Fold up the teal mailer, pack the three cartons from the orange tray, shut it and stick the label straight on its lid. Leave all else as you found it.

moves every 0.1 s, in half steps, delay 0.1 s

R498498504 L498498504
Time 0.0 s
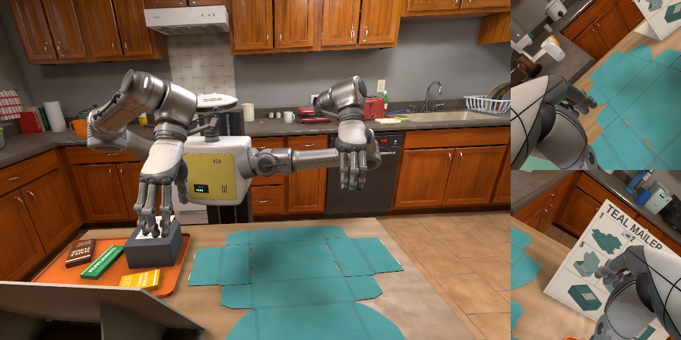C521 R457564366500600500484500401103t509490633i525612635m507613635r489613631e390536438 L557567410500600500516500599103t509510633i525388635m507387635r489387631e601577485

B498503501
B493509503
B486518506
B480527510
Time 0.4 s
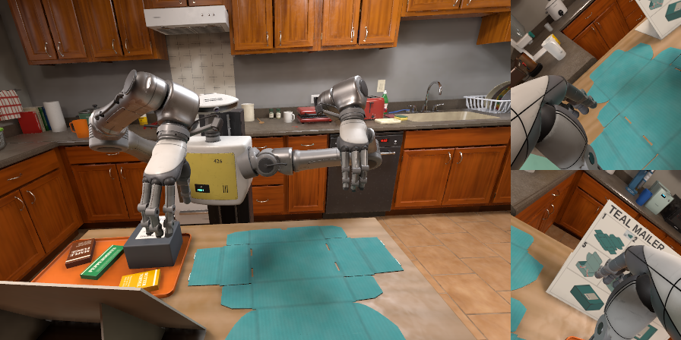C521 R462565368500600501485501401103t509490633i525612635m507613635r489613631e395536440 L561567413500600501515499599103t509510633i525388635m507387635r489387631e606577489

B473536513
L503498504 B468543516
B463549518
B460553520
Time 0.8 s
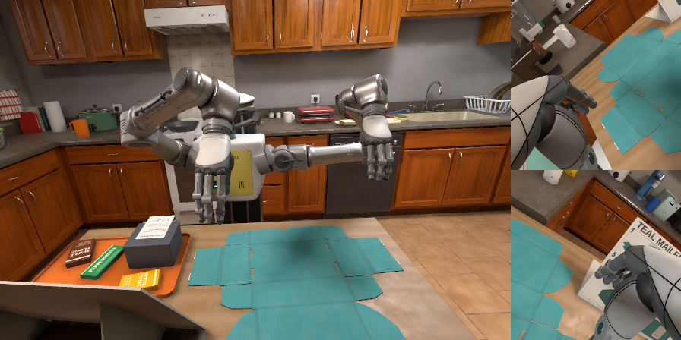C521 R488564378500600500489500401103t509490633i525612635m507613635r489613631e418536447 L586567428500600500511500599103t509510633i525388635m507387635r489387631e626577505

B458555520
B458555520
B459554520
B461551519
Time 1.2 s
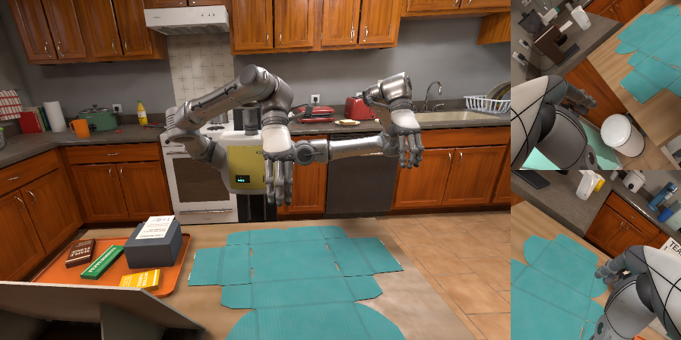C521 R523564395500600500495500400103t509490633i525612635m507613635r489613631e448536459 L617567450500600500505500600103t509510633i525388635m507387635r489387631e653577529

B464547517
B469542515
B475534513
B481526510
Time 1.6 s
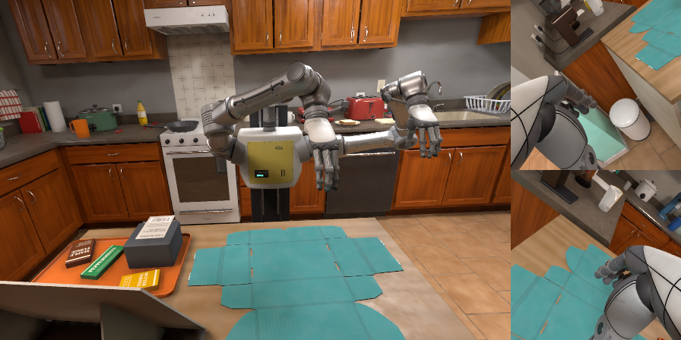C521 R548564408500600500499500400103t509490633i525612635m507613635r489613631e470536469 L641567467500600500501500600103t509510633i525388635m507387635r489387631e672576548

B487517506
hold
hold
hold
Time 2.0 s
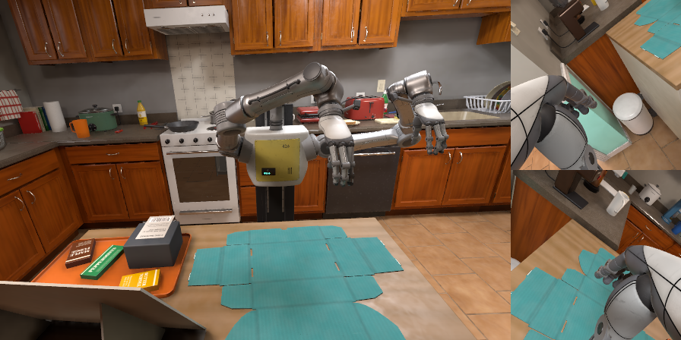C521 R554564412500600500500500400103t509490633i525612635m507613635r489613631e476536472 L646567472500600500500500600103t509510633i525388635m507387635r489387631e677576553

hold
hold
hold
hold
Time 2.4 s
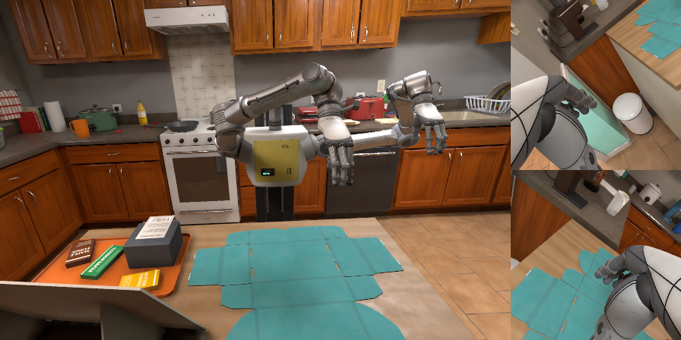C521 R554564412500600500500500400103t509490633i525612635m507613635r489613631e476536472 L646567472500600500500500600103t509510633i525388635m507387635r489387631e677577553

hold
R496498502
R499494504 L498494503
R499484504e507490500 L499484504e500488500
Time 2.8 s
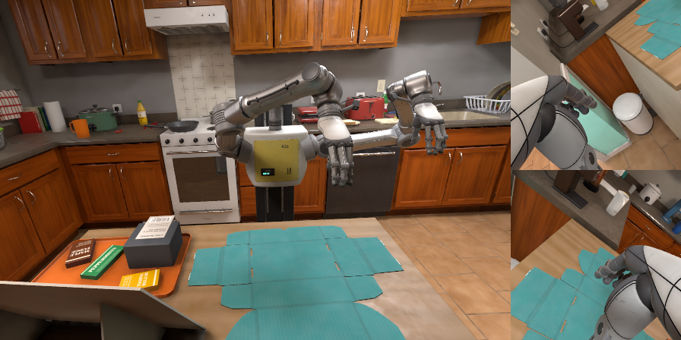C521 R554564412500600500500500400103t509490633i525612635m507613635r489613631e476536472 L645567472500600500500500600103t509510633i525388635m507387635r489387631e677576553

R498474503e506478499 L498474503e500476500
R496464502e504466498 L498464503e500466500
R496458502e506462499 L498458503e500460500
R499450502e509458502 L499448502e500452500
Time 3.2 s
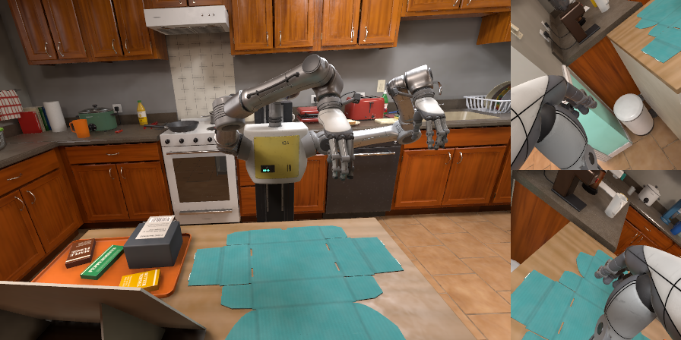C521 R554557412500600500500500400103t509490633i525612635m507613635r489613631e476529472 L645560472500600500500500600103t509510633i525388635m507387635r489387631e677570553

R499444504e510456503 L499444502e498446499
R498448503e509458502 L498448503e500450500
R498454503e506460499 L498454503e500456500
R496456502e506460499 L496456502e500458500
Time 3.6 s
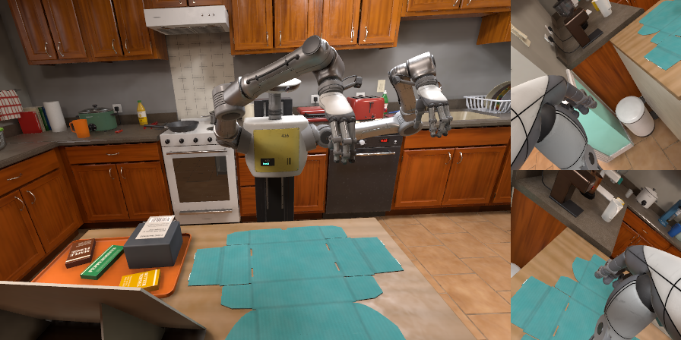C521 R554547412500600500500500400103t509490633i525612635m507613635r489613631e477520472 L646550472500600500500500600103t509510633i525388635m507387635r489387631e676560553

R498458503e506462499 L497458500e500460500
R498460503e506464499 L498460503e500462500
R498458503e506462499 L498456503e500458500
R498456503e506460499 L498456503e500458500
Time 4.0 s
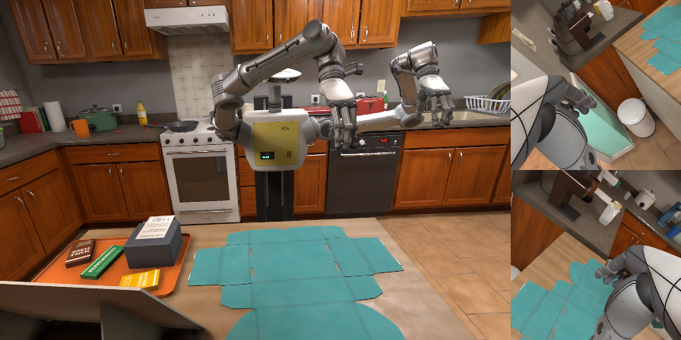C521 R554539412500600500500500400103t509490633i525612635m507613635r489613631e477511472 L646542472500600500500500600103t509510633i525388635m507387635r489387631e676551553

R498456503e506460499 L498456503e500458500
R498456503e507460498 L498456503e500458500
R498454503e506458499 L498452503e500454500
R498454503e506458499 L498454503e500456500
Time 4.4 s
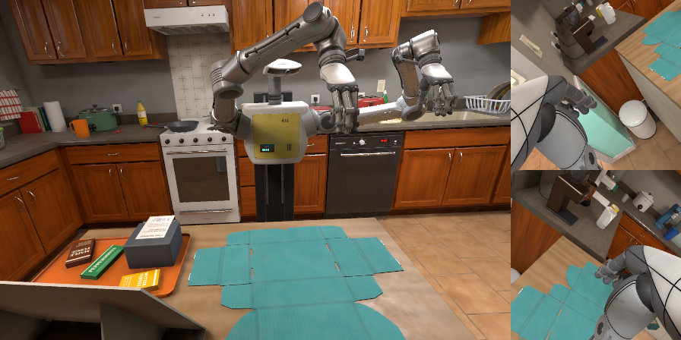C521 R554530412500600500500500400103t509490633i525612635m507613635r489613631e477502472 L646533472500600500500500600103t509510633i525388635m507387635r489387631e676542553

R496454502e506460499 L498454503e500456500
R496454502e507460500 L498454503e500454500
R498456503e507462500 L496456502e500456500
R498456503e508462499 L496456502e500458500
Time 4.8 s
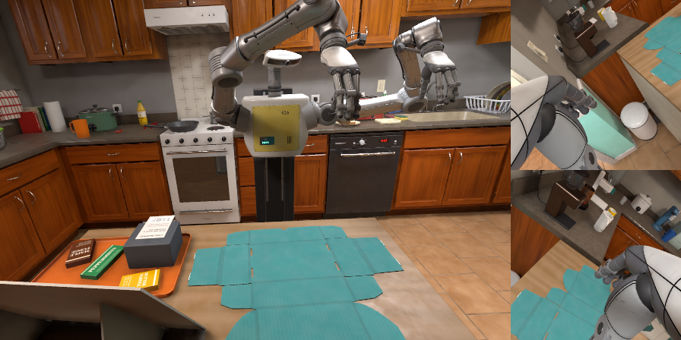C521 R554521412500600500500500400103t509490633i525612635m507613635r489613631e477493472 L646524472500600500500500600103t509510633i525388635m507387635r489387631e676533553

R498458503e507462498 L498456503e500458500
R498458503e506460499 L498458503e500460500
R498458503e506460499 L498458503e500460500
R498456503e506460499 L498454503e500456500
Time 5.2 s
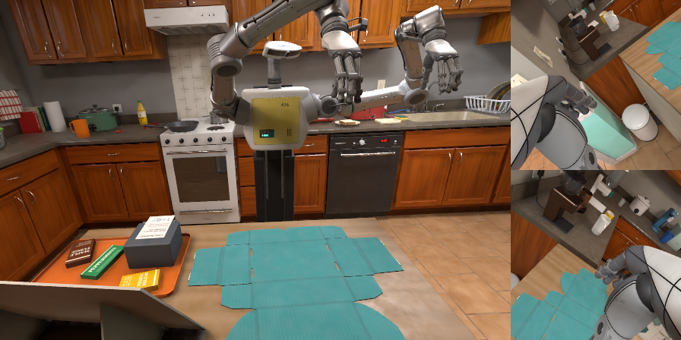C521 R554512412500600500500500400103t509490633i525612635m507613635r489613631e477484472 L645515472500600500500500600103t509510633i525388635m507387635r489387631e676525553

R496454502e506460499 L498452503e500454500
R496454502e506460499 L498454503e500456500
R498460503e505462496 L498460503e500462500
R498468503e504466495 L498468503e503470500
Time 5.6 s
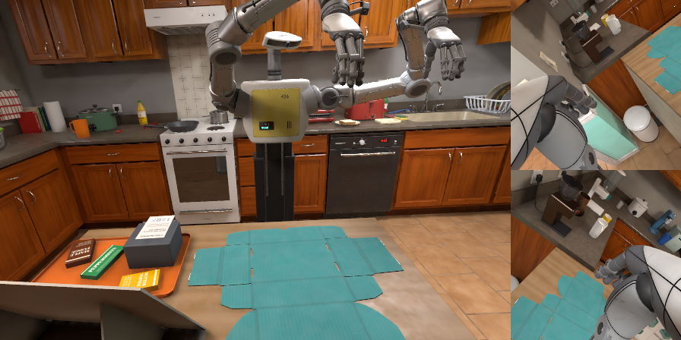C521 R554503412500600500500500400103t509490633i525612635m507613635r489613631e476476472 L646506472500600500500500600103t509510633i525388635m507387635r489387631e676516553

R498480503e504478498 L498480503
R496490502 L496490502
hold
hold
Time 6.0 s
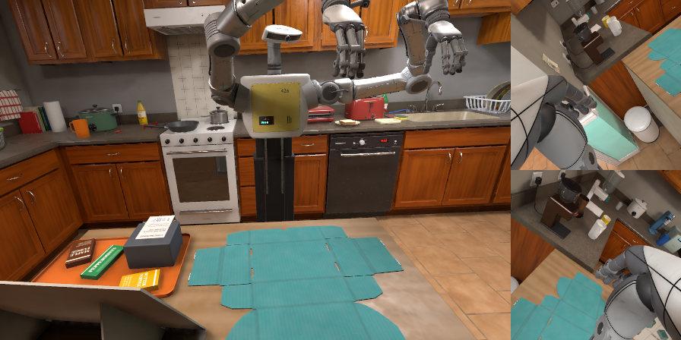C521 R554501411500600500500500400103t509490633i525612635m507613635r489613631e476472472 L645504472500600500500500600103t509510633i525388635m507387635r489387631e677514553

L498496503
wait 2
E487503
E461510
E426520
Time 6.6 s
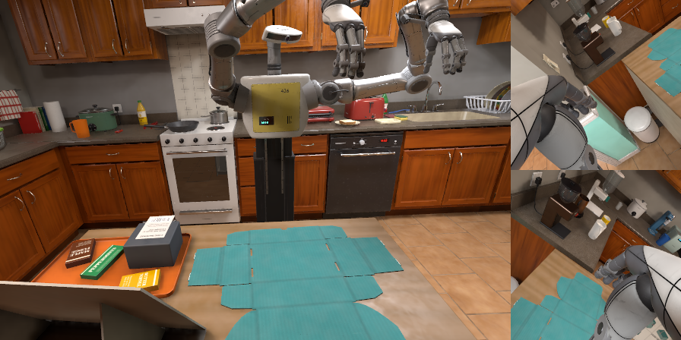C521 R554501411500600500500500400103t509490633i525612635m507613635r489613631e476472472 L646504472500600500500500600103t509510633i525388635m507387635r489387631e677514553

E393529
E371534
E364536
E373534
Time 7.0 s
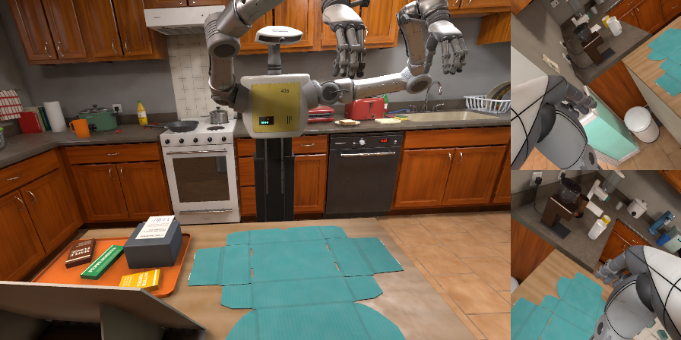C521 R554501411500600500500500400103t509490633i525612635m507613635r489613631e476472472 L646504472500600500500500600103t509510633i525388635m507387635r489387631e677514553

E397528
E433518
hold
hold
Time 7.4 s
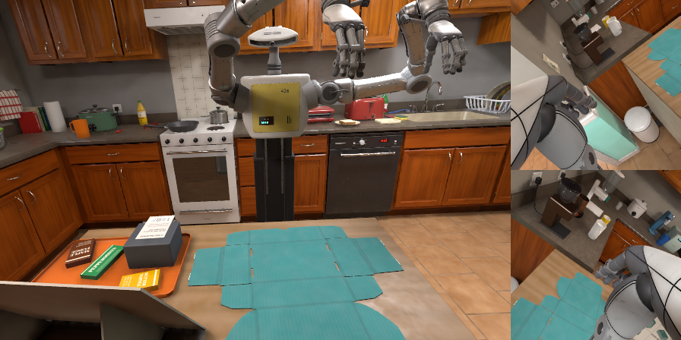C521 R554501411500600500500500400103t509490633i525612635m507613635r489613631e476472472 L645504472500600500500500600103t509510633i525388635m507387635r489387631e677514553

hold
hold
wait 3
R501498504500500498500
R507504504502500491500
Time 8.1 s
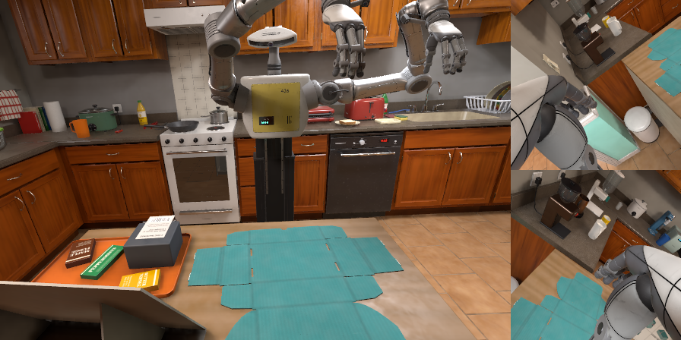C521 R554501411500600500500500400103t509490633i525612635m507613635r489613631e476472472 L646504472500600500500500600103t509510633i525388635m507387635r489387631e677514553

R520510505504500483500
R532516506508502473500e496520491
R546518511511502462500e495524487
R557518515517504451500e487534482
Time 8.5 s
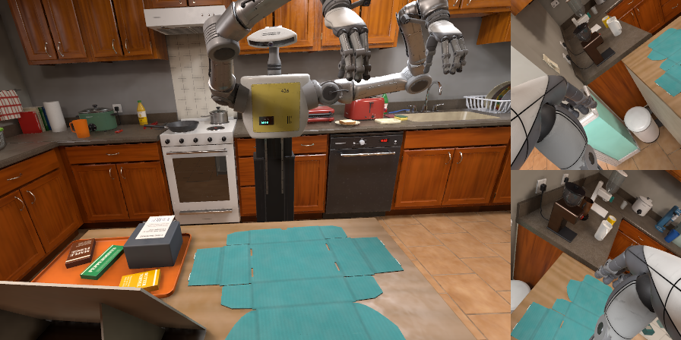C521 R560504412514599504500504400103t509490633i525612635m507613635r489613631e475476470 L645504471500600500500500600103t509510633i525388635m507387635r489387631e677513553

R566516519522508439500e485544479
R574506523531512426500e480550476
R574494525540516418500e477558475
R570476524552522411500e473564476
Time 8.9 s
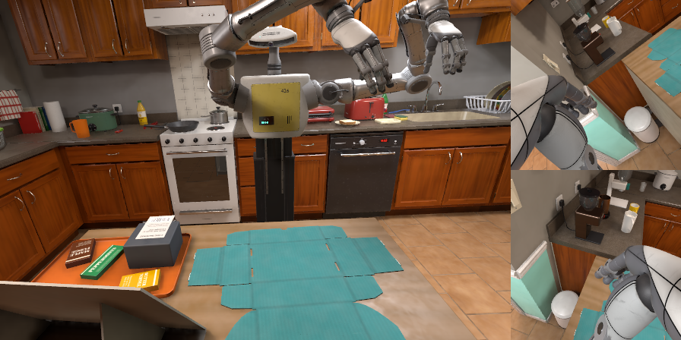C521 R577506417556581518499523403103t509490633i525612635m506613635r489613631e470485465 L646504472500600500500500600103t509510633i525388635m507387635r489387631e677513553

R560460518563526404500e473576474
R543442506576532397500e467582475
R518428487589536394500e464588478
R485422463603538390500e461590483
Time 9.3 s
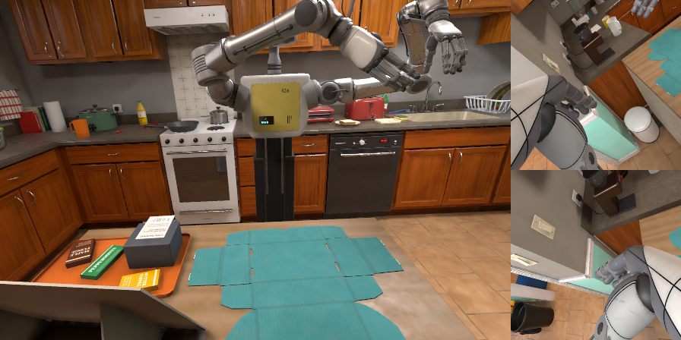C521 R591494419595516526510563423103t509490633i525612635m506613635r489613631e463499461 L646504472500600500500500600103t509510633i525388635m507387635r489387631e677514553

R453426433614538387500e460596487
R419446405624540385500e459602492
R386476380630540384500e459606494
R359520364634538383500
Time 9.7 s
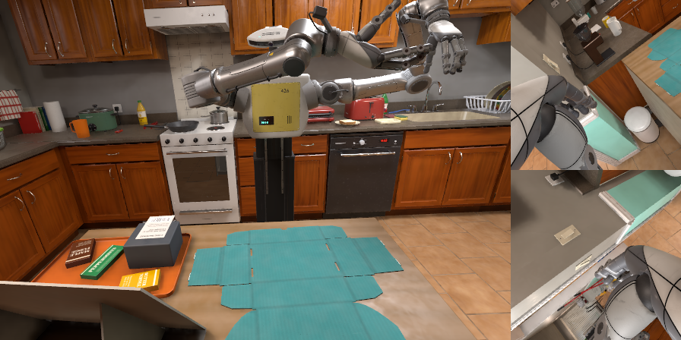C521 R579478402577440477556580478103t509490633i525612635m506613635r489613631e454517459 L645504472500600500500500600103t509510633i525388635m507387635r489387631e677514553

R337566357636540382500
R324618364636542382500
R321664384632548383500e460606522
R324704412628552384500e465602525
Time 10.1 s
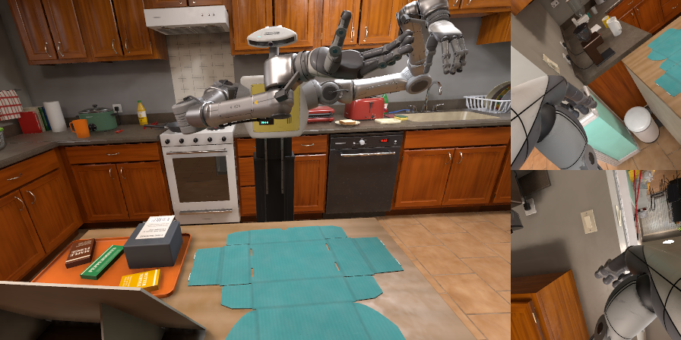C521 R544495370511463408599515506103t509490633i525612635m506613635r489613631e445537462 L645504471500600500500500600103t509510633i525388635m507387635r489387631e677514553

R334732446621560388500e466596531
R346748484615566398500e467586533
R354740517607570410500e461570534
R358696533593566428500e453536528
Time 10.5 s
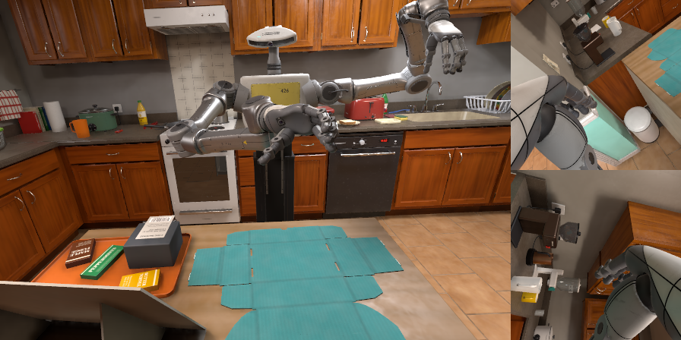C521 R510547360476552418577458451103t509490633i525612635m506613635r489613631e436555469 L646504471500600500500500600103t509510633i525388635m507387635r489387631e677514553

R364634534578558448500e449500519
R376584533565548461500e450478512
R394562538558540469500e455472509
R410550543551536473500e457472511
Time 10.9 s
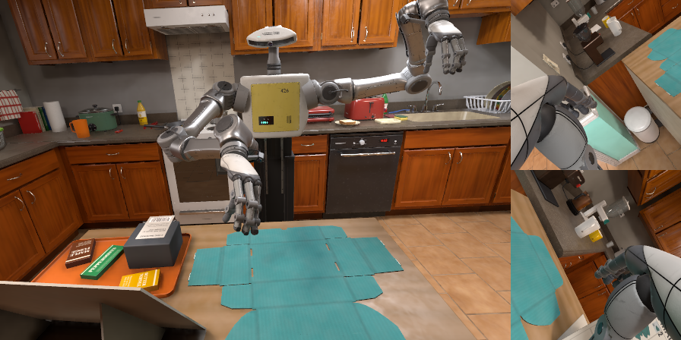C521 R484575369481592466536475410103t509490633i525612635m506613635r489613631e424553473 L645504472500600500500500600103t509510633i525388635m507387635r489387631e677514553

R425538545546532476500e465474509
R437530544541526482500e469478510
R448522542534522486500e475478506
R460514537528518487500e481484505
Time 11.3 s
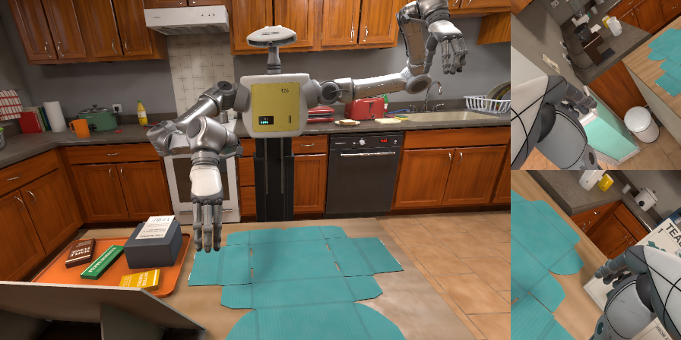C521 R470584379492600499514500401103t509490633i525612635m506613635r489613631e417549475 L645504472500600500500500600103t509510633i525388635m507387635r489387631e677514553

R470508530520514491500e486486503
R479506524515510494500
R489502515510506498500
hold
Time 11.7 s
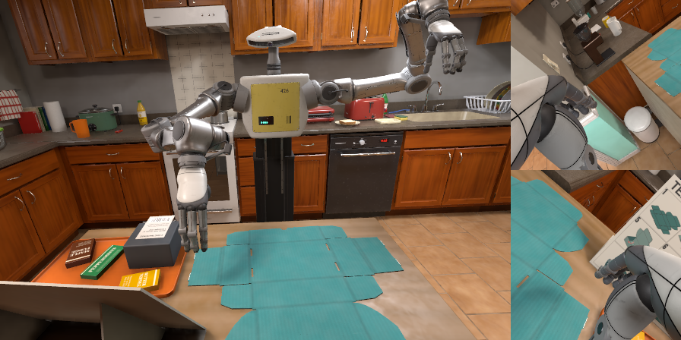C521 R465586385499599513505513401103t509490633i525612635m506613635r489613631e414547477 L645504472500600500500500600103t509510633i525388635m507387635r489387631e677514553

hold
hold
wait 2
R497498503
R495498505
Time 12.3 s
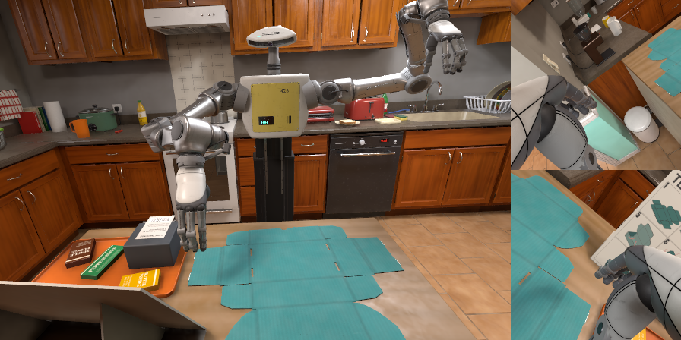C521 R465586385499599514504514401103t509490633i525612635m506613635r489613631e414547476 L645504472500600500500500600103t509510633i525388635m507387635r489387631e677514553

hold
R497498503
hold
hold
Lm500501500
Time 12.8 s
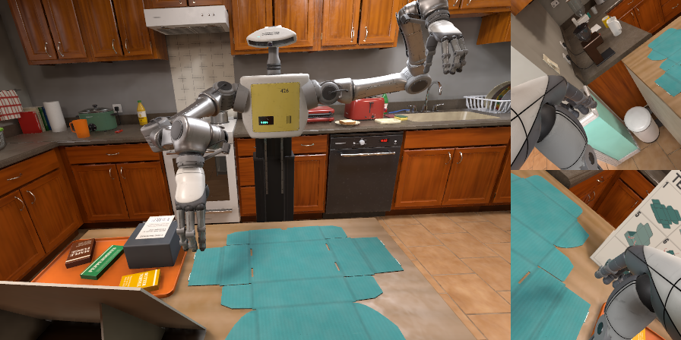C521 R464586386499599514504514401103t509490633i525612635m506613635r489613631e414547477 L646504471500600500500500600103t509510633i525388635m507387635r489387631e677514553

R499498502 Li497500500m499516499r500509501
Li494500500m498543486r499540495
Li493500500m500558462r500566467
Li495500500m501544450r500554446
Lm502519463r502524453
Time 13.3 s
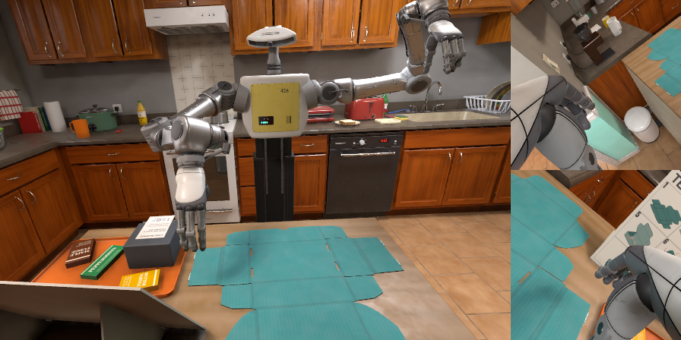C521 R464586386499599514504514401103t509490633i525612635m506613635r489613631e414547477 L645504472500600500500500600078t509510633i518388634m505443608r488446611e677514553

Li499500500r501503474
Lm500501495
Lm500500498r500500496
hold
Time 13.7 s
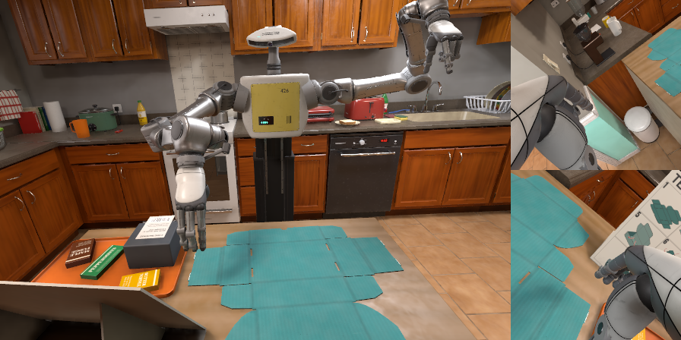C521 R464586386499599514504514401103t509490633i525612635m506613635r489613631e414547477 L646504472500600500500500600073t509510633i517388634m506453581r489457572e677514553

Rm500499500
Ri497500500m499484499r500491501
Ri494500500m498457486r499460495
Ri493500500m500442462r500434467
Ri495500500m502456450r500446446
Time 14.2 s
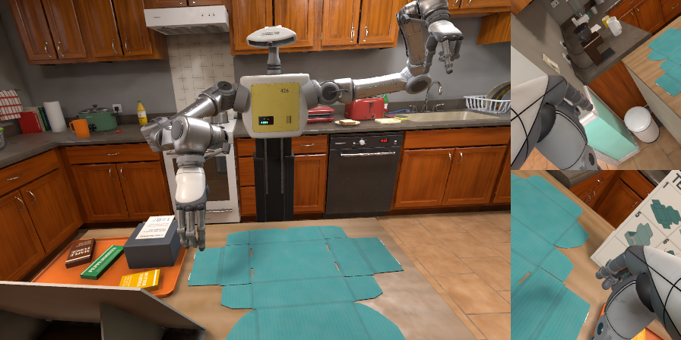C521 R464586386499599514504514401089t509490633i520612635m505578627r488583629e414547477 L646504472500600500500500600073t509510633i517388634m506453580r489457572e677514553

Rm502481463r502476453
Rr501497474
Rm500499495
Rr500500496
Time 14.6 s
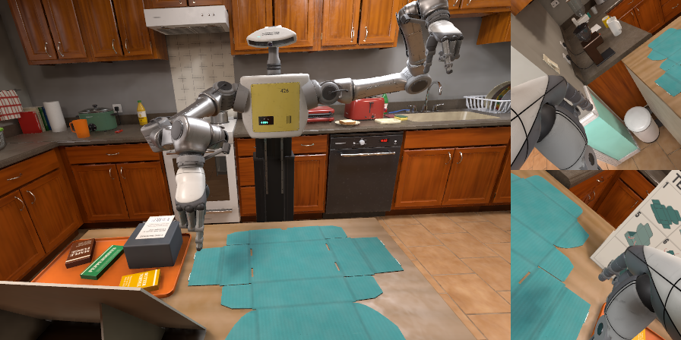C521 R464586386499599514504514401073t509490633i517612634m507547582r489543574e414547477 L646504472500600500500500600073t509510633i517388634m506453580r489457572e677514553

hold
hold
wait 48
Le500510484
Le501518477
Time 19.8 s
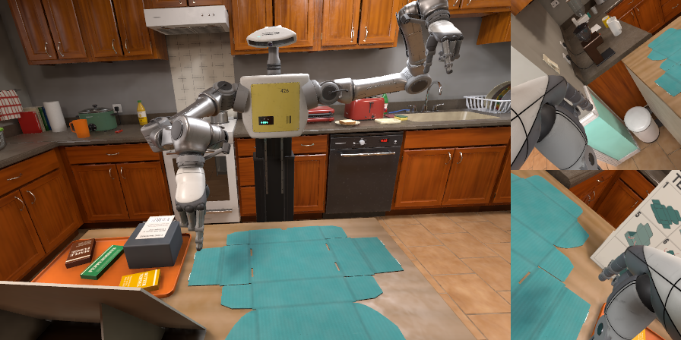C521 R464586386499599514504514401073t509490633i517612634m507547580r489543572e414547477 L645504472500600500500500600073t509510633i517388634m506453580r489457572e677515552

Rt500504501i499494501 L496502499t501496501i500502501
R498502500t501507501i499491501 L486518485t501493501i500505501
R498506500t502510501i500489501 L472536470502500500500t502491501i500508501
R498510499t501510500i500490500 L457562449t502490500i500509500
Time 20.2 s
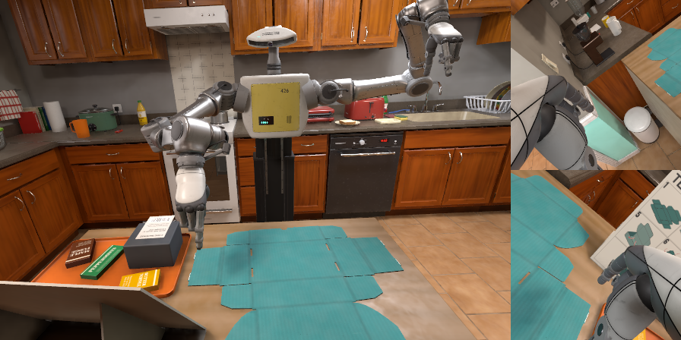C521 R464587385499599514504514401061t510497634i516602636m507547580r489543572e414547477 L643508468500600501500499600063t510503634i517394636m506453580r489457572e677516550

R499512496t501509500i500490498 L444580433502498500500t502491500i500509500
R499512496t502509497i500490494 L443582429t502491497i500509498e493460489
R499512496t502509494i500490491 L447574437500500502500t502491494i499510495e489452482
R499512496t502509491i500491491 L450572440500500502500t502490491i499510492e495496454
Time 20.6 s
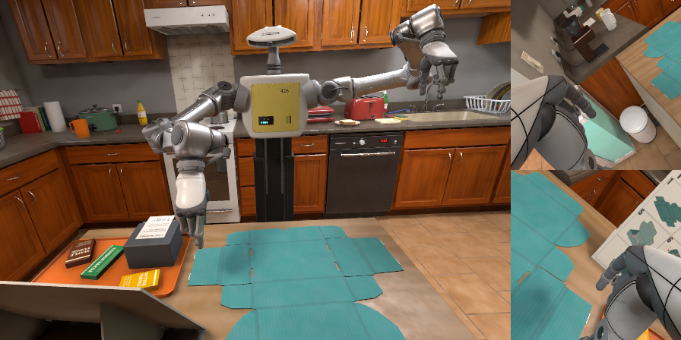C521 R464590384499599514504514401040t512510631i516587629m507547580r489543572e415549476 L633524454501600504499496600043t512490631i516408633m506453580r489457572e675507548

R499514496t502509491i500496495 L450576438500498502500t502492491i500510490e496550417
R499518494t501504495i500497497 L443584428t501496495i500504495e489588387
R500522490t501502497i500499499 L438590423500500502500t501498497i501503497e477600382
R500524490500500498500t500501499 L435592421t500498499i500502499e466596387
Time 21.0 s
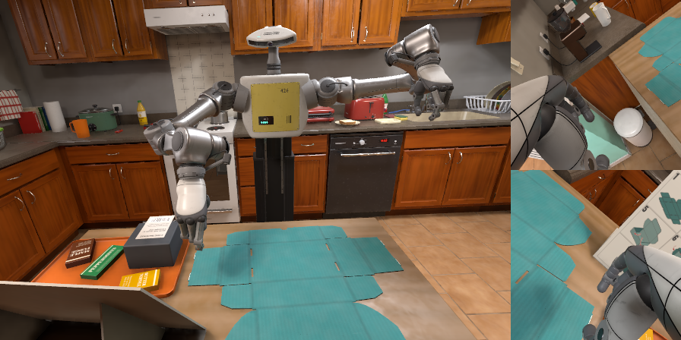C521 R465594382499599514504514401030t514518623i516582623m507547580r489543572e417550476 L622541440500600506498494600031t514482623i516416625m506453580r489457572e673520529

R498526492t500501501i500499500 L433592422500500500500
R498526492t500503503i501495499m500500499r500500498 L434592424500498500500t499498503i500504499r500500499
R498528492t500501499i500500499m500501500r500500499 L436594423502498500500t500501501i500500499
R500528490i500502500 L437594421t500500499i500499500
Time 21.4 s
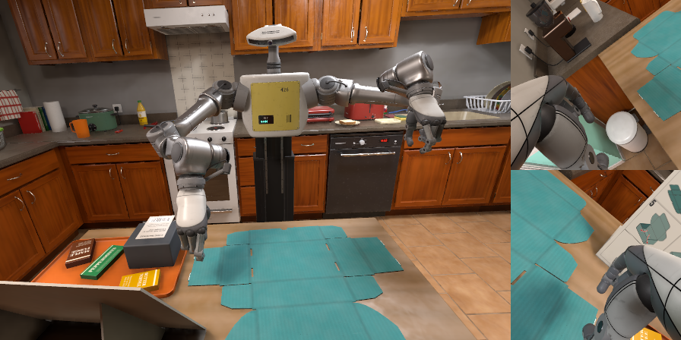C521 R464599380500599514504514401027t514520624i517579623m507547580r489543570e419552475 L610560423499600509497491600028t514481624i517420623m506453580r489457571e664537510

R500526492t500500498r500500501 L437592421500500500500
R500524492498500500500 L435592421500498500500t500499499r500500501
R501520494m500499500 L436592423500498500500
R501518494 L435594421500498500500
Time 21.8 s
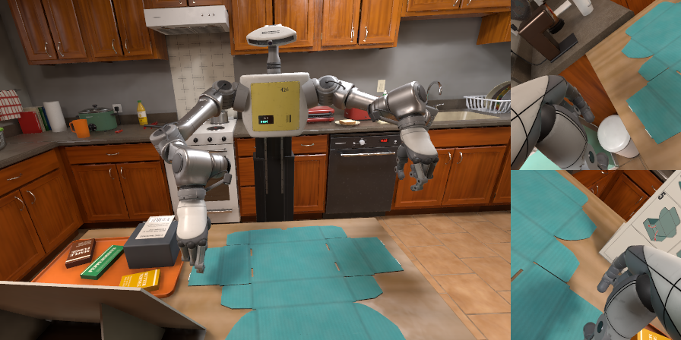C521 R465605378499599514505514401029t515520622i517582623m507547580r489543571e422554475 L597580406499599511496489599029t515480622i517418623m506453580r489457572e650549495

R499514494 L437592421500500500500
R499514496 L438592423500500500500
R500512498 L440590424500498498500
R500510498 L443584429500498498500
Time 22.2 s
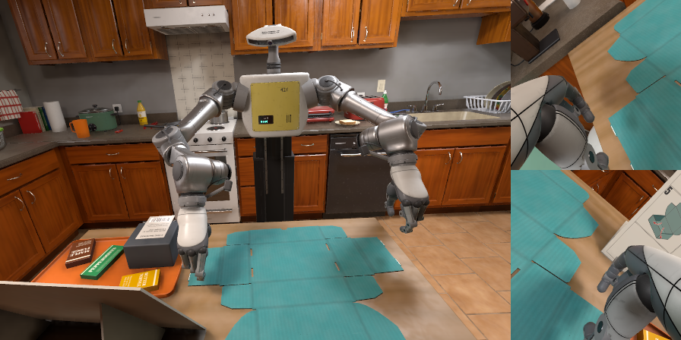C521 R465609376499599514504514401028t515520622i517582623m507547580r489543571e424556475 L585599390499599514496486599028t515480622i517418623m506453580r489457572e632558483

R500506498 L453566444
R502504500 L468546461498500500500
L484524483
R501498504 L495506497
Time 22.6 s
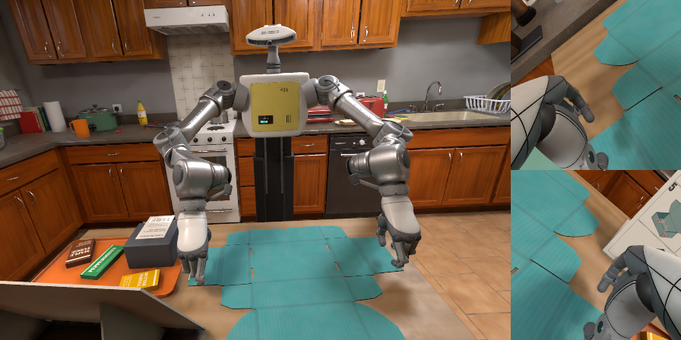C521 R465610375500599514505514401028t515520622i517582623m507547580r489543571e425556474 L577610381499599515496485599028t515480622i517418623m506453580r489457572e620561478

L500498502
hold
hold
hold
R502498501 L501496504
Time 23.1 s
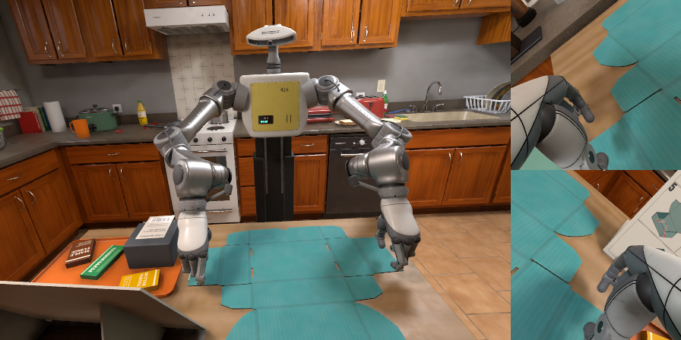C521 R465610375500599514505514401028t515520622i517582623m507547580r489543571e424556474 L577610381499599514496486599028t515480622i517418623m506453580r489457572e620561478

hold
hold
hold
R499516504 L500516502
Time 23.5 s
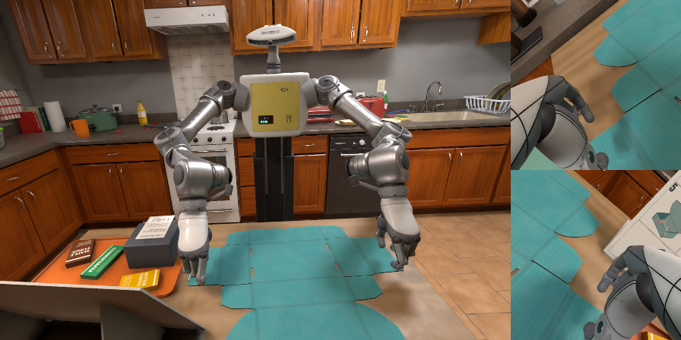C521 R465610375500599514505514401028t515520622i517582623m507547580r489543571e425556474 L578610381499599514496486599028t515480622i517418623m506453580r489457572e621561478

R498532507 L501534504
R498536507 L499540504
R499528506 L499530506500498500500
R501516512 L499516511
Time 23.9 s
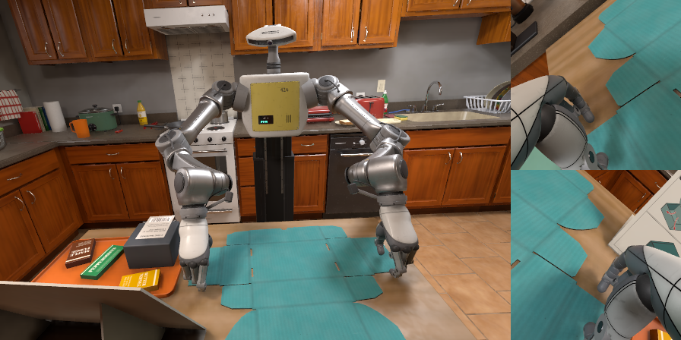C521 R465617376500599514505514401028t515520622i517582623m507547580r489543571e426559475 L578617381499599514495486599028t515480622i517418623m506453580r489457572e619564479

R500504518 L500504516
R498502527i500500501 L499502523500502500500
R498502533 L501502529
R497502554502502500500 L500500541502504500500
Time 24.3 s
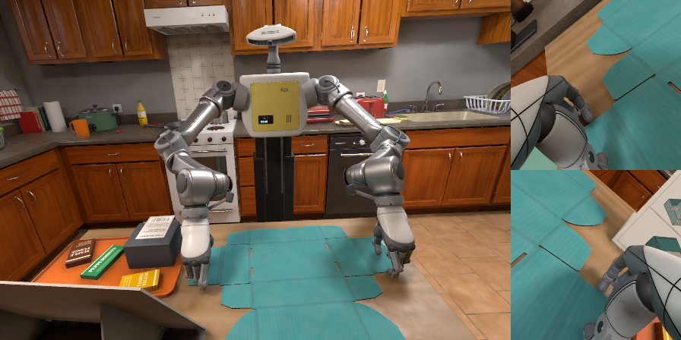C521 R465617380499599513504513401028t515520622i517582623m507547580r489543571e422561478 L578617385499599513496487599029t515480622i516418623m506453580r489457572e622566481

R498502577502504500500i500499501 L500502558502504500500
R500502599502506500500 L502502574502506500500i500501501
R501504613502508500500e441520554 L503502586502508500500e547514542
R503504619504508499500 L504502590502508500500i500501501e550510543
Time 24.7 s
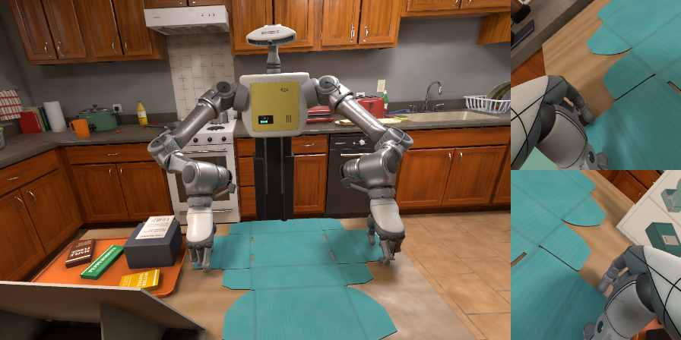C521 R465617398500599512500512401028t515520622i517582624m507547580r489543571e410566489 L578617398500599513500487599028t515480622i516418623m506453580r489457572e631569489

R504504616504506501500 L503502588502506500500
R505504602504504501500 L503502580502504501500
R503504586 L503502571504504501500
R501504564504502499500 L503502555
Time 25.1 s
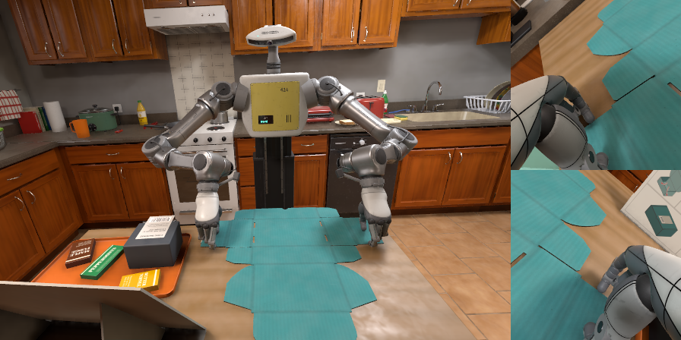C521 R465617418501599512497512401028t515520622i517582624m507547580r489543571e401569499 L578617414500599513503487599028t515480622i516418624m506453580r489457572e640572499

R502500541 L503498536t500502501i500498501
R505478519 L500474516502502501500t499505504i500494505
R513456511500500500500i499499500 L492452502503510503500t498508508i500490509
R541452525490500502500 L467450498508532508500t497512510i500491510
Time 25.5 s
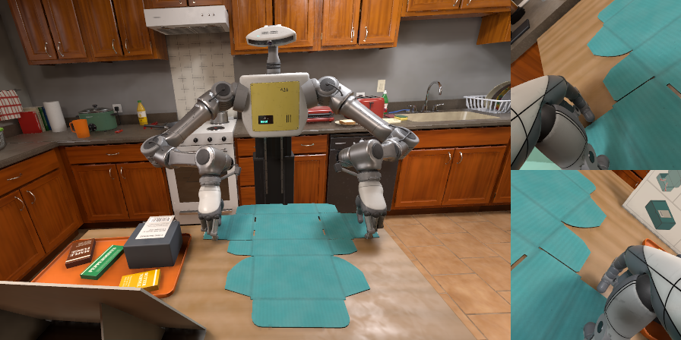C521 R467613424501599512496512401028t515520622i516581624m507547580r489543571e399569501 L578613418500599514506486599037t513485627i516411630m506453580r489457572e642570500

R572464548482500502500i500500499 L439468505513558518500t498510507i500491506
R594478565478500501500e539540492 L419484508516574525500t498508503i500492502
R605488573475500500500e551550491 L412492509517582527500
R609494576473500500500e566558490 L407496508517584529500t499503500
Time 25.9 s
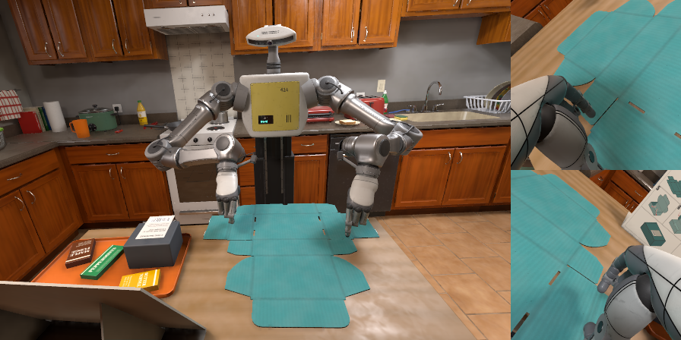C521 R484608435500600497496497400028t515520622i517581623m507547580r489543571e406576500 L563609420496597526553480582054t511497634i516400635m506453580r489457572e639564492

R609496576473500500500 L407498508517584529500
R609494576474498502500 L405498509517584529500
R609494576474498502500 L405498509517584529500
R609496576473500500500e604548489 L410498510517580527500
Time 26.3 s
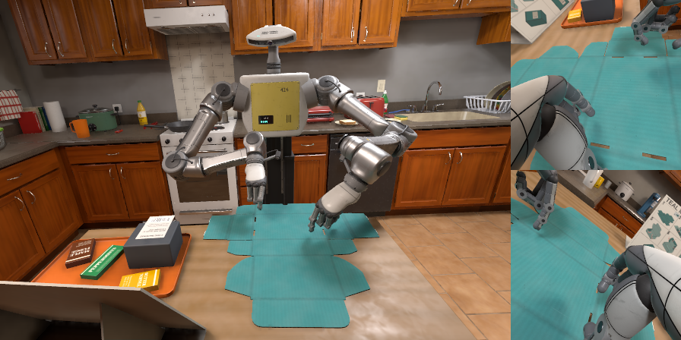C521 R506606449499597478496478403028t515520622i517581623m507547580r489543571e424588498 L544609422497592540593488535056t511498634i516399635m506453580r489457572e622562479

R607498575473500500500e609542490 L422500509514568523500
R603502574474500502500e610550510 L447516509508546517500
R591510568478500501500e601564543 L475534506504522507500
R561528549485500499500e563562563 L495536503
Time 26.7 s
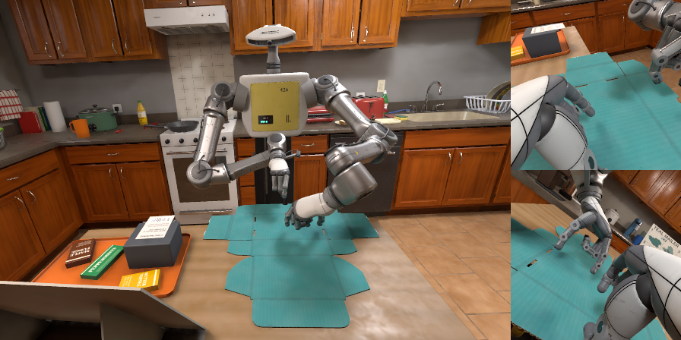C521 R526607462499592460496460408028t515520622i517581623m507547580r489543571e446599500 L533612423501588547600499500056t511498634i516399635m506453580r489457572e602561471

R529542528e522548563 L499530504
R507534511498498500500e499524539 L499516502
L500516502500500500500
hold
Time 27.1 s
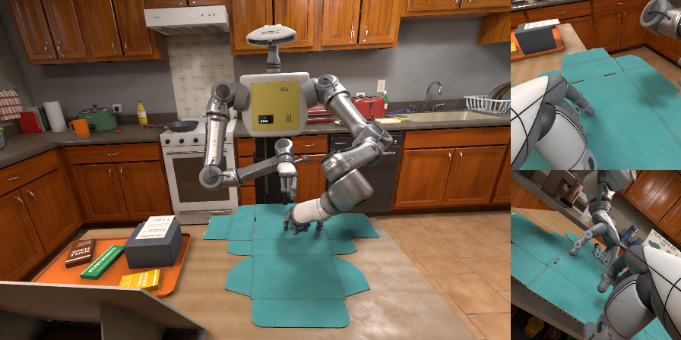C521 R530612466499590457497457410028t515520622i517581623m507547580r489543571e449605509 L532614423502588547600498500057t510500634i516400635m506453580r489457572e600561471

hold
hold
Lt500498500
R500500498
Li499500500
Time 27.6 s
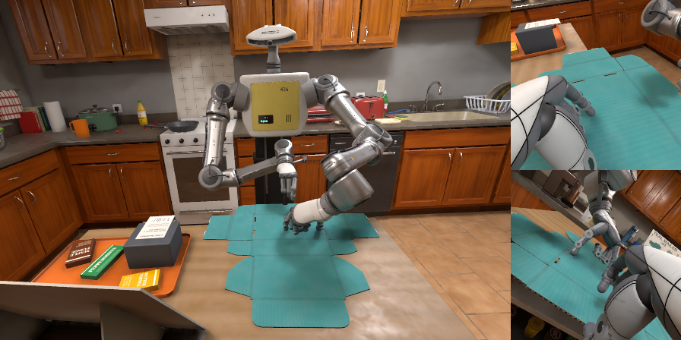C521 R530613466499591457497457410028t515520622i517581623m507547580r489543571e449605509 L532614423502588547600497500057t510500634i517399635m506453580r489457572e600561471

hold
R498498499
Lt500497500i498500500
Lt500497501
R501512498e502510516
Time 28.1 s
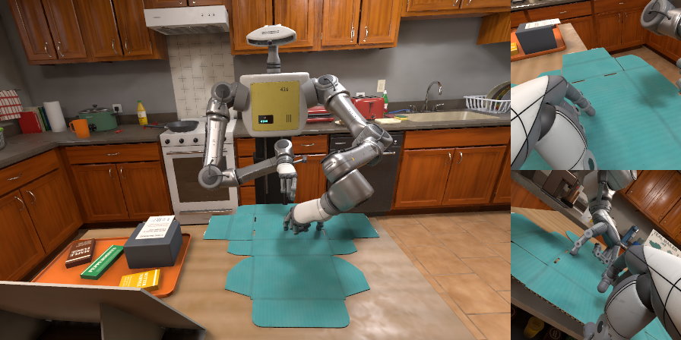C521 R530613465499591457497457410028t515520622i517581623m507547580r489543571e448605509 L532614423502588547600498500057t510500633i517399635m506453580r489457572e600561471

R500536492500502500500e499520537
R498544484e496516532
R498530476
R499512471
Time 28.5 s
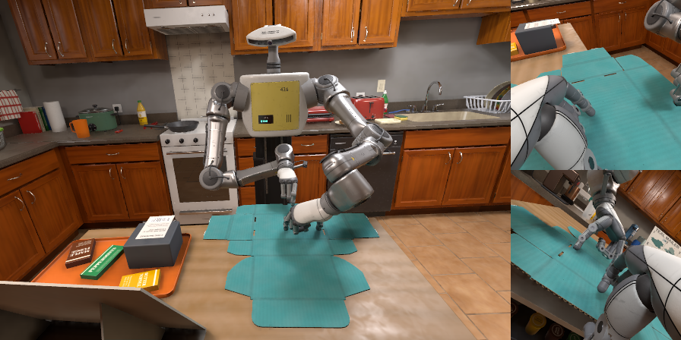C521 R530619463498591458496458410028t515520622i517581623m507547580r489543571e448608514 L532614423503588547600497500057t510499634i517399636m506453580r489457572e600561471

R499498471 Lt501497500i498500500
R497486480
R498474492 Lt501496500
R499462496
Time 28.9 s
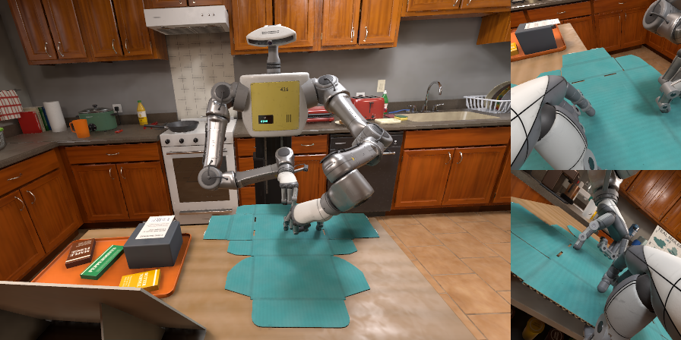C521 R530618458498591458496458410028t515520622i517581623m507547580r489543571e448607512 L533614423502588547600498500057t510499634i517399636m506453580r489457572e600561471

R500452490e510488475
R500448482e511484469
R497450472e512482466
R497454462t501505499e510480467
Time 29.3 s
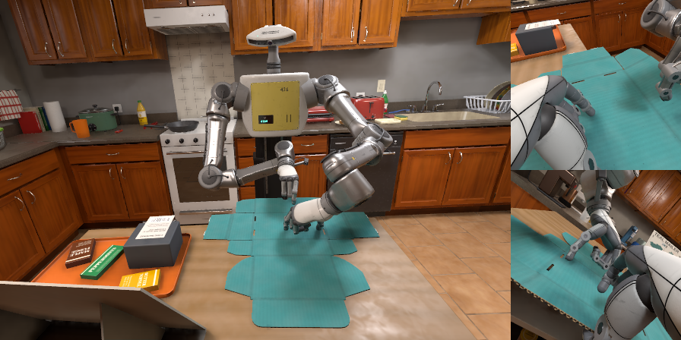C521 R530609456499590457496457410032t514515623i517581623m507547580r489543571e450604507 L533614423502588547600498500057t510499633i517399636m506453580r489457572e600561471

R497462453t501507499e506478468 Li498501499
R497470447t502508499e504478468 Lt501496501
R496480443t502509499e501480471
R498492443e498482476 Li498502500
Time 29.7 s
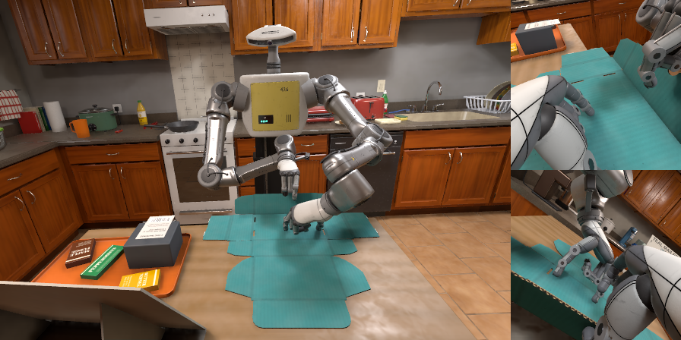C521 R529603446498591458496458410032t514516623i517581623m507547580r489543571e450600501 L532614423502588547600497500057t510499633i516399635m506453580r489457572e600561471

R499502445t502509498e495482481
R498510449t502509498e494486485 Li499502501
R496518458t502509499e493492489 Lt501495501
R497518470e495496495
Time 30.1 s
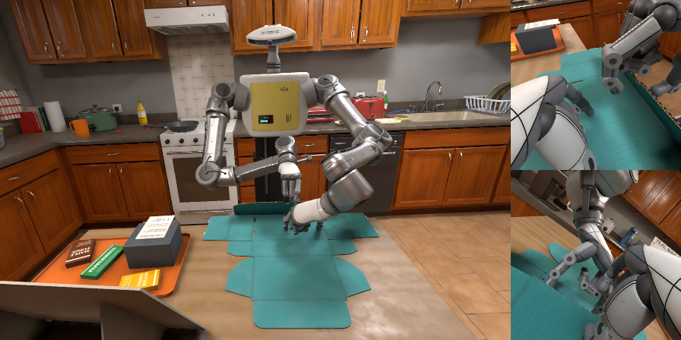C521 R529603436498591458496458409027t515521621i517581623m507547580r489543571e450598497 L532614423502588547600498499057t510499634i515399635m506453580r489457572e600561471

hold
R498502500t500502501i500497501 Li500503501
R499496513t500504501i500496501
R499494523502500500500i501495500
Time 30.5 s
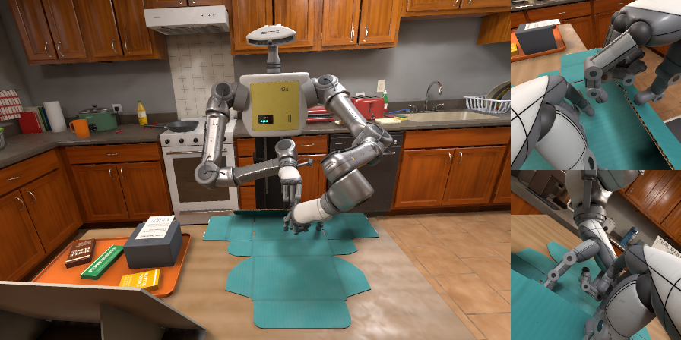C521 R529604434499591458496458410023t515524621i517580624m507547580r489543571e449598498 L533614423502588547600498499056t511499634i516399636m506453580r489457572e600561471

R499494531508500500500t501504501i501494500 Li500504500r500500499
R498500535516500500500t501504501i501495500 Lt500491501i500508501m500500498r500500497
R500504535521500501500t500499500i501495500 Lt500485501i501514501m500500496
R500508533525500500500i501495500e516506504 Lt501485500i501515501r500500497
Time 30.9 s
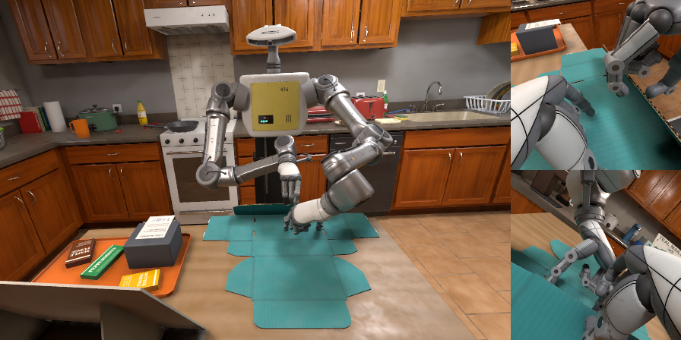C521 R529603440499593464496464407015t516529622i518573624m507547580r489543571e451600500 L532614423502588547600498500056t510499634i516399636m506453579r489457570e600561471

R501510529529500499500i500495500e517504502 Lt501484500m500500497r500500497
R498512525529500499500i500495500 Lt501486500i500510500m500500497r500500497
R497510523527500500500i500495500 Lt500491500i499506500m500500497r500500497
R498508519522500499500i501495500 Lt500494501i499502500m500500497r500499497
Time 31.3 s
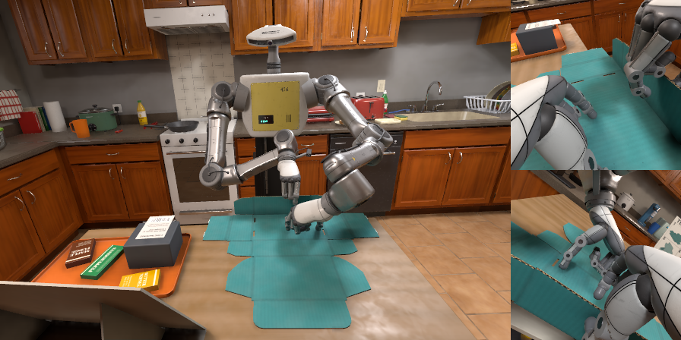C521 R529606447499598483496483402015t516526622i518567624m507547580r489543571e455601501 L533614423502588547600498500051t511496634i518406636m506453574r489456566e600561471

R499506513516500500500i501495500 Lt500496501i499500500m500500497r500499497
R499504511510500500500i500494500 Lt500497501i499498500r500499499
R497500513i500495500 Lt500498500i499497500m501500500r500499501
R499500511i500494499 Lt500499500i499496500m500500502r500500502
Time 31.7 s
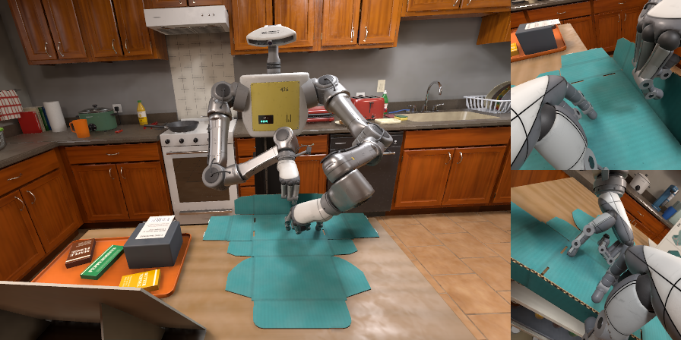C521 R528607450500600493496493400011t516526622i519561624m507547580r489543571e456602502 L533614423503588547600497499051t511497634i517406636m507453571r489455563e600561471

Rt500503500i501497498 Lm500500504r500501503
Rt501513497i502489493m500501498r500500498 Li499495499m500500504r500501503
Rt500502500i500498500m500501500r501500500 Lt499500500m500500503
Rt500506498i501495498m500500499r500500499 Lm500500502r500500502
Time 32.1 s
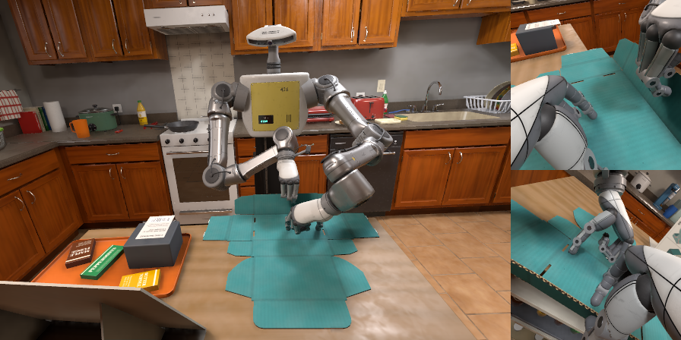C521 R528607451500600493496493400001t517532621i521552620m507547579r489543570e456602502 L533614423502588547600498499051t511497634i517406636m507453575r489456567e600561471

Rt501514495i503489493m500500497r500501497 Lm500500502r500500502
Rt503528489i506477482r500500497
Rt502525490i505480485m500500497r500500497
Rt502526490i505478484m500500497r500500497 Lm500500501r500500501
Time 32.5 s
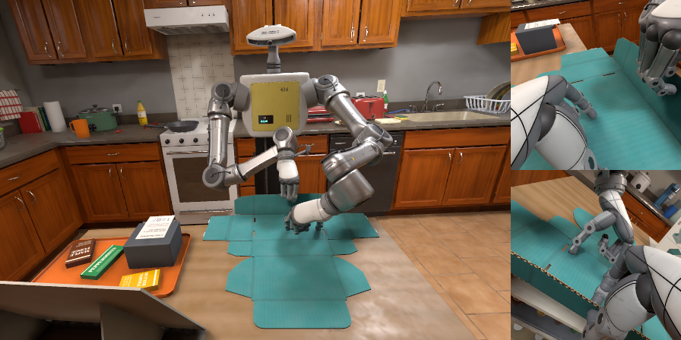C521 R528607451500600493496493400000t517536620i521550620m507547576r489544568e456602502 L533614423503588547600497499052t511497634i517405636m507453578r489456569e600561471

R499500502t502526490i505477483m500500497r500500497
Rt502526489m500500497r500501497 Lt500501500i499495500
Rt502526488i505477481m500500497r500501497 L501494504
Rt502526488m500500497r500501497 L502466500499500504500t500497500i499498500
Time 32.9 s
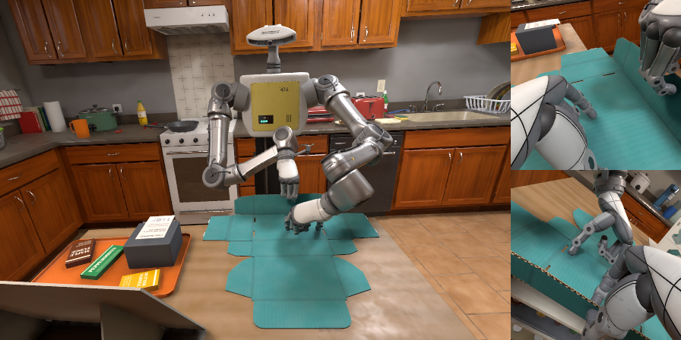C521 R528607451500600492496492400000t517536622i521550621m507547572r489544564e456602502 L533614423503588547600497499052t511497634i517405636m507453578r489456570e601561471

Rt502526488m500500497 L525438484483498514500t501484500i500513500m500500499r500500499
Rt502526488m500501497r500501498 L558426467464498529500t502468497i502531497m500500497r500500497
R501500506t502526488e481478474 L559446471465498527500t500503499i500496499m500500502r500501502
Rt502526488r500501499e459452444 L532474486483498514500t499510498i499488499
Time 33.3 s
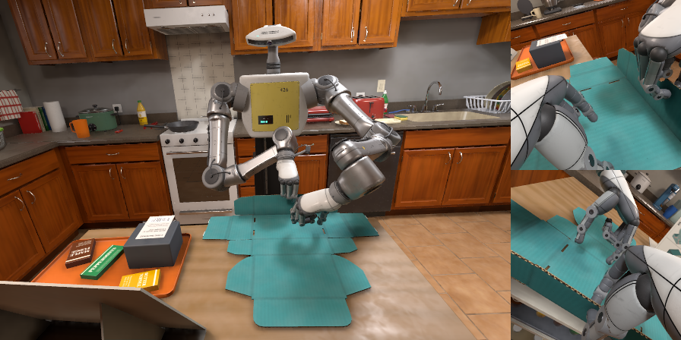C521 R528607451500600493496493400000t517536621i521550621m507548569r489546561e455601500 L539603418490594532599510499021t514476633i518423635m507453577r489456568e614560474

Rt502526488e449432426 Lt499511496i499488497r500500503
Rt502526488e451422426 Lt501497492i499504492
Rt502526488e458414428 Lt502492490i500508490
Rt502526488e464408431 Lt501496495i500504495
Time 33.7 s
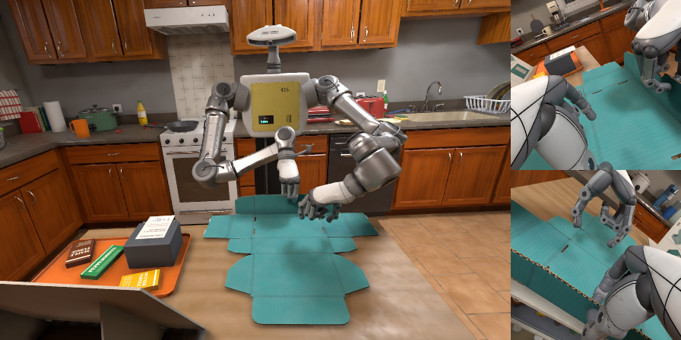C521 R529607451500600492496492400000t517536621i521550621m507548568r489546560e446586486 L541602416487595529599514500036t513485627i516412630m507453580r489457571e614560475

Rt502526488e471402433 Lt501498497i500504496
Rt502526488e480396435 Lt500499499i500503498
Rt502526488e487390439 Lt500498499
Rt502526488e497388445 Lt500495502i501506499m500500499r500500499
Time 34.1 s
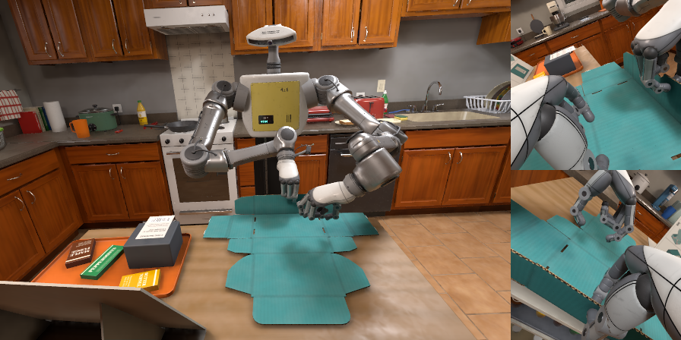C521 R529607451500600492496492400000t517536621i521550621m507548568r489546560e442565472 L541602416487595529599514500030t514482623i516418624m507453580r489456571e615560475

Rt502526488e505386452 Lt500502502i500499500m500501500r501500500
Rt502526488e514380455 Lt500500499i500499500m500500501r500500501
Rt502526488e521380462 Lm500500501r500500501
Rt502526488e532382470
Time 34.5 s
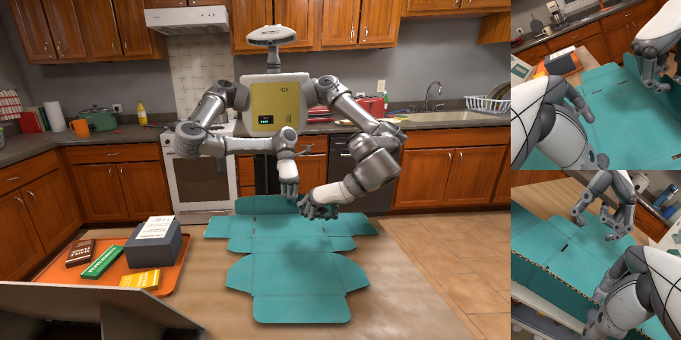C521 R528607451500600492496492400000t517536621i521550621m507548568r489546560e444541463 L541602416487595529599514500029t514481623i517418624m507453580r489457572e615560475

R499486502t502526488e524400480 L528498487481500515500
R499464502t502526488e514430490 L573500461453498536500
R501448504t502526488 L608508447436498549500
R501438504t502526488 L614516445430498552500
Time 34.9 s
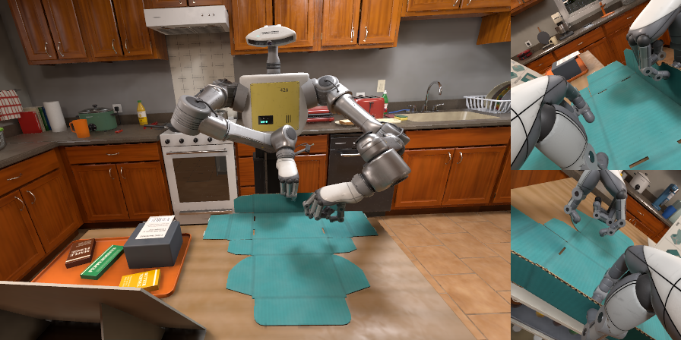C521 R528603451500600493496493400000t517536621i521550621m507548568r489546560e447525460 L549602410472595509596529496028t515480622i517418624m507453581r489456572e624566483

R499442504500498502500t502526488 L584540463447498542500
R496444501t502526488e494456499 L542566486471498524500
R496460501t502526488 L502560500488498509500
Rt502526488 L477530506
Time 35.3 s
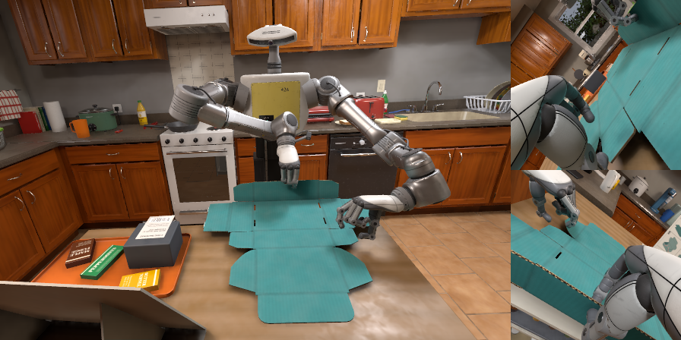C521 R528591451500600493496493400000t517536621i521550621m507548568r489546560e446517460 L563611403449584481586549484028t515480622i517418624m507453581r489456572e626576490

R499508504t502526488i505477480 L467506506
R499530506t502526488 L465498507
R499550506t502526488 L473498507
R499560504t502526488
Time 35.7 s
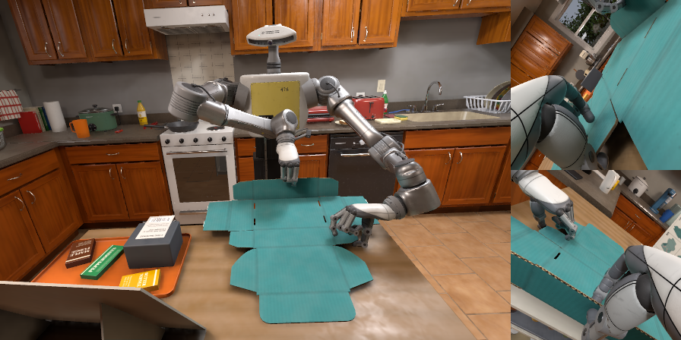C521 R528594452499600493497493400000t517536622i521550621m507548568r489546560e447522460 L557613403449583479586549484028t515480622i517418624m507453581r489456572e624578491

R497560505t502526488e502544501
R499552504t502525489i505478481e502536501
R499536504t501512496i502488492e504522501 L499496502
R499516504t500499500i500499500 Lt500499500
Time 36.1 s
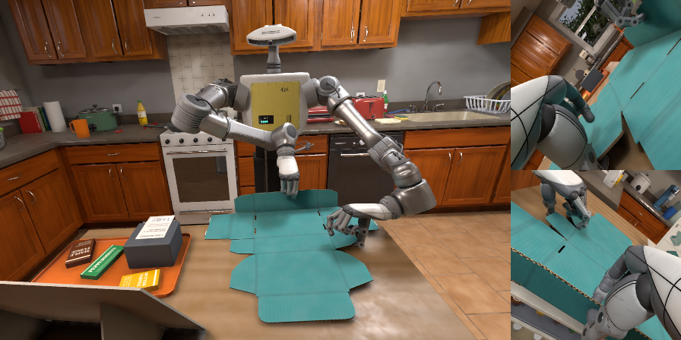C521 R529606452500600493497493400000t517536622i521550621m507548568r489546560e448529460 L556613403449584479586549484029t515481622i517418624m507453581r489456572e624578491

Ri500501500
R497500503i500501500
Rt500500499i500501500 Lt500499500
Rt500499500i500501501
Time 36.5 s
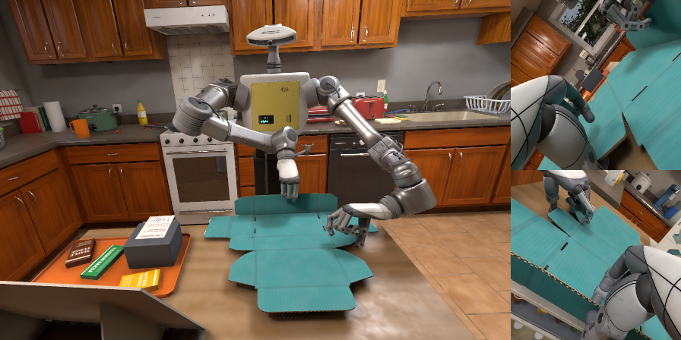C521 R528607452499600493497493400000t517534622i521551622m507548568r489546560e448529460 L556613403449583479586549484028t515481622i517418624m507453581r489456572e624578491

Rt499495500i499506501m500500501r500499501
Rt498490500i498514501m500499506r500498505
Rt498488500i497519501m500498508r500497507
Rt498489502i497518501m500497505r500498507
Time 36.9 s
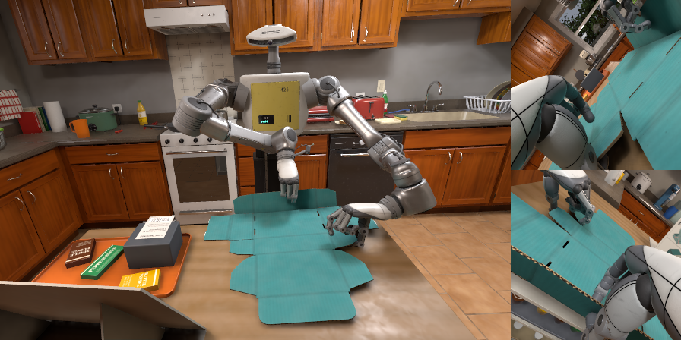C521 R528607452500600493497493400011t516526622i519561623m507547572r489544564e448529460 L556613403449583479586549484028t515480622i517418624m507453581r489456572e624578491

Rt498490505i498514500m500500506r500500505
Rt498492506i499511500r500500504
Rt499495503
Rt500499500
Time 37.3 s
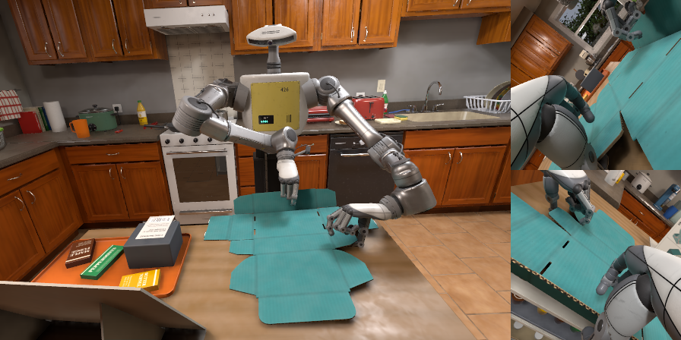C521 R528607452500600493497493400033t513514627i517580623m507547579r489543571e448529460 L556613403449584479586549484028t515480622i517418624m507453581r489456572e624578491

R499496502t500501499
R499490502t501502498m500500501
R499474502t501502498 Lt500499499
R499454502t501503497
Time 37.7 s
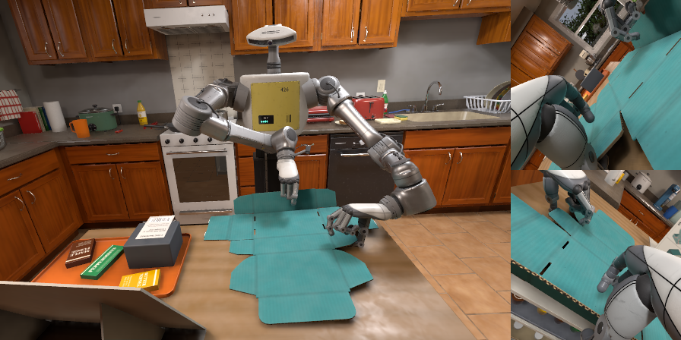C521 R528606452500600493497493400033t514515626i517582623m507547580r489543571e448528460 L556613403449584479586549484028t515480622i517418624m507453581r489456572e624578491

R495442497500490500500t501503497
R489438490499474502500e460440506
R481454480499454504500t501502498e434440514 Le498494492
R472478472499436504500t500502499e414450525 Lt500501501
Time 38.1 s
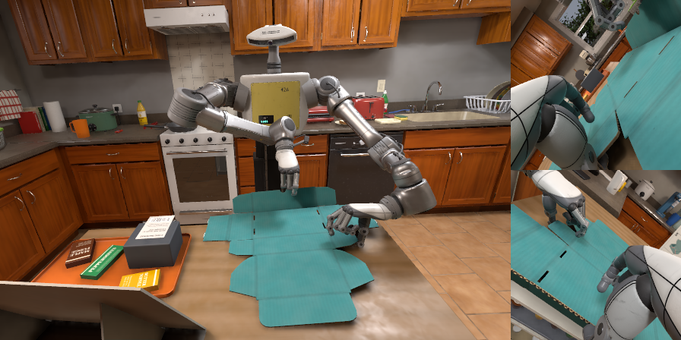C521 R527595451499600492509492401030t514518622i517582623m507547580r489543571e441518462 L556613403449583479586549484027t515479622i517418624m507453581r489456572e624578491

R467494467499424504500t500501500
R465500465499418504500
R464500464499416504500e417460539
R466500463497416505500e440450533
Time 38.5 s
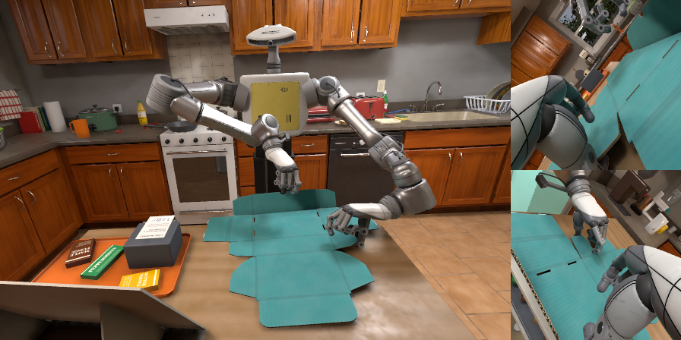C521 R521594444499600491559494420028t515520622i517582623m507547580r489543571e423509468 L556613403449584479586548484029t514481622i517418624m507453581r489456572e624577491

R466500463499416504500e473436523
R468500463499416504500e509420512
R469508464499422504500
R471526466499428504500
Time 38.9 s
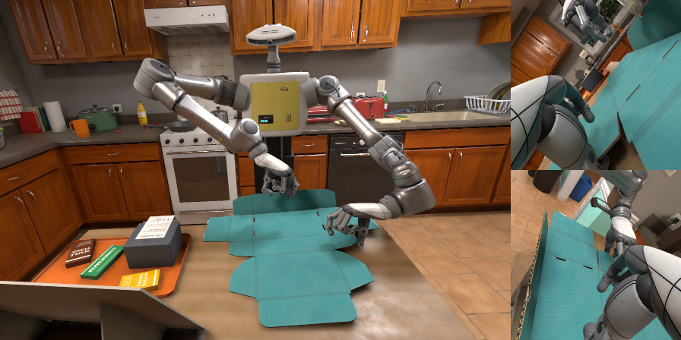C521 R515594436500599489594496467028t515520622i517582623m507547580r489543571e423495471 L556613403449584479586548484029t514481623i517418624m507453581r489456572e624578491

R477540475501448504500
R487550489500474502500 Lt500499499
R496542499
hold
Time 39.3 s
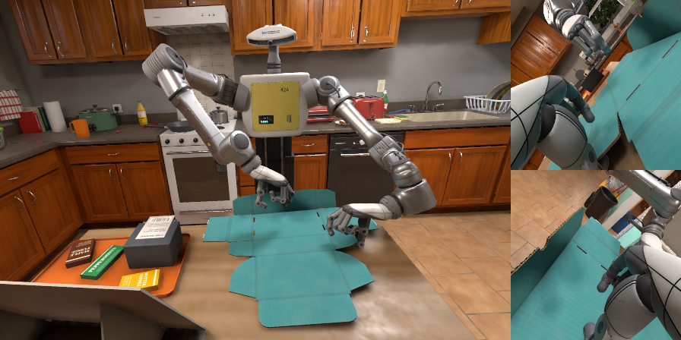C521 R512603431502599490600498497028t515520622i517582623m507547580r489543571e430495468 L556613403449584479586549484028t515480622i517418624m507453581r489456572e624578491

hold
hold
hold
R499500502
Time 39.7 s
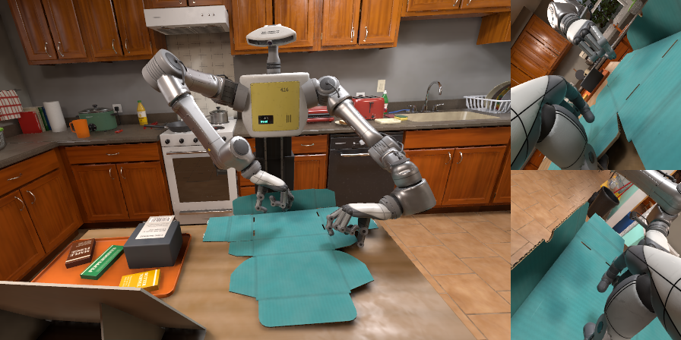C521 R512604431502599489600498497028t515520622i517582623m507547580r489543571e430495468 L556613403449584479586548484028t515480622i517418624m507453581r489456572e624578491

hold
R497500505 Lt500500501
hold
hold
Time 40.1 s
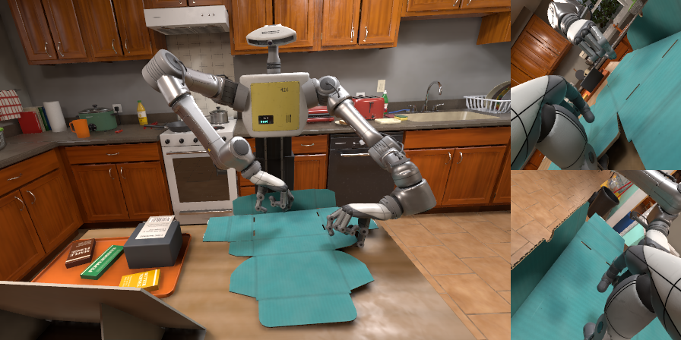C521 R511604432502599489600498497028t515520622i517582623m507547580r489543571e429496468 L556613403449584479586549484028t515480622i517418624m507453581r489456572e624578491

hold
Rt500499501i500501502m499500501
Rt498494507i501509508m499501514
Rt496484512i503520512m498512536
Rt495477509i504525508m499544549 Lt500499499
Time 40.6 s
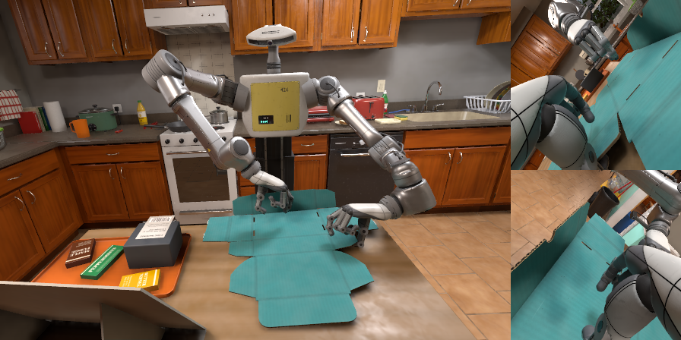C521 R511604432502599489600498497042t513512630i518594633m506548599r489543571e429496468 L556613403449584479586549484028t515481623i517418624m507453581r489456572e624578491

Rt496478503i508518502m501556536
Ri506508499m502549515
Rm502527503
Ri501501500m500511500
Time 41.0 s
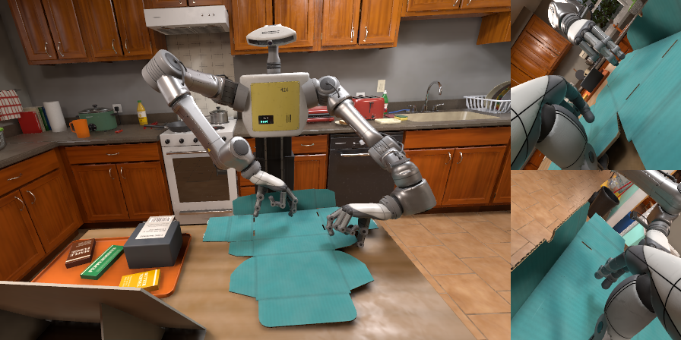C521 R511604432502599489600498497103t509491633i525612635m507609635r489543571e429496468 L556613403449584479586549484028t515480622i517418624m507453581r489456572e624578491

hold
R500514502
R500536502
R500548502
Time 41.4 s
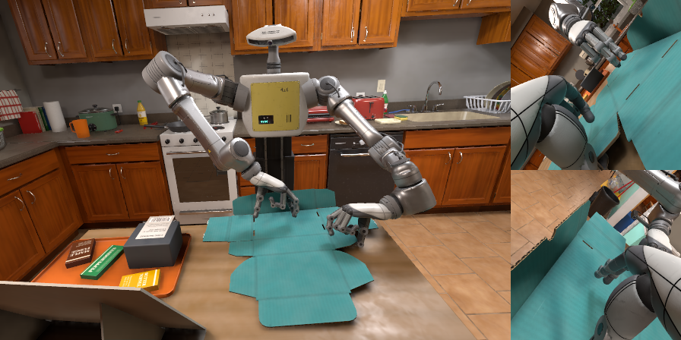C521 R512608432502599489600498497103t509490633i526612635m506613635r489543571e429499467 L556613403449584479586549484028t515480622i517418624m507453581r489456572e624578491

R499546502
R499538502
R499532502 Lt500501500
R499522504
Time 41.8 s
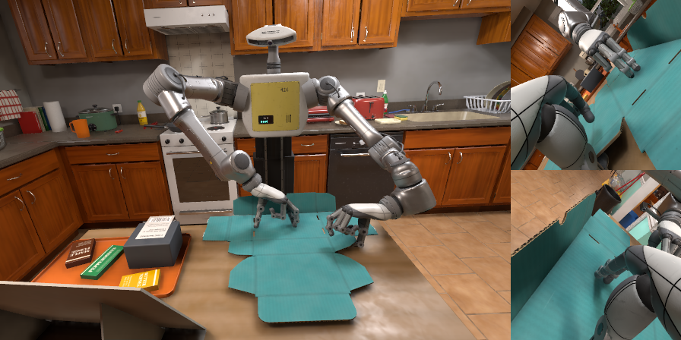C521 R512615431503599489600497497103t509489633i525612635m506612634r489543571e428507466 L556613403449584479586548484028t515481622i517418624m507453581r489456572e624577491

R497522505m501500501
Lt500499500
Rm501501502
R497520503503500503500t500502501i501501500
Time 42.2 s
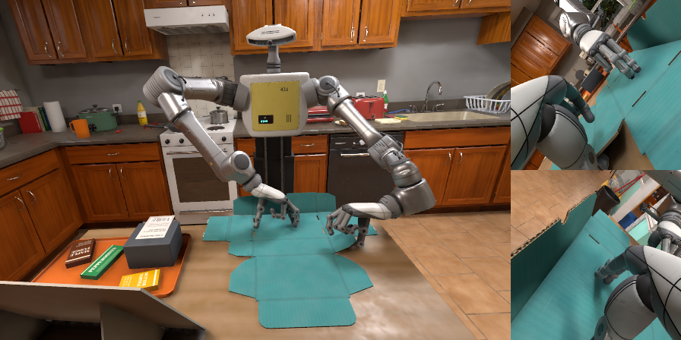C521 R512615432503599488600497497103t509488632i525612635m506612634r489543571e428508466 L556613404449583479586549484029t514481622i517418624m507453581r489456572e624577490

Rt500503501m501501502
Rm502501502 L501494498499496496500t500500501i500504500
L503488495501492494500t500500501i500505500
Ri500502499m502502502 L501482494501490489500t500500499i500505500
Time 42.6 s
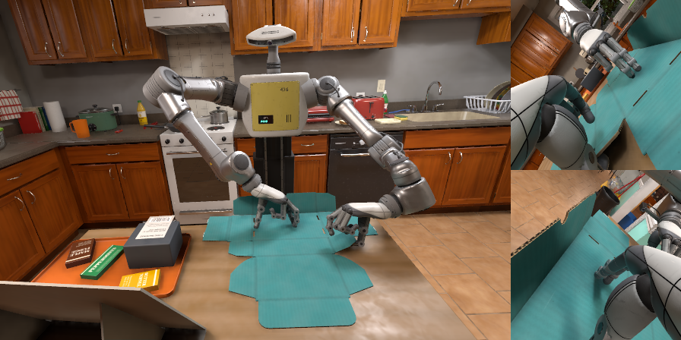C521 R512615431503599489600496497103t509489633i526611635m507612635r489543571e428508466 L556612403452585478587547487028t514482623i517422624m507453581r489456572e625577491

Rt500503501 L494478491501492485500t500500499i501505500
L486476493499494480500i501505500
Ri501504499 L478476495498494476500t500500501i501505500
Rt500504501 L471480499499492471500i500505500
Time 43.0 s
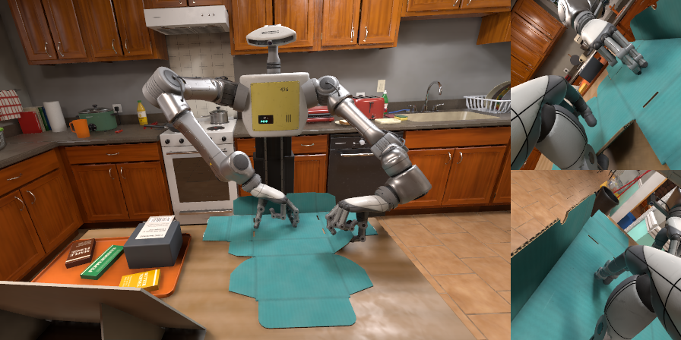C521 R512615431504599489600496497103t509489633i526611635m507612636r489543571e428508466 L554608402464590476593535491026t514483622i518428624m507453581r489456572e627573489

L471484499500492467500i500505500
Ri500503499m501503501 L473492498500492467500i500505500
Ri499500500 L474498496499492469500i500505500
L481500497500492475500i500505500
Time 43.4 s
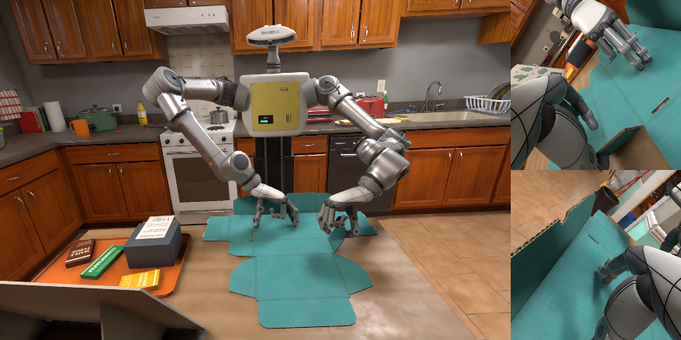C521 R512615431503599488600496497103t509489633i526614634m507612636r489543571e428508466 L550607401487596474599513497023t514483623i518434624m507453580r489456572e625568484

Rt501505502 L489502497501494479500i500505500
L500502498500496484500i501505500
Ri500499500 L506500499500498490500i501506500
R499522504 L508498500i501506500
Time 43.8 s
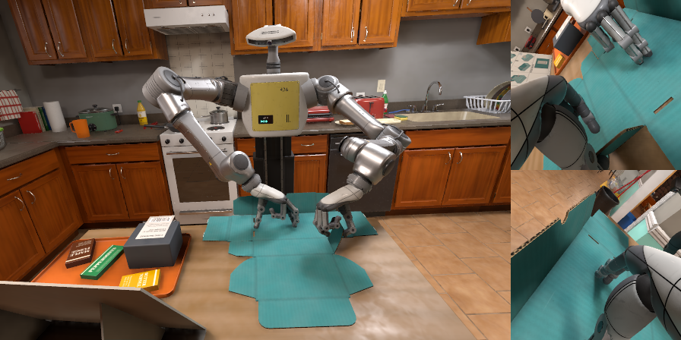C521 R512615431504599488600496497103t509490633i525613635m507613635r489543571e428508466 L549607400499597474600501501020t514483623i519440624m507453580r489456572e623566482

Rm502503500 L506498499500500498500t500498499i500503499
Lt501490498i501506496m500500498r500500498
Lt501479495i503515489m500500496r500500497
Lt502471491i505522483r500500497
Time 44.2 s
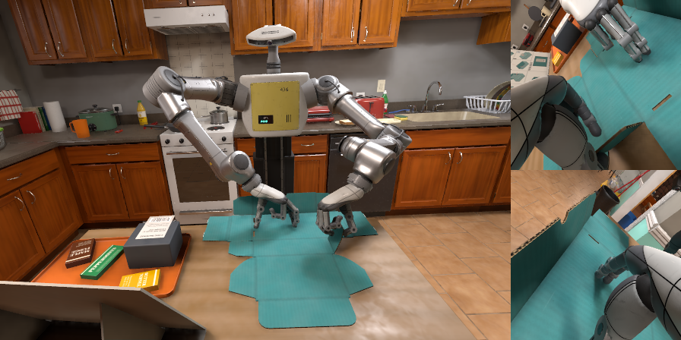C521 R512615431503599488600497496103t509489633i525612635m507613635r489543571e428507466 L550607400500597474600500501006t516474621i521449619m507453578r489456570e623566482

Lt502476492i504517487m500500497r500500497
Lt502474491i504519488m500500497r500500497
Rm501502501 Lt502474491m500500497r500500497
Ri501500500 L501500504500512500500t502473490i504519486m500500497r500500497
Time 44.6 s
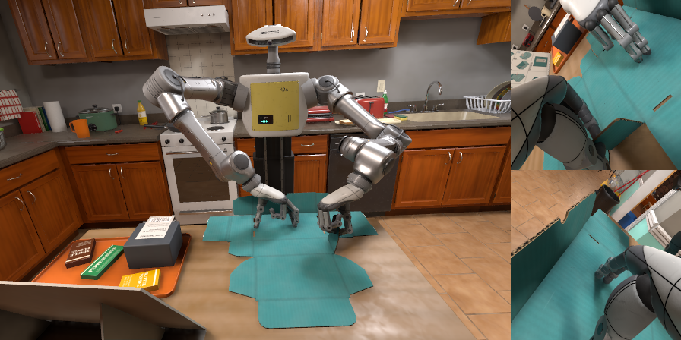C521 R512615431503599488600497496103t509490633i525613634m507613635r489543571e428507466 L550607400500597474600500500000t517469622i522454618m507453574r489456566e623566482

L500498508500532500500t503473489m500500497r500499497
L499496513498532500500t503473488i505519483m500500497r500499497
Ri500499500m501502502 L498492517t503473488i505520483m500500497r500499497
Ri500498501 L499490521498500499500t502473488i505520482m500500497
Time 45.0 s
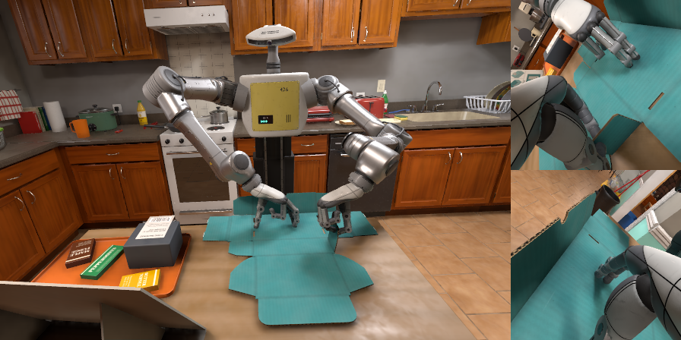C521 R512615431503599489600497496103t509490633i526613634m507613635r489543571e428507466 L549605402495596473599501484000t517468622i521453620m507453570r489455562e623564481

Ri500496501 L498490525498494499500t502473488m500499498r500499498
Ri500495501 L495488530496490501500t502473489i505521481m500499498
Ri499495501 L493488537496490501500t502474489m500499499r500498499
Ri499496501 L492490543494488499500t502474489
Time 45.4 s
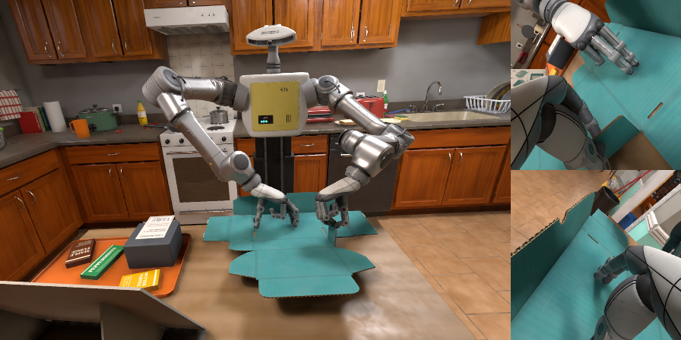C521 R512615432503599489600496497103t509489633i526609635m508613635r489543571e428508466 L549603407497595470600500491000t517468622i521454620m507452568r489454560e628566484

Rt501505501i499495501 L489494546494488499500t502474488i505521480
Ri499495501m499502501 L489500548494488501500t502474488
Rt501506502i500494502m499503501 L492508549496490501500t502474489
Ri500493502 L493514547496494501500t502474489
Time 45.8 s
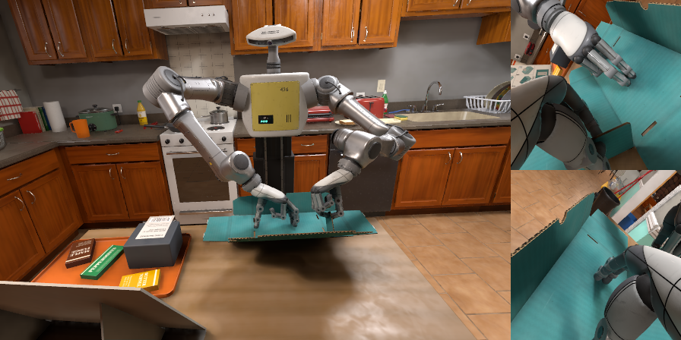C521 R512615432504599489600496497103t509489633i525608636m508612636r489543571e428508466 L548601415500594465600500500000t517468621i521454620m507452568r489453560e633570491

Rm499503501 L495518545496498501500t502474489
L493524537494492499500t502474489
Rm498503500 L486526528490480500500t502474490
Rt501506502 L478526520487466499500t502474490
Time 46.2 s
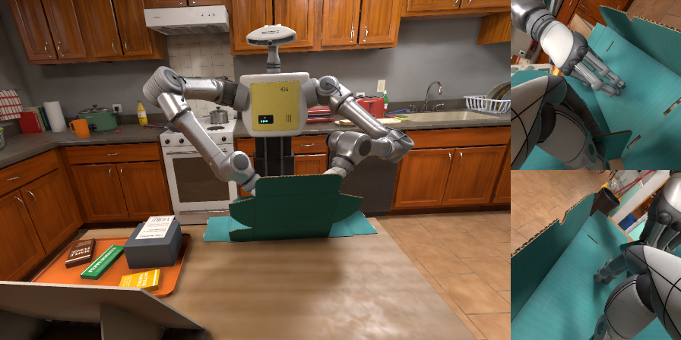C521 R512615432504599489600496497103t509489633i525607636m507612636r489543571e428508466 L547604422504591459600499508000t517468621i521454620m507452568r489453560e634576497

Rm498504500 L474526513487458499500t502474490
Rt501507502 L474524504487454497500t502474490
L475522500486452495500t502474490
R497508503 L477522498489456497500t502474490
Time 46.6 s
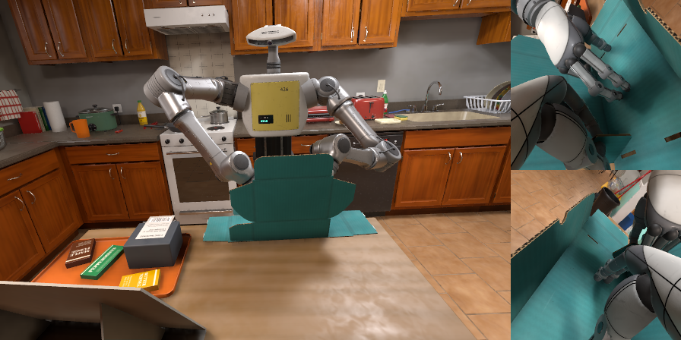C521 R512615432504599489600496497103t509490633i524607636m506615636r489543571e429507466 L543606424520587454592499539000t517468621i521454619m507452568r489453560e624589501

R495484505m501500500 L481522497493462498500t502474490
R488446511i501492502m501498500 L489524497496476499500t502474490
R478408518t500501500i501499500m501497499 L496526499498490499500t502474490
R449408521500508498500t499495499i501509498 L499522504t503473490i505519484
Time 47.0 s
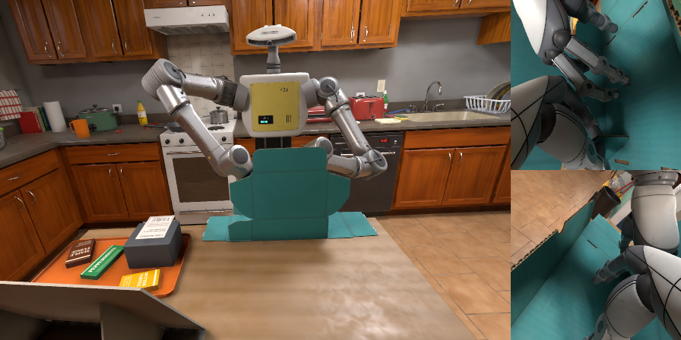C521 R509606434501599489600498497094t510496635i525601638m507611636r489543571e427497469 L541608422529585455584500555000t517468621i522454619m507452568r489453560e615595503

R417430514501518494500i500511498 Lt503473490
R388462505501526489500t499496499i500508498 L499522502t503473490
R376486498501530489500 Lt503473490
R371498497501532489500 Lt503473490
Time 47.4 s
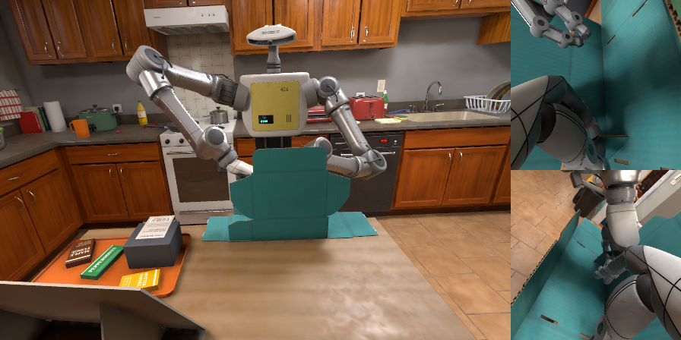C521 R489596435506599488598492481103t509490633i526612635m507613635r489543571e406493482 L541608423529584455584500555000t517468621i522454619m507452568r489453560e615594502

R373500496501532489500 Lt503473490
R377502493501530489500 Lt503473490
R381504486500530490500 Lt503473490
R408514461500524492500 Lt503473490
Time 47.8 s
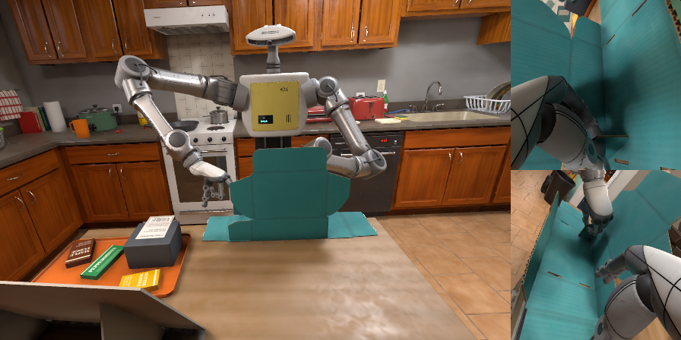C521 R463596433511599487590484460103t509490633i526612635m507613635r489543571e388498499 L541608423530584455584500555000t517468621i522454619m507452568r489453560e615594502

R445528429501514496500 Lt503473490
R484532417500506498500 Lt503473489
R503528429 Lt503473489
R505516455 Lt503473490
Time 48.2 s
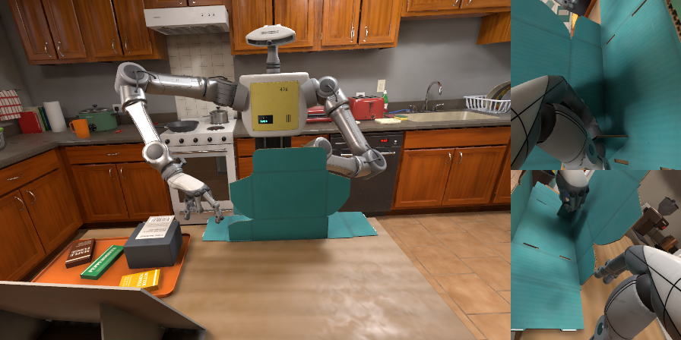C521 R456602419513598487587482454103t509490633i526612635m507613635r489543571e391503494 L541609422530584455584500555000t517468621i522454619m507452568r489453560e615594502

Lt503473490
R501500498 Lt503473490
Lt503473490
Lt503473490
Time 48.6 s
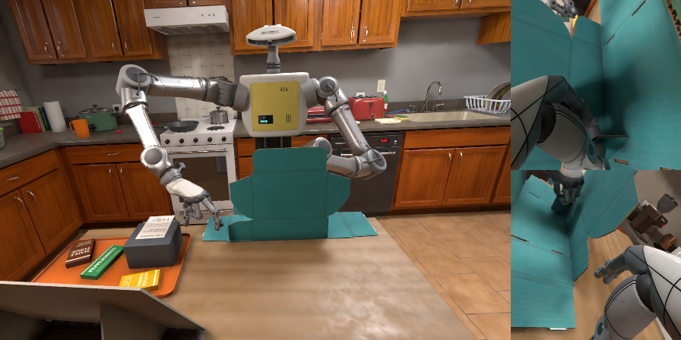C521 R456603417513598486587482454103t509490633i526612635m507613635r489543571e392504492 L541608423530584455584500555000t517468621i522454619m507452568r489453560e615594502

Lt503473490
R504500499 Lt503473490
Lt503473490
R504500499 Lt503473490
Lt503473490
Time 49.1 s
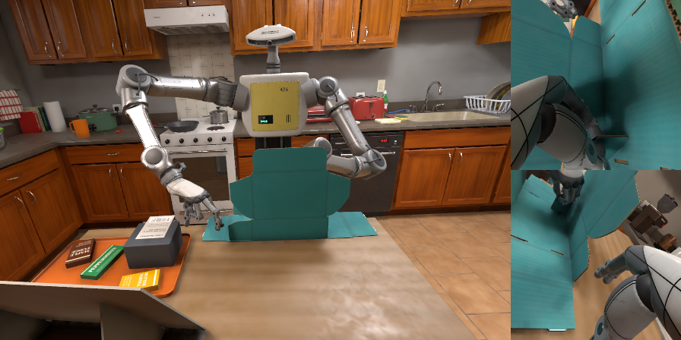C521 R457603416513598486587482454103t509490633i526612635m507613635r489543571e393504492 L541608423530584455584500555000t517468621i522454619m507452568r489453560e615594502

R502500500 Lt503473490
Lt503473490
R504502499500498502500 Lt503473490
R514512490500488502500 Lt503473490
R527518483502476501500 Lt503473490
R536514479500470502500 Lt503473490
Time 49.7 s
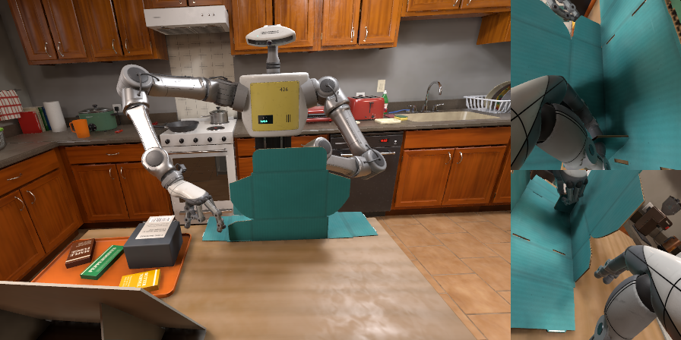C521 R459605415513598488591483461103t509490633i526612635m507613635r489543571e398504487 L541608423530584455584500555000t517468621i522454619m507452568r489453560e615594502

R536506487499470504500 Lt503473490
R523504519495482503500e503510495 Lt503473490
R513504546490494502500 Lt503473490
R517504560487500505500 Lt503473490
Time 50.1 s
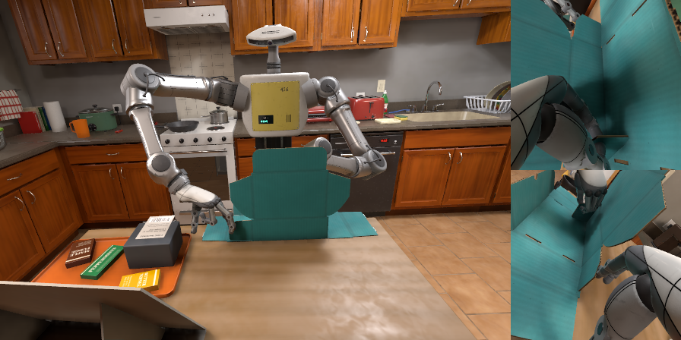C521 R464607417512598486595484474103t509490633i525613635m507613635r489543571e399505485 L541609423530584455584500555000t517468621i522454619m507452568r489453560e615594502

R528502555488500511500 L499518502t503473490
R538498544491502513500 L499510502t503473490
R541496533495502512500 L499502502t503473490
R541496523499502511500 L499500502t503473489
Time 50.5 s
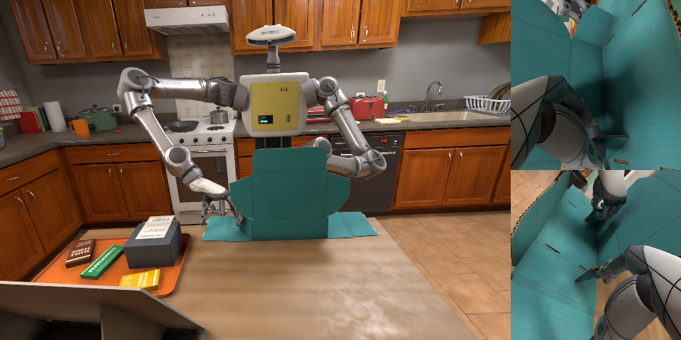C521 R470607426504598479596490474103t509490633i525610636m507613635r489543571e395506489 L540608423530585456584499555000t517468621i521454619m507452568r489453560e615594502

R541496517500500510500 Lt503473489i505519483
R540494513501500506500i502503499 Lt503473489
R540496511i501501499 L501502504t503473489
R540498504m501502500 L501508504t502473489
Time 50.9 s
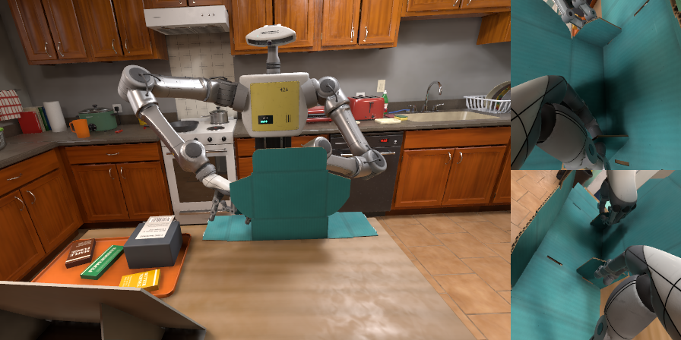C521 R478606428500598479596495473103t509490633i526611635m506611635r489543571e398505486 L540608423529585456584500555000t517468622i521454620m507452568r489453560e615594502

R541498500i499501500 L500512502t502474489
R544498495m501503500 L500516502t502474489
R545500489m500503500 L500522502t502473489
R542500479 Lt502473489
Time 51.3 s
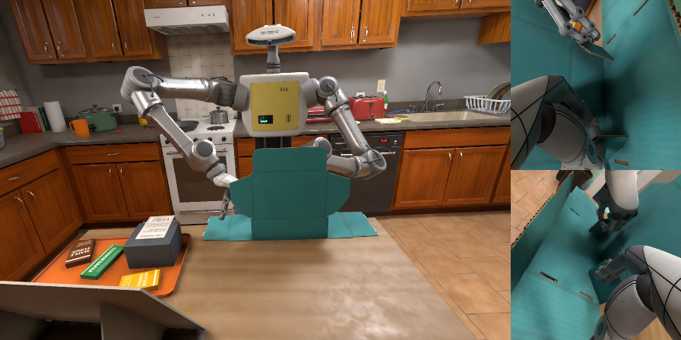C521 R487606428500598480596495473103t509490633i525612635m508612636r489543571e403506481 L540608423529584455584500555000t517468621i522454619m507452568r489453560e615595503

R533500475 Lt503473489
R520500481 Lt503473489
R504500493 Lt503473489
R482498513 Lt503473489
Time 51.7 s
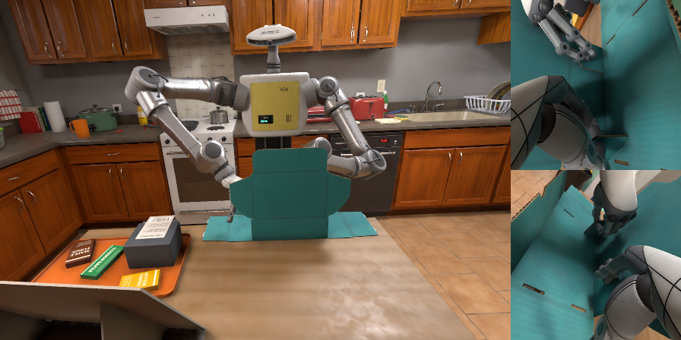C521 R491606424500598480596495474103t509490633i525612635m508613636r489543571e407507478 L540608422530584455584500555000t517468621i522454619m507452568r489453560e615594502

R464498528r500501501 L501518504t503473489
R449500525m499500500 L501508504t503473490
R437500520502500501500 L501500504t503473489
R423498521506500501500 L500500502t503473489
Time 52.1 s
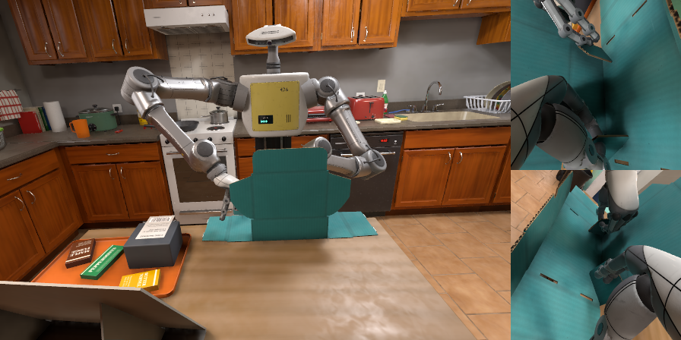C521 R481606428500598480596495474103t509490633i525612635m507614635r489544572e400505484 L540608423530585456584499555000t517468621i521454620m507452568r489453560e615594502

R412496536508500500500m500499500 L500500502t503473489
R410502568502500500500 Lt503473489
R418512592494500499500 Lt503473489
R438520598486500501500 L499504504t503473489
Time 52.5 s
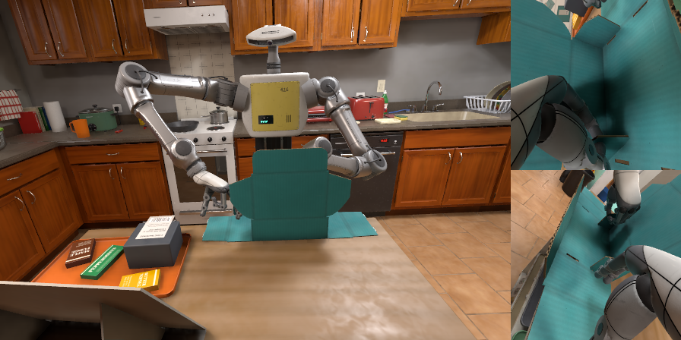C521 R463607440500598480596494473103t509490633i525612635m507613635r489544572e387504499 L541608422529585456584500555000t517468621i521454620m507452568r489453560e615594502

R458524587480500501500 L499508502t503473489
R470526578478500501500 L500512502t502474489
R485528565475500500500 L502514501t502473489
R501530553475500500500 L502516501t503473489
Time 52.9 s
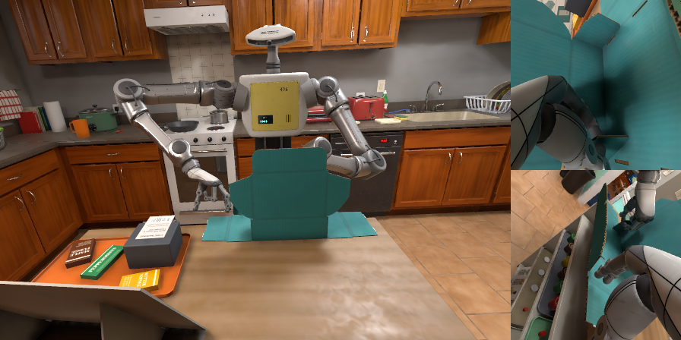C521 R456612456499594465596491475103t509490633i525612635m507613635r489544572e373520521 L540608423529584455584500555000t517468621i521454619m507452568r489453560e615594503

R509534545473500500500 L502520501t503473489
R514532542473500500500 L502522501t503473489
R532522529482500500500 Lt503473489
R552508510 Lt503473489
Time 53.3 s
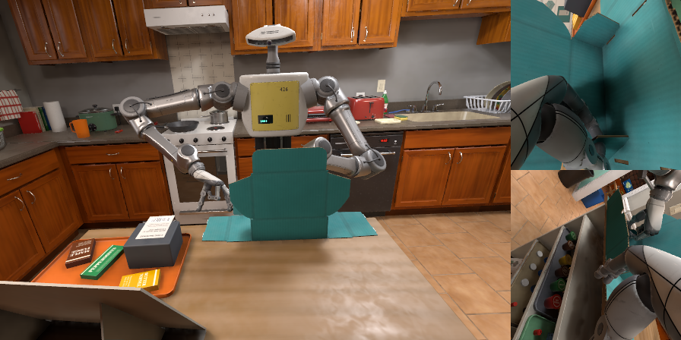C521 R459617464499587450596488476103t509490633i525612635m507613635r489544572e370537534 L540608423530584455584500555000t517468621i522454619m507452568r489453560e615594503

R543494481498500499500 Lt503473489
R518484463 Lt503473490
R504480456 Lt503473490
R507480455 Lt503473490
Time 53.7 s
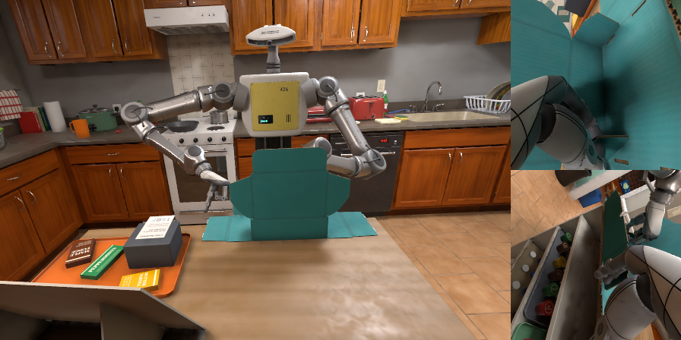C521 R464615458499586449596487476103t509490633i525612635m507613635r489544572e372538527 L540608423530584455584500555000t517468621i522454619m507452568r489453560e615594502

R521478450508500500500 Lt503473490
R537476448518500500500 Lt503473490
R553474454531500501500 Lt503473490
R560474467541500500500 Lt503473490
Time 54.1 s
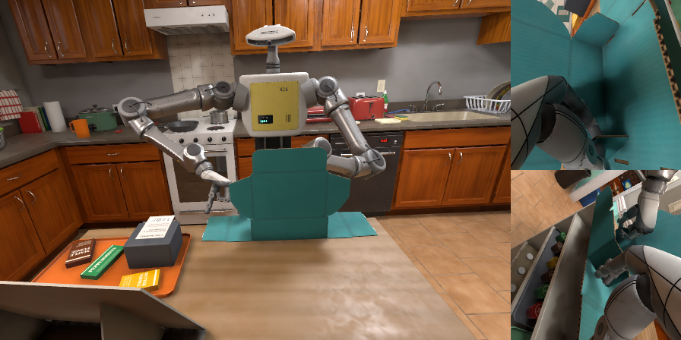C521 R471611448500591460596489475103t509490633i525612635m507612636r489544572e378529511 L540608423530584455584500555000t517468621i522454619m507452568r489453560e615595502

R563474478549500500500m499501499 Lt503473490
R561480489553500499500 Lt503473490
R560486500546500501500 Lt503473490
R560494508533502502500i501503499 Lt503473490
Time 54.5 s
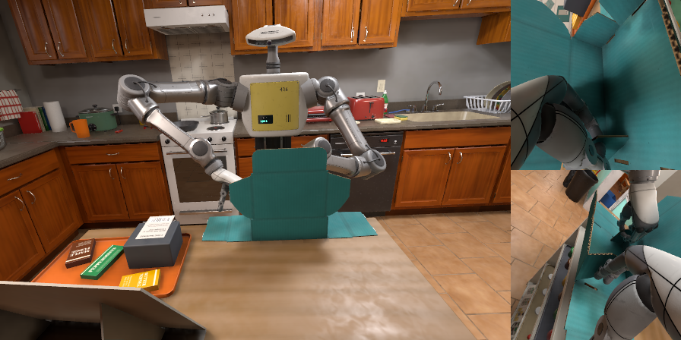C521 R483608447500600492596498474103t509490633i525610636m506613635r489544572e395507488 L540608423530584455584500555000t517468621i522454619m507452568r489453560e615595502

R552504520 Lt503473490
R544512528506500501500i501503499m500500501 Lt503473490
R525512525 Lt503473490
L500520502502500501500t503473490
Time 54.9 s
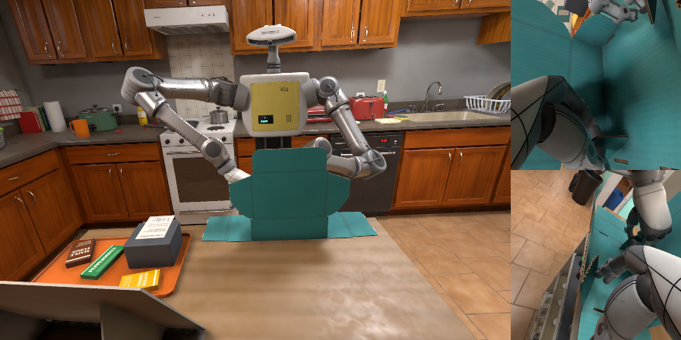C521 R491609451499600500596501473103t509490633i525613635m506613635r489544572e401508483 L540608423530584455584500555000t517468621i522454619m507452568r489453560e615595502

R487494491i501501500 L500520502508500506500t503473490
R467486475 L502520501515500511500t503473490
R448488474485500499500 L502520501519500512500t503473490
R436494483473500498500i501499500 L502520501520500514500t503473490
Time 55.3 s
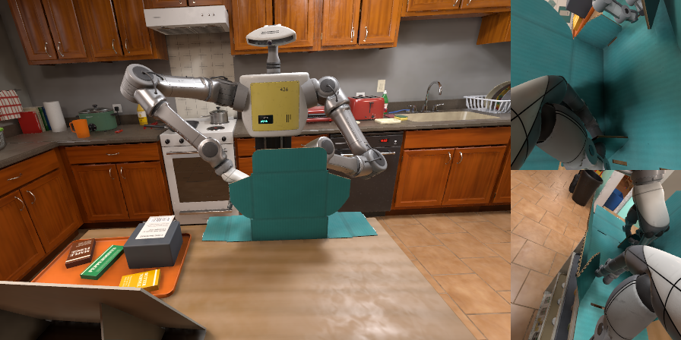C521 R486607448500600497596499473103t509490633i526613635m506613636r489544572e399505486 L541609423525589462584500555000t517468621i522454619m507452568r489453560e615593501

R416498500483504490500 L500520500520500514500t503473490
R404498511501508479500t500503501i500499501m500498500 L500520500522500513500t503473490
R410508518504512464500m500499500 L502520501519500512500t503473490
R421520522495516456500t500509502i499499500m500496500r500500498 L502518501517500512500t503473490
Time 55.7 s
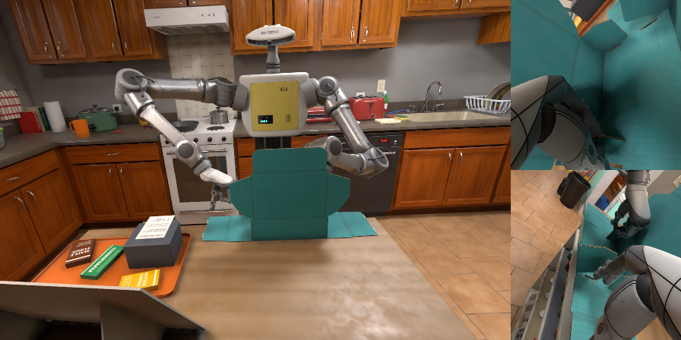C521 R469607448514599490594484469102t509492634i526610635m506612636r489544572e384508502 L540609423517595475584500555000t517468621i522454619m507452568r489453560e616591499

R422532525487518454500t500500499i499499500m501500500r500500499e432584609 L500518502515498511500t503473490
R426536524480520453500t500499500 L500518502513498509500t503473490
R435538522476520452500t499506501i500495501m500496500r500500499 L502520501515500509500t503473490
R440542523476522452500t500499500i500499500m500500499r500500501 L502520501515500509500t503473490
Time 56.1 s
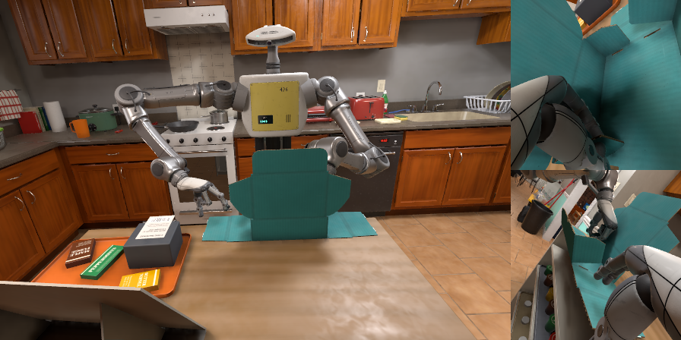C521 R455614453543587475578451462097t509495634i525608636m507610636r489544571e372524523 L540609423511598482584500554000t517468621i522454619m507452568r489453559e617591499

R441558521470526446500t500499500m500501500 L502518500512498507500t503473490
R443578518464528439500t499496499m500501500 L500518500t503473490
R459584510466526447500i500501500m500498500e527642502 Lt503473490
R488576501474520461500m500498500e537626491 Lt503473490
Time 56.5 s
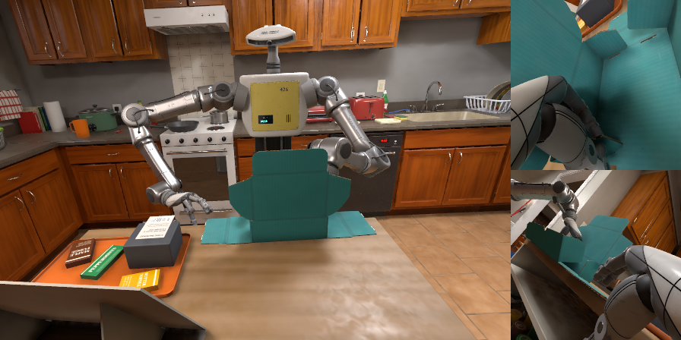C521 R444626455565557450545418465098t509494634i525608636m507609635r489544572e374546528 L540609423509599486584501555000t517468621i522454619m507452568r489453559e617591498

R505550497485512479500 Lt503473490
R508522498 Lt503473490
Lt503473490
Lt503473490
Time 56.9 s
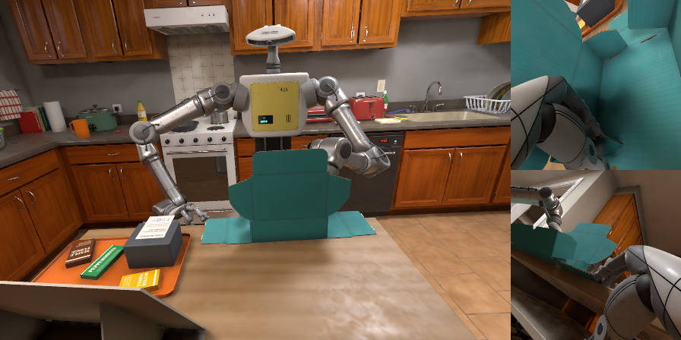C521 R444631455567547443536412469098t509494634i525609636m507609635r489544572e377557527 L540609423509599486584501555000t517468621i522454619m507452568r489453559e617591498

R502502500 Lt503473490
R499510488500496500500 Lt503473490
R498522474500492500500 Lt503473490
R516520471500492500500 Lt503473490
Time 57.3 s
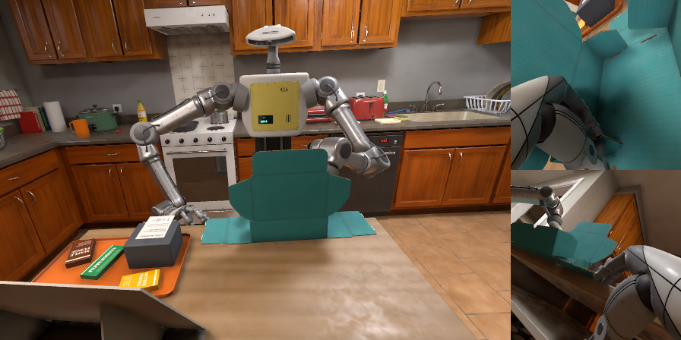C521 R444634452569547445536412470098t509494634i525609636m507609635r489544572e379559525 L540609423509599486584501555000t517468621i522454619m507452568r489453559e617591498

R539508482 Lt503473490
R539484492 Lt503473490
R522462497m500499500 Lt503473490
R508442492499494504500m499500500 Lt503473490
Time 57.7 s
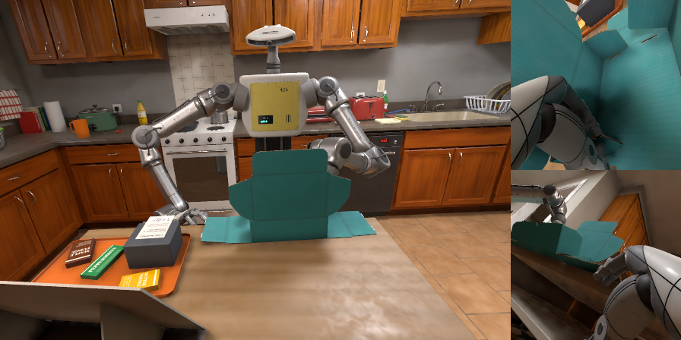C521 R450632449570547446537412471098t509494634i525609636m507608636r489544572e380559523 L540609423509599486584501555000t517468621i522454619m507452568r489453559e616591498

R509430487501488504500t500504501i500498500m500498500r500500499e484442485 Lt503473490
R526426487510500481500t500509502i500496501m500496500r500500497 Lt503473490
R546432495521520452500t500509501i500496501r500500497 Lt503473490
R558442500526532440500t500508501i500496501m500497500r500500497 Lt503473490
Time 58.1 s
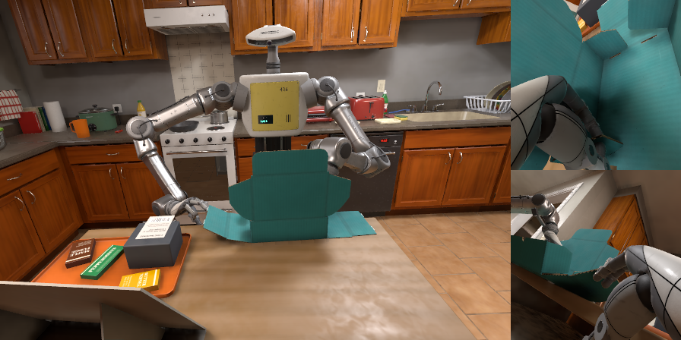C521 R455617448575541447524410464086t510501636i525603637m507604636r489544569e377553523 L540609423509599486583500555000t517468621i522454619m507452568r489453559e616590498

R560444502525534444500t499503500r500500497 Lt503473490
R559446504525528461500t499503500i500500499m500498500r500500497e503512505 Lt503473490
R555448505523518478500t499501499r500500497 Lt503473490
R551456508524516482500t499502499i501500499m500498500r500501497 Lt503473490
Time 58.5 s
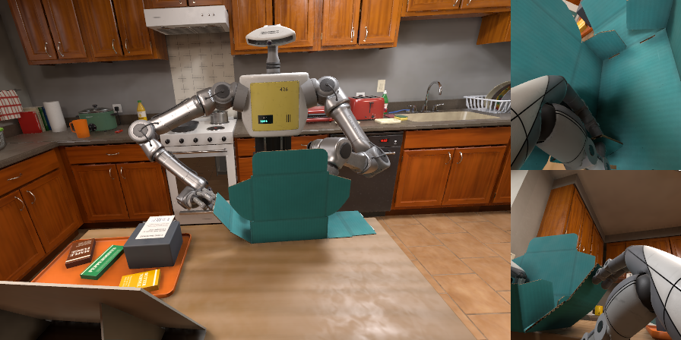C521 R467606448574529439489416447078t511506636i525600637m507602636r489544565e378555525 L540609423509599486583501555000t517468621i522454619m507452568r489453559e616590498

R553466514529520476500t499490498i501507499m500505500r500499506 Lt503473490
R554472518531522474500t498488499i501510499m500507500r500499506 L500518502t503473490
R553474516529522474500t499493499i501507499m500503500r500499506 Lt503473490
R552480512519522479500t499496499i501506498m500503499e527538475 Lt503473490
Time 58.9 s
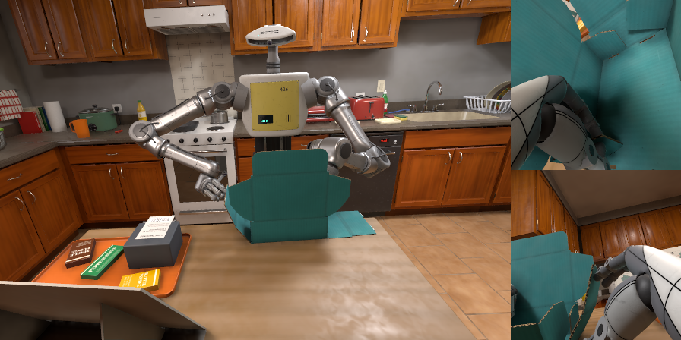C521 R477599451569530434466433434096t510496634i525608636m507607636r489543571e380559524 L540609423509599486583501555000t517468621i522454619m507452568r489453559e616590498

R551484508511522485500i501503499r500500501 Lt503473490
R546488503506522492500i501501500m500502500 Lt503473490
R539492499503520495500t500501500i500496501m500498500 Lt503473490
R529494493500514500500i500496501 Lt503473490
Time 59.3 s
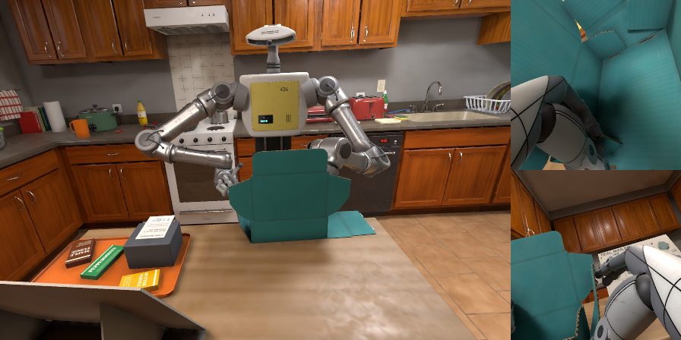C521 R486597451561528426451440437099t509494634i526611635m507608635r489543571e387569519 L540609423509599486583501555000t517468621i522454619m507452568r489453559e616590498

R519494485497508505500t500506501i500494501m500496500r500501498 Lt503473490
R514494482496504509500t500511502i500493502m500494501r500500497 Lt503473490
R512496483496504509500t500507501i500496501m500497501r500500497 Lt503473490
R512496481498504509500t499504500i500496500m500498500r500500497 Lt503473490
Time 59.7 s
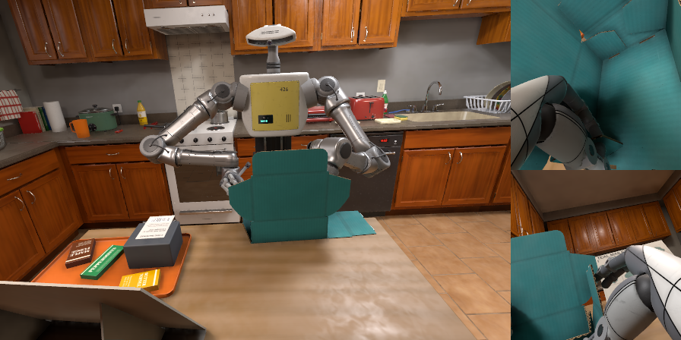C521 R488596448556529422451437441085t511502635i525604636m507602636r489543569e391573516 L540609423509599486583501555000t517468621i522454619m507452568r489453559e616590498

R512494481498504509500t498501500i500497500r500500497 Lt503473490
R509496487t498502500m500499500r500501497 Lt503473490
R505498495499502502500t499504500i501498500m500498500 Lt503473490
Rt498504500 Lt503473490
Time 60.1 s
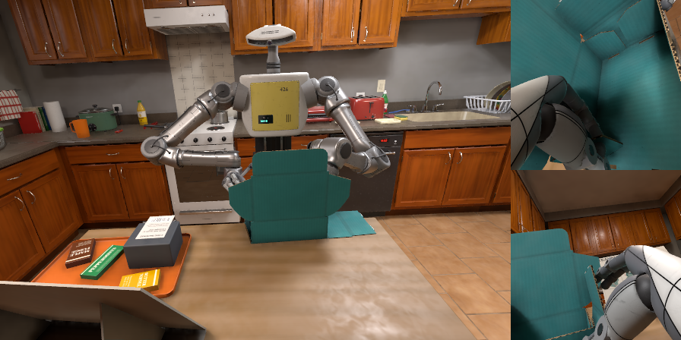C521 R490595446553531421452434442083t511502635i525602636m507601636r489544565e393573514 L540609423509599486583500555000t517468621i522454619m507452568r489453559e616590498

Rt498503500 Lt503473490
Rt498503500i500498500m500499500 Lt503473490
R504500499500498502500t498504499 Lt503473490
R509498494502486516500t498504499 L500516502t503473490
R518496489504470532500t498504500i500497501m500498500 L500514502t503473490
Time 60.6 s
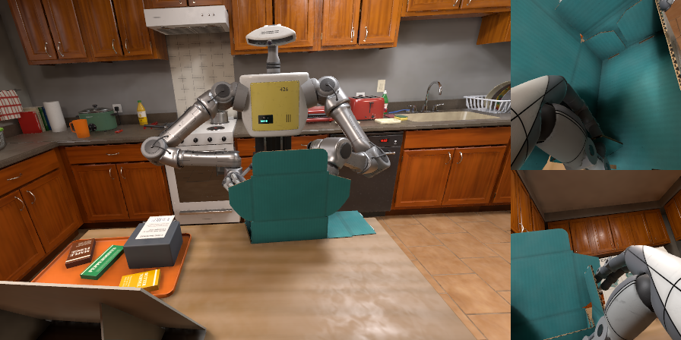C521 R490595445553532421453433442080t511504635i525601636m507599636r489544565e392571512 L540609423509599486583500555000t517468621i522454619m507452568r489453559e616590498

R521496486506460540500t498504500i501495500m500497500 L500512502t503473490
R523498486510458541500t497504500m500497500 Lt503473490
R522500488513460536500t497504500 Lt503473490
R520500491517462529500t497505499i501497500m500497499 Lt503473490
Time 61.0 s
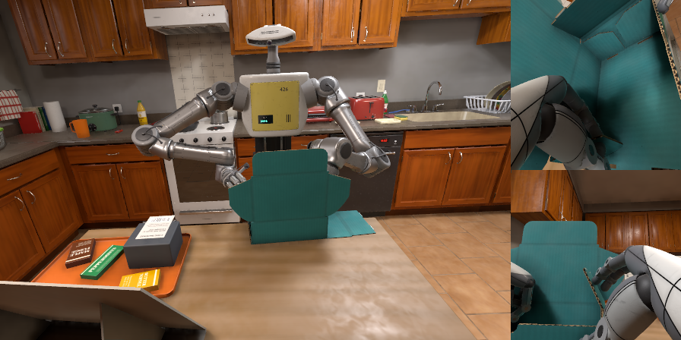C521 R495596443561550439489429431073t511507635i525597636m507596636r489544565e387553505 L540609423509599487583500555000t517468621i522454619m507452568r489453559e617590498

R517504494520468524500t497505499 Lt503473490
R515506494522474521500t497505499i501496500m500497500 Lt503473490
R513508495521480519500t497506499i500495500m500496500 L500508502t503473490
R511508495520484516500t500505500 L500502500t503473490
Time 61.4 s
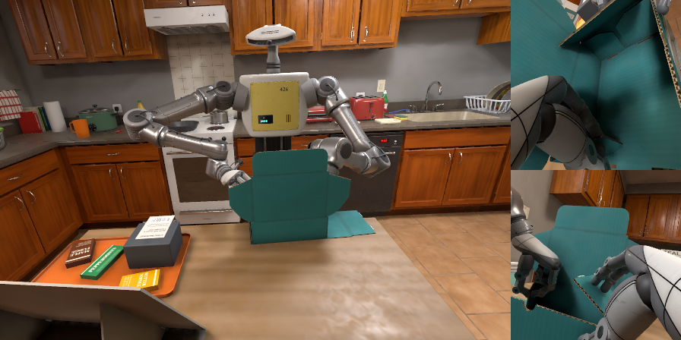C521 R498597443562567459515439423067t512510634i526594636m507594635r489544565e387538499 L540609423508599487583500555000t517468621i522454619m507452568r489453559e617590498

R507508496515490511500t500504500 L500500500t503473490
Rt500504500i499499500 Lt503473489
Rt500503500 Lt502474489
Rt499502500 Lt502474489
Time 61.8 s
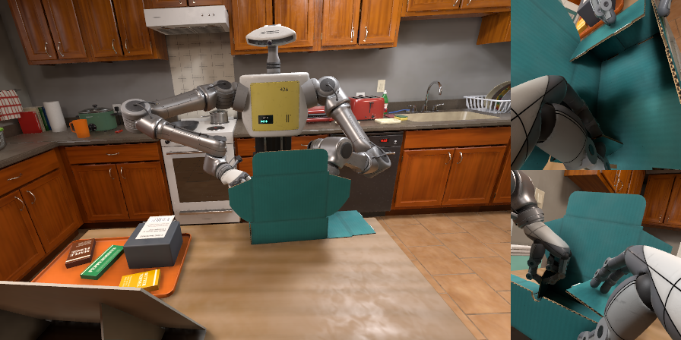C521 R499599443560573468523446419062t512513634i525591635m507592635r489544565e388533496 L540609423508599488583500555000t517468621i521454619m507452568r489453560e617590498

Rt500506500i500496500m500494500 Lt502474489
R502502500502500501500t500506500r500501499 Lt502474489
R501506498507498504500t500506500 Lt502474489
R505510495513494509500t500505500m500494500r500501499e523458468 Lt502474489
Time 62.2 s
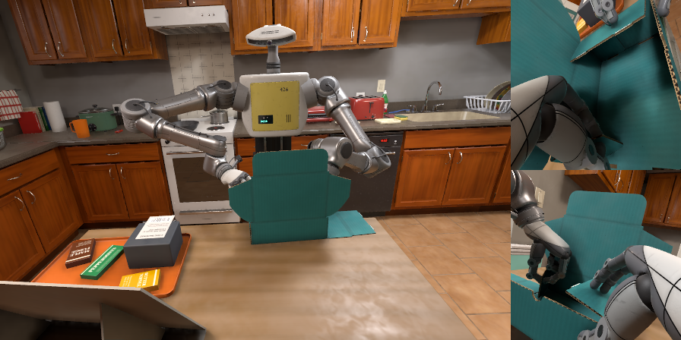C521 R499599442559574469523447419058t513515634i525587636m507591635r489545564e389531495 L540609423508599488583500555000t517468621i521454619m507452568r489453560e617590498

R506512492517494512500t500503500m500496500r500499500e547416439 Lt502474489
R508512492520494516500t499498500i500501500m500498500r500499504e582376416 Lt502474489
R510512491524498521500t499496500i500502500m500501500r500498507e626346401 L500504502t502474489
R508512492525500525500t500497500i500501500m499500501r500499506e677328399 L501506504t502474489
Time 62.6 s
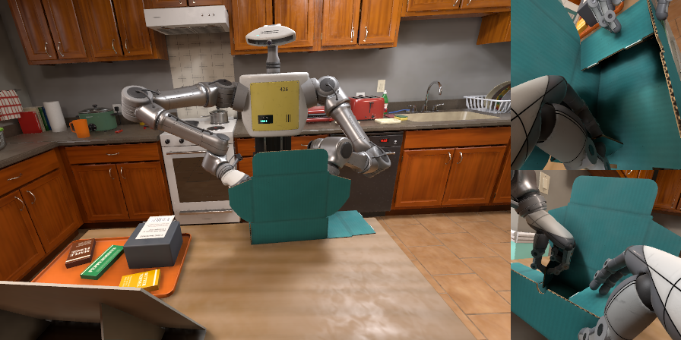C521 R499602441554582481531459414056t513516634i525587636m507588635r489544566e404510480 L540609423508599487583500555000t517468621i521454619m507452568r489453560e617590498

R501508489522502523500t500498500i500501500m499500501e689344423 L501508504t502474489
R495504489519504520500t500499500e671380452 L501512504t502474489
R494504493514504515500e614432476 Lt502474490
Re555470490 L497512503t502474490
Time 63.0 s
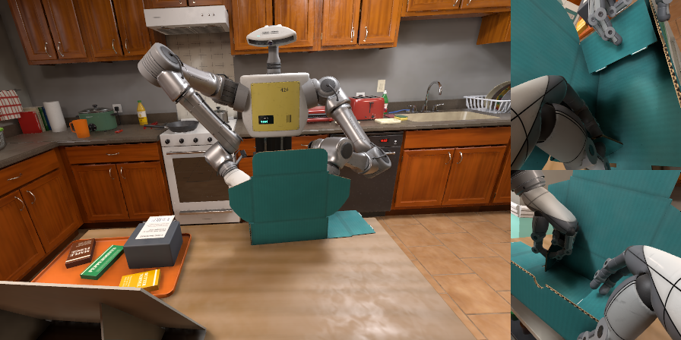C521 R500603440543590493534477409061t512512634i525588636m507589636r489543571e434486470 L541609423508599487583500555000t517468621i522454619m507452568r489453560e617590498

Rm499500500 Lt502474490
Rt500501500 Lt502474490
R498500500 Lt502474490
R498500500i500502500m499502500 Lt502474490
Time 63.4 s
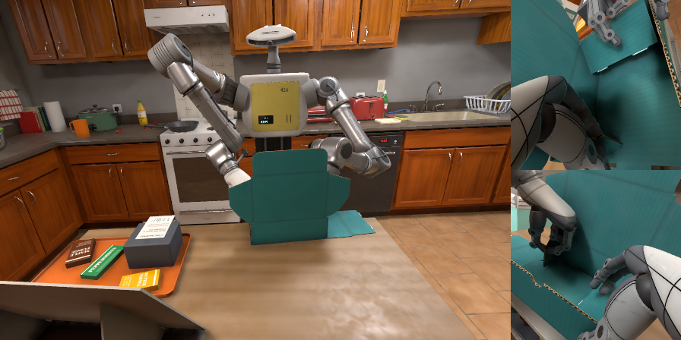C521 R499604440541591494534479408061t512511634i525589636m507589636r489543571e436485469 L540609423508599487583500555000t517468621i522454619m507452568r489453560e616590498

R494502499499488502500t500499500i500503500m499503500 Lt502474490
R487502499499474502500i500501500 Lt502474490
R483504498499464504500t499496500i500504500m499505500 Lt502474490
R484504500497460505500 Lt502474490
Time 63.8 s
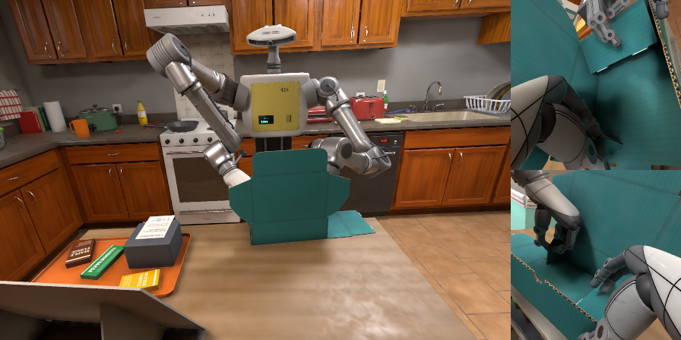C521 R498604440540592498545478413065t512510634i525591636m507592635r489543571e431485471 L540609423508599487583500555000t517468621i522454619m507452568r489453560e616590498

R483504498494452508500m499503500 Lt502474490
R483502498491446513500i500499500m499500500 Lt502474490
R486502493484452512500i500496500m500495500 Lt502474490
R496502491482462509500t500503500i500499500m500497500 Lt502474490
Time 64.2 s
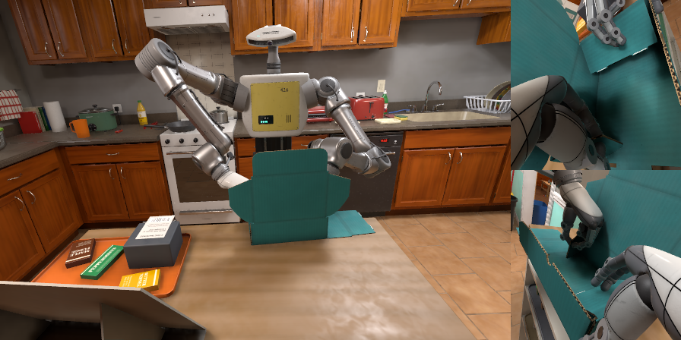C521 R495605440532594506573479435072t511507634i525593636m507598635r489543571e420489475 L540609423508599487583500555000t517468621i522454619m507452568r489453560e617590498

R501504489479468505500t500508500i500498500m500496500r500500498e453548511 Lt502474490
R504504491478468503500t500507500m500497500r500500497e446558515 Lt502474490
R501504489480470501500t500504500i500499500r500500497e437568522 Lt502474490
R501504487482472500500t499502500r500500497e436584526 Lt502474490
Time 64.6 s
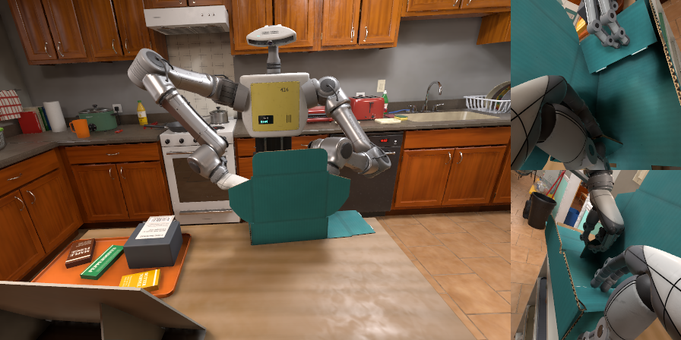C521 R495606437528596499587474458062t512514634i525591636m507594635r489544569e410498478 L540609423508599487583500555000t517468621i522454619m507452568r489453560e616590498

R500502484482476500500t499501500r500500497e464558513 Lt502474490
R500504484477470499500t499501500r500501497e517510486 Lt502474490
R507504486475462498500t499500500 Lt502474490
R508504490479460505500t499500500r500501498e561474464 Lt502474490
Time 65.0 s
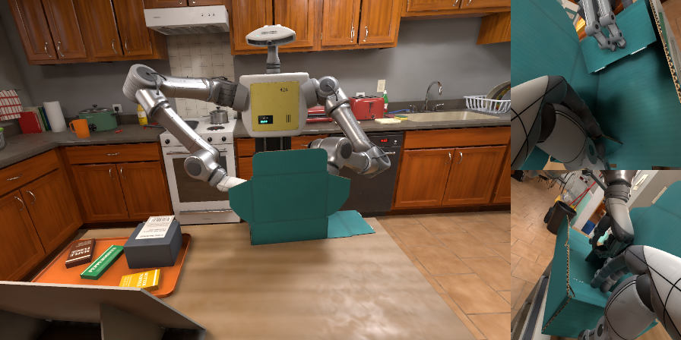C521 R494606433528595490594470482061t513514634i525591636m507593635r489544565e410502477 L540609423508599487583500555000t517468621i522454619m507452568r489453560e617590498

R506504490485464514500t500505500i500495500m500494500e556478470 Lt502474490
R504506491490468519500t500505500e555480472 Lt502474490
R504506493491470521500t500505499i500494500e555482474 Lt502474490
R501504496494480516500t500505499i500493500m500496500r500500501 Lt502474490
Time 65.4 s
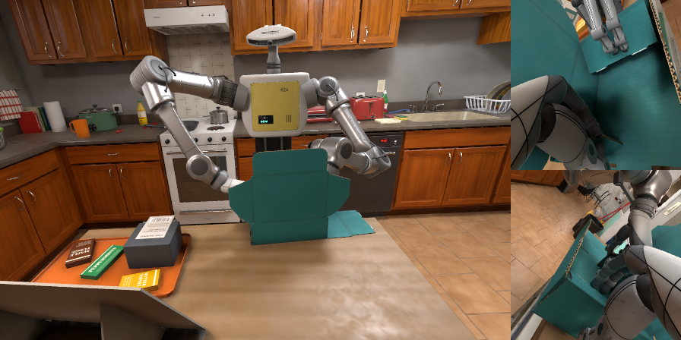C521 R495607430522597487597479509053t513518634i525588636m507588635r489545563e420497472 L540609423508599487583500555000t517468621i522454619m507452568r489453560e616590498

Rt500505499m500496499 Lt502474490
R498502500500498502500t500504499i500494499m500496499 Lt502474490
Rt500504500i500494500m500497500 Lt502474490
Rt500503500i500494499m500497500 Lt502474490
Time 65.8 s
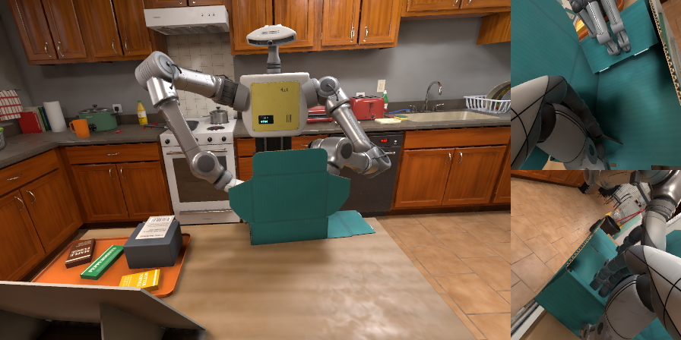C521 R495608430518597486598484516045t514523633i526585635m507583634r489545564e423496471 L540609423508599487583500555000t517468621i522454619m507452568r489453560e616590498

Rt500503500i500494500 Lt502474490
Rt500504500i499493500m500498500 Lt502474490
R502502501498496509500t500505500m500498500r500500502e517500492 Lt502474490
R504508499495490522500t500506499i500494499m500498500e540486486 Lt502474490
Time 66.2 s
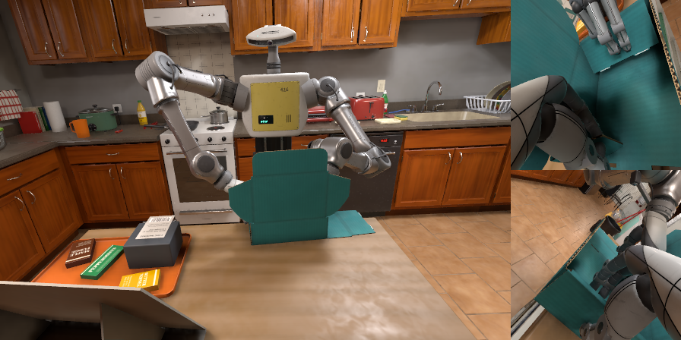C521 R495608430517598486598485516042t514523634i525583636m507581635r489545564e424496471 L540609423508599487583500555000t517468621i522454619m507452568r489453560e616590498

R506510499495484528500t500507499i500493499m500497500r500499502e557478482 Lt502474490
R506512499495484528500t500508499i500494499m500497500e565480480 Lt502474490
R504512499493484529500t500509498m500497499e567480481 Lt502474490
R503512497492484527500t500511498i500496500m500497500e560484485 Lt502474490
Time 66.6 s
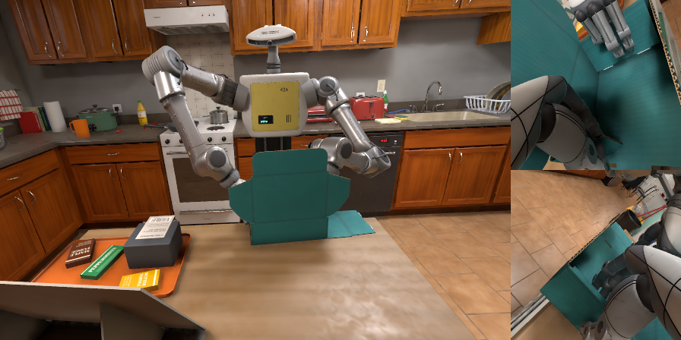C521 R495610429501599483597504525035t514525634i525577635m507577635r489544567e435491468 L540609423508599487583500555000t517468621i522454619m507452568r489453560e616590498

R500508498495488520500t500512498i500496500m500497500e539494490 Lt502474490
R496506501497492513500t500512498i500496500m500497500e519504493 Lt502474490
R494504501498494509500t500514497i499494499m500496499 Lt502474490
R494504501498494507500t500513497i499492499m500495499r500501499e505504497 Lt502474490
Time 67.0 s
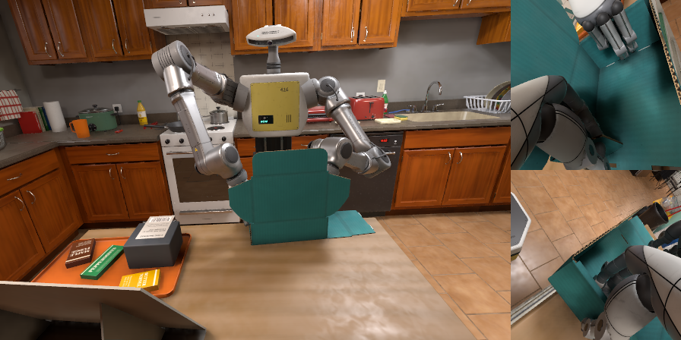C521 R494611429489597479593517532028t515530633i526575635m507573634r489544567e439489467 L540609423508599487583500555000t517468621i522454619m507452568r489453560e616590498

R494504501t500514497i499490498 Lt502474490
Rt500514496i500489498m500496499 Lt502474490
Rt499515496i499488498 Lt502474490
Rt499516495i499487497m500495498r500500499 Lt502474490
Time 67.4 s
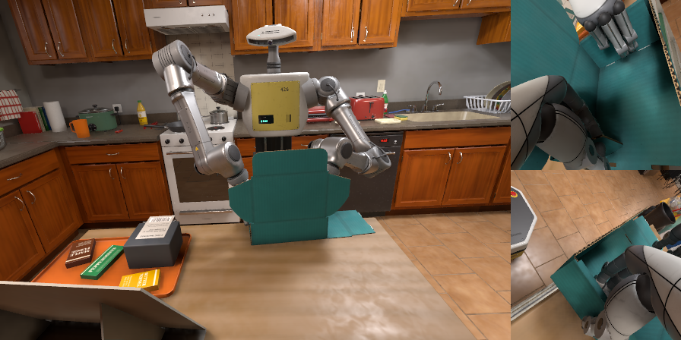C521 R494611429488597478592519534026t515531633i525576636m507571634r489545566e439489467 L540609423508599487583500555000t517468621i522454619m507452568r489453560e616590498

R496502501501498496500t499517495 Lt502474490
R494500501501498485500t499518495i499486497m499494498 Lt502474490
R492496502501500477500t499519494 Lt502474490
R492494502502500473500t500521493i499484496m500493498r500500499 Lt502474490i505519483
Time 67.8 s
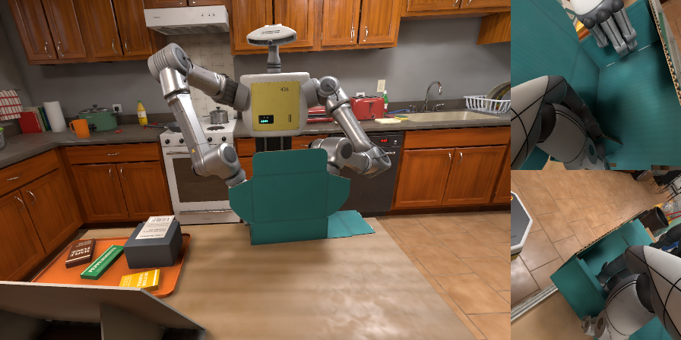C521 R493610429497598478594511534023t516533633i525575636m506570633r489545565e431493468 L540609423508599487583500555000t517468621i522454619m507452568r489453560e616590498

R492492502502498475500t499522493i499483496m500492498 Lt502474490
R494492501502498477500t499522492i498483495m500492497 Lt502474490
R496494501501500485500t499523492i498482495m500491497 Lt502474490
R498496500500500492500t499524491i498481495m500491496r500500499 Lt502474490
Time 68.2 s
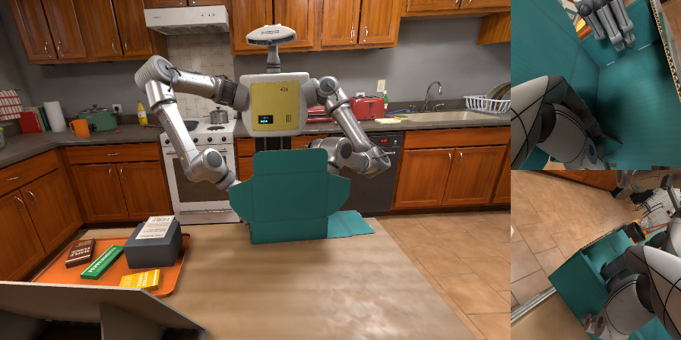C521 R493610429512597480594496534020t516535633i526574636m507568634r489545564e421500471 L540609423508599487583500555000t517468621i522454619m507452568r489453560e617590498

Rt499525491m500490496 Lt502474490
Rt499527490i497480494m499490496r500501499 Lt502474490
Rt499528489m499489496 Lt502474490
Rt499529488i497479493m499489495 Lt502474490
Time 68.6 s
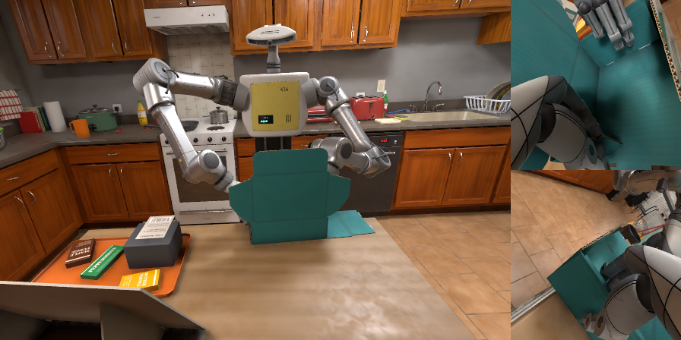C521 R493609428513597480594494534019t516535633i526573636m506567634r489546563e420501471 L540609423508599487583500555000t517468621i522454619m507452568r489453560e616590498

Rt499530488m500488495 Lt502474490
Rt499531487i497479493r500500499 Lt502474490
R501496504t499532486i497478493m500488494 Lt502474490
Rt499533485m499488494 Lt502474490
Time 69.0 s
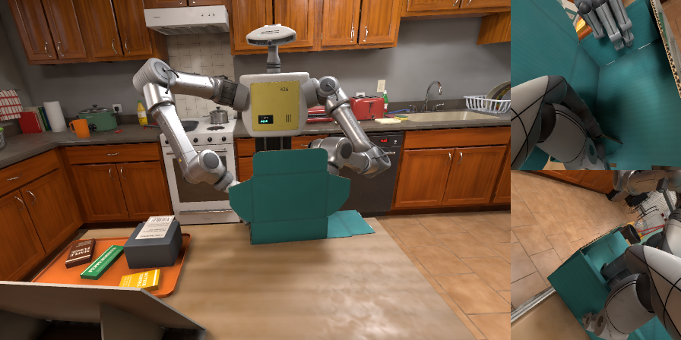C521 R492609429513597480594494534016t516536633i525571636m507565633r489546562e420501471 L540609423508599487583500555000t517468621i522454619m507452568r489453560e616590498

Rt500535484i497478492m499487494 Lt502474490
R503496503t500535484m499488495 Lt502474490
Rt500536482i497479492m499489495r500500499 Lt502474490
Rt500538482m499489496 Lt502474490
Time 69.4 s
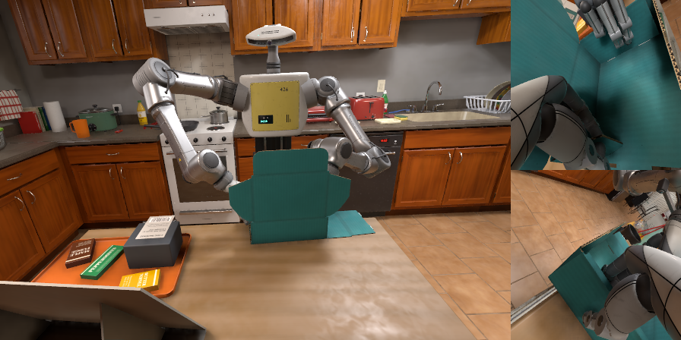C521 R492609429513597480594495534009t517537633i525565635m506560632r489546562e420501471 L540609423508599487583500555000t517468621i522454619m507452568r489453560e617590498

Rt500539481i498481493m500490496 Lt502474490
Rt500540480m500491496r500500499 Lt502474490
Rt500540479i497483494m500491496 Lt502474490
Rt500539478i496483493 L500510502t502474490
Rt499539479 L500504502t502474490
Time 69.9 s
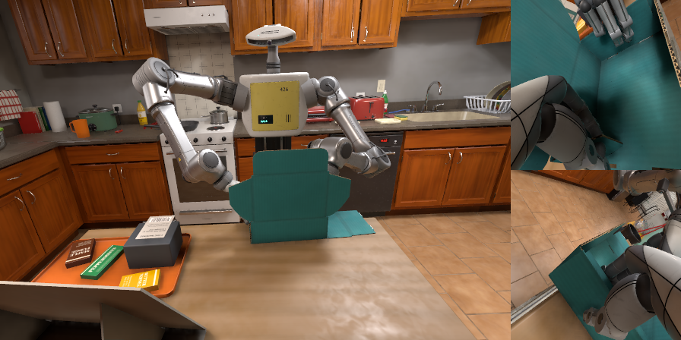C521 R492609429513597480594495534004t517540633i526562635m507558632r489546560e419500472 L540609423508599487583500555000t517468621i522454619m507452568r489453560e617590498

Rt499523490i498490496m499495497 L500500502t502474490
Rt500502500i500499500m499499500 L500496498t502474490
Rt500499500i500501500m500501500 L500494498t502474490i505520482
Lt502474490
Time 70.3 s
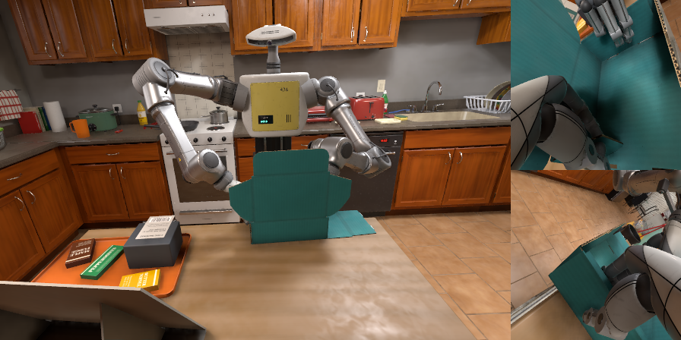C521 R493609429513597480594494534007t516537634i526563635m507558632r489546560e420500471 L540609422508599488583500555000t517468621i521454620m507452568r489453560e617590498

L499496502t502474489
Lt502474489
Rt500502500i499500500m500505503r500497511 Lt502474489
Rt501511497i499496499m499501501r500497509 Lt502474489
Rt502521493i498492497m499495498r500499504 L500498502t502474489
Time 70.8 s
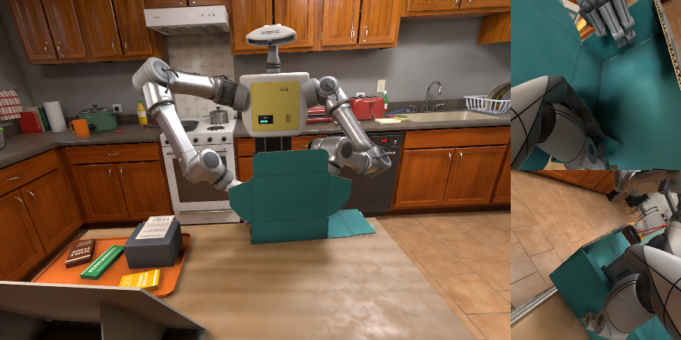C521 R493609429513597480594494534011t516535634i525563635m507562634r490544566e420500471 L540608422508599488583500555000t517468621i521454620m507452568r489453560e617590498

Rt503525491i498490496m499491496r500501497 Lt502474489
R502500501501506504500t502522492m500494498 Lt502474489
R502502500504520507500t501519493r500500497 Lt502474489
R503502497506532509500t501517494i499491497m500496499r500501497 Lt502474489
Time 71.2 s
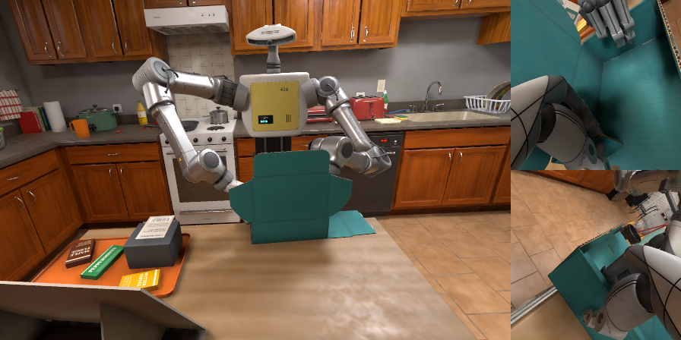C521 R492609429511597480595496531005t517539634i525562634m506558633r489544565e420499471 L540608422508599488583500555000t517468621i521454620m507452568r489453560e617589497

R503504497507538511500t501515495i499493498m500497499 Lt502474489
R501510498504532509500t500514495i499494498r500501497 Lt502474489
R500518498t500512496i499496499 Lt502474489i505520481
R498524499t500510497i500498500m499497499r500501498 Lt502474489
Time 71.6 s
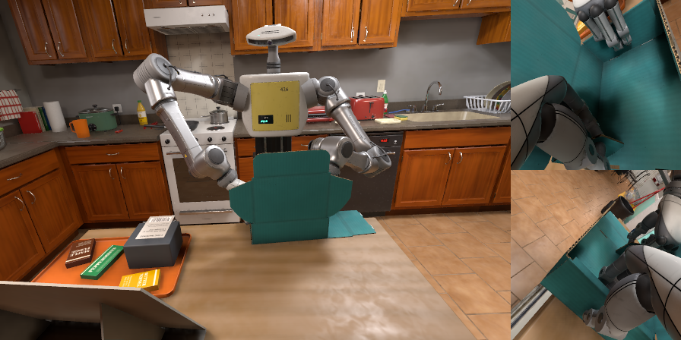C521 R493610428500598482600501509005t517539633i525560634m507560633r489546561e421498471 L541608423508599488583500555000t517468621i521454620m507452568r489453560e617589497

R498528500t500510497i500499500 Lt502474489
R496528501t501511497m500499500 Lt502474489
Rt501511497 Lt502474489
Rt501507498 Lt502474489
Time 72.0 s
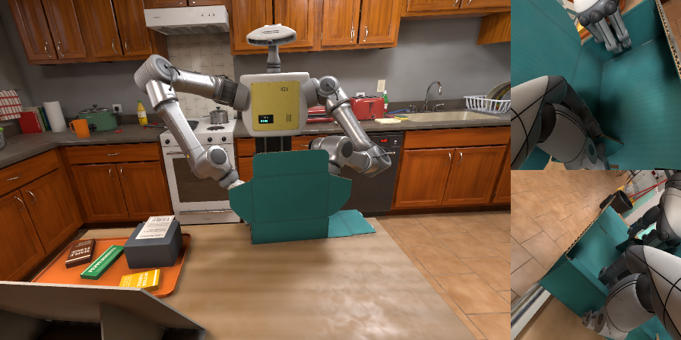C521 R493611428500598481600502509006t516537634i525559634m506559633r489547558e421499471 L541608423508599488583500555000t517468621i521454620m507452568r489453560e616589497

R494524501504502499500t500501500r500500501 Lt502474489
Rt500500499i500501500m499501500 Lt502474489
Rt500500499 Lt502474489
Ri500502501m500502500 Lt502474489
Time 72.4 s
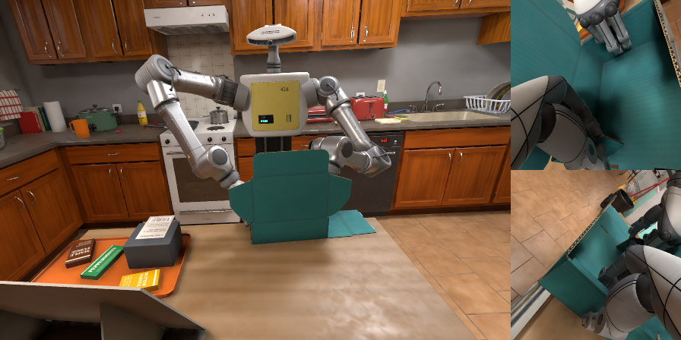C521 R494611428499598481600503509009t516534634i525560634m506559633r489546557e422499471 L541608423508599488583500555000t517468621i521454620m507452568r489453560e616589497

Rt500501500i500502500m500502500r500500501 Lt502474489
Rt500498500i500505500m500505500r500500502 Lt502474489
Rt499493500i501510500m500510501r500499505 Lt502474489
Rt499492500i501511501m501511502r500498511 Lt502474489
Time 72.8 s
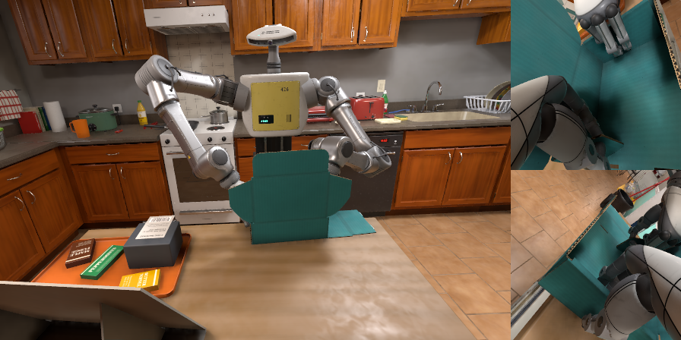C521 R494611428499598481600503509015t516532634i525564634m506563633r489546556e422499471 L541608423508599488583500555000t517468621i521454620m507452568r489453560e616589497

Rt499495500m501508501r500500514 Lt502474489
Rt500499500r500499517 Lt502474489
Rt500501500i500502500m500502500r500499514 Lt502474489
Rr500500518 Lt502474489
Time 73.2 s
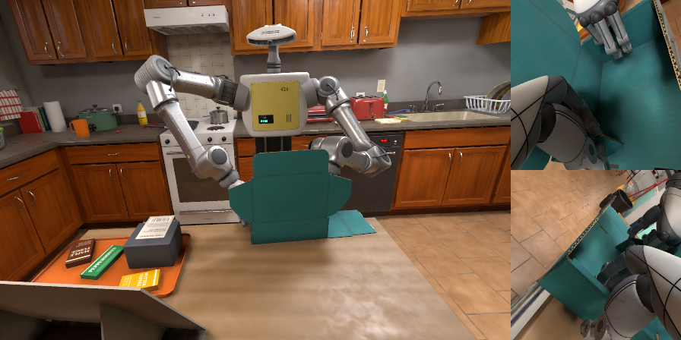C521 R493610428500598480600502508031t515526634i526573635m507573635r489545562e420499471 L541608423508599488583500555000t517468621i521454620m507452568r489453560e616589497

Rr500501518 Lt502474489
Rr499501518 Lt502474489
Rr499503518 Lt502474489
Rr499503517 Lt502474489
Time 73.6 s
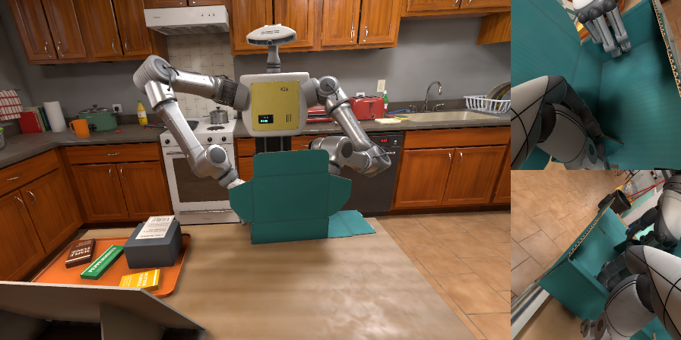C521 R493610428501598479600501508031t515527634i526574635m507574635r489542567e419499472 L541608423508599488583500555000t517468621i521454620m507452568r489453560e616589497

R494528501r500503517 Lt502474489
R495520505507502502500r500504517 Lt502474489
R496516507r499505517 Lt501485495i503512490
R498518507509502502500r499505515 Lt500499499i500501499
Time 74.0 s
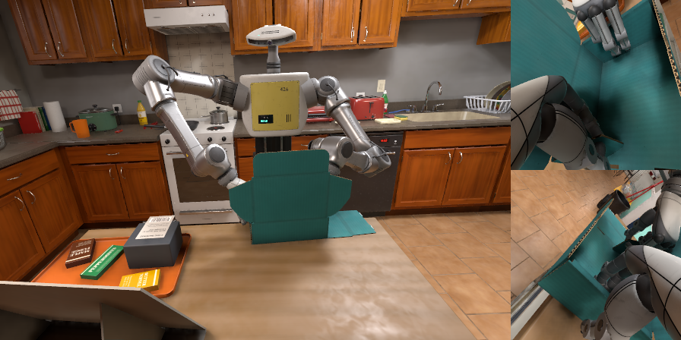C521 R492609428501598479600501507031t515527634i526574635m507574635r490542572e418499473 L540608423508599488583500555000t517468621i521454620m507452568r489453560e616589497

Lt500501500i500499500
hold
Rr499504512 Lt500501500i500499500
Rr499504511 Li500499501
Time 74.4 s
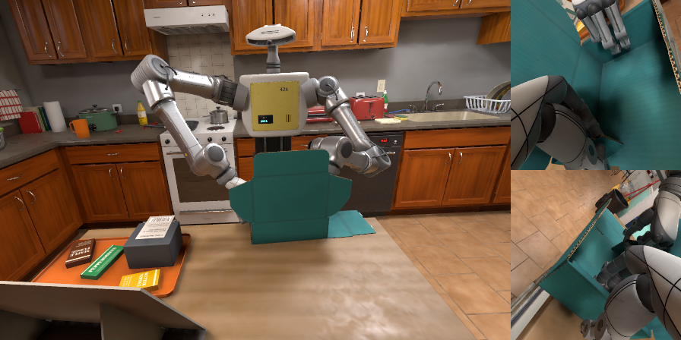C521 R492609428501598480600500506031t515527634i526574635m507574635r489542574e418498473 L540608423508599488583500555002t516470622i521452620m507452568r489453560e616589497

Lt499504500i499496502
Rr500503510 Lt499509500i498487502m500501505r500502505
Lt498514501i497480502r500503507
Rr500503509 Lt497517505i497477502m500501508r500503507
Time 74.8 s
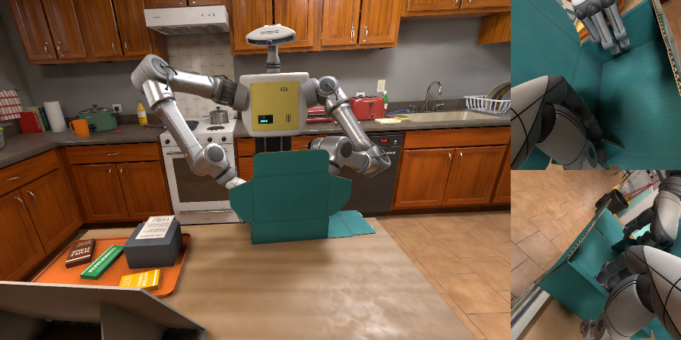C521 R492609428501598481600500506031t515527634i526574635m507574635r489542573e418498473 L540608423508599488583500555017t515479622i519440622m507453572r489455564e616589497

Lt496519508i497480501m499500505r500501506
Rr500503508 Lt498510507i498487500m499500506r500500506
Lt500500503r500500504
Rr499502507 Lt501497501m500500503r500499504
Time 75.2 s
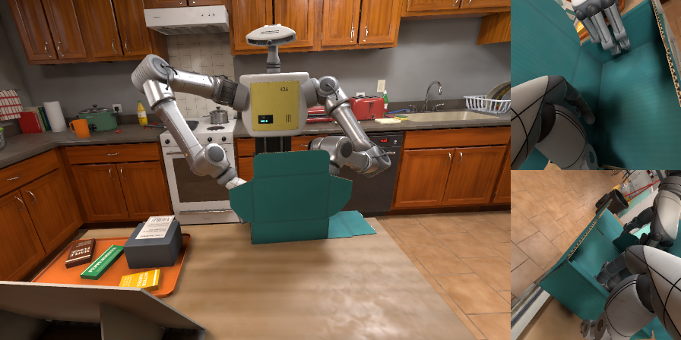C521 R492609428501598481600500506031t515527634i526574635m507574635r490543573e418498473 L540608423508599487583500555042t511495630i517419623m506453579r489457571e617590498

Rr499502507 Lr500499503
Rr499502507 L501496498t500498500
R499514504t499496500i500504500m500504500r499502507 L502482501t501497500
R499498504t499493500i500507500m500508500 L505458511t501497500
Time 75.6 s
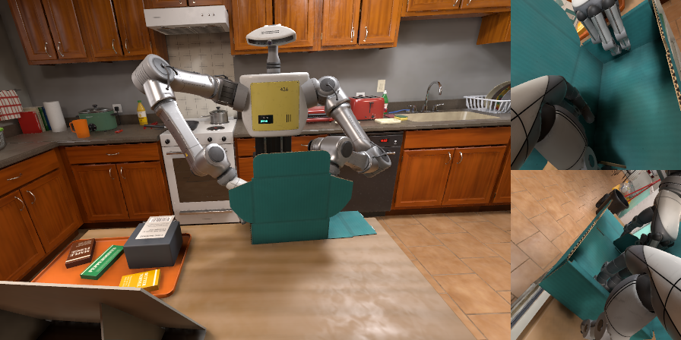C521 R492609428501598481600500506033t515526634i526575635m507575635r489543572e419498472 L540607423508599487583500555039t512492630i516419623m506453580r489456573e617589497

R499474504t498490500i500510500m500510500r500501506 L524438521500504502500t501497500r500500499
R501442504t498490500i500511500m500511500r500501504 L558424527499510506500t500499500r500500498
R509416504t499492500m500508500r500499497 L592424529500518510500
R521408503502500501500r500499494 L612434528499524515500t500500499
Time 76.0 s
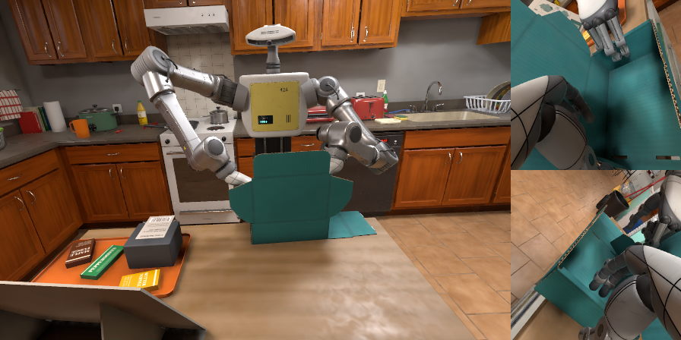C521 R492599428500598482600501506057t513514634i526588635m507588635r489544577e421488475 L550593427504599486587504550037t512490630i516419623m506453580r489456572e628583498

R545424497506500501500 L611448522499524515500t500498498e587466543
R576460490510500498500 L590462515501518512500
R583506486509498496500r500500499 L560476508502512508500t501497498
R561552489507498496500 L527490502t501497498
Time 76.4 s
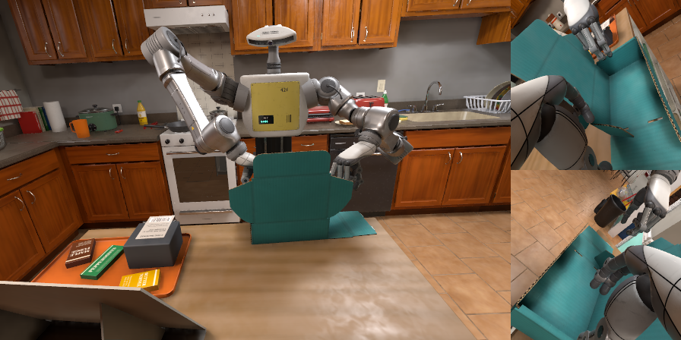C521 R506590427501599488600500507060t512512634i526589635m507589635r489543572e433481472 L568585431493599486592512537035t513487628i516419623m506453580r489456572e642578506

R532582496 Lt501497497
R509600502 Lt501498497
R499596504500502498500 Lt501498497
R497576503 Lt501498498
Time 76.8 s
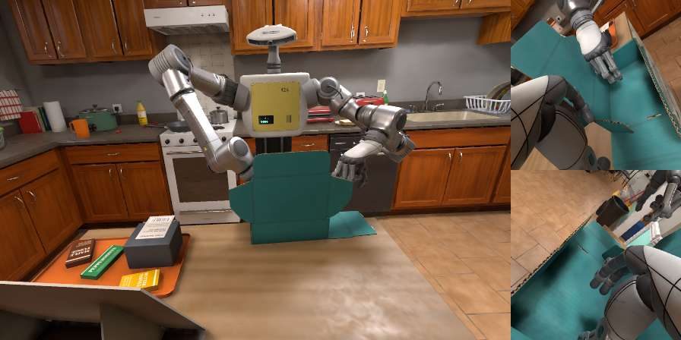C521 R510608426502600490600499507061t512512634i526589635m507589635r489543572e435497466 L569585430493599486592512537032t514484624i516419623m506453580r489456572e643577506

R499554502 Lt501497498
R499538502
R499526502
Ri500502501
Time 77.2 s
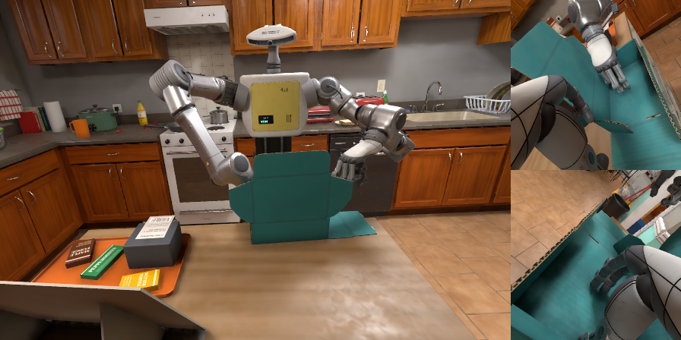C521 R511614426502599489600498507062t512511634i525588635m507589635r489543572e435504464 L569584431493599486592512537029t514481622i516419623m506453580r489456572e643577506

Lt500499500
Ri500503501
Rt500503500i500504501
hold
Rt501503500i500505501
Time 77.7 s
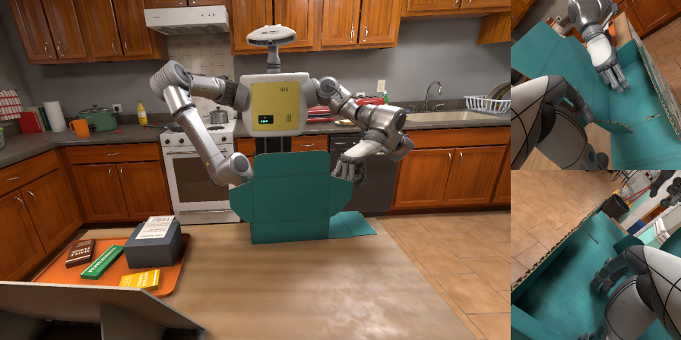C521 R511614426503599490600498507062t512511634i525588635m507589635r489543572e435504464 L569585431493599486592512537028t515480622i516419623m506453580r489456572e642577506

Rt501504501 L500500498
hold
Ri500505501
Ri500505501
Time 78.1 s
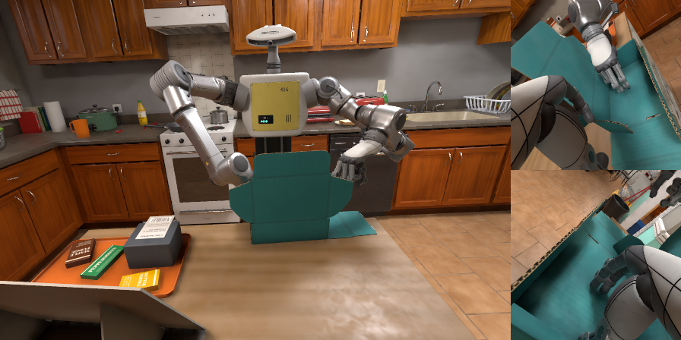C521 R511614426503599490600498507061t512511634i525588636m507589635r489543572e435504464 L569585431493599486592512537028t515480622i516419623m506453580r489456572e642577506

hold
Rt501504500i501506500
Ri501507500 Lt500502502i500496504m500500503
R497526503 Lt498509508i502487510m499497521
R497526503 Lt496520511i503477511m499474544
Lt495525507i508476506m500448547
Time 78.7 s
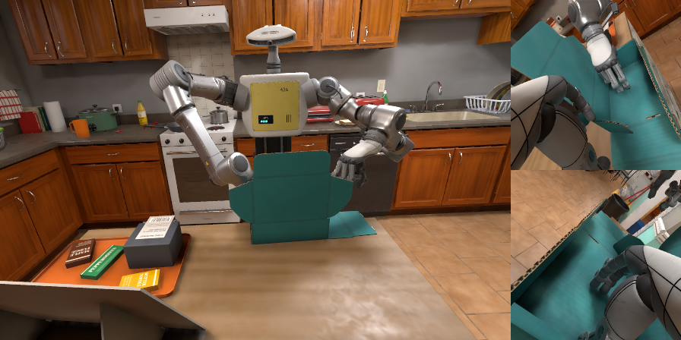C521 R510614426503599490600498507061t512512634i526589635m507589635r489543572e435504464 L569585430493599486592512537049t512490631i518403634m505448606r489456572e642577506

Ri500507500 Li505488502m501447529
Li505494500m501461509
Lt499504500m501481501
hold
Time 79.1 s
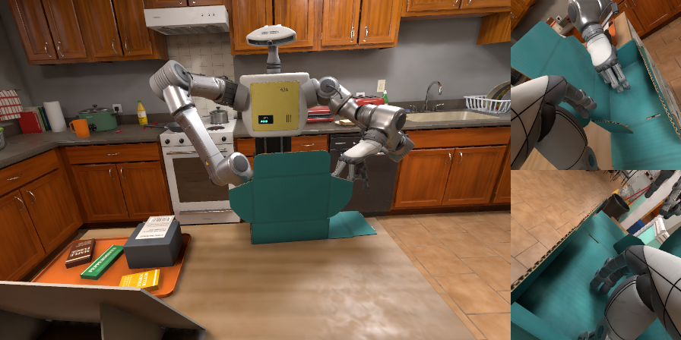C521 R510614426503599490600498507061t512512634i526589635m507589635r489543572e435504464 L569585430493599486592512537103t509509633i525389635m506390635r489456572e642577506

hold
L510518491495504497500
L518540483492506494500
L523568478490508492500
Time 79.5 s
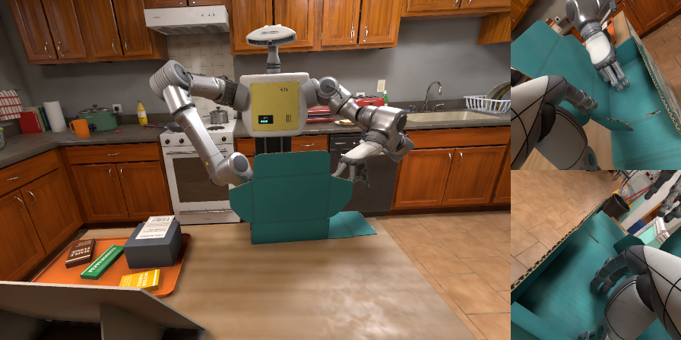C521 R510614426503599490600498507061t512512634i526589635m507589635r489543572e435504464 L571588429495599484593511534103t509510633i525390636m507387635r489456572e643578507

Ri500507501 L521584478488508493500
L505584486490506494500
L485568498
L468538504499500496500
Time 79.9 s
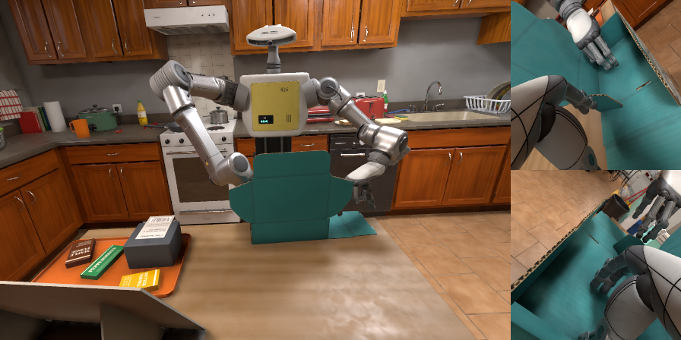C521 R510614426503599490600498507061t512512634i525589636m507589635r489543572e435504464 L572604426498598478595509530103t509510633i525390636m507387635r489456572e641583512

L457510509501498494500e469516485
L446496507
Ri501508500 L439498503501500498500
L439500494
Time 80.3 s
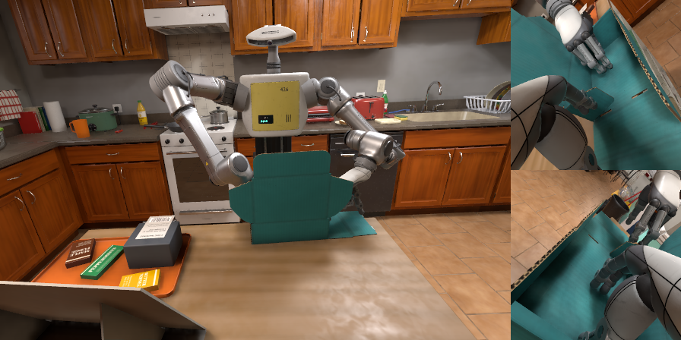C521 R510614426503599490600498507061t512512634i525589636m507589635r489543572e435504464 L562605427501598479595506531103t509510633i525390636m507388635r489456572e635586508

L445500487
L454500479m500498500
L465500474
Ri500508500 L478500479
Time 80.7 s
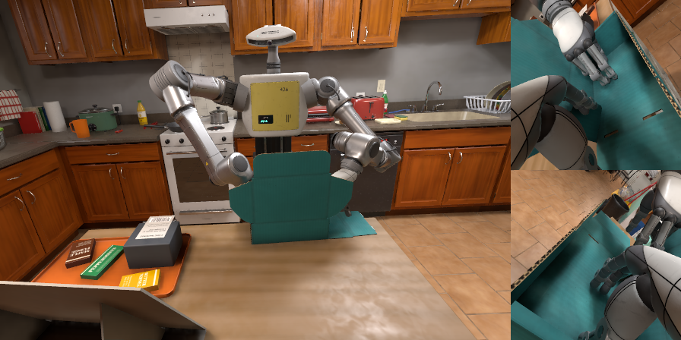C521 R510614426503599490600498507060t512513634i526589636m507589635r489543572e435504464 L552606423501598479595506530103t509510633i525390636m507388636r489456572e627587502

Rt500502500 L496500491
L515500513
L534498529
L550500529
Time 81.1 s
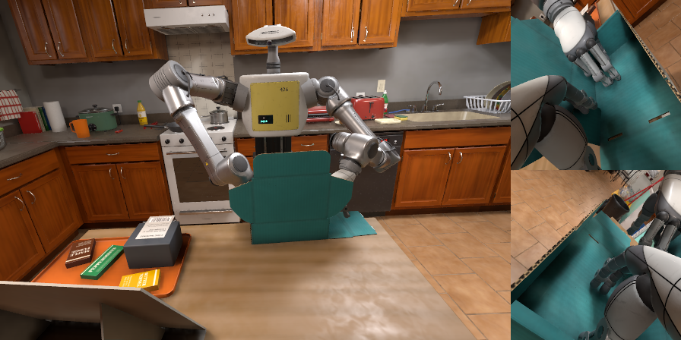C521 R510614426503599490600498507060t512513634i526590635m507589635r489543572e435504464 L554605425501598479595506530103t509510633i525390636m507387635r489456572e630587504

L563500520502498500500m499499499
L575502521508498500500e545488532
L582500531515500501500m499500500e550482535
L584498557519502502500m500501500e559478547
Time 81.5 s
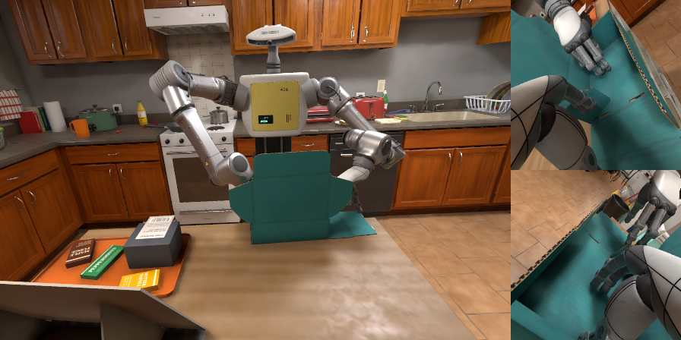C521 R510614426503599490600498507060t512513634i526590635m507589635r489543572e435504464 L569605430501599483595505531103t509510633i525390636m506386635r489456572e639585512

L580498583521500501500e565478562
Rt500501500 L571498602523500501500m501501500e563480573
L557500607520500499500
Rt500501501 L525502603515500501500
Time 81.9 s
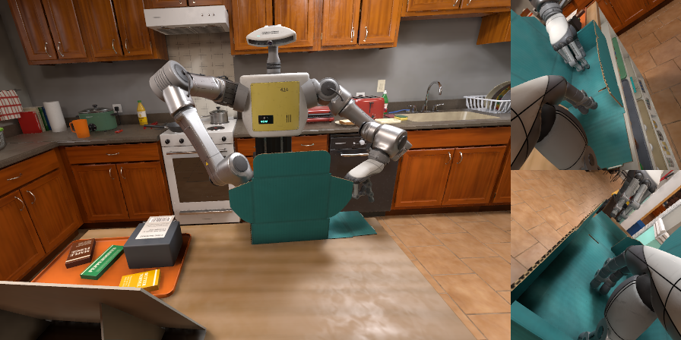C521 R510614426503599490600498507061t512512634i525589635m507589635r489543572e435504464 L583605450500600496595501531103t509510633i525390636m507387635r489456572e652581527

Ri501509500 L491504591508500500500
L460502553
L445500511
L459500467
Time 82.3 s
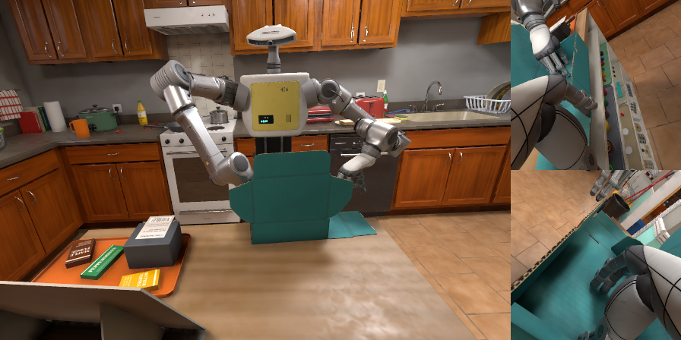C521 R510614426503599489600498507061t512512634i526589635m507589635r489543572e435504464 L578605462500600499595500532103t509510633i525390636m507387635r489456572e653582532

L483498438e472504443
L483496430e466502438
L468496436m499499500e461504435
L452496448e458506440
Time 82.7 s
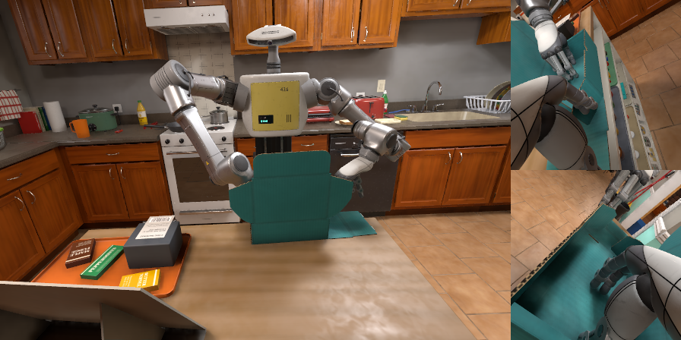C521 R510614426502599490600498507061t512512634i526589635m507589635r489543572e435503464 L573605450500600501595500531103t509510633i525390636m508388635r489456572e647583520

Rt500501500 L443496462m498499500e459510450
L445496477m499498500e461510460
Ri501510501 L445498487m499498500
L445500495
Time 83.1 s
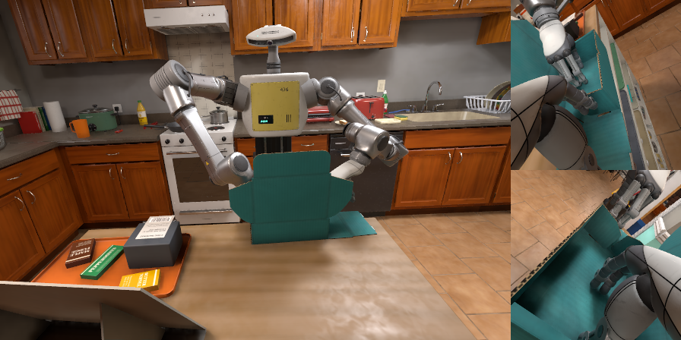C521 R510614426503599490600498507061t512512634i526589635m507589635r489543572e435504464 L562604444500600500595500531103t509510633i525391636m506387635r489456572e639584511

L442502506i501496499
L447502517i501495498m501500500
L459500525m501501500
L476500520i501496499
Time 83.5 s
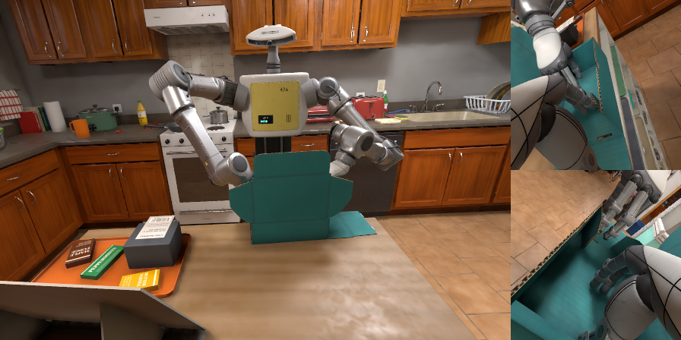C521 R510614426503599490600497507060t512513634i526589636m507589635r489543572e435504464 L551604446500600500595500532103t509510633i525388635m507387635r489456572e633587508

Ri500510499 L494502510
Rt500499500 L518502487
L539500474i501501500
L558498475i501502501
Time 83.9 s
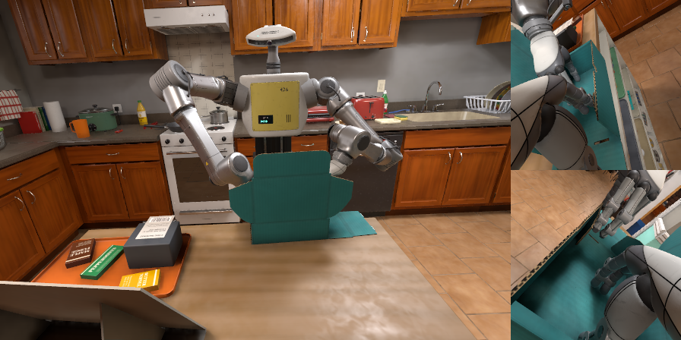C521 R510614426503599490600498507062t512512634i525592635m507589635r489543572e435504464 L553605445500600500595500531103t509510633i526385634m507387635r489456572e634586508

Ri501506500 L569500489499500502500e535488526
L581506511497496511500i500502501e549502566
Ri501505500 L590516529491490523500t501496501i499505501m500502500e558516609
L601532541479482542500i499502501m500501500e552536668
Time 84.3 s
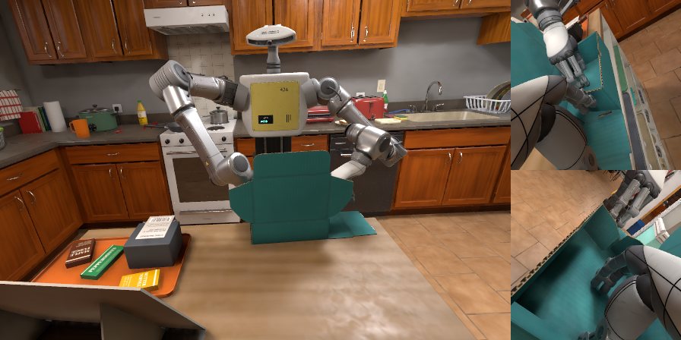C521 R510614426503599490600498507062t512512634i525592635m507589635r489543572e435504464 L569606446492600497593509534103t509509633i526389635m507388635r489456572e645586521

Ri501504500 L606546544469476559500t500491502i499503501m500504500r500500498e527552710
L604558544463472569500t500499500i500501500m500501500r500501500e487560715
Ri501504500 L594566541460468570500t500498500i500502500m500501500e443566687
Ri501504501 L582576531458466570500t500493501i500504501m500504501r500500498e397578643
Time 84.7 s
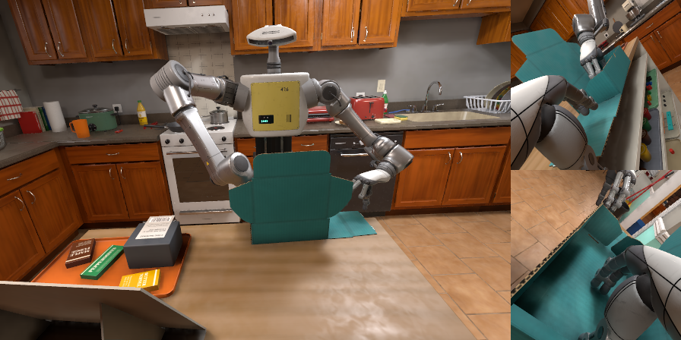C521 R511614426503599489600498507063t512511634i525591635m507589635r489543572e435504464 L588615454452582468571557541096t510504634i525392636m507390635r489457571e643598563

Rt500502501i501503501 L565584521459466566500t500503499i500500499m500501500r500499500e366584585
L535584508467474551500i500499500r500500501
L507572496475482533500
Rt500501500i501502500 L496544491487492515500i500499500
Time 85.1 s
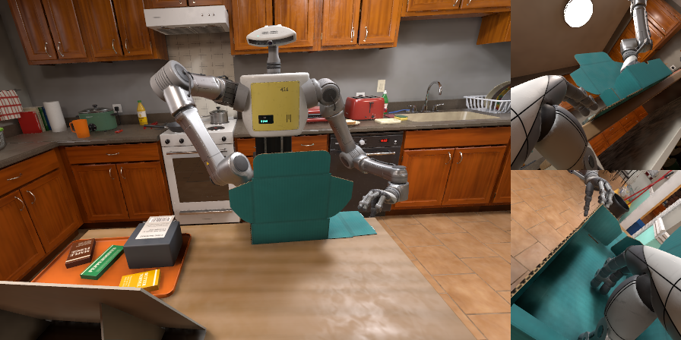C521 R511614426503599490600498507062t512511634i525591636m507589635r489543572e435504464 L597630456436550441537587533098t509506634i525391636m507391635r489457572e620612573

Rt500506500i500498500m500498500r500500499
Rt501511499i500495500m500495500r500500497 L498502499500500500500
Rt501514499i500493500m500494500
Rt501512499i500494500m500497500r500500497
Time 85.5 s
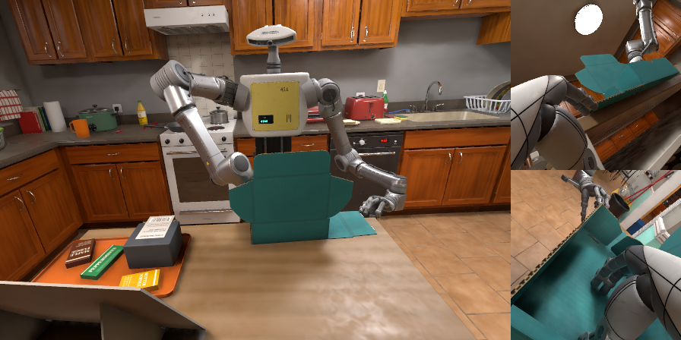C521 R511614426503599490600498507060t512511634i525591635m507585635r489544569e435504464 L596632455436547439534588532099t509507633i525391636m507391635r489457572e617613572

Rt501508500i500495500m500501500r500500497
Rt500506500i500495500m500503500r500500497 L496512501
Rt500505500i500496500m500503500r500500497 L490522500
Rt500504500m500502500r500501498 L472516495
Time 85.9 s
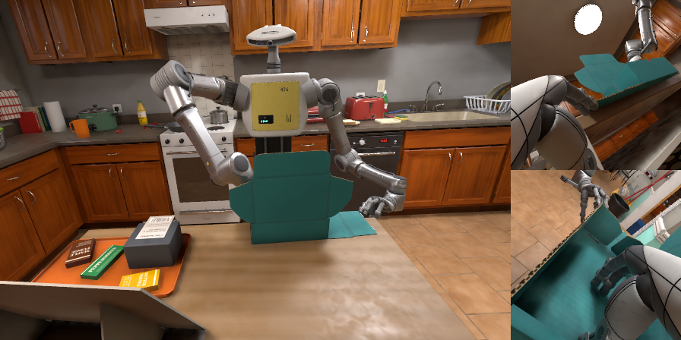C521 R511614426502599490600498507061t512511634i525591635m507587635r489544566e435504464 L596634455436547439534588532099t509507633i525391636m507391635r489457572e616613572

Ri500497500m500502500r500501500 L456502490
Rt500504500r500500502 L463478491502500500500
Rr500500503 L482456492502502500500t500497500i500501500m500502500
Rt500503500i500498501 L489436488501510496500t500497501
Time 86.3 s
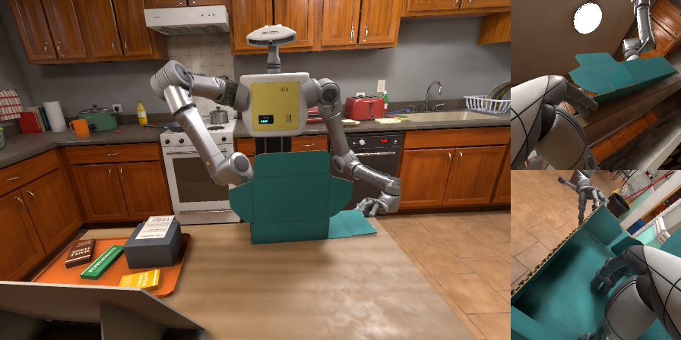C521 R511614426502599490600498507063t512510634i525590634m507588635r489544567e435504464 L590630454435547440534588532097t509506633i525392636m506393635r489457572e614614572

Rr500500502 L487426482502516491500t500490502i500504501m501505501r500500498e556480476
L482422478501522489500t501479502i500510502m501510500r500500497e564474459
Rt500504500 L479424474501526487500t501473501i500513502m500512500r500500497
L473428474499528488500t501465496i499518501m500516498r500500497
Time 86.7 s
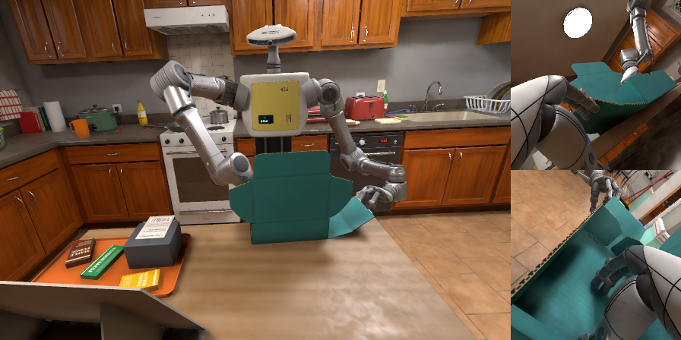C521 R511614426503599490600498507063t512510633i525591635m507588635r489544569e435504464 L587615450431552450544586528066t512486636i525402638m507404636r489457569e626609565

L467430473499528486500t501472494i499516499m500514498r500500497
L460434471497528486500t498513498i501503497m500501500r500500503
L454438470497528486500t496521501i501499498m500497501
L448448472497526486500t496523502i501494499m500491502
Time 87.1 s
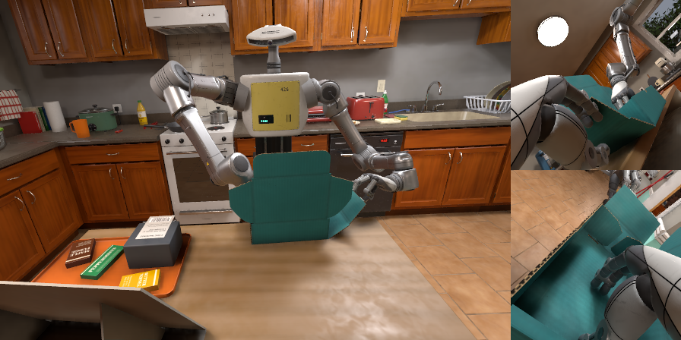C521 R511614426503599490600498507063t512510633i525590635m507588635r489544569e435504464 L579602445427558463556581516051t514480634i525413635m507414635r489457570e634604549

L442454473498524484500t499504500i500501500m500498501
L438462476498522484500t500503500i500499500m500496501
L437468477497520486500t500501500
L437476477495518489500
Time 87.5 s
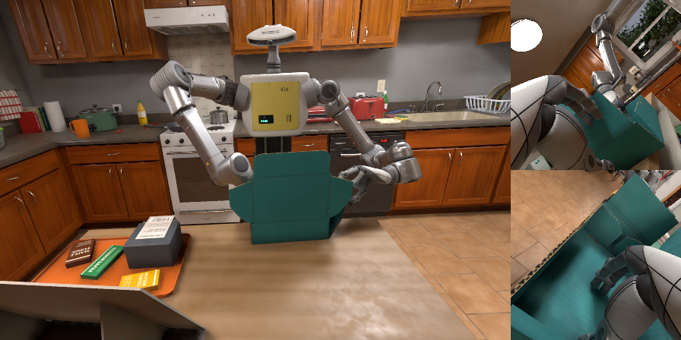C521 R511614426503599490600498507063t512510633i525590635m507588635r489544569e435504464 L567594440429565474566575504060t512487634i526412635m507410636r489457571e636599533

L435484477497518488500t500498500i500501500m500502500
L433494479499516488500t500496500i500502500m500503499
L436504481499512488500t501489499i500505500m500506498r500500498
L441512486499508486500t501479497i499510499m500510498r500500497
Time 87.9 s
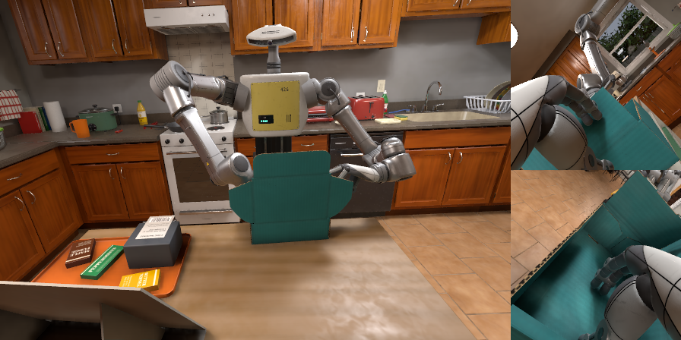C521 R511614426503599490600498507063t512510633i525590635m507588635r489544569e435504464 L554593436432570481572569495053t513483634i526415635m507412635r489457571e632596520

L447520486501506485500t501478496i499511499m500512498r500500497
L458528490501502485500t499507501i500497501m500499501r500500502
L471534493501498485500t498514502i501494501m500497501
L477538497501496485500t497518502i501490500m500493501
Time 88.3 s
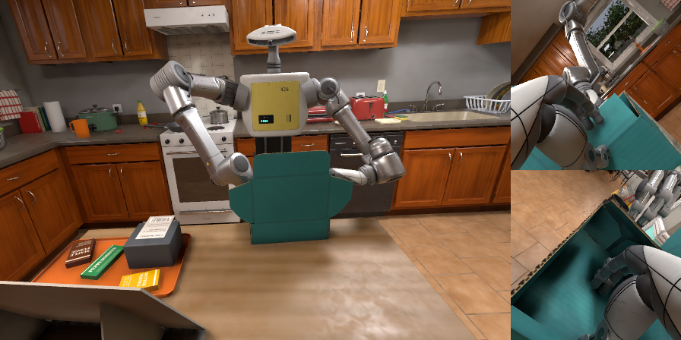C521 R511614426503599490600498507063t512509633i525589635m507588635r489544569e435504464 L546598434439577483579561494044t514478634i525418636m507417635r489457571e629595515

L485530499500496484500i501496500m500500501
L492522502501496477500i500499500
L494516501501494471500t500499500i500499500m501500500
L494512501502494467500t501489500i499503500m500503499r500500499
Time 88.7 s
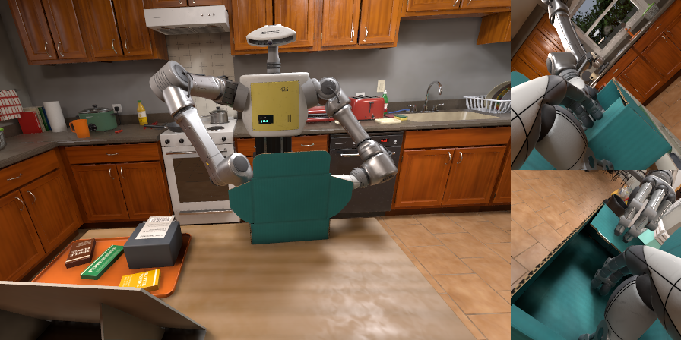C521 R511614426503599490600498507063t512510633i525590635m507588635r489544569e435504464 L545603434452586482587549497055t513486634i526413635m507416636r489457571e630594513

L494510501502494467500t501489499r500500498
L496510499503496468500t501492499r500499498
L498510499501500471500t500494500i500504500m500503500r500499498
L498512499502502473500t500495500m500503500
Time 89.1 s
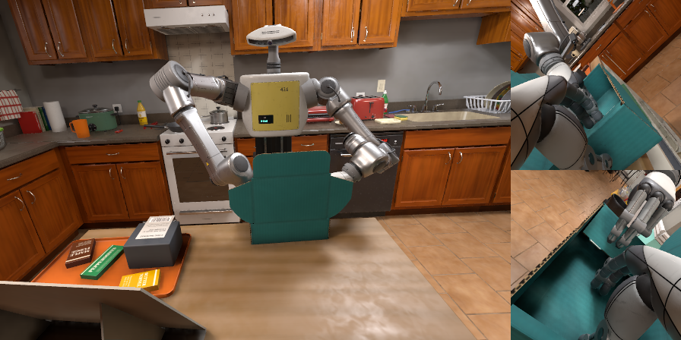C521 R511614426503599490600498507063t512510633i525590635m507588635r489544569e435504464 L545606434472595483596528499043t514477634i525416635m507418635r489456569e631589508

L497512497502502473500t499496500i500504500m500504500
L497512497501508471500t499496499i500505499m500504499
L497512497499512469500t499496499
L497512497499514469500t499496499m500503500
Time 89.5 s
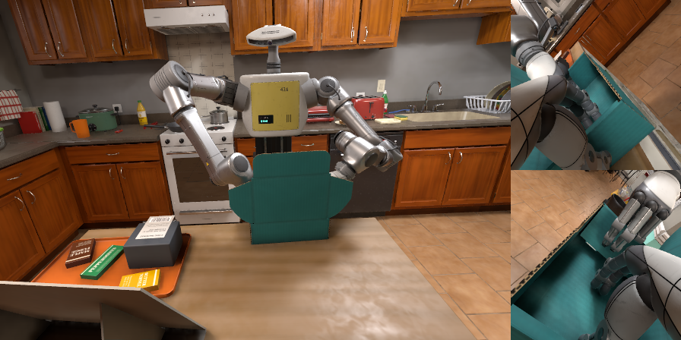C521 R511614426503599490600498507063t512510633i525590635m507588635r489544569e435504464 L545608434491598484600508494036t515474633i525420635m507423634r489456568e629584500

L497514497499516469500t498496499i500502500
L497512497497516472500t498495499i500503500r500500499
L497510497496514474500t498495499i500504500m500502499
L500508500497512480500t498493499i500505500m500503499
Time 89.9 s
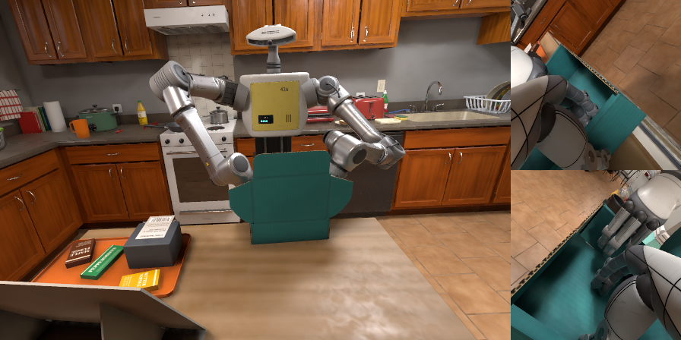C521 R511614426503599490600498507063t512510633i525590635m507588635r489544569e435504464 L546610433509598482598488484031t515471633i525422635m507425634r489456568e626578493

L504506501499508488500t498492499i500505500r500500499
L508502500499506494500t498491499i500504500m500503500
L509504502499504494500t498491498i500506499m500504500
Lt498490497i499510498m500505499r500500499
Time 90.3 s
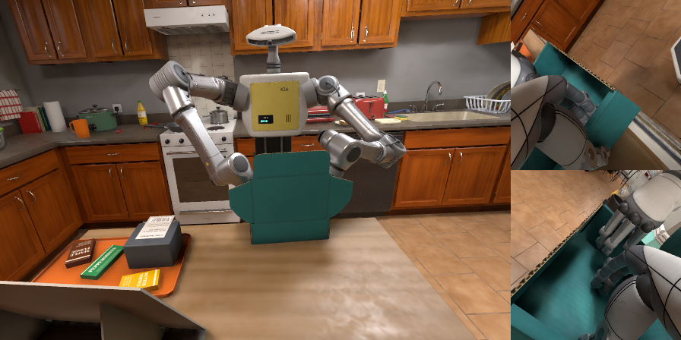C521 R511614426503599490600498507063t512510633i525591635m507588635r489544569e435504464 L547611433514597480596482479027t516468633i525422635m507427634r489456567e626577491

Rr500500501 Lt497490497i499511498m500506499
L506504501t497489497
Lt497488496m500505498
L506502501499500506500t497487496i500510498m500506498r500500499
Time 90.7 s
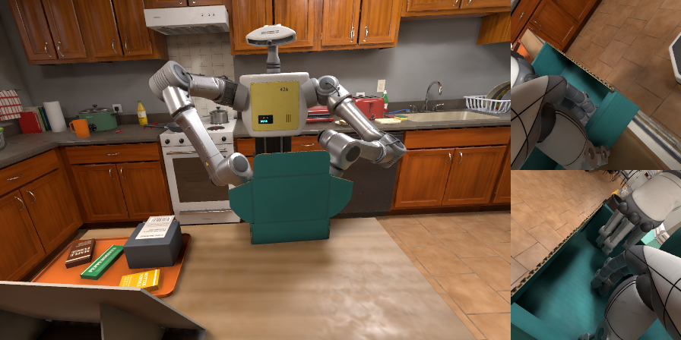C521 R511614426503599490600498507063t512511633i525591635m507588635r489544569e435504464 L547611433515597480596481479025t516467633i525424635m507428634r489456566e626576491

L508500500500500516500t497486496i500511498m500507498
Rm500501500 L511496501499500523500t496485495i499512497
L511492501498500527500t497483495i499514497m499509497
L509492502498500525500t496483494i498515496m499510496r500499499
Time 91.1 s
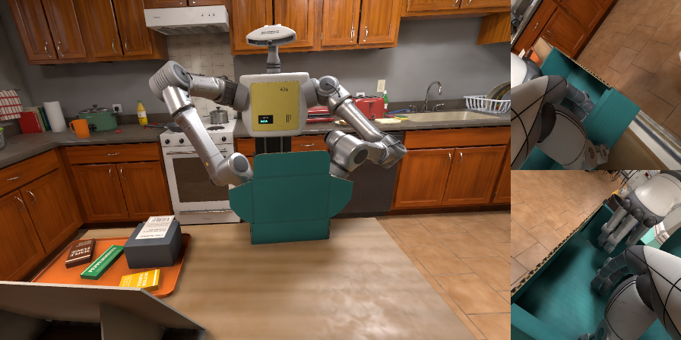C521 R511614426503599490600498507063t512511633i525591635m507589635r489544570e435504464 L547610433500598479598495480021t516465633i526424635m507430634r489456565e629579496

L506492501498500523500t496483494i499515496m500510496
Rt500504500m500499500r500500499 L504492501t496482494i498516496m500510496
Rt500505500i500497500 Lt496480493m500510496
Rr500500498 Lt496479492i498516496m500511496r500500499
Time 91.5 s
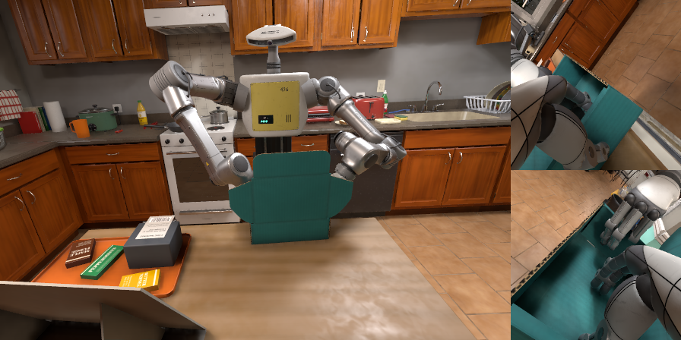C521 R511614426503599490600498507063t512510633i525591635m507589635r489544569e435504464 L548610433490597478598505480019t516464633i526427635m507432634r489455564e631581500

Rt500505501 Lt496477491i498517495
Rt500504501i500497501 Lt496476491m499512495
Lt496475490i498518495m499513495
Rr500500501 Lt496473490i498517495m499512495
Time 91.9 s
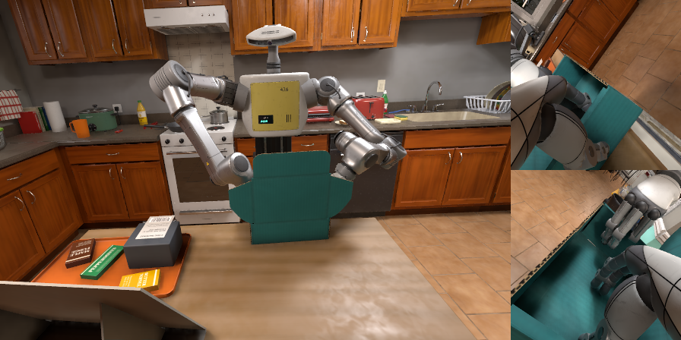C521 R511614426503599490600498507063t512510634i525590635m507588635r489544567e435504464 L548610433491597478598505480014t516463633i525430635m506435633r489455563e631581500

Rt500505500 Lt496473489i498517495m500512495r500500499
Rt500506500 Lt496471488i498516495m500511495
Rr500500499 Lt496470487i498515495m499511495r499499499
L496494501501502504500t496470486m499509496
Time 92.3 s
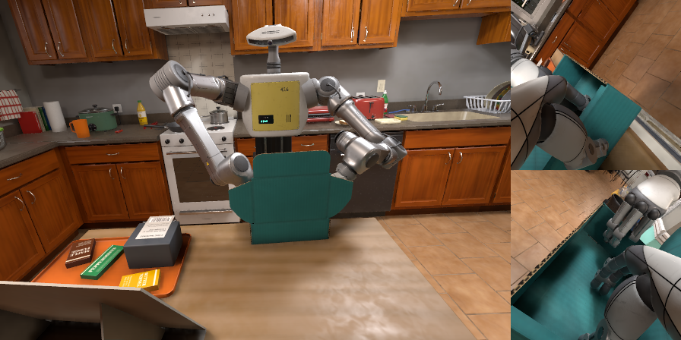C521 R511614426503599490600498507063t512510634i525590635m507588635r489544568e435504464 L548610433491597478598505480004t517459633i525437634m507441631r489454562e632581500

L498494500500502510500t496469485i498513495m499510496
Rr500500499 L498492500499500515500t496467484i498514495m500511495r500500499
L499490502498500517500t496466483i498515494m499512494
L499488502498500517500t496465482i497516494m499513493
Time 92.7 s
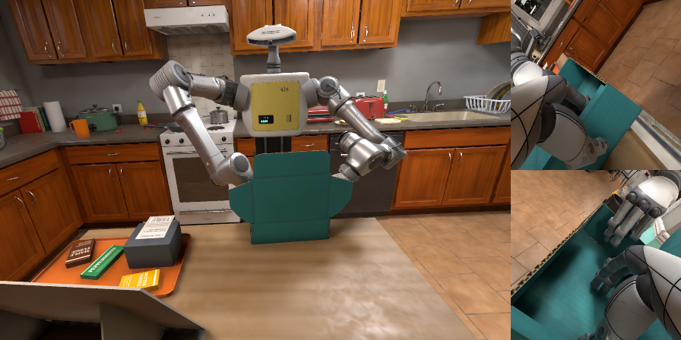C521 R511614426503599490600498507063t512510634i525590635m507588635r489544567e435504464 L549609433483596478597513479004t517459633i526437634m507441632r489454561e633583502

Lt496463481m499514493
Lt496462480i497517493m500515492
L496490499500500502500t496462480
Lt496462480r500499499
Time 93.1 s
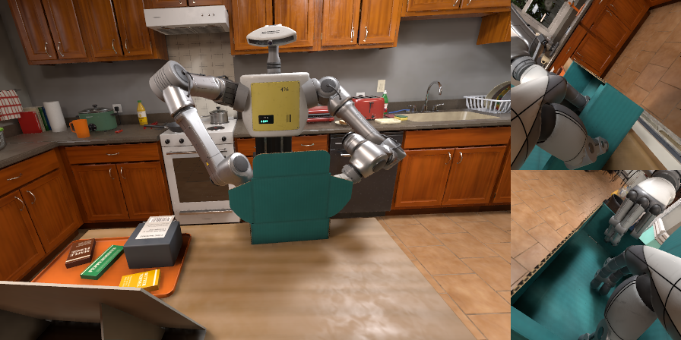C521 R511614426503599490600497507063t512510634i525590635m507588635r489544567e435504464 L549609433479595478596517479004t517460633i526438634m510441633r489454561e633584504

Lt496461479m496514492
Lt495461479
Lt497474489i498511496m497510495
Lt499494498i499503499m499502499
L496492501500496498500t500499500i499500500m500501500
L496496499505484488500t500499500i500501500
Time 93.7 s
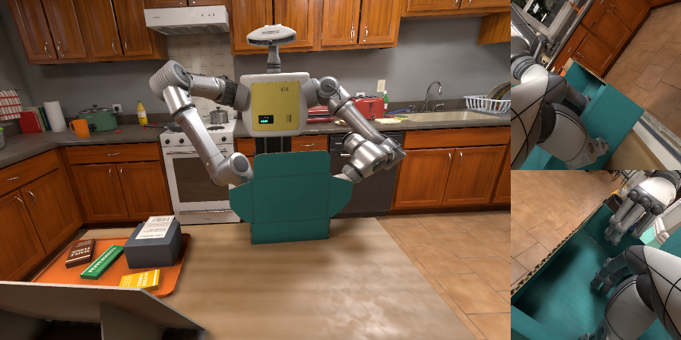C521 R511614426503599490600498507063t512510634i525590635m507588635r489544567e435504464 L548609433480595478597516481007t517462634i526437635m510440634r489453560e633584504

L495504495509470479500m500501499
L494508493510464475500i500501500
L495512495508468475500t501497499
L497518497504482484500
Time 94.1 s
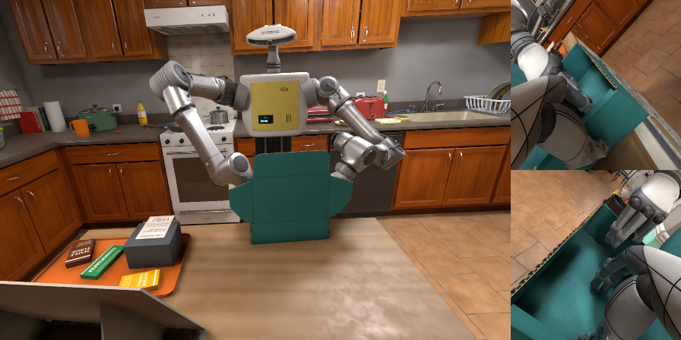C521 R511614426503599490600498507063t512510634i525591635m507588635r489544567e435504464 L548610432500598482600501503007t517462634i526437635m510439634r489453560e630583500

L500524500i499499500r500502503
L502526500502498500500i499500500m497499501r501504512
R497526503500500502500t500504500r500500501 L502528500t501493498i499502499m497501500r501503510
Lt501488497i499505499m497503500r500501506
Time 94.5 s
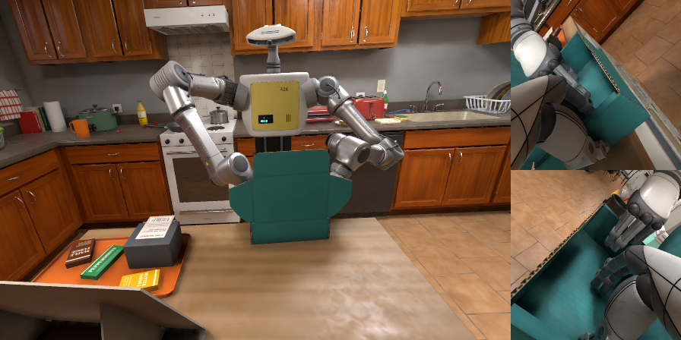C521 R511614426503599489600498507062t512511634i525591635m507588635r489544567e435504464 L548610432502598481600499506008t516463634i525438635m508439634r489456562e630583500

Lt501488497m499503499r500500503
Lt500495498i500498500m500498500r500501504
Lt499505500i501490501m500490501r500501508
Lt498510500i501486501m500486501r500501507
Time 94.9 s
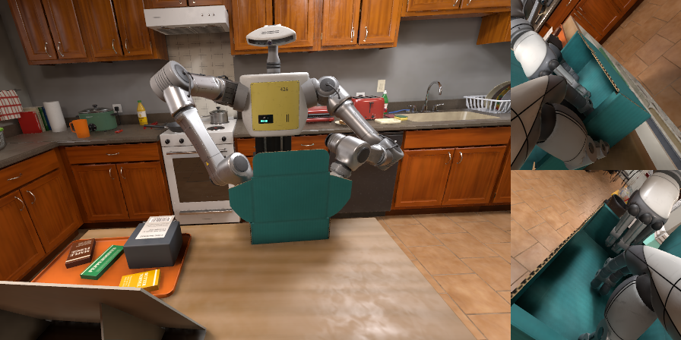C521 R511614426503599489600498507063t512510633i525591635m507588635r489544567e435504464 L548610432503598480600499506011t516464634i525437635m507436634r489456561e630583500

Lt498511500r500501508
Lt499507500r500501509
Lt500502500r500501510
Lr500500512
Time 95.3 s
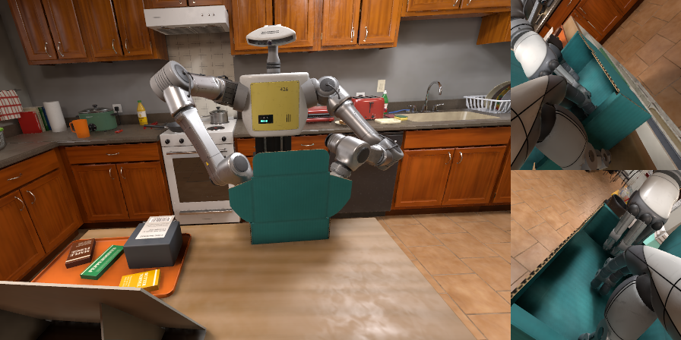C521 R511614426503599489600498507063t512510633i525591635m507588635r489544567e435504464 L548610432502598480600499506031t515473634i526426635m507426635r489457562e630584500

Lr500500513
L504528501r500499513
Lr500499513
Lr500499514
Lr500498514
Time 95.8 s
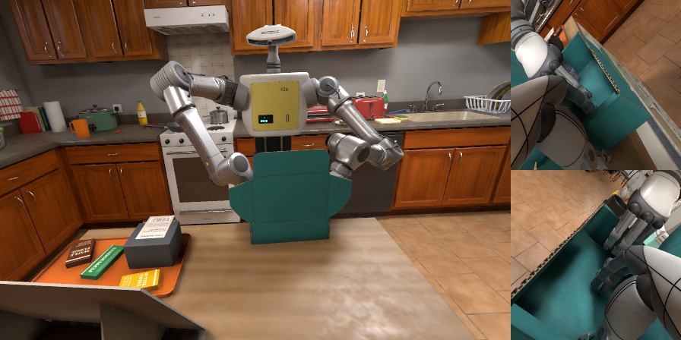C521 R511614426503599489600498507063t512510633i525590635m507588635r489544567e435504464 L548610432502598479600499507031t515473634i526426635m507426635r489458565e630584501

R496518501 L502528501t500498500i500502500m500502500r500498510
R496496501 L502514500t501495500i500506500m500505500r500498506
R496464501 L502502500t501492500i500509500m500508500
R498420500t500500501i501499500m500501501r500499503 L502494500t502490500i500508500m500510500r500499505
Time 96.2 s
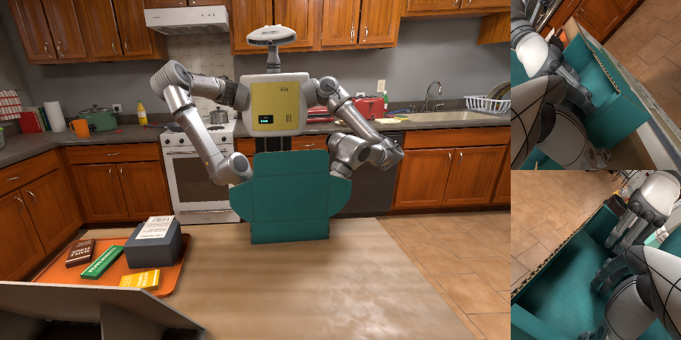C521 R510612426503599490600498507058t513514634i525589636m507588635r489544568e435501465 L548609432502598481600499507021t515468634i526432636m507431635r489457568e630583500

R499388504t500498500r500499504 L503488503t500497500i500505500m500504500
R500380508i500501500m500501500 Lt500497500i500504500m500504500r500500502
R487392507500506500500t500498500i500502500m500502500 L499494506t500500499i500501500m500501500
R454422507504524501500t499495500i500506500m500505500 Lt501490497i499505498m500505498r500500498
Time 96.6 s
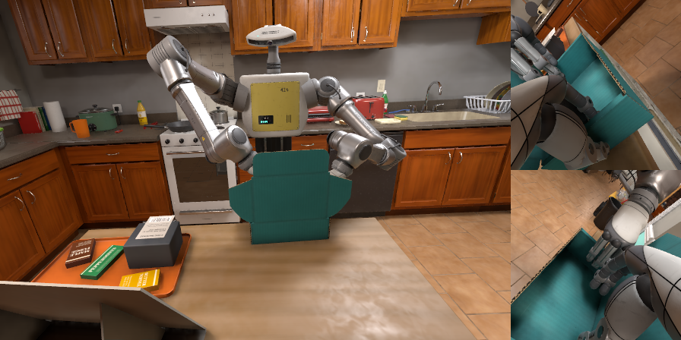C521 R510589427502599489600498505061t512512634i526590636m507590635r489543571e434482471 L549608432502598483600499506010t516463634i526437636m507437635r489457572e630582499

R421450507508544500500m500505500 Lt502481493i498510496m499509496r500500497
R401464508510554500500 Lt502475490i497513495m499512494r500500497
R397464509510556498500 L496498501t502476490r500500497
R401464510510554500500 L494498493t502478491r500500497
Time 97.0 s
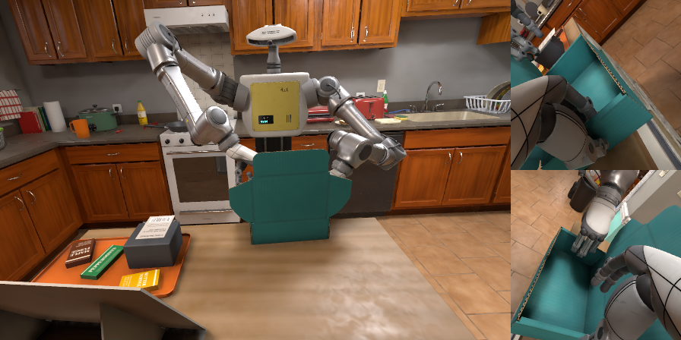C521 R491580428501600495596498471071t512508634i526595636m507595635r489543571e420473482 L548608432502599483600499506004t517459633i525439635m506439634r490457568e630582499

R414466509508550500500 L489500482500502500500t501479492i499511496r500500497
R434472508506540501500e454494540 L481500466500504500500t501481493i499510496m500509496r500500497
R454484505504528501500e461508526 L474500453t501483493i499509496m500508496r500499497
R472496503e483508508 L465500443500504500500t500485495i498508497m499507497r500499497
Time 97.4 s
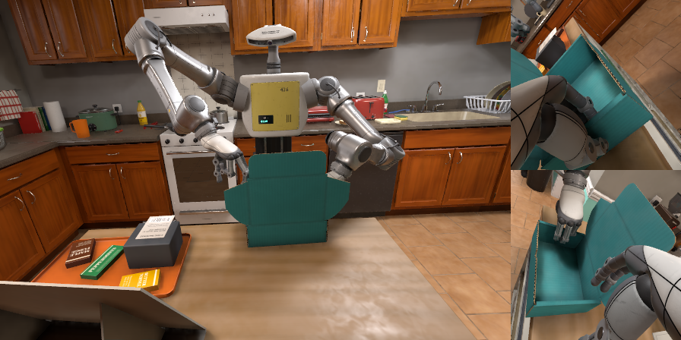C521 R477574429500600499583499444071t512508634i526595636m507595635r489543571e409470493 L545608425502599483600499504004t517459633i526439635m507439634r490456564e625580493

L464500439498504500500t500487495i498507497r500499497
L469498442498504500500t500488496i499506498m499506497
L473498451498504500500t500488496r500499499
L481498466t500486495i499507498m500507497r499498499
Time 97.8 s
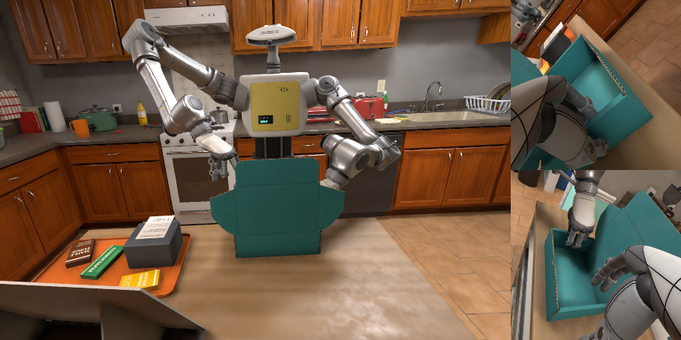C521 R476574429500600500582500443071t512508634i526595636m507595635r489543571e408470493 L538608413501599484600499501005t517460633i526439635m506439634r489455561e616576484

L487498481t500491497i499505498m500504498r500499500
L496498493t500498500i500501500m500501500r500501500
R500498502 Lt500501500i500499500m499500500
Lm500499500
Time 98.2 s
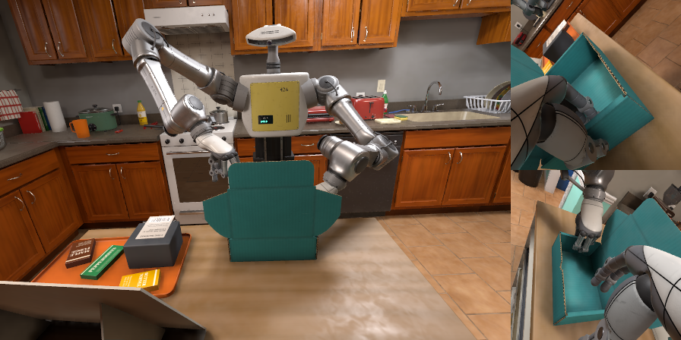C521 R476574429500600500582500443071t512508634i526595636m507595635r489543571e408470493 L536608410501599483600499501007t517461634i526438635m506438635r489455561e613575483

L500500502t500500499i500499499
Lt500501500i500499500m500499500
Lt499503500i500496500m500496500
Lt499509500i500492500m500491500r500501504
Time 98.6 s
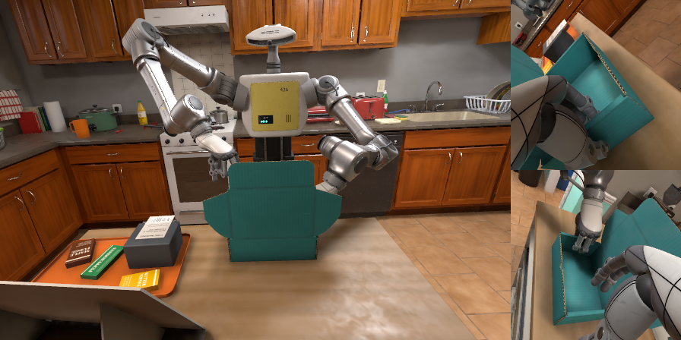C521 R476574429500600500582500443071t512508634i526595636m507595635r489543571e408470493 L536608410501599483600499501011t516463633i526436635m506436635r489455561e613575483

Lt498512500i500489500m500489500r500501506
Lt498511501i500488501m500489501r500500507
Lr500500506
hold
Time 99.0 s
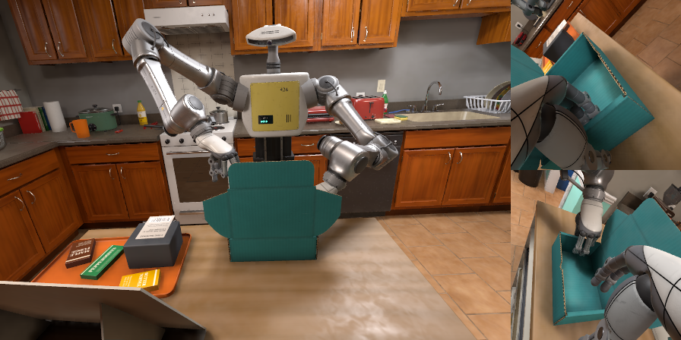C521 R476574429500600500582500443071t512508634i526595636m507595635r489543571e408470493 L536608410501599483600499501037t514476634i526422636m506423636r489456569e613575483

Lt500501500m501499500
Lr500500501
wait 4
L502490501
L502470501
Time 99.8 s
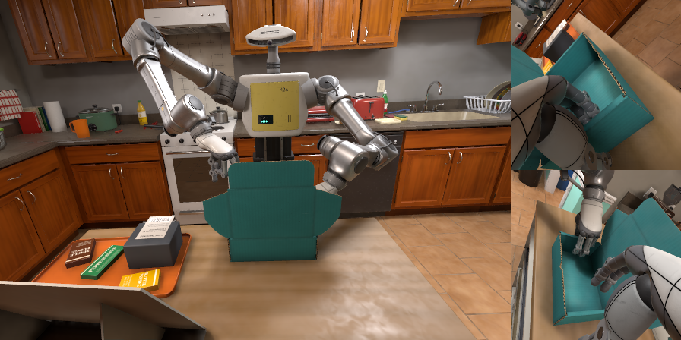C521 R476574429500600500582500443071t512508634i526595636m507595635r489543571e408470493 L536608410501599483600499501039t514477634i526422636m507422636r489456571e613575483

L502442501
L502412501
L510400508500494502500t500497500i500503500m500503500
L532412521504476509500t501495500i500506500m500506500e531490507
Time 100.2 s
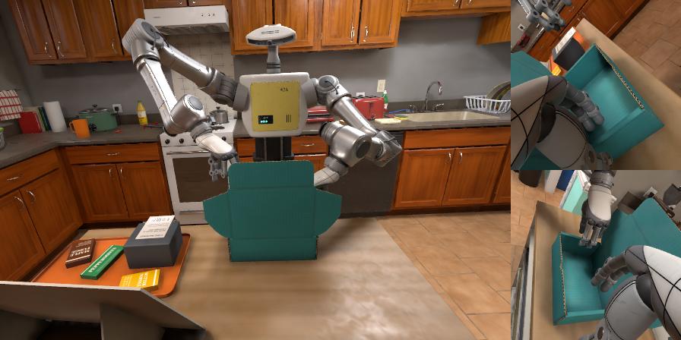C521 R476574429500600500582500443071t512508634i526595636m507595635r489543571e408470493 L537592410501598483600499502037t514476634i526422636m507422636r489456571e615568479

L554436534506458517500i500506500
L568452541508448523500t500498500i500502500m500501500
L573460544508444523500t501491498i499505499m499505498r500500499
L570464542508444523500t500499500i500501500m500501500r500500501
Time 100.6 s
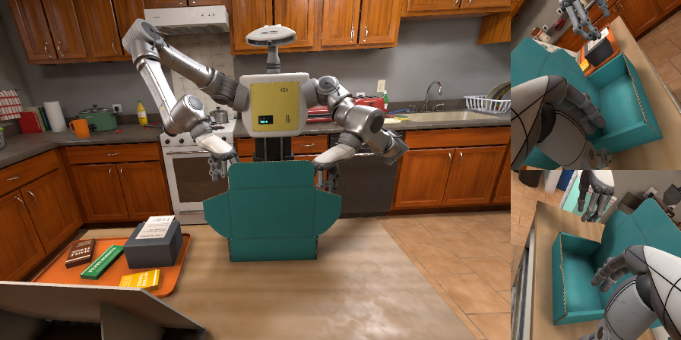C521 R476574429500600500582500443071t512508634i526595636m507595635r489543571e408470493 L548580418493599486593512535026t515470634i526428635m507428635r489456571e627573489

L563468540507450521500t500497499i500503499m500502499r500501500
L549474531506460517500t499503501i500499500m500499501r500500501
L534482522505472511500
L517492512503486505500
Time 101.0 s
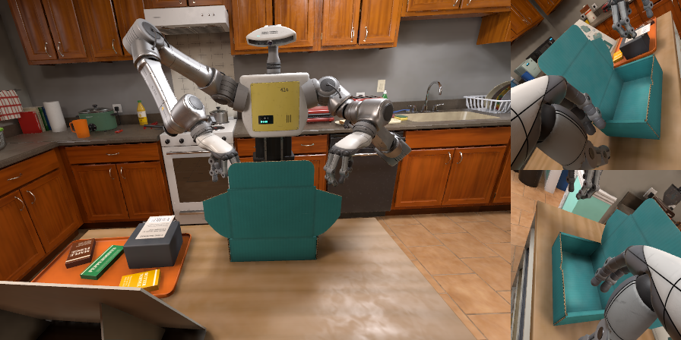C521 R476574429500600500582500443071t512508634i526595636m507595635r489543571e408470493 L558575424484598486576521561025t515470634i525429635m507429635r489456571e635578500

hold
hold
hold
hold
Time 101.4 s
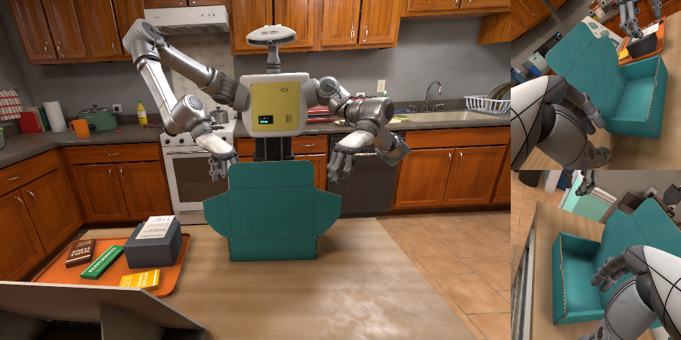C521 R476574429500600500582500443071t512508634i526595636m507595635r489543571e408470493 L559575424484598487575521563026t515471634i525429635m507428636r489456572e635579500

hold
L501496506
hold
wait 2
B502500500
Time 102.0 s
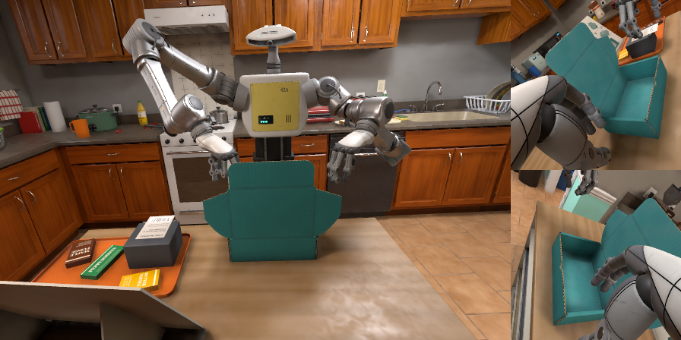C521 R476574429500600500582500443071t512508634i526595636m507595635r489543571e408470493 L559575425484598487575521563026t515471634i525429635m507428636r489456572e636579501

B509500500
B520500500
B526500500
L501504494 B524500500
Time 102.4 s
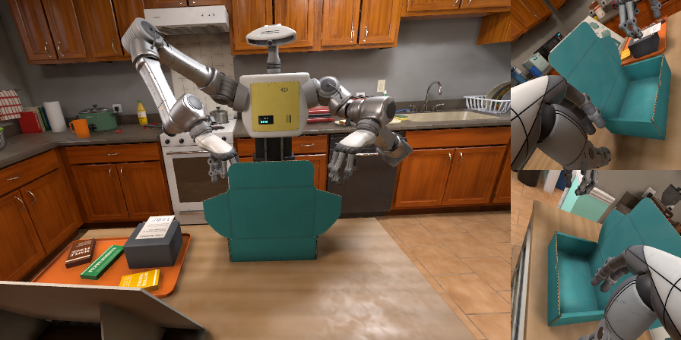C521 R476574423500600500582500443071t512508634i526595636m507595635r489543571e408470486 L559574419484598487575521563026t515471634i525429635m507428636r489456572e636579494

B513500500
hold
hold
hold
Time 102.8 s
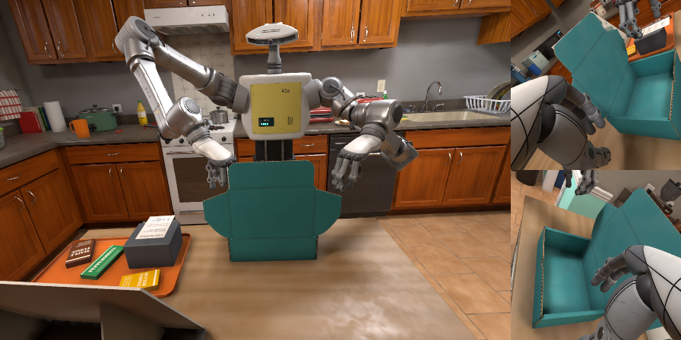C521 R476574420500600500582500443071t512508634i526595636m507595635r489543571e408470484 L559574415484598487575521563026t515471634i525429635m507428636r489456572e636579491

hold
hold
hold
hold
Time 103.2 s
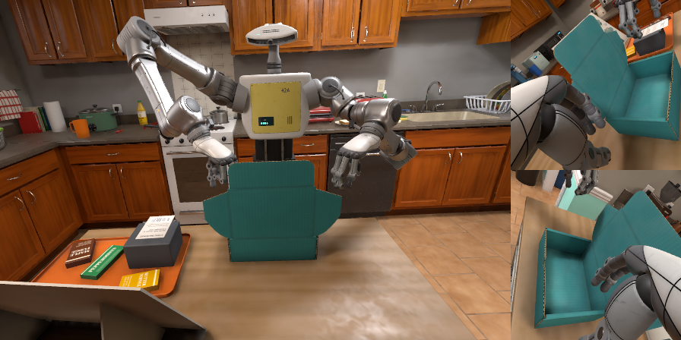C521 R476575419500600500582500443071t512508634i526595636m507595635r489543571e408470483 L559575414484598487575520563026t515471634i525429635m507428636r489456572e636579491

hold
hold
hold
R491500498497506495500
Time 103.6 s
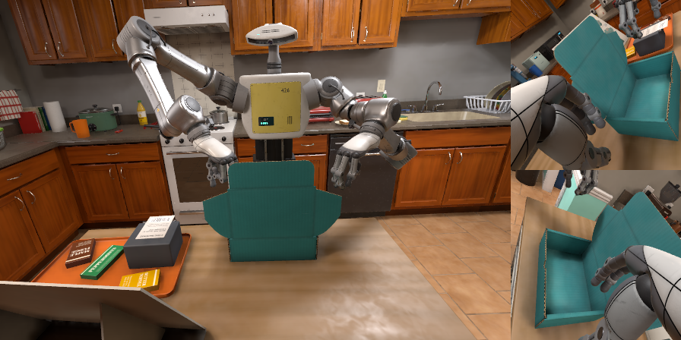C521 R476574420500600500582500443071t512508634i526595636m507595635r489543571e408470483 L559574415484598487575521563026t515471634i525429635m507428636r489456572e636579491

R479498499495516489500
R459496500491530482500
R442494500486542479500
R421498497483552480500
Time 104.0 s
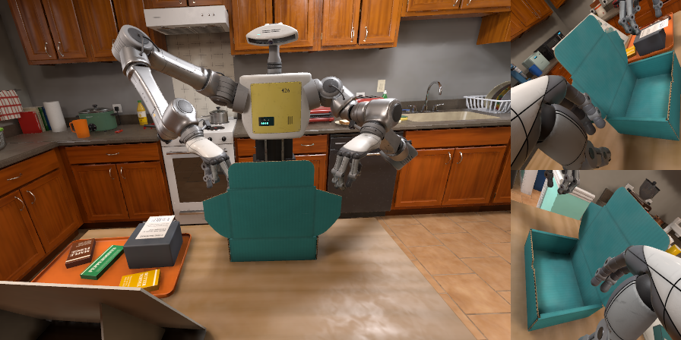C521 R469574418510599493569488429071t512508634i526595636m507595635r489543571e395479491 L560575415484598487575521563026t515471634i525429635m507428636r489456572e636579491

R406500494482558484500
R394504489482564494500
R386506487483568504500e454550555
R379512486487568514500e470536536
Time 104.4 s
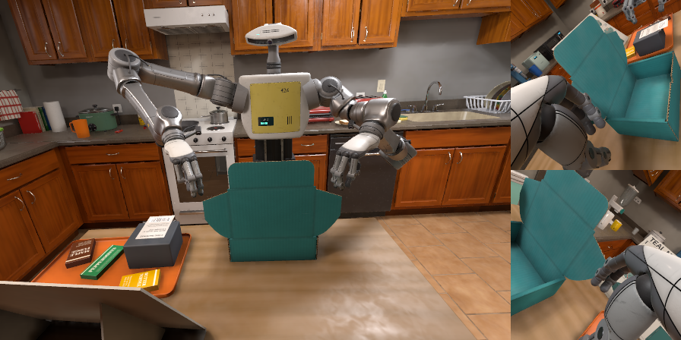C521 R448574415509597476531474409071t512508634i526595636m507595635r489543571e380492506 L559574415484598487575521563026t515471634i525429635m507428636r489456572e636579491

R371520485490568519500e485528514
R367526479495570522500e499524488
R363532478497572521500e507520471
R363540478502572516500e516516457
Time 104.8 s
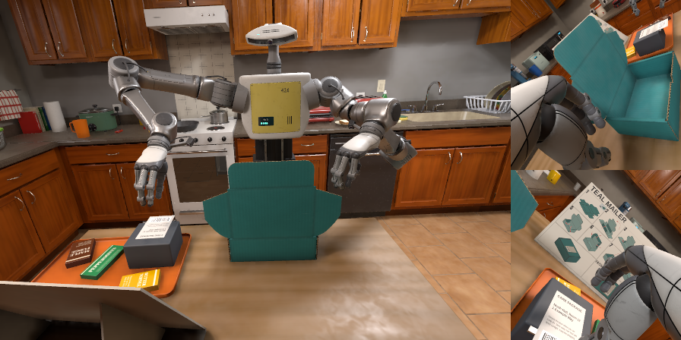C521 R419580411483595474487472405071t512508634i526595636m507595635r489543571e378497507 L559575415484598487575521563026t515471634i525429635m507428636r489456572e636579491

R367542477504572509500e521516450
R371546476506574501500e523516445
R377548479506574490500
R386546481503570481500
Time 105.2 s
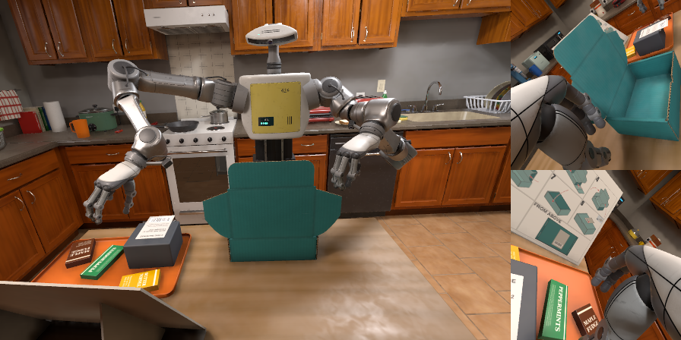C521 R391590407475596490441477422071t512508634i526595636m507595635r489543571e381500499 L559575415484598487575521563026t515471634i525429635m507428636r489456572e636579491

R399544484502564475500
R414536486502556473500e518518465
R434530490500544475500
R455518493498532482500
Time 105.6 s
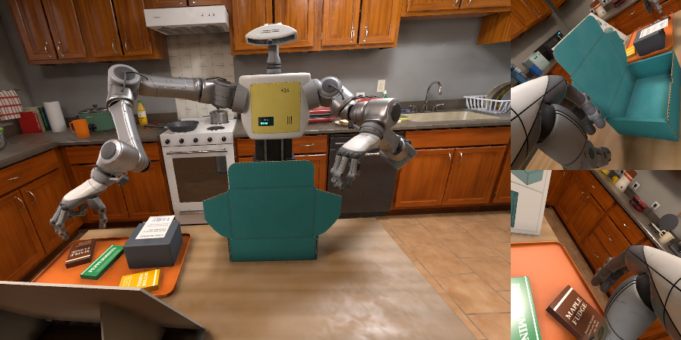C521 R373599404492600499413493452071t512508634i526595636m507595635r489543571e384504494 L559575415484598487575521563026t515471634i525429635m507428636r489456572e636579491

R474510494497520488500
R489502499
R498498500
R502496501500500500500
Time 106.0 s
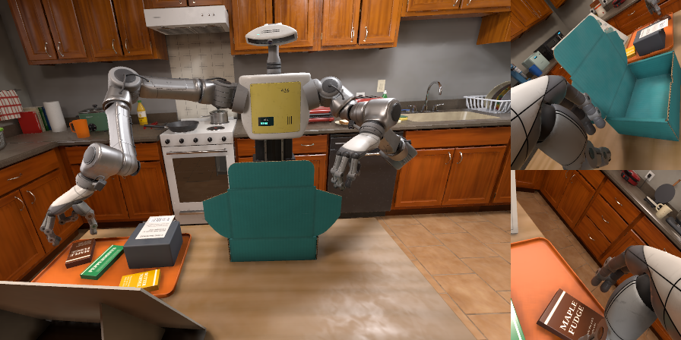C521 R369600403498600499409497460071t512508634i526595636m507595635r489543571e384505493 L559575415484598487575521563026t515471634i525429635m507428636r489456572e636579491

hold
hold
R502518501t500501500i500499500m500498500
R504538501t500504500m500499500
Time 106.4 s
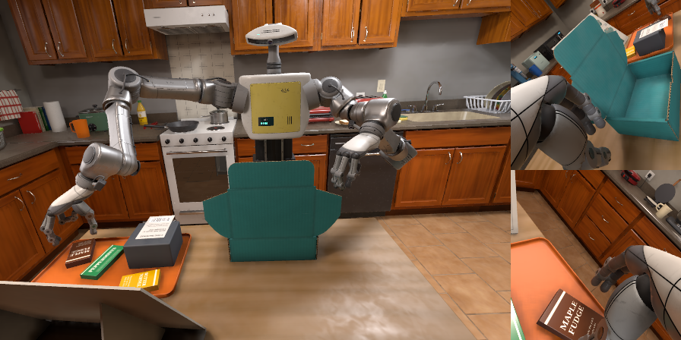C521 R369602403498600499408498460070t512508634i526595636m507595635r489543571e384506492 L559575415484598487575521563026t515471634i525429635m507428636r489456572e636579491

R504550501t500508500i500497500m500497500r500501498
R502546501t500499500i500499500m500499500r501500500
R503540503t500497500e513524476
R503530503t500501500i500499500m500498500r500500501
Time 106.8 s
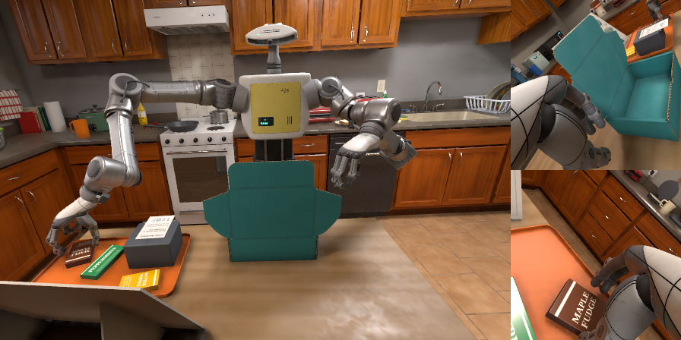C521 R370612403498600499408498460066t512510634i526593636m507593635r490543571e386511489 L559575415484598487575521563026t515471634i525429635m507428636r489456572e636579491

R503514503t501505500i500495500m500495500
R501504504i500492500m500495500
Rt501505500i500496500m500495500
Ri500495500m500495500
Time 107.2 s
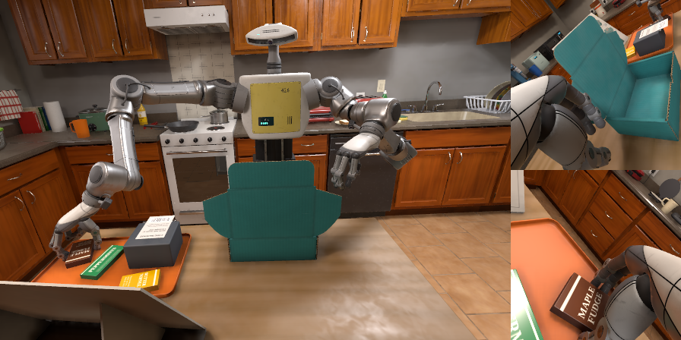C521 R370614403498600499408498460059t512512634i526587636m507587636r489544571e386512488 L559575415484598487575521563026t515471634i525429635m507428636r489456572e636579491

Ri500501500m500495500
Rt501505500m500501500
Rm500502500
hold
R500500502t501505500
Rt501510500i500495500m500495499r500500499
Rt502527495i499487498m500486496r500500497
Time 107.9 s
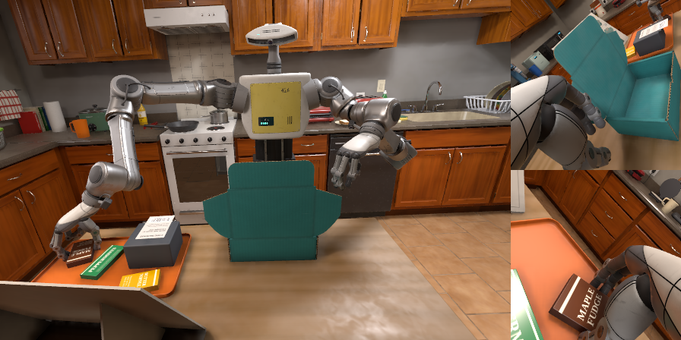C521 R370614403498600499409498460058t512513634i526588636m507587636r489544571e386512488 L559575415484598487575521563026t515471634i525429635m507428636r489456572e636579491

Rt504543489i498479496m499480494r500500497
Rt504544487m499480494r500500497
R500498500t504541489r500500497
R500482500t503536491i499484497m500482496r500500497
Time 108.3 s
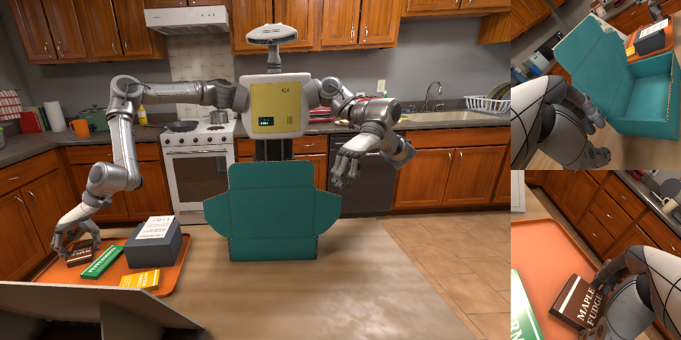C521 R370614403499600499409498460052t513516634i525584635m507584635r489544568e386512488 L559575415484598487575521563026t515471634i525429635m507428636r489456572e636579491

R500464502t502530493i499486498m500485497r500500497
R501452504t501524496i499490499m500488498r500501497
R501454504t501518497i499492499m499490498r500501497
R502468501t500514498i499494499m499492498r500501497
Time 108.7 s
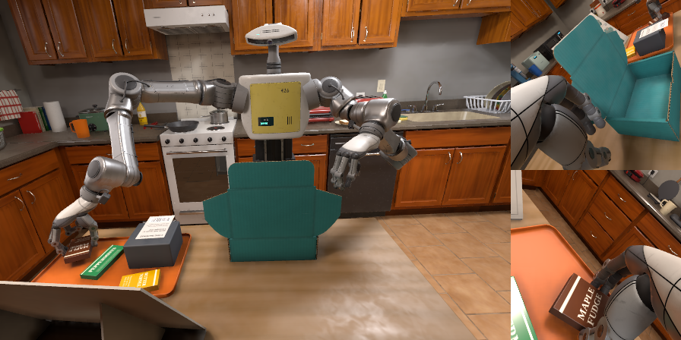C521 R369608403498600499408498460052t513516634i526584635m507584636r489544564e385508491 L559575415484598487575521563026t515471634i525429635m507428636r489456572e636579491

Rt500511499i500495500m500493499
Rt500513498i500494499m500492498r500501498
Rt501519497i499492499m500490497r500502499
R503492503t501523496i499490498m499488497
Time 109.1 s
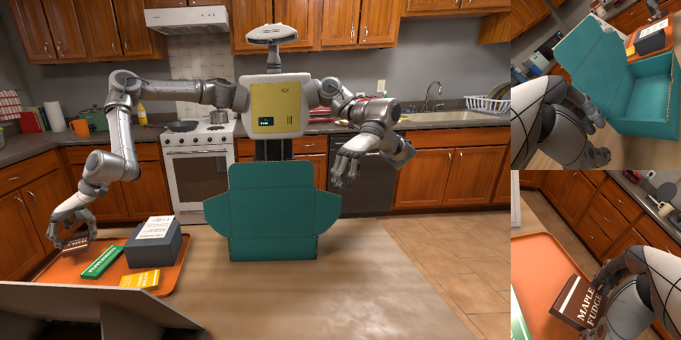C521 R370605403498600499408498460053t513515634i526584635m507584636r489546561e385508491 L559575415484598487575521563026t515471634i525429635m507428636r489456572e636579491

R503468503t501525496i499490499
R509440504500498502500t501525496i499489499m500488497
R535420508500490502500t501525496e498456517
R567418512500480500500t501524496
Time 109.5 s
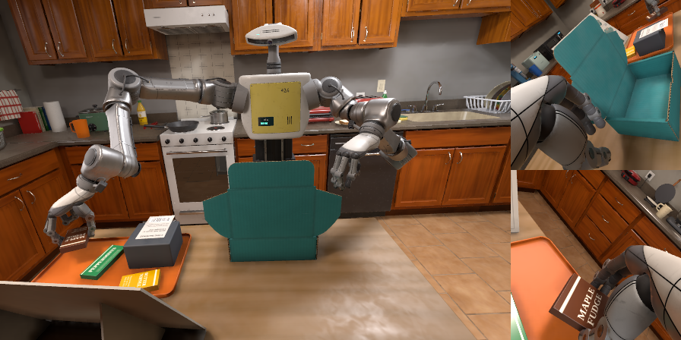C521 R371598403497600499409497459052t513515634i526584636m507584635r489547560e384502494 L559575415484598487575521563026t515471634i525429635m507428636r489456572e636579491

R601440516500468500500t501524496i499490498m499488497
R623470521502462500500t501523496
R635490520502458500500t501522496i499491498m499489497e502492500
R635496520502456500500t501522496i499491499e508490490
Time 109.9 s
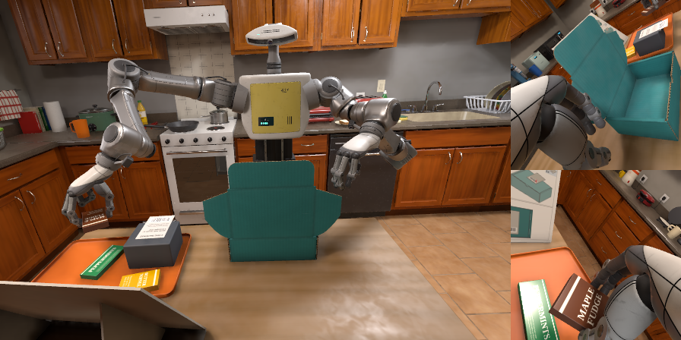C521 R392588407497600498421497439052t513515634i526584635m507584635r489547560e383497498 L559574415484598487575521563026t515471634i525429635m507428636r489456572e636579491

R637494522501456498500t501523496e511492485
R637494522501456498500t501523496i499490499m500488497e514496480
R638494524501456498500t501523496e518498473
R635494522500456500500t500523496e522500466
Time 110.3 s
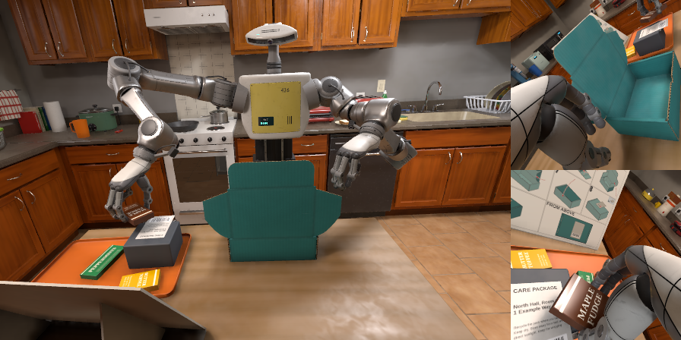C521 R419587410498600498443497418052t513515634i525584635m507584635r489547560e385496495 L559575415484598487575521563026t515471634i525429635m507428636r489456572e636579491

R637494522500456500500t500523496e525498461
R637496520501458498500t500523496e534502453
R635498514501462498500t500523496e542504444
R636502510501468498500t500522496e554506433
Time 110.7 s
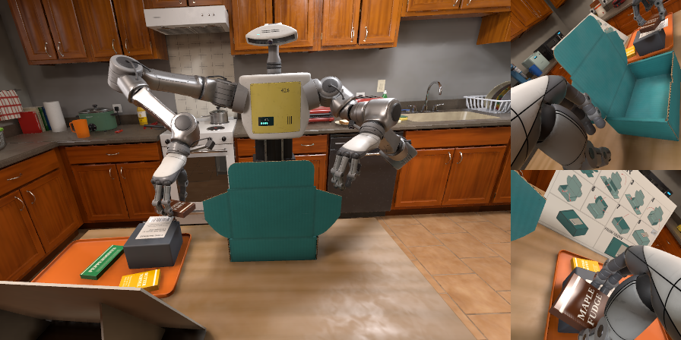C521 R447586414498600497470497405052t513515634i525584635m507584635r489547560e391496486 L559575415484598487575521563026t515471634i525429635m507428636r489456572e636579491

R637506503500474498500t500522496e564508426
R635508498500478500500t500522496e577512421
R634512492500482500500t500522496e586516421
R633512490500486498500t500522496i500491499e593518426
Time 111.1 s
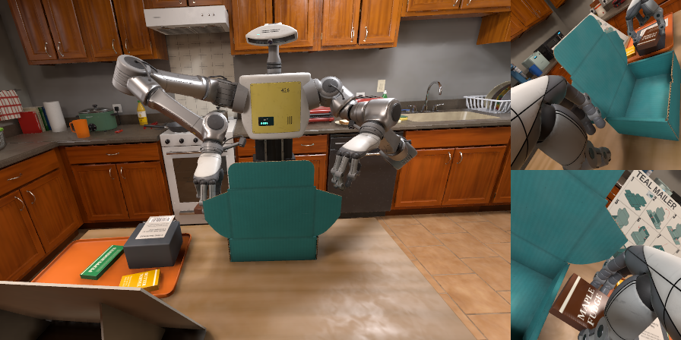C521 R474588414499600497487497401052t513515634i525584635m507584635r489547560e407498470 L559575415484598487575521563026t515471634i525429635m507428636r489456572e636578491

R631514488500488498500t500522496e598522430
R627520489500488498500t500522496e600526438
R603550491500488500500t500522497e586550448
R573580494t500522497e570572460
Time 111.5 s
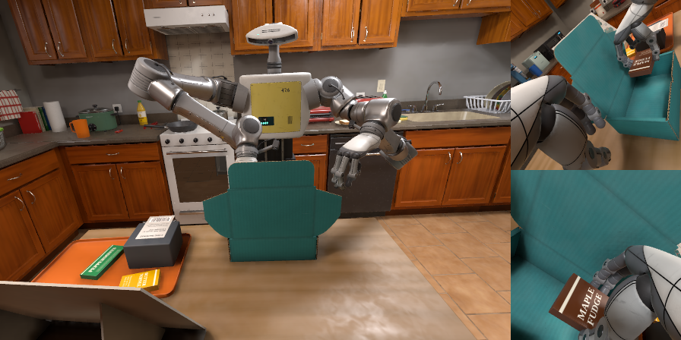C521 R501592411499600498496498400052t513515634i526584635m507584635r489547560e426504458 L560575415484598487575521563026t515471634i525429635m507428636r489456572e636579491

R535592500498496499500t500522497m499489498e543580475
R509586502t500522497e518572487
R495564503t500521496e505554495
R495544503500500498500t500516498i499493499m500491498
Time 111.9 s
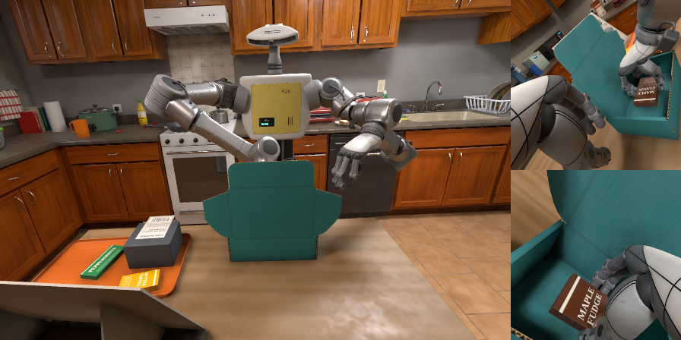C521 R509610410499600498499498400052t513515634i526584635m507584636r489547560e433517454 L560575415484598487575521563026t515471634i525429635m507428636r489456572e636579491

R497520503t500505500i500498500m500497500
Rt500499500i500501500m500501500
hold
Rt500499500i500501500
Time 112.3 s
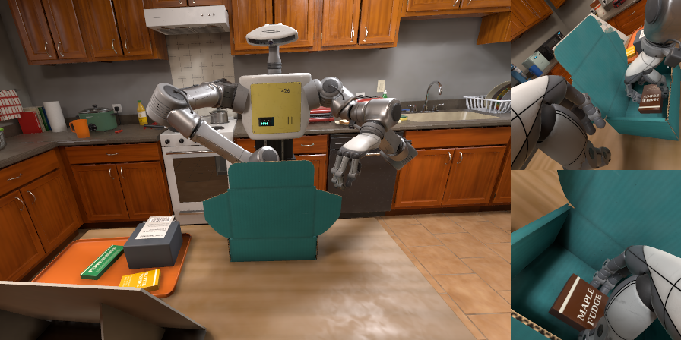C521 R508614411500600498499498400056t513514634i526586636m507586636r489547560e433519454 L560575415484598487575521563026t515471634i525429635m507428636r489456572e636579491

Rt500499500m500501500
Rt499497500i500503500m500503500
Rt499493500i500506500m500507500r500499503
Rt499492500r500497506
Rr500497507
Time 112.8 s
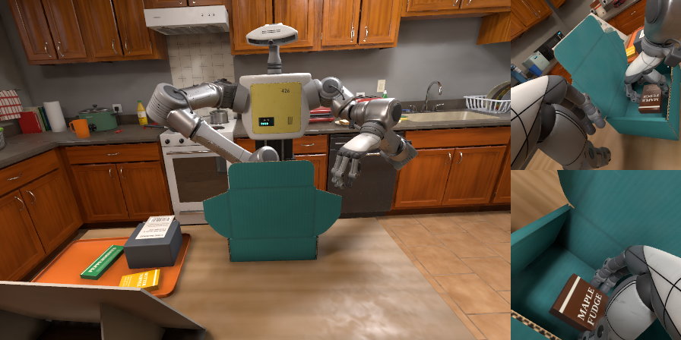C521 R508614411500600498499498400066t512510634i526591636m507592636r489545564e433519454 L560575415484598487575521563026t515471634i525429635m507428636r489456572e636579491

Rt499495500r500498507
Ri499501500
Rr500500503
Rt500499499m500500499
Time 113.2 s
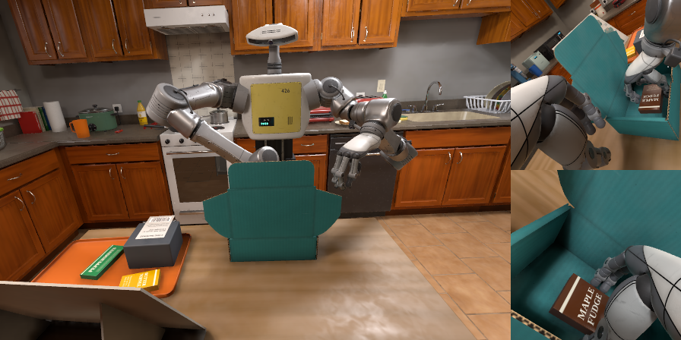C521 R508614411500600498499498400070t511506634i525593636m507593636r489543571e432519454 L560575415484598487575521563026t515471634i525429635m507428636r489456572e636579491

hold
Rt500500499
Re483544506
Rt500501500e465582517
Rt500502501e459608527
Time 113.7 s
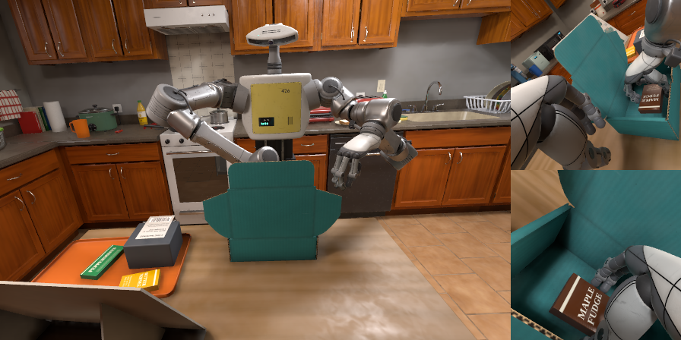C521 R508614411500600498499498400070t511506633i525593636m507593635r489543571e429527456 L560575415484598487575521563026t515471634i525429635m507428636r489456572e636579490

Rt500503501e468610530
R499502502e476620537
Re487620540
Re496618544
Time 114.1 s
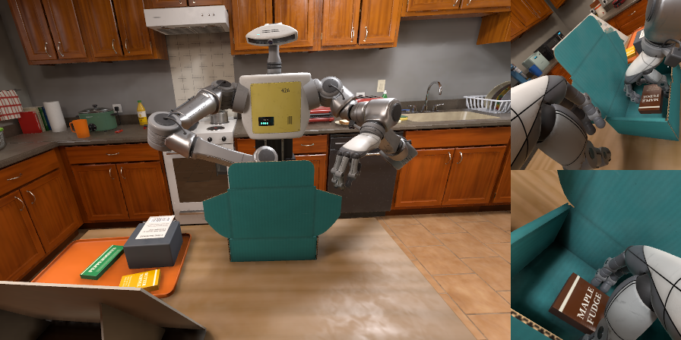C521 R508614411500600498499498400068t512509634i525593636m507593635r489543571e424550462 L560575415484598487575521563026t515471634i525429635m507428636r489456572e636579491

Re507614546
Re518614549
Re529612552
Re541608556
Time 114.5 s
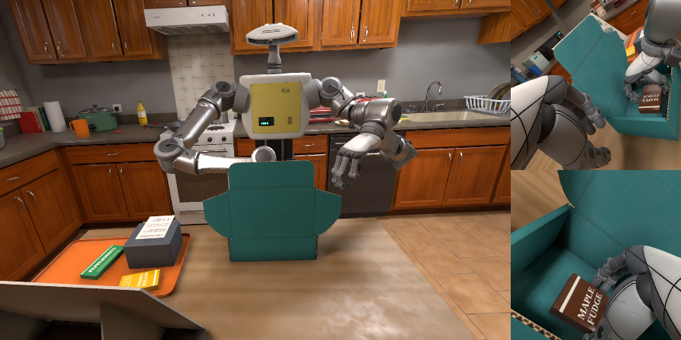C521 R508614411500600498499498400067t512509634i525593636m507593635r489543571e426572472 L560575415484598487575521563026t515471634i525429635m507428636r489456572e636579491

Re543590551
R499500502
hold
R498500500
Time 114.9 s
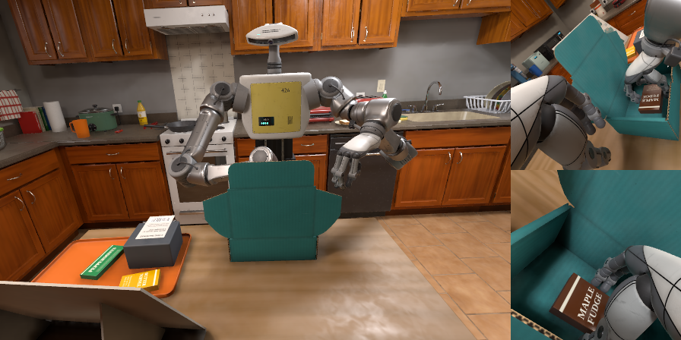C521 R508614411500600498499498400067t512510634i525593636m507593635r489543571e432584479 L560575415484598487575521563026t515471634i525429635m507428636r489456572e636579491

hold
hold
R499484502
R499456502
R496420501
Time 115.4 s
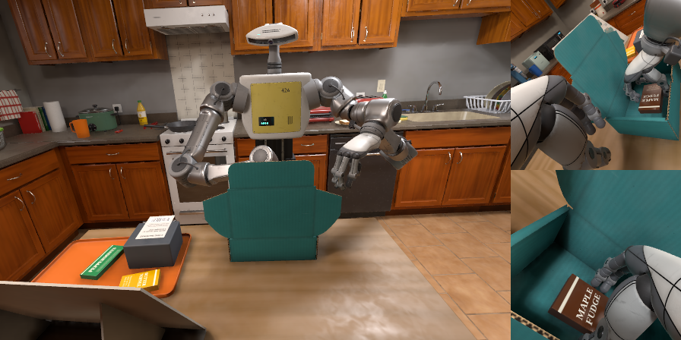C521 R508610411500600497499497400067t512509634i525593636m507593635r489543571e432582478 L560575415484598487575521563026t515471634i525429635m507428636r489456572e636579491

R495390503t500499500
R467394508t500503500i500497500m500497501
R423422513t500505500i500498500m500497500
R385456518t501517499i500493500m500492499r500500497
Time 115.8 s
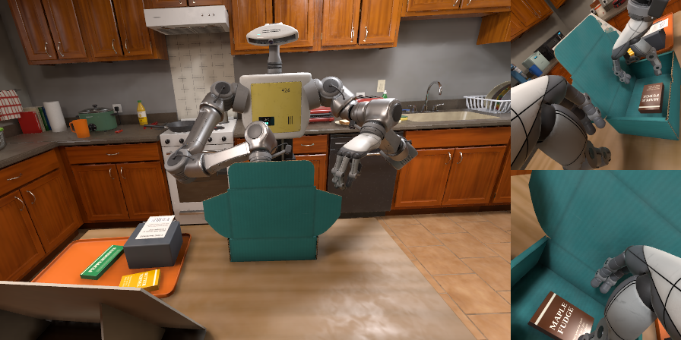C521 R501591412500600497499497400063t512512634i525591636m507591635r489543571e427576475 L560575415484598487575521563026t515471634i525429635m507428636r489456572e636579491

R368480518502498500500t500501500i500499500m500499500r500500501e394482553
R364494515500492500500t499496500r500500501e384476566
R364496509500482502500e385468576
R366494500500470502500e388456581
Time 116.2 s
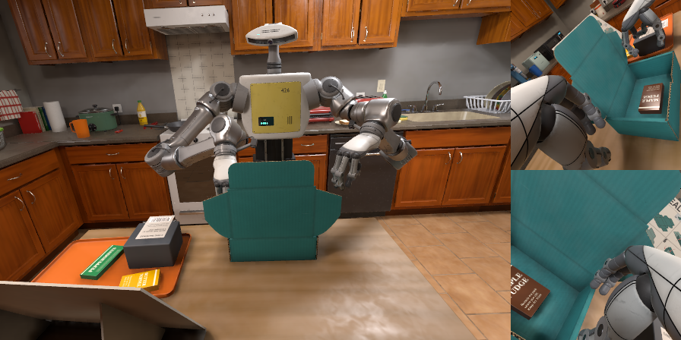C521 R474589414500600497505497400060t512513634i525590636m507590635r489543571e404571488 L559575415484598487575521563026t515471634i525429635m507428636r489456572e636579491

R368492489500458502500
R368494481499446502500
R368492473499438502500
R369490469498434500500
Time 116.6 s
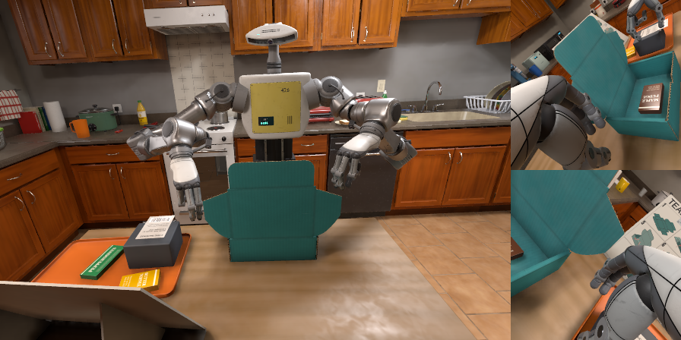C521 R447588410499600497541498409061t512512634i525590636m507590635r489543571e384557503 L559575415484598487575521563026t515471634i525429635m507428636r489456572e636579491

R371488468498434500500e464428519
R371486468498434500500e486450495
R371486468498434500500
R371488470498434500500
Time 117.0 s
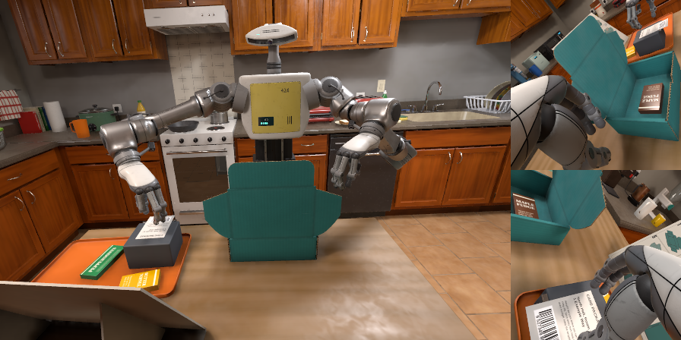C521 R419586403500600495578497438061t512512634i525590636m507590635r489543571e379545504 L559575415484598487575521563026t515471634i525429635m507428636r489456572e636579491

R373490469499432502500
R389514474499438502500
R408548479499448504500
R444572489501466504500
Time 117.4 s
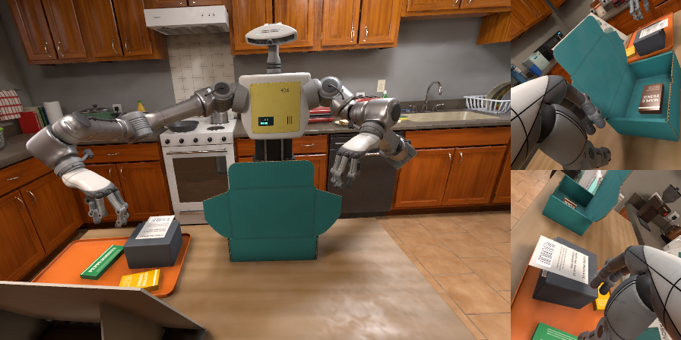C521 R395590397503600493597496476061t512512634i525590636m507590635r489543571e389542488 L559575415484598487575521563026t515471634i525429635m507428636r489456572e636579491

R479570497
R499550502501496506500
hold
R503504505
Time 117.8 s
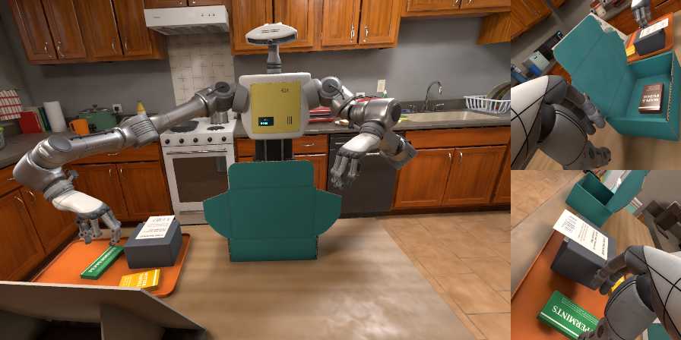C521 R392600397502600494599497483061t512512634i525590636m507590635r489543571e395544482 L559575415484598487575521563026t515471634i525429635m507428636r489456572e636579491

hold
hold
hold
hold
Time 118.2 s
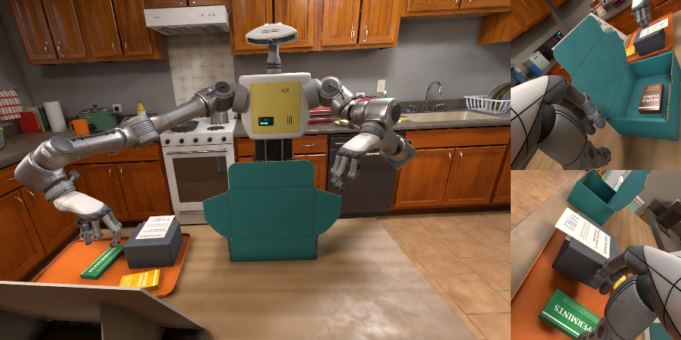C521 R392601396501600494599498483061t512512634i525590636m507590635r489543571e395545482 L559575415484598487575521563026t515471634i525429635m507428636r489456572e636579491

R505494503
hold
R503496503
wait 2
R504518507t500501500i500498500m500498500
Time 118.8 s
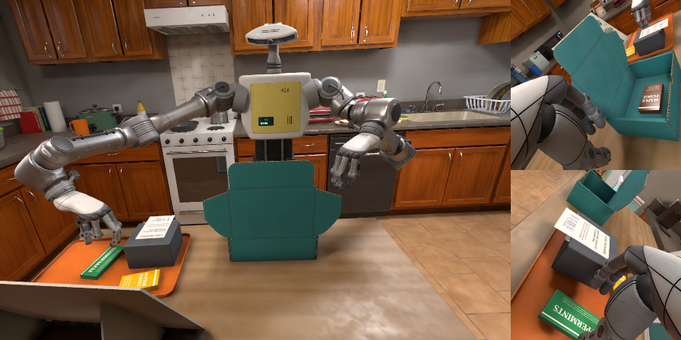C521 R392600396501600494599498483061t512512634i525590636m507590635r489543571e395545482 L559575415484598487575521563026t515471634i525429635m507428636r489456572e636579491

R505538511t500504500
R504548509502500500500t500501500i500499500
R504546507
R505540505
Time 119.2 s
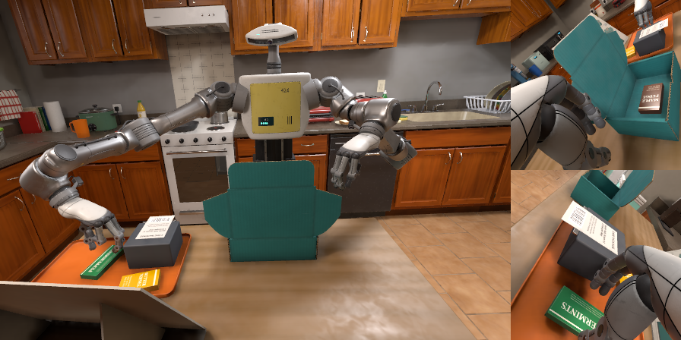C521 R392608397502600495599497483058t513514634i525588636m507588635r489543571e397548481 L559574415484598487575521563026t515471634i525429635m507428636r489456572e636579491

R503532505t500501500i500498500m500498500
R503516503t501505500i500495500m500495500
Rt501508500i500492500m500492500
Rt502510500i500495500m500495500
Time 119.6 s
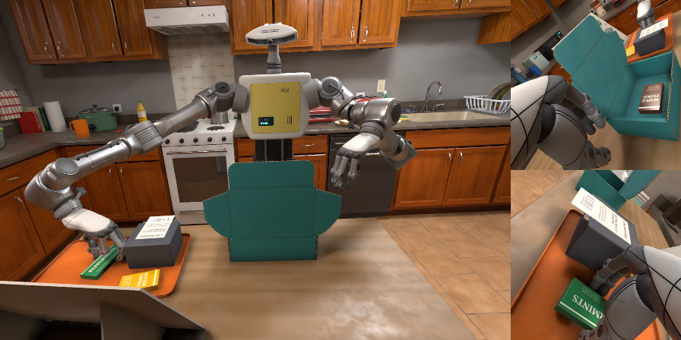C521 R393614398501600495599498483054t513515634i525585636m507584635r489543571e398550480 L559574415484598487575521563026t515471634i525429635m507428636r489456572e636579491

Rt501504500i500495500m500495500
Rt501505500i500496500m500501500
Rt501505500m500501500
Rt501506500i500499500
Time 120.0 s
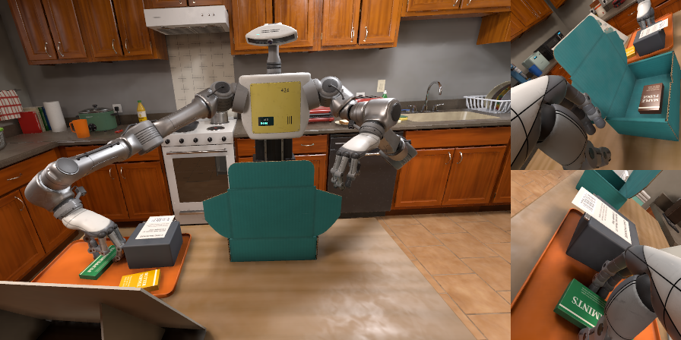C521 R392614398501600495599498483047t513516635i525579636m507581636r489543571e398550480 L559575415484598487575521563026t515471634i525429635m507428636r489456572e636579491

Rt500502500
Rt501517497i500491498m500492498r500500499
Rt503532492i499484496m499485495r500500497
Rt504541487i498480494m499483494
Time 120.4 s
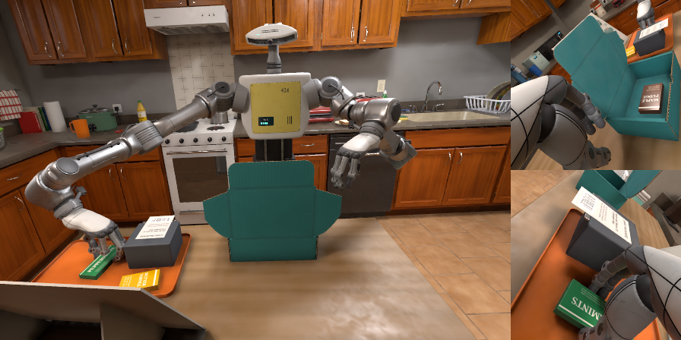C521 R392614398501600495599498483043t513518634i526577635m507578635r489543570e398550480 L559575415484598487575521563026t515471634i525429635m507428636r489456572e636579491

R505496505t503536489i498483495m499486495r500500497
R505482505t503534491i498483496m500486496r500500497
R503464503t502530493i498484497m500488497r500500497
R503452503t502525494i498486497m499489497r500500497
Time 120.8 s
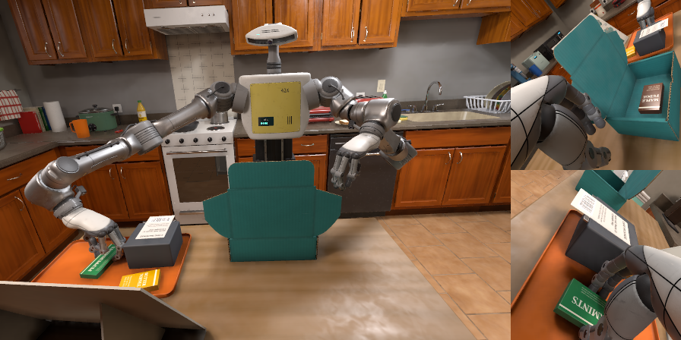C521 R393611398501600495599498483042t513520634i526577636m507578635r489543566e397549481 L559575415484598487575521563026t515471634i525429635m507428636r489456572e636579491

R503454505t501520496i498489498m499491498r500501497
R501470506t501516497i499491498m500494498r500501497
R503486503t501513498i499492499m500495499r500501497
Rt500512498r500501498
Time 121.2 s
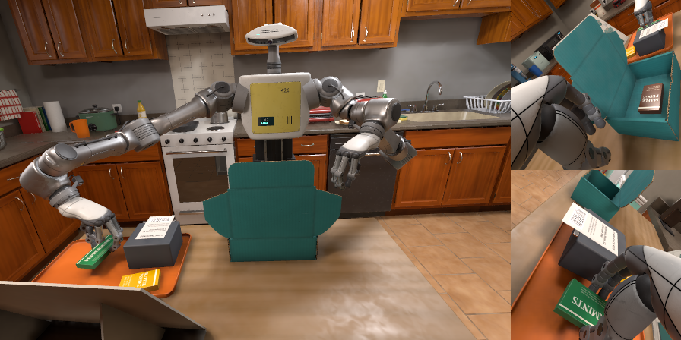C521 R393605398501600495599498483043t513519634i526578636m507579635r489545562e395547482 L559575415484598487575521563026t515471634i525429635m507428636r489456572e636579491

Rt501514498i499491498r500501498
R503492503t501516498i499490498m500493498r500502499
R503470503t501516498
R507446504498502500500t501518497i499490498e485478508
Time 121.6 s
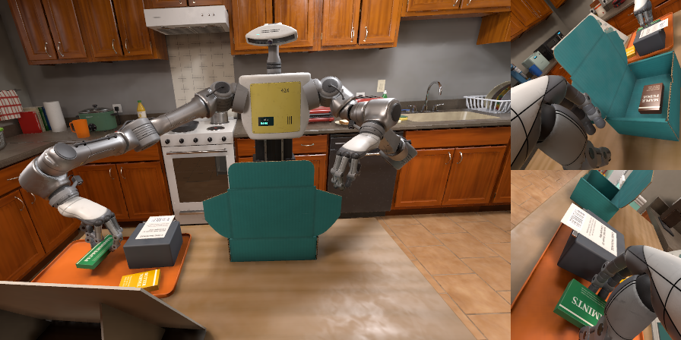C521 R393603398502600495599498483043t513518634i526577636m507578635r489547560e395547483 L559575415484598487575521563026t515471634i525429635m507428636r489456572e636579491

R529422509498512500500t501518497e463478534
R558416517500526500500t501517497e450488558
R591438525500540500500t501517497i499491498e448504573
R612470530500550498500t501517497e454512573
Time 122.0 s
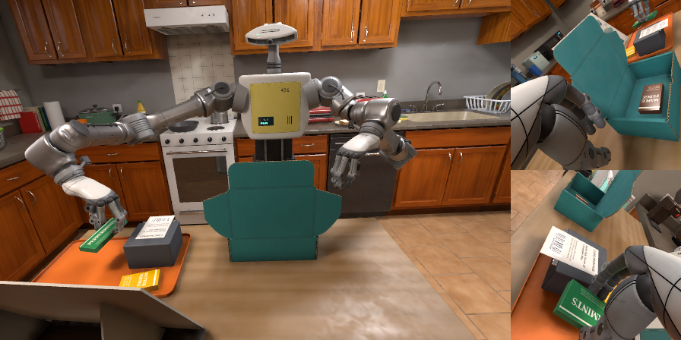C521 R403589400499600494594499467042t513519634i526577636m507577635r489547560e384544494 L559575415484598487575521563026t515471634i525429635m507428636r489456572e636579491

R627488532499554496500t501516497m499495499e464512564
R629492532499554496500t500515498m500497499
R632494533497554497500t500514498
R632494533497556497500t500514498
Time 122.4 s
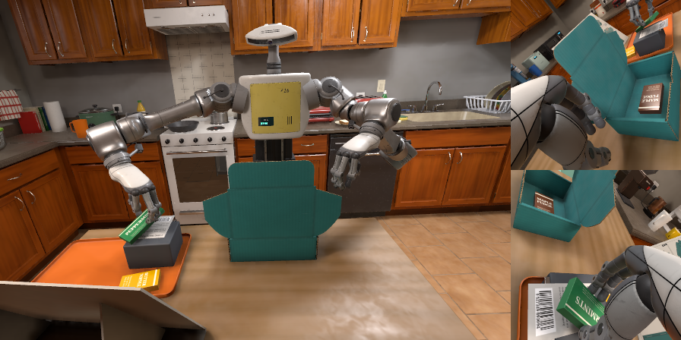C521 R428587406497600495575499434041t513519634i526578636m507576635r489547560e379545505 L559575415484598487575521563026t515471634i525429635m507428636r489456572e636579491

R632492533498556499500t500513498m500498499e521546486
R631492531500554498500t500513498e540562463
R630494528500552498500t500513498e560570444
R629496524498550499500t500513498
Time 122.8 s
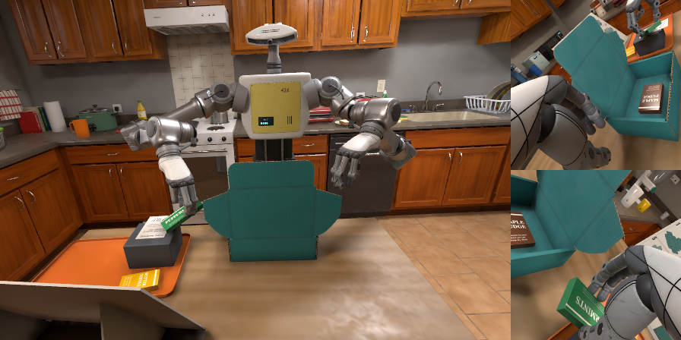C521 R454586412496600496544498410041t513519634i526578636m507576634r489547560e386556500 L559575415484598487575521563026t515471634i525429635m507428636r489456572e636579491

R630498517498546500500t500513498
R630504511500540500500t500513498
R630508501500532500500t500513498
R630514493500526500500t500513498
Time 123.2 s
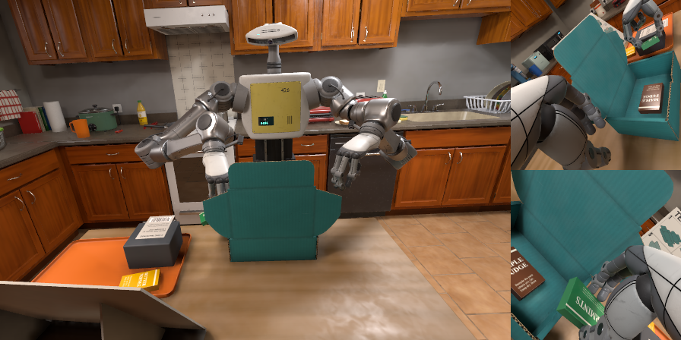C521 R481587414496600496516497401041t513519634i526578636m507576634r489547560e406568483 L559575415484598487575521563026t515471634i525429635m507428636r489456572e636578491

R629516489500520502500t500513498
R625522488500518502500t500513498e620516437
R606542488500514500500t500513498
R582564492500512500500t500514498
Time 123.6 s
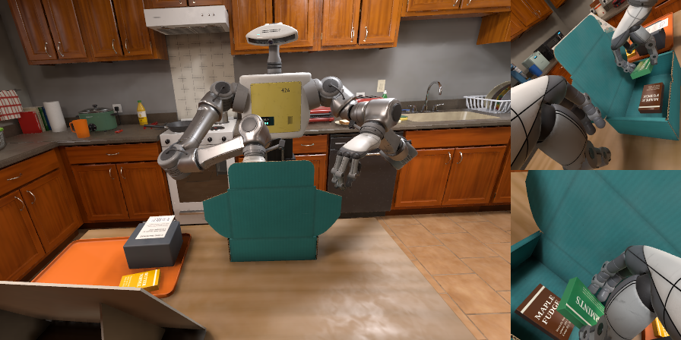C521 R506593411495600498502498400041t513519634i526578636m507576634r489547560e431573471 L560575415484598487575521563026t515471634i525429635m507428636r489456572e636579491

R547576497t500514498
R515574501t500514498
R496558501t500514498
R492542502t500511498i499492498m500498500
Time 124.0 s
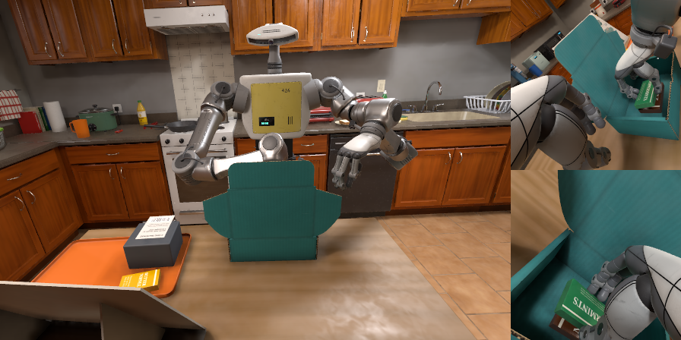C521 R512607411494600498499498400030t515527633i525571634m507575634r489547560e437580473 L560575415484598487575521563026t515471634i525429635m507428636r489456572e636579491

R497522503t499497500i500504501m500501500
Rt498491501i501508502m500503500
Rt498490501i501508502
R494520501i501508502m500502500
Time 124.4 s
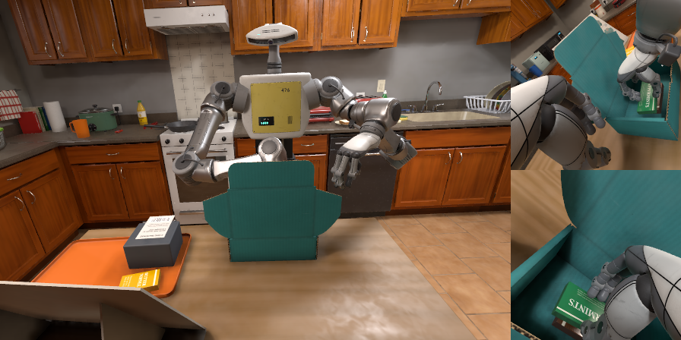C521 R512607411495600496499496400037t514521634i525571634m507577634r489547560e437580474 L560574415484598487575521563026t515471634i525429635m507428636r489456572e636579491

Rt499496500i501509502m500502500
Rt499496500i502513502m500504500
Rt499494500i502520502m500507501r500498503
Ri502524502m500508501r500497507
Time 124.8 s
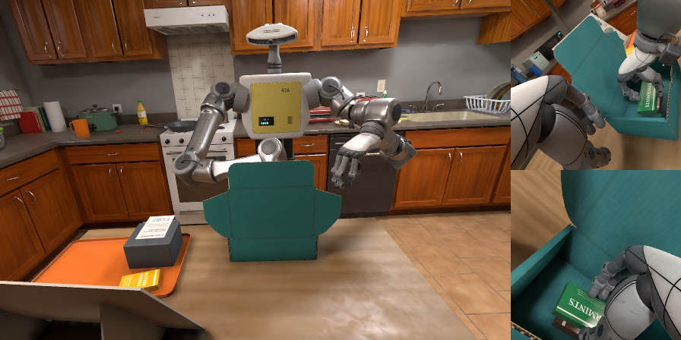C521 R512607411496600496499496400046t513515634i525573633m507582634r489546561e436580474 L560574415484598487575521563026t515471634i525429635m507428636r489456572e636579491

Rt500498500i502526502r500497507
Ri501517501r500499506
Rt500501500i499497500r500500504
Ri499491500r500500503
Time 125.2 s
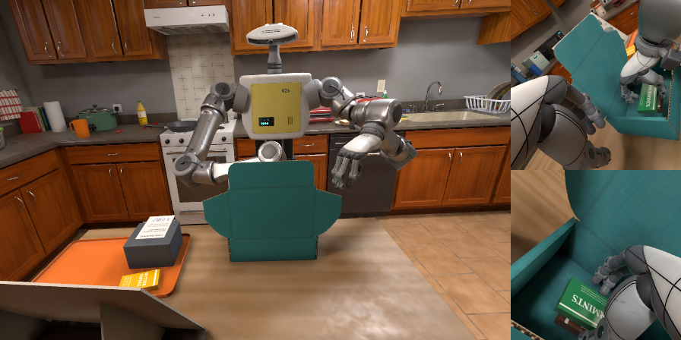C521 R512610410495600498499498400062t513513634i526596635m507587635r489544570e436581474 L560575415484598487575521563026t515471634i525429635m507428636r489456572e636579491

hold
Ri500496500
hold
hold
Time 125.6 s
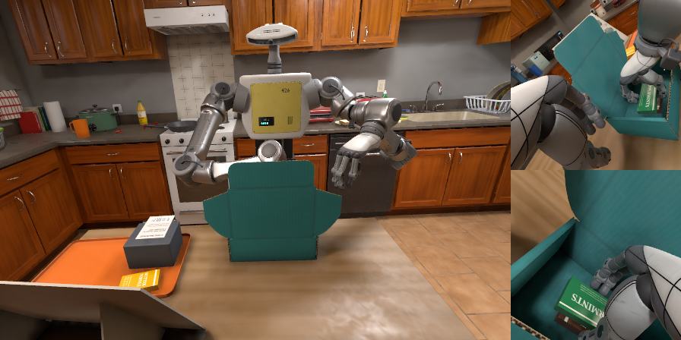C521 R512610411495600498499498400057t513514634i526588635m507587635r489543571e436581474 L560575415484598487575521563026t515471634i525429635m507428636r489456572e636579491

hold
hold
R497498503
R495500503
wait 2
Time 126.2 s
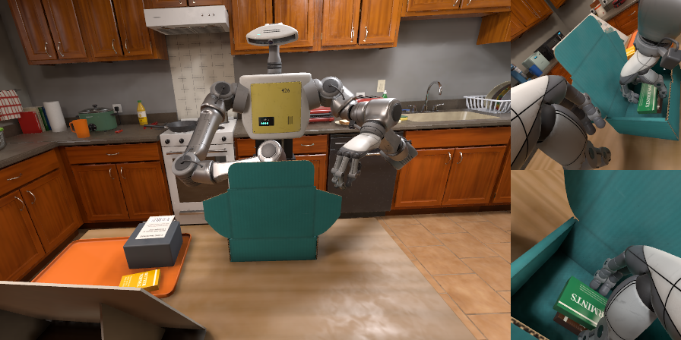C521 R511610411495600498499498400057t513514634i526588635m507587635r489543571e436581475 L560575415484598487575521563026t515471634i525429635m507428636r489456572e636579491

hold
R499470502e499484488
R499440502e501472477
R498408500e505460470
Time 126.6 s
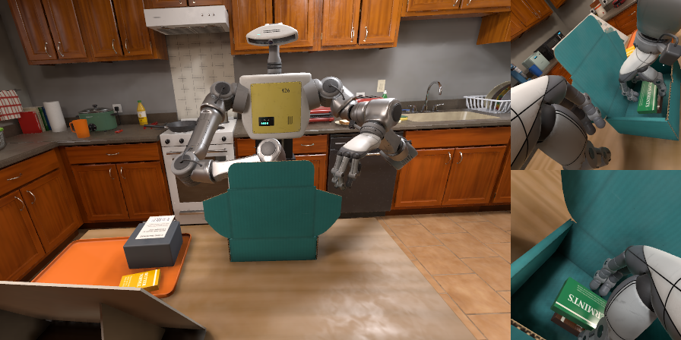C521 R511604411495600497499497400057t513514634i526588635m507587635r489543571e436578473 L560575415484598487575521563026t515471634i525429635m507428636r489456572e636579491

R493398504t500498500i500502500m499502500e505458470
R465416517t499495500i500506500m499506500e478468487
R430452532t499492500i500509500m500509500e444488514
R398480544t498490500i500510500m500510500e413502540
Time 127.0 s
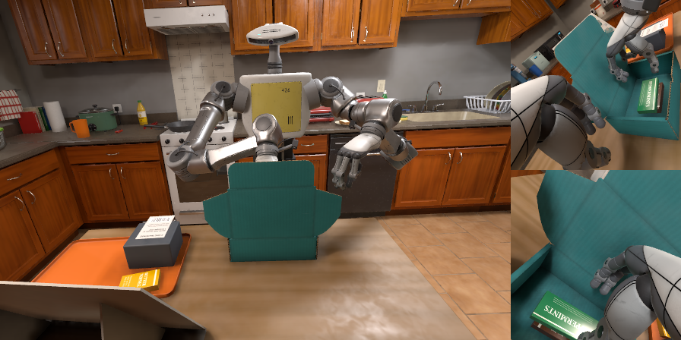C521 R505588414495600497499497400068t512509634i526593635m507593635r489543571e431573471 L560575415484598487575521563026t515471634i525429635m507428636r489456572e636579491

R381496552t498489500i500510500m500511500e397504558
R376504555t498489500i500510500m500511500e390502572
R375504553t498489499m500511500e391496583
R374504548500504502500i500506500e394490588
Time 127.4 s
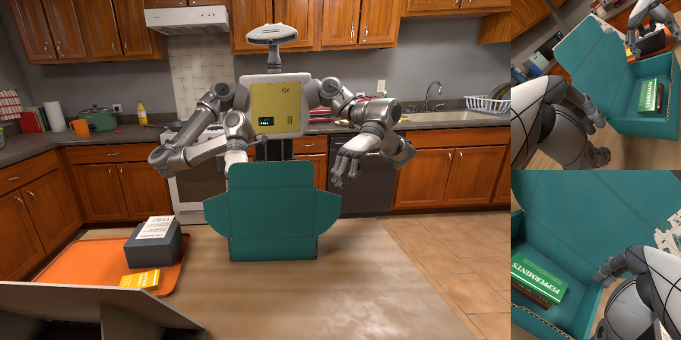C521 R480588424495600497499497400096t509495634i526606635m507608635r489543571e408573485 L559575415484598487575521563026t515471634i525429635m507428636r489456572e636579491

R373504537502510501500i500504500m500503500e402484588
R377500503502526501500e433480562
R387496466502544501500e470480522
R408492428503558503500
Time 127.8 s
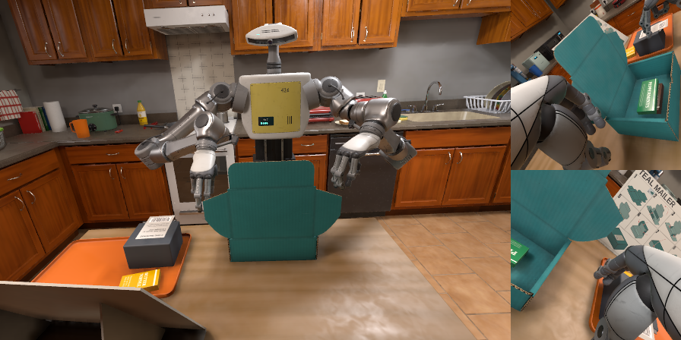C521 R455588425495600499482498402103t509491633i526611635m507611635r489543571e394569498 L559574415484598487575521563026t515471634i525429635m507428636r489456572e636579491

R429492404503564503500
R443488393501568504500
R447488392499568506500
R447488394499568506500
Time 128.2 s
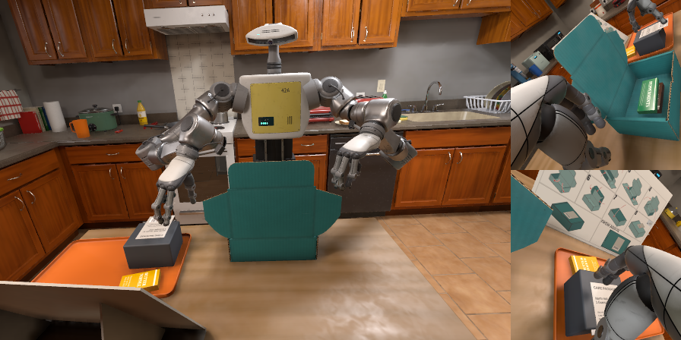C521 R441587404494600504440500420103t509491633i526610635m507611635r489543571e404567485 L559575415484598487575521563026t515471634i525429635m507428636r489456572e636579491

R447488394499568506500e577462413
R446490392499566504500e585450411
R449496393499566504500e596444412
R457528408499556504500
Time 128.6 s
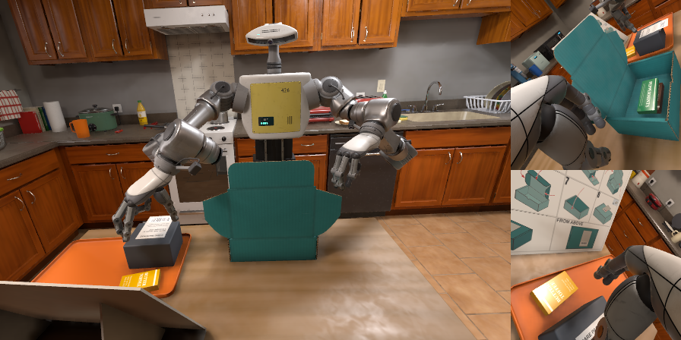C521 R430586382496599509410500457103t509491633i526610635m507611635r489543571e420558468 L559575415484598487575521563026t515471634i525429635m507428636r489456572e636579491

R466558430498546507500
R480570462497526505500
R493560487
R499536502
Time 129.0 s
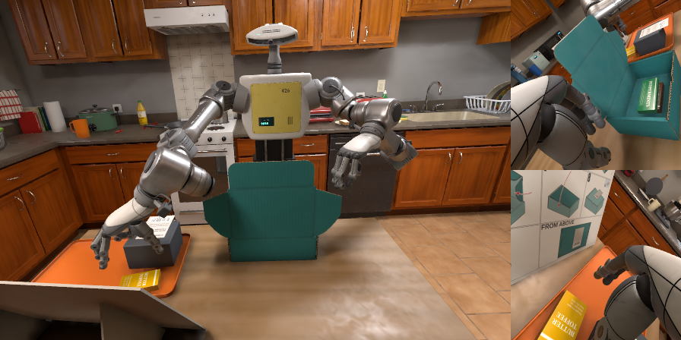C521 R425598372496599511403499477103t509491633i526610635m507611635r489543571e434556460 L560575415484598487575521563026t515471634i525429635m507428636r489456572e636579491

R501512504497500503500
R502500501
hold
L496500501500502500500t500501500i500498500m500498500
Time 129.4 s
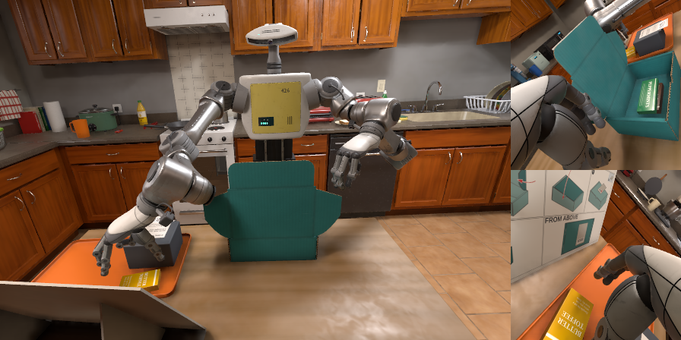C521 R425600372495599510403497477103t509491633i526610635m507611635r489543571e434557461 L560575415484598487575521563026t515471634i525429635m507428636r489456572e636579491

L479508499499516494500t500502500
L458518496495534487500i500498500
L434530490492554477500
L414540486491568471500
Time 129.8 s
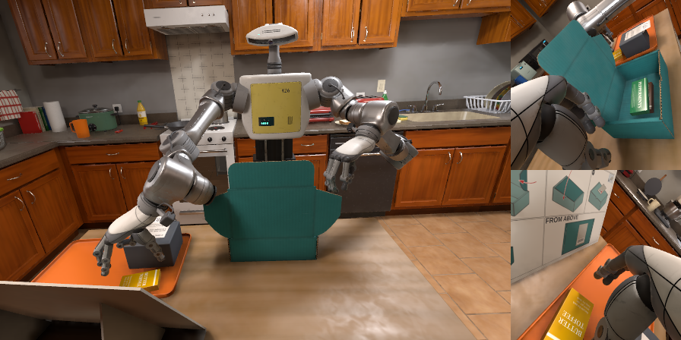C521 R425600372495599510403497477103t509491633i526610635m507611635r489543571e434557461 L552579414490599487589515544029t515472634i525427635m507427636r489456572e632575484

L408548486491574471500
L417554488489568474500t500498500i500501500m500502500
L447560494492544483500t500496499m500502499
L480564501t501491498i500503499m500504498r500500498
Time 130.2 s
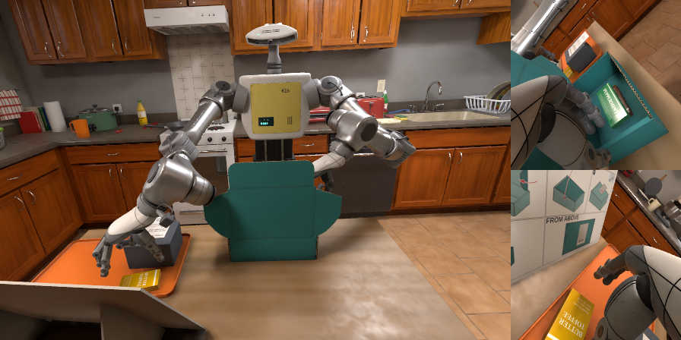C521 R425600371495599510403497477103t509491633i526610635m507611635r489543571e434557461 L536590410502598483600498500027t515471634i525427635m507428635r489456572e620569472

L499562504t500501500i500499500m500501500r500500499
L505556503t500498500i500501500m500502500
L503552503500500500500t500495499i500503500m500503500r500500497e490530517
L500546502t500501500i500500501m500500501r500500501
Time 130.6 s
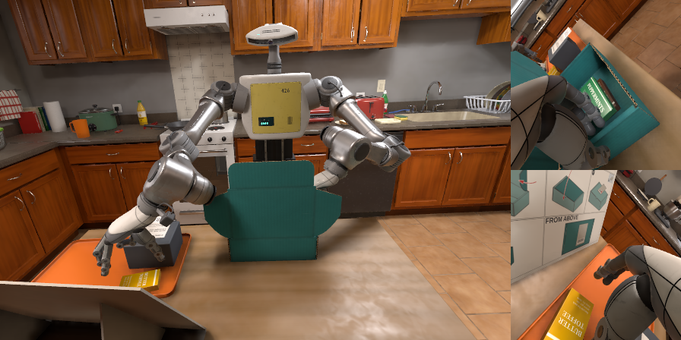C521 R425600372495599510403497477103t509491633i526610635m507611635r489543571e434557461 L536603411501599483600498499020t516466633i525429635m507431635r489456570e619575476

L499528502t500500501i500502501m500502501
Lt500500501i500504500m500504500
Li500507500m500506500
Lt501496501i500506500m500505500
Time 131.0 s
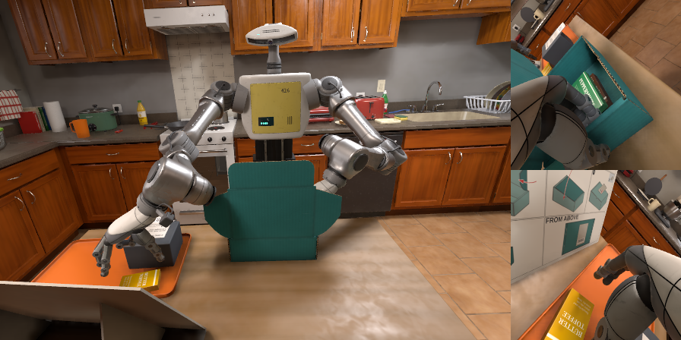C521 R425600372495599510403497477103t509491633i526610635m507611635r489543571e434557461 L536606411502599483600498499015t516466634i525433636m507435635r489456571e619577477

Li500505500
Lt501496500m500502500
Lt501493497i499504498m500504498r500500499
L502498501t500498500i500501500m500501500r500501500
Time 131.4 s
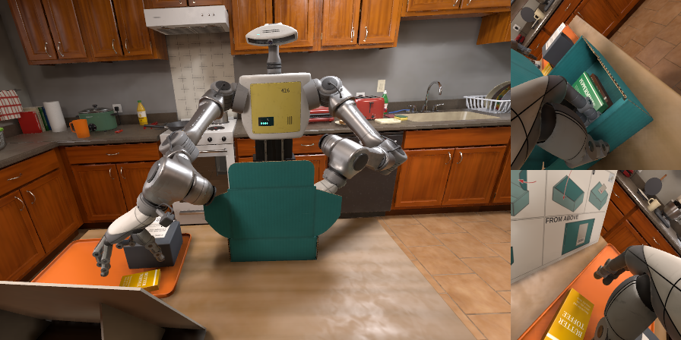C521 R425600372495599510403497477103t509491633i526610635m507611635r489543571e434557461 L536606411502599483600498499007t517461634i525438636m507437636r489456571e619577477

L509498502t500499500i500501500m500501500
L515498502t500497499i500502499m500502499
L525498502t501493497i499505498m500505497r500499498
L535498502t501492497r500500497
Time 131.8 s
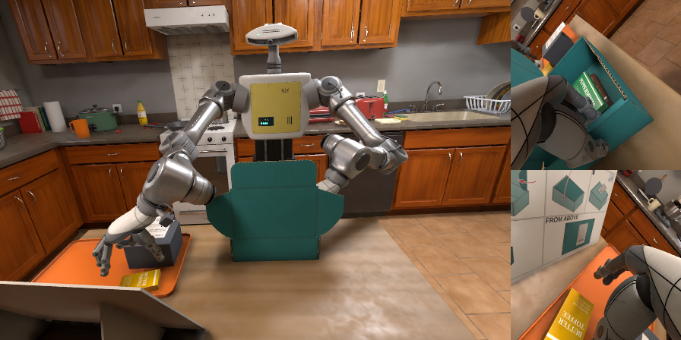C521 R425600372495599510403497477103t509491633i526610635m507611635r489543571e434557461 L539606411502598483600498499007t517461634i525438635m507438635r489457571e620577478

L544498502t501492498r500500497
L546498501t501489497i499505498m499506498r500500497
L544496502t501488496i499506498r500500497
L542498502t501488496r500500497
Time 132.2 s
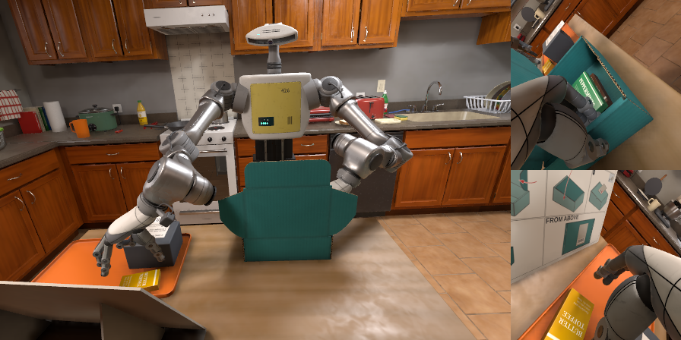C521 R425600372495599510403497477103t509491633i526610635m507611635r489543571e434557461 L548606410501598483600498499005t517460634i525439635m506438635r489457567e626576481

L532498503t501490497r500499497
L519498502t500491497i499505498r500499497
L509498502t500492498m500505498r500499497
L502498501t500493498i500504499m500504498
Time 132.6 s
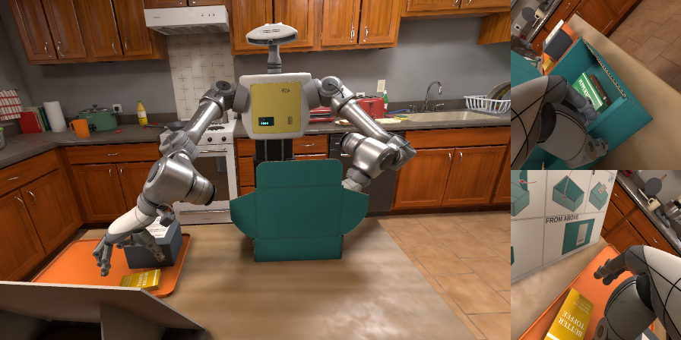C521 R425600372495599510403497477103t509491633i526610635m507611635r489543571e434557461 L552607410501598483600498499005t517460634i525439635m506439635r489456563e629576482

Lt500493498r500499498
Lt500493498m500503499
Lt500494498i499503499r500498499
Lt500495498r500499500
Lt500496499i499502499m500502499r500500501
Lt500496499r500501502
L500498500t500494498
Lt500493498i500503499m500503499
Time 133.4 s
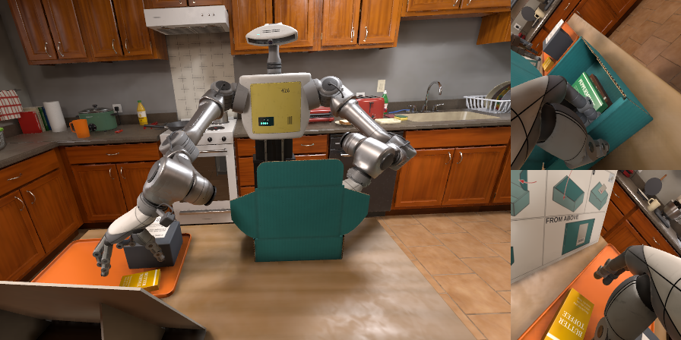C521 R425600372495599510403497477103t509491633i526610635m507611635r489543571e434557461 L552607410502598483600498499006t517461634i525438635m507438635r489455562e629575482

Lt500493498
Lt500492498i499504499m500504498r500499499
R501508504t500503501m500499500 Lt500496499i499502499m500502499r500500499
R503528505t500502500i500499500 Lt500500499i499500500m499500500r500501500
R505544505t500501500 Lt500501500i500499500m500499500r500501501
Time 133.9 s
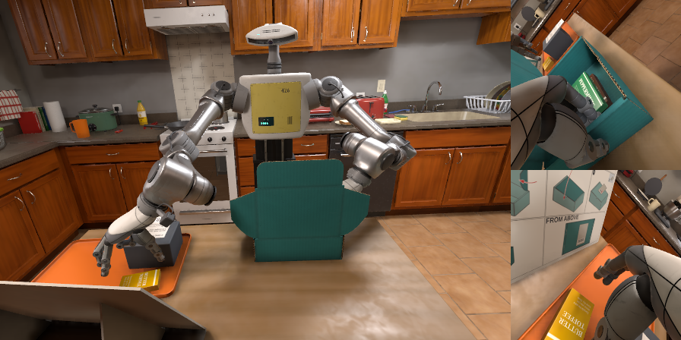C521 R425602372495599510403497477101t509493634i526610636m507610635r489543571e435558461 L552607410502598483600498499006t517461634i525438635m507438635r489454562e629575482

R503550505 Lm500499500
R501544504 Lt500501500i501499500m500499500
R501538504 Lt500501500i500498500m500498500
R503524503t501505500i500497500m500496500 Lt499505500i500495500m500495500
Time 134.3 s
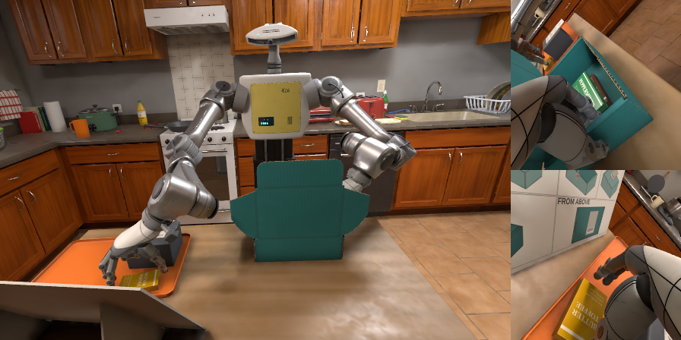C521 R426611372495599510403497477100t509493633i526609636m507610635r489543571e438562462 L552607410502598483600498499010t516463634i526437635m507437635r489455563e629575482

R501510504t501508500i500493500m500492500 Lt499508500i500491500m500491500r500501504
Rt501506500i500491500m500494500 Lt499508500i500492500m500491500r500501506
Rt501505500i500496500m500495500 Lr500501506
Rt500503500i500501500m500499500 Li500498500m500498500r500500504
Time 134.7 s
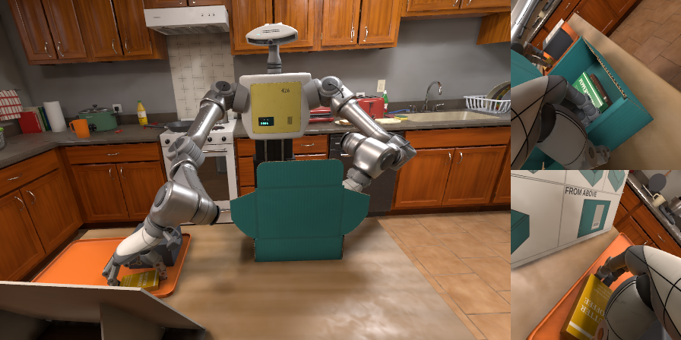C521 R426614372495599510403497477087t510499633i526602635m507603635r489543571e438562462 L552607410502598483600498499027t515471634i525428635m507427635r489456567e629575482

Rt501518501i499494501m500493500r500500499 Lr500500503
Rt502531499i499485501m500486499r500500497
Rt502539497i499481501m500481499
R499488504t502536497i499482501r500500497 L499482502
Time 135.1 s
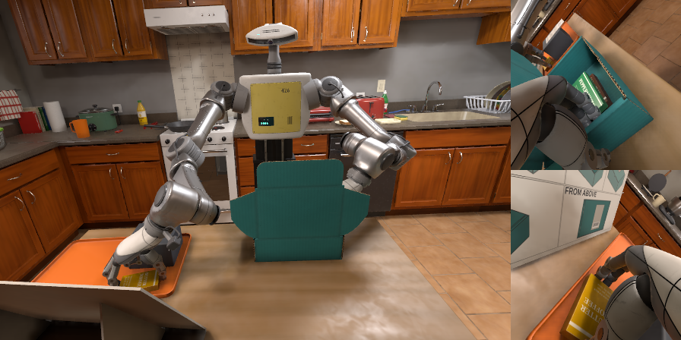C521 R426614372495599510403497477084t511502634i526602636m507603635r489543569e438562462 L552607410502598483600498499029t515472634i525427635m507426635r489456571e629575482

R499470504t502534498r500500497 L500454502
R499458504t501532498i498483501m499483499r500500497 L500426502500498500500
R501454504t501531498i499484501m499484499r500500497e494476491 L502412501
R501462504t501531498i499485501r500501497 L502428501
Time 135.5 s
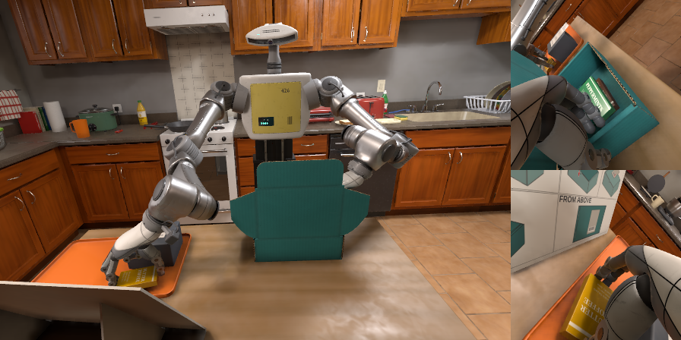C521 R426608372495599510403497477084t511502634i526602636m507602635r489543565e436560462 L552596410502598483600498500029t515472634i525427635m507426635r489456571e630570479

Rt501530498m500485499r500501497 L500462502
Rt501530498r500501497
Rt501530498r500501498
Rt501529498
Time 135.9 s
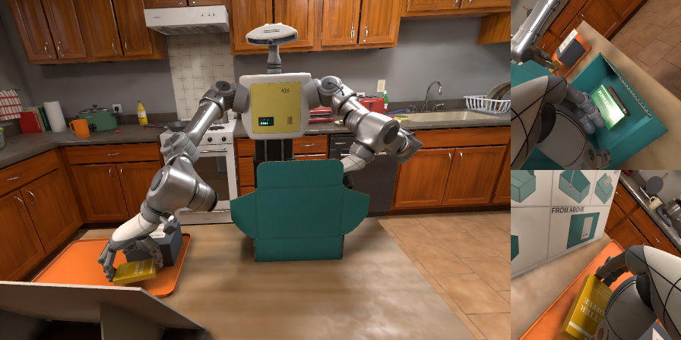C521 R426605372495599510403497477084t511502634i526602636m507602635r489545561e435559461 L553589410502599483600498500029t515472634i525427635m507426635r489456571e631567478

Rt501529499i499486501r500502499
R501496504t501528499m499486499
Rt501527499i499487500 L500498502
R503498503t501526499m499487499
Rt501526499i499488501
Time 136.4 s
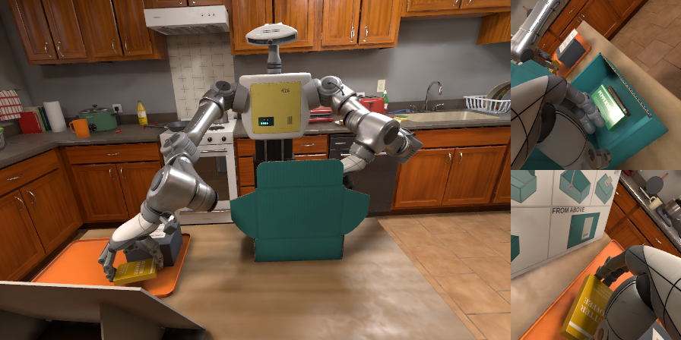C521 R426605372495599510403497477084t511502634i526602635m507602635r489547560e435559461 L553589410502599483600498500029t515472634i525427635m507426635r489456571e631567478

Rt501525499
R499496504t501523500i499489501m500488500
R499492504t501521500i499489501m500489500 L505494503500496502500t500499500i500501500m500502500
R499468504t501521500 L529480507502476510500t500497500
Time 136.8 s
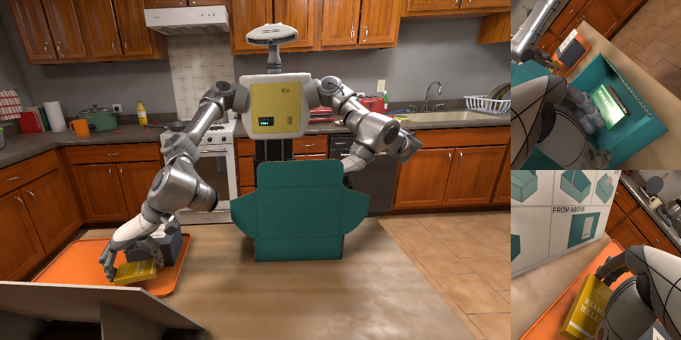C521 R426605372495599510403497477084t511501634i526602635m507602635r489547560e435559461 L553589410501599483600499501029t515472634i525427635m507427635r489456571e631567478

R503442505500496500500t501523500m499488500 L559462512505452519500t501491498i500504499m500504498r500500498
R516420517498480500500t501525500i499488501 L587448520509434527500t500499500i501500500m500501500r500501500
R530420530500460500500t501525499m499487499 L598442521510424533500i500500501r500500501e561526580
R539448540500444500500t501527499i499487501 L585448520509432529500t499504501i500499501r500500501e544524570
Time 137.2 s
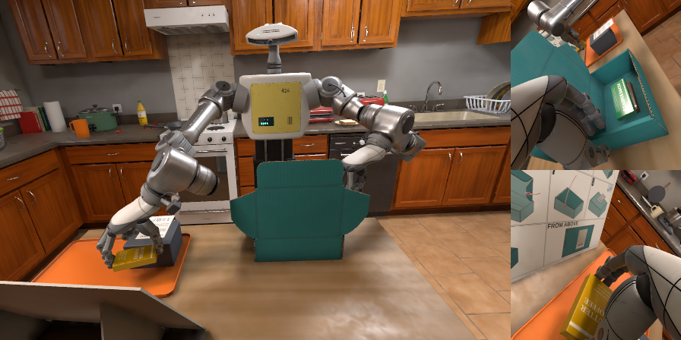C521 R429591375493599508407496464084t511501634i526602635m507602635r489547560e427557464 L568580413490599487590514542024t515468634i526428635m507429635r489457571e643571491

R544482543502436500500t501528499i499486501m500486499 L561462514507448521500
R544502543501432498500t501528499 L531480507504472509500
R544506543501430498500t501527499e437514546 L511494501501490504500
R544504543501432498500t501527499i499487501
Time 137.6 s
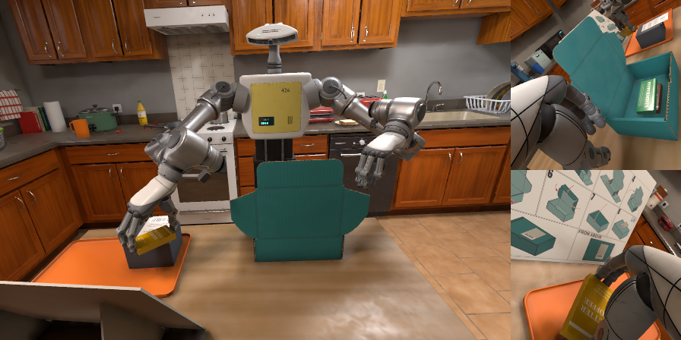C521 R438589383490599504434496425084t511501634i526602635m507602635r489547560e413562474 L576575414484598487575521563025t515470634i526428636m507429635r489457571e647573499

R546502544501432498500t501527499
R546500546501430498500t501527499
R546500546502430500500t501527499
R546502544501430498500t501527499
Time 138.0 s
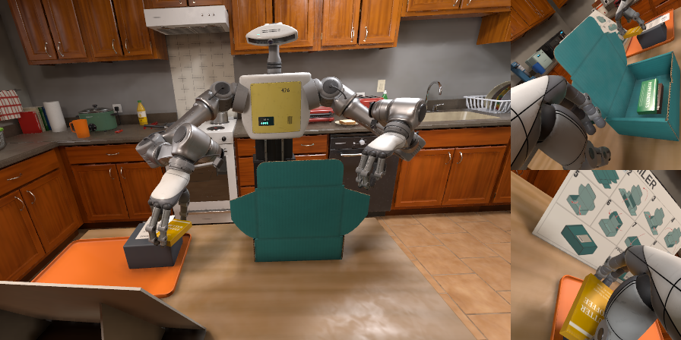C521 R447590392488599499477497403084t511501634i526602635m507602635r489547560e403562483 L576575414483598487575521562025t515470634i526428636m507429635r489457571e647573499

R546504544501432498500t501527499e457488535
R546502544501432498500t501527499
R544502545501432498500t501527499
R546500544501430498500t501527499m499487499
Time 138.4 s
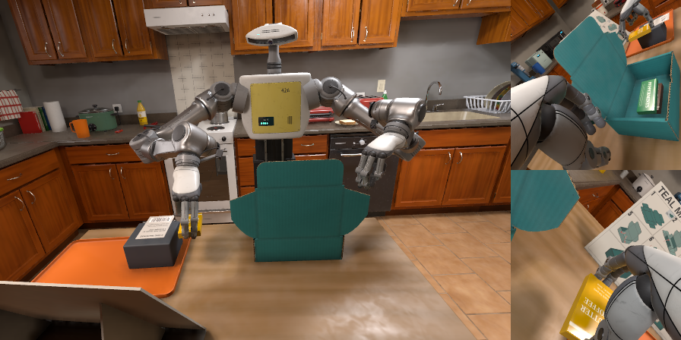C521 R457590400489599495525497403084t511501634i526602635m507602635r489547560e394560489 L576575414484598487575521562025t515470634i526428636m507429635r489457571e647573499

R546502544501430498500t501527499
R546502544501430498500t501527499
R546502544501430498500t501527499
R555500540501432498500t501527499
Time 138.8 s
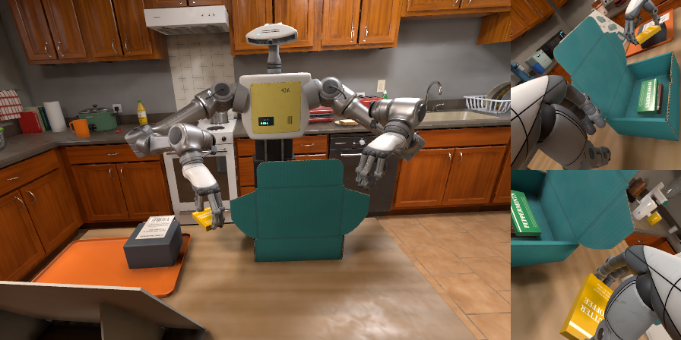C521 R466591409493599491568498427084t511501634i526602635m507602635r489547560e390555492 L576575414484598487575521562025t515470634i526428636m507429635r489457571e647573499

R570500534501432498500t501527499
R598500521501436498500t501527499 L500498502
R622498509501444498500t501527499
R633498496501456498500t501527499
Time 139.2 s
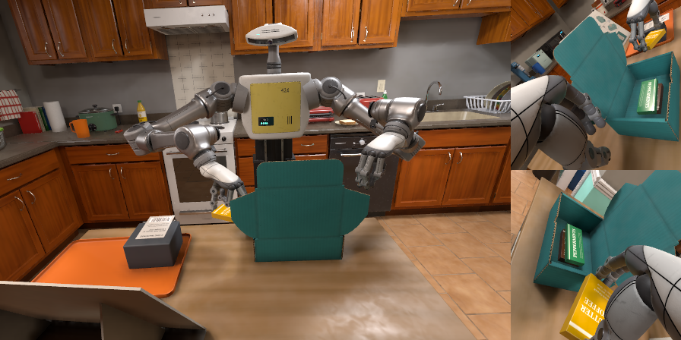C521 R485592413498599489593498464084t511501634i526602635m507602635r489547560e397553483 L576575414484598487575521562025t515470634i526428636m507429635r489457571e647573498

R637498489500464498500t501526499
R637496487500468498500t501526499
R633498488500470500500t501526499
R625506488500472500500t501526499
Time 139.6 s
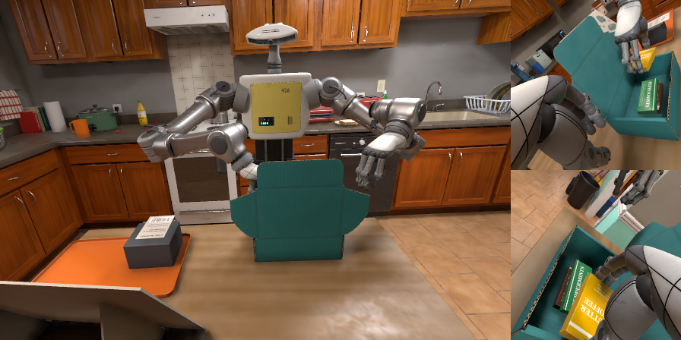C521 R513592410501599490599498488084t511501634i526602635m507602635r489547560e418554467 L576575414484598487575521562025t515470634i526428636m507429635r489457571e647573498

R610518487500476498500t501526499
R570544493500484498500t501526499
R528566497t501526499
R502562501t501525499
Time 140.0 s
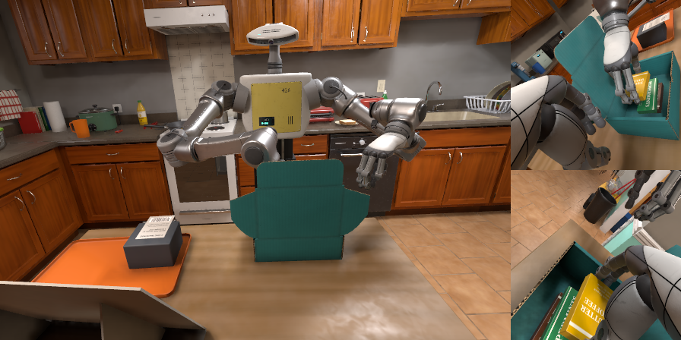C521 R529600408502600491600498500084t511501634i526602635m507602635r489547560e433558462 L576575414484598487575521562025t515470634i526428636m507429635r489457571e647573498

R497542503t500519500i499491501m500491500
R497520503t500506500i500497500m500497500
R499506502t500500501i500501500m500501500
Rt500499500
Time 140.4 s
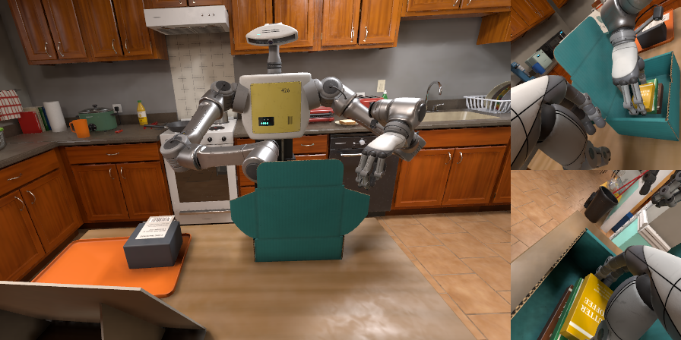C521 R529606408502599490600498500087t510500633i526603635m507603635r489547560e433561463 L576575414484598487575521562025t515470634i526428636m507429635r489457571e647573499

Ri500501500m500501500
Rt500500499i500501500m500501500
Rt500498500i500503500m500503500
Rt499493500i500505500m500506500r500499503
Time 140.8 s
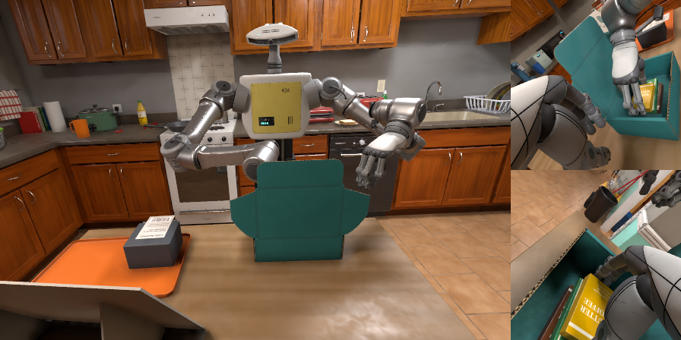C521 R529606408502599490600497500090t510498633i526605635m507605635r489547560e433561463 L576575414484598487575521562025t515470634i526428636m507429635r489457571e647573499

Ri500505500r500497506
Rt500497500i499502500m500502500r500497507
Ri499499500r500498507
hold
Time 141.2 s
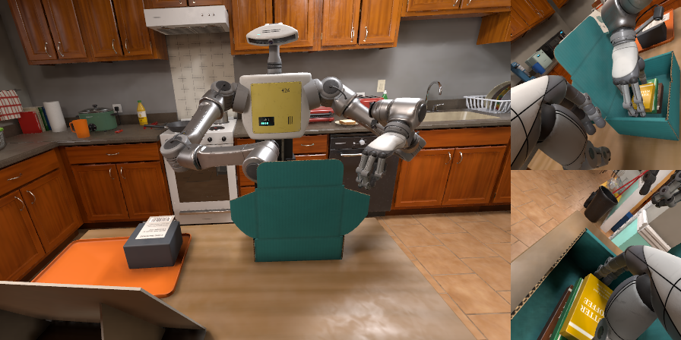C521 R529606408502599490600498500100t509493633i525609635m507610635r489543568e433561463 L576575414484598487575521562025t515470634i526428636m507429635r489457571e647573499

Rt500501500r500500503
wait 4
R496498501 L497498503
hold
hold
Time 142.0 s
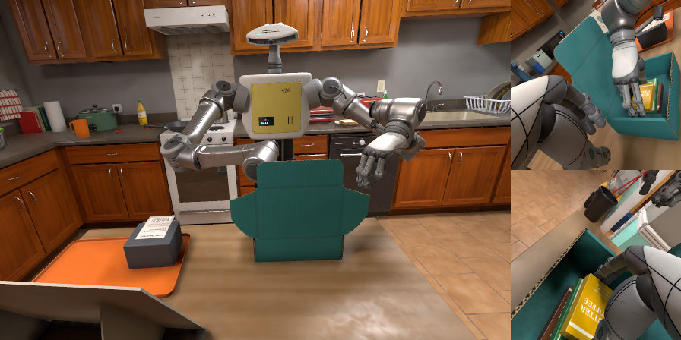C521 R529606408502599490600498500098t509494633i525608635m507609635r489543571e433561463 L576575414484598487575521562025t515470634i526428636m507429635r489457571e647573499

hold
R499474502
R499446502
R498414500
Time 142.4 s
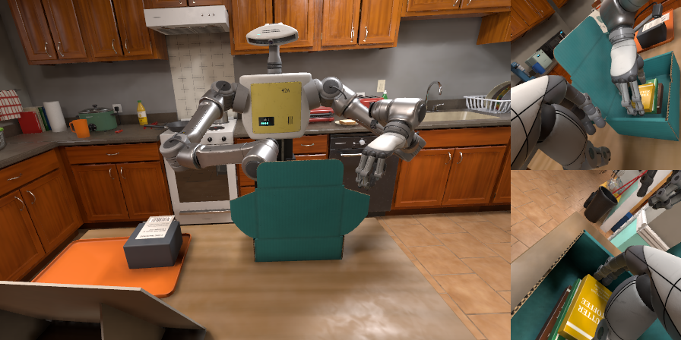C521 R529601408502599490600497499098t509494633i525608635m507609635r489543571e432559462 L576575414484598487575521562025t515470634i526428636m507429635r489457571e647573499

R491398504 L497494503
R459400510 L483478498
R424418517e438452509 L467458492
R398434521e419458524 L447434484
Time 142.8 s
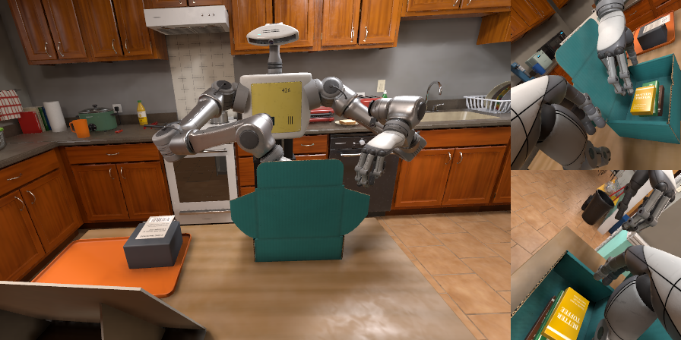C521 R522582409502599489600498500098t509494633i525608635m507609635r489543571e425549462 L573571413483598487575521562025t515470634i526428636m507429635r489457571e646572495

R390442521 L433416479
R387444518501496496500 L426406475500498500500
R390440506503490489500t500499500i500501500 L425406473498494500500t500498500i500502500m500502500
R399436482506478474500t499497500i500503500m500502500 L420414468494478501500t500496499i500503499m500502499
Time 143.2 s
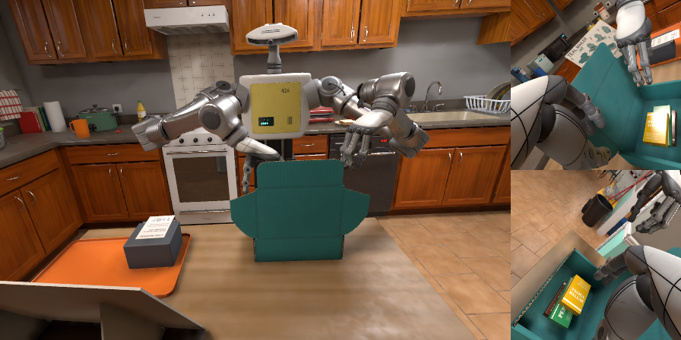C521 R500570412507599489600494503099t509494633i525609635m507609635r489543571e407542470 L559553408484598486574521564024t515470634i526429636m507429635r489457571e637562479

R408434455508466459500 L415430463491462504500t500499500i500502500m500501500
R430438433510458448500 L414456459485444508500e408498442
R451448426511456446500 L417476457482430509500e393514450
R470460435509462452500 L424490459480424509500
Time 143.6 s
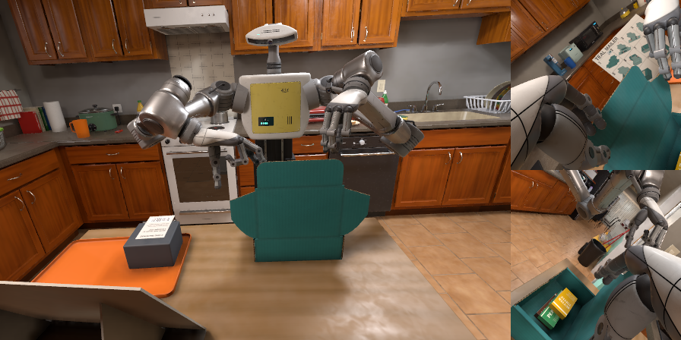C521 R486557400540592501588461527103t509491633i525611635m507611635r489543571e411541467 L542543399488596474545529584022t515469634i526431636m507430635r489457571e619559466

R480472453505472464500 L431494461479426507500
R493484479503484481500 L444494473481438507500
R500494498 L456494482484454504500
L478498493492474502500
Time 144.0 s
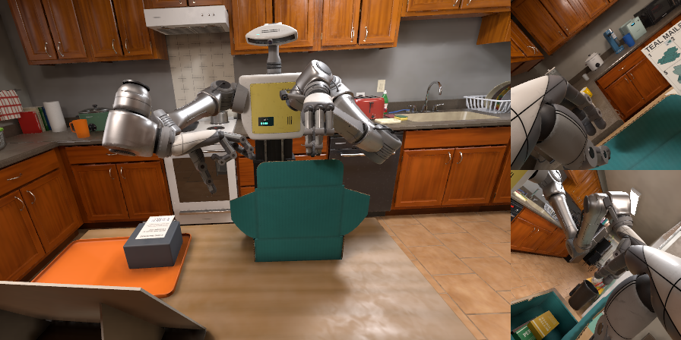C521 R483553394555583510575445537103t509491633i525611635m507611635r489543571e422539460 L530542391498591459505541591022t515469634i526431636m507430635r489457571e598559459

L494500499
R504498501500500500500
R504498501
hold
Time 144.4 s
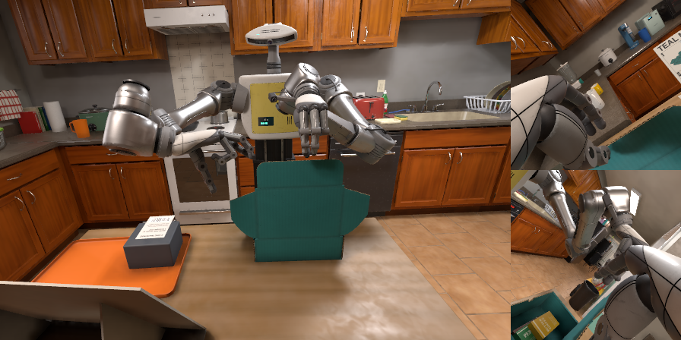C521 R484553394555583510575446537103t509491633i525611635m507611635r489543571e422538460 L529542390499591458500542591022t515469634i526431636m507430635r489457571e596559459

hold
hold
R503498505 L503498503
L505498503
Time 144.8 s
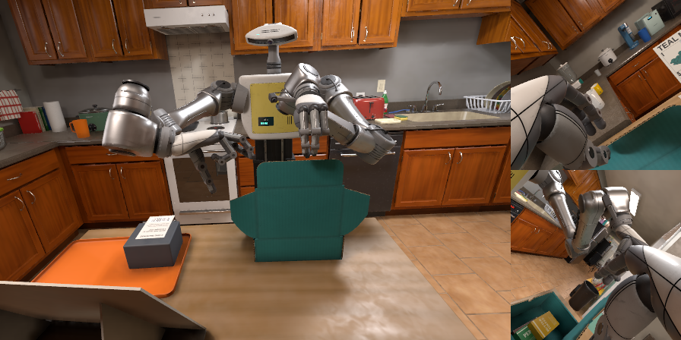C521 R483553394555583510575446537103t509491633i525611635m507611635r489543571e422539460 L529542390500591458501542591022t515469634i526431636m507430635r489457571e596559459

L505498503498500500500
hold
hold
hold
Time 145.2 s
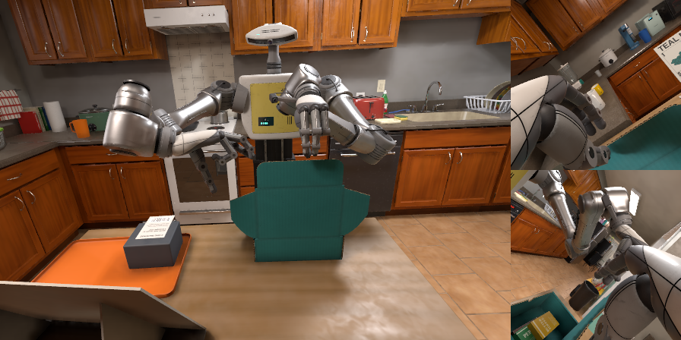C521 R484553394555583510575446537103t509491633i525611635m507611635r489543571e422539460 L529542390499591458501542591022t515469634i526431636m507430635r489457571e596560459

L502510501t500498500i500504500m500503500
L502522501t501496500i500506500m500505500
L502530501i500506500m500505500
L502530500t501496500i500506500m500505500
L502530500t501496501i500506500m500505500
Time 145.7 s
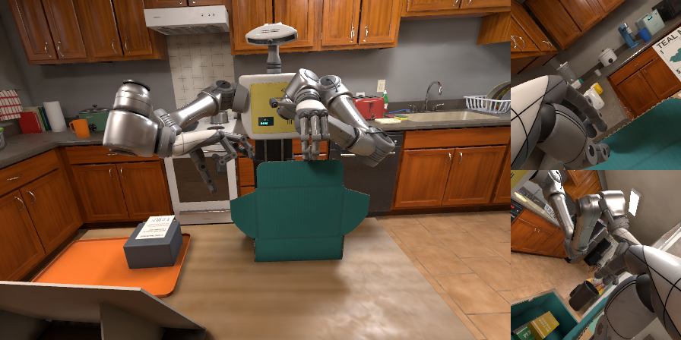C521 R484553394555583510575446537103t509491633i525611635m507611635r489543571e422539460 L529547390499591458501542591013t516465634i526437636m507435635r489457571e597563461

L502526501i500507500m500505500
L502516501t501495500i500506499m500505500
L503506505498500500500t501494500m500505500
L503502522485500499500t501490497i498506498m500503498
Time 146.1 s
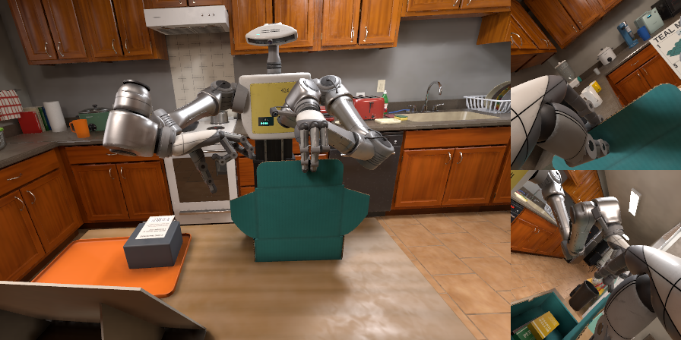C521 R484553394555583510575446537103t509491633i525611635m507611635r489543571e422539460 L529551390499590457501543590003t516461635i526443636m507442636r489457571e598566462

R503498503 L504508540469500499500t503475490i496513495m499509494r500500497e529534526
L503516547452500499500t505462479i494521490m498516489e543550541
L503524545441500502500t505459476i494524488m498518489r500500497e546560553
L503534536436500501500t505460477i493525488m498519489r500500497e545564559
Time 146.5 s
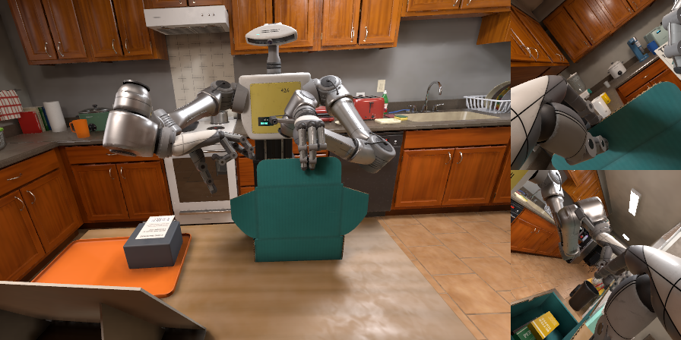C521 R484553394555583510575446537103t509491633i525611635m507611635r489543571e422539460 L529552396500577437500563577000t517457634i526444636m508443634r489457569e605575470

L502544526436500501500t505461478r500500497e542560560
L503554512442500500500t505462478r500500497e534548553
L502560500448500498500t505461477i493524488r500499497e525536541
L502562491454500499500t505461477r500499497e515526529
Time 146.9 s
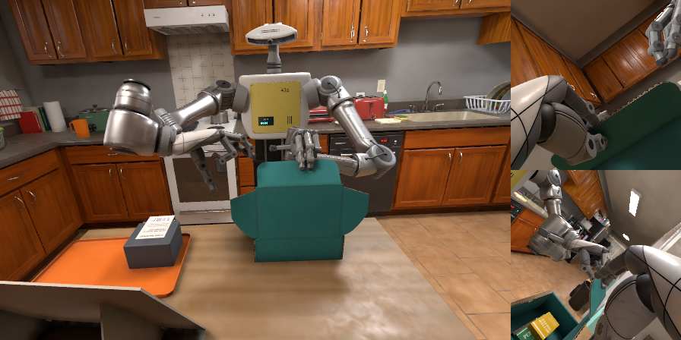C521 R484553395555583510575446537103t509491633i525611635m507611635r489543571e423538460 L529558401500544410499590544000t517456633i526444636m506443634r489456565e611585480

L501560487461502499500t505460477r500499497e506516517
L502558481467502500500t506460476i493523488m499517490e498508507
L501552477473502498500t506459476r500499498
L502542481485500499500t506460477i493524488m499519489
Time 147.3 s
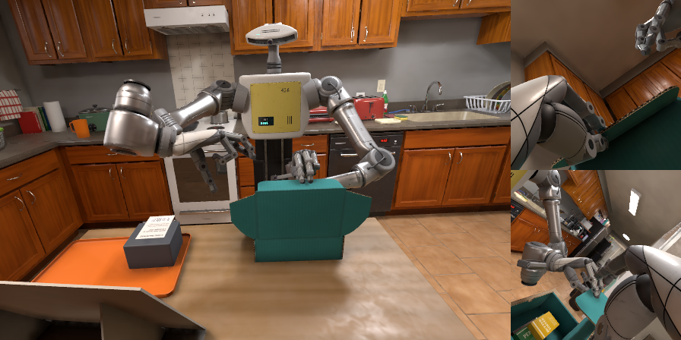C521 R484553395555583510575446537103t509491633i525611635m507611635r489543571e423538460 L529566398499516401499599516000t517457634i527443636m506442634r489455561e611586481

L501526494502500500500t504469485i494519492m499516492
L500508518522500499500t501489496i498507497m500506497r500500501
L501484545541502498500t500501500i500501499m500501499r500501501
L500448560557500498500t500501500i499502499m499502499e505510513
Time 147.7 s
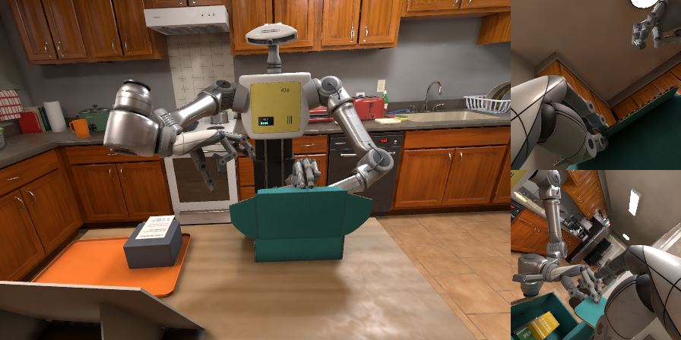C521 R484554394555583510575446537103t509491633i525611635m507611635r489543571e423539460 L530568398500517401499599517002t517457634i528439637m507438636r489455561e612588484

L505422563567504498500e496494491
L524426554558524494500t500500499i499502500m499501500
L545444538541548492500t500502500i499499500m500498500
L567458512530568488500t499507500i499492500m500494500r500500502e675388523
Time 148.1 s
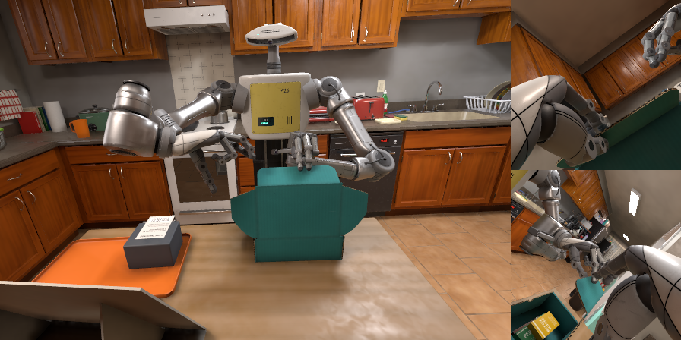C521 R483553394555583510575445537103t509491633i525611635m507611635r489543571e422539460 L532557410491555417507584554002t517459634i527440637m506440635r489455561e622583484

R513498503 L576464492528578487500t498510500i499486499m500490500r500501506e697338538
R534500498 L578470473525584486500t498511500m500488500r500501506e675302543
R556502492 L569474462523582486500t498510501i499491499m500488501r500501506e627282532
R558502492 L552480460520566489500t498510500i500493499m501489500r500500504e565298505
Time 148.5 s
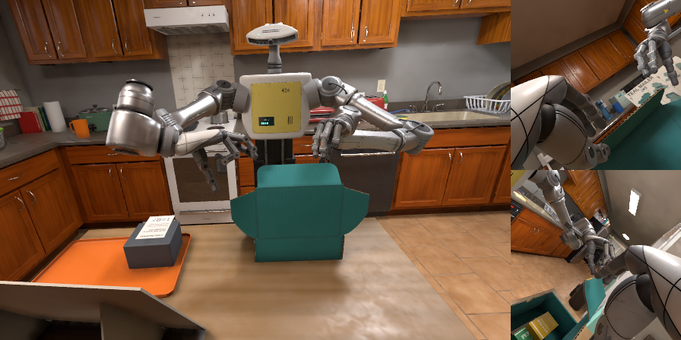C521 R488553394555583510576446537103t509491633i525611635m507611635r489543571e426539458 L544552407459571443546570555026t515470634i526427636m506428635r489456567e655546490

R542500494 L532486461516546490500t498510500i500491499m500489500r500500503
R530502497 L514496466514536488500t498511500i500490500m500489500
R528500497 L510498465511532487500t498511500i500489500m500489500
R526500498 L508500459510532483500t498511500i500490500m500489500e426340442
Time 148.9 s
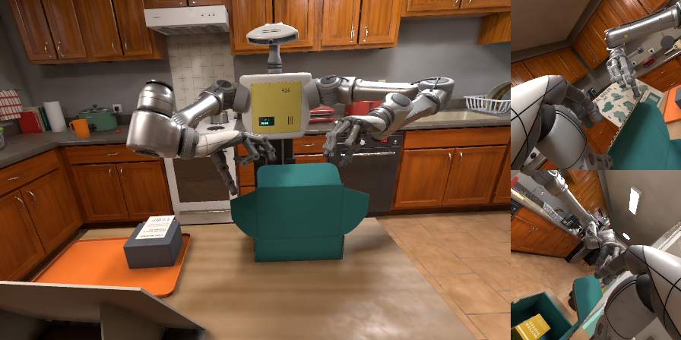C521 R497554392555583511576446537103t509491633i525611635m507611635r489543571e431539456 L549552401450580468568560542052t513483634i526416635m507413635r489457571e654511485

R515498501 L498512443514540472500t498511500i500490500m500489500e382368414
L487526431520548462500t499509500i500491500m500491500e341406391
L483530432519546460500m500496500e336456394
R497500503 L482524443516538465500m501500500e355504412
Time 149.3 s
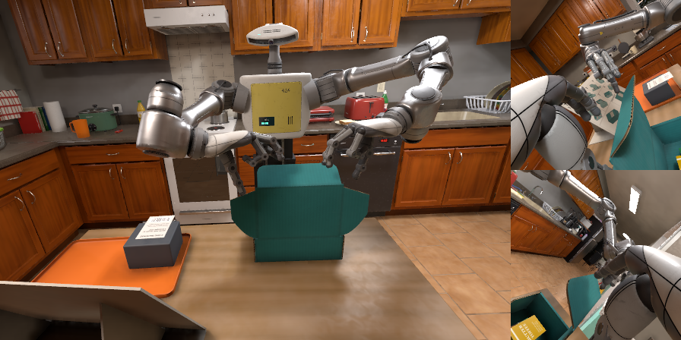C521 R501554391555583510576446537103t509491633i525611635m507611635r489543571e433538456 L549556389460591490588542524078t511496634i526403635m507400635r489457571e629491467

L486516468511524477500m500501500e403526441
L494506491505510488500
hold
hold
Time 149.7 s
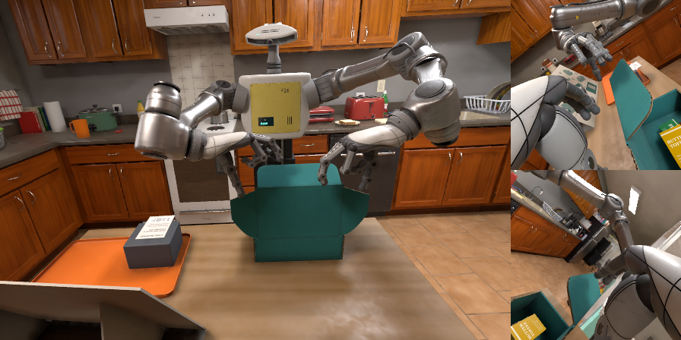C521 R500554391555583510575446537103t509491633i525611635m507611635r489543571e432539456 L548558383472596501595528512079t511497634i526402635m507401635r489457571e617493460

hold
hold
R498500500
R498500500 L496502501
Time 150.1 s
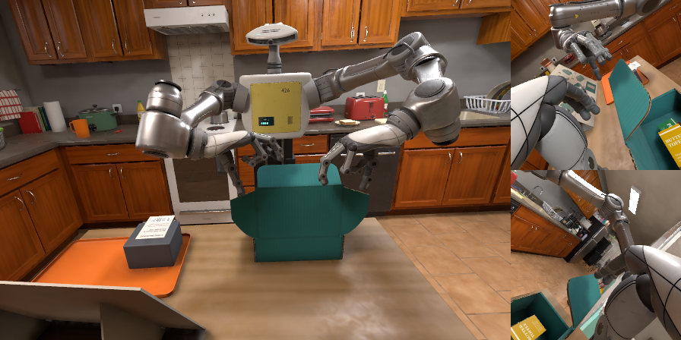C521 R500554391555583510575446537103t509491633i525611635m507611635r489543571e432539456 L548559383472596501595528512079t511497634i526402635m507401635r489457571e617493460

hold
hold
hold
R499510504500502498500 L501512504
R499524502499506496500 L501526504
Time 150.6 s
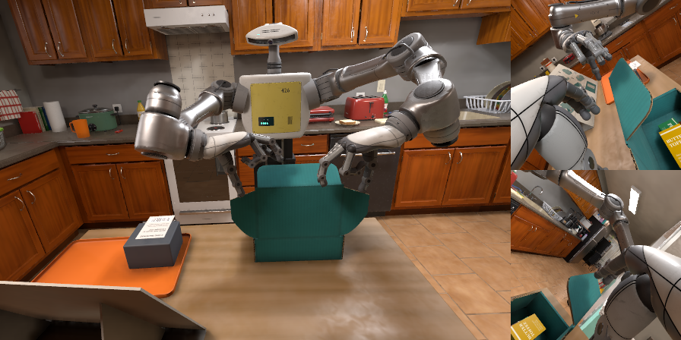C521 R500555391555583510575446537103t509491633i525611635m507611635r489543571e432539456 L547559383472596501595528512079t511497634i526402635m507401635r489457571e617494460

R499538502 L499538506
R501542504 L499540504
R501538506500502500500 L499538504
R501530506499502502500 L501530506
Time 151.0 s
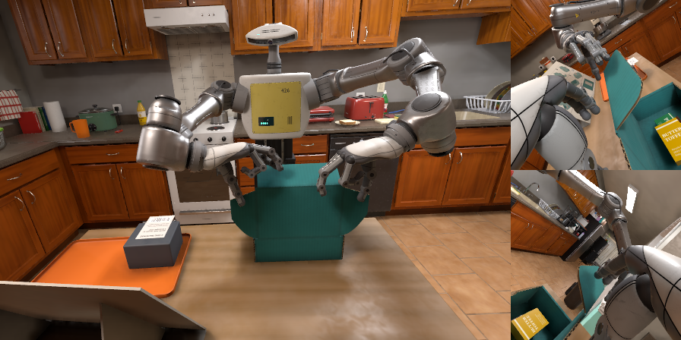C521 R500563391556582509575444535103t509491633i525611635m507611635r489543571e432545458 L547567383472596501595528512079t511497634i526402635m507401635r489457571e617499459

R505524511494496518500 L500518508
R513520518490494533500e506478492 L500508510
R519516518487506540500 L501500512498496500500
R518516516487520538500 L504498516498488500500
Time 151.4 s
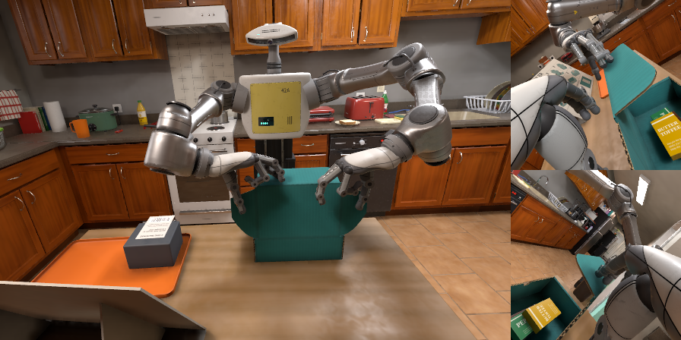C521 R501568392544590506582458538103t509491633i526614634m507613635r489543571e430543458 L547571384472596501595528513079t511497634i526402635m507401635r489457571e619500459

R515518519490534527500i500496501m499497501 L503498520500474500500
R514520521496540516500m498492502 L503500522500460500500
R517522520500542508500i500497501m497489504 L501502520500456500500
R523522517499538506500m497487504 L498500519500458500500
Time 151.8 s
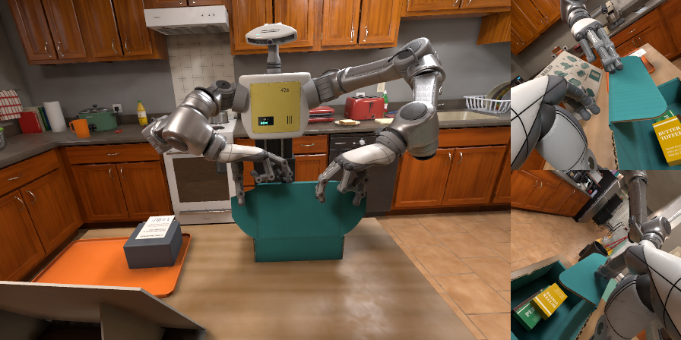C521 R503568396532595493593470520103t509491633i526611635m508620632r489543571e418546464 L547571388472596495590528532079t511497634i526402635m507401635r489457571e628496465

R529520516499534506500m497486505 L488498519500464502500
R534520514501528506500m495485505 L480498519500468502500
R539520517503520505500t501505502i500501500m495485505e497504503 L477500522499476502500t501497500
R538524521501512506500t501507502m495486504 L475502525498486507500t501496500
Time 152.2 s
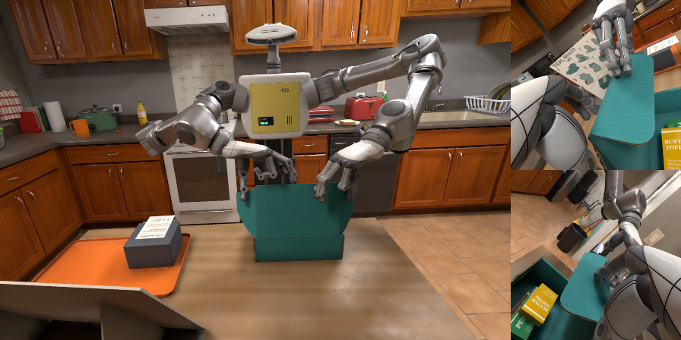C521 R507567399532594486595468501103t508485631i526610636m509614634r489543571e413549468 L545571391474596488580528553082t510500634i526402635m507401635r489457571e633495469

R527530535494502508500t501509503 L484506535495498514500t501495500
R518538547486492510500t501510503m496492502 L494512543492508518500
R509542551480486509500t501508503 L502518549490516519500t501494500
R503544555478486510500t501509502i500502499m498495501 L502522551493522520500
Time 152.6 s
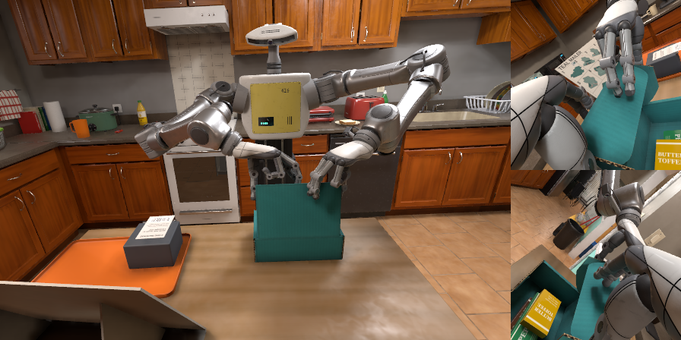C521 R511572407530593479595470506103t508488632i526610636m505607637r489543571e409552472 L542573398466593484577537552080t511498633i526402635m507401635r489457571e642508473

R502548551476488510500t501509503m499497501 L501526547495524520500t501495501
R503550547476490510500t501511503 L503530545494526518500
R503552538478490512500t502512504m500499500 L501534539498532515500
R504554534479490514500i500504499m501500500 L498538535499536511500
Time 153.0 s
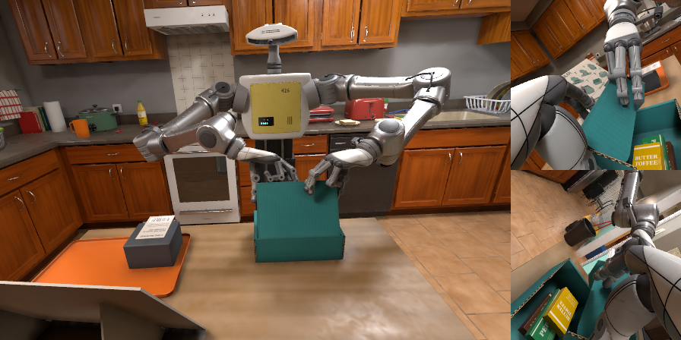C521 R511581416527590465596478519101t509489633i526607636m505607637r489543571e405558478 L543578407453587487580548536081t511499634i525401635m507401635r489457571e648521477

R503552530477490514500m501501499 L496540532501538504500t501493501
R502548524478492512500t501507501m501504499 L495540528502536500500
R504528516487494507500m501505498r500500501 L494526518500524500500t501492501
R503510505m501504499 L495514512500512500500i503503501
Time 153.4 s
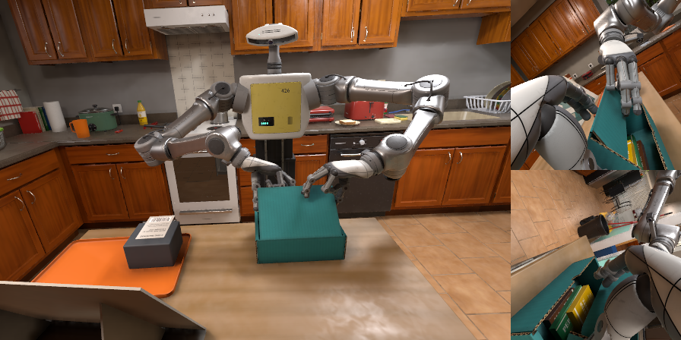C521 R511591421522585453596490527099t509494634i526611635m506609636r489543570e404563482 L543585413449586499585550517082t511498634i523399635m507401635r489457571e645524474

Rt501504501r500500502 Lt501495501m500501500
R502498500500500502500t501504501r500500503 Lt500493501i502506501m500503500r500500499
Rt500503501 Lt500492501m500504500r500500497
Rr499501503 Lt500491500
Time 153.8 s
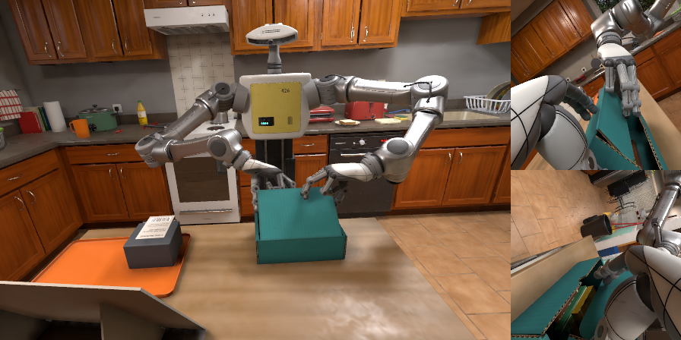C521 R511592421521585452596491527102t509493634i526611635m507612635r490543570e404563482 L543585413449586500585550516082t510499634i523399635m507403635r489457571e644524474

Rt500502501 Lt500491500r500500497
R500498498 L498506507500504498500t500491500r500499498
R486506495500494502500r500501503 L511516510501504485500t500492501r500499498
R473514492499488502500 L523526511500504473500t500492501r500499498
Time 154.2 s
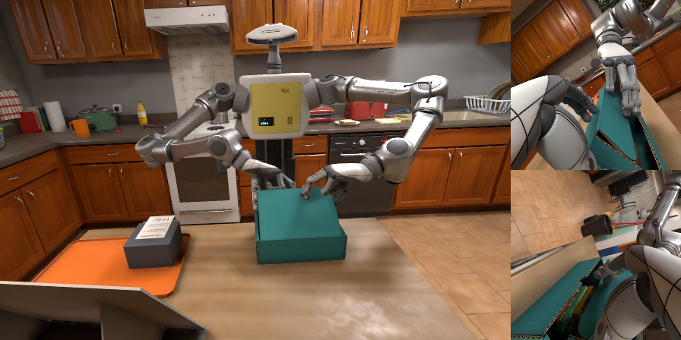C521 R510592422521585452596492528103t509492634i526611635m507612635r489544572e403562482 L543586413450587500586549515080t511497634i523398635m507405635r489456567e644522473

R472516495499490504500t500502501r500500501 L519526510498504467500t500493500i502509501m500501500r500499497
R480516501499492506500t500498499m499498500r500499499 L508524508498504467500t500498500i501506501m500499500
R489510505504492509500t500496499r500499498 L498520509499506469500t499506499i501503500m500496500r500501506
R495506503511490510500m498497500 L496518507499508471500r500502507
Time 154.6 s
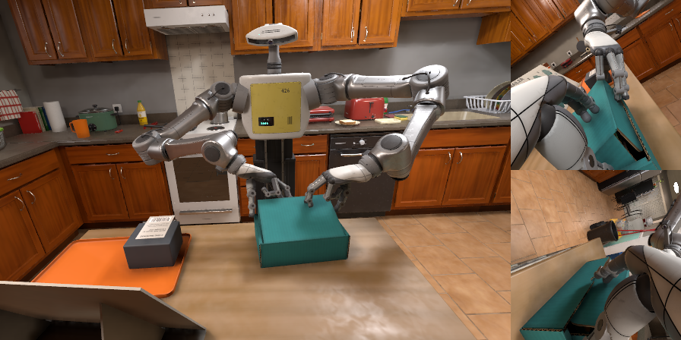C521 R506596421522586453593495536103t509493634i526611635m508613635r489544573e401560482 L547592415469595500594531513072t512491634i525400635m507405635r489455564e639512470

R499502502 L495510505499506480500
R500500502503498503500 Li500503500r500500502
hold
Li500504501
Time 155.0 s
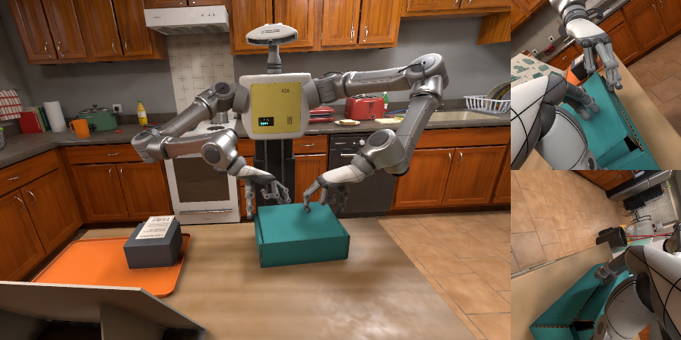C521 R505596421520588458592498539103t509491633i526611635m507612635r489543572e402558480 L546594416480598501597520510080t511497634i526400635m507401635r489457571e636508468

Rm500500501
hold
R496490509 L503502503499496504500
R490476525 L506506507494490516500
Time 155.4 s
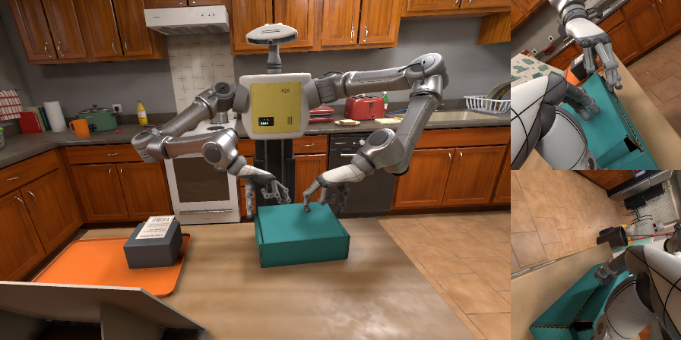C521 R505596422520588458592498539103t509491633i526611635m507612636r489543572e402557480 L546594416479598500597521511079t511497634i526401636m507401635r489456571e636508468

R467460535504504491500 L509510510492488518500i500503500
R438448534508512475500m500500499 L508514515494492510500
R407446525511520462500 L501518514
R388452515515524453500 L495520514
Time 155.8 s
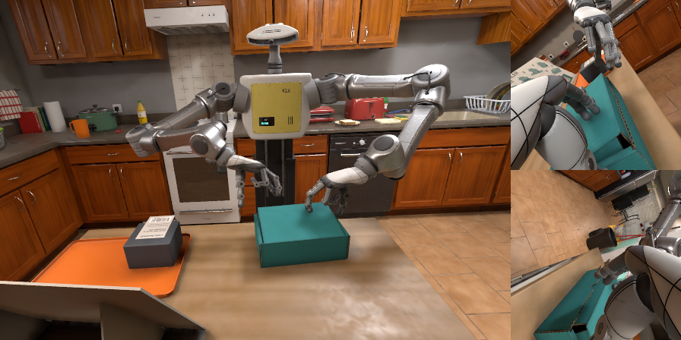C521 R494586428530587460593482531103t509491633i526611635m507611635r489543572e389553493 L547596418471596495594529516079t511497634i525402635m507401635r489456571e643516473

R384456506518526448500 L497520511500500500500
R387458503518526446500 L500520508
R404464503515524453500 L501518506
R425472504512520464500 L501512504i501500500
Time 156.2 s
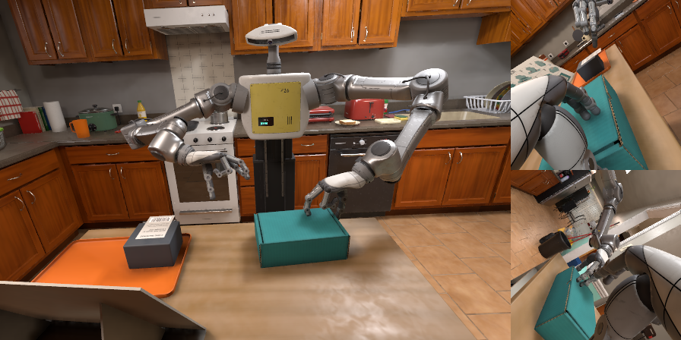C521 R473577430552576462585448511103t509491633i526611635m507611635r489543572e377554515 L547600419471596495594530516078t511497634i526404636m506401635r489456571e643520473

R453482501507512478500 Li500499500
R480492501 L502504501i500498500
L502498501m501501501
L502488501
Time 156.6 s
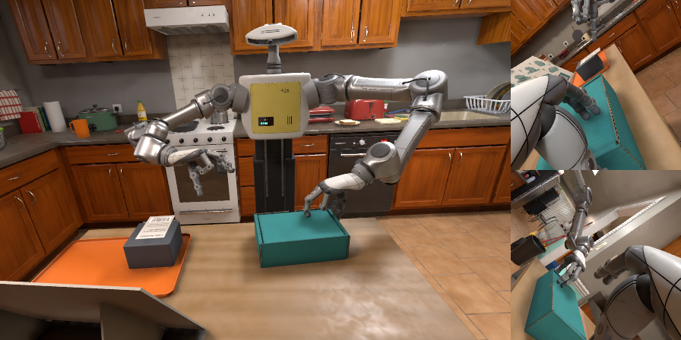C521 R467575430557572461579439505103t509491633i526611635m507611635r489543572e376557521 L547601419471596495594530516079t511497634i526402636m506400635r489456571e643520473

R500498502 L502484501m501502501
L500488502m500501500
Lm500500499
hold
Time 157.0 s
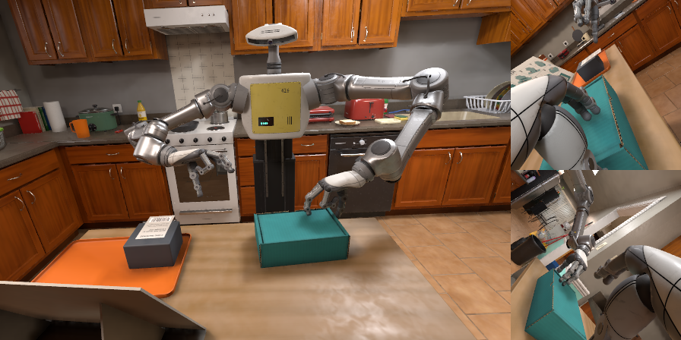C521 R467575430557572461579439505103t509491633i526611635m507611635r489543572e376557521 L547599419471596495594529516078t511497634i526402636m507402635r489456571e643518473

hold
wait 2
R505498503 L505496503
L505494503
hold
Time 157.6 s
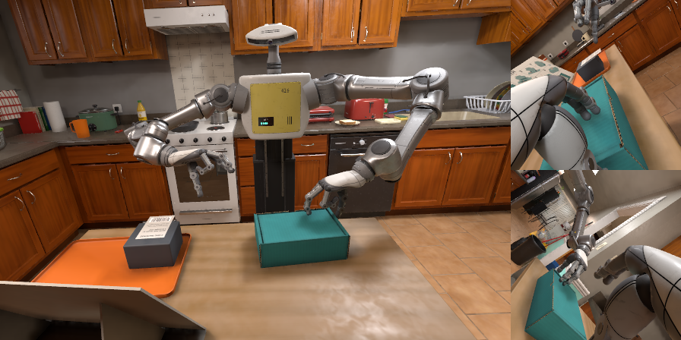C521 R467575430557572461579439505103t509491633i526611635m507611635r489543572e376557521 L547598419471596495594529516079t511497634i526402636m507402635r489456571e644518473

hold
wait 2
Ri498501500m500489500
Ri495501500m498465492
Rt500499500i493501499m499444468
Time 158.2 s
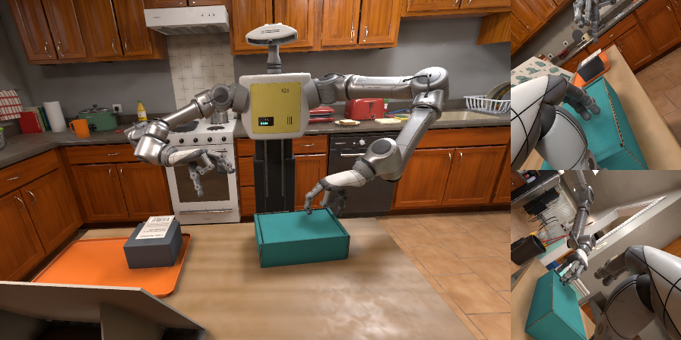C521 R467575430557572461579439505096t509491633i523611635m506595634r489543572e376557521 L547598419471596495594529516079t511497634i526402636m507402635r489456571e644518473

Ri493501499m501452452
Rm502475461
hold
Rm500498493
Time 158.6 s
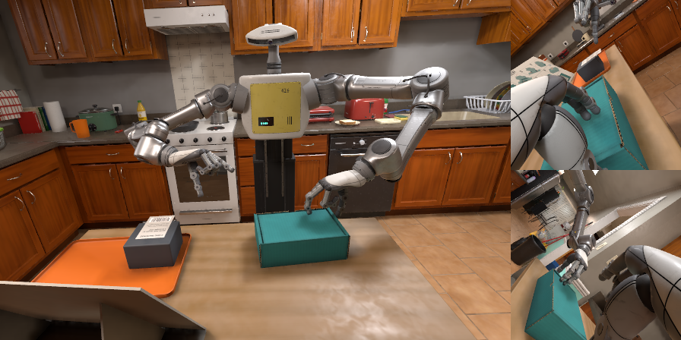C521 R467575430557572461579439505073t509490633i516612634m507547585r489543572e376557521 L547598419471596495594529516079t511497634i526402636m507402635r489456571e644518473

Rm500500495
hold
hold
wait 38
R491500504501504496500t501505501i500493501 L497474488499500496500t501496500i500502500m500503500
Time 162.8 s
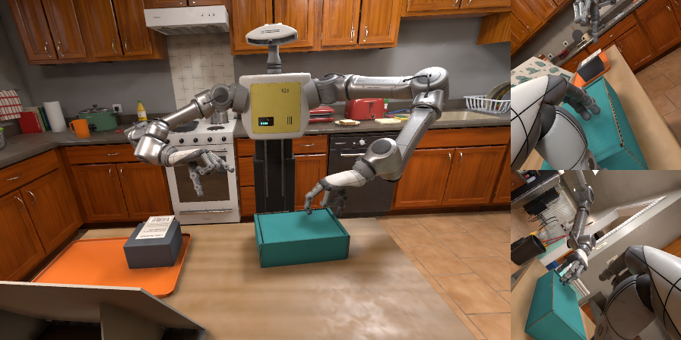C521 R467575430557572461579439505073t509490633i516612634m507547580r489543572e376557521 L547598419471596495594529516079t511497634i526402636m507402635r489456571e644518473

R477504508501508494500t501509501i500489501 L492452469500502492500t501492500i500506499m500507500
R462508513500514490500t502511501i500488501e492506541 L483444430503506479500t502490501i500509500m500510501
R452510516501518487500t502510500i500490500e492510551 L477452399505508470500t502489500i500510500m500511500
R440514515502520485500t502509500i500490500e495520563 L475458397503508468500t501496500i500506500m500505500
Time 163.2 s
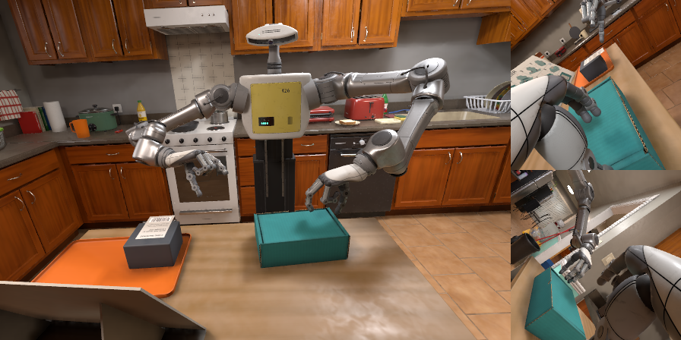C521 R462576431558569457576435499056t510501634i516600636m507547580r489543572e374558530 L546590409480598497597520513062t512488634i526410635m507410636r489456571e629504464

R432518517502522483500t502509500i500490500e501530570 L480466420502506475500t500497500i500505500m500504500
R433516521502524483500t502510500i500490500 L492480459501504485500i500501500
R433516523502526483500t502510500i500489500 L501490487t501488499i499506500m500507499r500500498
R435516522502526481500t502509500i500489500 Lt500499500i500501500m500501500r500501500
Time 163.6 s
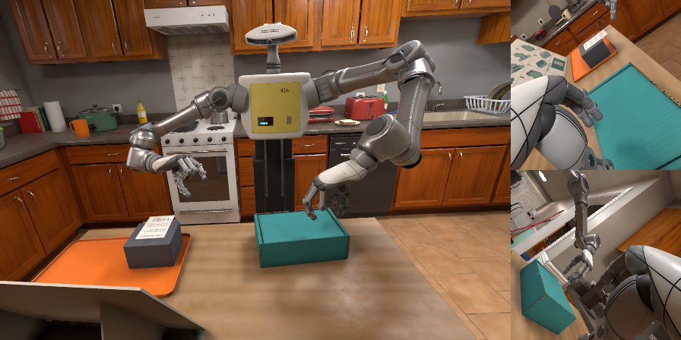C521 R448579434558563449567427486038t512513634i516586635m507547580r489543572e375564545 L542585395494600500599506509051t513483634i526415635m507416635r489456571e616499458

R433516521502526481500t502508500i500489500 Lt500501500r500500501
R433518519502526481500t501507500i500489500e529550561 Lr500500501
R430518517502526483500t501508500i500495500e535552557
R433518519502526483500t502509500i500496500e534546553
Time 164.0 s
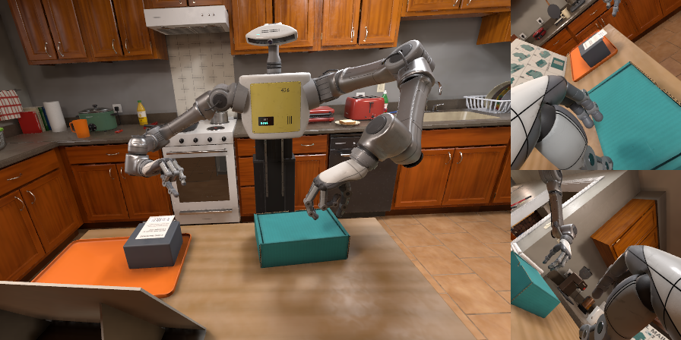C521 R433583437556556439553419474021t514523634i517573636m507547580r489543572e380574560 L543585395494600499599506510049t513482634i526416635m507417635r489457572e616499458

R434516518502524481500t500503499i500494499e532540548
R436518516502526481500t501515496i503480494m500500497r500501497e541550541 L503498503
R439522511502526483500t500501500i499500500m500500501r500501500e545552532
R454532497501522485500t499501500i499501500m500500501e540548513
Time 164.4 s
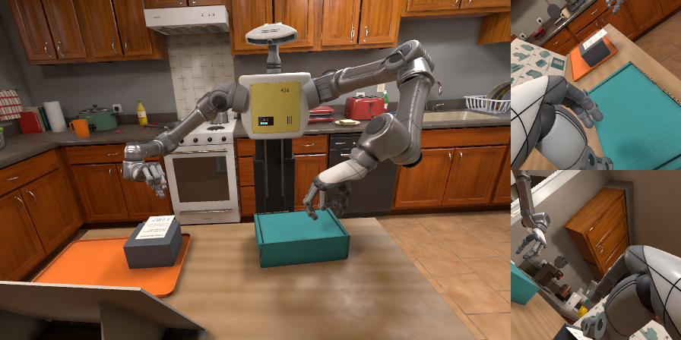C521 R418587440551550430536414464002t516535632i518559633m507547579r489544570e388583570 L543585395495600499599506510049t513482634i526416635m507417635r489457571e616499458

R472540480501518487500t500509498i501495498m500500499r500500499e533540490
R496540468500512492500t500499501i500505501m499500500r500499500e525534475
R513534468i499508502m500500501
R519524475500502500500m500500501
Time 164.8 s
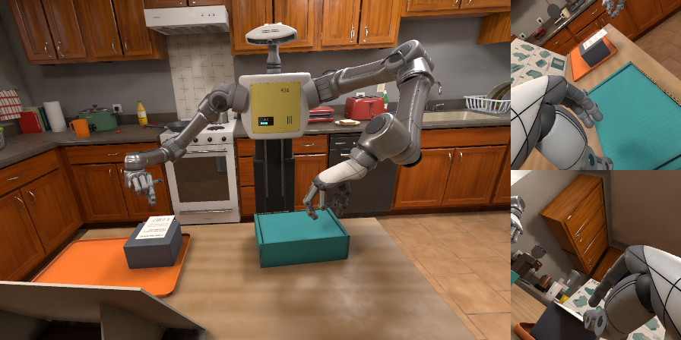C521 R413595435547547425525412460003t516536633i518564634m506547580r489543570e394590566 L543585395495600499599505510049t513482634i526416635m507417635r489457571e616499458

R514514482r500500501
R508506492
hold
hold
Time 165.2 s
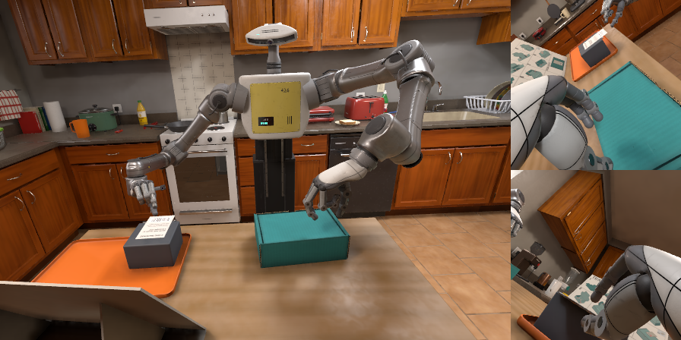C521 R416598432547547425525412460010t515532634i517569635m507547580r489543571e395592564 L543585395495600499599505510049t513482634i526416635m507417635r489457571e616499458

hold
R513500486t501503500i500498500
R522502472t500505499i500497499r500500499
R528502464t500501500i499500500r500501500
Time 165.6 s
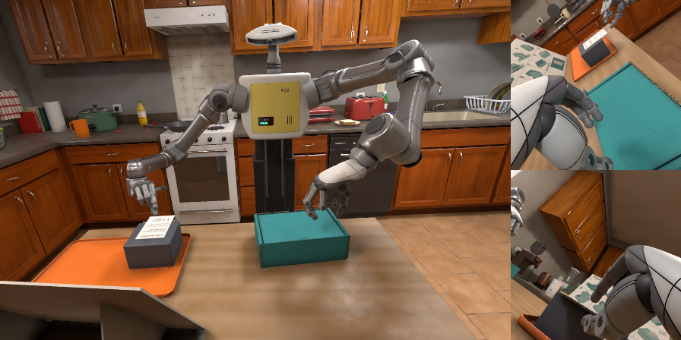C521 R418598429547547425525412460007t516534634i517568635m507547580r489543571e395593561 L543585395495600499599505510049t513482634i526416635m507417635r489457571e616499458

R526500465t500501500i499500500r500501500
R524498465t500504499i500496499m500500499r500500499e495500462
R521496470t500500501i500500501m500500501r500499500e493496465
R513496485t500502501i500498501m500500501
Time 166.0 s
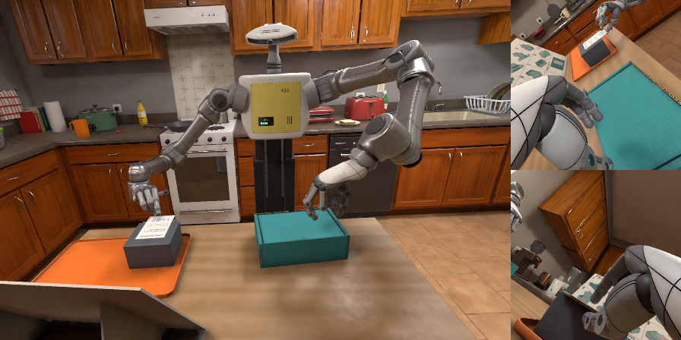C521 R422599421547547425525412460003t516537634i517566635m507547580r489543571e395593554 L543585395495600499599505510049t513482634i526416635m507417635r489457571e616499458

R507496496t500503501i500497501r500500501
Rt501506500i501494500
Rt501506500i501493500
Rt501506500i501493500
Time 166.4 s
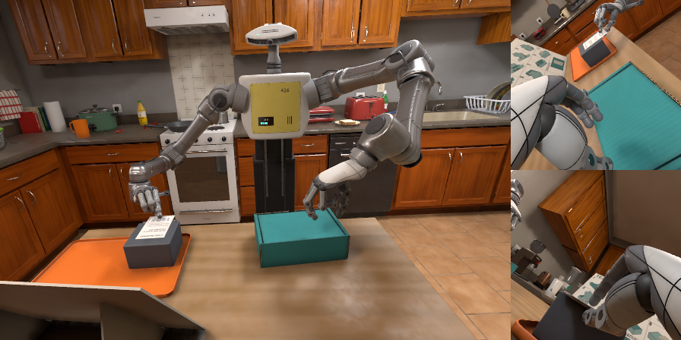C521 R423598421547547425525412460000t517541635i517561636m507547581r489543572e395593554 L543585395495600499599505510049t513482634i526416635m507417635r489457571e616499458

Rt501505500i501494500
Rt501504498i501494498m500500499r500500499
R502496501t501508496i502491496m500500497r500500497
R500486502t501511495i502487494m500500496r500500497
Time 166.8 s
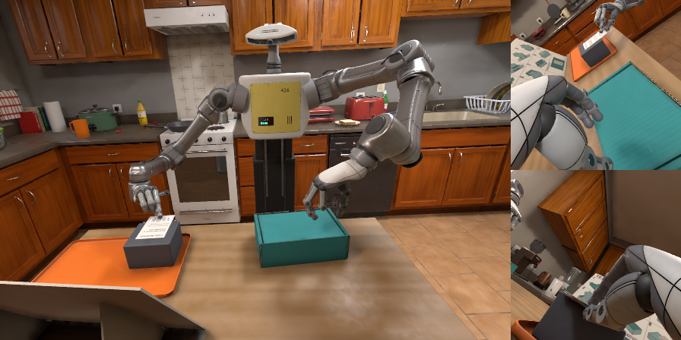C521 R423598421547547425525412460000t517544634i518559636m507547579r489543570e395593554 L543585395495600499599505510049t513482634i526416635m507417635r489457571e616499458

R499472506t501509497r500500497
R494458516t500508497m500500497r500500497
R488448526t500509497i501490497m500500497r500500497
R486446528t500509497m500500497r500500497
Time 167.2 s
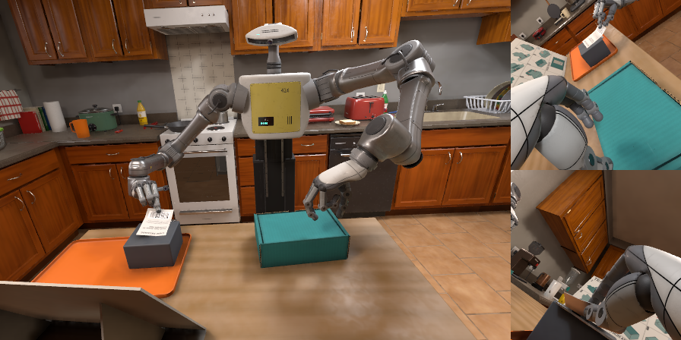C521 R421591423546547425525412460000t518545633i518557635m507547575r489543566e391588556 L543585395495600499599505509049t513482634i526416635m507417635r489457571e616499458

R489452523t500509497m500500497r500501497e475468514
R495468514t501509497i502491496m500500497r500501497e483478506
Rt501510497m500500497r500501497
Rt501510497m500500497
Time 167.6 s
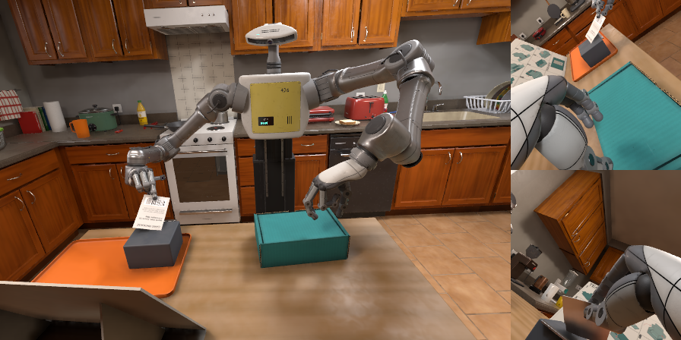C521 R420585426546547425525412460000t518545634i518557635m507547571r489545562e387584559 L543585395495600499599505510049t513482634i526416635m507417635r489457571e616499458

Rt500509497m500500497r500501498
R505494503t500508497i501490496m500501498
R523482503500500498500t500508497m500501498r500502499
R548466501497500497500t500508497
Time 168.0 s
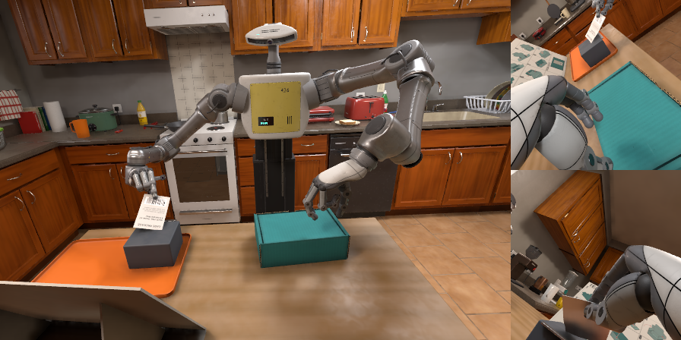C521 R421583426547547425524412460000t518545634i518557635m507548568r489546560e387583559 L543585395495600499599505510049t513482634i526416635m507417635r489457571e616499458

R578454497497500495500t500508497
R604452495496500493500t500508497
R622466495496500493500t500509497
R629484495496500491500t500509497
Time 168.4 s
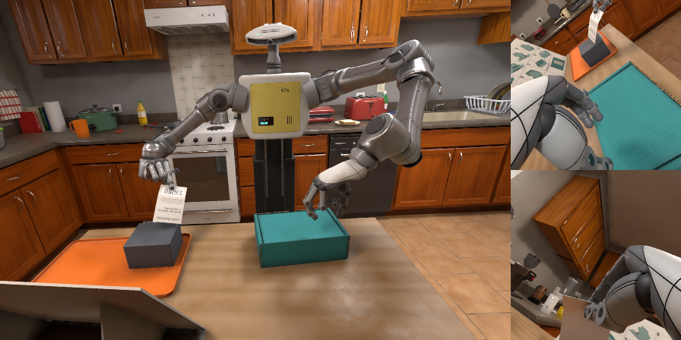C521 R441575424549543424520410462000t518545634i518557635m507548568r489547560e382578554 L543585395495600499599505510049t513482634i526416635m507417635r489457571e616499458

R631492495496498491500t500509497
R633494496496498491500t500509497e509510421
R633496496496500491500t500509497e523522416
R633496496496500491500t500509497e537536415
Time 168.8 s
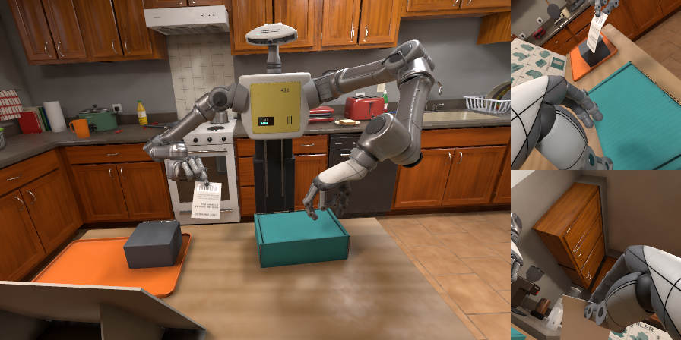C521 R467574423552537423514407465000t518545634i518557635m507548568r489547560e384580540 L543585395495600499599505510049t513482634i526416635m507417635r489457571e616499458

R634494494496498491500t500509497e551544413
R634496494496498493500t500509497e566550416
R634496494498498492500t500509497e577556421
R632498494498498492500t500509497e589556425
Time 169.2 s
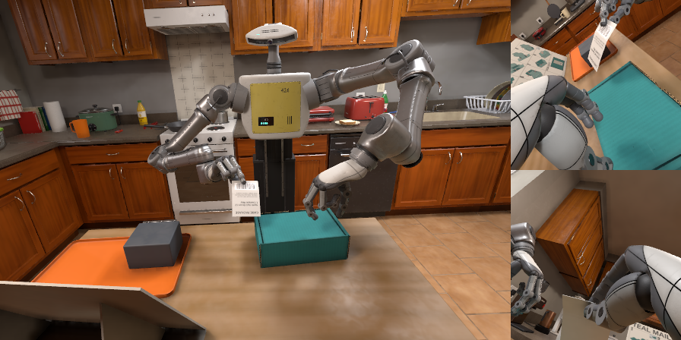C521 R495573421554532422508406467000t518545634i518557635m507548568r489547560e397590524 L543585395495600499599505510049t513482634i526416635m507417635r489457571e616499458

R626502483502498493500t500509497e589544420
R612510468509500494500t500509497e582524416
R576518457516500496500t500509497e552496417
R538520455520500499500t500509497e522474429
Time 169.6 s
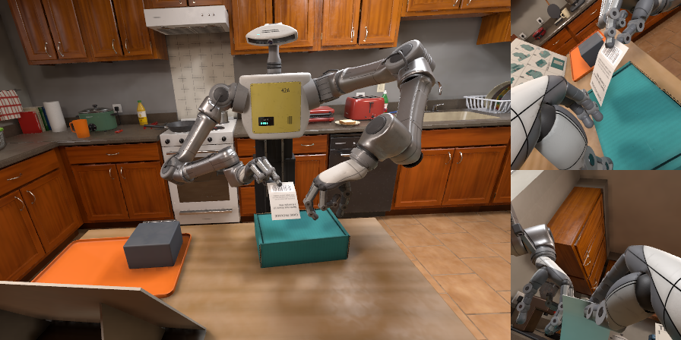C521 R517576415556533424503407462000t518545634i518557635m507548568r489547560e412596508 L543585395494600499599506510049t513482634i526416635m507417635r489457571e616499458

R511512470t500509497e503476454
R501504489507498502500t500509497e499486480
Rt500509497e498494492
Rt500509497
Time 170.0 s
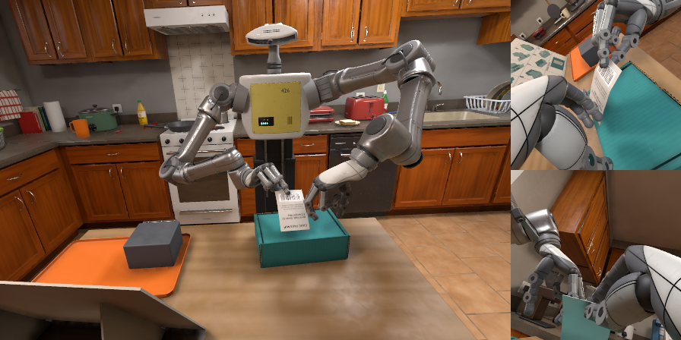C521 R518578411556538426504410456000t518545634i518557635m507548568r489547560e412593503 L543585395495600499599506510049t513482634i526416635m507417635r489457571e616499459

Rt500509497
R504504501500504500500t500509497
R505512503499506502500t500509497
R504522507t500509497
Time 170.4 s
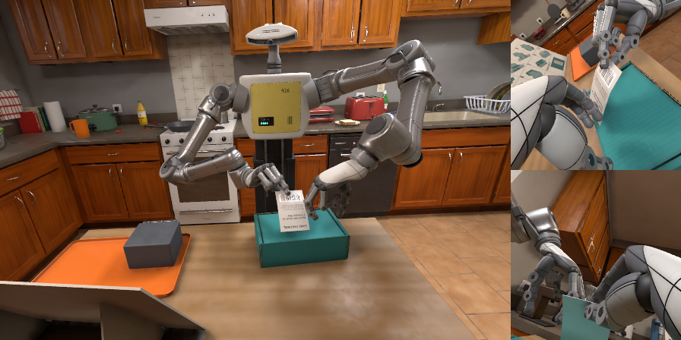C521 R518579411554539425504410456000t518545634i518557635m507548568r489547560e414594503 L543585395494600499599506510049t513482634i526416635m507417635r489457571e616499459

R501528512t500509497
R500532516502500500500t500509497
R498532519504500501500t500509497
R499520513t500509497
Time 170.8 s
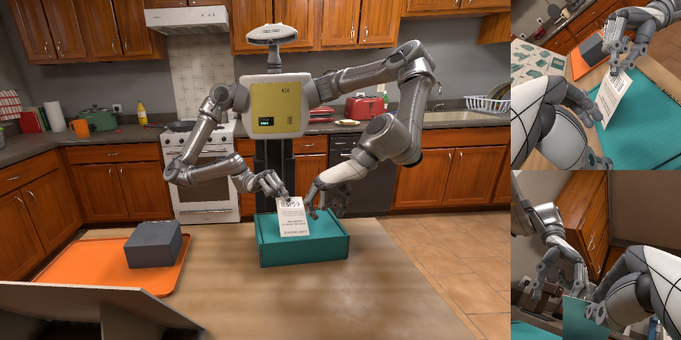C521 R519586414553540426505411455000t518545634i518557635m507548568r489547560e415597508 L543585395494600499599506510049t513482634i526416635m507417635r489457571e616499459

R499508506t500509497
Rt500509497
Rt500509497
Rt500509497
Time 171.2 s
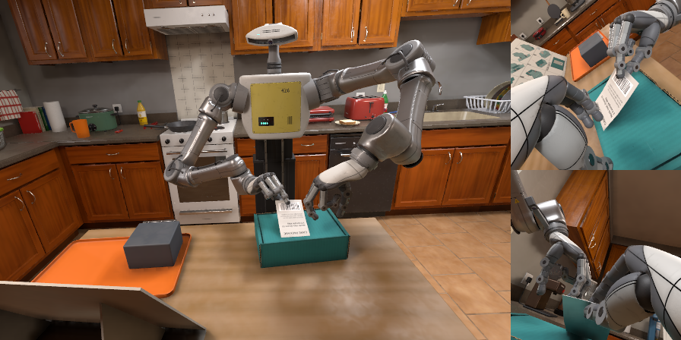C521 R518587414553541426505411455000t518545634i518557635m507548568r489547560e415598509 L543585395494600499599506510049t513482634i526416635m507417635r489457571e616499458

Rt500509497
R499498502t500509497
R497498503t500509497
Rt500509497
Rt500509497
Rt500509497
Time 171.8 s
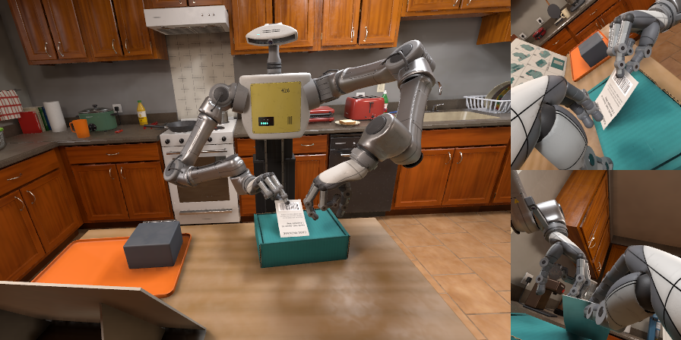C521 R518587414553541426505411455000t518545634i518557635m507548568r489547560e414598509 L543585395494600499599506510049t513482634i526416635m507417635r489457571e616499458

Rt500509497
R501504504502500500500t499509497
R500514510506500501500t499509497
R499522515511500501500t499509497 L489500507
R497524513513500501500t499509497 L468506514
R498522509513500501500t499509497 L444512524
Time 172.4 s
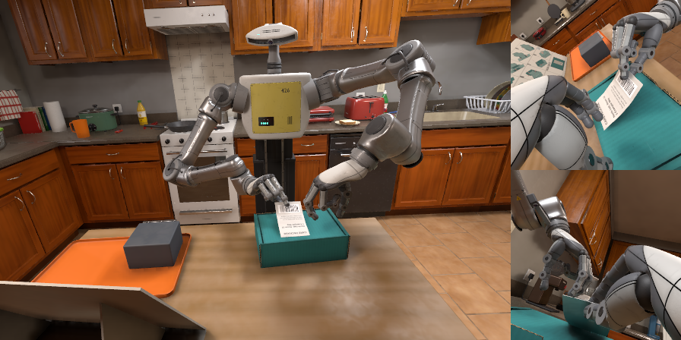C521 R518591416553545428505413450000t518545634i518557635m507548568r489547560e413597509 L542585396494600499599506510049t513482634i526416635m507417635r489457571e615499458

R499518504513500501500t499509497 L425518531
R499512502511500501500t499509497 L432528527
R500508502509500502500t499509497 L459542518
R500504502506500501500t499509497 L486544510
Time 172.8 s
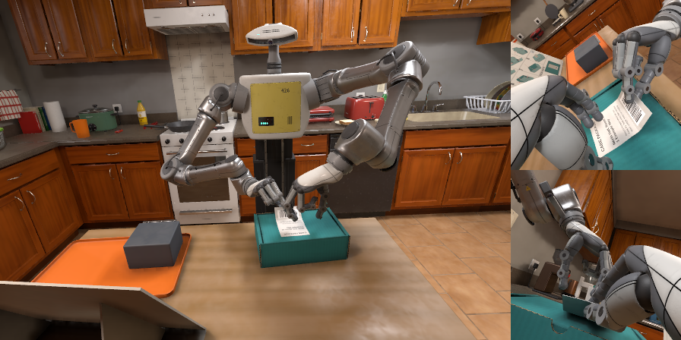C521 R518595417553550432506418443000t518545634i518557635m507548568r489547560e411594507 L528591400495600500599505510049t513482634i526416635m507417635r489457571e608502455

Rt499509497 L499532504
Rt499509497 L500520502
Rt499509497 L500514502
R500498502500500500500t499509496 L500518502
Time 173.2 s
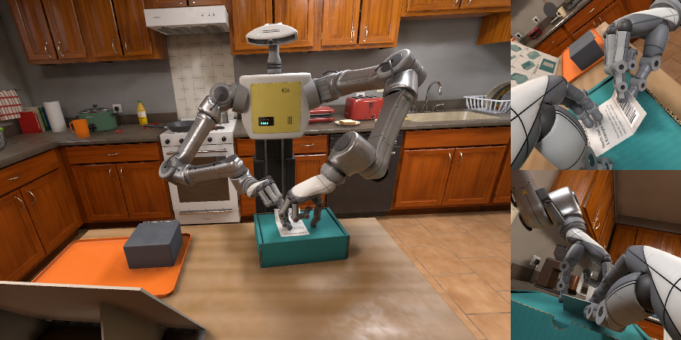C521 R518595417553552433506419442000t518545634i518557635m507548568r489547560e411594506 L527596401495600499599505510050t513483634i526416635m507417635r489457571e608505454

Rt499509496
Rt499509497
Rt499509497 Lt500499501
Rt499509497
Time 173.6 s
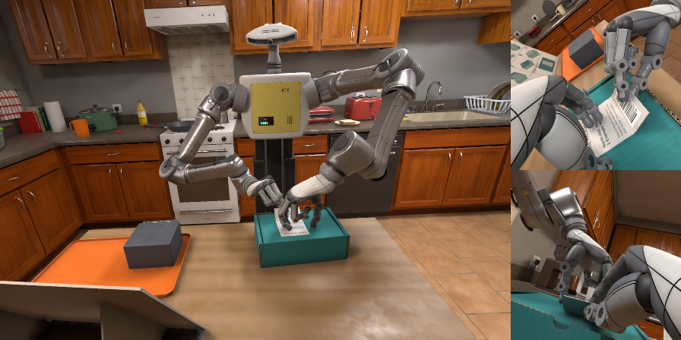C521 R518595417553552433506419442000t518545634i518557635m507548568r489547560e411594506 L527596401496600499599504510050t513483634i526416635m507417635r489457571e607504454

Rt499509497
Rt499510496 L503518503
R502500500t499510496 Lt500498501
Rt499509497
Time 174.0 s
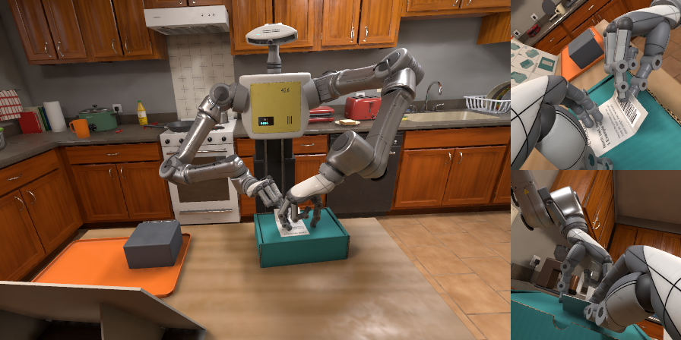C521 R518595417553552433506419442000t518545634i518557635m507548568r489547560e411594506 L527596401496600499599504510050t513483634i526416635m507417635r489457571e607504454

Rt499509497
Rt499509497
Rt499510497i502491497 Lt500499500
R500498500t499507498i501493498
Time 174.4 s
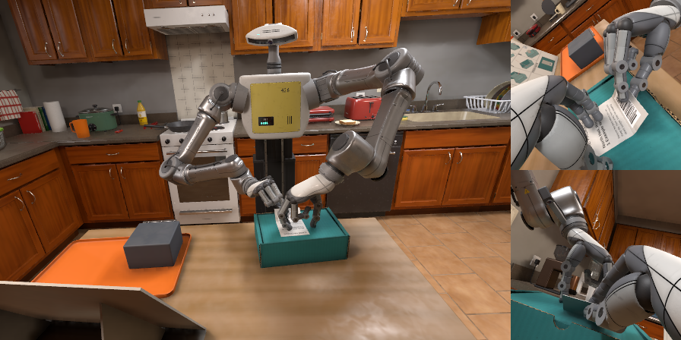C521 R518595417553552433506419442000t518545634i518557635m507548568r489547560e411594506 L527596401497600499599504510049t513482635i526416635m507417635r489457571e607504454

R500492500t499502499i500498499
R502486500t500499500i500500499
R502486500i500501500 Lt500498500
R500488502t500499500i500501500e500498498
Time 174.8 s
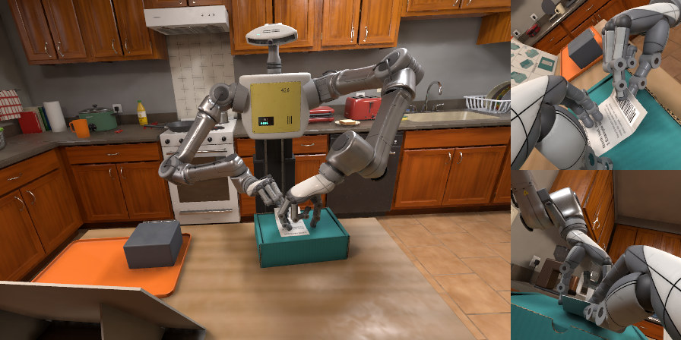C521 R518594417553552433506419442000t517544634i518558635m507548567r489547560e411593505 L527596401496600499599504510049t513482634i526416635m507417635r489457571e607504454

R500492508t500499500i500501500
R499494513t499497500i499503500
R498498517t499492499i499506500m500499503r500499503
R498500517t499491500i499506501m500499504r500497506
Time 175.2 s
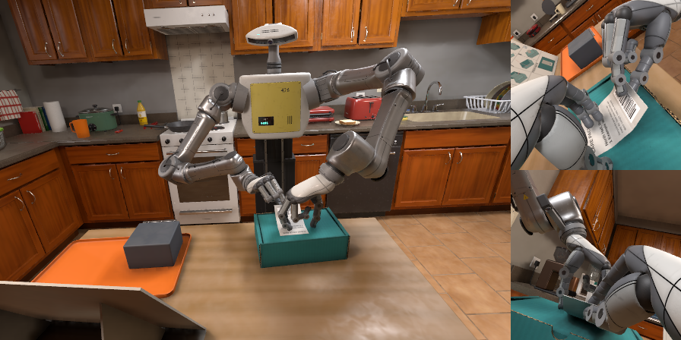C521 R518592418553552433506419442000t517541634i518560635m507548568r489547560e410593506 L527596401496600499599504510049t513482634i526416635m507417635r489457571e607504454

R497500521t499493500i499505501m500499508r500497507
R497500521t499495500m500500505r500498507
R499500523m500500503
R499500523t500498500m500500502r500500503
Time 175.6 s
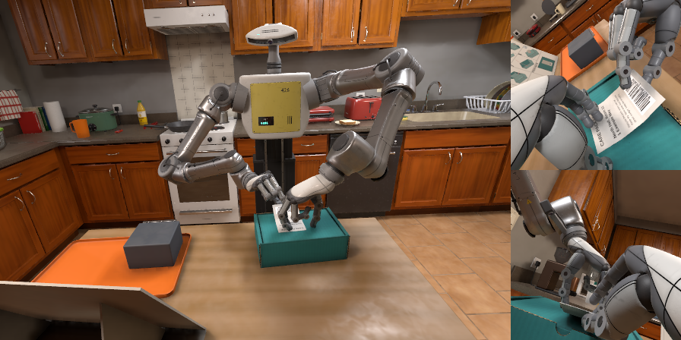C521 R517592423553552433506419442008t516532634i517566636m507547575r489543569e409594509 L527596401496600499599504510049t513482634i526416635m507417635r489457571e607504454

R498500525t500500501m500500502
R498500525t500501501m500500502
R498500525m500500502
R499500521t500502500m500500502
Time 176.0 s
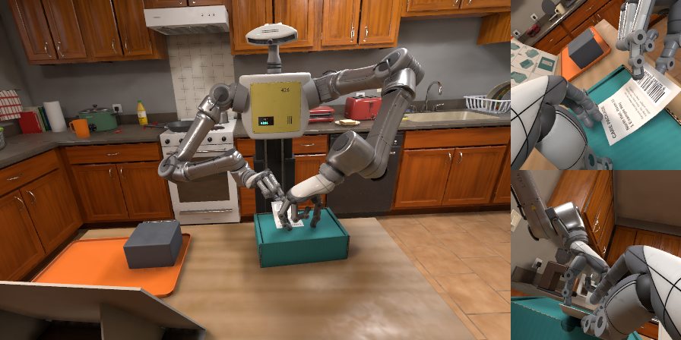C521 R517592428552552433506419442008t515532635i517566636m507547577r489543571e408595513 L527596401496600499599504510049t513482634i526416635m507417635r489457571e607504454

R499498513t500502500m500500502
R501500504t500502500m500500502
Rt500502500
hold
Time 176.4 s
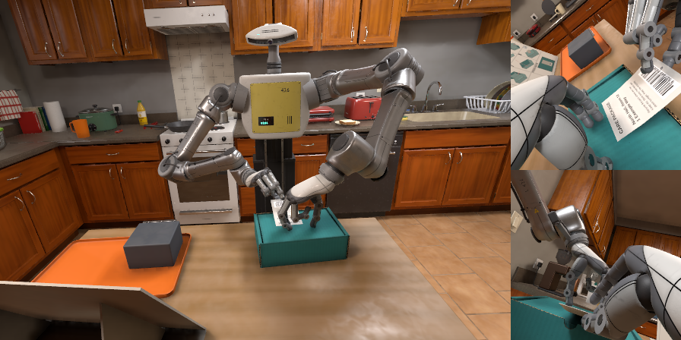C521 R516592430553552433506419442006t516534635i517566636m507547580r489543571e407595514 L527596401496600499599504510049t513482634i526416635m507417635r489457571e607504454

hold
Lt500499501
Rt500501500i500496500 L504504501
Ri501494500 L508482500
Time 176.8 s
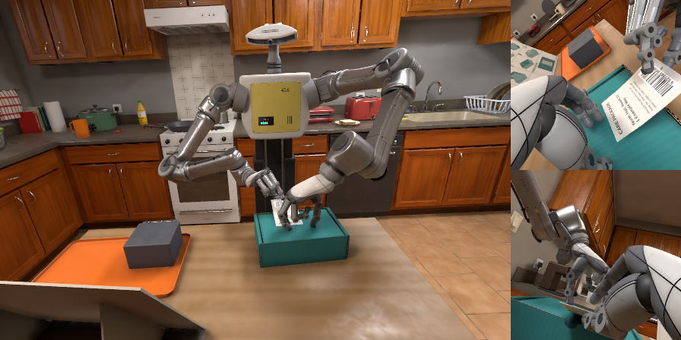C521 R516592430553552433506419442004t516535635i517565636m507547580r489543571e407595514 L528596401496600499599504510048t513481634i526416635m507417635r489457571e607504454

Ri501494500 L529462493
Ri501494500 L560448483t500501500
Rt500502499 L575452479t500501499
Rt501507498i501495497m500500499r500500499 L567462479e523488511
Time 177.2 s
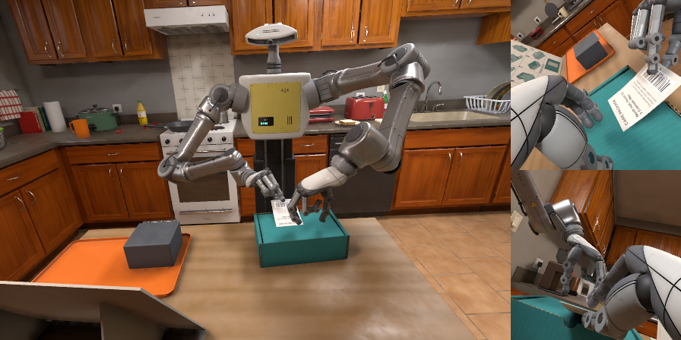C521 R516592430553552433506419442000t516537634i518558636m507547580r489543571e407595514 L537588397495600499599506510049t513482635i526416635m507417635r489457571e614500457

Rt501510497i501492496m500500496r500500497 L546478485e510492506
Rt501510497i501493496r500500497 L519490493
Rt500508498i501493497m500500496r500500497
Rt500507498m500500497r500500497 L499498502
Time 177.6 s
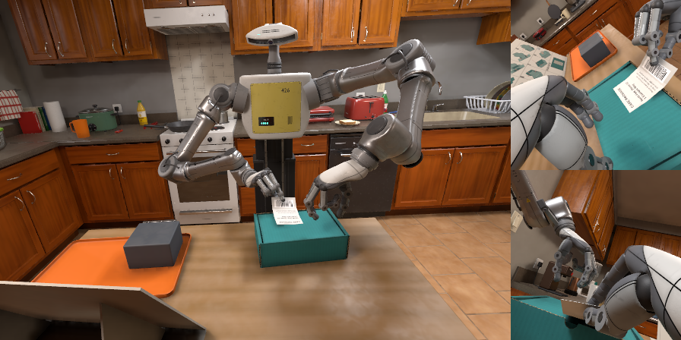C521 R517592430553552433506419442000t517542633i518554634m507547576r489544568e407595514 L543585395494600499599506509049t513482634i526416635m507417635r489457571e616498459

Rt500507498m500500497r500500497
Rt500507498m500500497r500501497
Rt500507498m500500497r500501497 L500498502
Rt500507498m500500497r500501497
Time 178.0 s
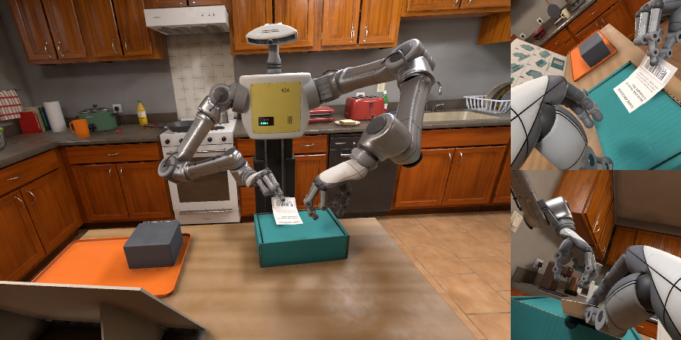C521 R517592430553552433506419442000t517542633i518554634m507547572r489544564e407595514 L543585395494600499599506510049t513482634i526416635m507417635r489457571e615498459

Rt500507498m500500497r500501497
R499500504t500507498m500501497 L499498502
Rt500507498r500501499
Rt500507497r500501499
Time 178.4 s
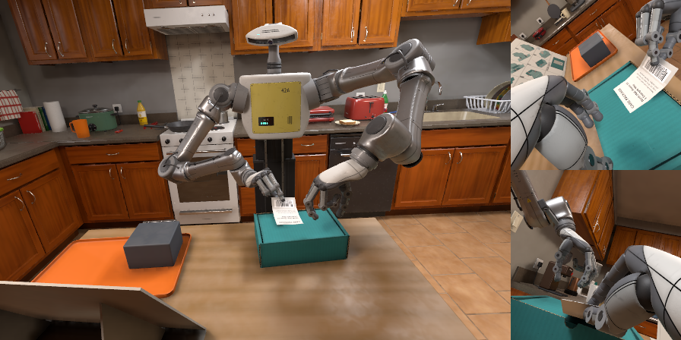C521 R516593430553552433506419442000t517542633i518554634m507548568r489546561e407595514 L543585395494600499599506510049t513482634i526416635m507417635r489457571e615498458

Rt499507497i501492497m500501499
Rt499507498
R500496500498500500500t499507498e505506503
R501478496487500499500t499507498
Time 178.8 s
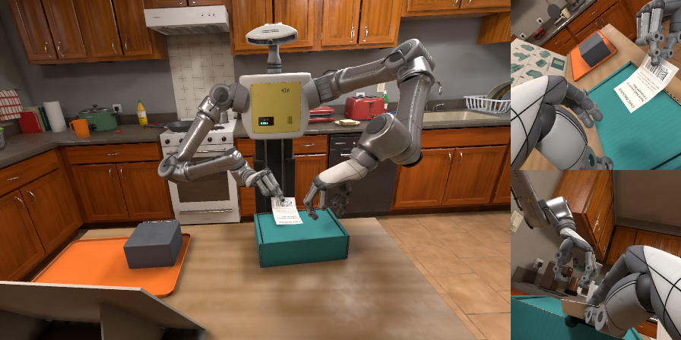C521 R516592430553552433506419442000t517542633i518554634m507549567r489546560e407595514 L543585395494600499599506510049t513482634i526416635m507417635r489457571e615498458

R503458489477500497500t499508497
R503440481477500497500t499508497
R505434470479500499500t499508497
R506446449487500499500t499507498
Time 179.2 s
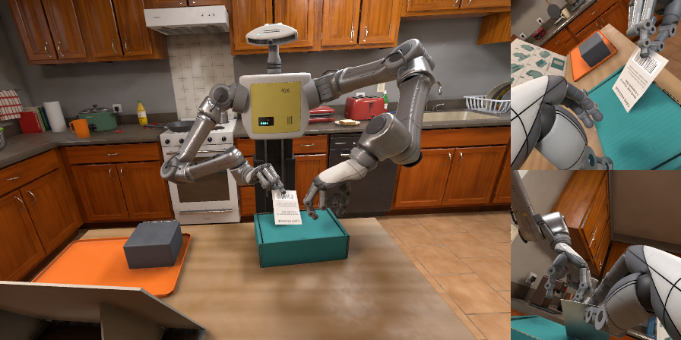C521 R517581425553541426505411455000t517542633i518554634m507549567r489546560e409596512 L543585395494600499599506510049t513482634i526416635m507417635r489457571e615498458

R507464435493500498500t499507498e518484446
R507484435t499507498e520486454
R506496449500500500500t499508497e518488463
R502498473t499508497e509492477
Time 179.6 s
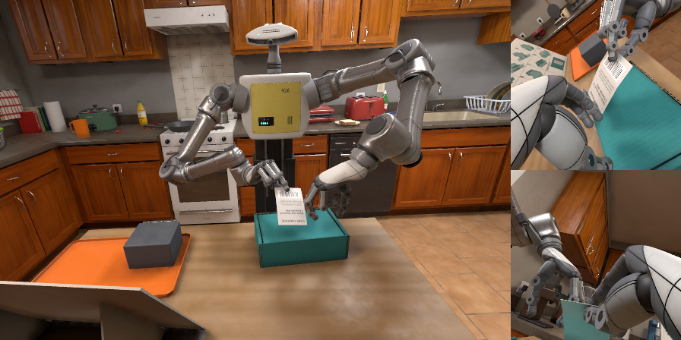C521 R519577412554538425504410457000t517542633i518554634m507549567r489546560e413593503 L543585395494600499599506510049t513482634i526416635m507417635r489457571e615498458

R500498492t499508497e504498491
Rt499508497
Rt499508498
R499500502t499508498
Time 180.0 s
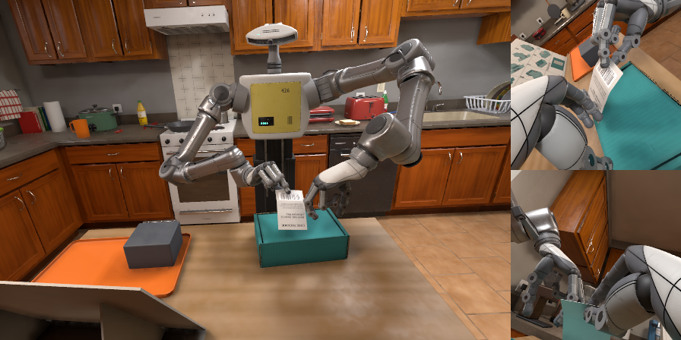C521 R519577411554539425504410457000t517542633i518554634m507549567r489546560e413592502 L543585395494600499599506510049t513482634i526416635m507417635r489457571e615498459

R500508500501498498500t499508497
R500516500501496498500t499508497
R499524504500496498500t499508497
R499528511t499508497
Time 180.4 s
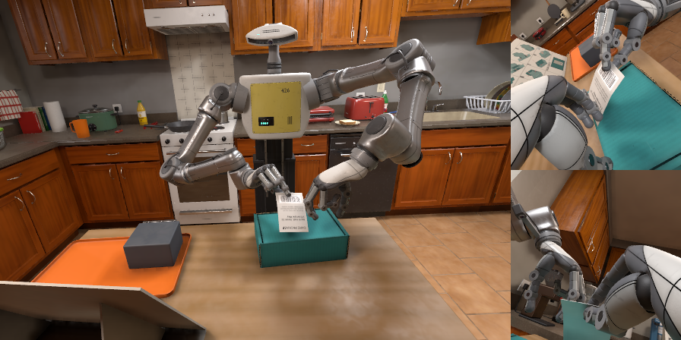C521 R518580411555538426504410456000t517542633i518554634m507549567r489546560e413594504 L543585395494600499599506510049t513482634i526416635m507417635r489457571e615498458

R498532517502500500500t499508497
R498532519504500499500t499508497
R499520515t499508498
R499508506t499508498
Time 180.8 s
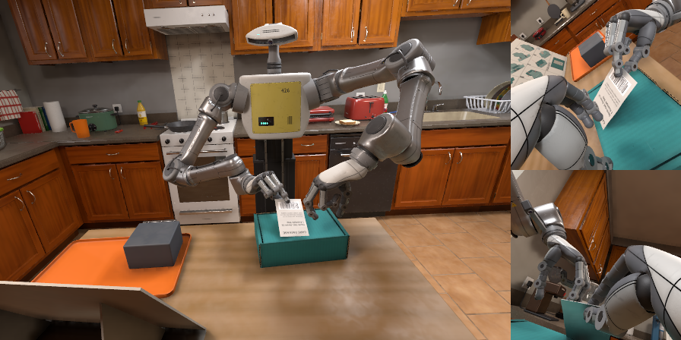C521 R518586414556539427504411455000t517542633i518554634m507549567r489546560e414597509 L543585395494600499599506510049t513482634i526416635m507417635r489457571e615498459

Rt499508497
Rt499508497
R501500504502500501500t499508497
R502510510504500501500t499508497
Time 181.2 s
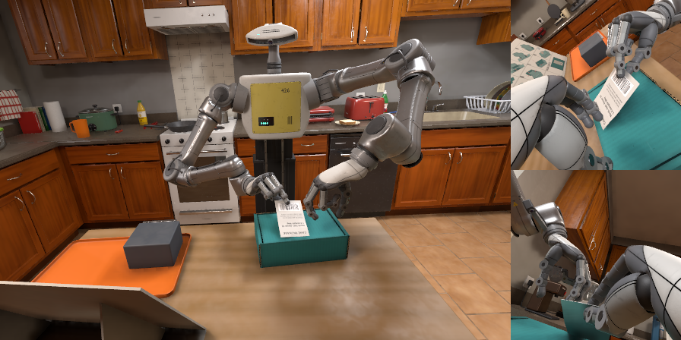C521 R518587414556540427504411455000t517542633i518554634m507549567r489546560e414597509 L543585395494600499599506510049t513482634i526416635m507417635r489457571e615498458

R502520516509500502500t499508497e499502504 L495500503
R502526516513502501500t498508497e499500502 L470504505501500494500
R501522512513502501500t498508497e495492495 L444512508501500489500
R498518507513500501500t498508497e493488487 L425526506501500487500
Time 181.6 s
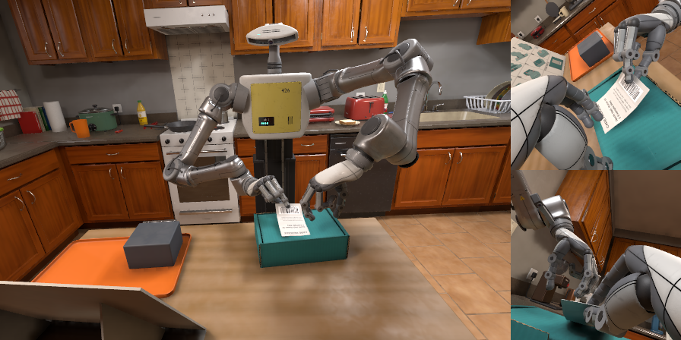C521 R519592416555545430504415448000t517542633i518554634m507549567r489546560e413597509 L538586396498600500600502509049t513482634i526416635m507417635r489457571e610497457

R497516503511500501500t498508497e490486484 L423538507501500487500
R500512502511498501500t498508497e491486482 L450542506500500490500
R502506501509500502500t498508497e494486485 L483538504
R502502501504500501500t498508497 L503530503
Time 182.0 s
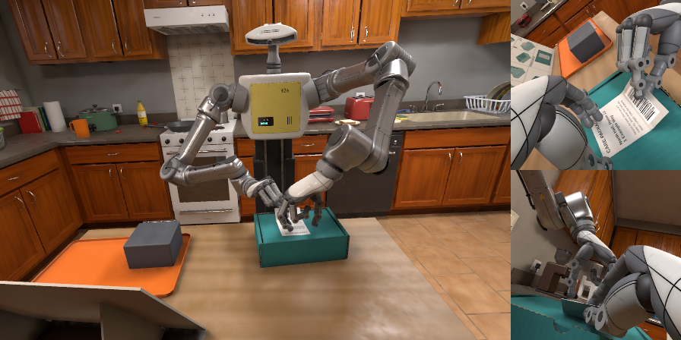C521 R518595417555551434505419442000t517542633i518554634m507549567r489546560e412595507 L527595396505600501599495509049t513482634i526416635m507417635r489457571e598500453

Rt498508497 L505520503
R503498503t498508497 L505514503
Rt498508497
Rt498509497 L504512509m499498501
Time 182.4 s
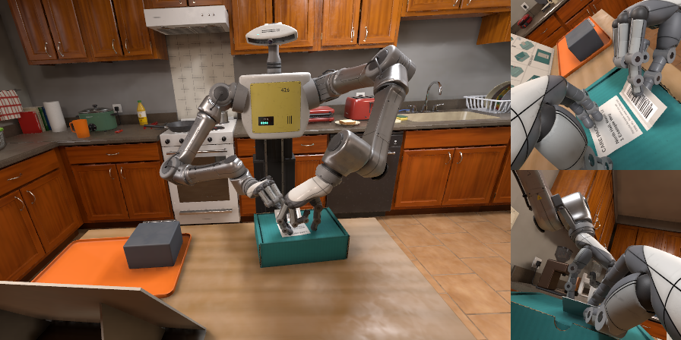C521 R518595417555551434505419441000t517542633i518554634m507549567r489546560e412594507 L527596396503600500599497510048t513482634i526417635m507418634r489457571e599502453

Rt498508497 L504512517
Rt498508497 L502512524
Rt498508497 L501512531i500499501m501497502
Rt498508497 L503514528
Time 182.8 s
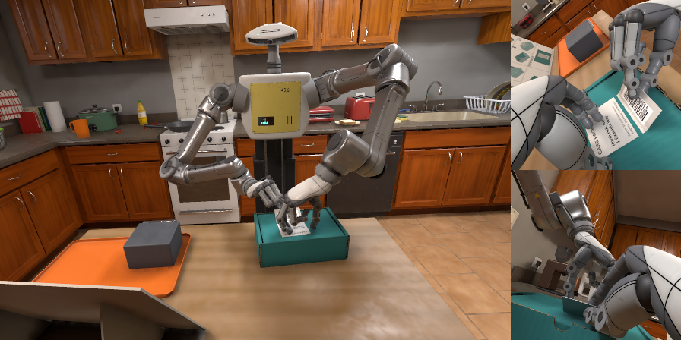C521 R518595417555551434505419441000t517542633i518554634m507549567r489546560e411594507 L527596399503600499599497510048t513482634i525417635m506417634r489457571e601500453

Rt498508497 L503514520502502500500
Rt498508497 L503518514502502501500i502498501
Rt498508497 L506520509503500503500
Rt498508498 L506520509502502501500m501496501
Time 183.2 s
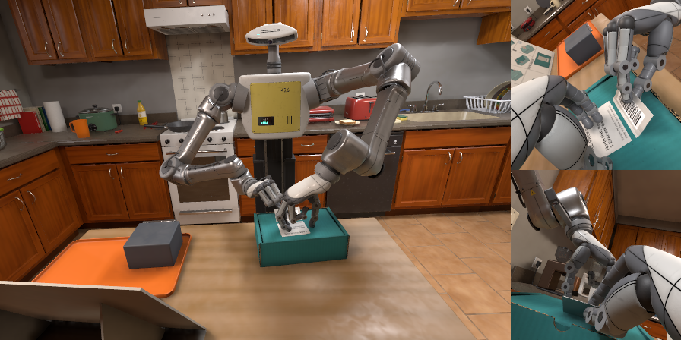C521 R518595417555551434505419442000t517542633i518554634m507549567r489546560e411594507 L526596400500600499599500511048t513482634i525418636m506417635r489457571e603502454

Rt498508498 L504520509502502501500m501496502
Rt498508497
Rt498508497 L502520510501502498500i502498500m501496502
Rt498508497 Li501498500
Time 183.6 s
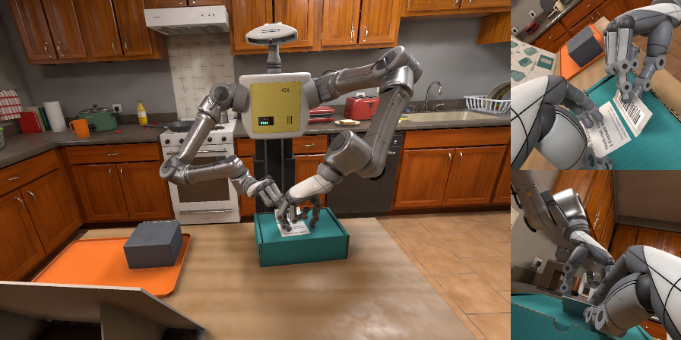C521 R518595417555551434505419442000t517542633i518554634m507549567r489546560e411594507 L527596400498600499599502510049t513482634i526417636m506417635r489457571e605503454

Rt498508497 Lt500500501
R502496501t498506498i501494498 L502520508i501498500m502496502
R502490501t499502499i500498499 L503520503
R502486501t500499500i500501500 L502522500502502501500
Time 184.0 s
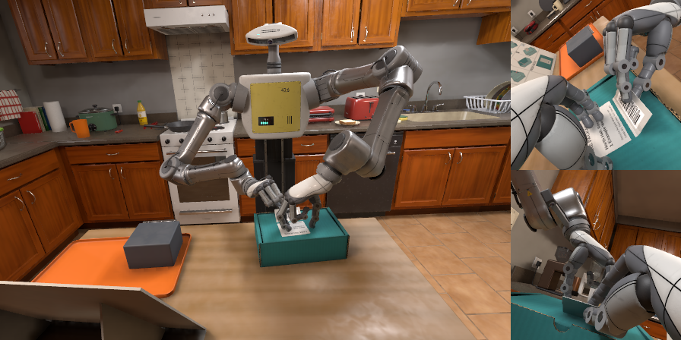C521 R518595417555551434505419442000t517541633i518554634m507549567r489546560e411594506 L527596400499600499599501510049t513482634i527415636m507417635r489457571e604502454

R501484504 L504522499i499499500
R501486506i499502500 Li499501500m501495502
R500492508t500501499i499502500
R501494512t500499499i499504500 Li498502500m500495501
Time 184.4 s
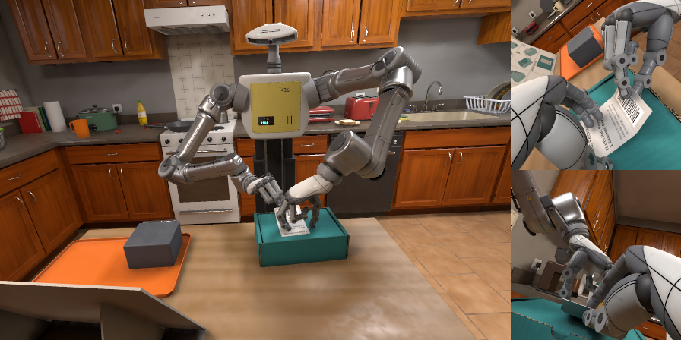C521 R518592417555551434505419442000t516538634i518555634m507549567r489546560e411593505 L527596400498600500599502510050t513482634i527415636m508417636r489457571e604503454

R500496518t500499499i499504500
R500496525
R498498525 Lm499497501
R497498521 Lm498498501
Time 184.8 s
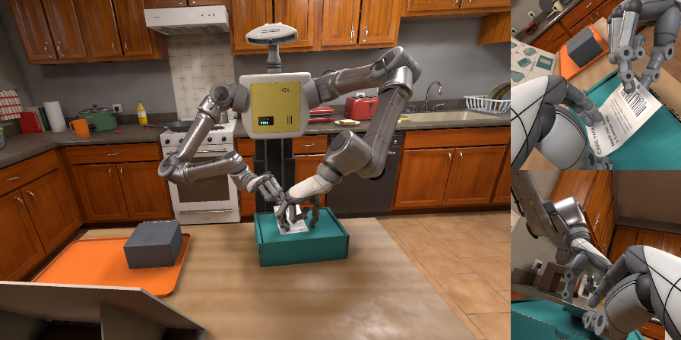C521 R518592421555551434505419442002t516536633i518559634m507549567r489546560e410593508 L526596400499600500600502510051t513483634i525417635m508414635r489457571e604503454

R499500515t500501499 Li501500500
Lm498499501
L504522499500500502500
Lm499500501
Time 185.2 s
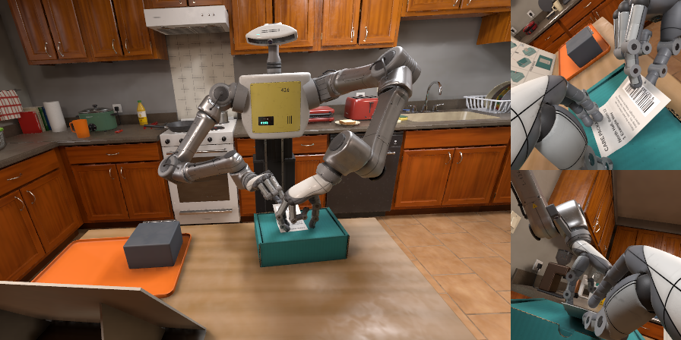C521 R518592423555551434505419442001t516536633i518559634m507549567r489546560e409594509 L526596400499600500600501510051t513483634i526417635m506414635r489457571e604503454

Rt500501500 Lt500499500i500499500
Lm500501501
R500500498t500501500
R501500494t500501500 Lm500501501
R501500489t500501500 Lt500498500
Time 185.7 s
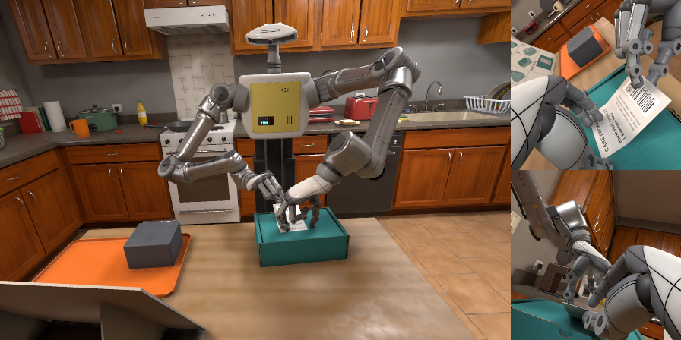C521 R518592422555551434505419442001t516537633i518559634m507549567r489546560e409593508 L526596400498600500599502510051t513483634i526416635m506415635r489457571e604503454

R501500489 Lm500501501
Lt500497500m500502501
hold
hold
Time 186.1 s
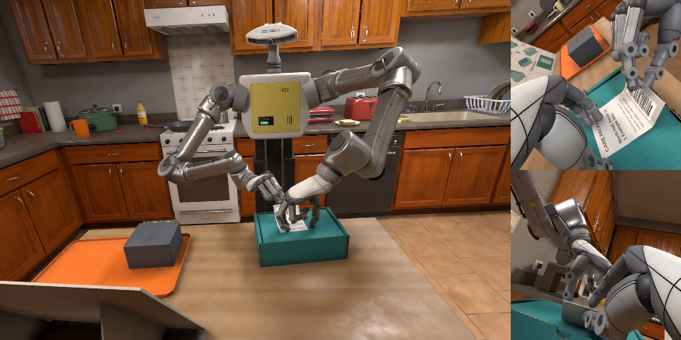C521 R518592421555551434505419442001t516537633i518559634m507549567r489546560e409593507 L526596400498600500599502510051t513483634i526416635m506415635r489457571e604503454

hold
Lt501496500m500503501
Rt499497501i499504502m499498513r500497511 L506518501
Ri500501502 L509498502
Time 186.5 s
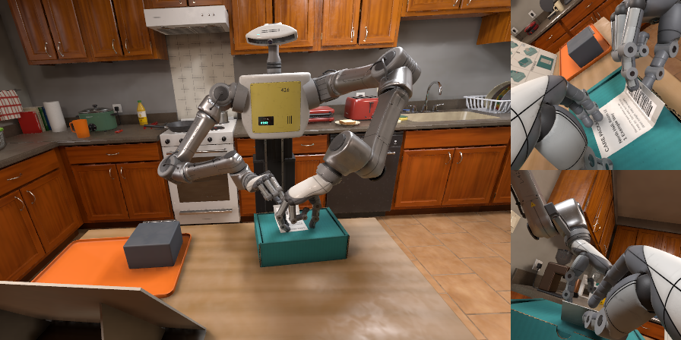C521 R518592421555551434505419442001t516536633i518560634m507548571r489545563e409593507 L526596400498600500599502510051t513483634i526416635m507415636r489457571e604503454

Ri500499501 L518478506
R500498500i501495500 L547472515501500496500t500499500m500503500
Ri501495500r500500501 L576476524500500492500t500502500m500500499
Rt500502500i500498499 L588490530501500489500m500499499
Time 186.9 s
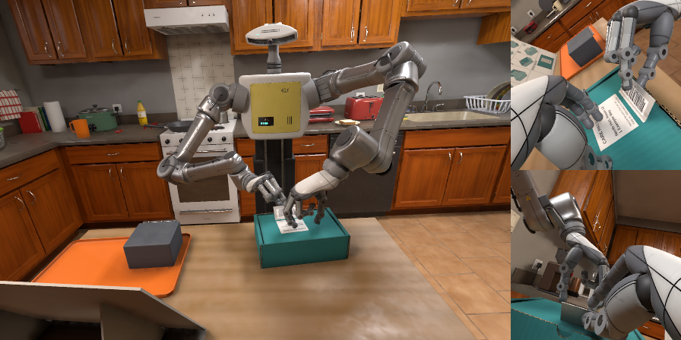C521 R518592420555551434505419441002t516534634i518558636m506547580r489543571e409593507 L535593402501600500599499510047t514480634i526416635m507418636r489457571e610497457

Rt501507498i501495497m500500498r500500498 L578500526502500491500
Rt501511497i501492496m500500496r500500497 L536514514m500499500
Rt501509497r500500497 L493524504
Rt500507498m501500497r500500497 L458524498
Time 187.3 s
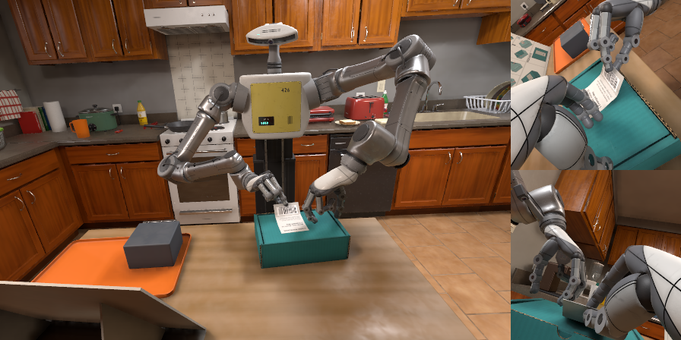C521 R518592421555551434505419442000t517540633i518553634m506547577r489543569e409593508 L544595405504600501599496510049t513482634i526416635m507417635r489457571e615496458

Rt500507498i501494498m501500497r500500497 L448514498
Rt500507498m500500497r500500497 L463506501
Rt500507498m500500497r500501497 L484506502500502498500m500495501
Rt500508498m500500497r500501497 Li500494501
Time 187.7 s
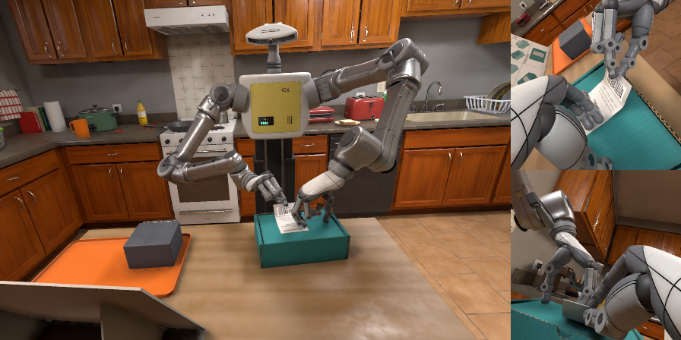C521 R518592421555551434505419442000t517540633i518553634m507547573r489544565e409593507 L537596405505600501599495510045t513482634i525421635m506420634r489457571e609498456

Rt500508498i501494497m500500497r500501497 Li500493501m501494502
Rt500507498i501493497m500500497 L501504504i500492501m501494502
Rt500507498m500500497r500501498 L503494503m501493502
Rt500507498m500501498 L509482504i501493501
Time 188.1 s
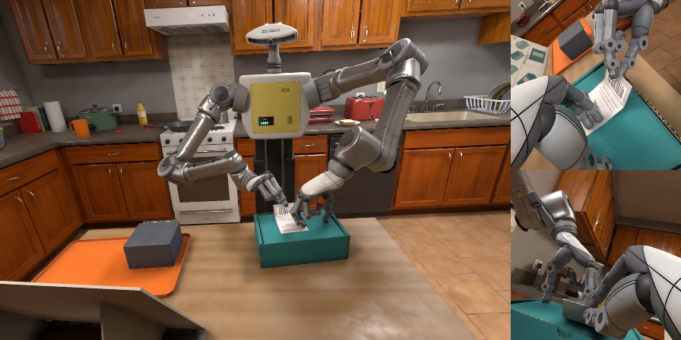C521 R518592421555551434505419441000t517540633i518553634m507547569r489545561e409593507 L537596405505600501599495509050t513482634i525415636m507416635r489457571e609497456

Rt500507498m500501498r500502499 L539482507i501498500
Rt500507498m500501499 L564488509i500503500m500502500
Rt500507498 L554506509m499504499
Rt500507498 L524518504
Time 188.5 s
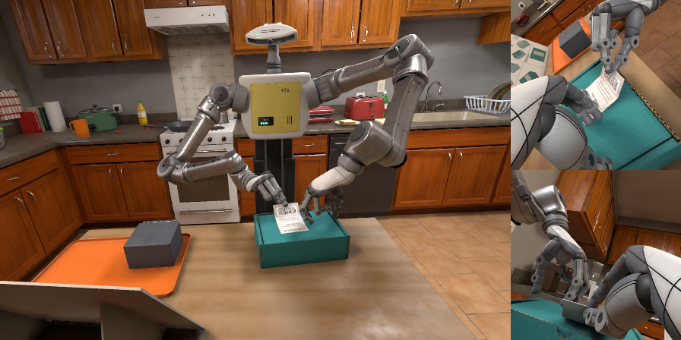C521 R518592421555551434505419442000t517540633i518553634m507549568r489547560e409593507 L546594406505600500599495509051t513482634i526415636m507415636r489457571e616495459

R499496502494500499500t500507498 L502520501
R495488505489498499500t499507498 L498512499
R497480503487498499500t499507498
R499476494489500499500t499507498 Li500499500
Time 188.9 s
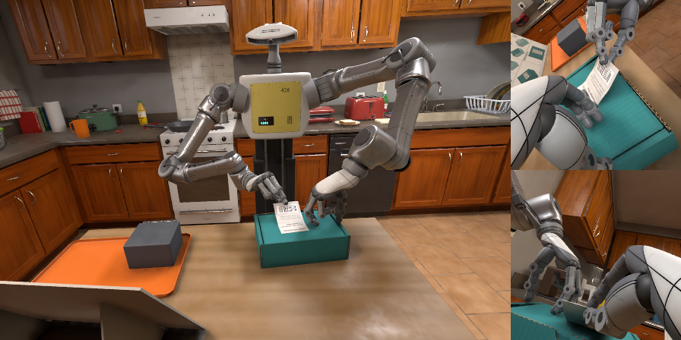C521 R518590421556547432505416446000t517540633i519553634m507549568r489547560e410594509 L546596406505600500599495509049t513482634i526417636m507417635r489457571e616497459

R500472490491500498500t500508498
R500472492494500499500t500509497i501493498e504500491 Lm500498501
R499480496t500510497 L500506502500498498500
Rt500511497
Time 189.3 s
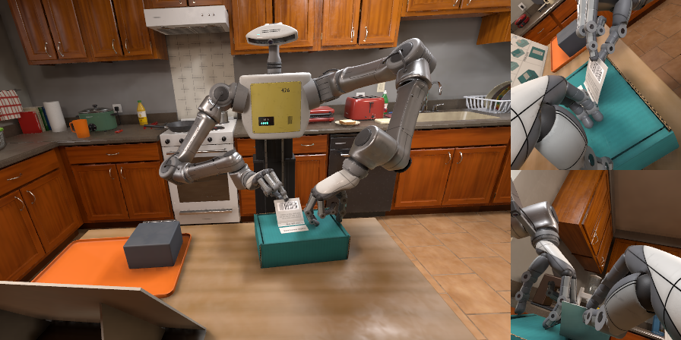C521 R518585419556544429505414450000t517540634i519552634m507549568r489547560e410594508 L546596406504600500599496509049t513482634i526417635m507417635r489457571e617497459

Rt500509497i501492497 Li499499500
Rt500509497
Rt500509497 Lm501497502
Rt500510497
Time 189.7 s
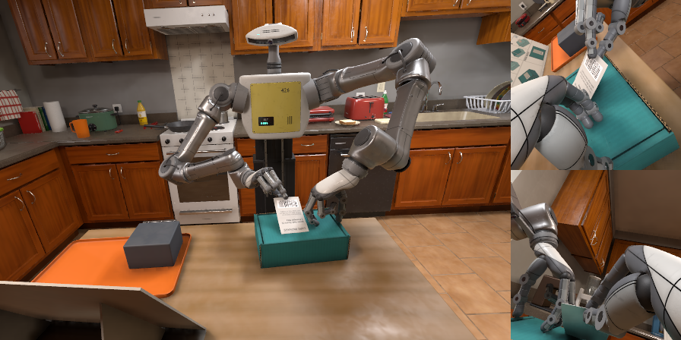C521 R518585419556544429505413450000t517540634i519552634m507549568r489547560e410594508 L546596406504600500599496509048t513482634i525417635m507418635r489457571e617497459

R500494500496500499500t500510497
R501484498491500498500t500510497 Lm500496502
R501478496489500499500t500510497
R502474493492500500500t500510497
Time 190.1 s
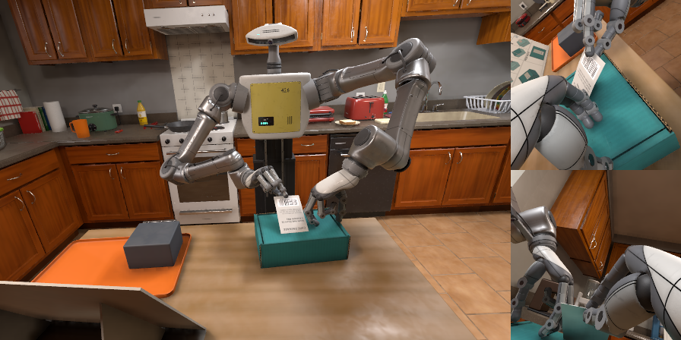C521 R518582418556540427504411454000t517540634i519552634m507549568r489547560e411595508 L546596406504600500599496510048t513482634i525416635m507418635r489457571e617497459

R501472487494500499500t500510497 Lm499495502
R502472481t500510497
R503478479t500510497
R503488477t500510497 Li501500500m500494502
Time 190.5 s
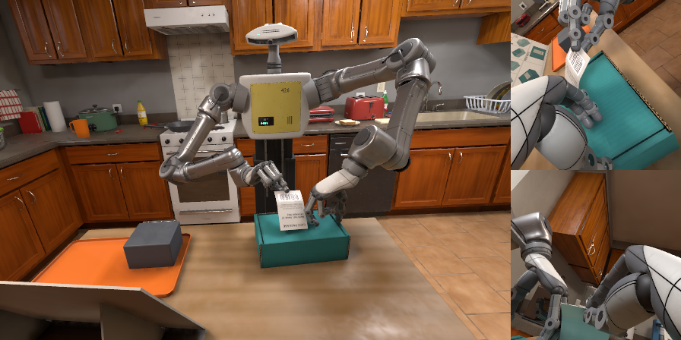C521 R518577415556538426504410457000t517540634i519552634m507549568r489547560e411593504 L546596406504600500599496510049t513482634i525416635m507418635r489457571e617497459

R501496479t500510496
R501500485t500510496
R501500494t500510497
Rt499510497 Lm499493502
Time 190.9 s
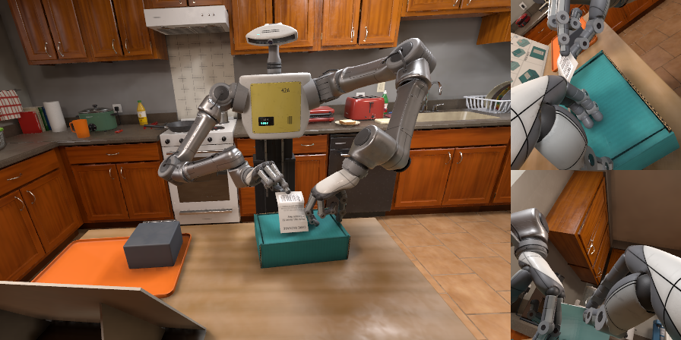C521 R519577411556538426504410457000t517540634i519552634m507549568r489547560e412592502 L546596406504600500599496510049t513482634i526416635m507417635r489457571e617497459

R500498500t499510497i501493497 Li500501500
Rt499510496
Rt499510496
Rt499510497
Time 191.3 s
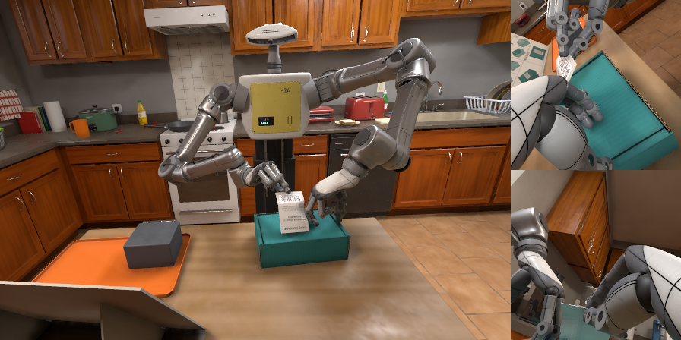C521 R519577411556538426504410457000t517540634i519552634m507549568r489547560e412592502 L546596406504600500599496510049t513482634i526417635m507417635r489457571e617497459

R500500500t499510497 Lm500493503
R498504499500502502500t499510497
R498510499500504502500t499510496
R499520502t499510496 Lm500492502
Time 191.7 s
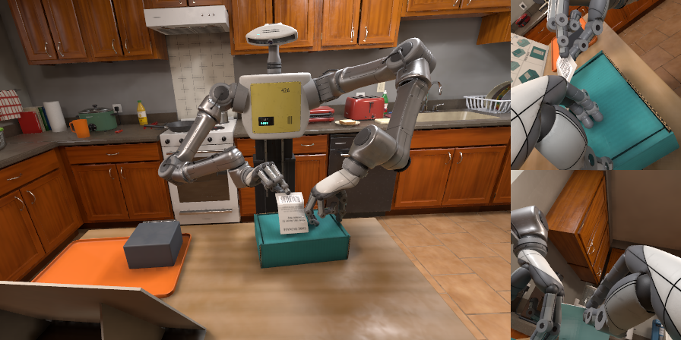C521 R518578411555539426504410456000t517540634i519552634m507549568r489547560e412592502 L546596406504600500599496510048t513482634i526417635m507417635r489457571e617497459

R500528508t499510497
R498534515502500501500t499510497e507522529
R497534519504500501500t499510497e505520528
R498532519506500501500t499510496
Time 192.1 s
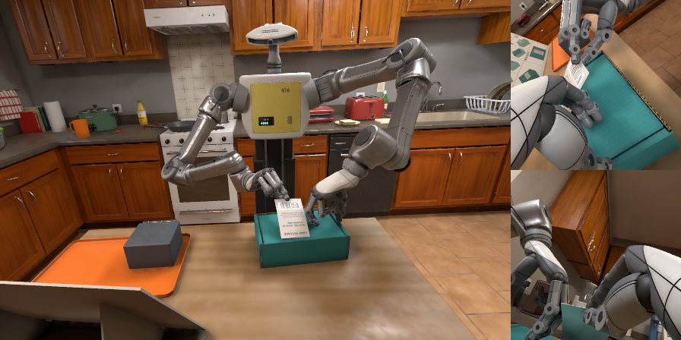C521 R518584413554540426504411455000t517540634i519552634m507549568r489547560e414596507 L546596406504600500599496510049t513482634i526417635m507417635r489457571e617497459

R500530516511500501500t499510496 Lm500492502
R499528511513500501500t499510497
R498524509513500501500t499510497
R499520504513500501500t499510497 Lm500491503
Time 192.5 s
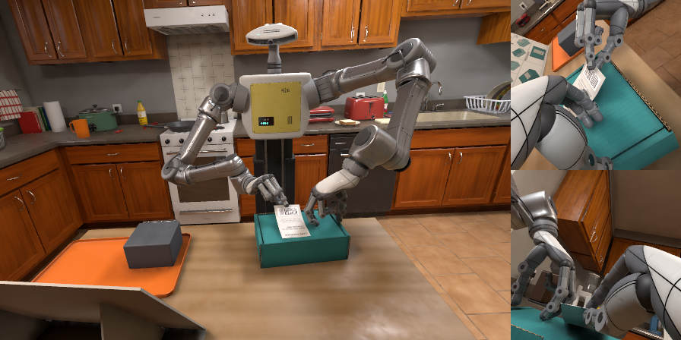C521 R518591416554546429505415448000t517540634i519552634m507549568r489547560e412596508 L546596406504600500599496510049t513482634i526417635m507417635r489457571e617497459

R499514502511500501500t499510497
R500510500511500501500t499510497
R500508500509500502500t499510496
Rt499510496
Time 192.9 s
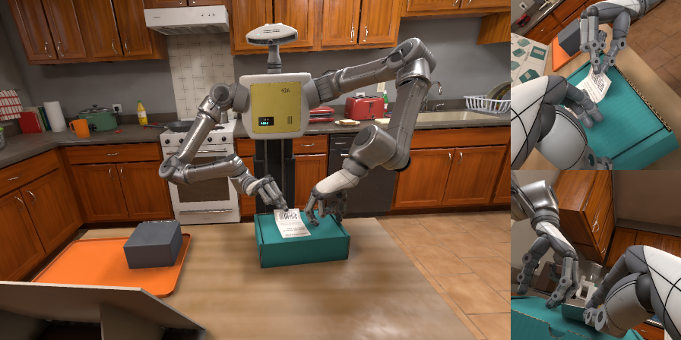C521 R518593416553551433506419442000t517540634i519552634m507549568r489547560e411593505 L546596406504600500599496510049t513482634i526417635m507417635r489457571e617497459

Rt499510496
Rt499510497
Rt499510497 Lm499491502
Rt499510497
R500494502497500497500t499510497 Lm499490502
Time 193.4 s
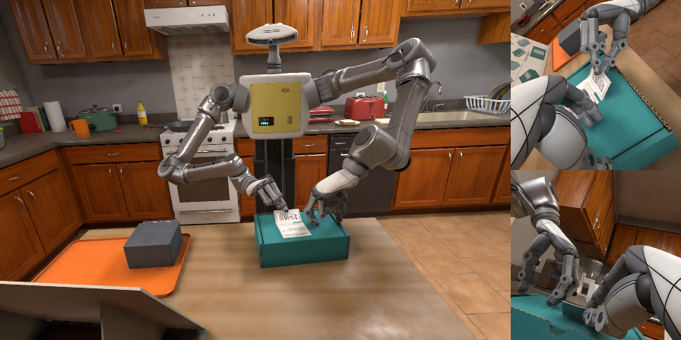C521 R518594416553552433506419442000t517540634i519552634m507549568r489547560e410593505 L546596406504600500599496510049t513482634i526417635m507417635r489457571e617497459

R500490502493502496500t499510497
R503488503490504492500t499510497
R503488505491506490500t499510497
R503492505495508489500t499510496
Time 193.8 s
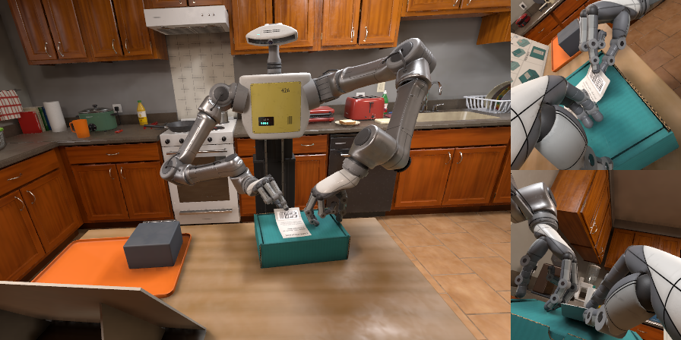C521 R518592416554546430501416446000t517540634i519552634m507549568r489547560e414598509 L546596406504600500599496510049t513482634i526417635m507416635r489457571e617497459

R503498503500508490500t499510496
R503506503504504493500t499510496
R500512502508502498500t499510497 Lm500490503
R498512500510500500500t499510497
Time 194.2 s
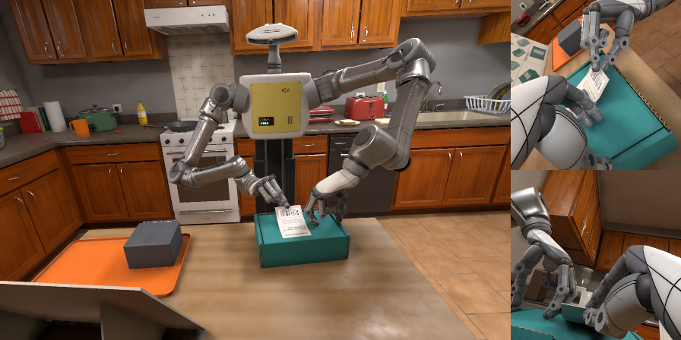C521 R519592417554544428494417445000t517540633i519552634m507549568r489547560e417601512 L546596406504600500599496510049t513482634i526417635m506416635r489457571e617497459

R498510500508500500500t499510497
R498504500504500501500t499510497
Rt499510497
Rt499510497
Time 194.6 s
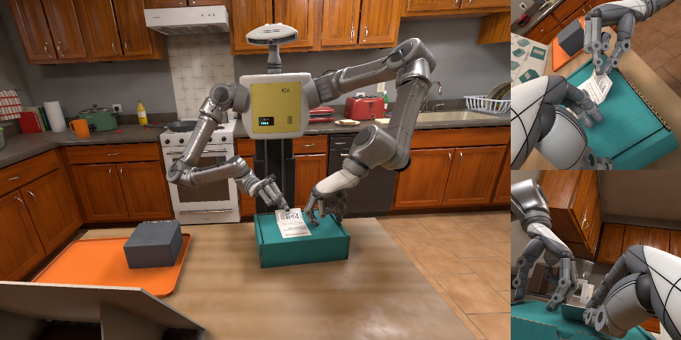C521 R519594417554547430495419441000t517540634i519552634m507549568r489547560e416599510 L546596406504600500599496510049t513482634i526417635m507416635r489457571e617497459

Rt499510496
Rt499510496
Rt499510496
Rt499510497 Lm500490502
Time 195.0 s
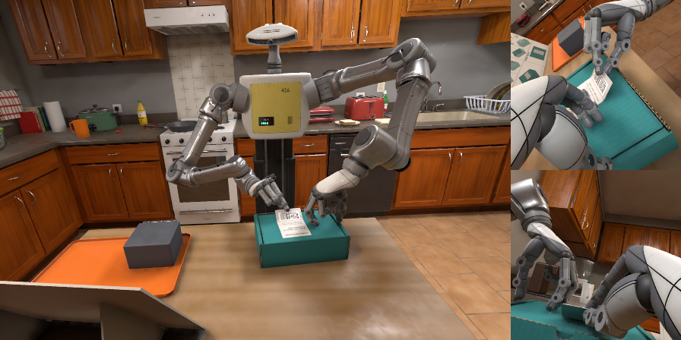C521 R519594417554548430495420441000t517540633i519552634m507549568r489547560e416599510 L546596406504600500599496510049t513482634i526417635m507416635r489457571e617497459

Rt499510497
Rt499510497
Rt499510497
Rt499510497
Rt499510497
Rt499510496 L498500500
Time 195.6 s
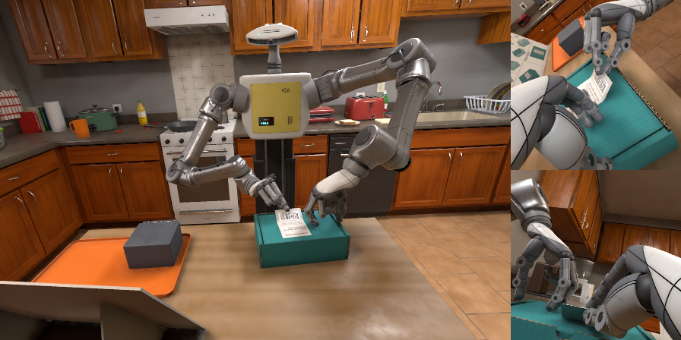C521 R518594417554548430495420441000t517540634i519552634m507549568r489547560e416599510 L546596406504600500599496510049t513482634i526417635m507416635r489457571e617497459

Rt499510496 L498488500
Rt499510496 L487480497m500492502
Rt499510497 L472478495m500501500
R499498502t499510497 L450482490i500499500m500508498
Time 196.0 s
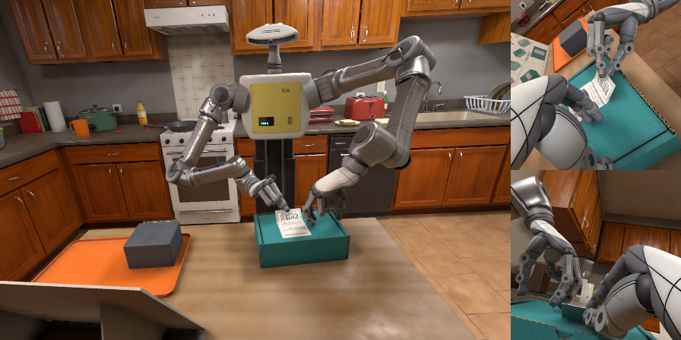C521 R518594416554548430495420441000t517540633i519552634m507549568r489547560e416599510 L544593404505600500599495510053t513482634i526417635m507407637r489457571e614495459

Rt499510497 L433492486m500508498
Rt499510497 L431500486m500505499
Rt498510497 L446506491
Rt498510497 L468510496m500501500
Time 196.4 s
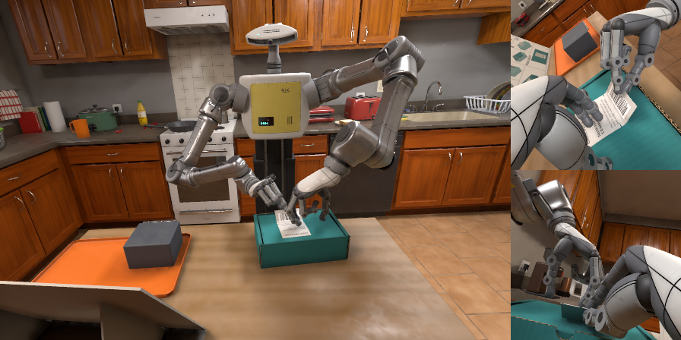C521 R518594416554548430495420441000t517540634i519552634m507549568r489547560e416599510 L531593401506600501599494510050t513482634i526416635m507416636r489457571e604496455

Rt498510497 L486512501
Rt498511496 L497514503
Rt498510496 L500514502
Rt498511496 L500516502
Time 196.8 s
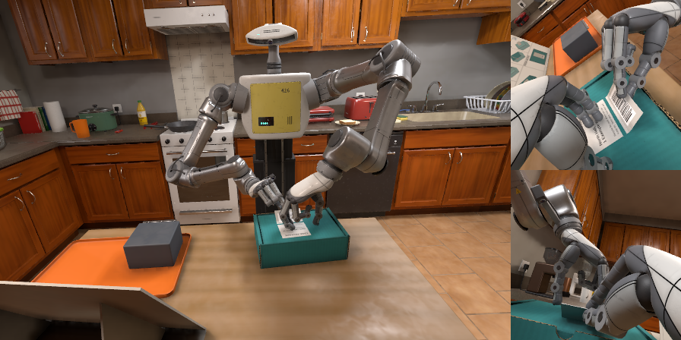C521 R518594416554548430495420441000t517540634i519552634m507549568r489547560e416599511 L529596401505600501599495510049t513482634i526416635m507417635r489457571e602499454

Rt498511497 L503520503
Rt498511497 L505522503
R500498502t498511496
Rt499511496 Lm500497502
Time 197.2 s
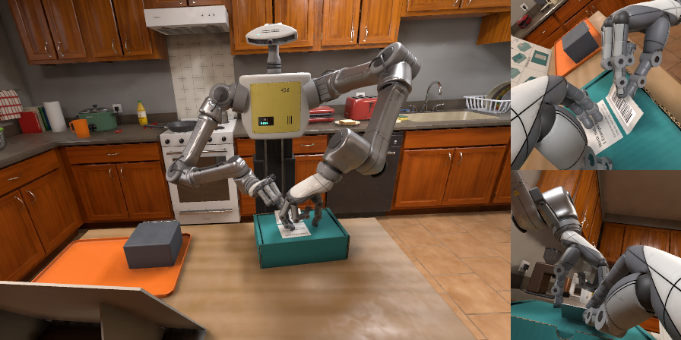C521 R518594417554548430495419441000t517540634i519552634m507549568r489547560e416599511 L529596401503600500599497510048t513482634i526418635m507418634r489457571e603500454

Rt499511496 Li500498501
Rt498511496i501492497 Lm500496502
Rt499505499i501496499
R501496504t500499500i500499500e503504503 Lm500495502
R501496504504500499500i500501500 Li499497501
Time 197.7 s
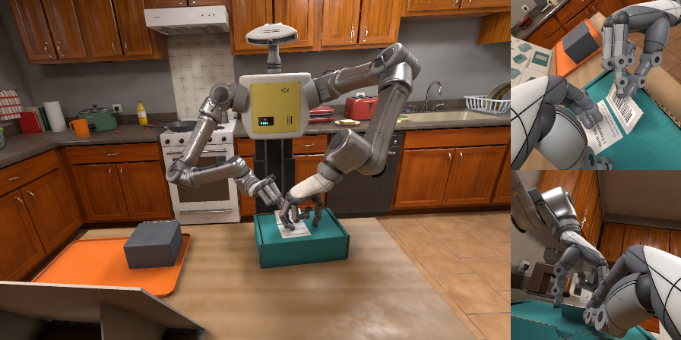C521 R518594417554548430495419441000t517540634i519552635m507549568r489547560e416600511 L529596401503600500599497510048t513482634i526418635m507418634r489457571e603501454

R502494501508500500500 L505520503m500494502
R502492500513500501500t500500499i500502500 Lm500494503
R501490498515500502500i500502500
R501490498515500502500t499497499i499506500m500500501 Li500497501m501493503
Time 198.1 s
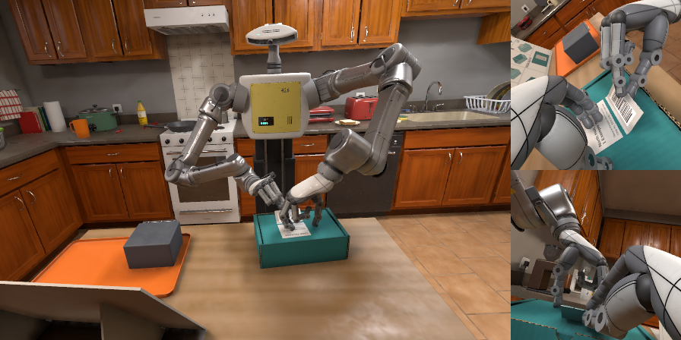C521 R518593416553552433495423436000t516536634i519553634m507549568r489547560e414596506 L529596401503600500600497510048t513482634i526417635m506418634r489457571e603501454

R500490498515498502500t499493500i498513501m500500502r500498505
R500492502515498501500t499491500i498514501m500499507r500497507e482462461 Li500496501
R501494504513498501500t499492500i499511501m500499505r500497507e477446450 Li499496501m500492503
R500494508511500501500t499495499m500499507r500499505e474436447
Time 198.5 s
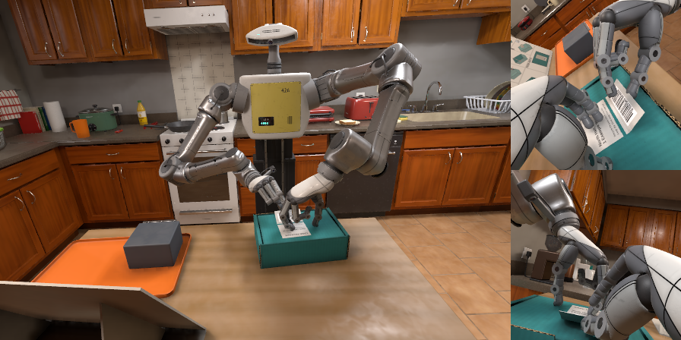C521 R518592416553559439496430429013t515528634i517567635m507548573r489544566e411589499 L529596401503600500600497510048t513482634i526417635m507418635r489457571e604501454

R499494511508500500500m500499505r500500504e477438450
R499494513506500501500e483454465 Lm500491503
R498494515t500500499m499500502
Rt500504501m499500502
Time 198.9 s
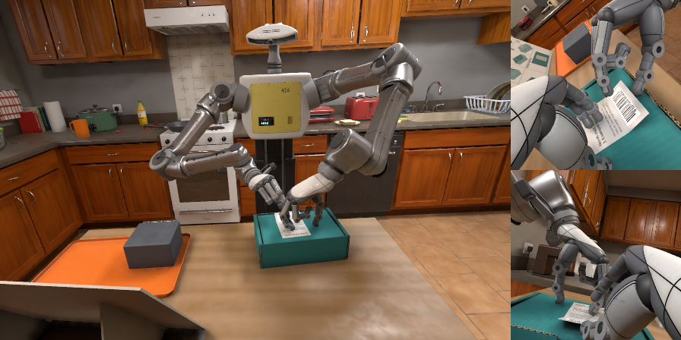C521 R518591418553561441496433426018t514524633i517570635m507547578r489544571e408580492 L529596401503600500600497509049t513482634i526416636m507417635r489457571e604501454

Rt501505501
Rt501505501 Lm501491503
R500500500
Ri499500500
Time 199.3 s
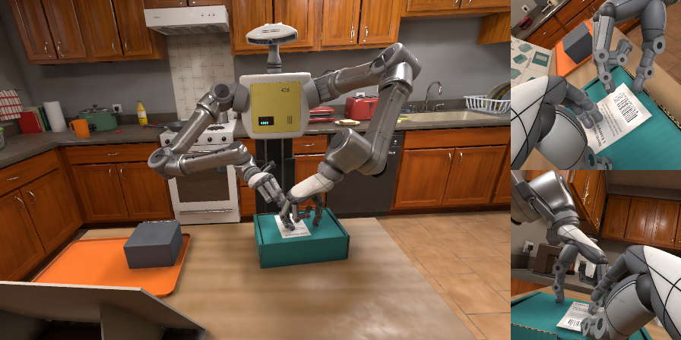C521 R518592418552562442496433426012t515530634i517570636m506546580r489544571e408580492 L529596401503600500600497510049t513482634i526417636m507417635r489457571e603501454

R492494502 L502514501i499496500
R481486505496500499500 L502498501m501490503
R465474509491500498500t500497500i500503500 L488488495502498500500t501497500i500504500m500501501
R450464512487500499500t499494500i500507500 L462488480500498508500t501495501i501510500m500506500
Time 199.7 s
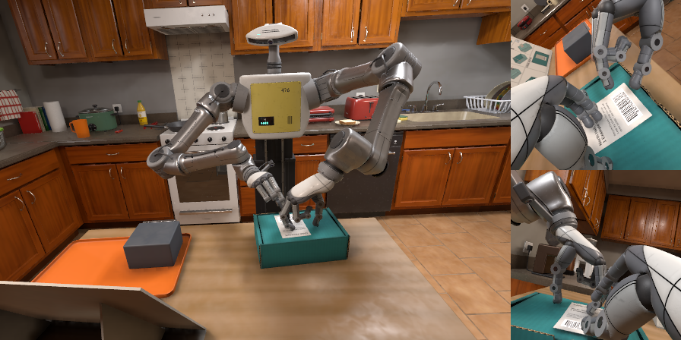C521 R516590419553561441496432427012t515530634i516571636m506546580r489544571e404578494 L529595401504600500599496510052t513482634i525413636m507413637r489457571e603500454

R435456512485500499500t499491500i500510500 L456492472499500511500t501495500i501511499m499509498
R423456507487500499500t499493500 L477500475t501496500i500505500m500507499
R420458501487500499500 L496506483499500502500t501496500i500503500m500505500
R419458497487500499500e442456547 L504512491t500493499i499504499m500504499r500500499
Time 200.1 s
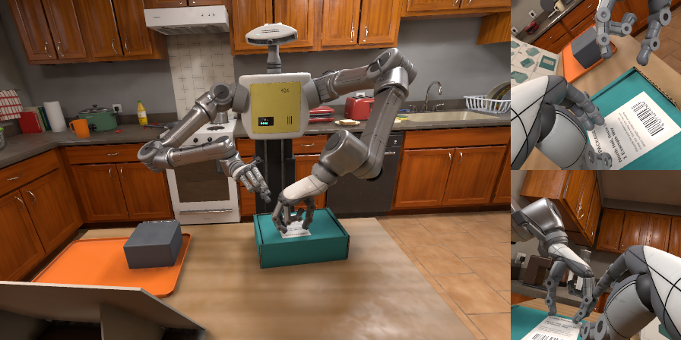C521 R501581420553555435495426433026t514522634i516581636m506547580r489544571e391570502 L522595395498600500599502510036t514476634i526424636m507423636r489457571e599505452

R423460498489500499500e448460550 L503516497t500501500i500501500m500501500r500499500
R427462497489500499500e456462546 L502516500t500501500m500501500r500500501
R439470496491500498500e466470537 L502518501t500501500r500500501
R453480495494500499500e476480529 Lt500501501
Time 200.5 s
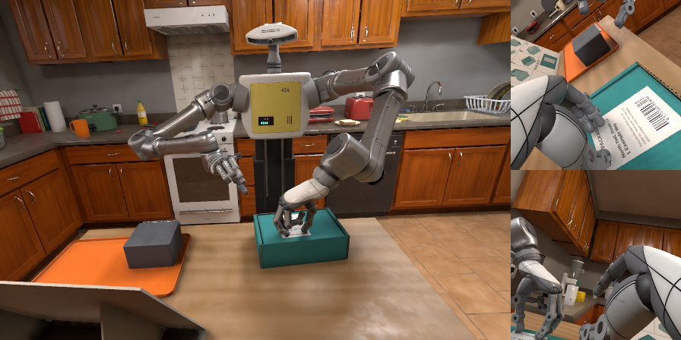C521 R485573419553549431495421439027t514521634i516581636m506547580r489544571e382561512 L522596394498600500599502510031t515474633i525426636m507426635r489456572e598506452

R472486495496500499500 L503518503t500496500i500503499m500502499r500500498
L503516512t500492499i500505499m500504499r500500497
L501516522t500492499r500500497
L498516535t500501501i500497501m500497501r500500501
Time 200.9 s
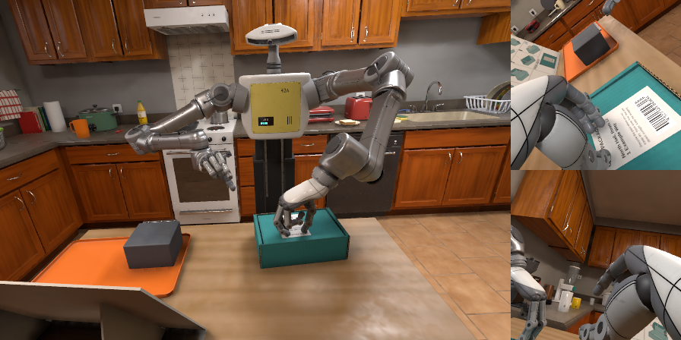C521 R480571418554548431495420441027t514521634i516581636m506547580r489544571e380560514 L523596395499600499599501511026t515471633i526429635m507429634r489456570e599505452

L497514546m500496501
L496514550t499506502r500500502
L498514550i500498500
L500514549t499505501
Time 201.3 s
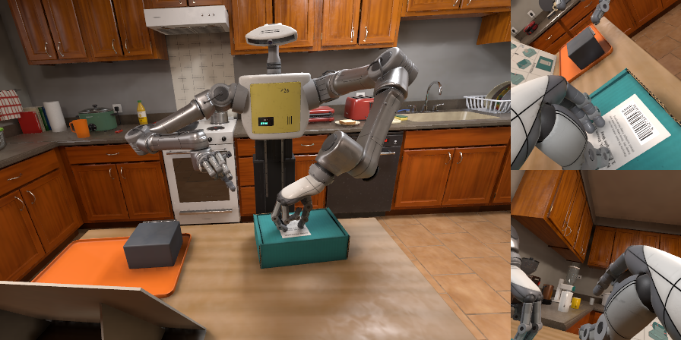C521 R480571418554547430494420441027t514521634i516581636m506547580r489544571e380560514 L521596402499600499599501510029t515472634i525426636m507426635r489456571e602502453

L502514549
L501514547t499504501
L500514543
L499514539
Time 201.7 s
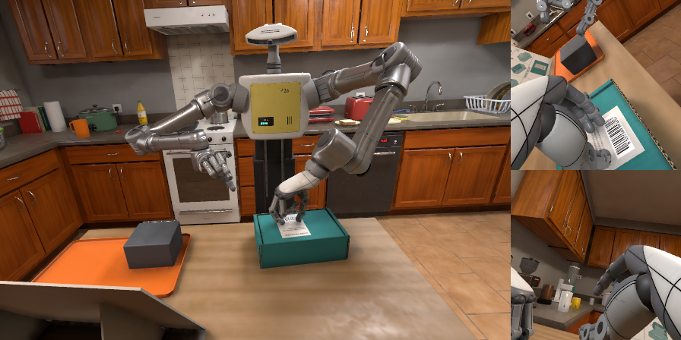C521 R480571418554547430494420441027t514521634i516581636m506547580r489544571e380560514 L521597410499600499599501510032t515474634i525425636m507426635r489456571e605499455

L500514533
L502514526
L502514518
hold
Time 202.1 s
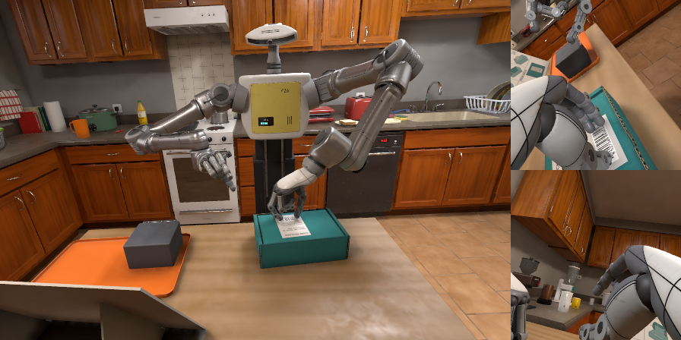C521 R480571418554547430494420441027t514521634i516581636m506547580r489544571e380560514 L520597415499600499599501510033t514475634i525425636m507426635r489456571e606498455

L502508510t500501501
L504498509
L506480507t499504500i500497500m500496500
L511456503t499509500i500493500m500493500
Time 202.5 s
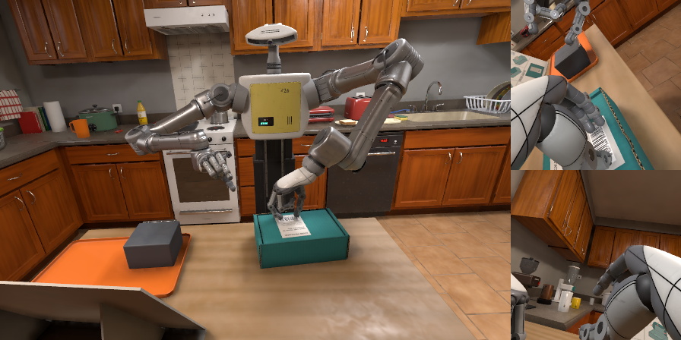C521 R480571418554548430494420441027t514521634i516581636m506547580r489544571e380560514 L520596416499600500599501510034t514475635i525425636m507425635r489456571e606497456

L533440502t499507499i500492500m500492500
L572440501
L603448499t500500499
L618452496
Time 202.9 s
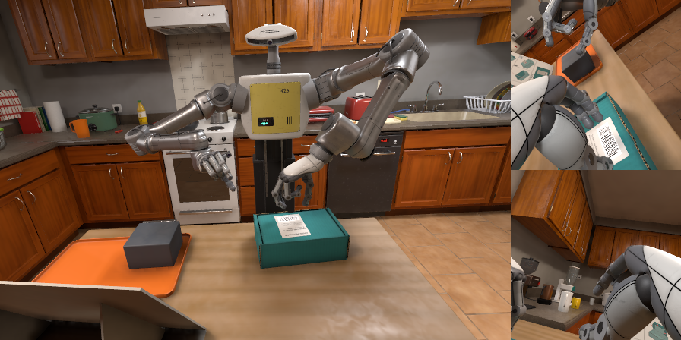C521 R480571418554547430494420441027t514521634i516581636m506547580r489544571e380560514 L530585416498600499599502510049t513483634i525417636m507417635r489456571e617489462

L620454495
L616456496
L600462498
L578470499
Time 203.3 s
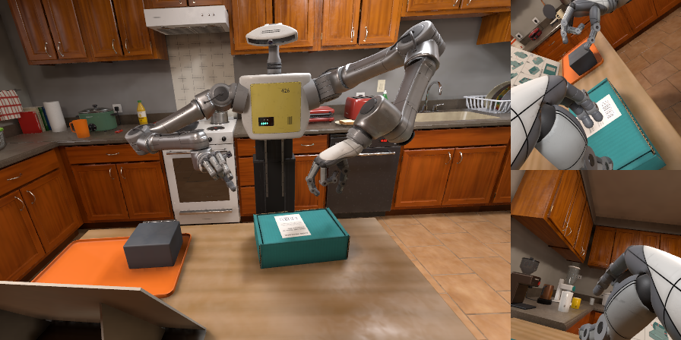C521 R480571418554548430495420441027t514521634i516581636m506547580r489544571e380560514 L554576414497600499599503510049t513482634i525416636m507417635r489456571e632485472

L549480500
L523492501
hold
hold
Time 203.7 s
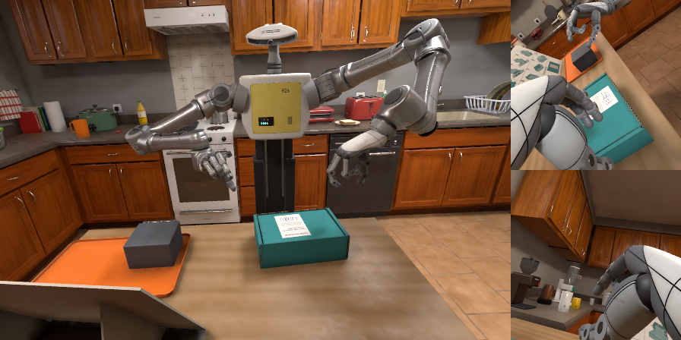C521 R480571418554548430495420441027t514521634i516581636m506547580r489544571e380560514 L562573414497600500599503510049t513482634i525416636m507417635r489456571e635484475

L500498502
hold
hold
R503498503 L503498503
hold
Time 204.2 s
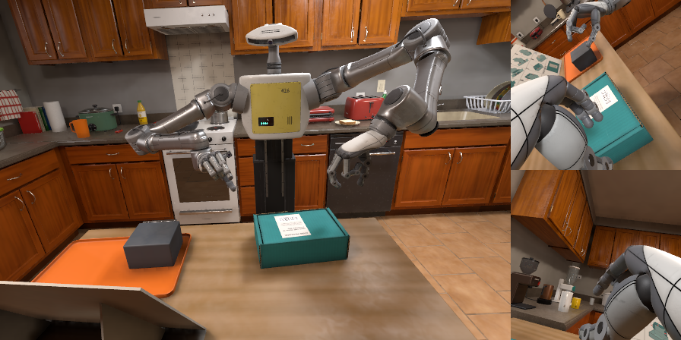C521 R480571418554548430495420441027t514521634i516581636m506547580r489544571e380560514 L562573414498600500599502510049t513482634i525416636m507417635r489456571e635483475

hold
hold
hold
hold
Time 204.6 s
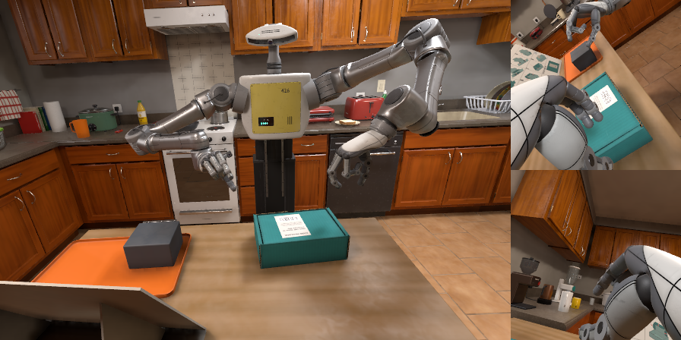C521 R481571418554548430495420441027t514521634i516581636m506547580r489544571e380560514 L562573414498600500599502510049t513482634i525416636m507417635r489456571e635483475

hold
hold
hold
hold
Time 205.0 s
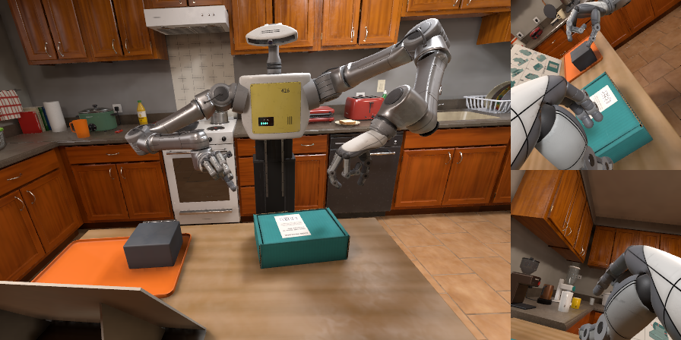C521 R481571418554548430495420441027t514521634i516581636m506547580r489544571e380560514 L562573414498600500599502510049t513482634i525416636m507417635r489456571e635483475

done
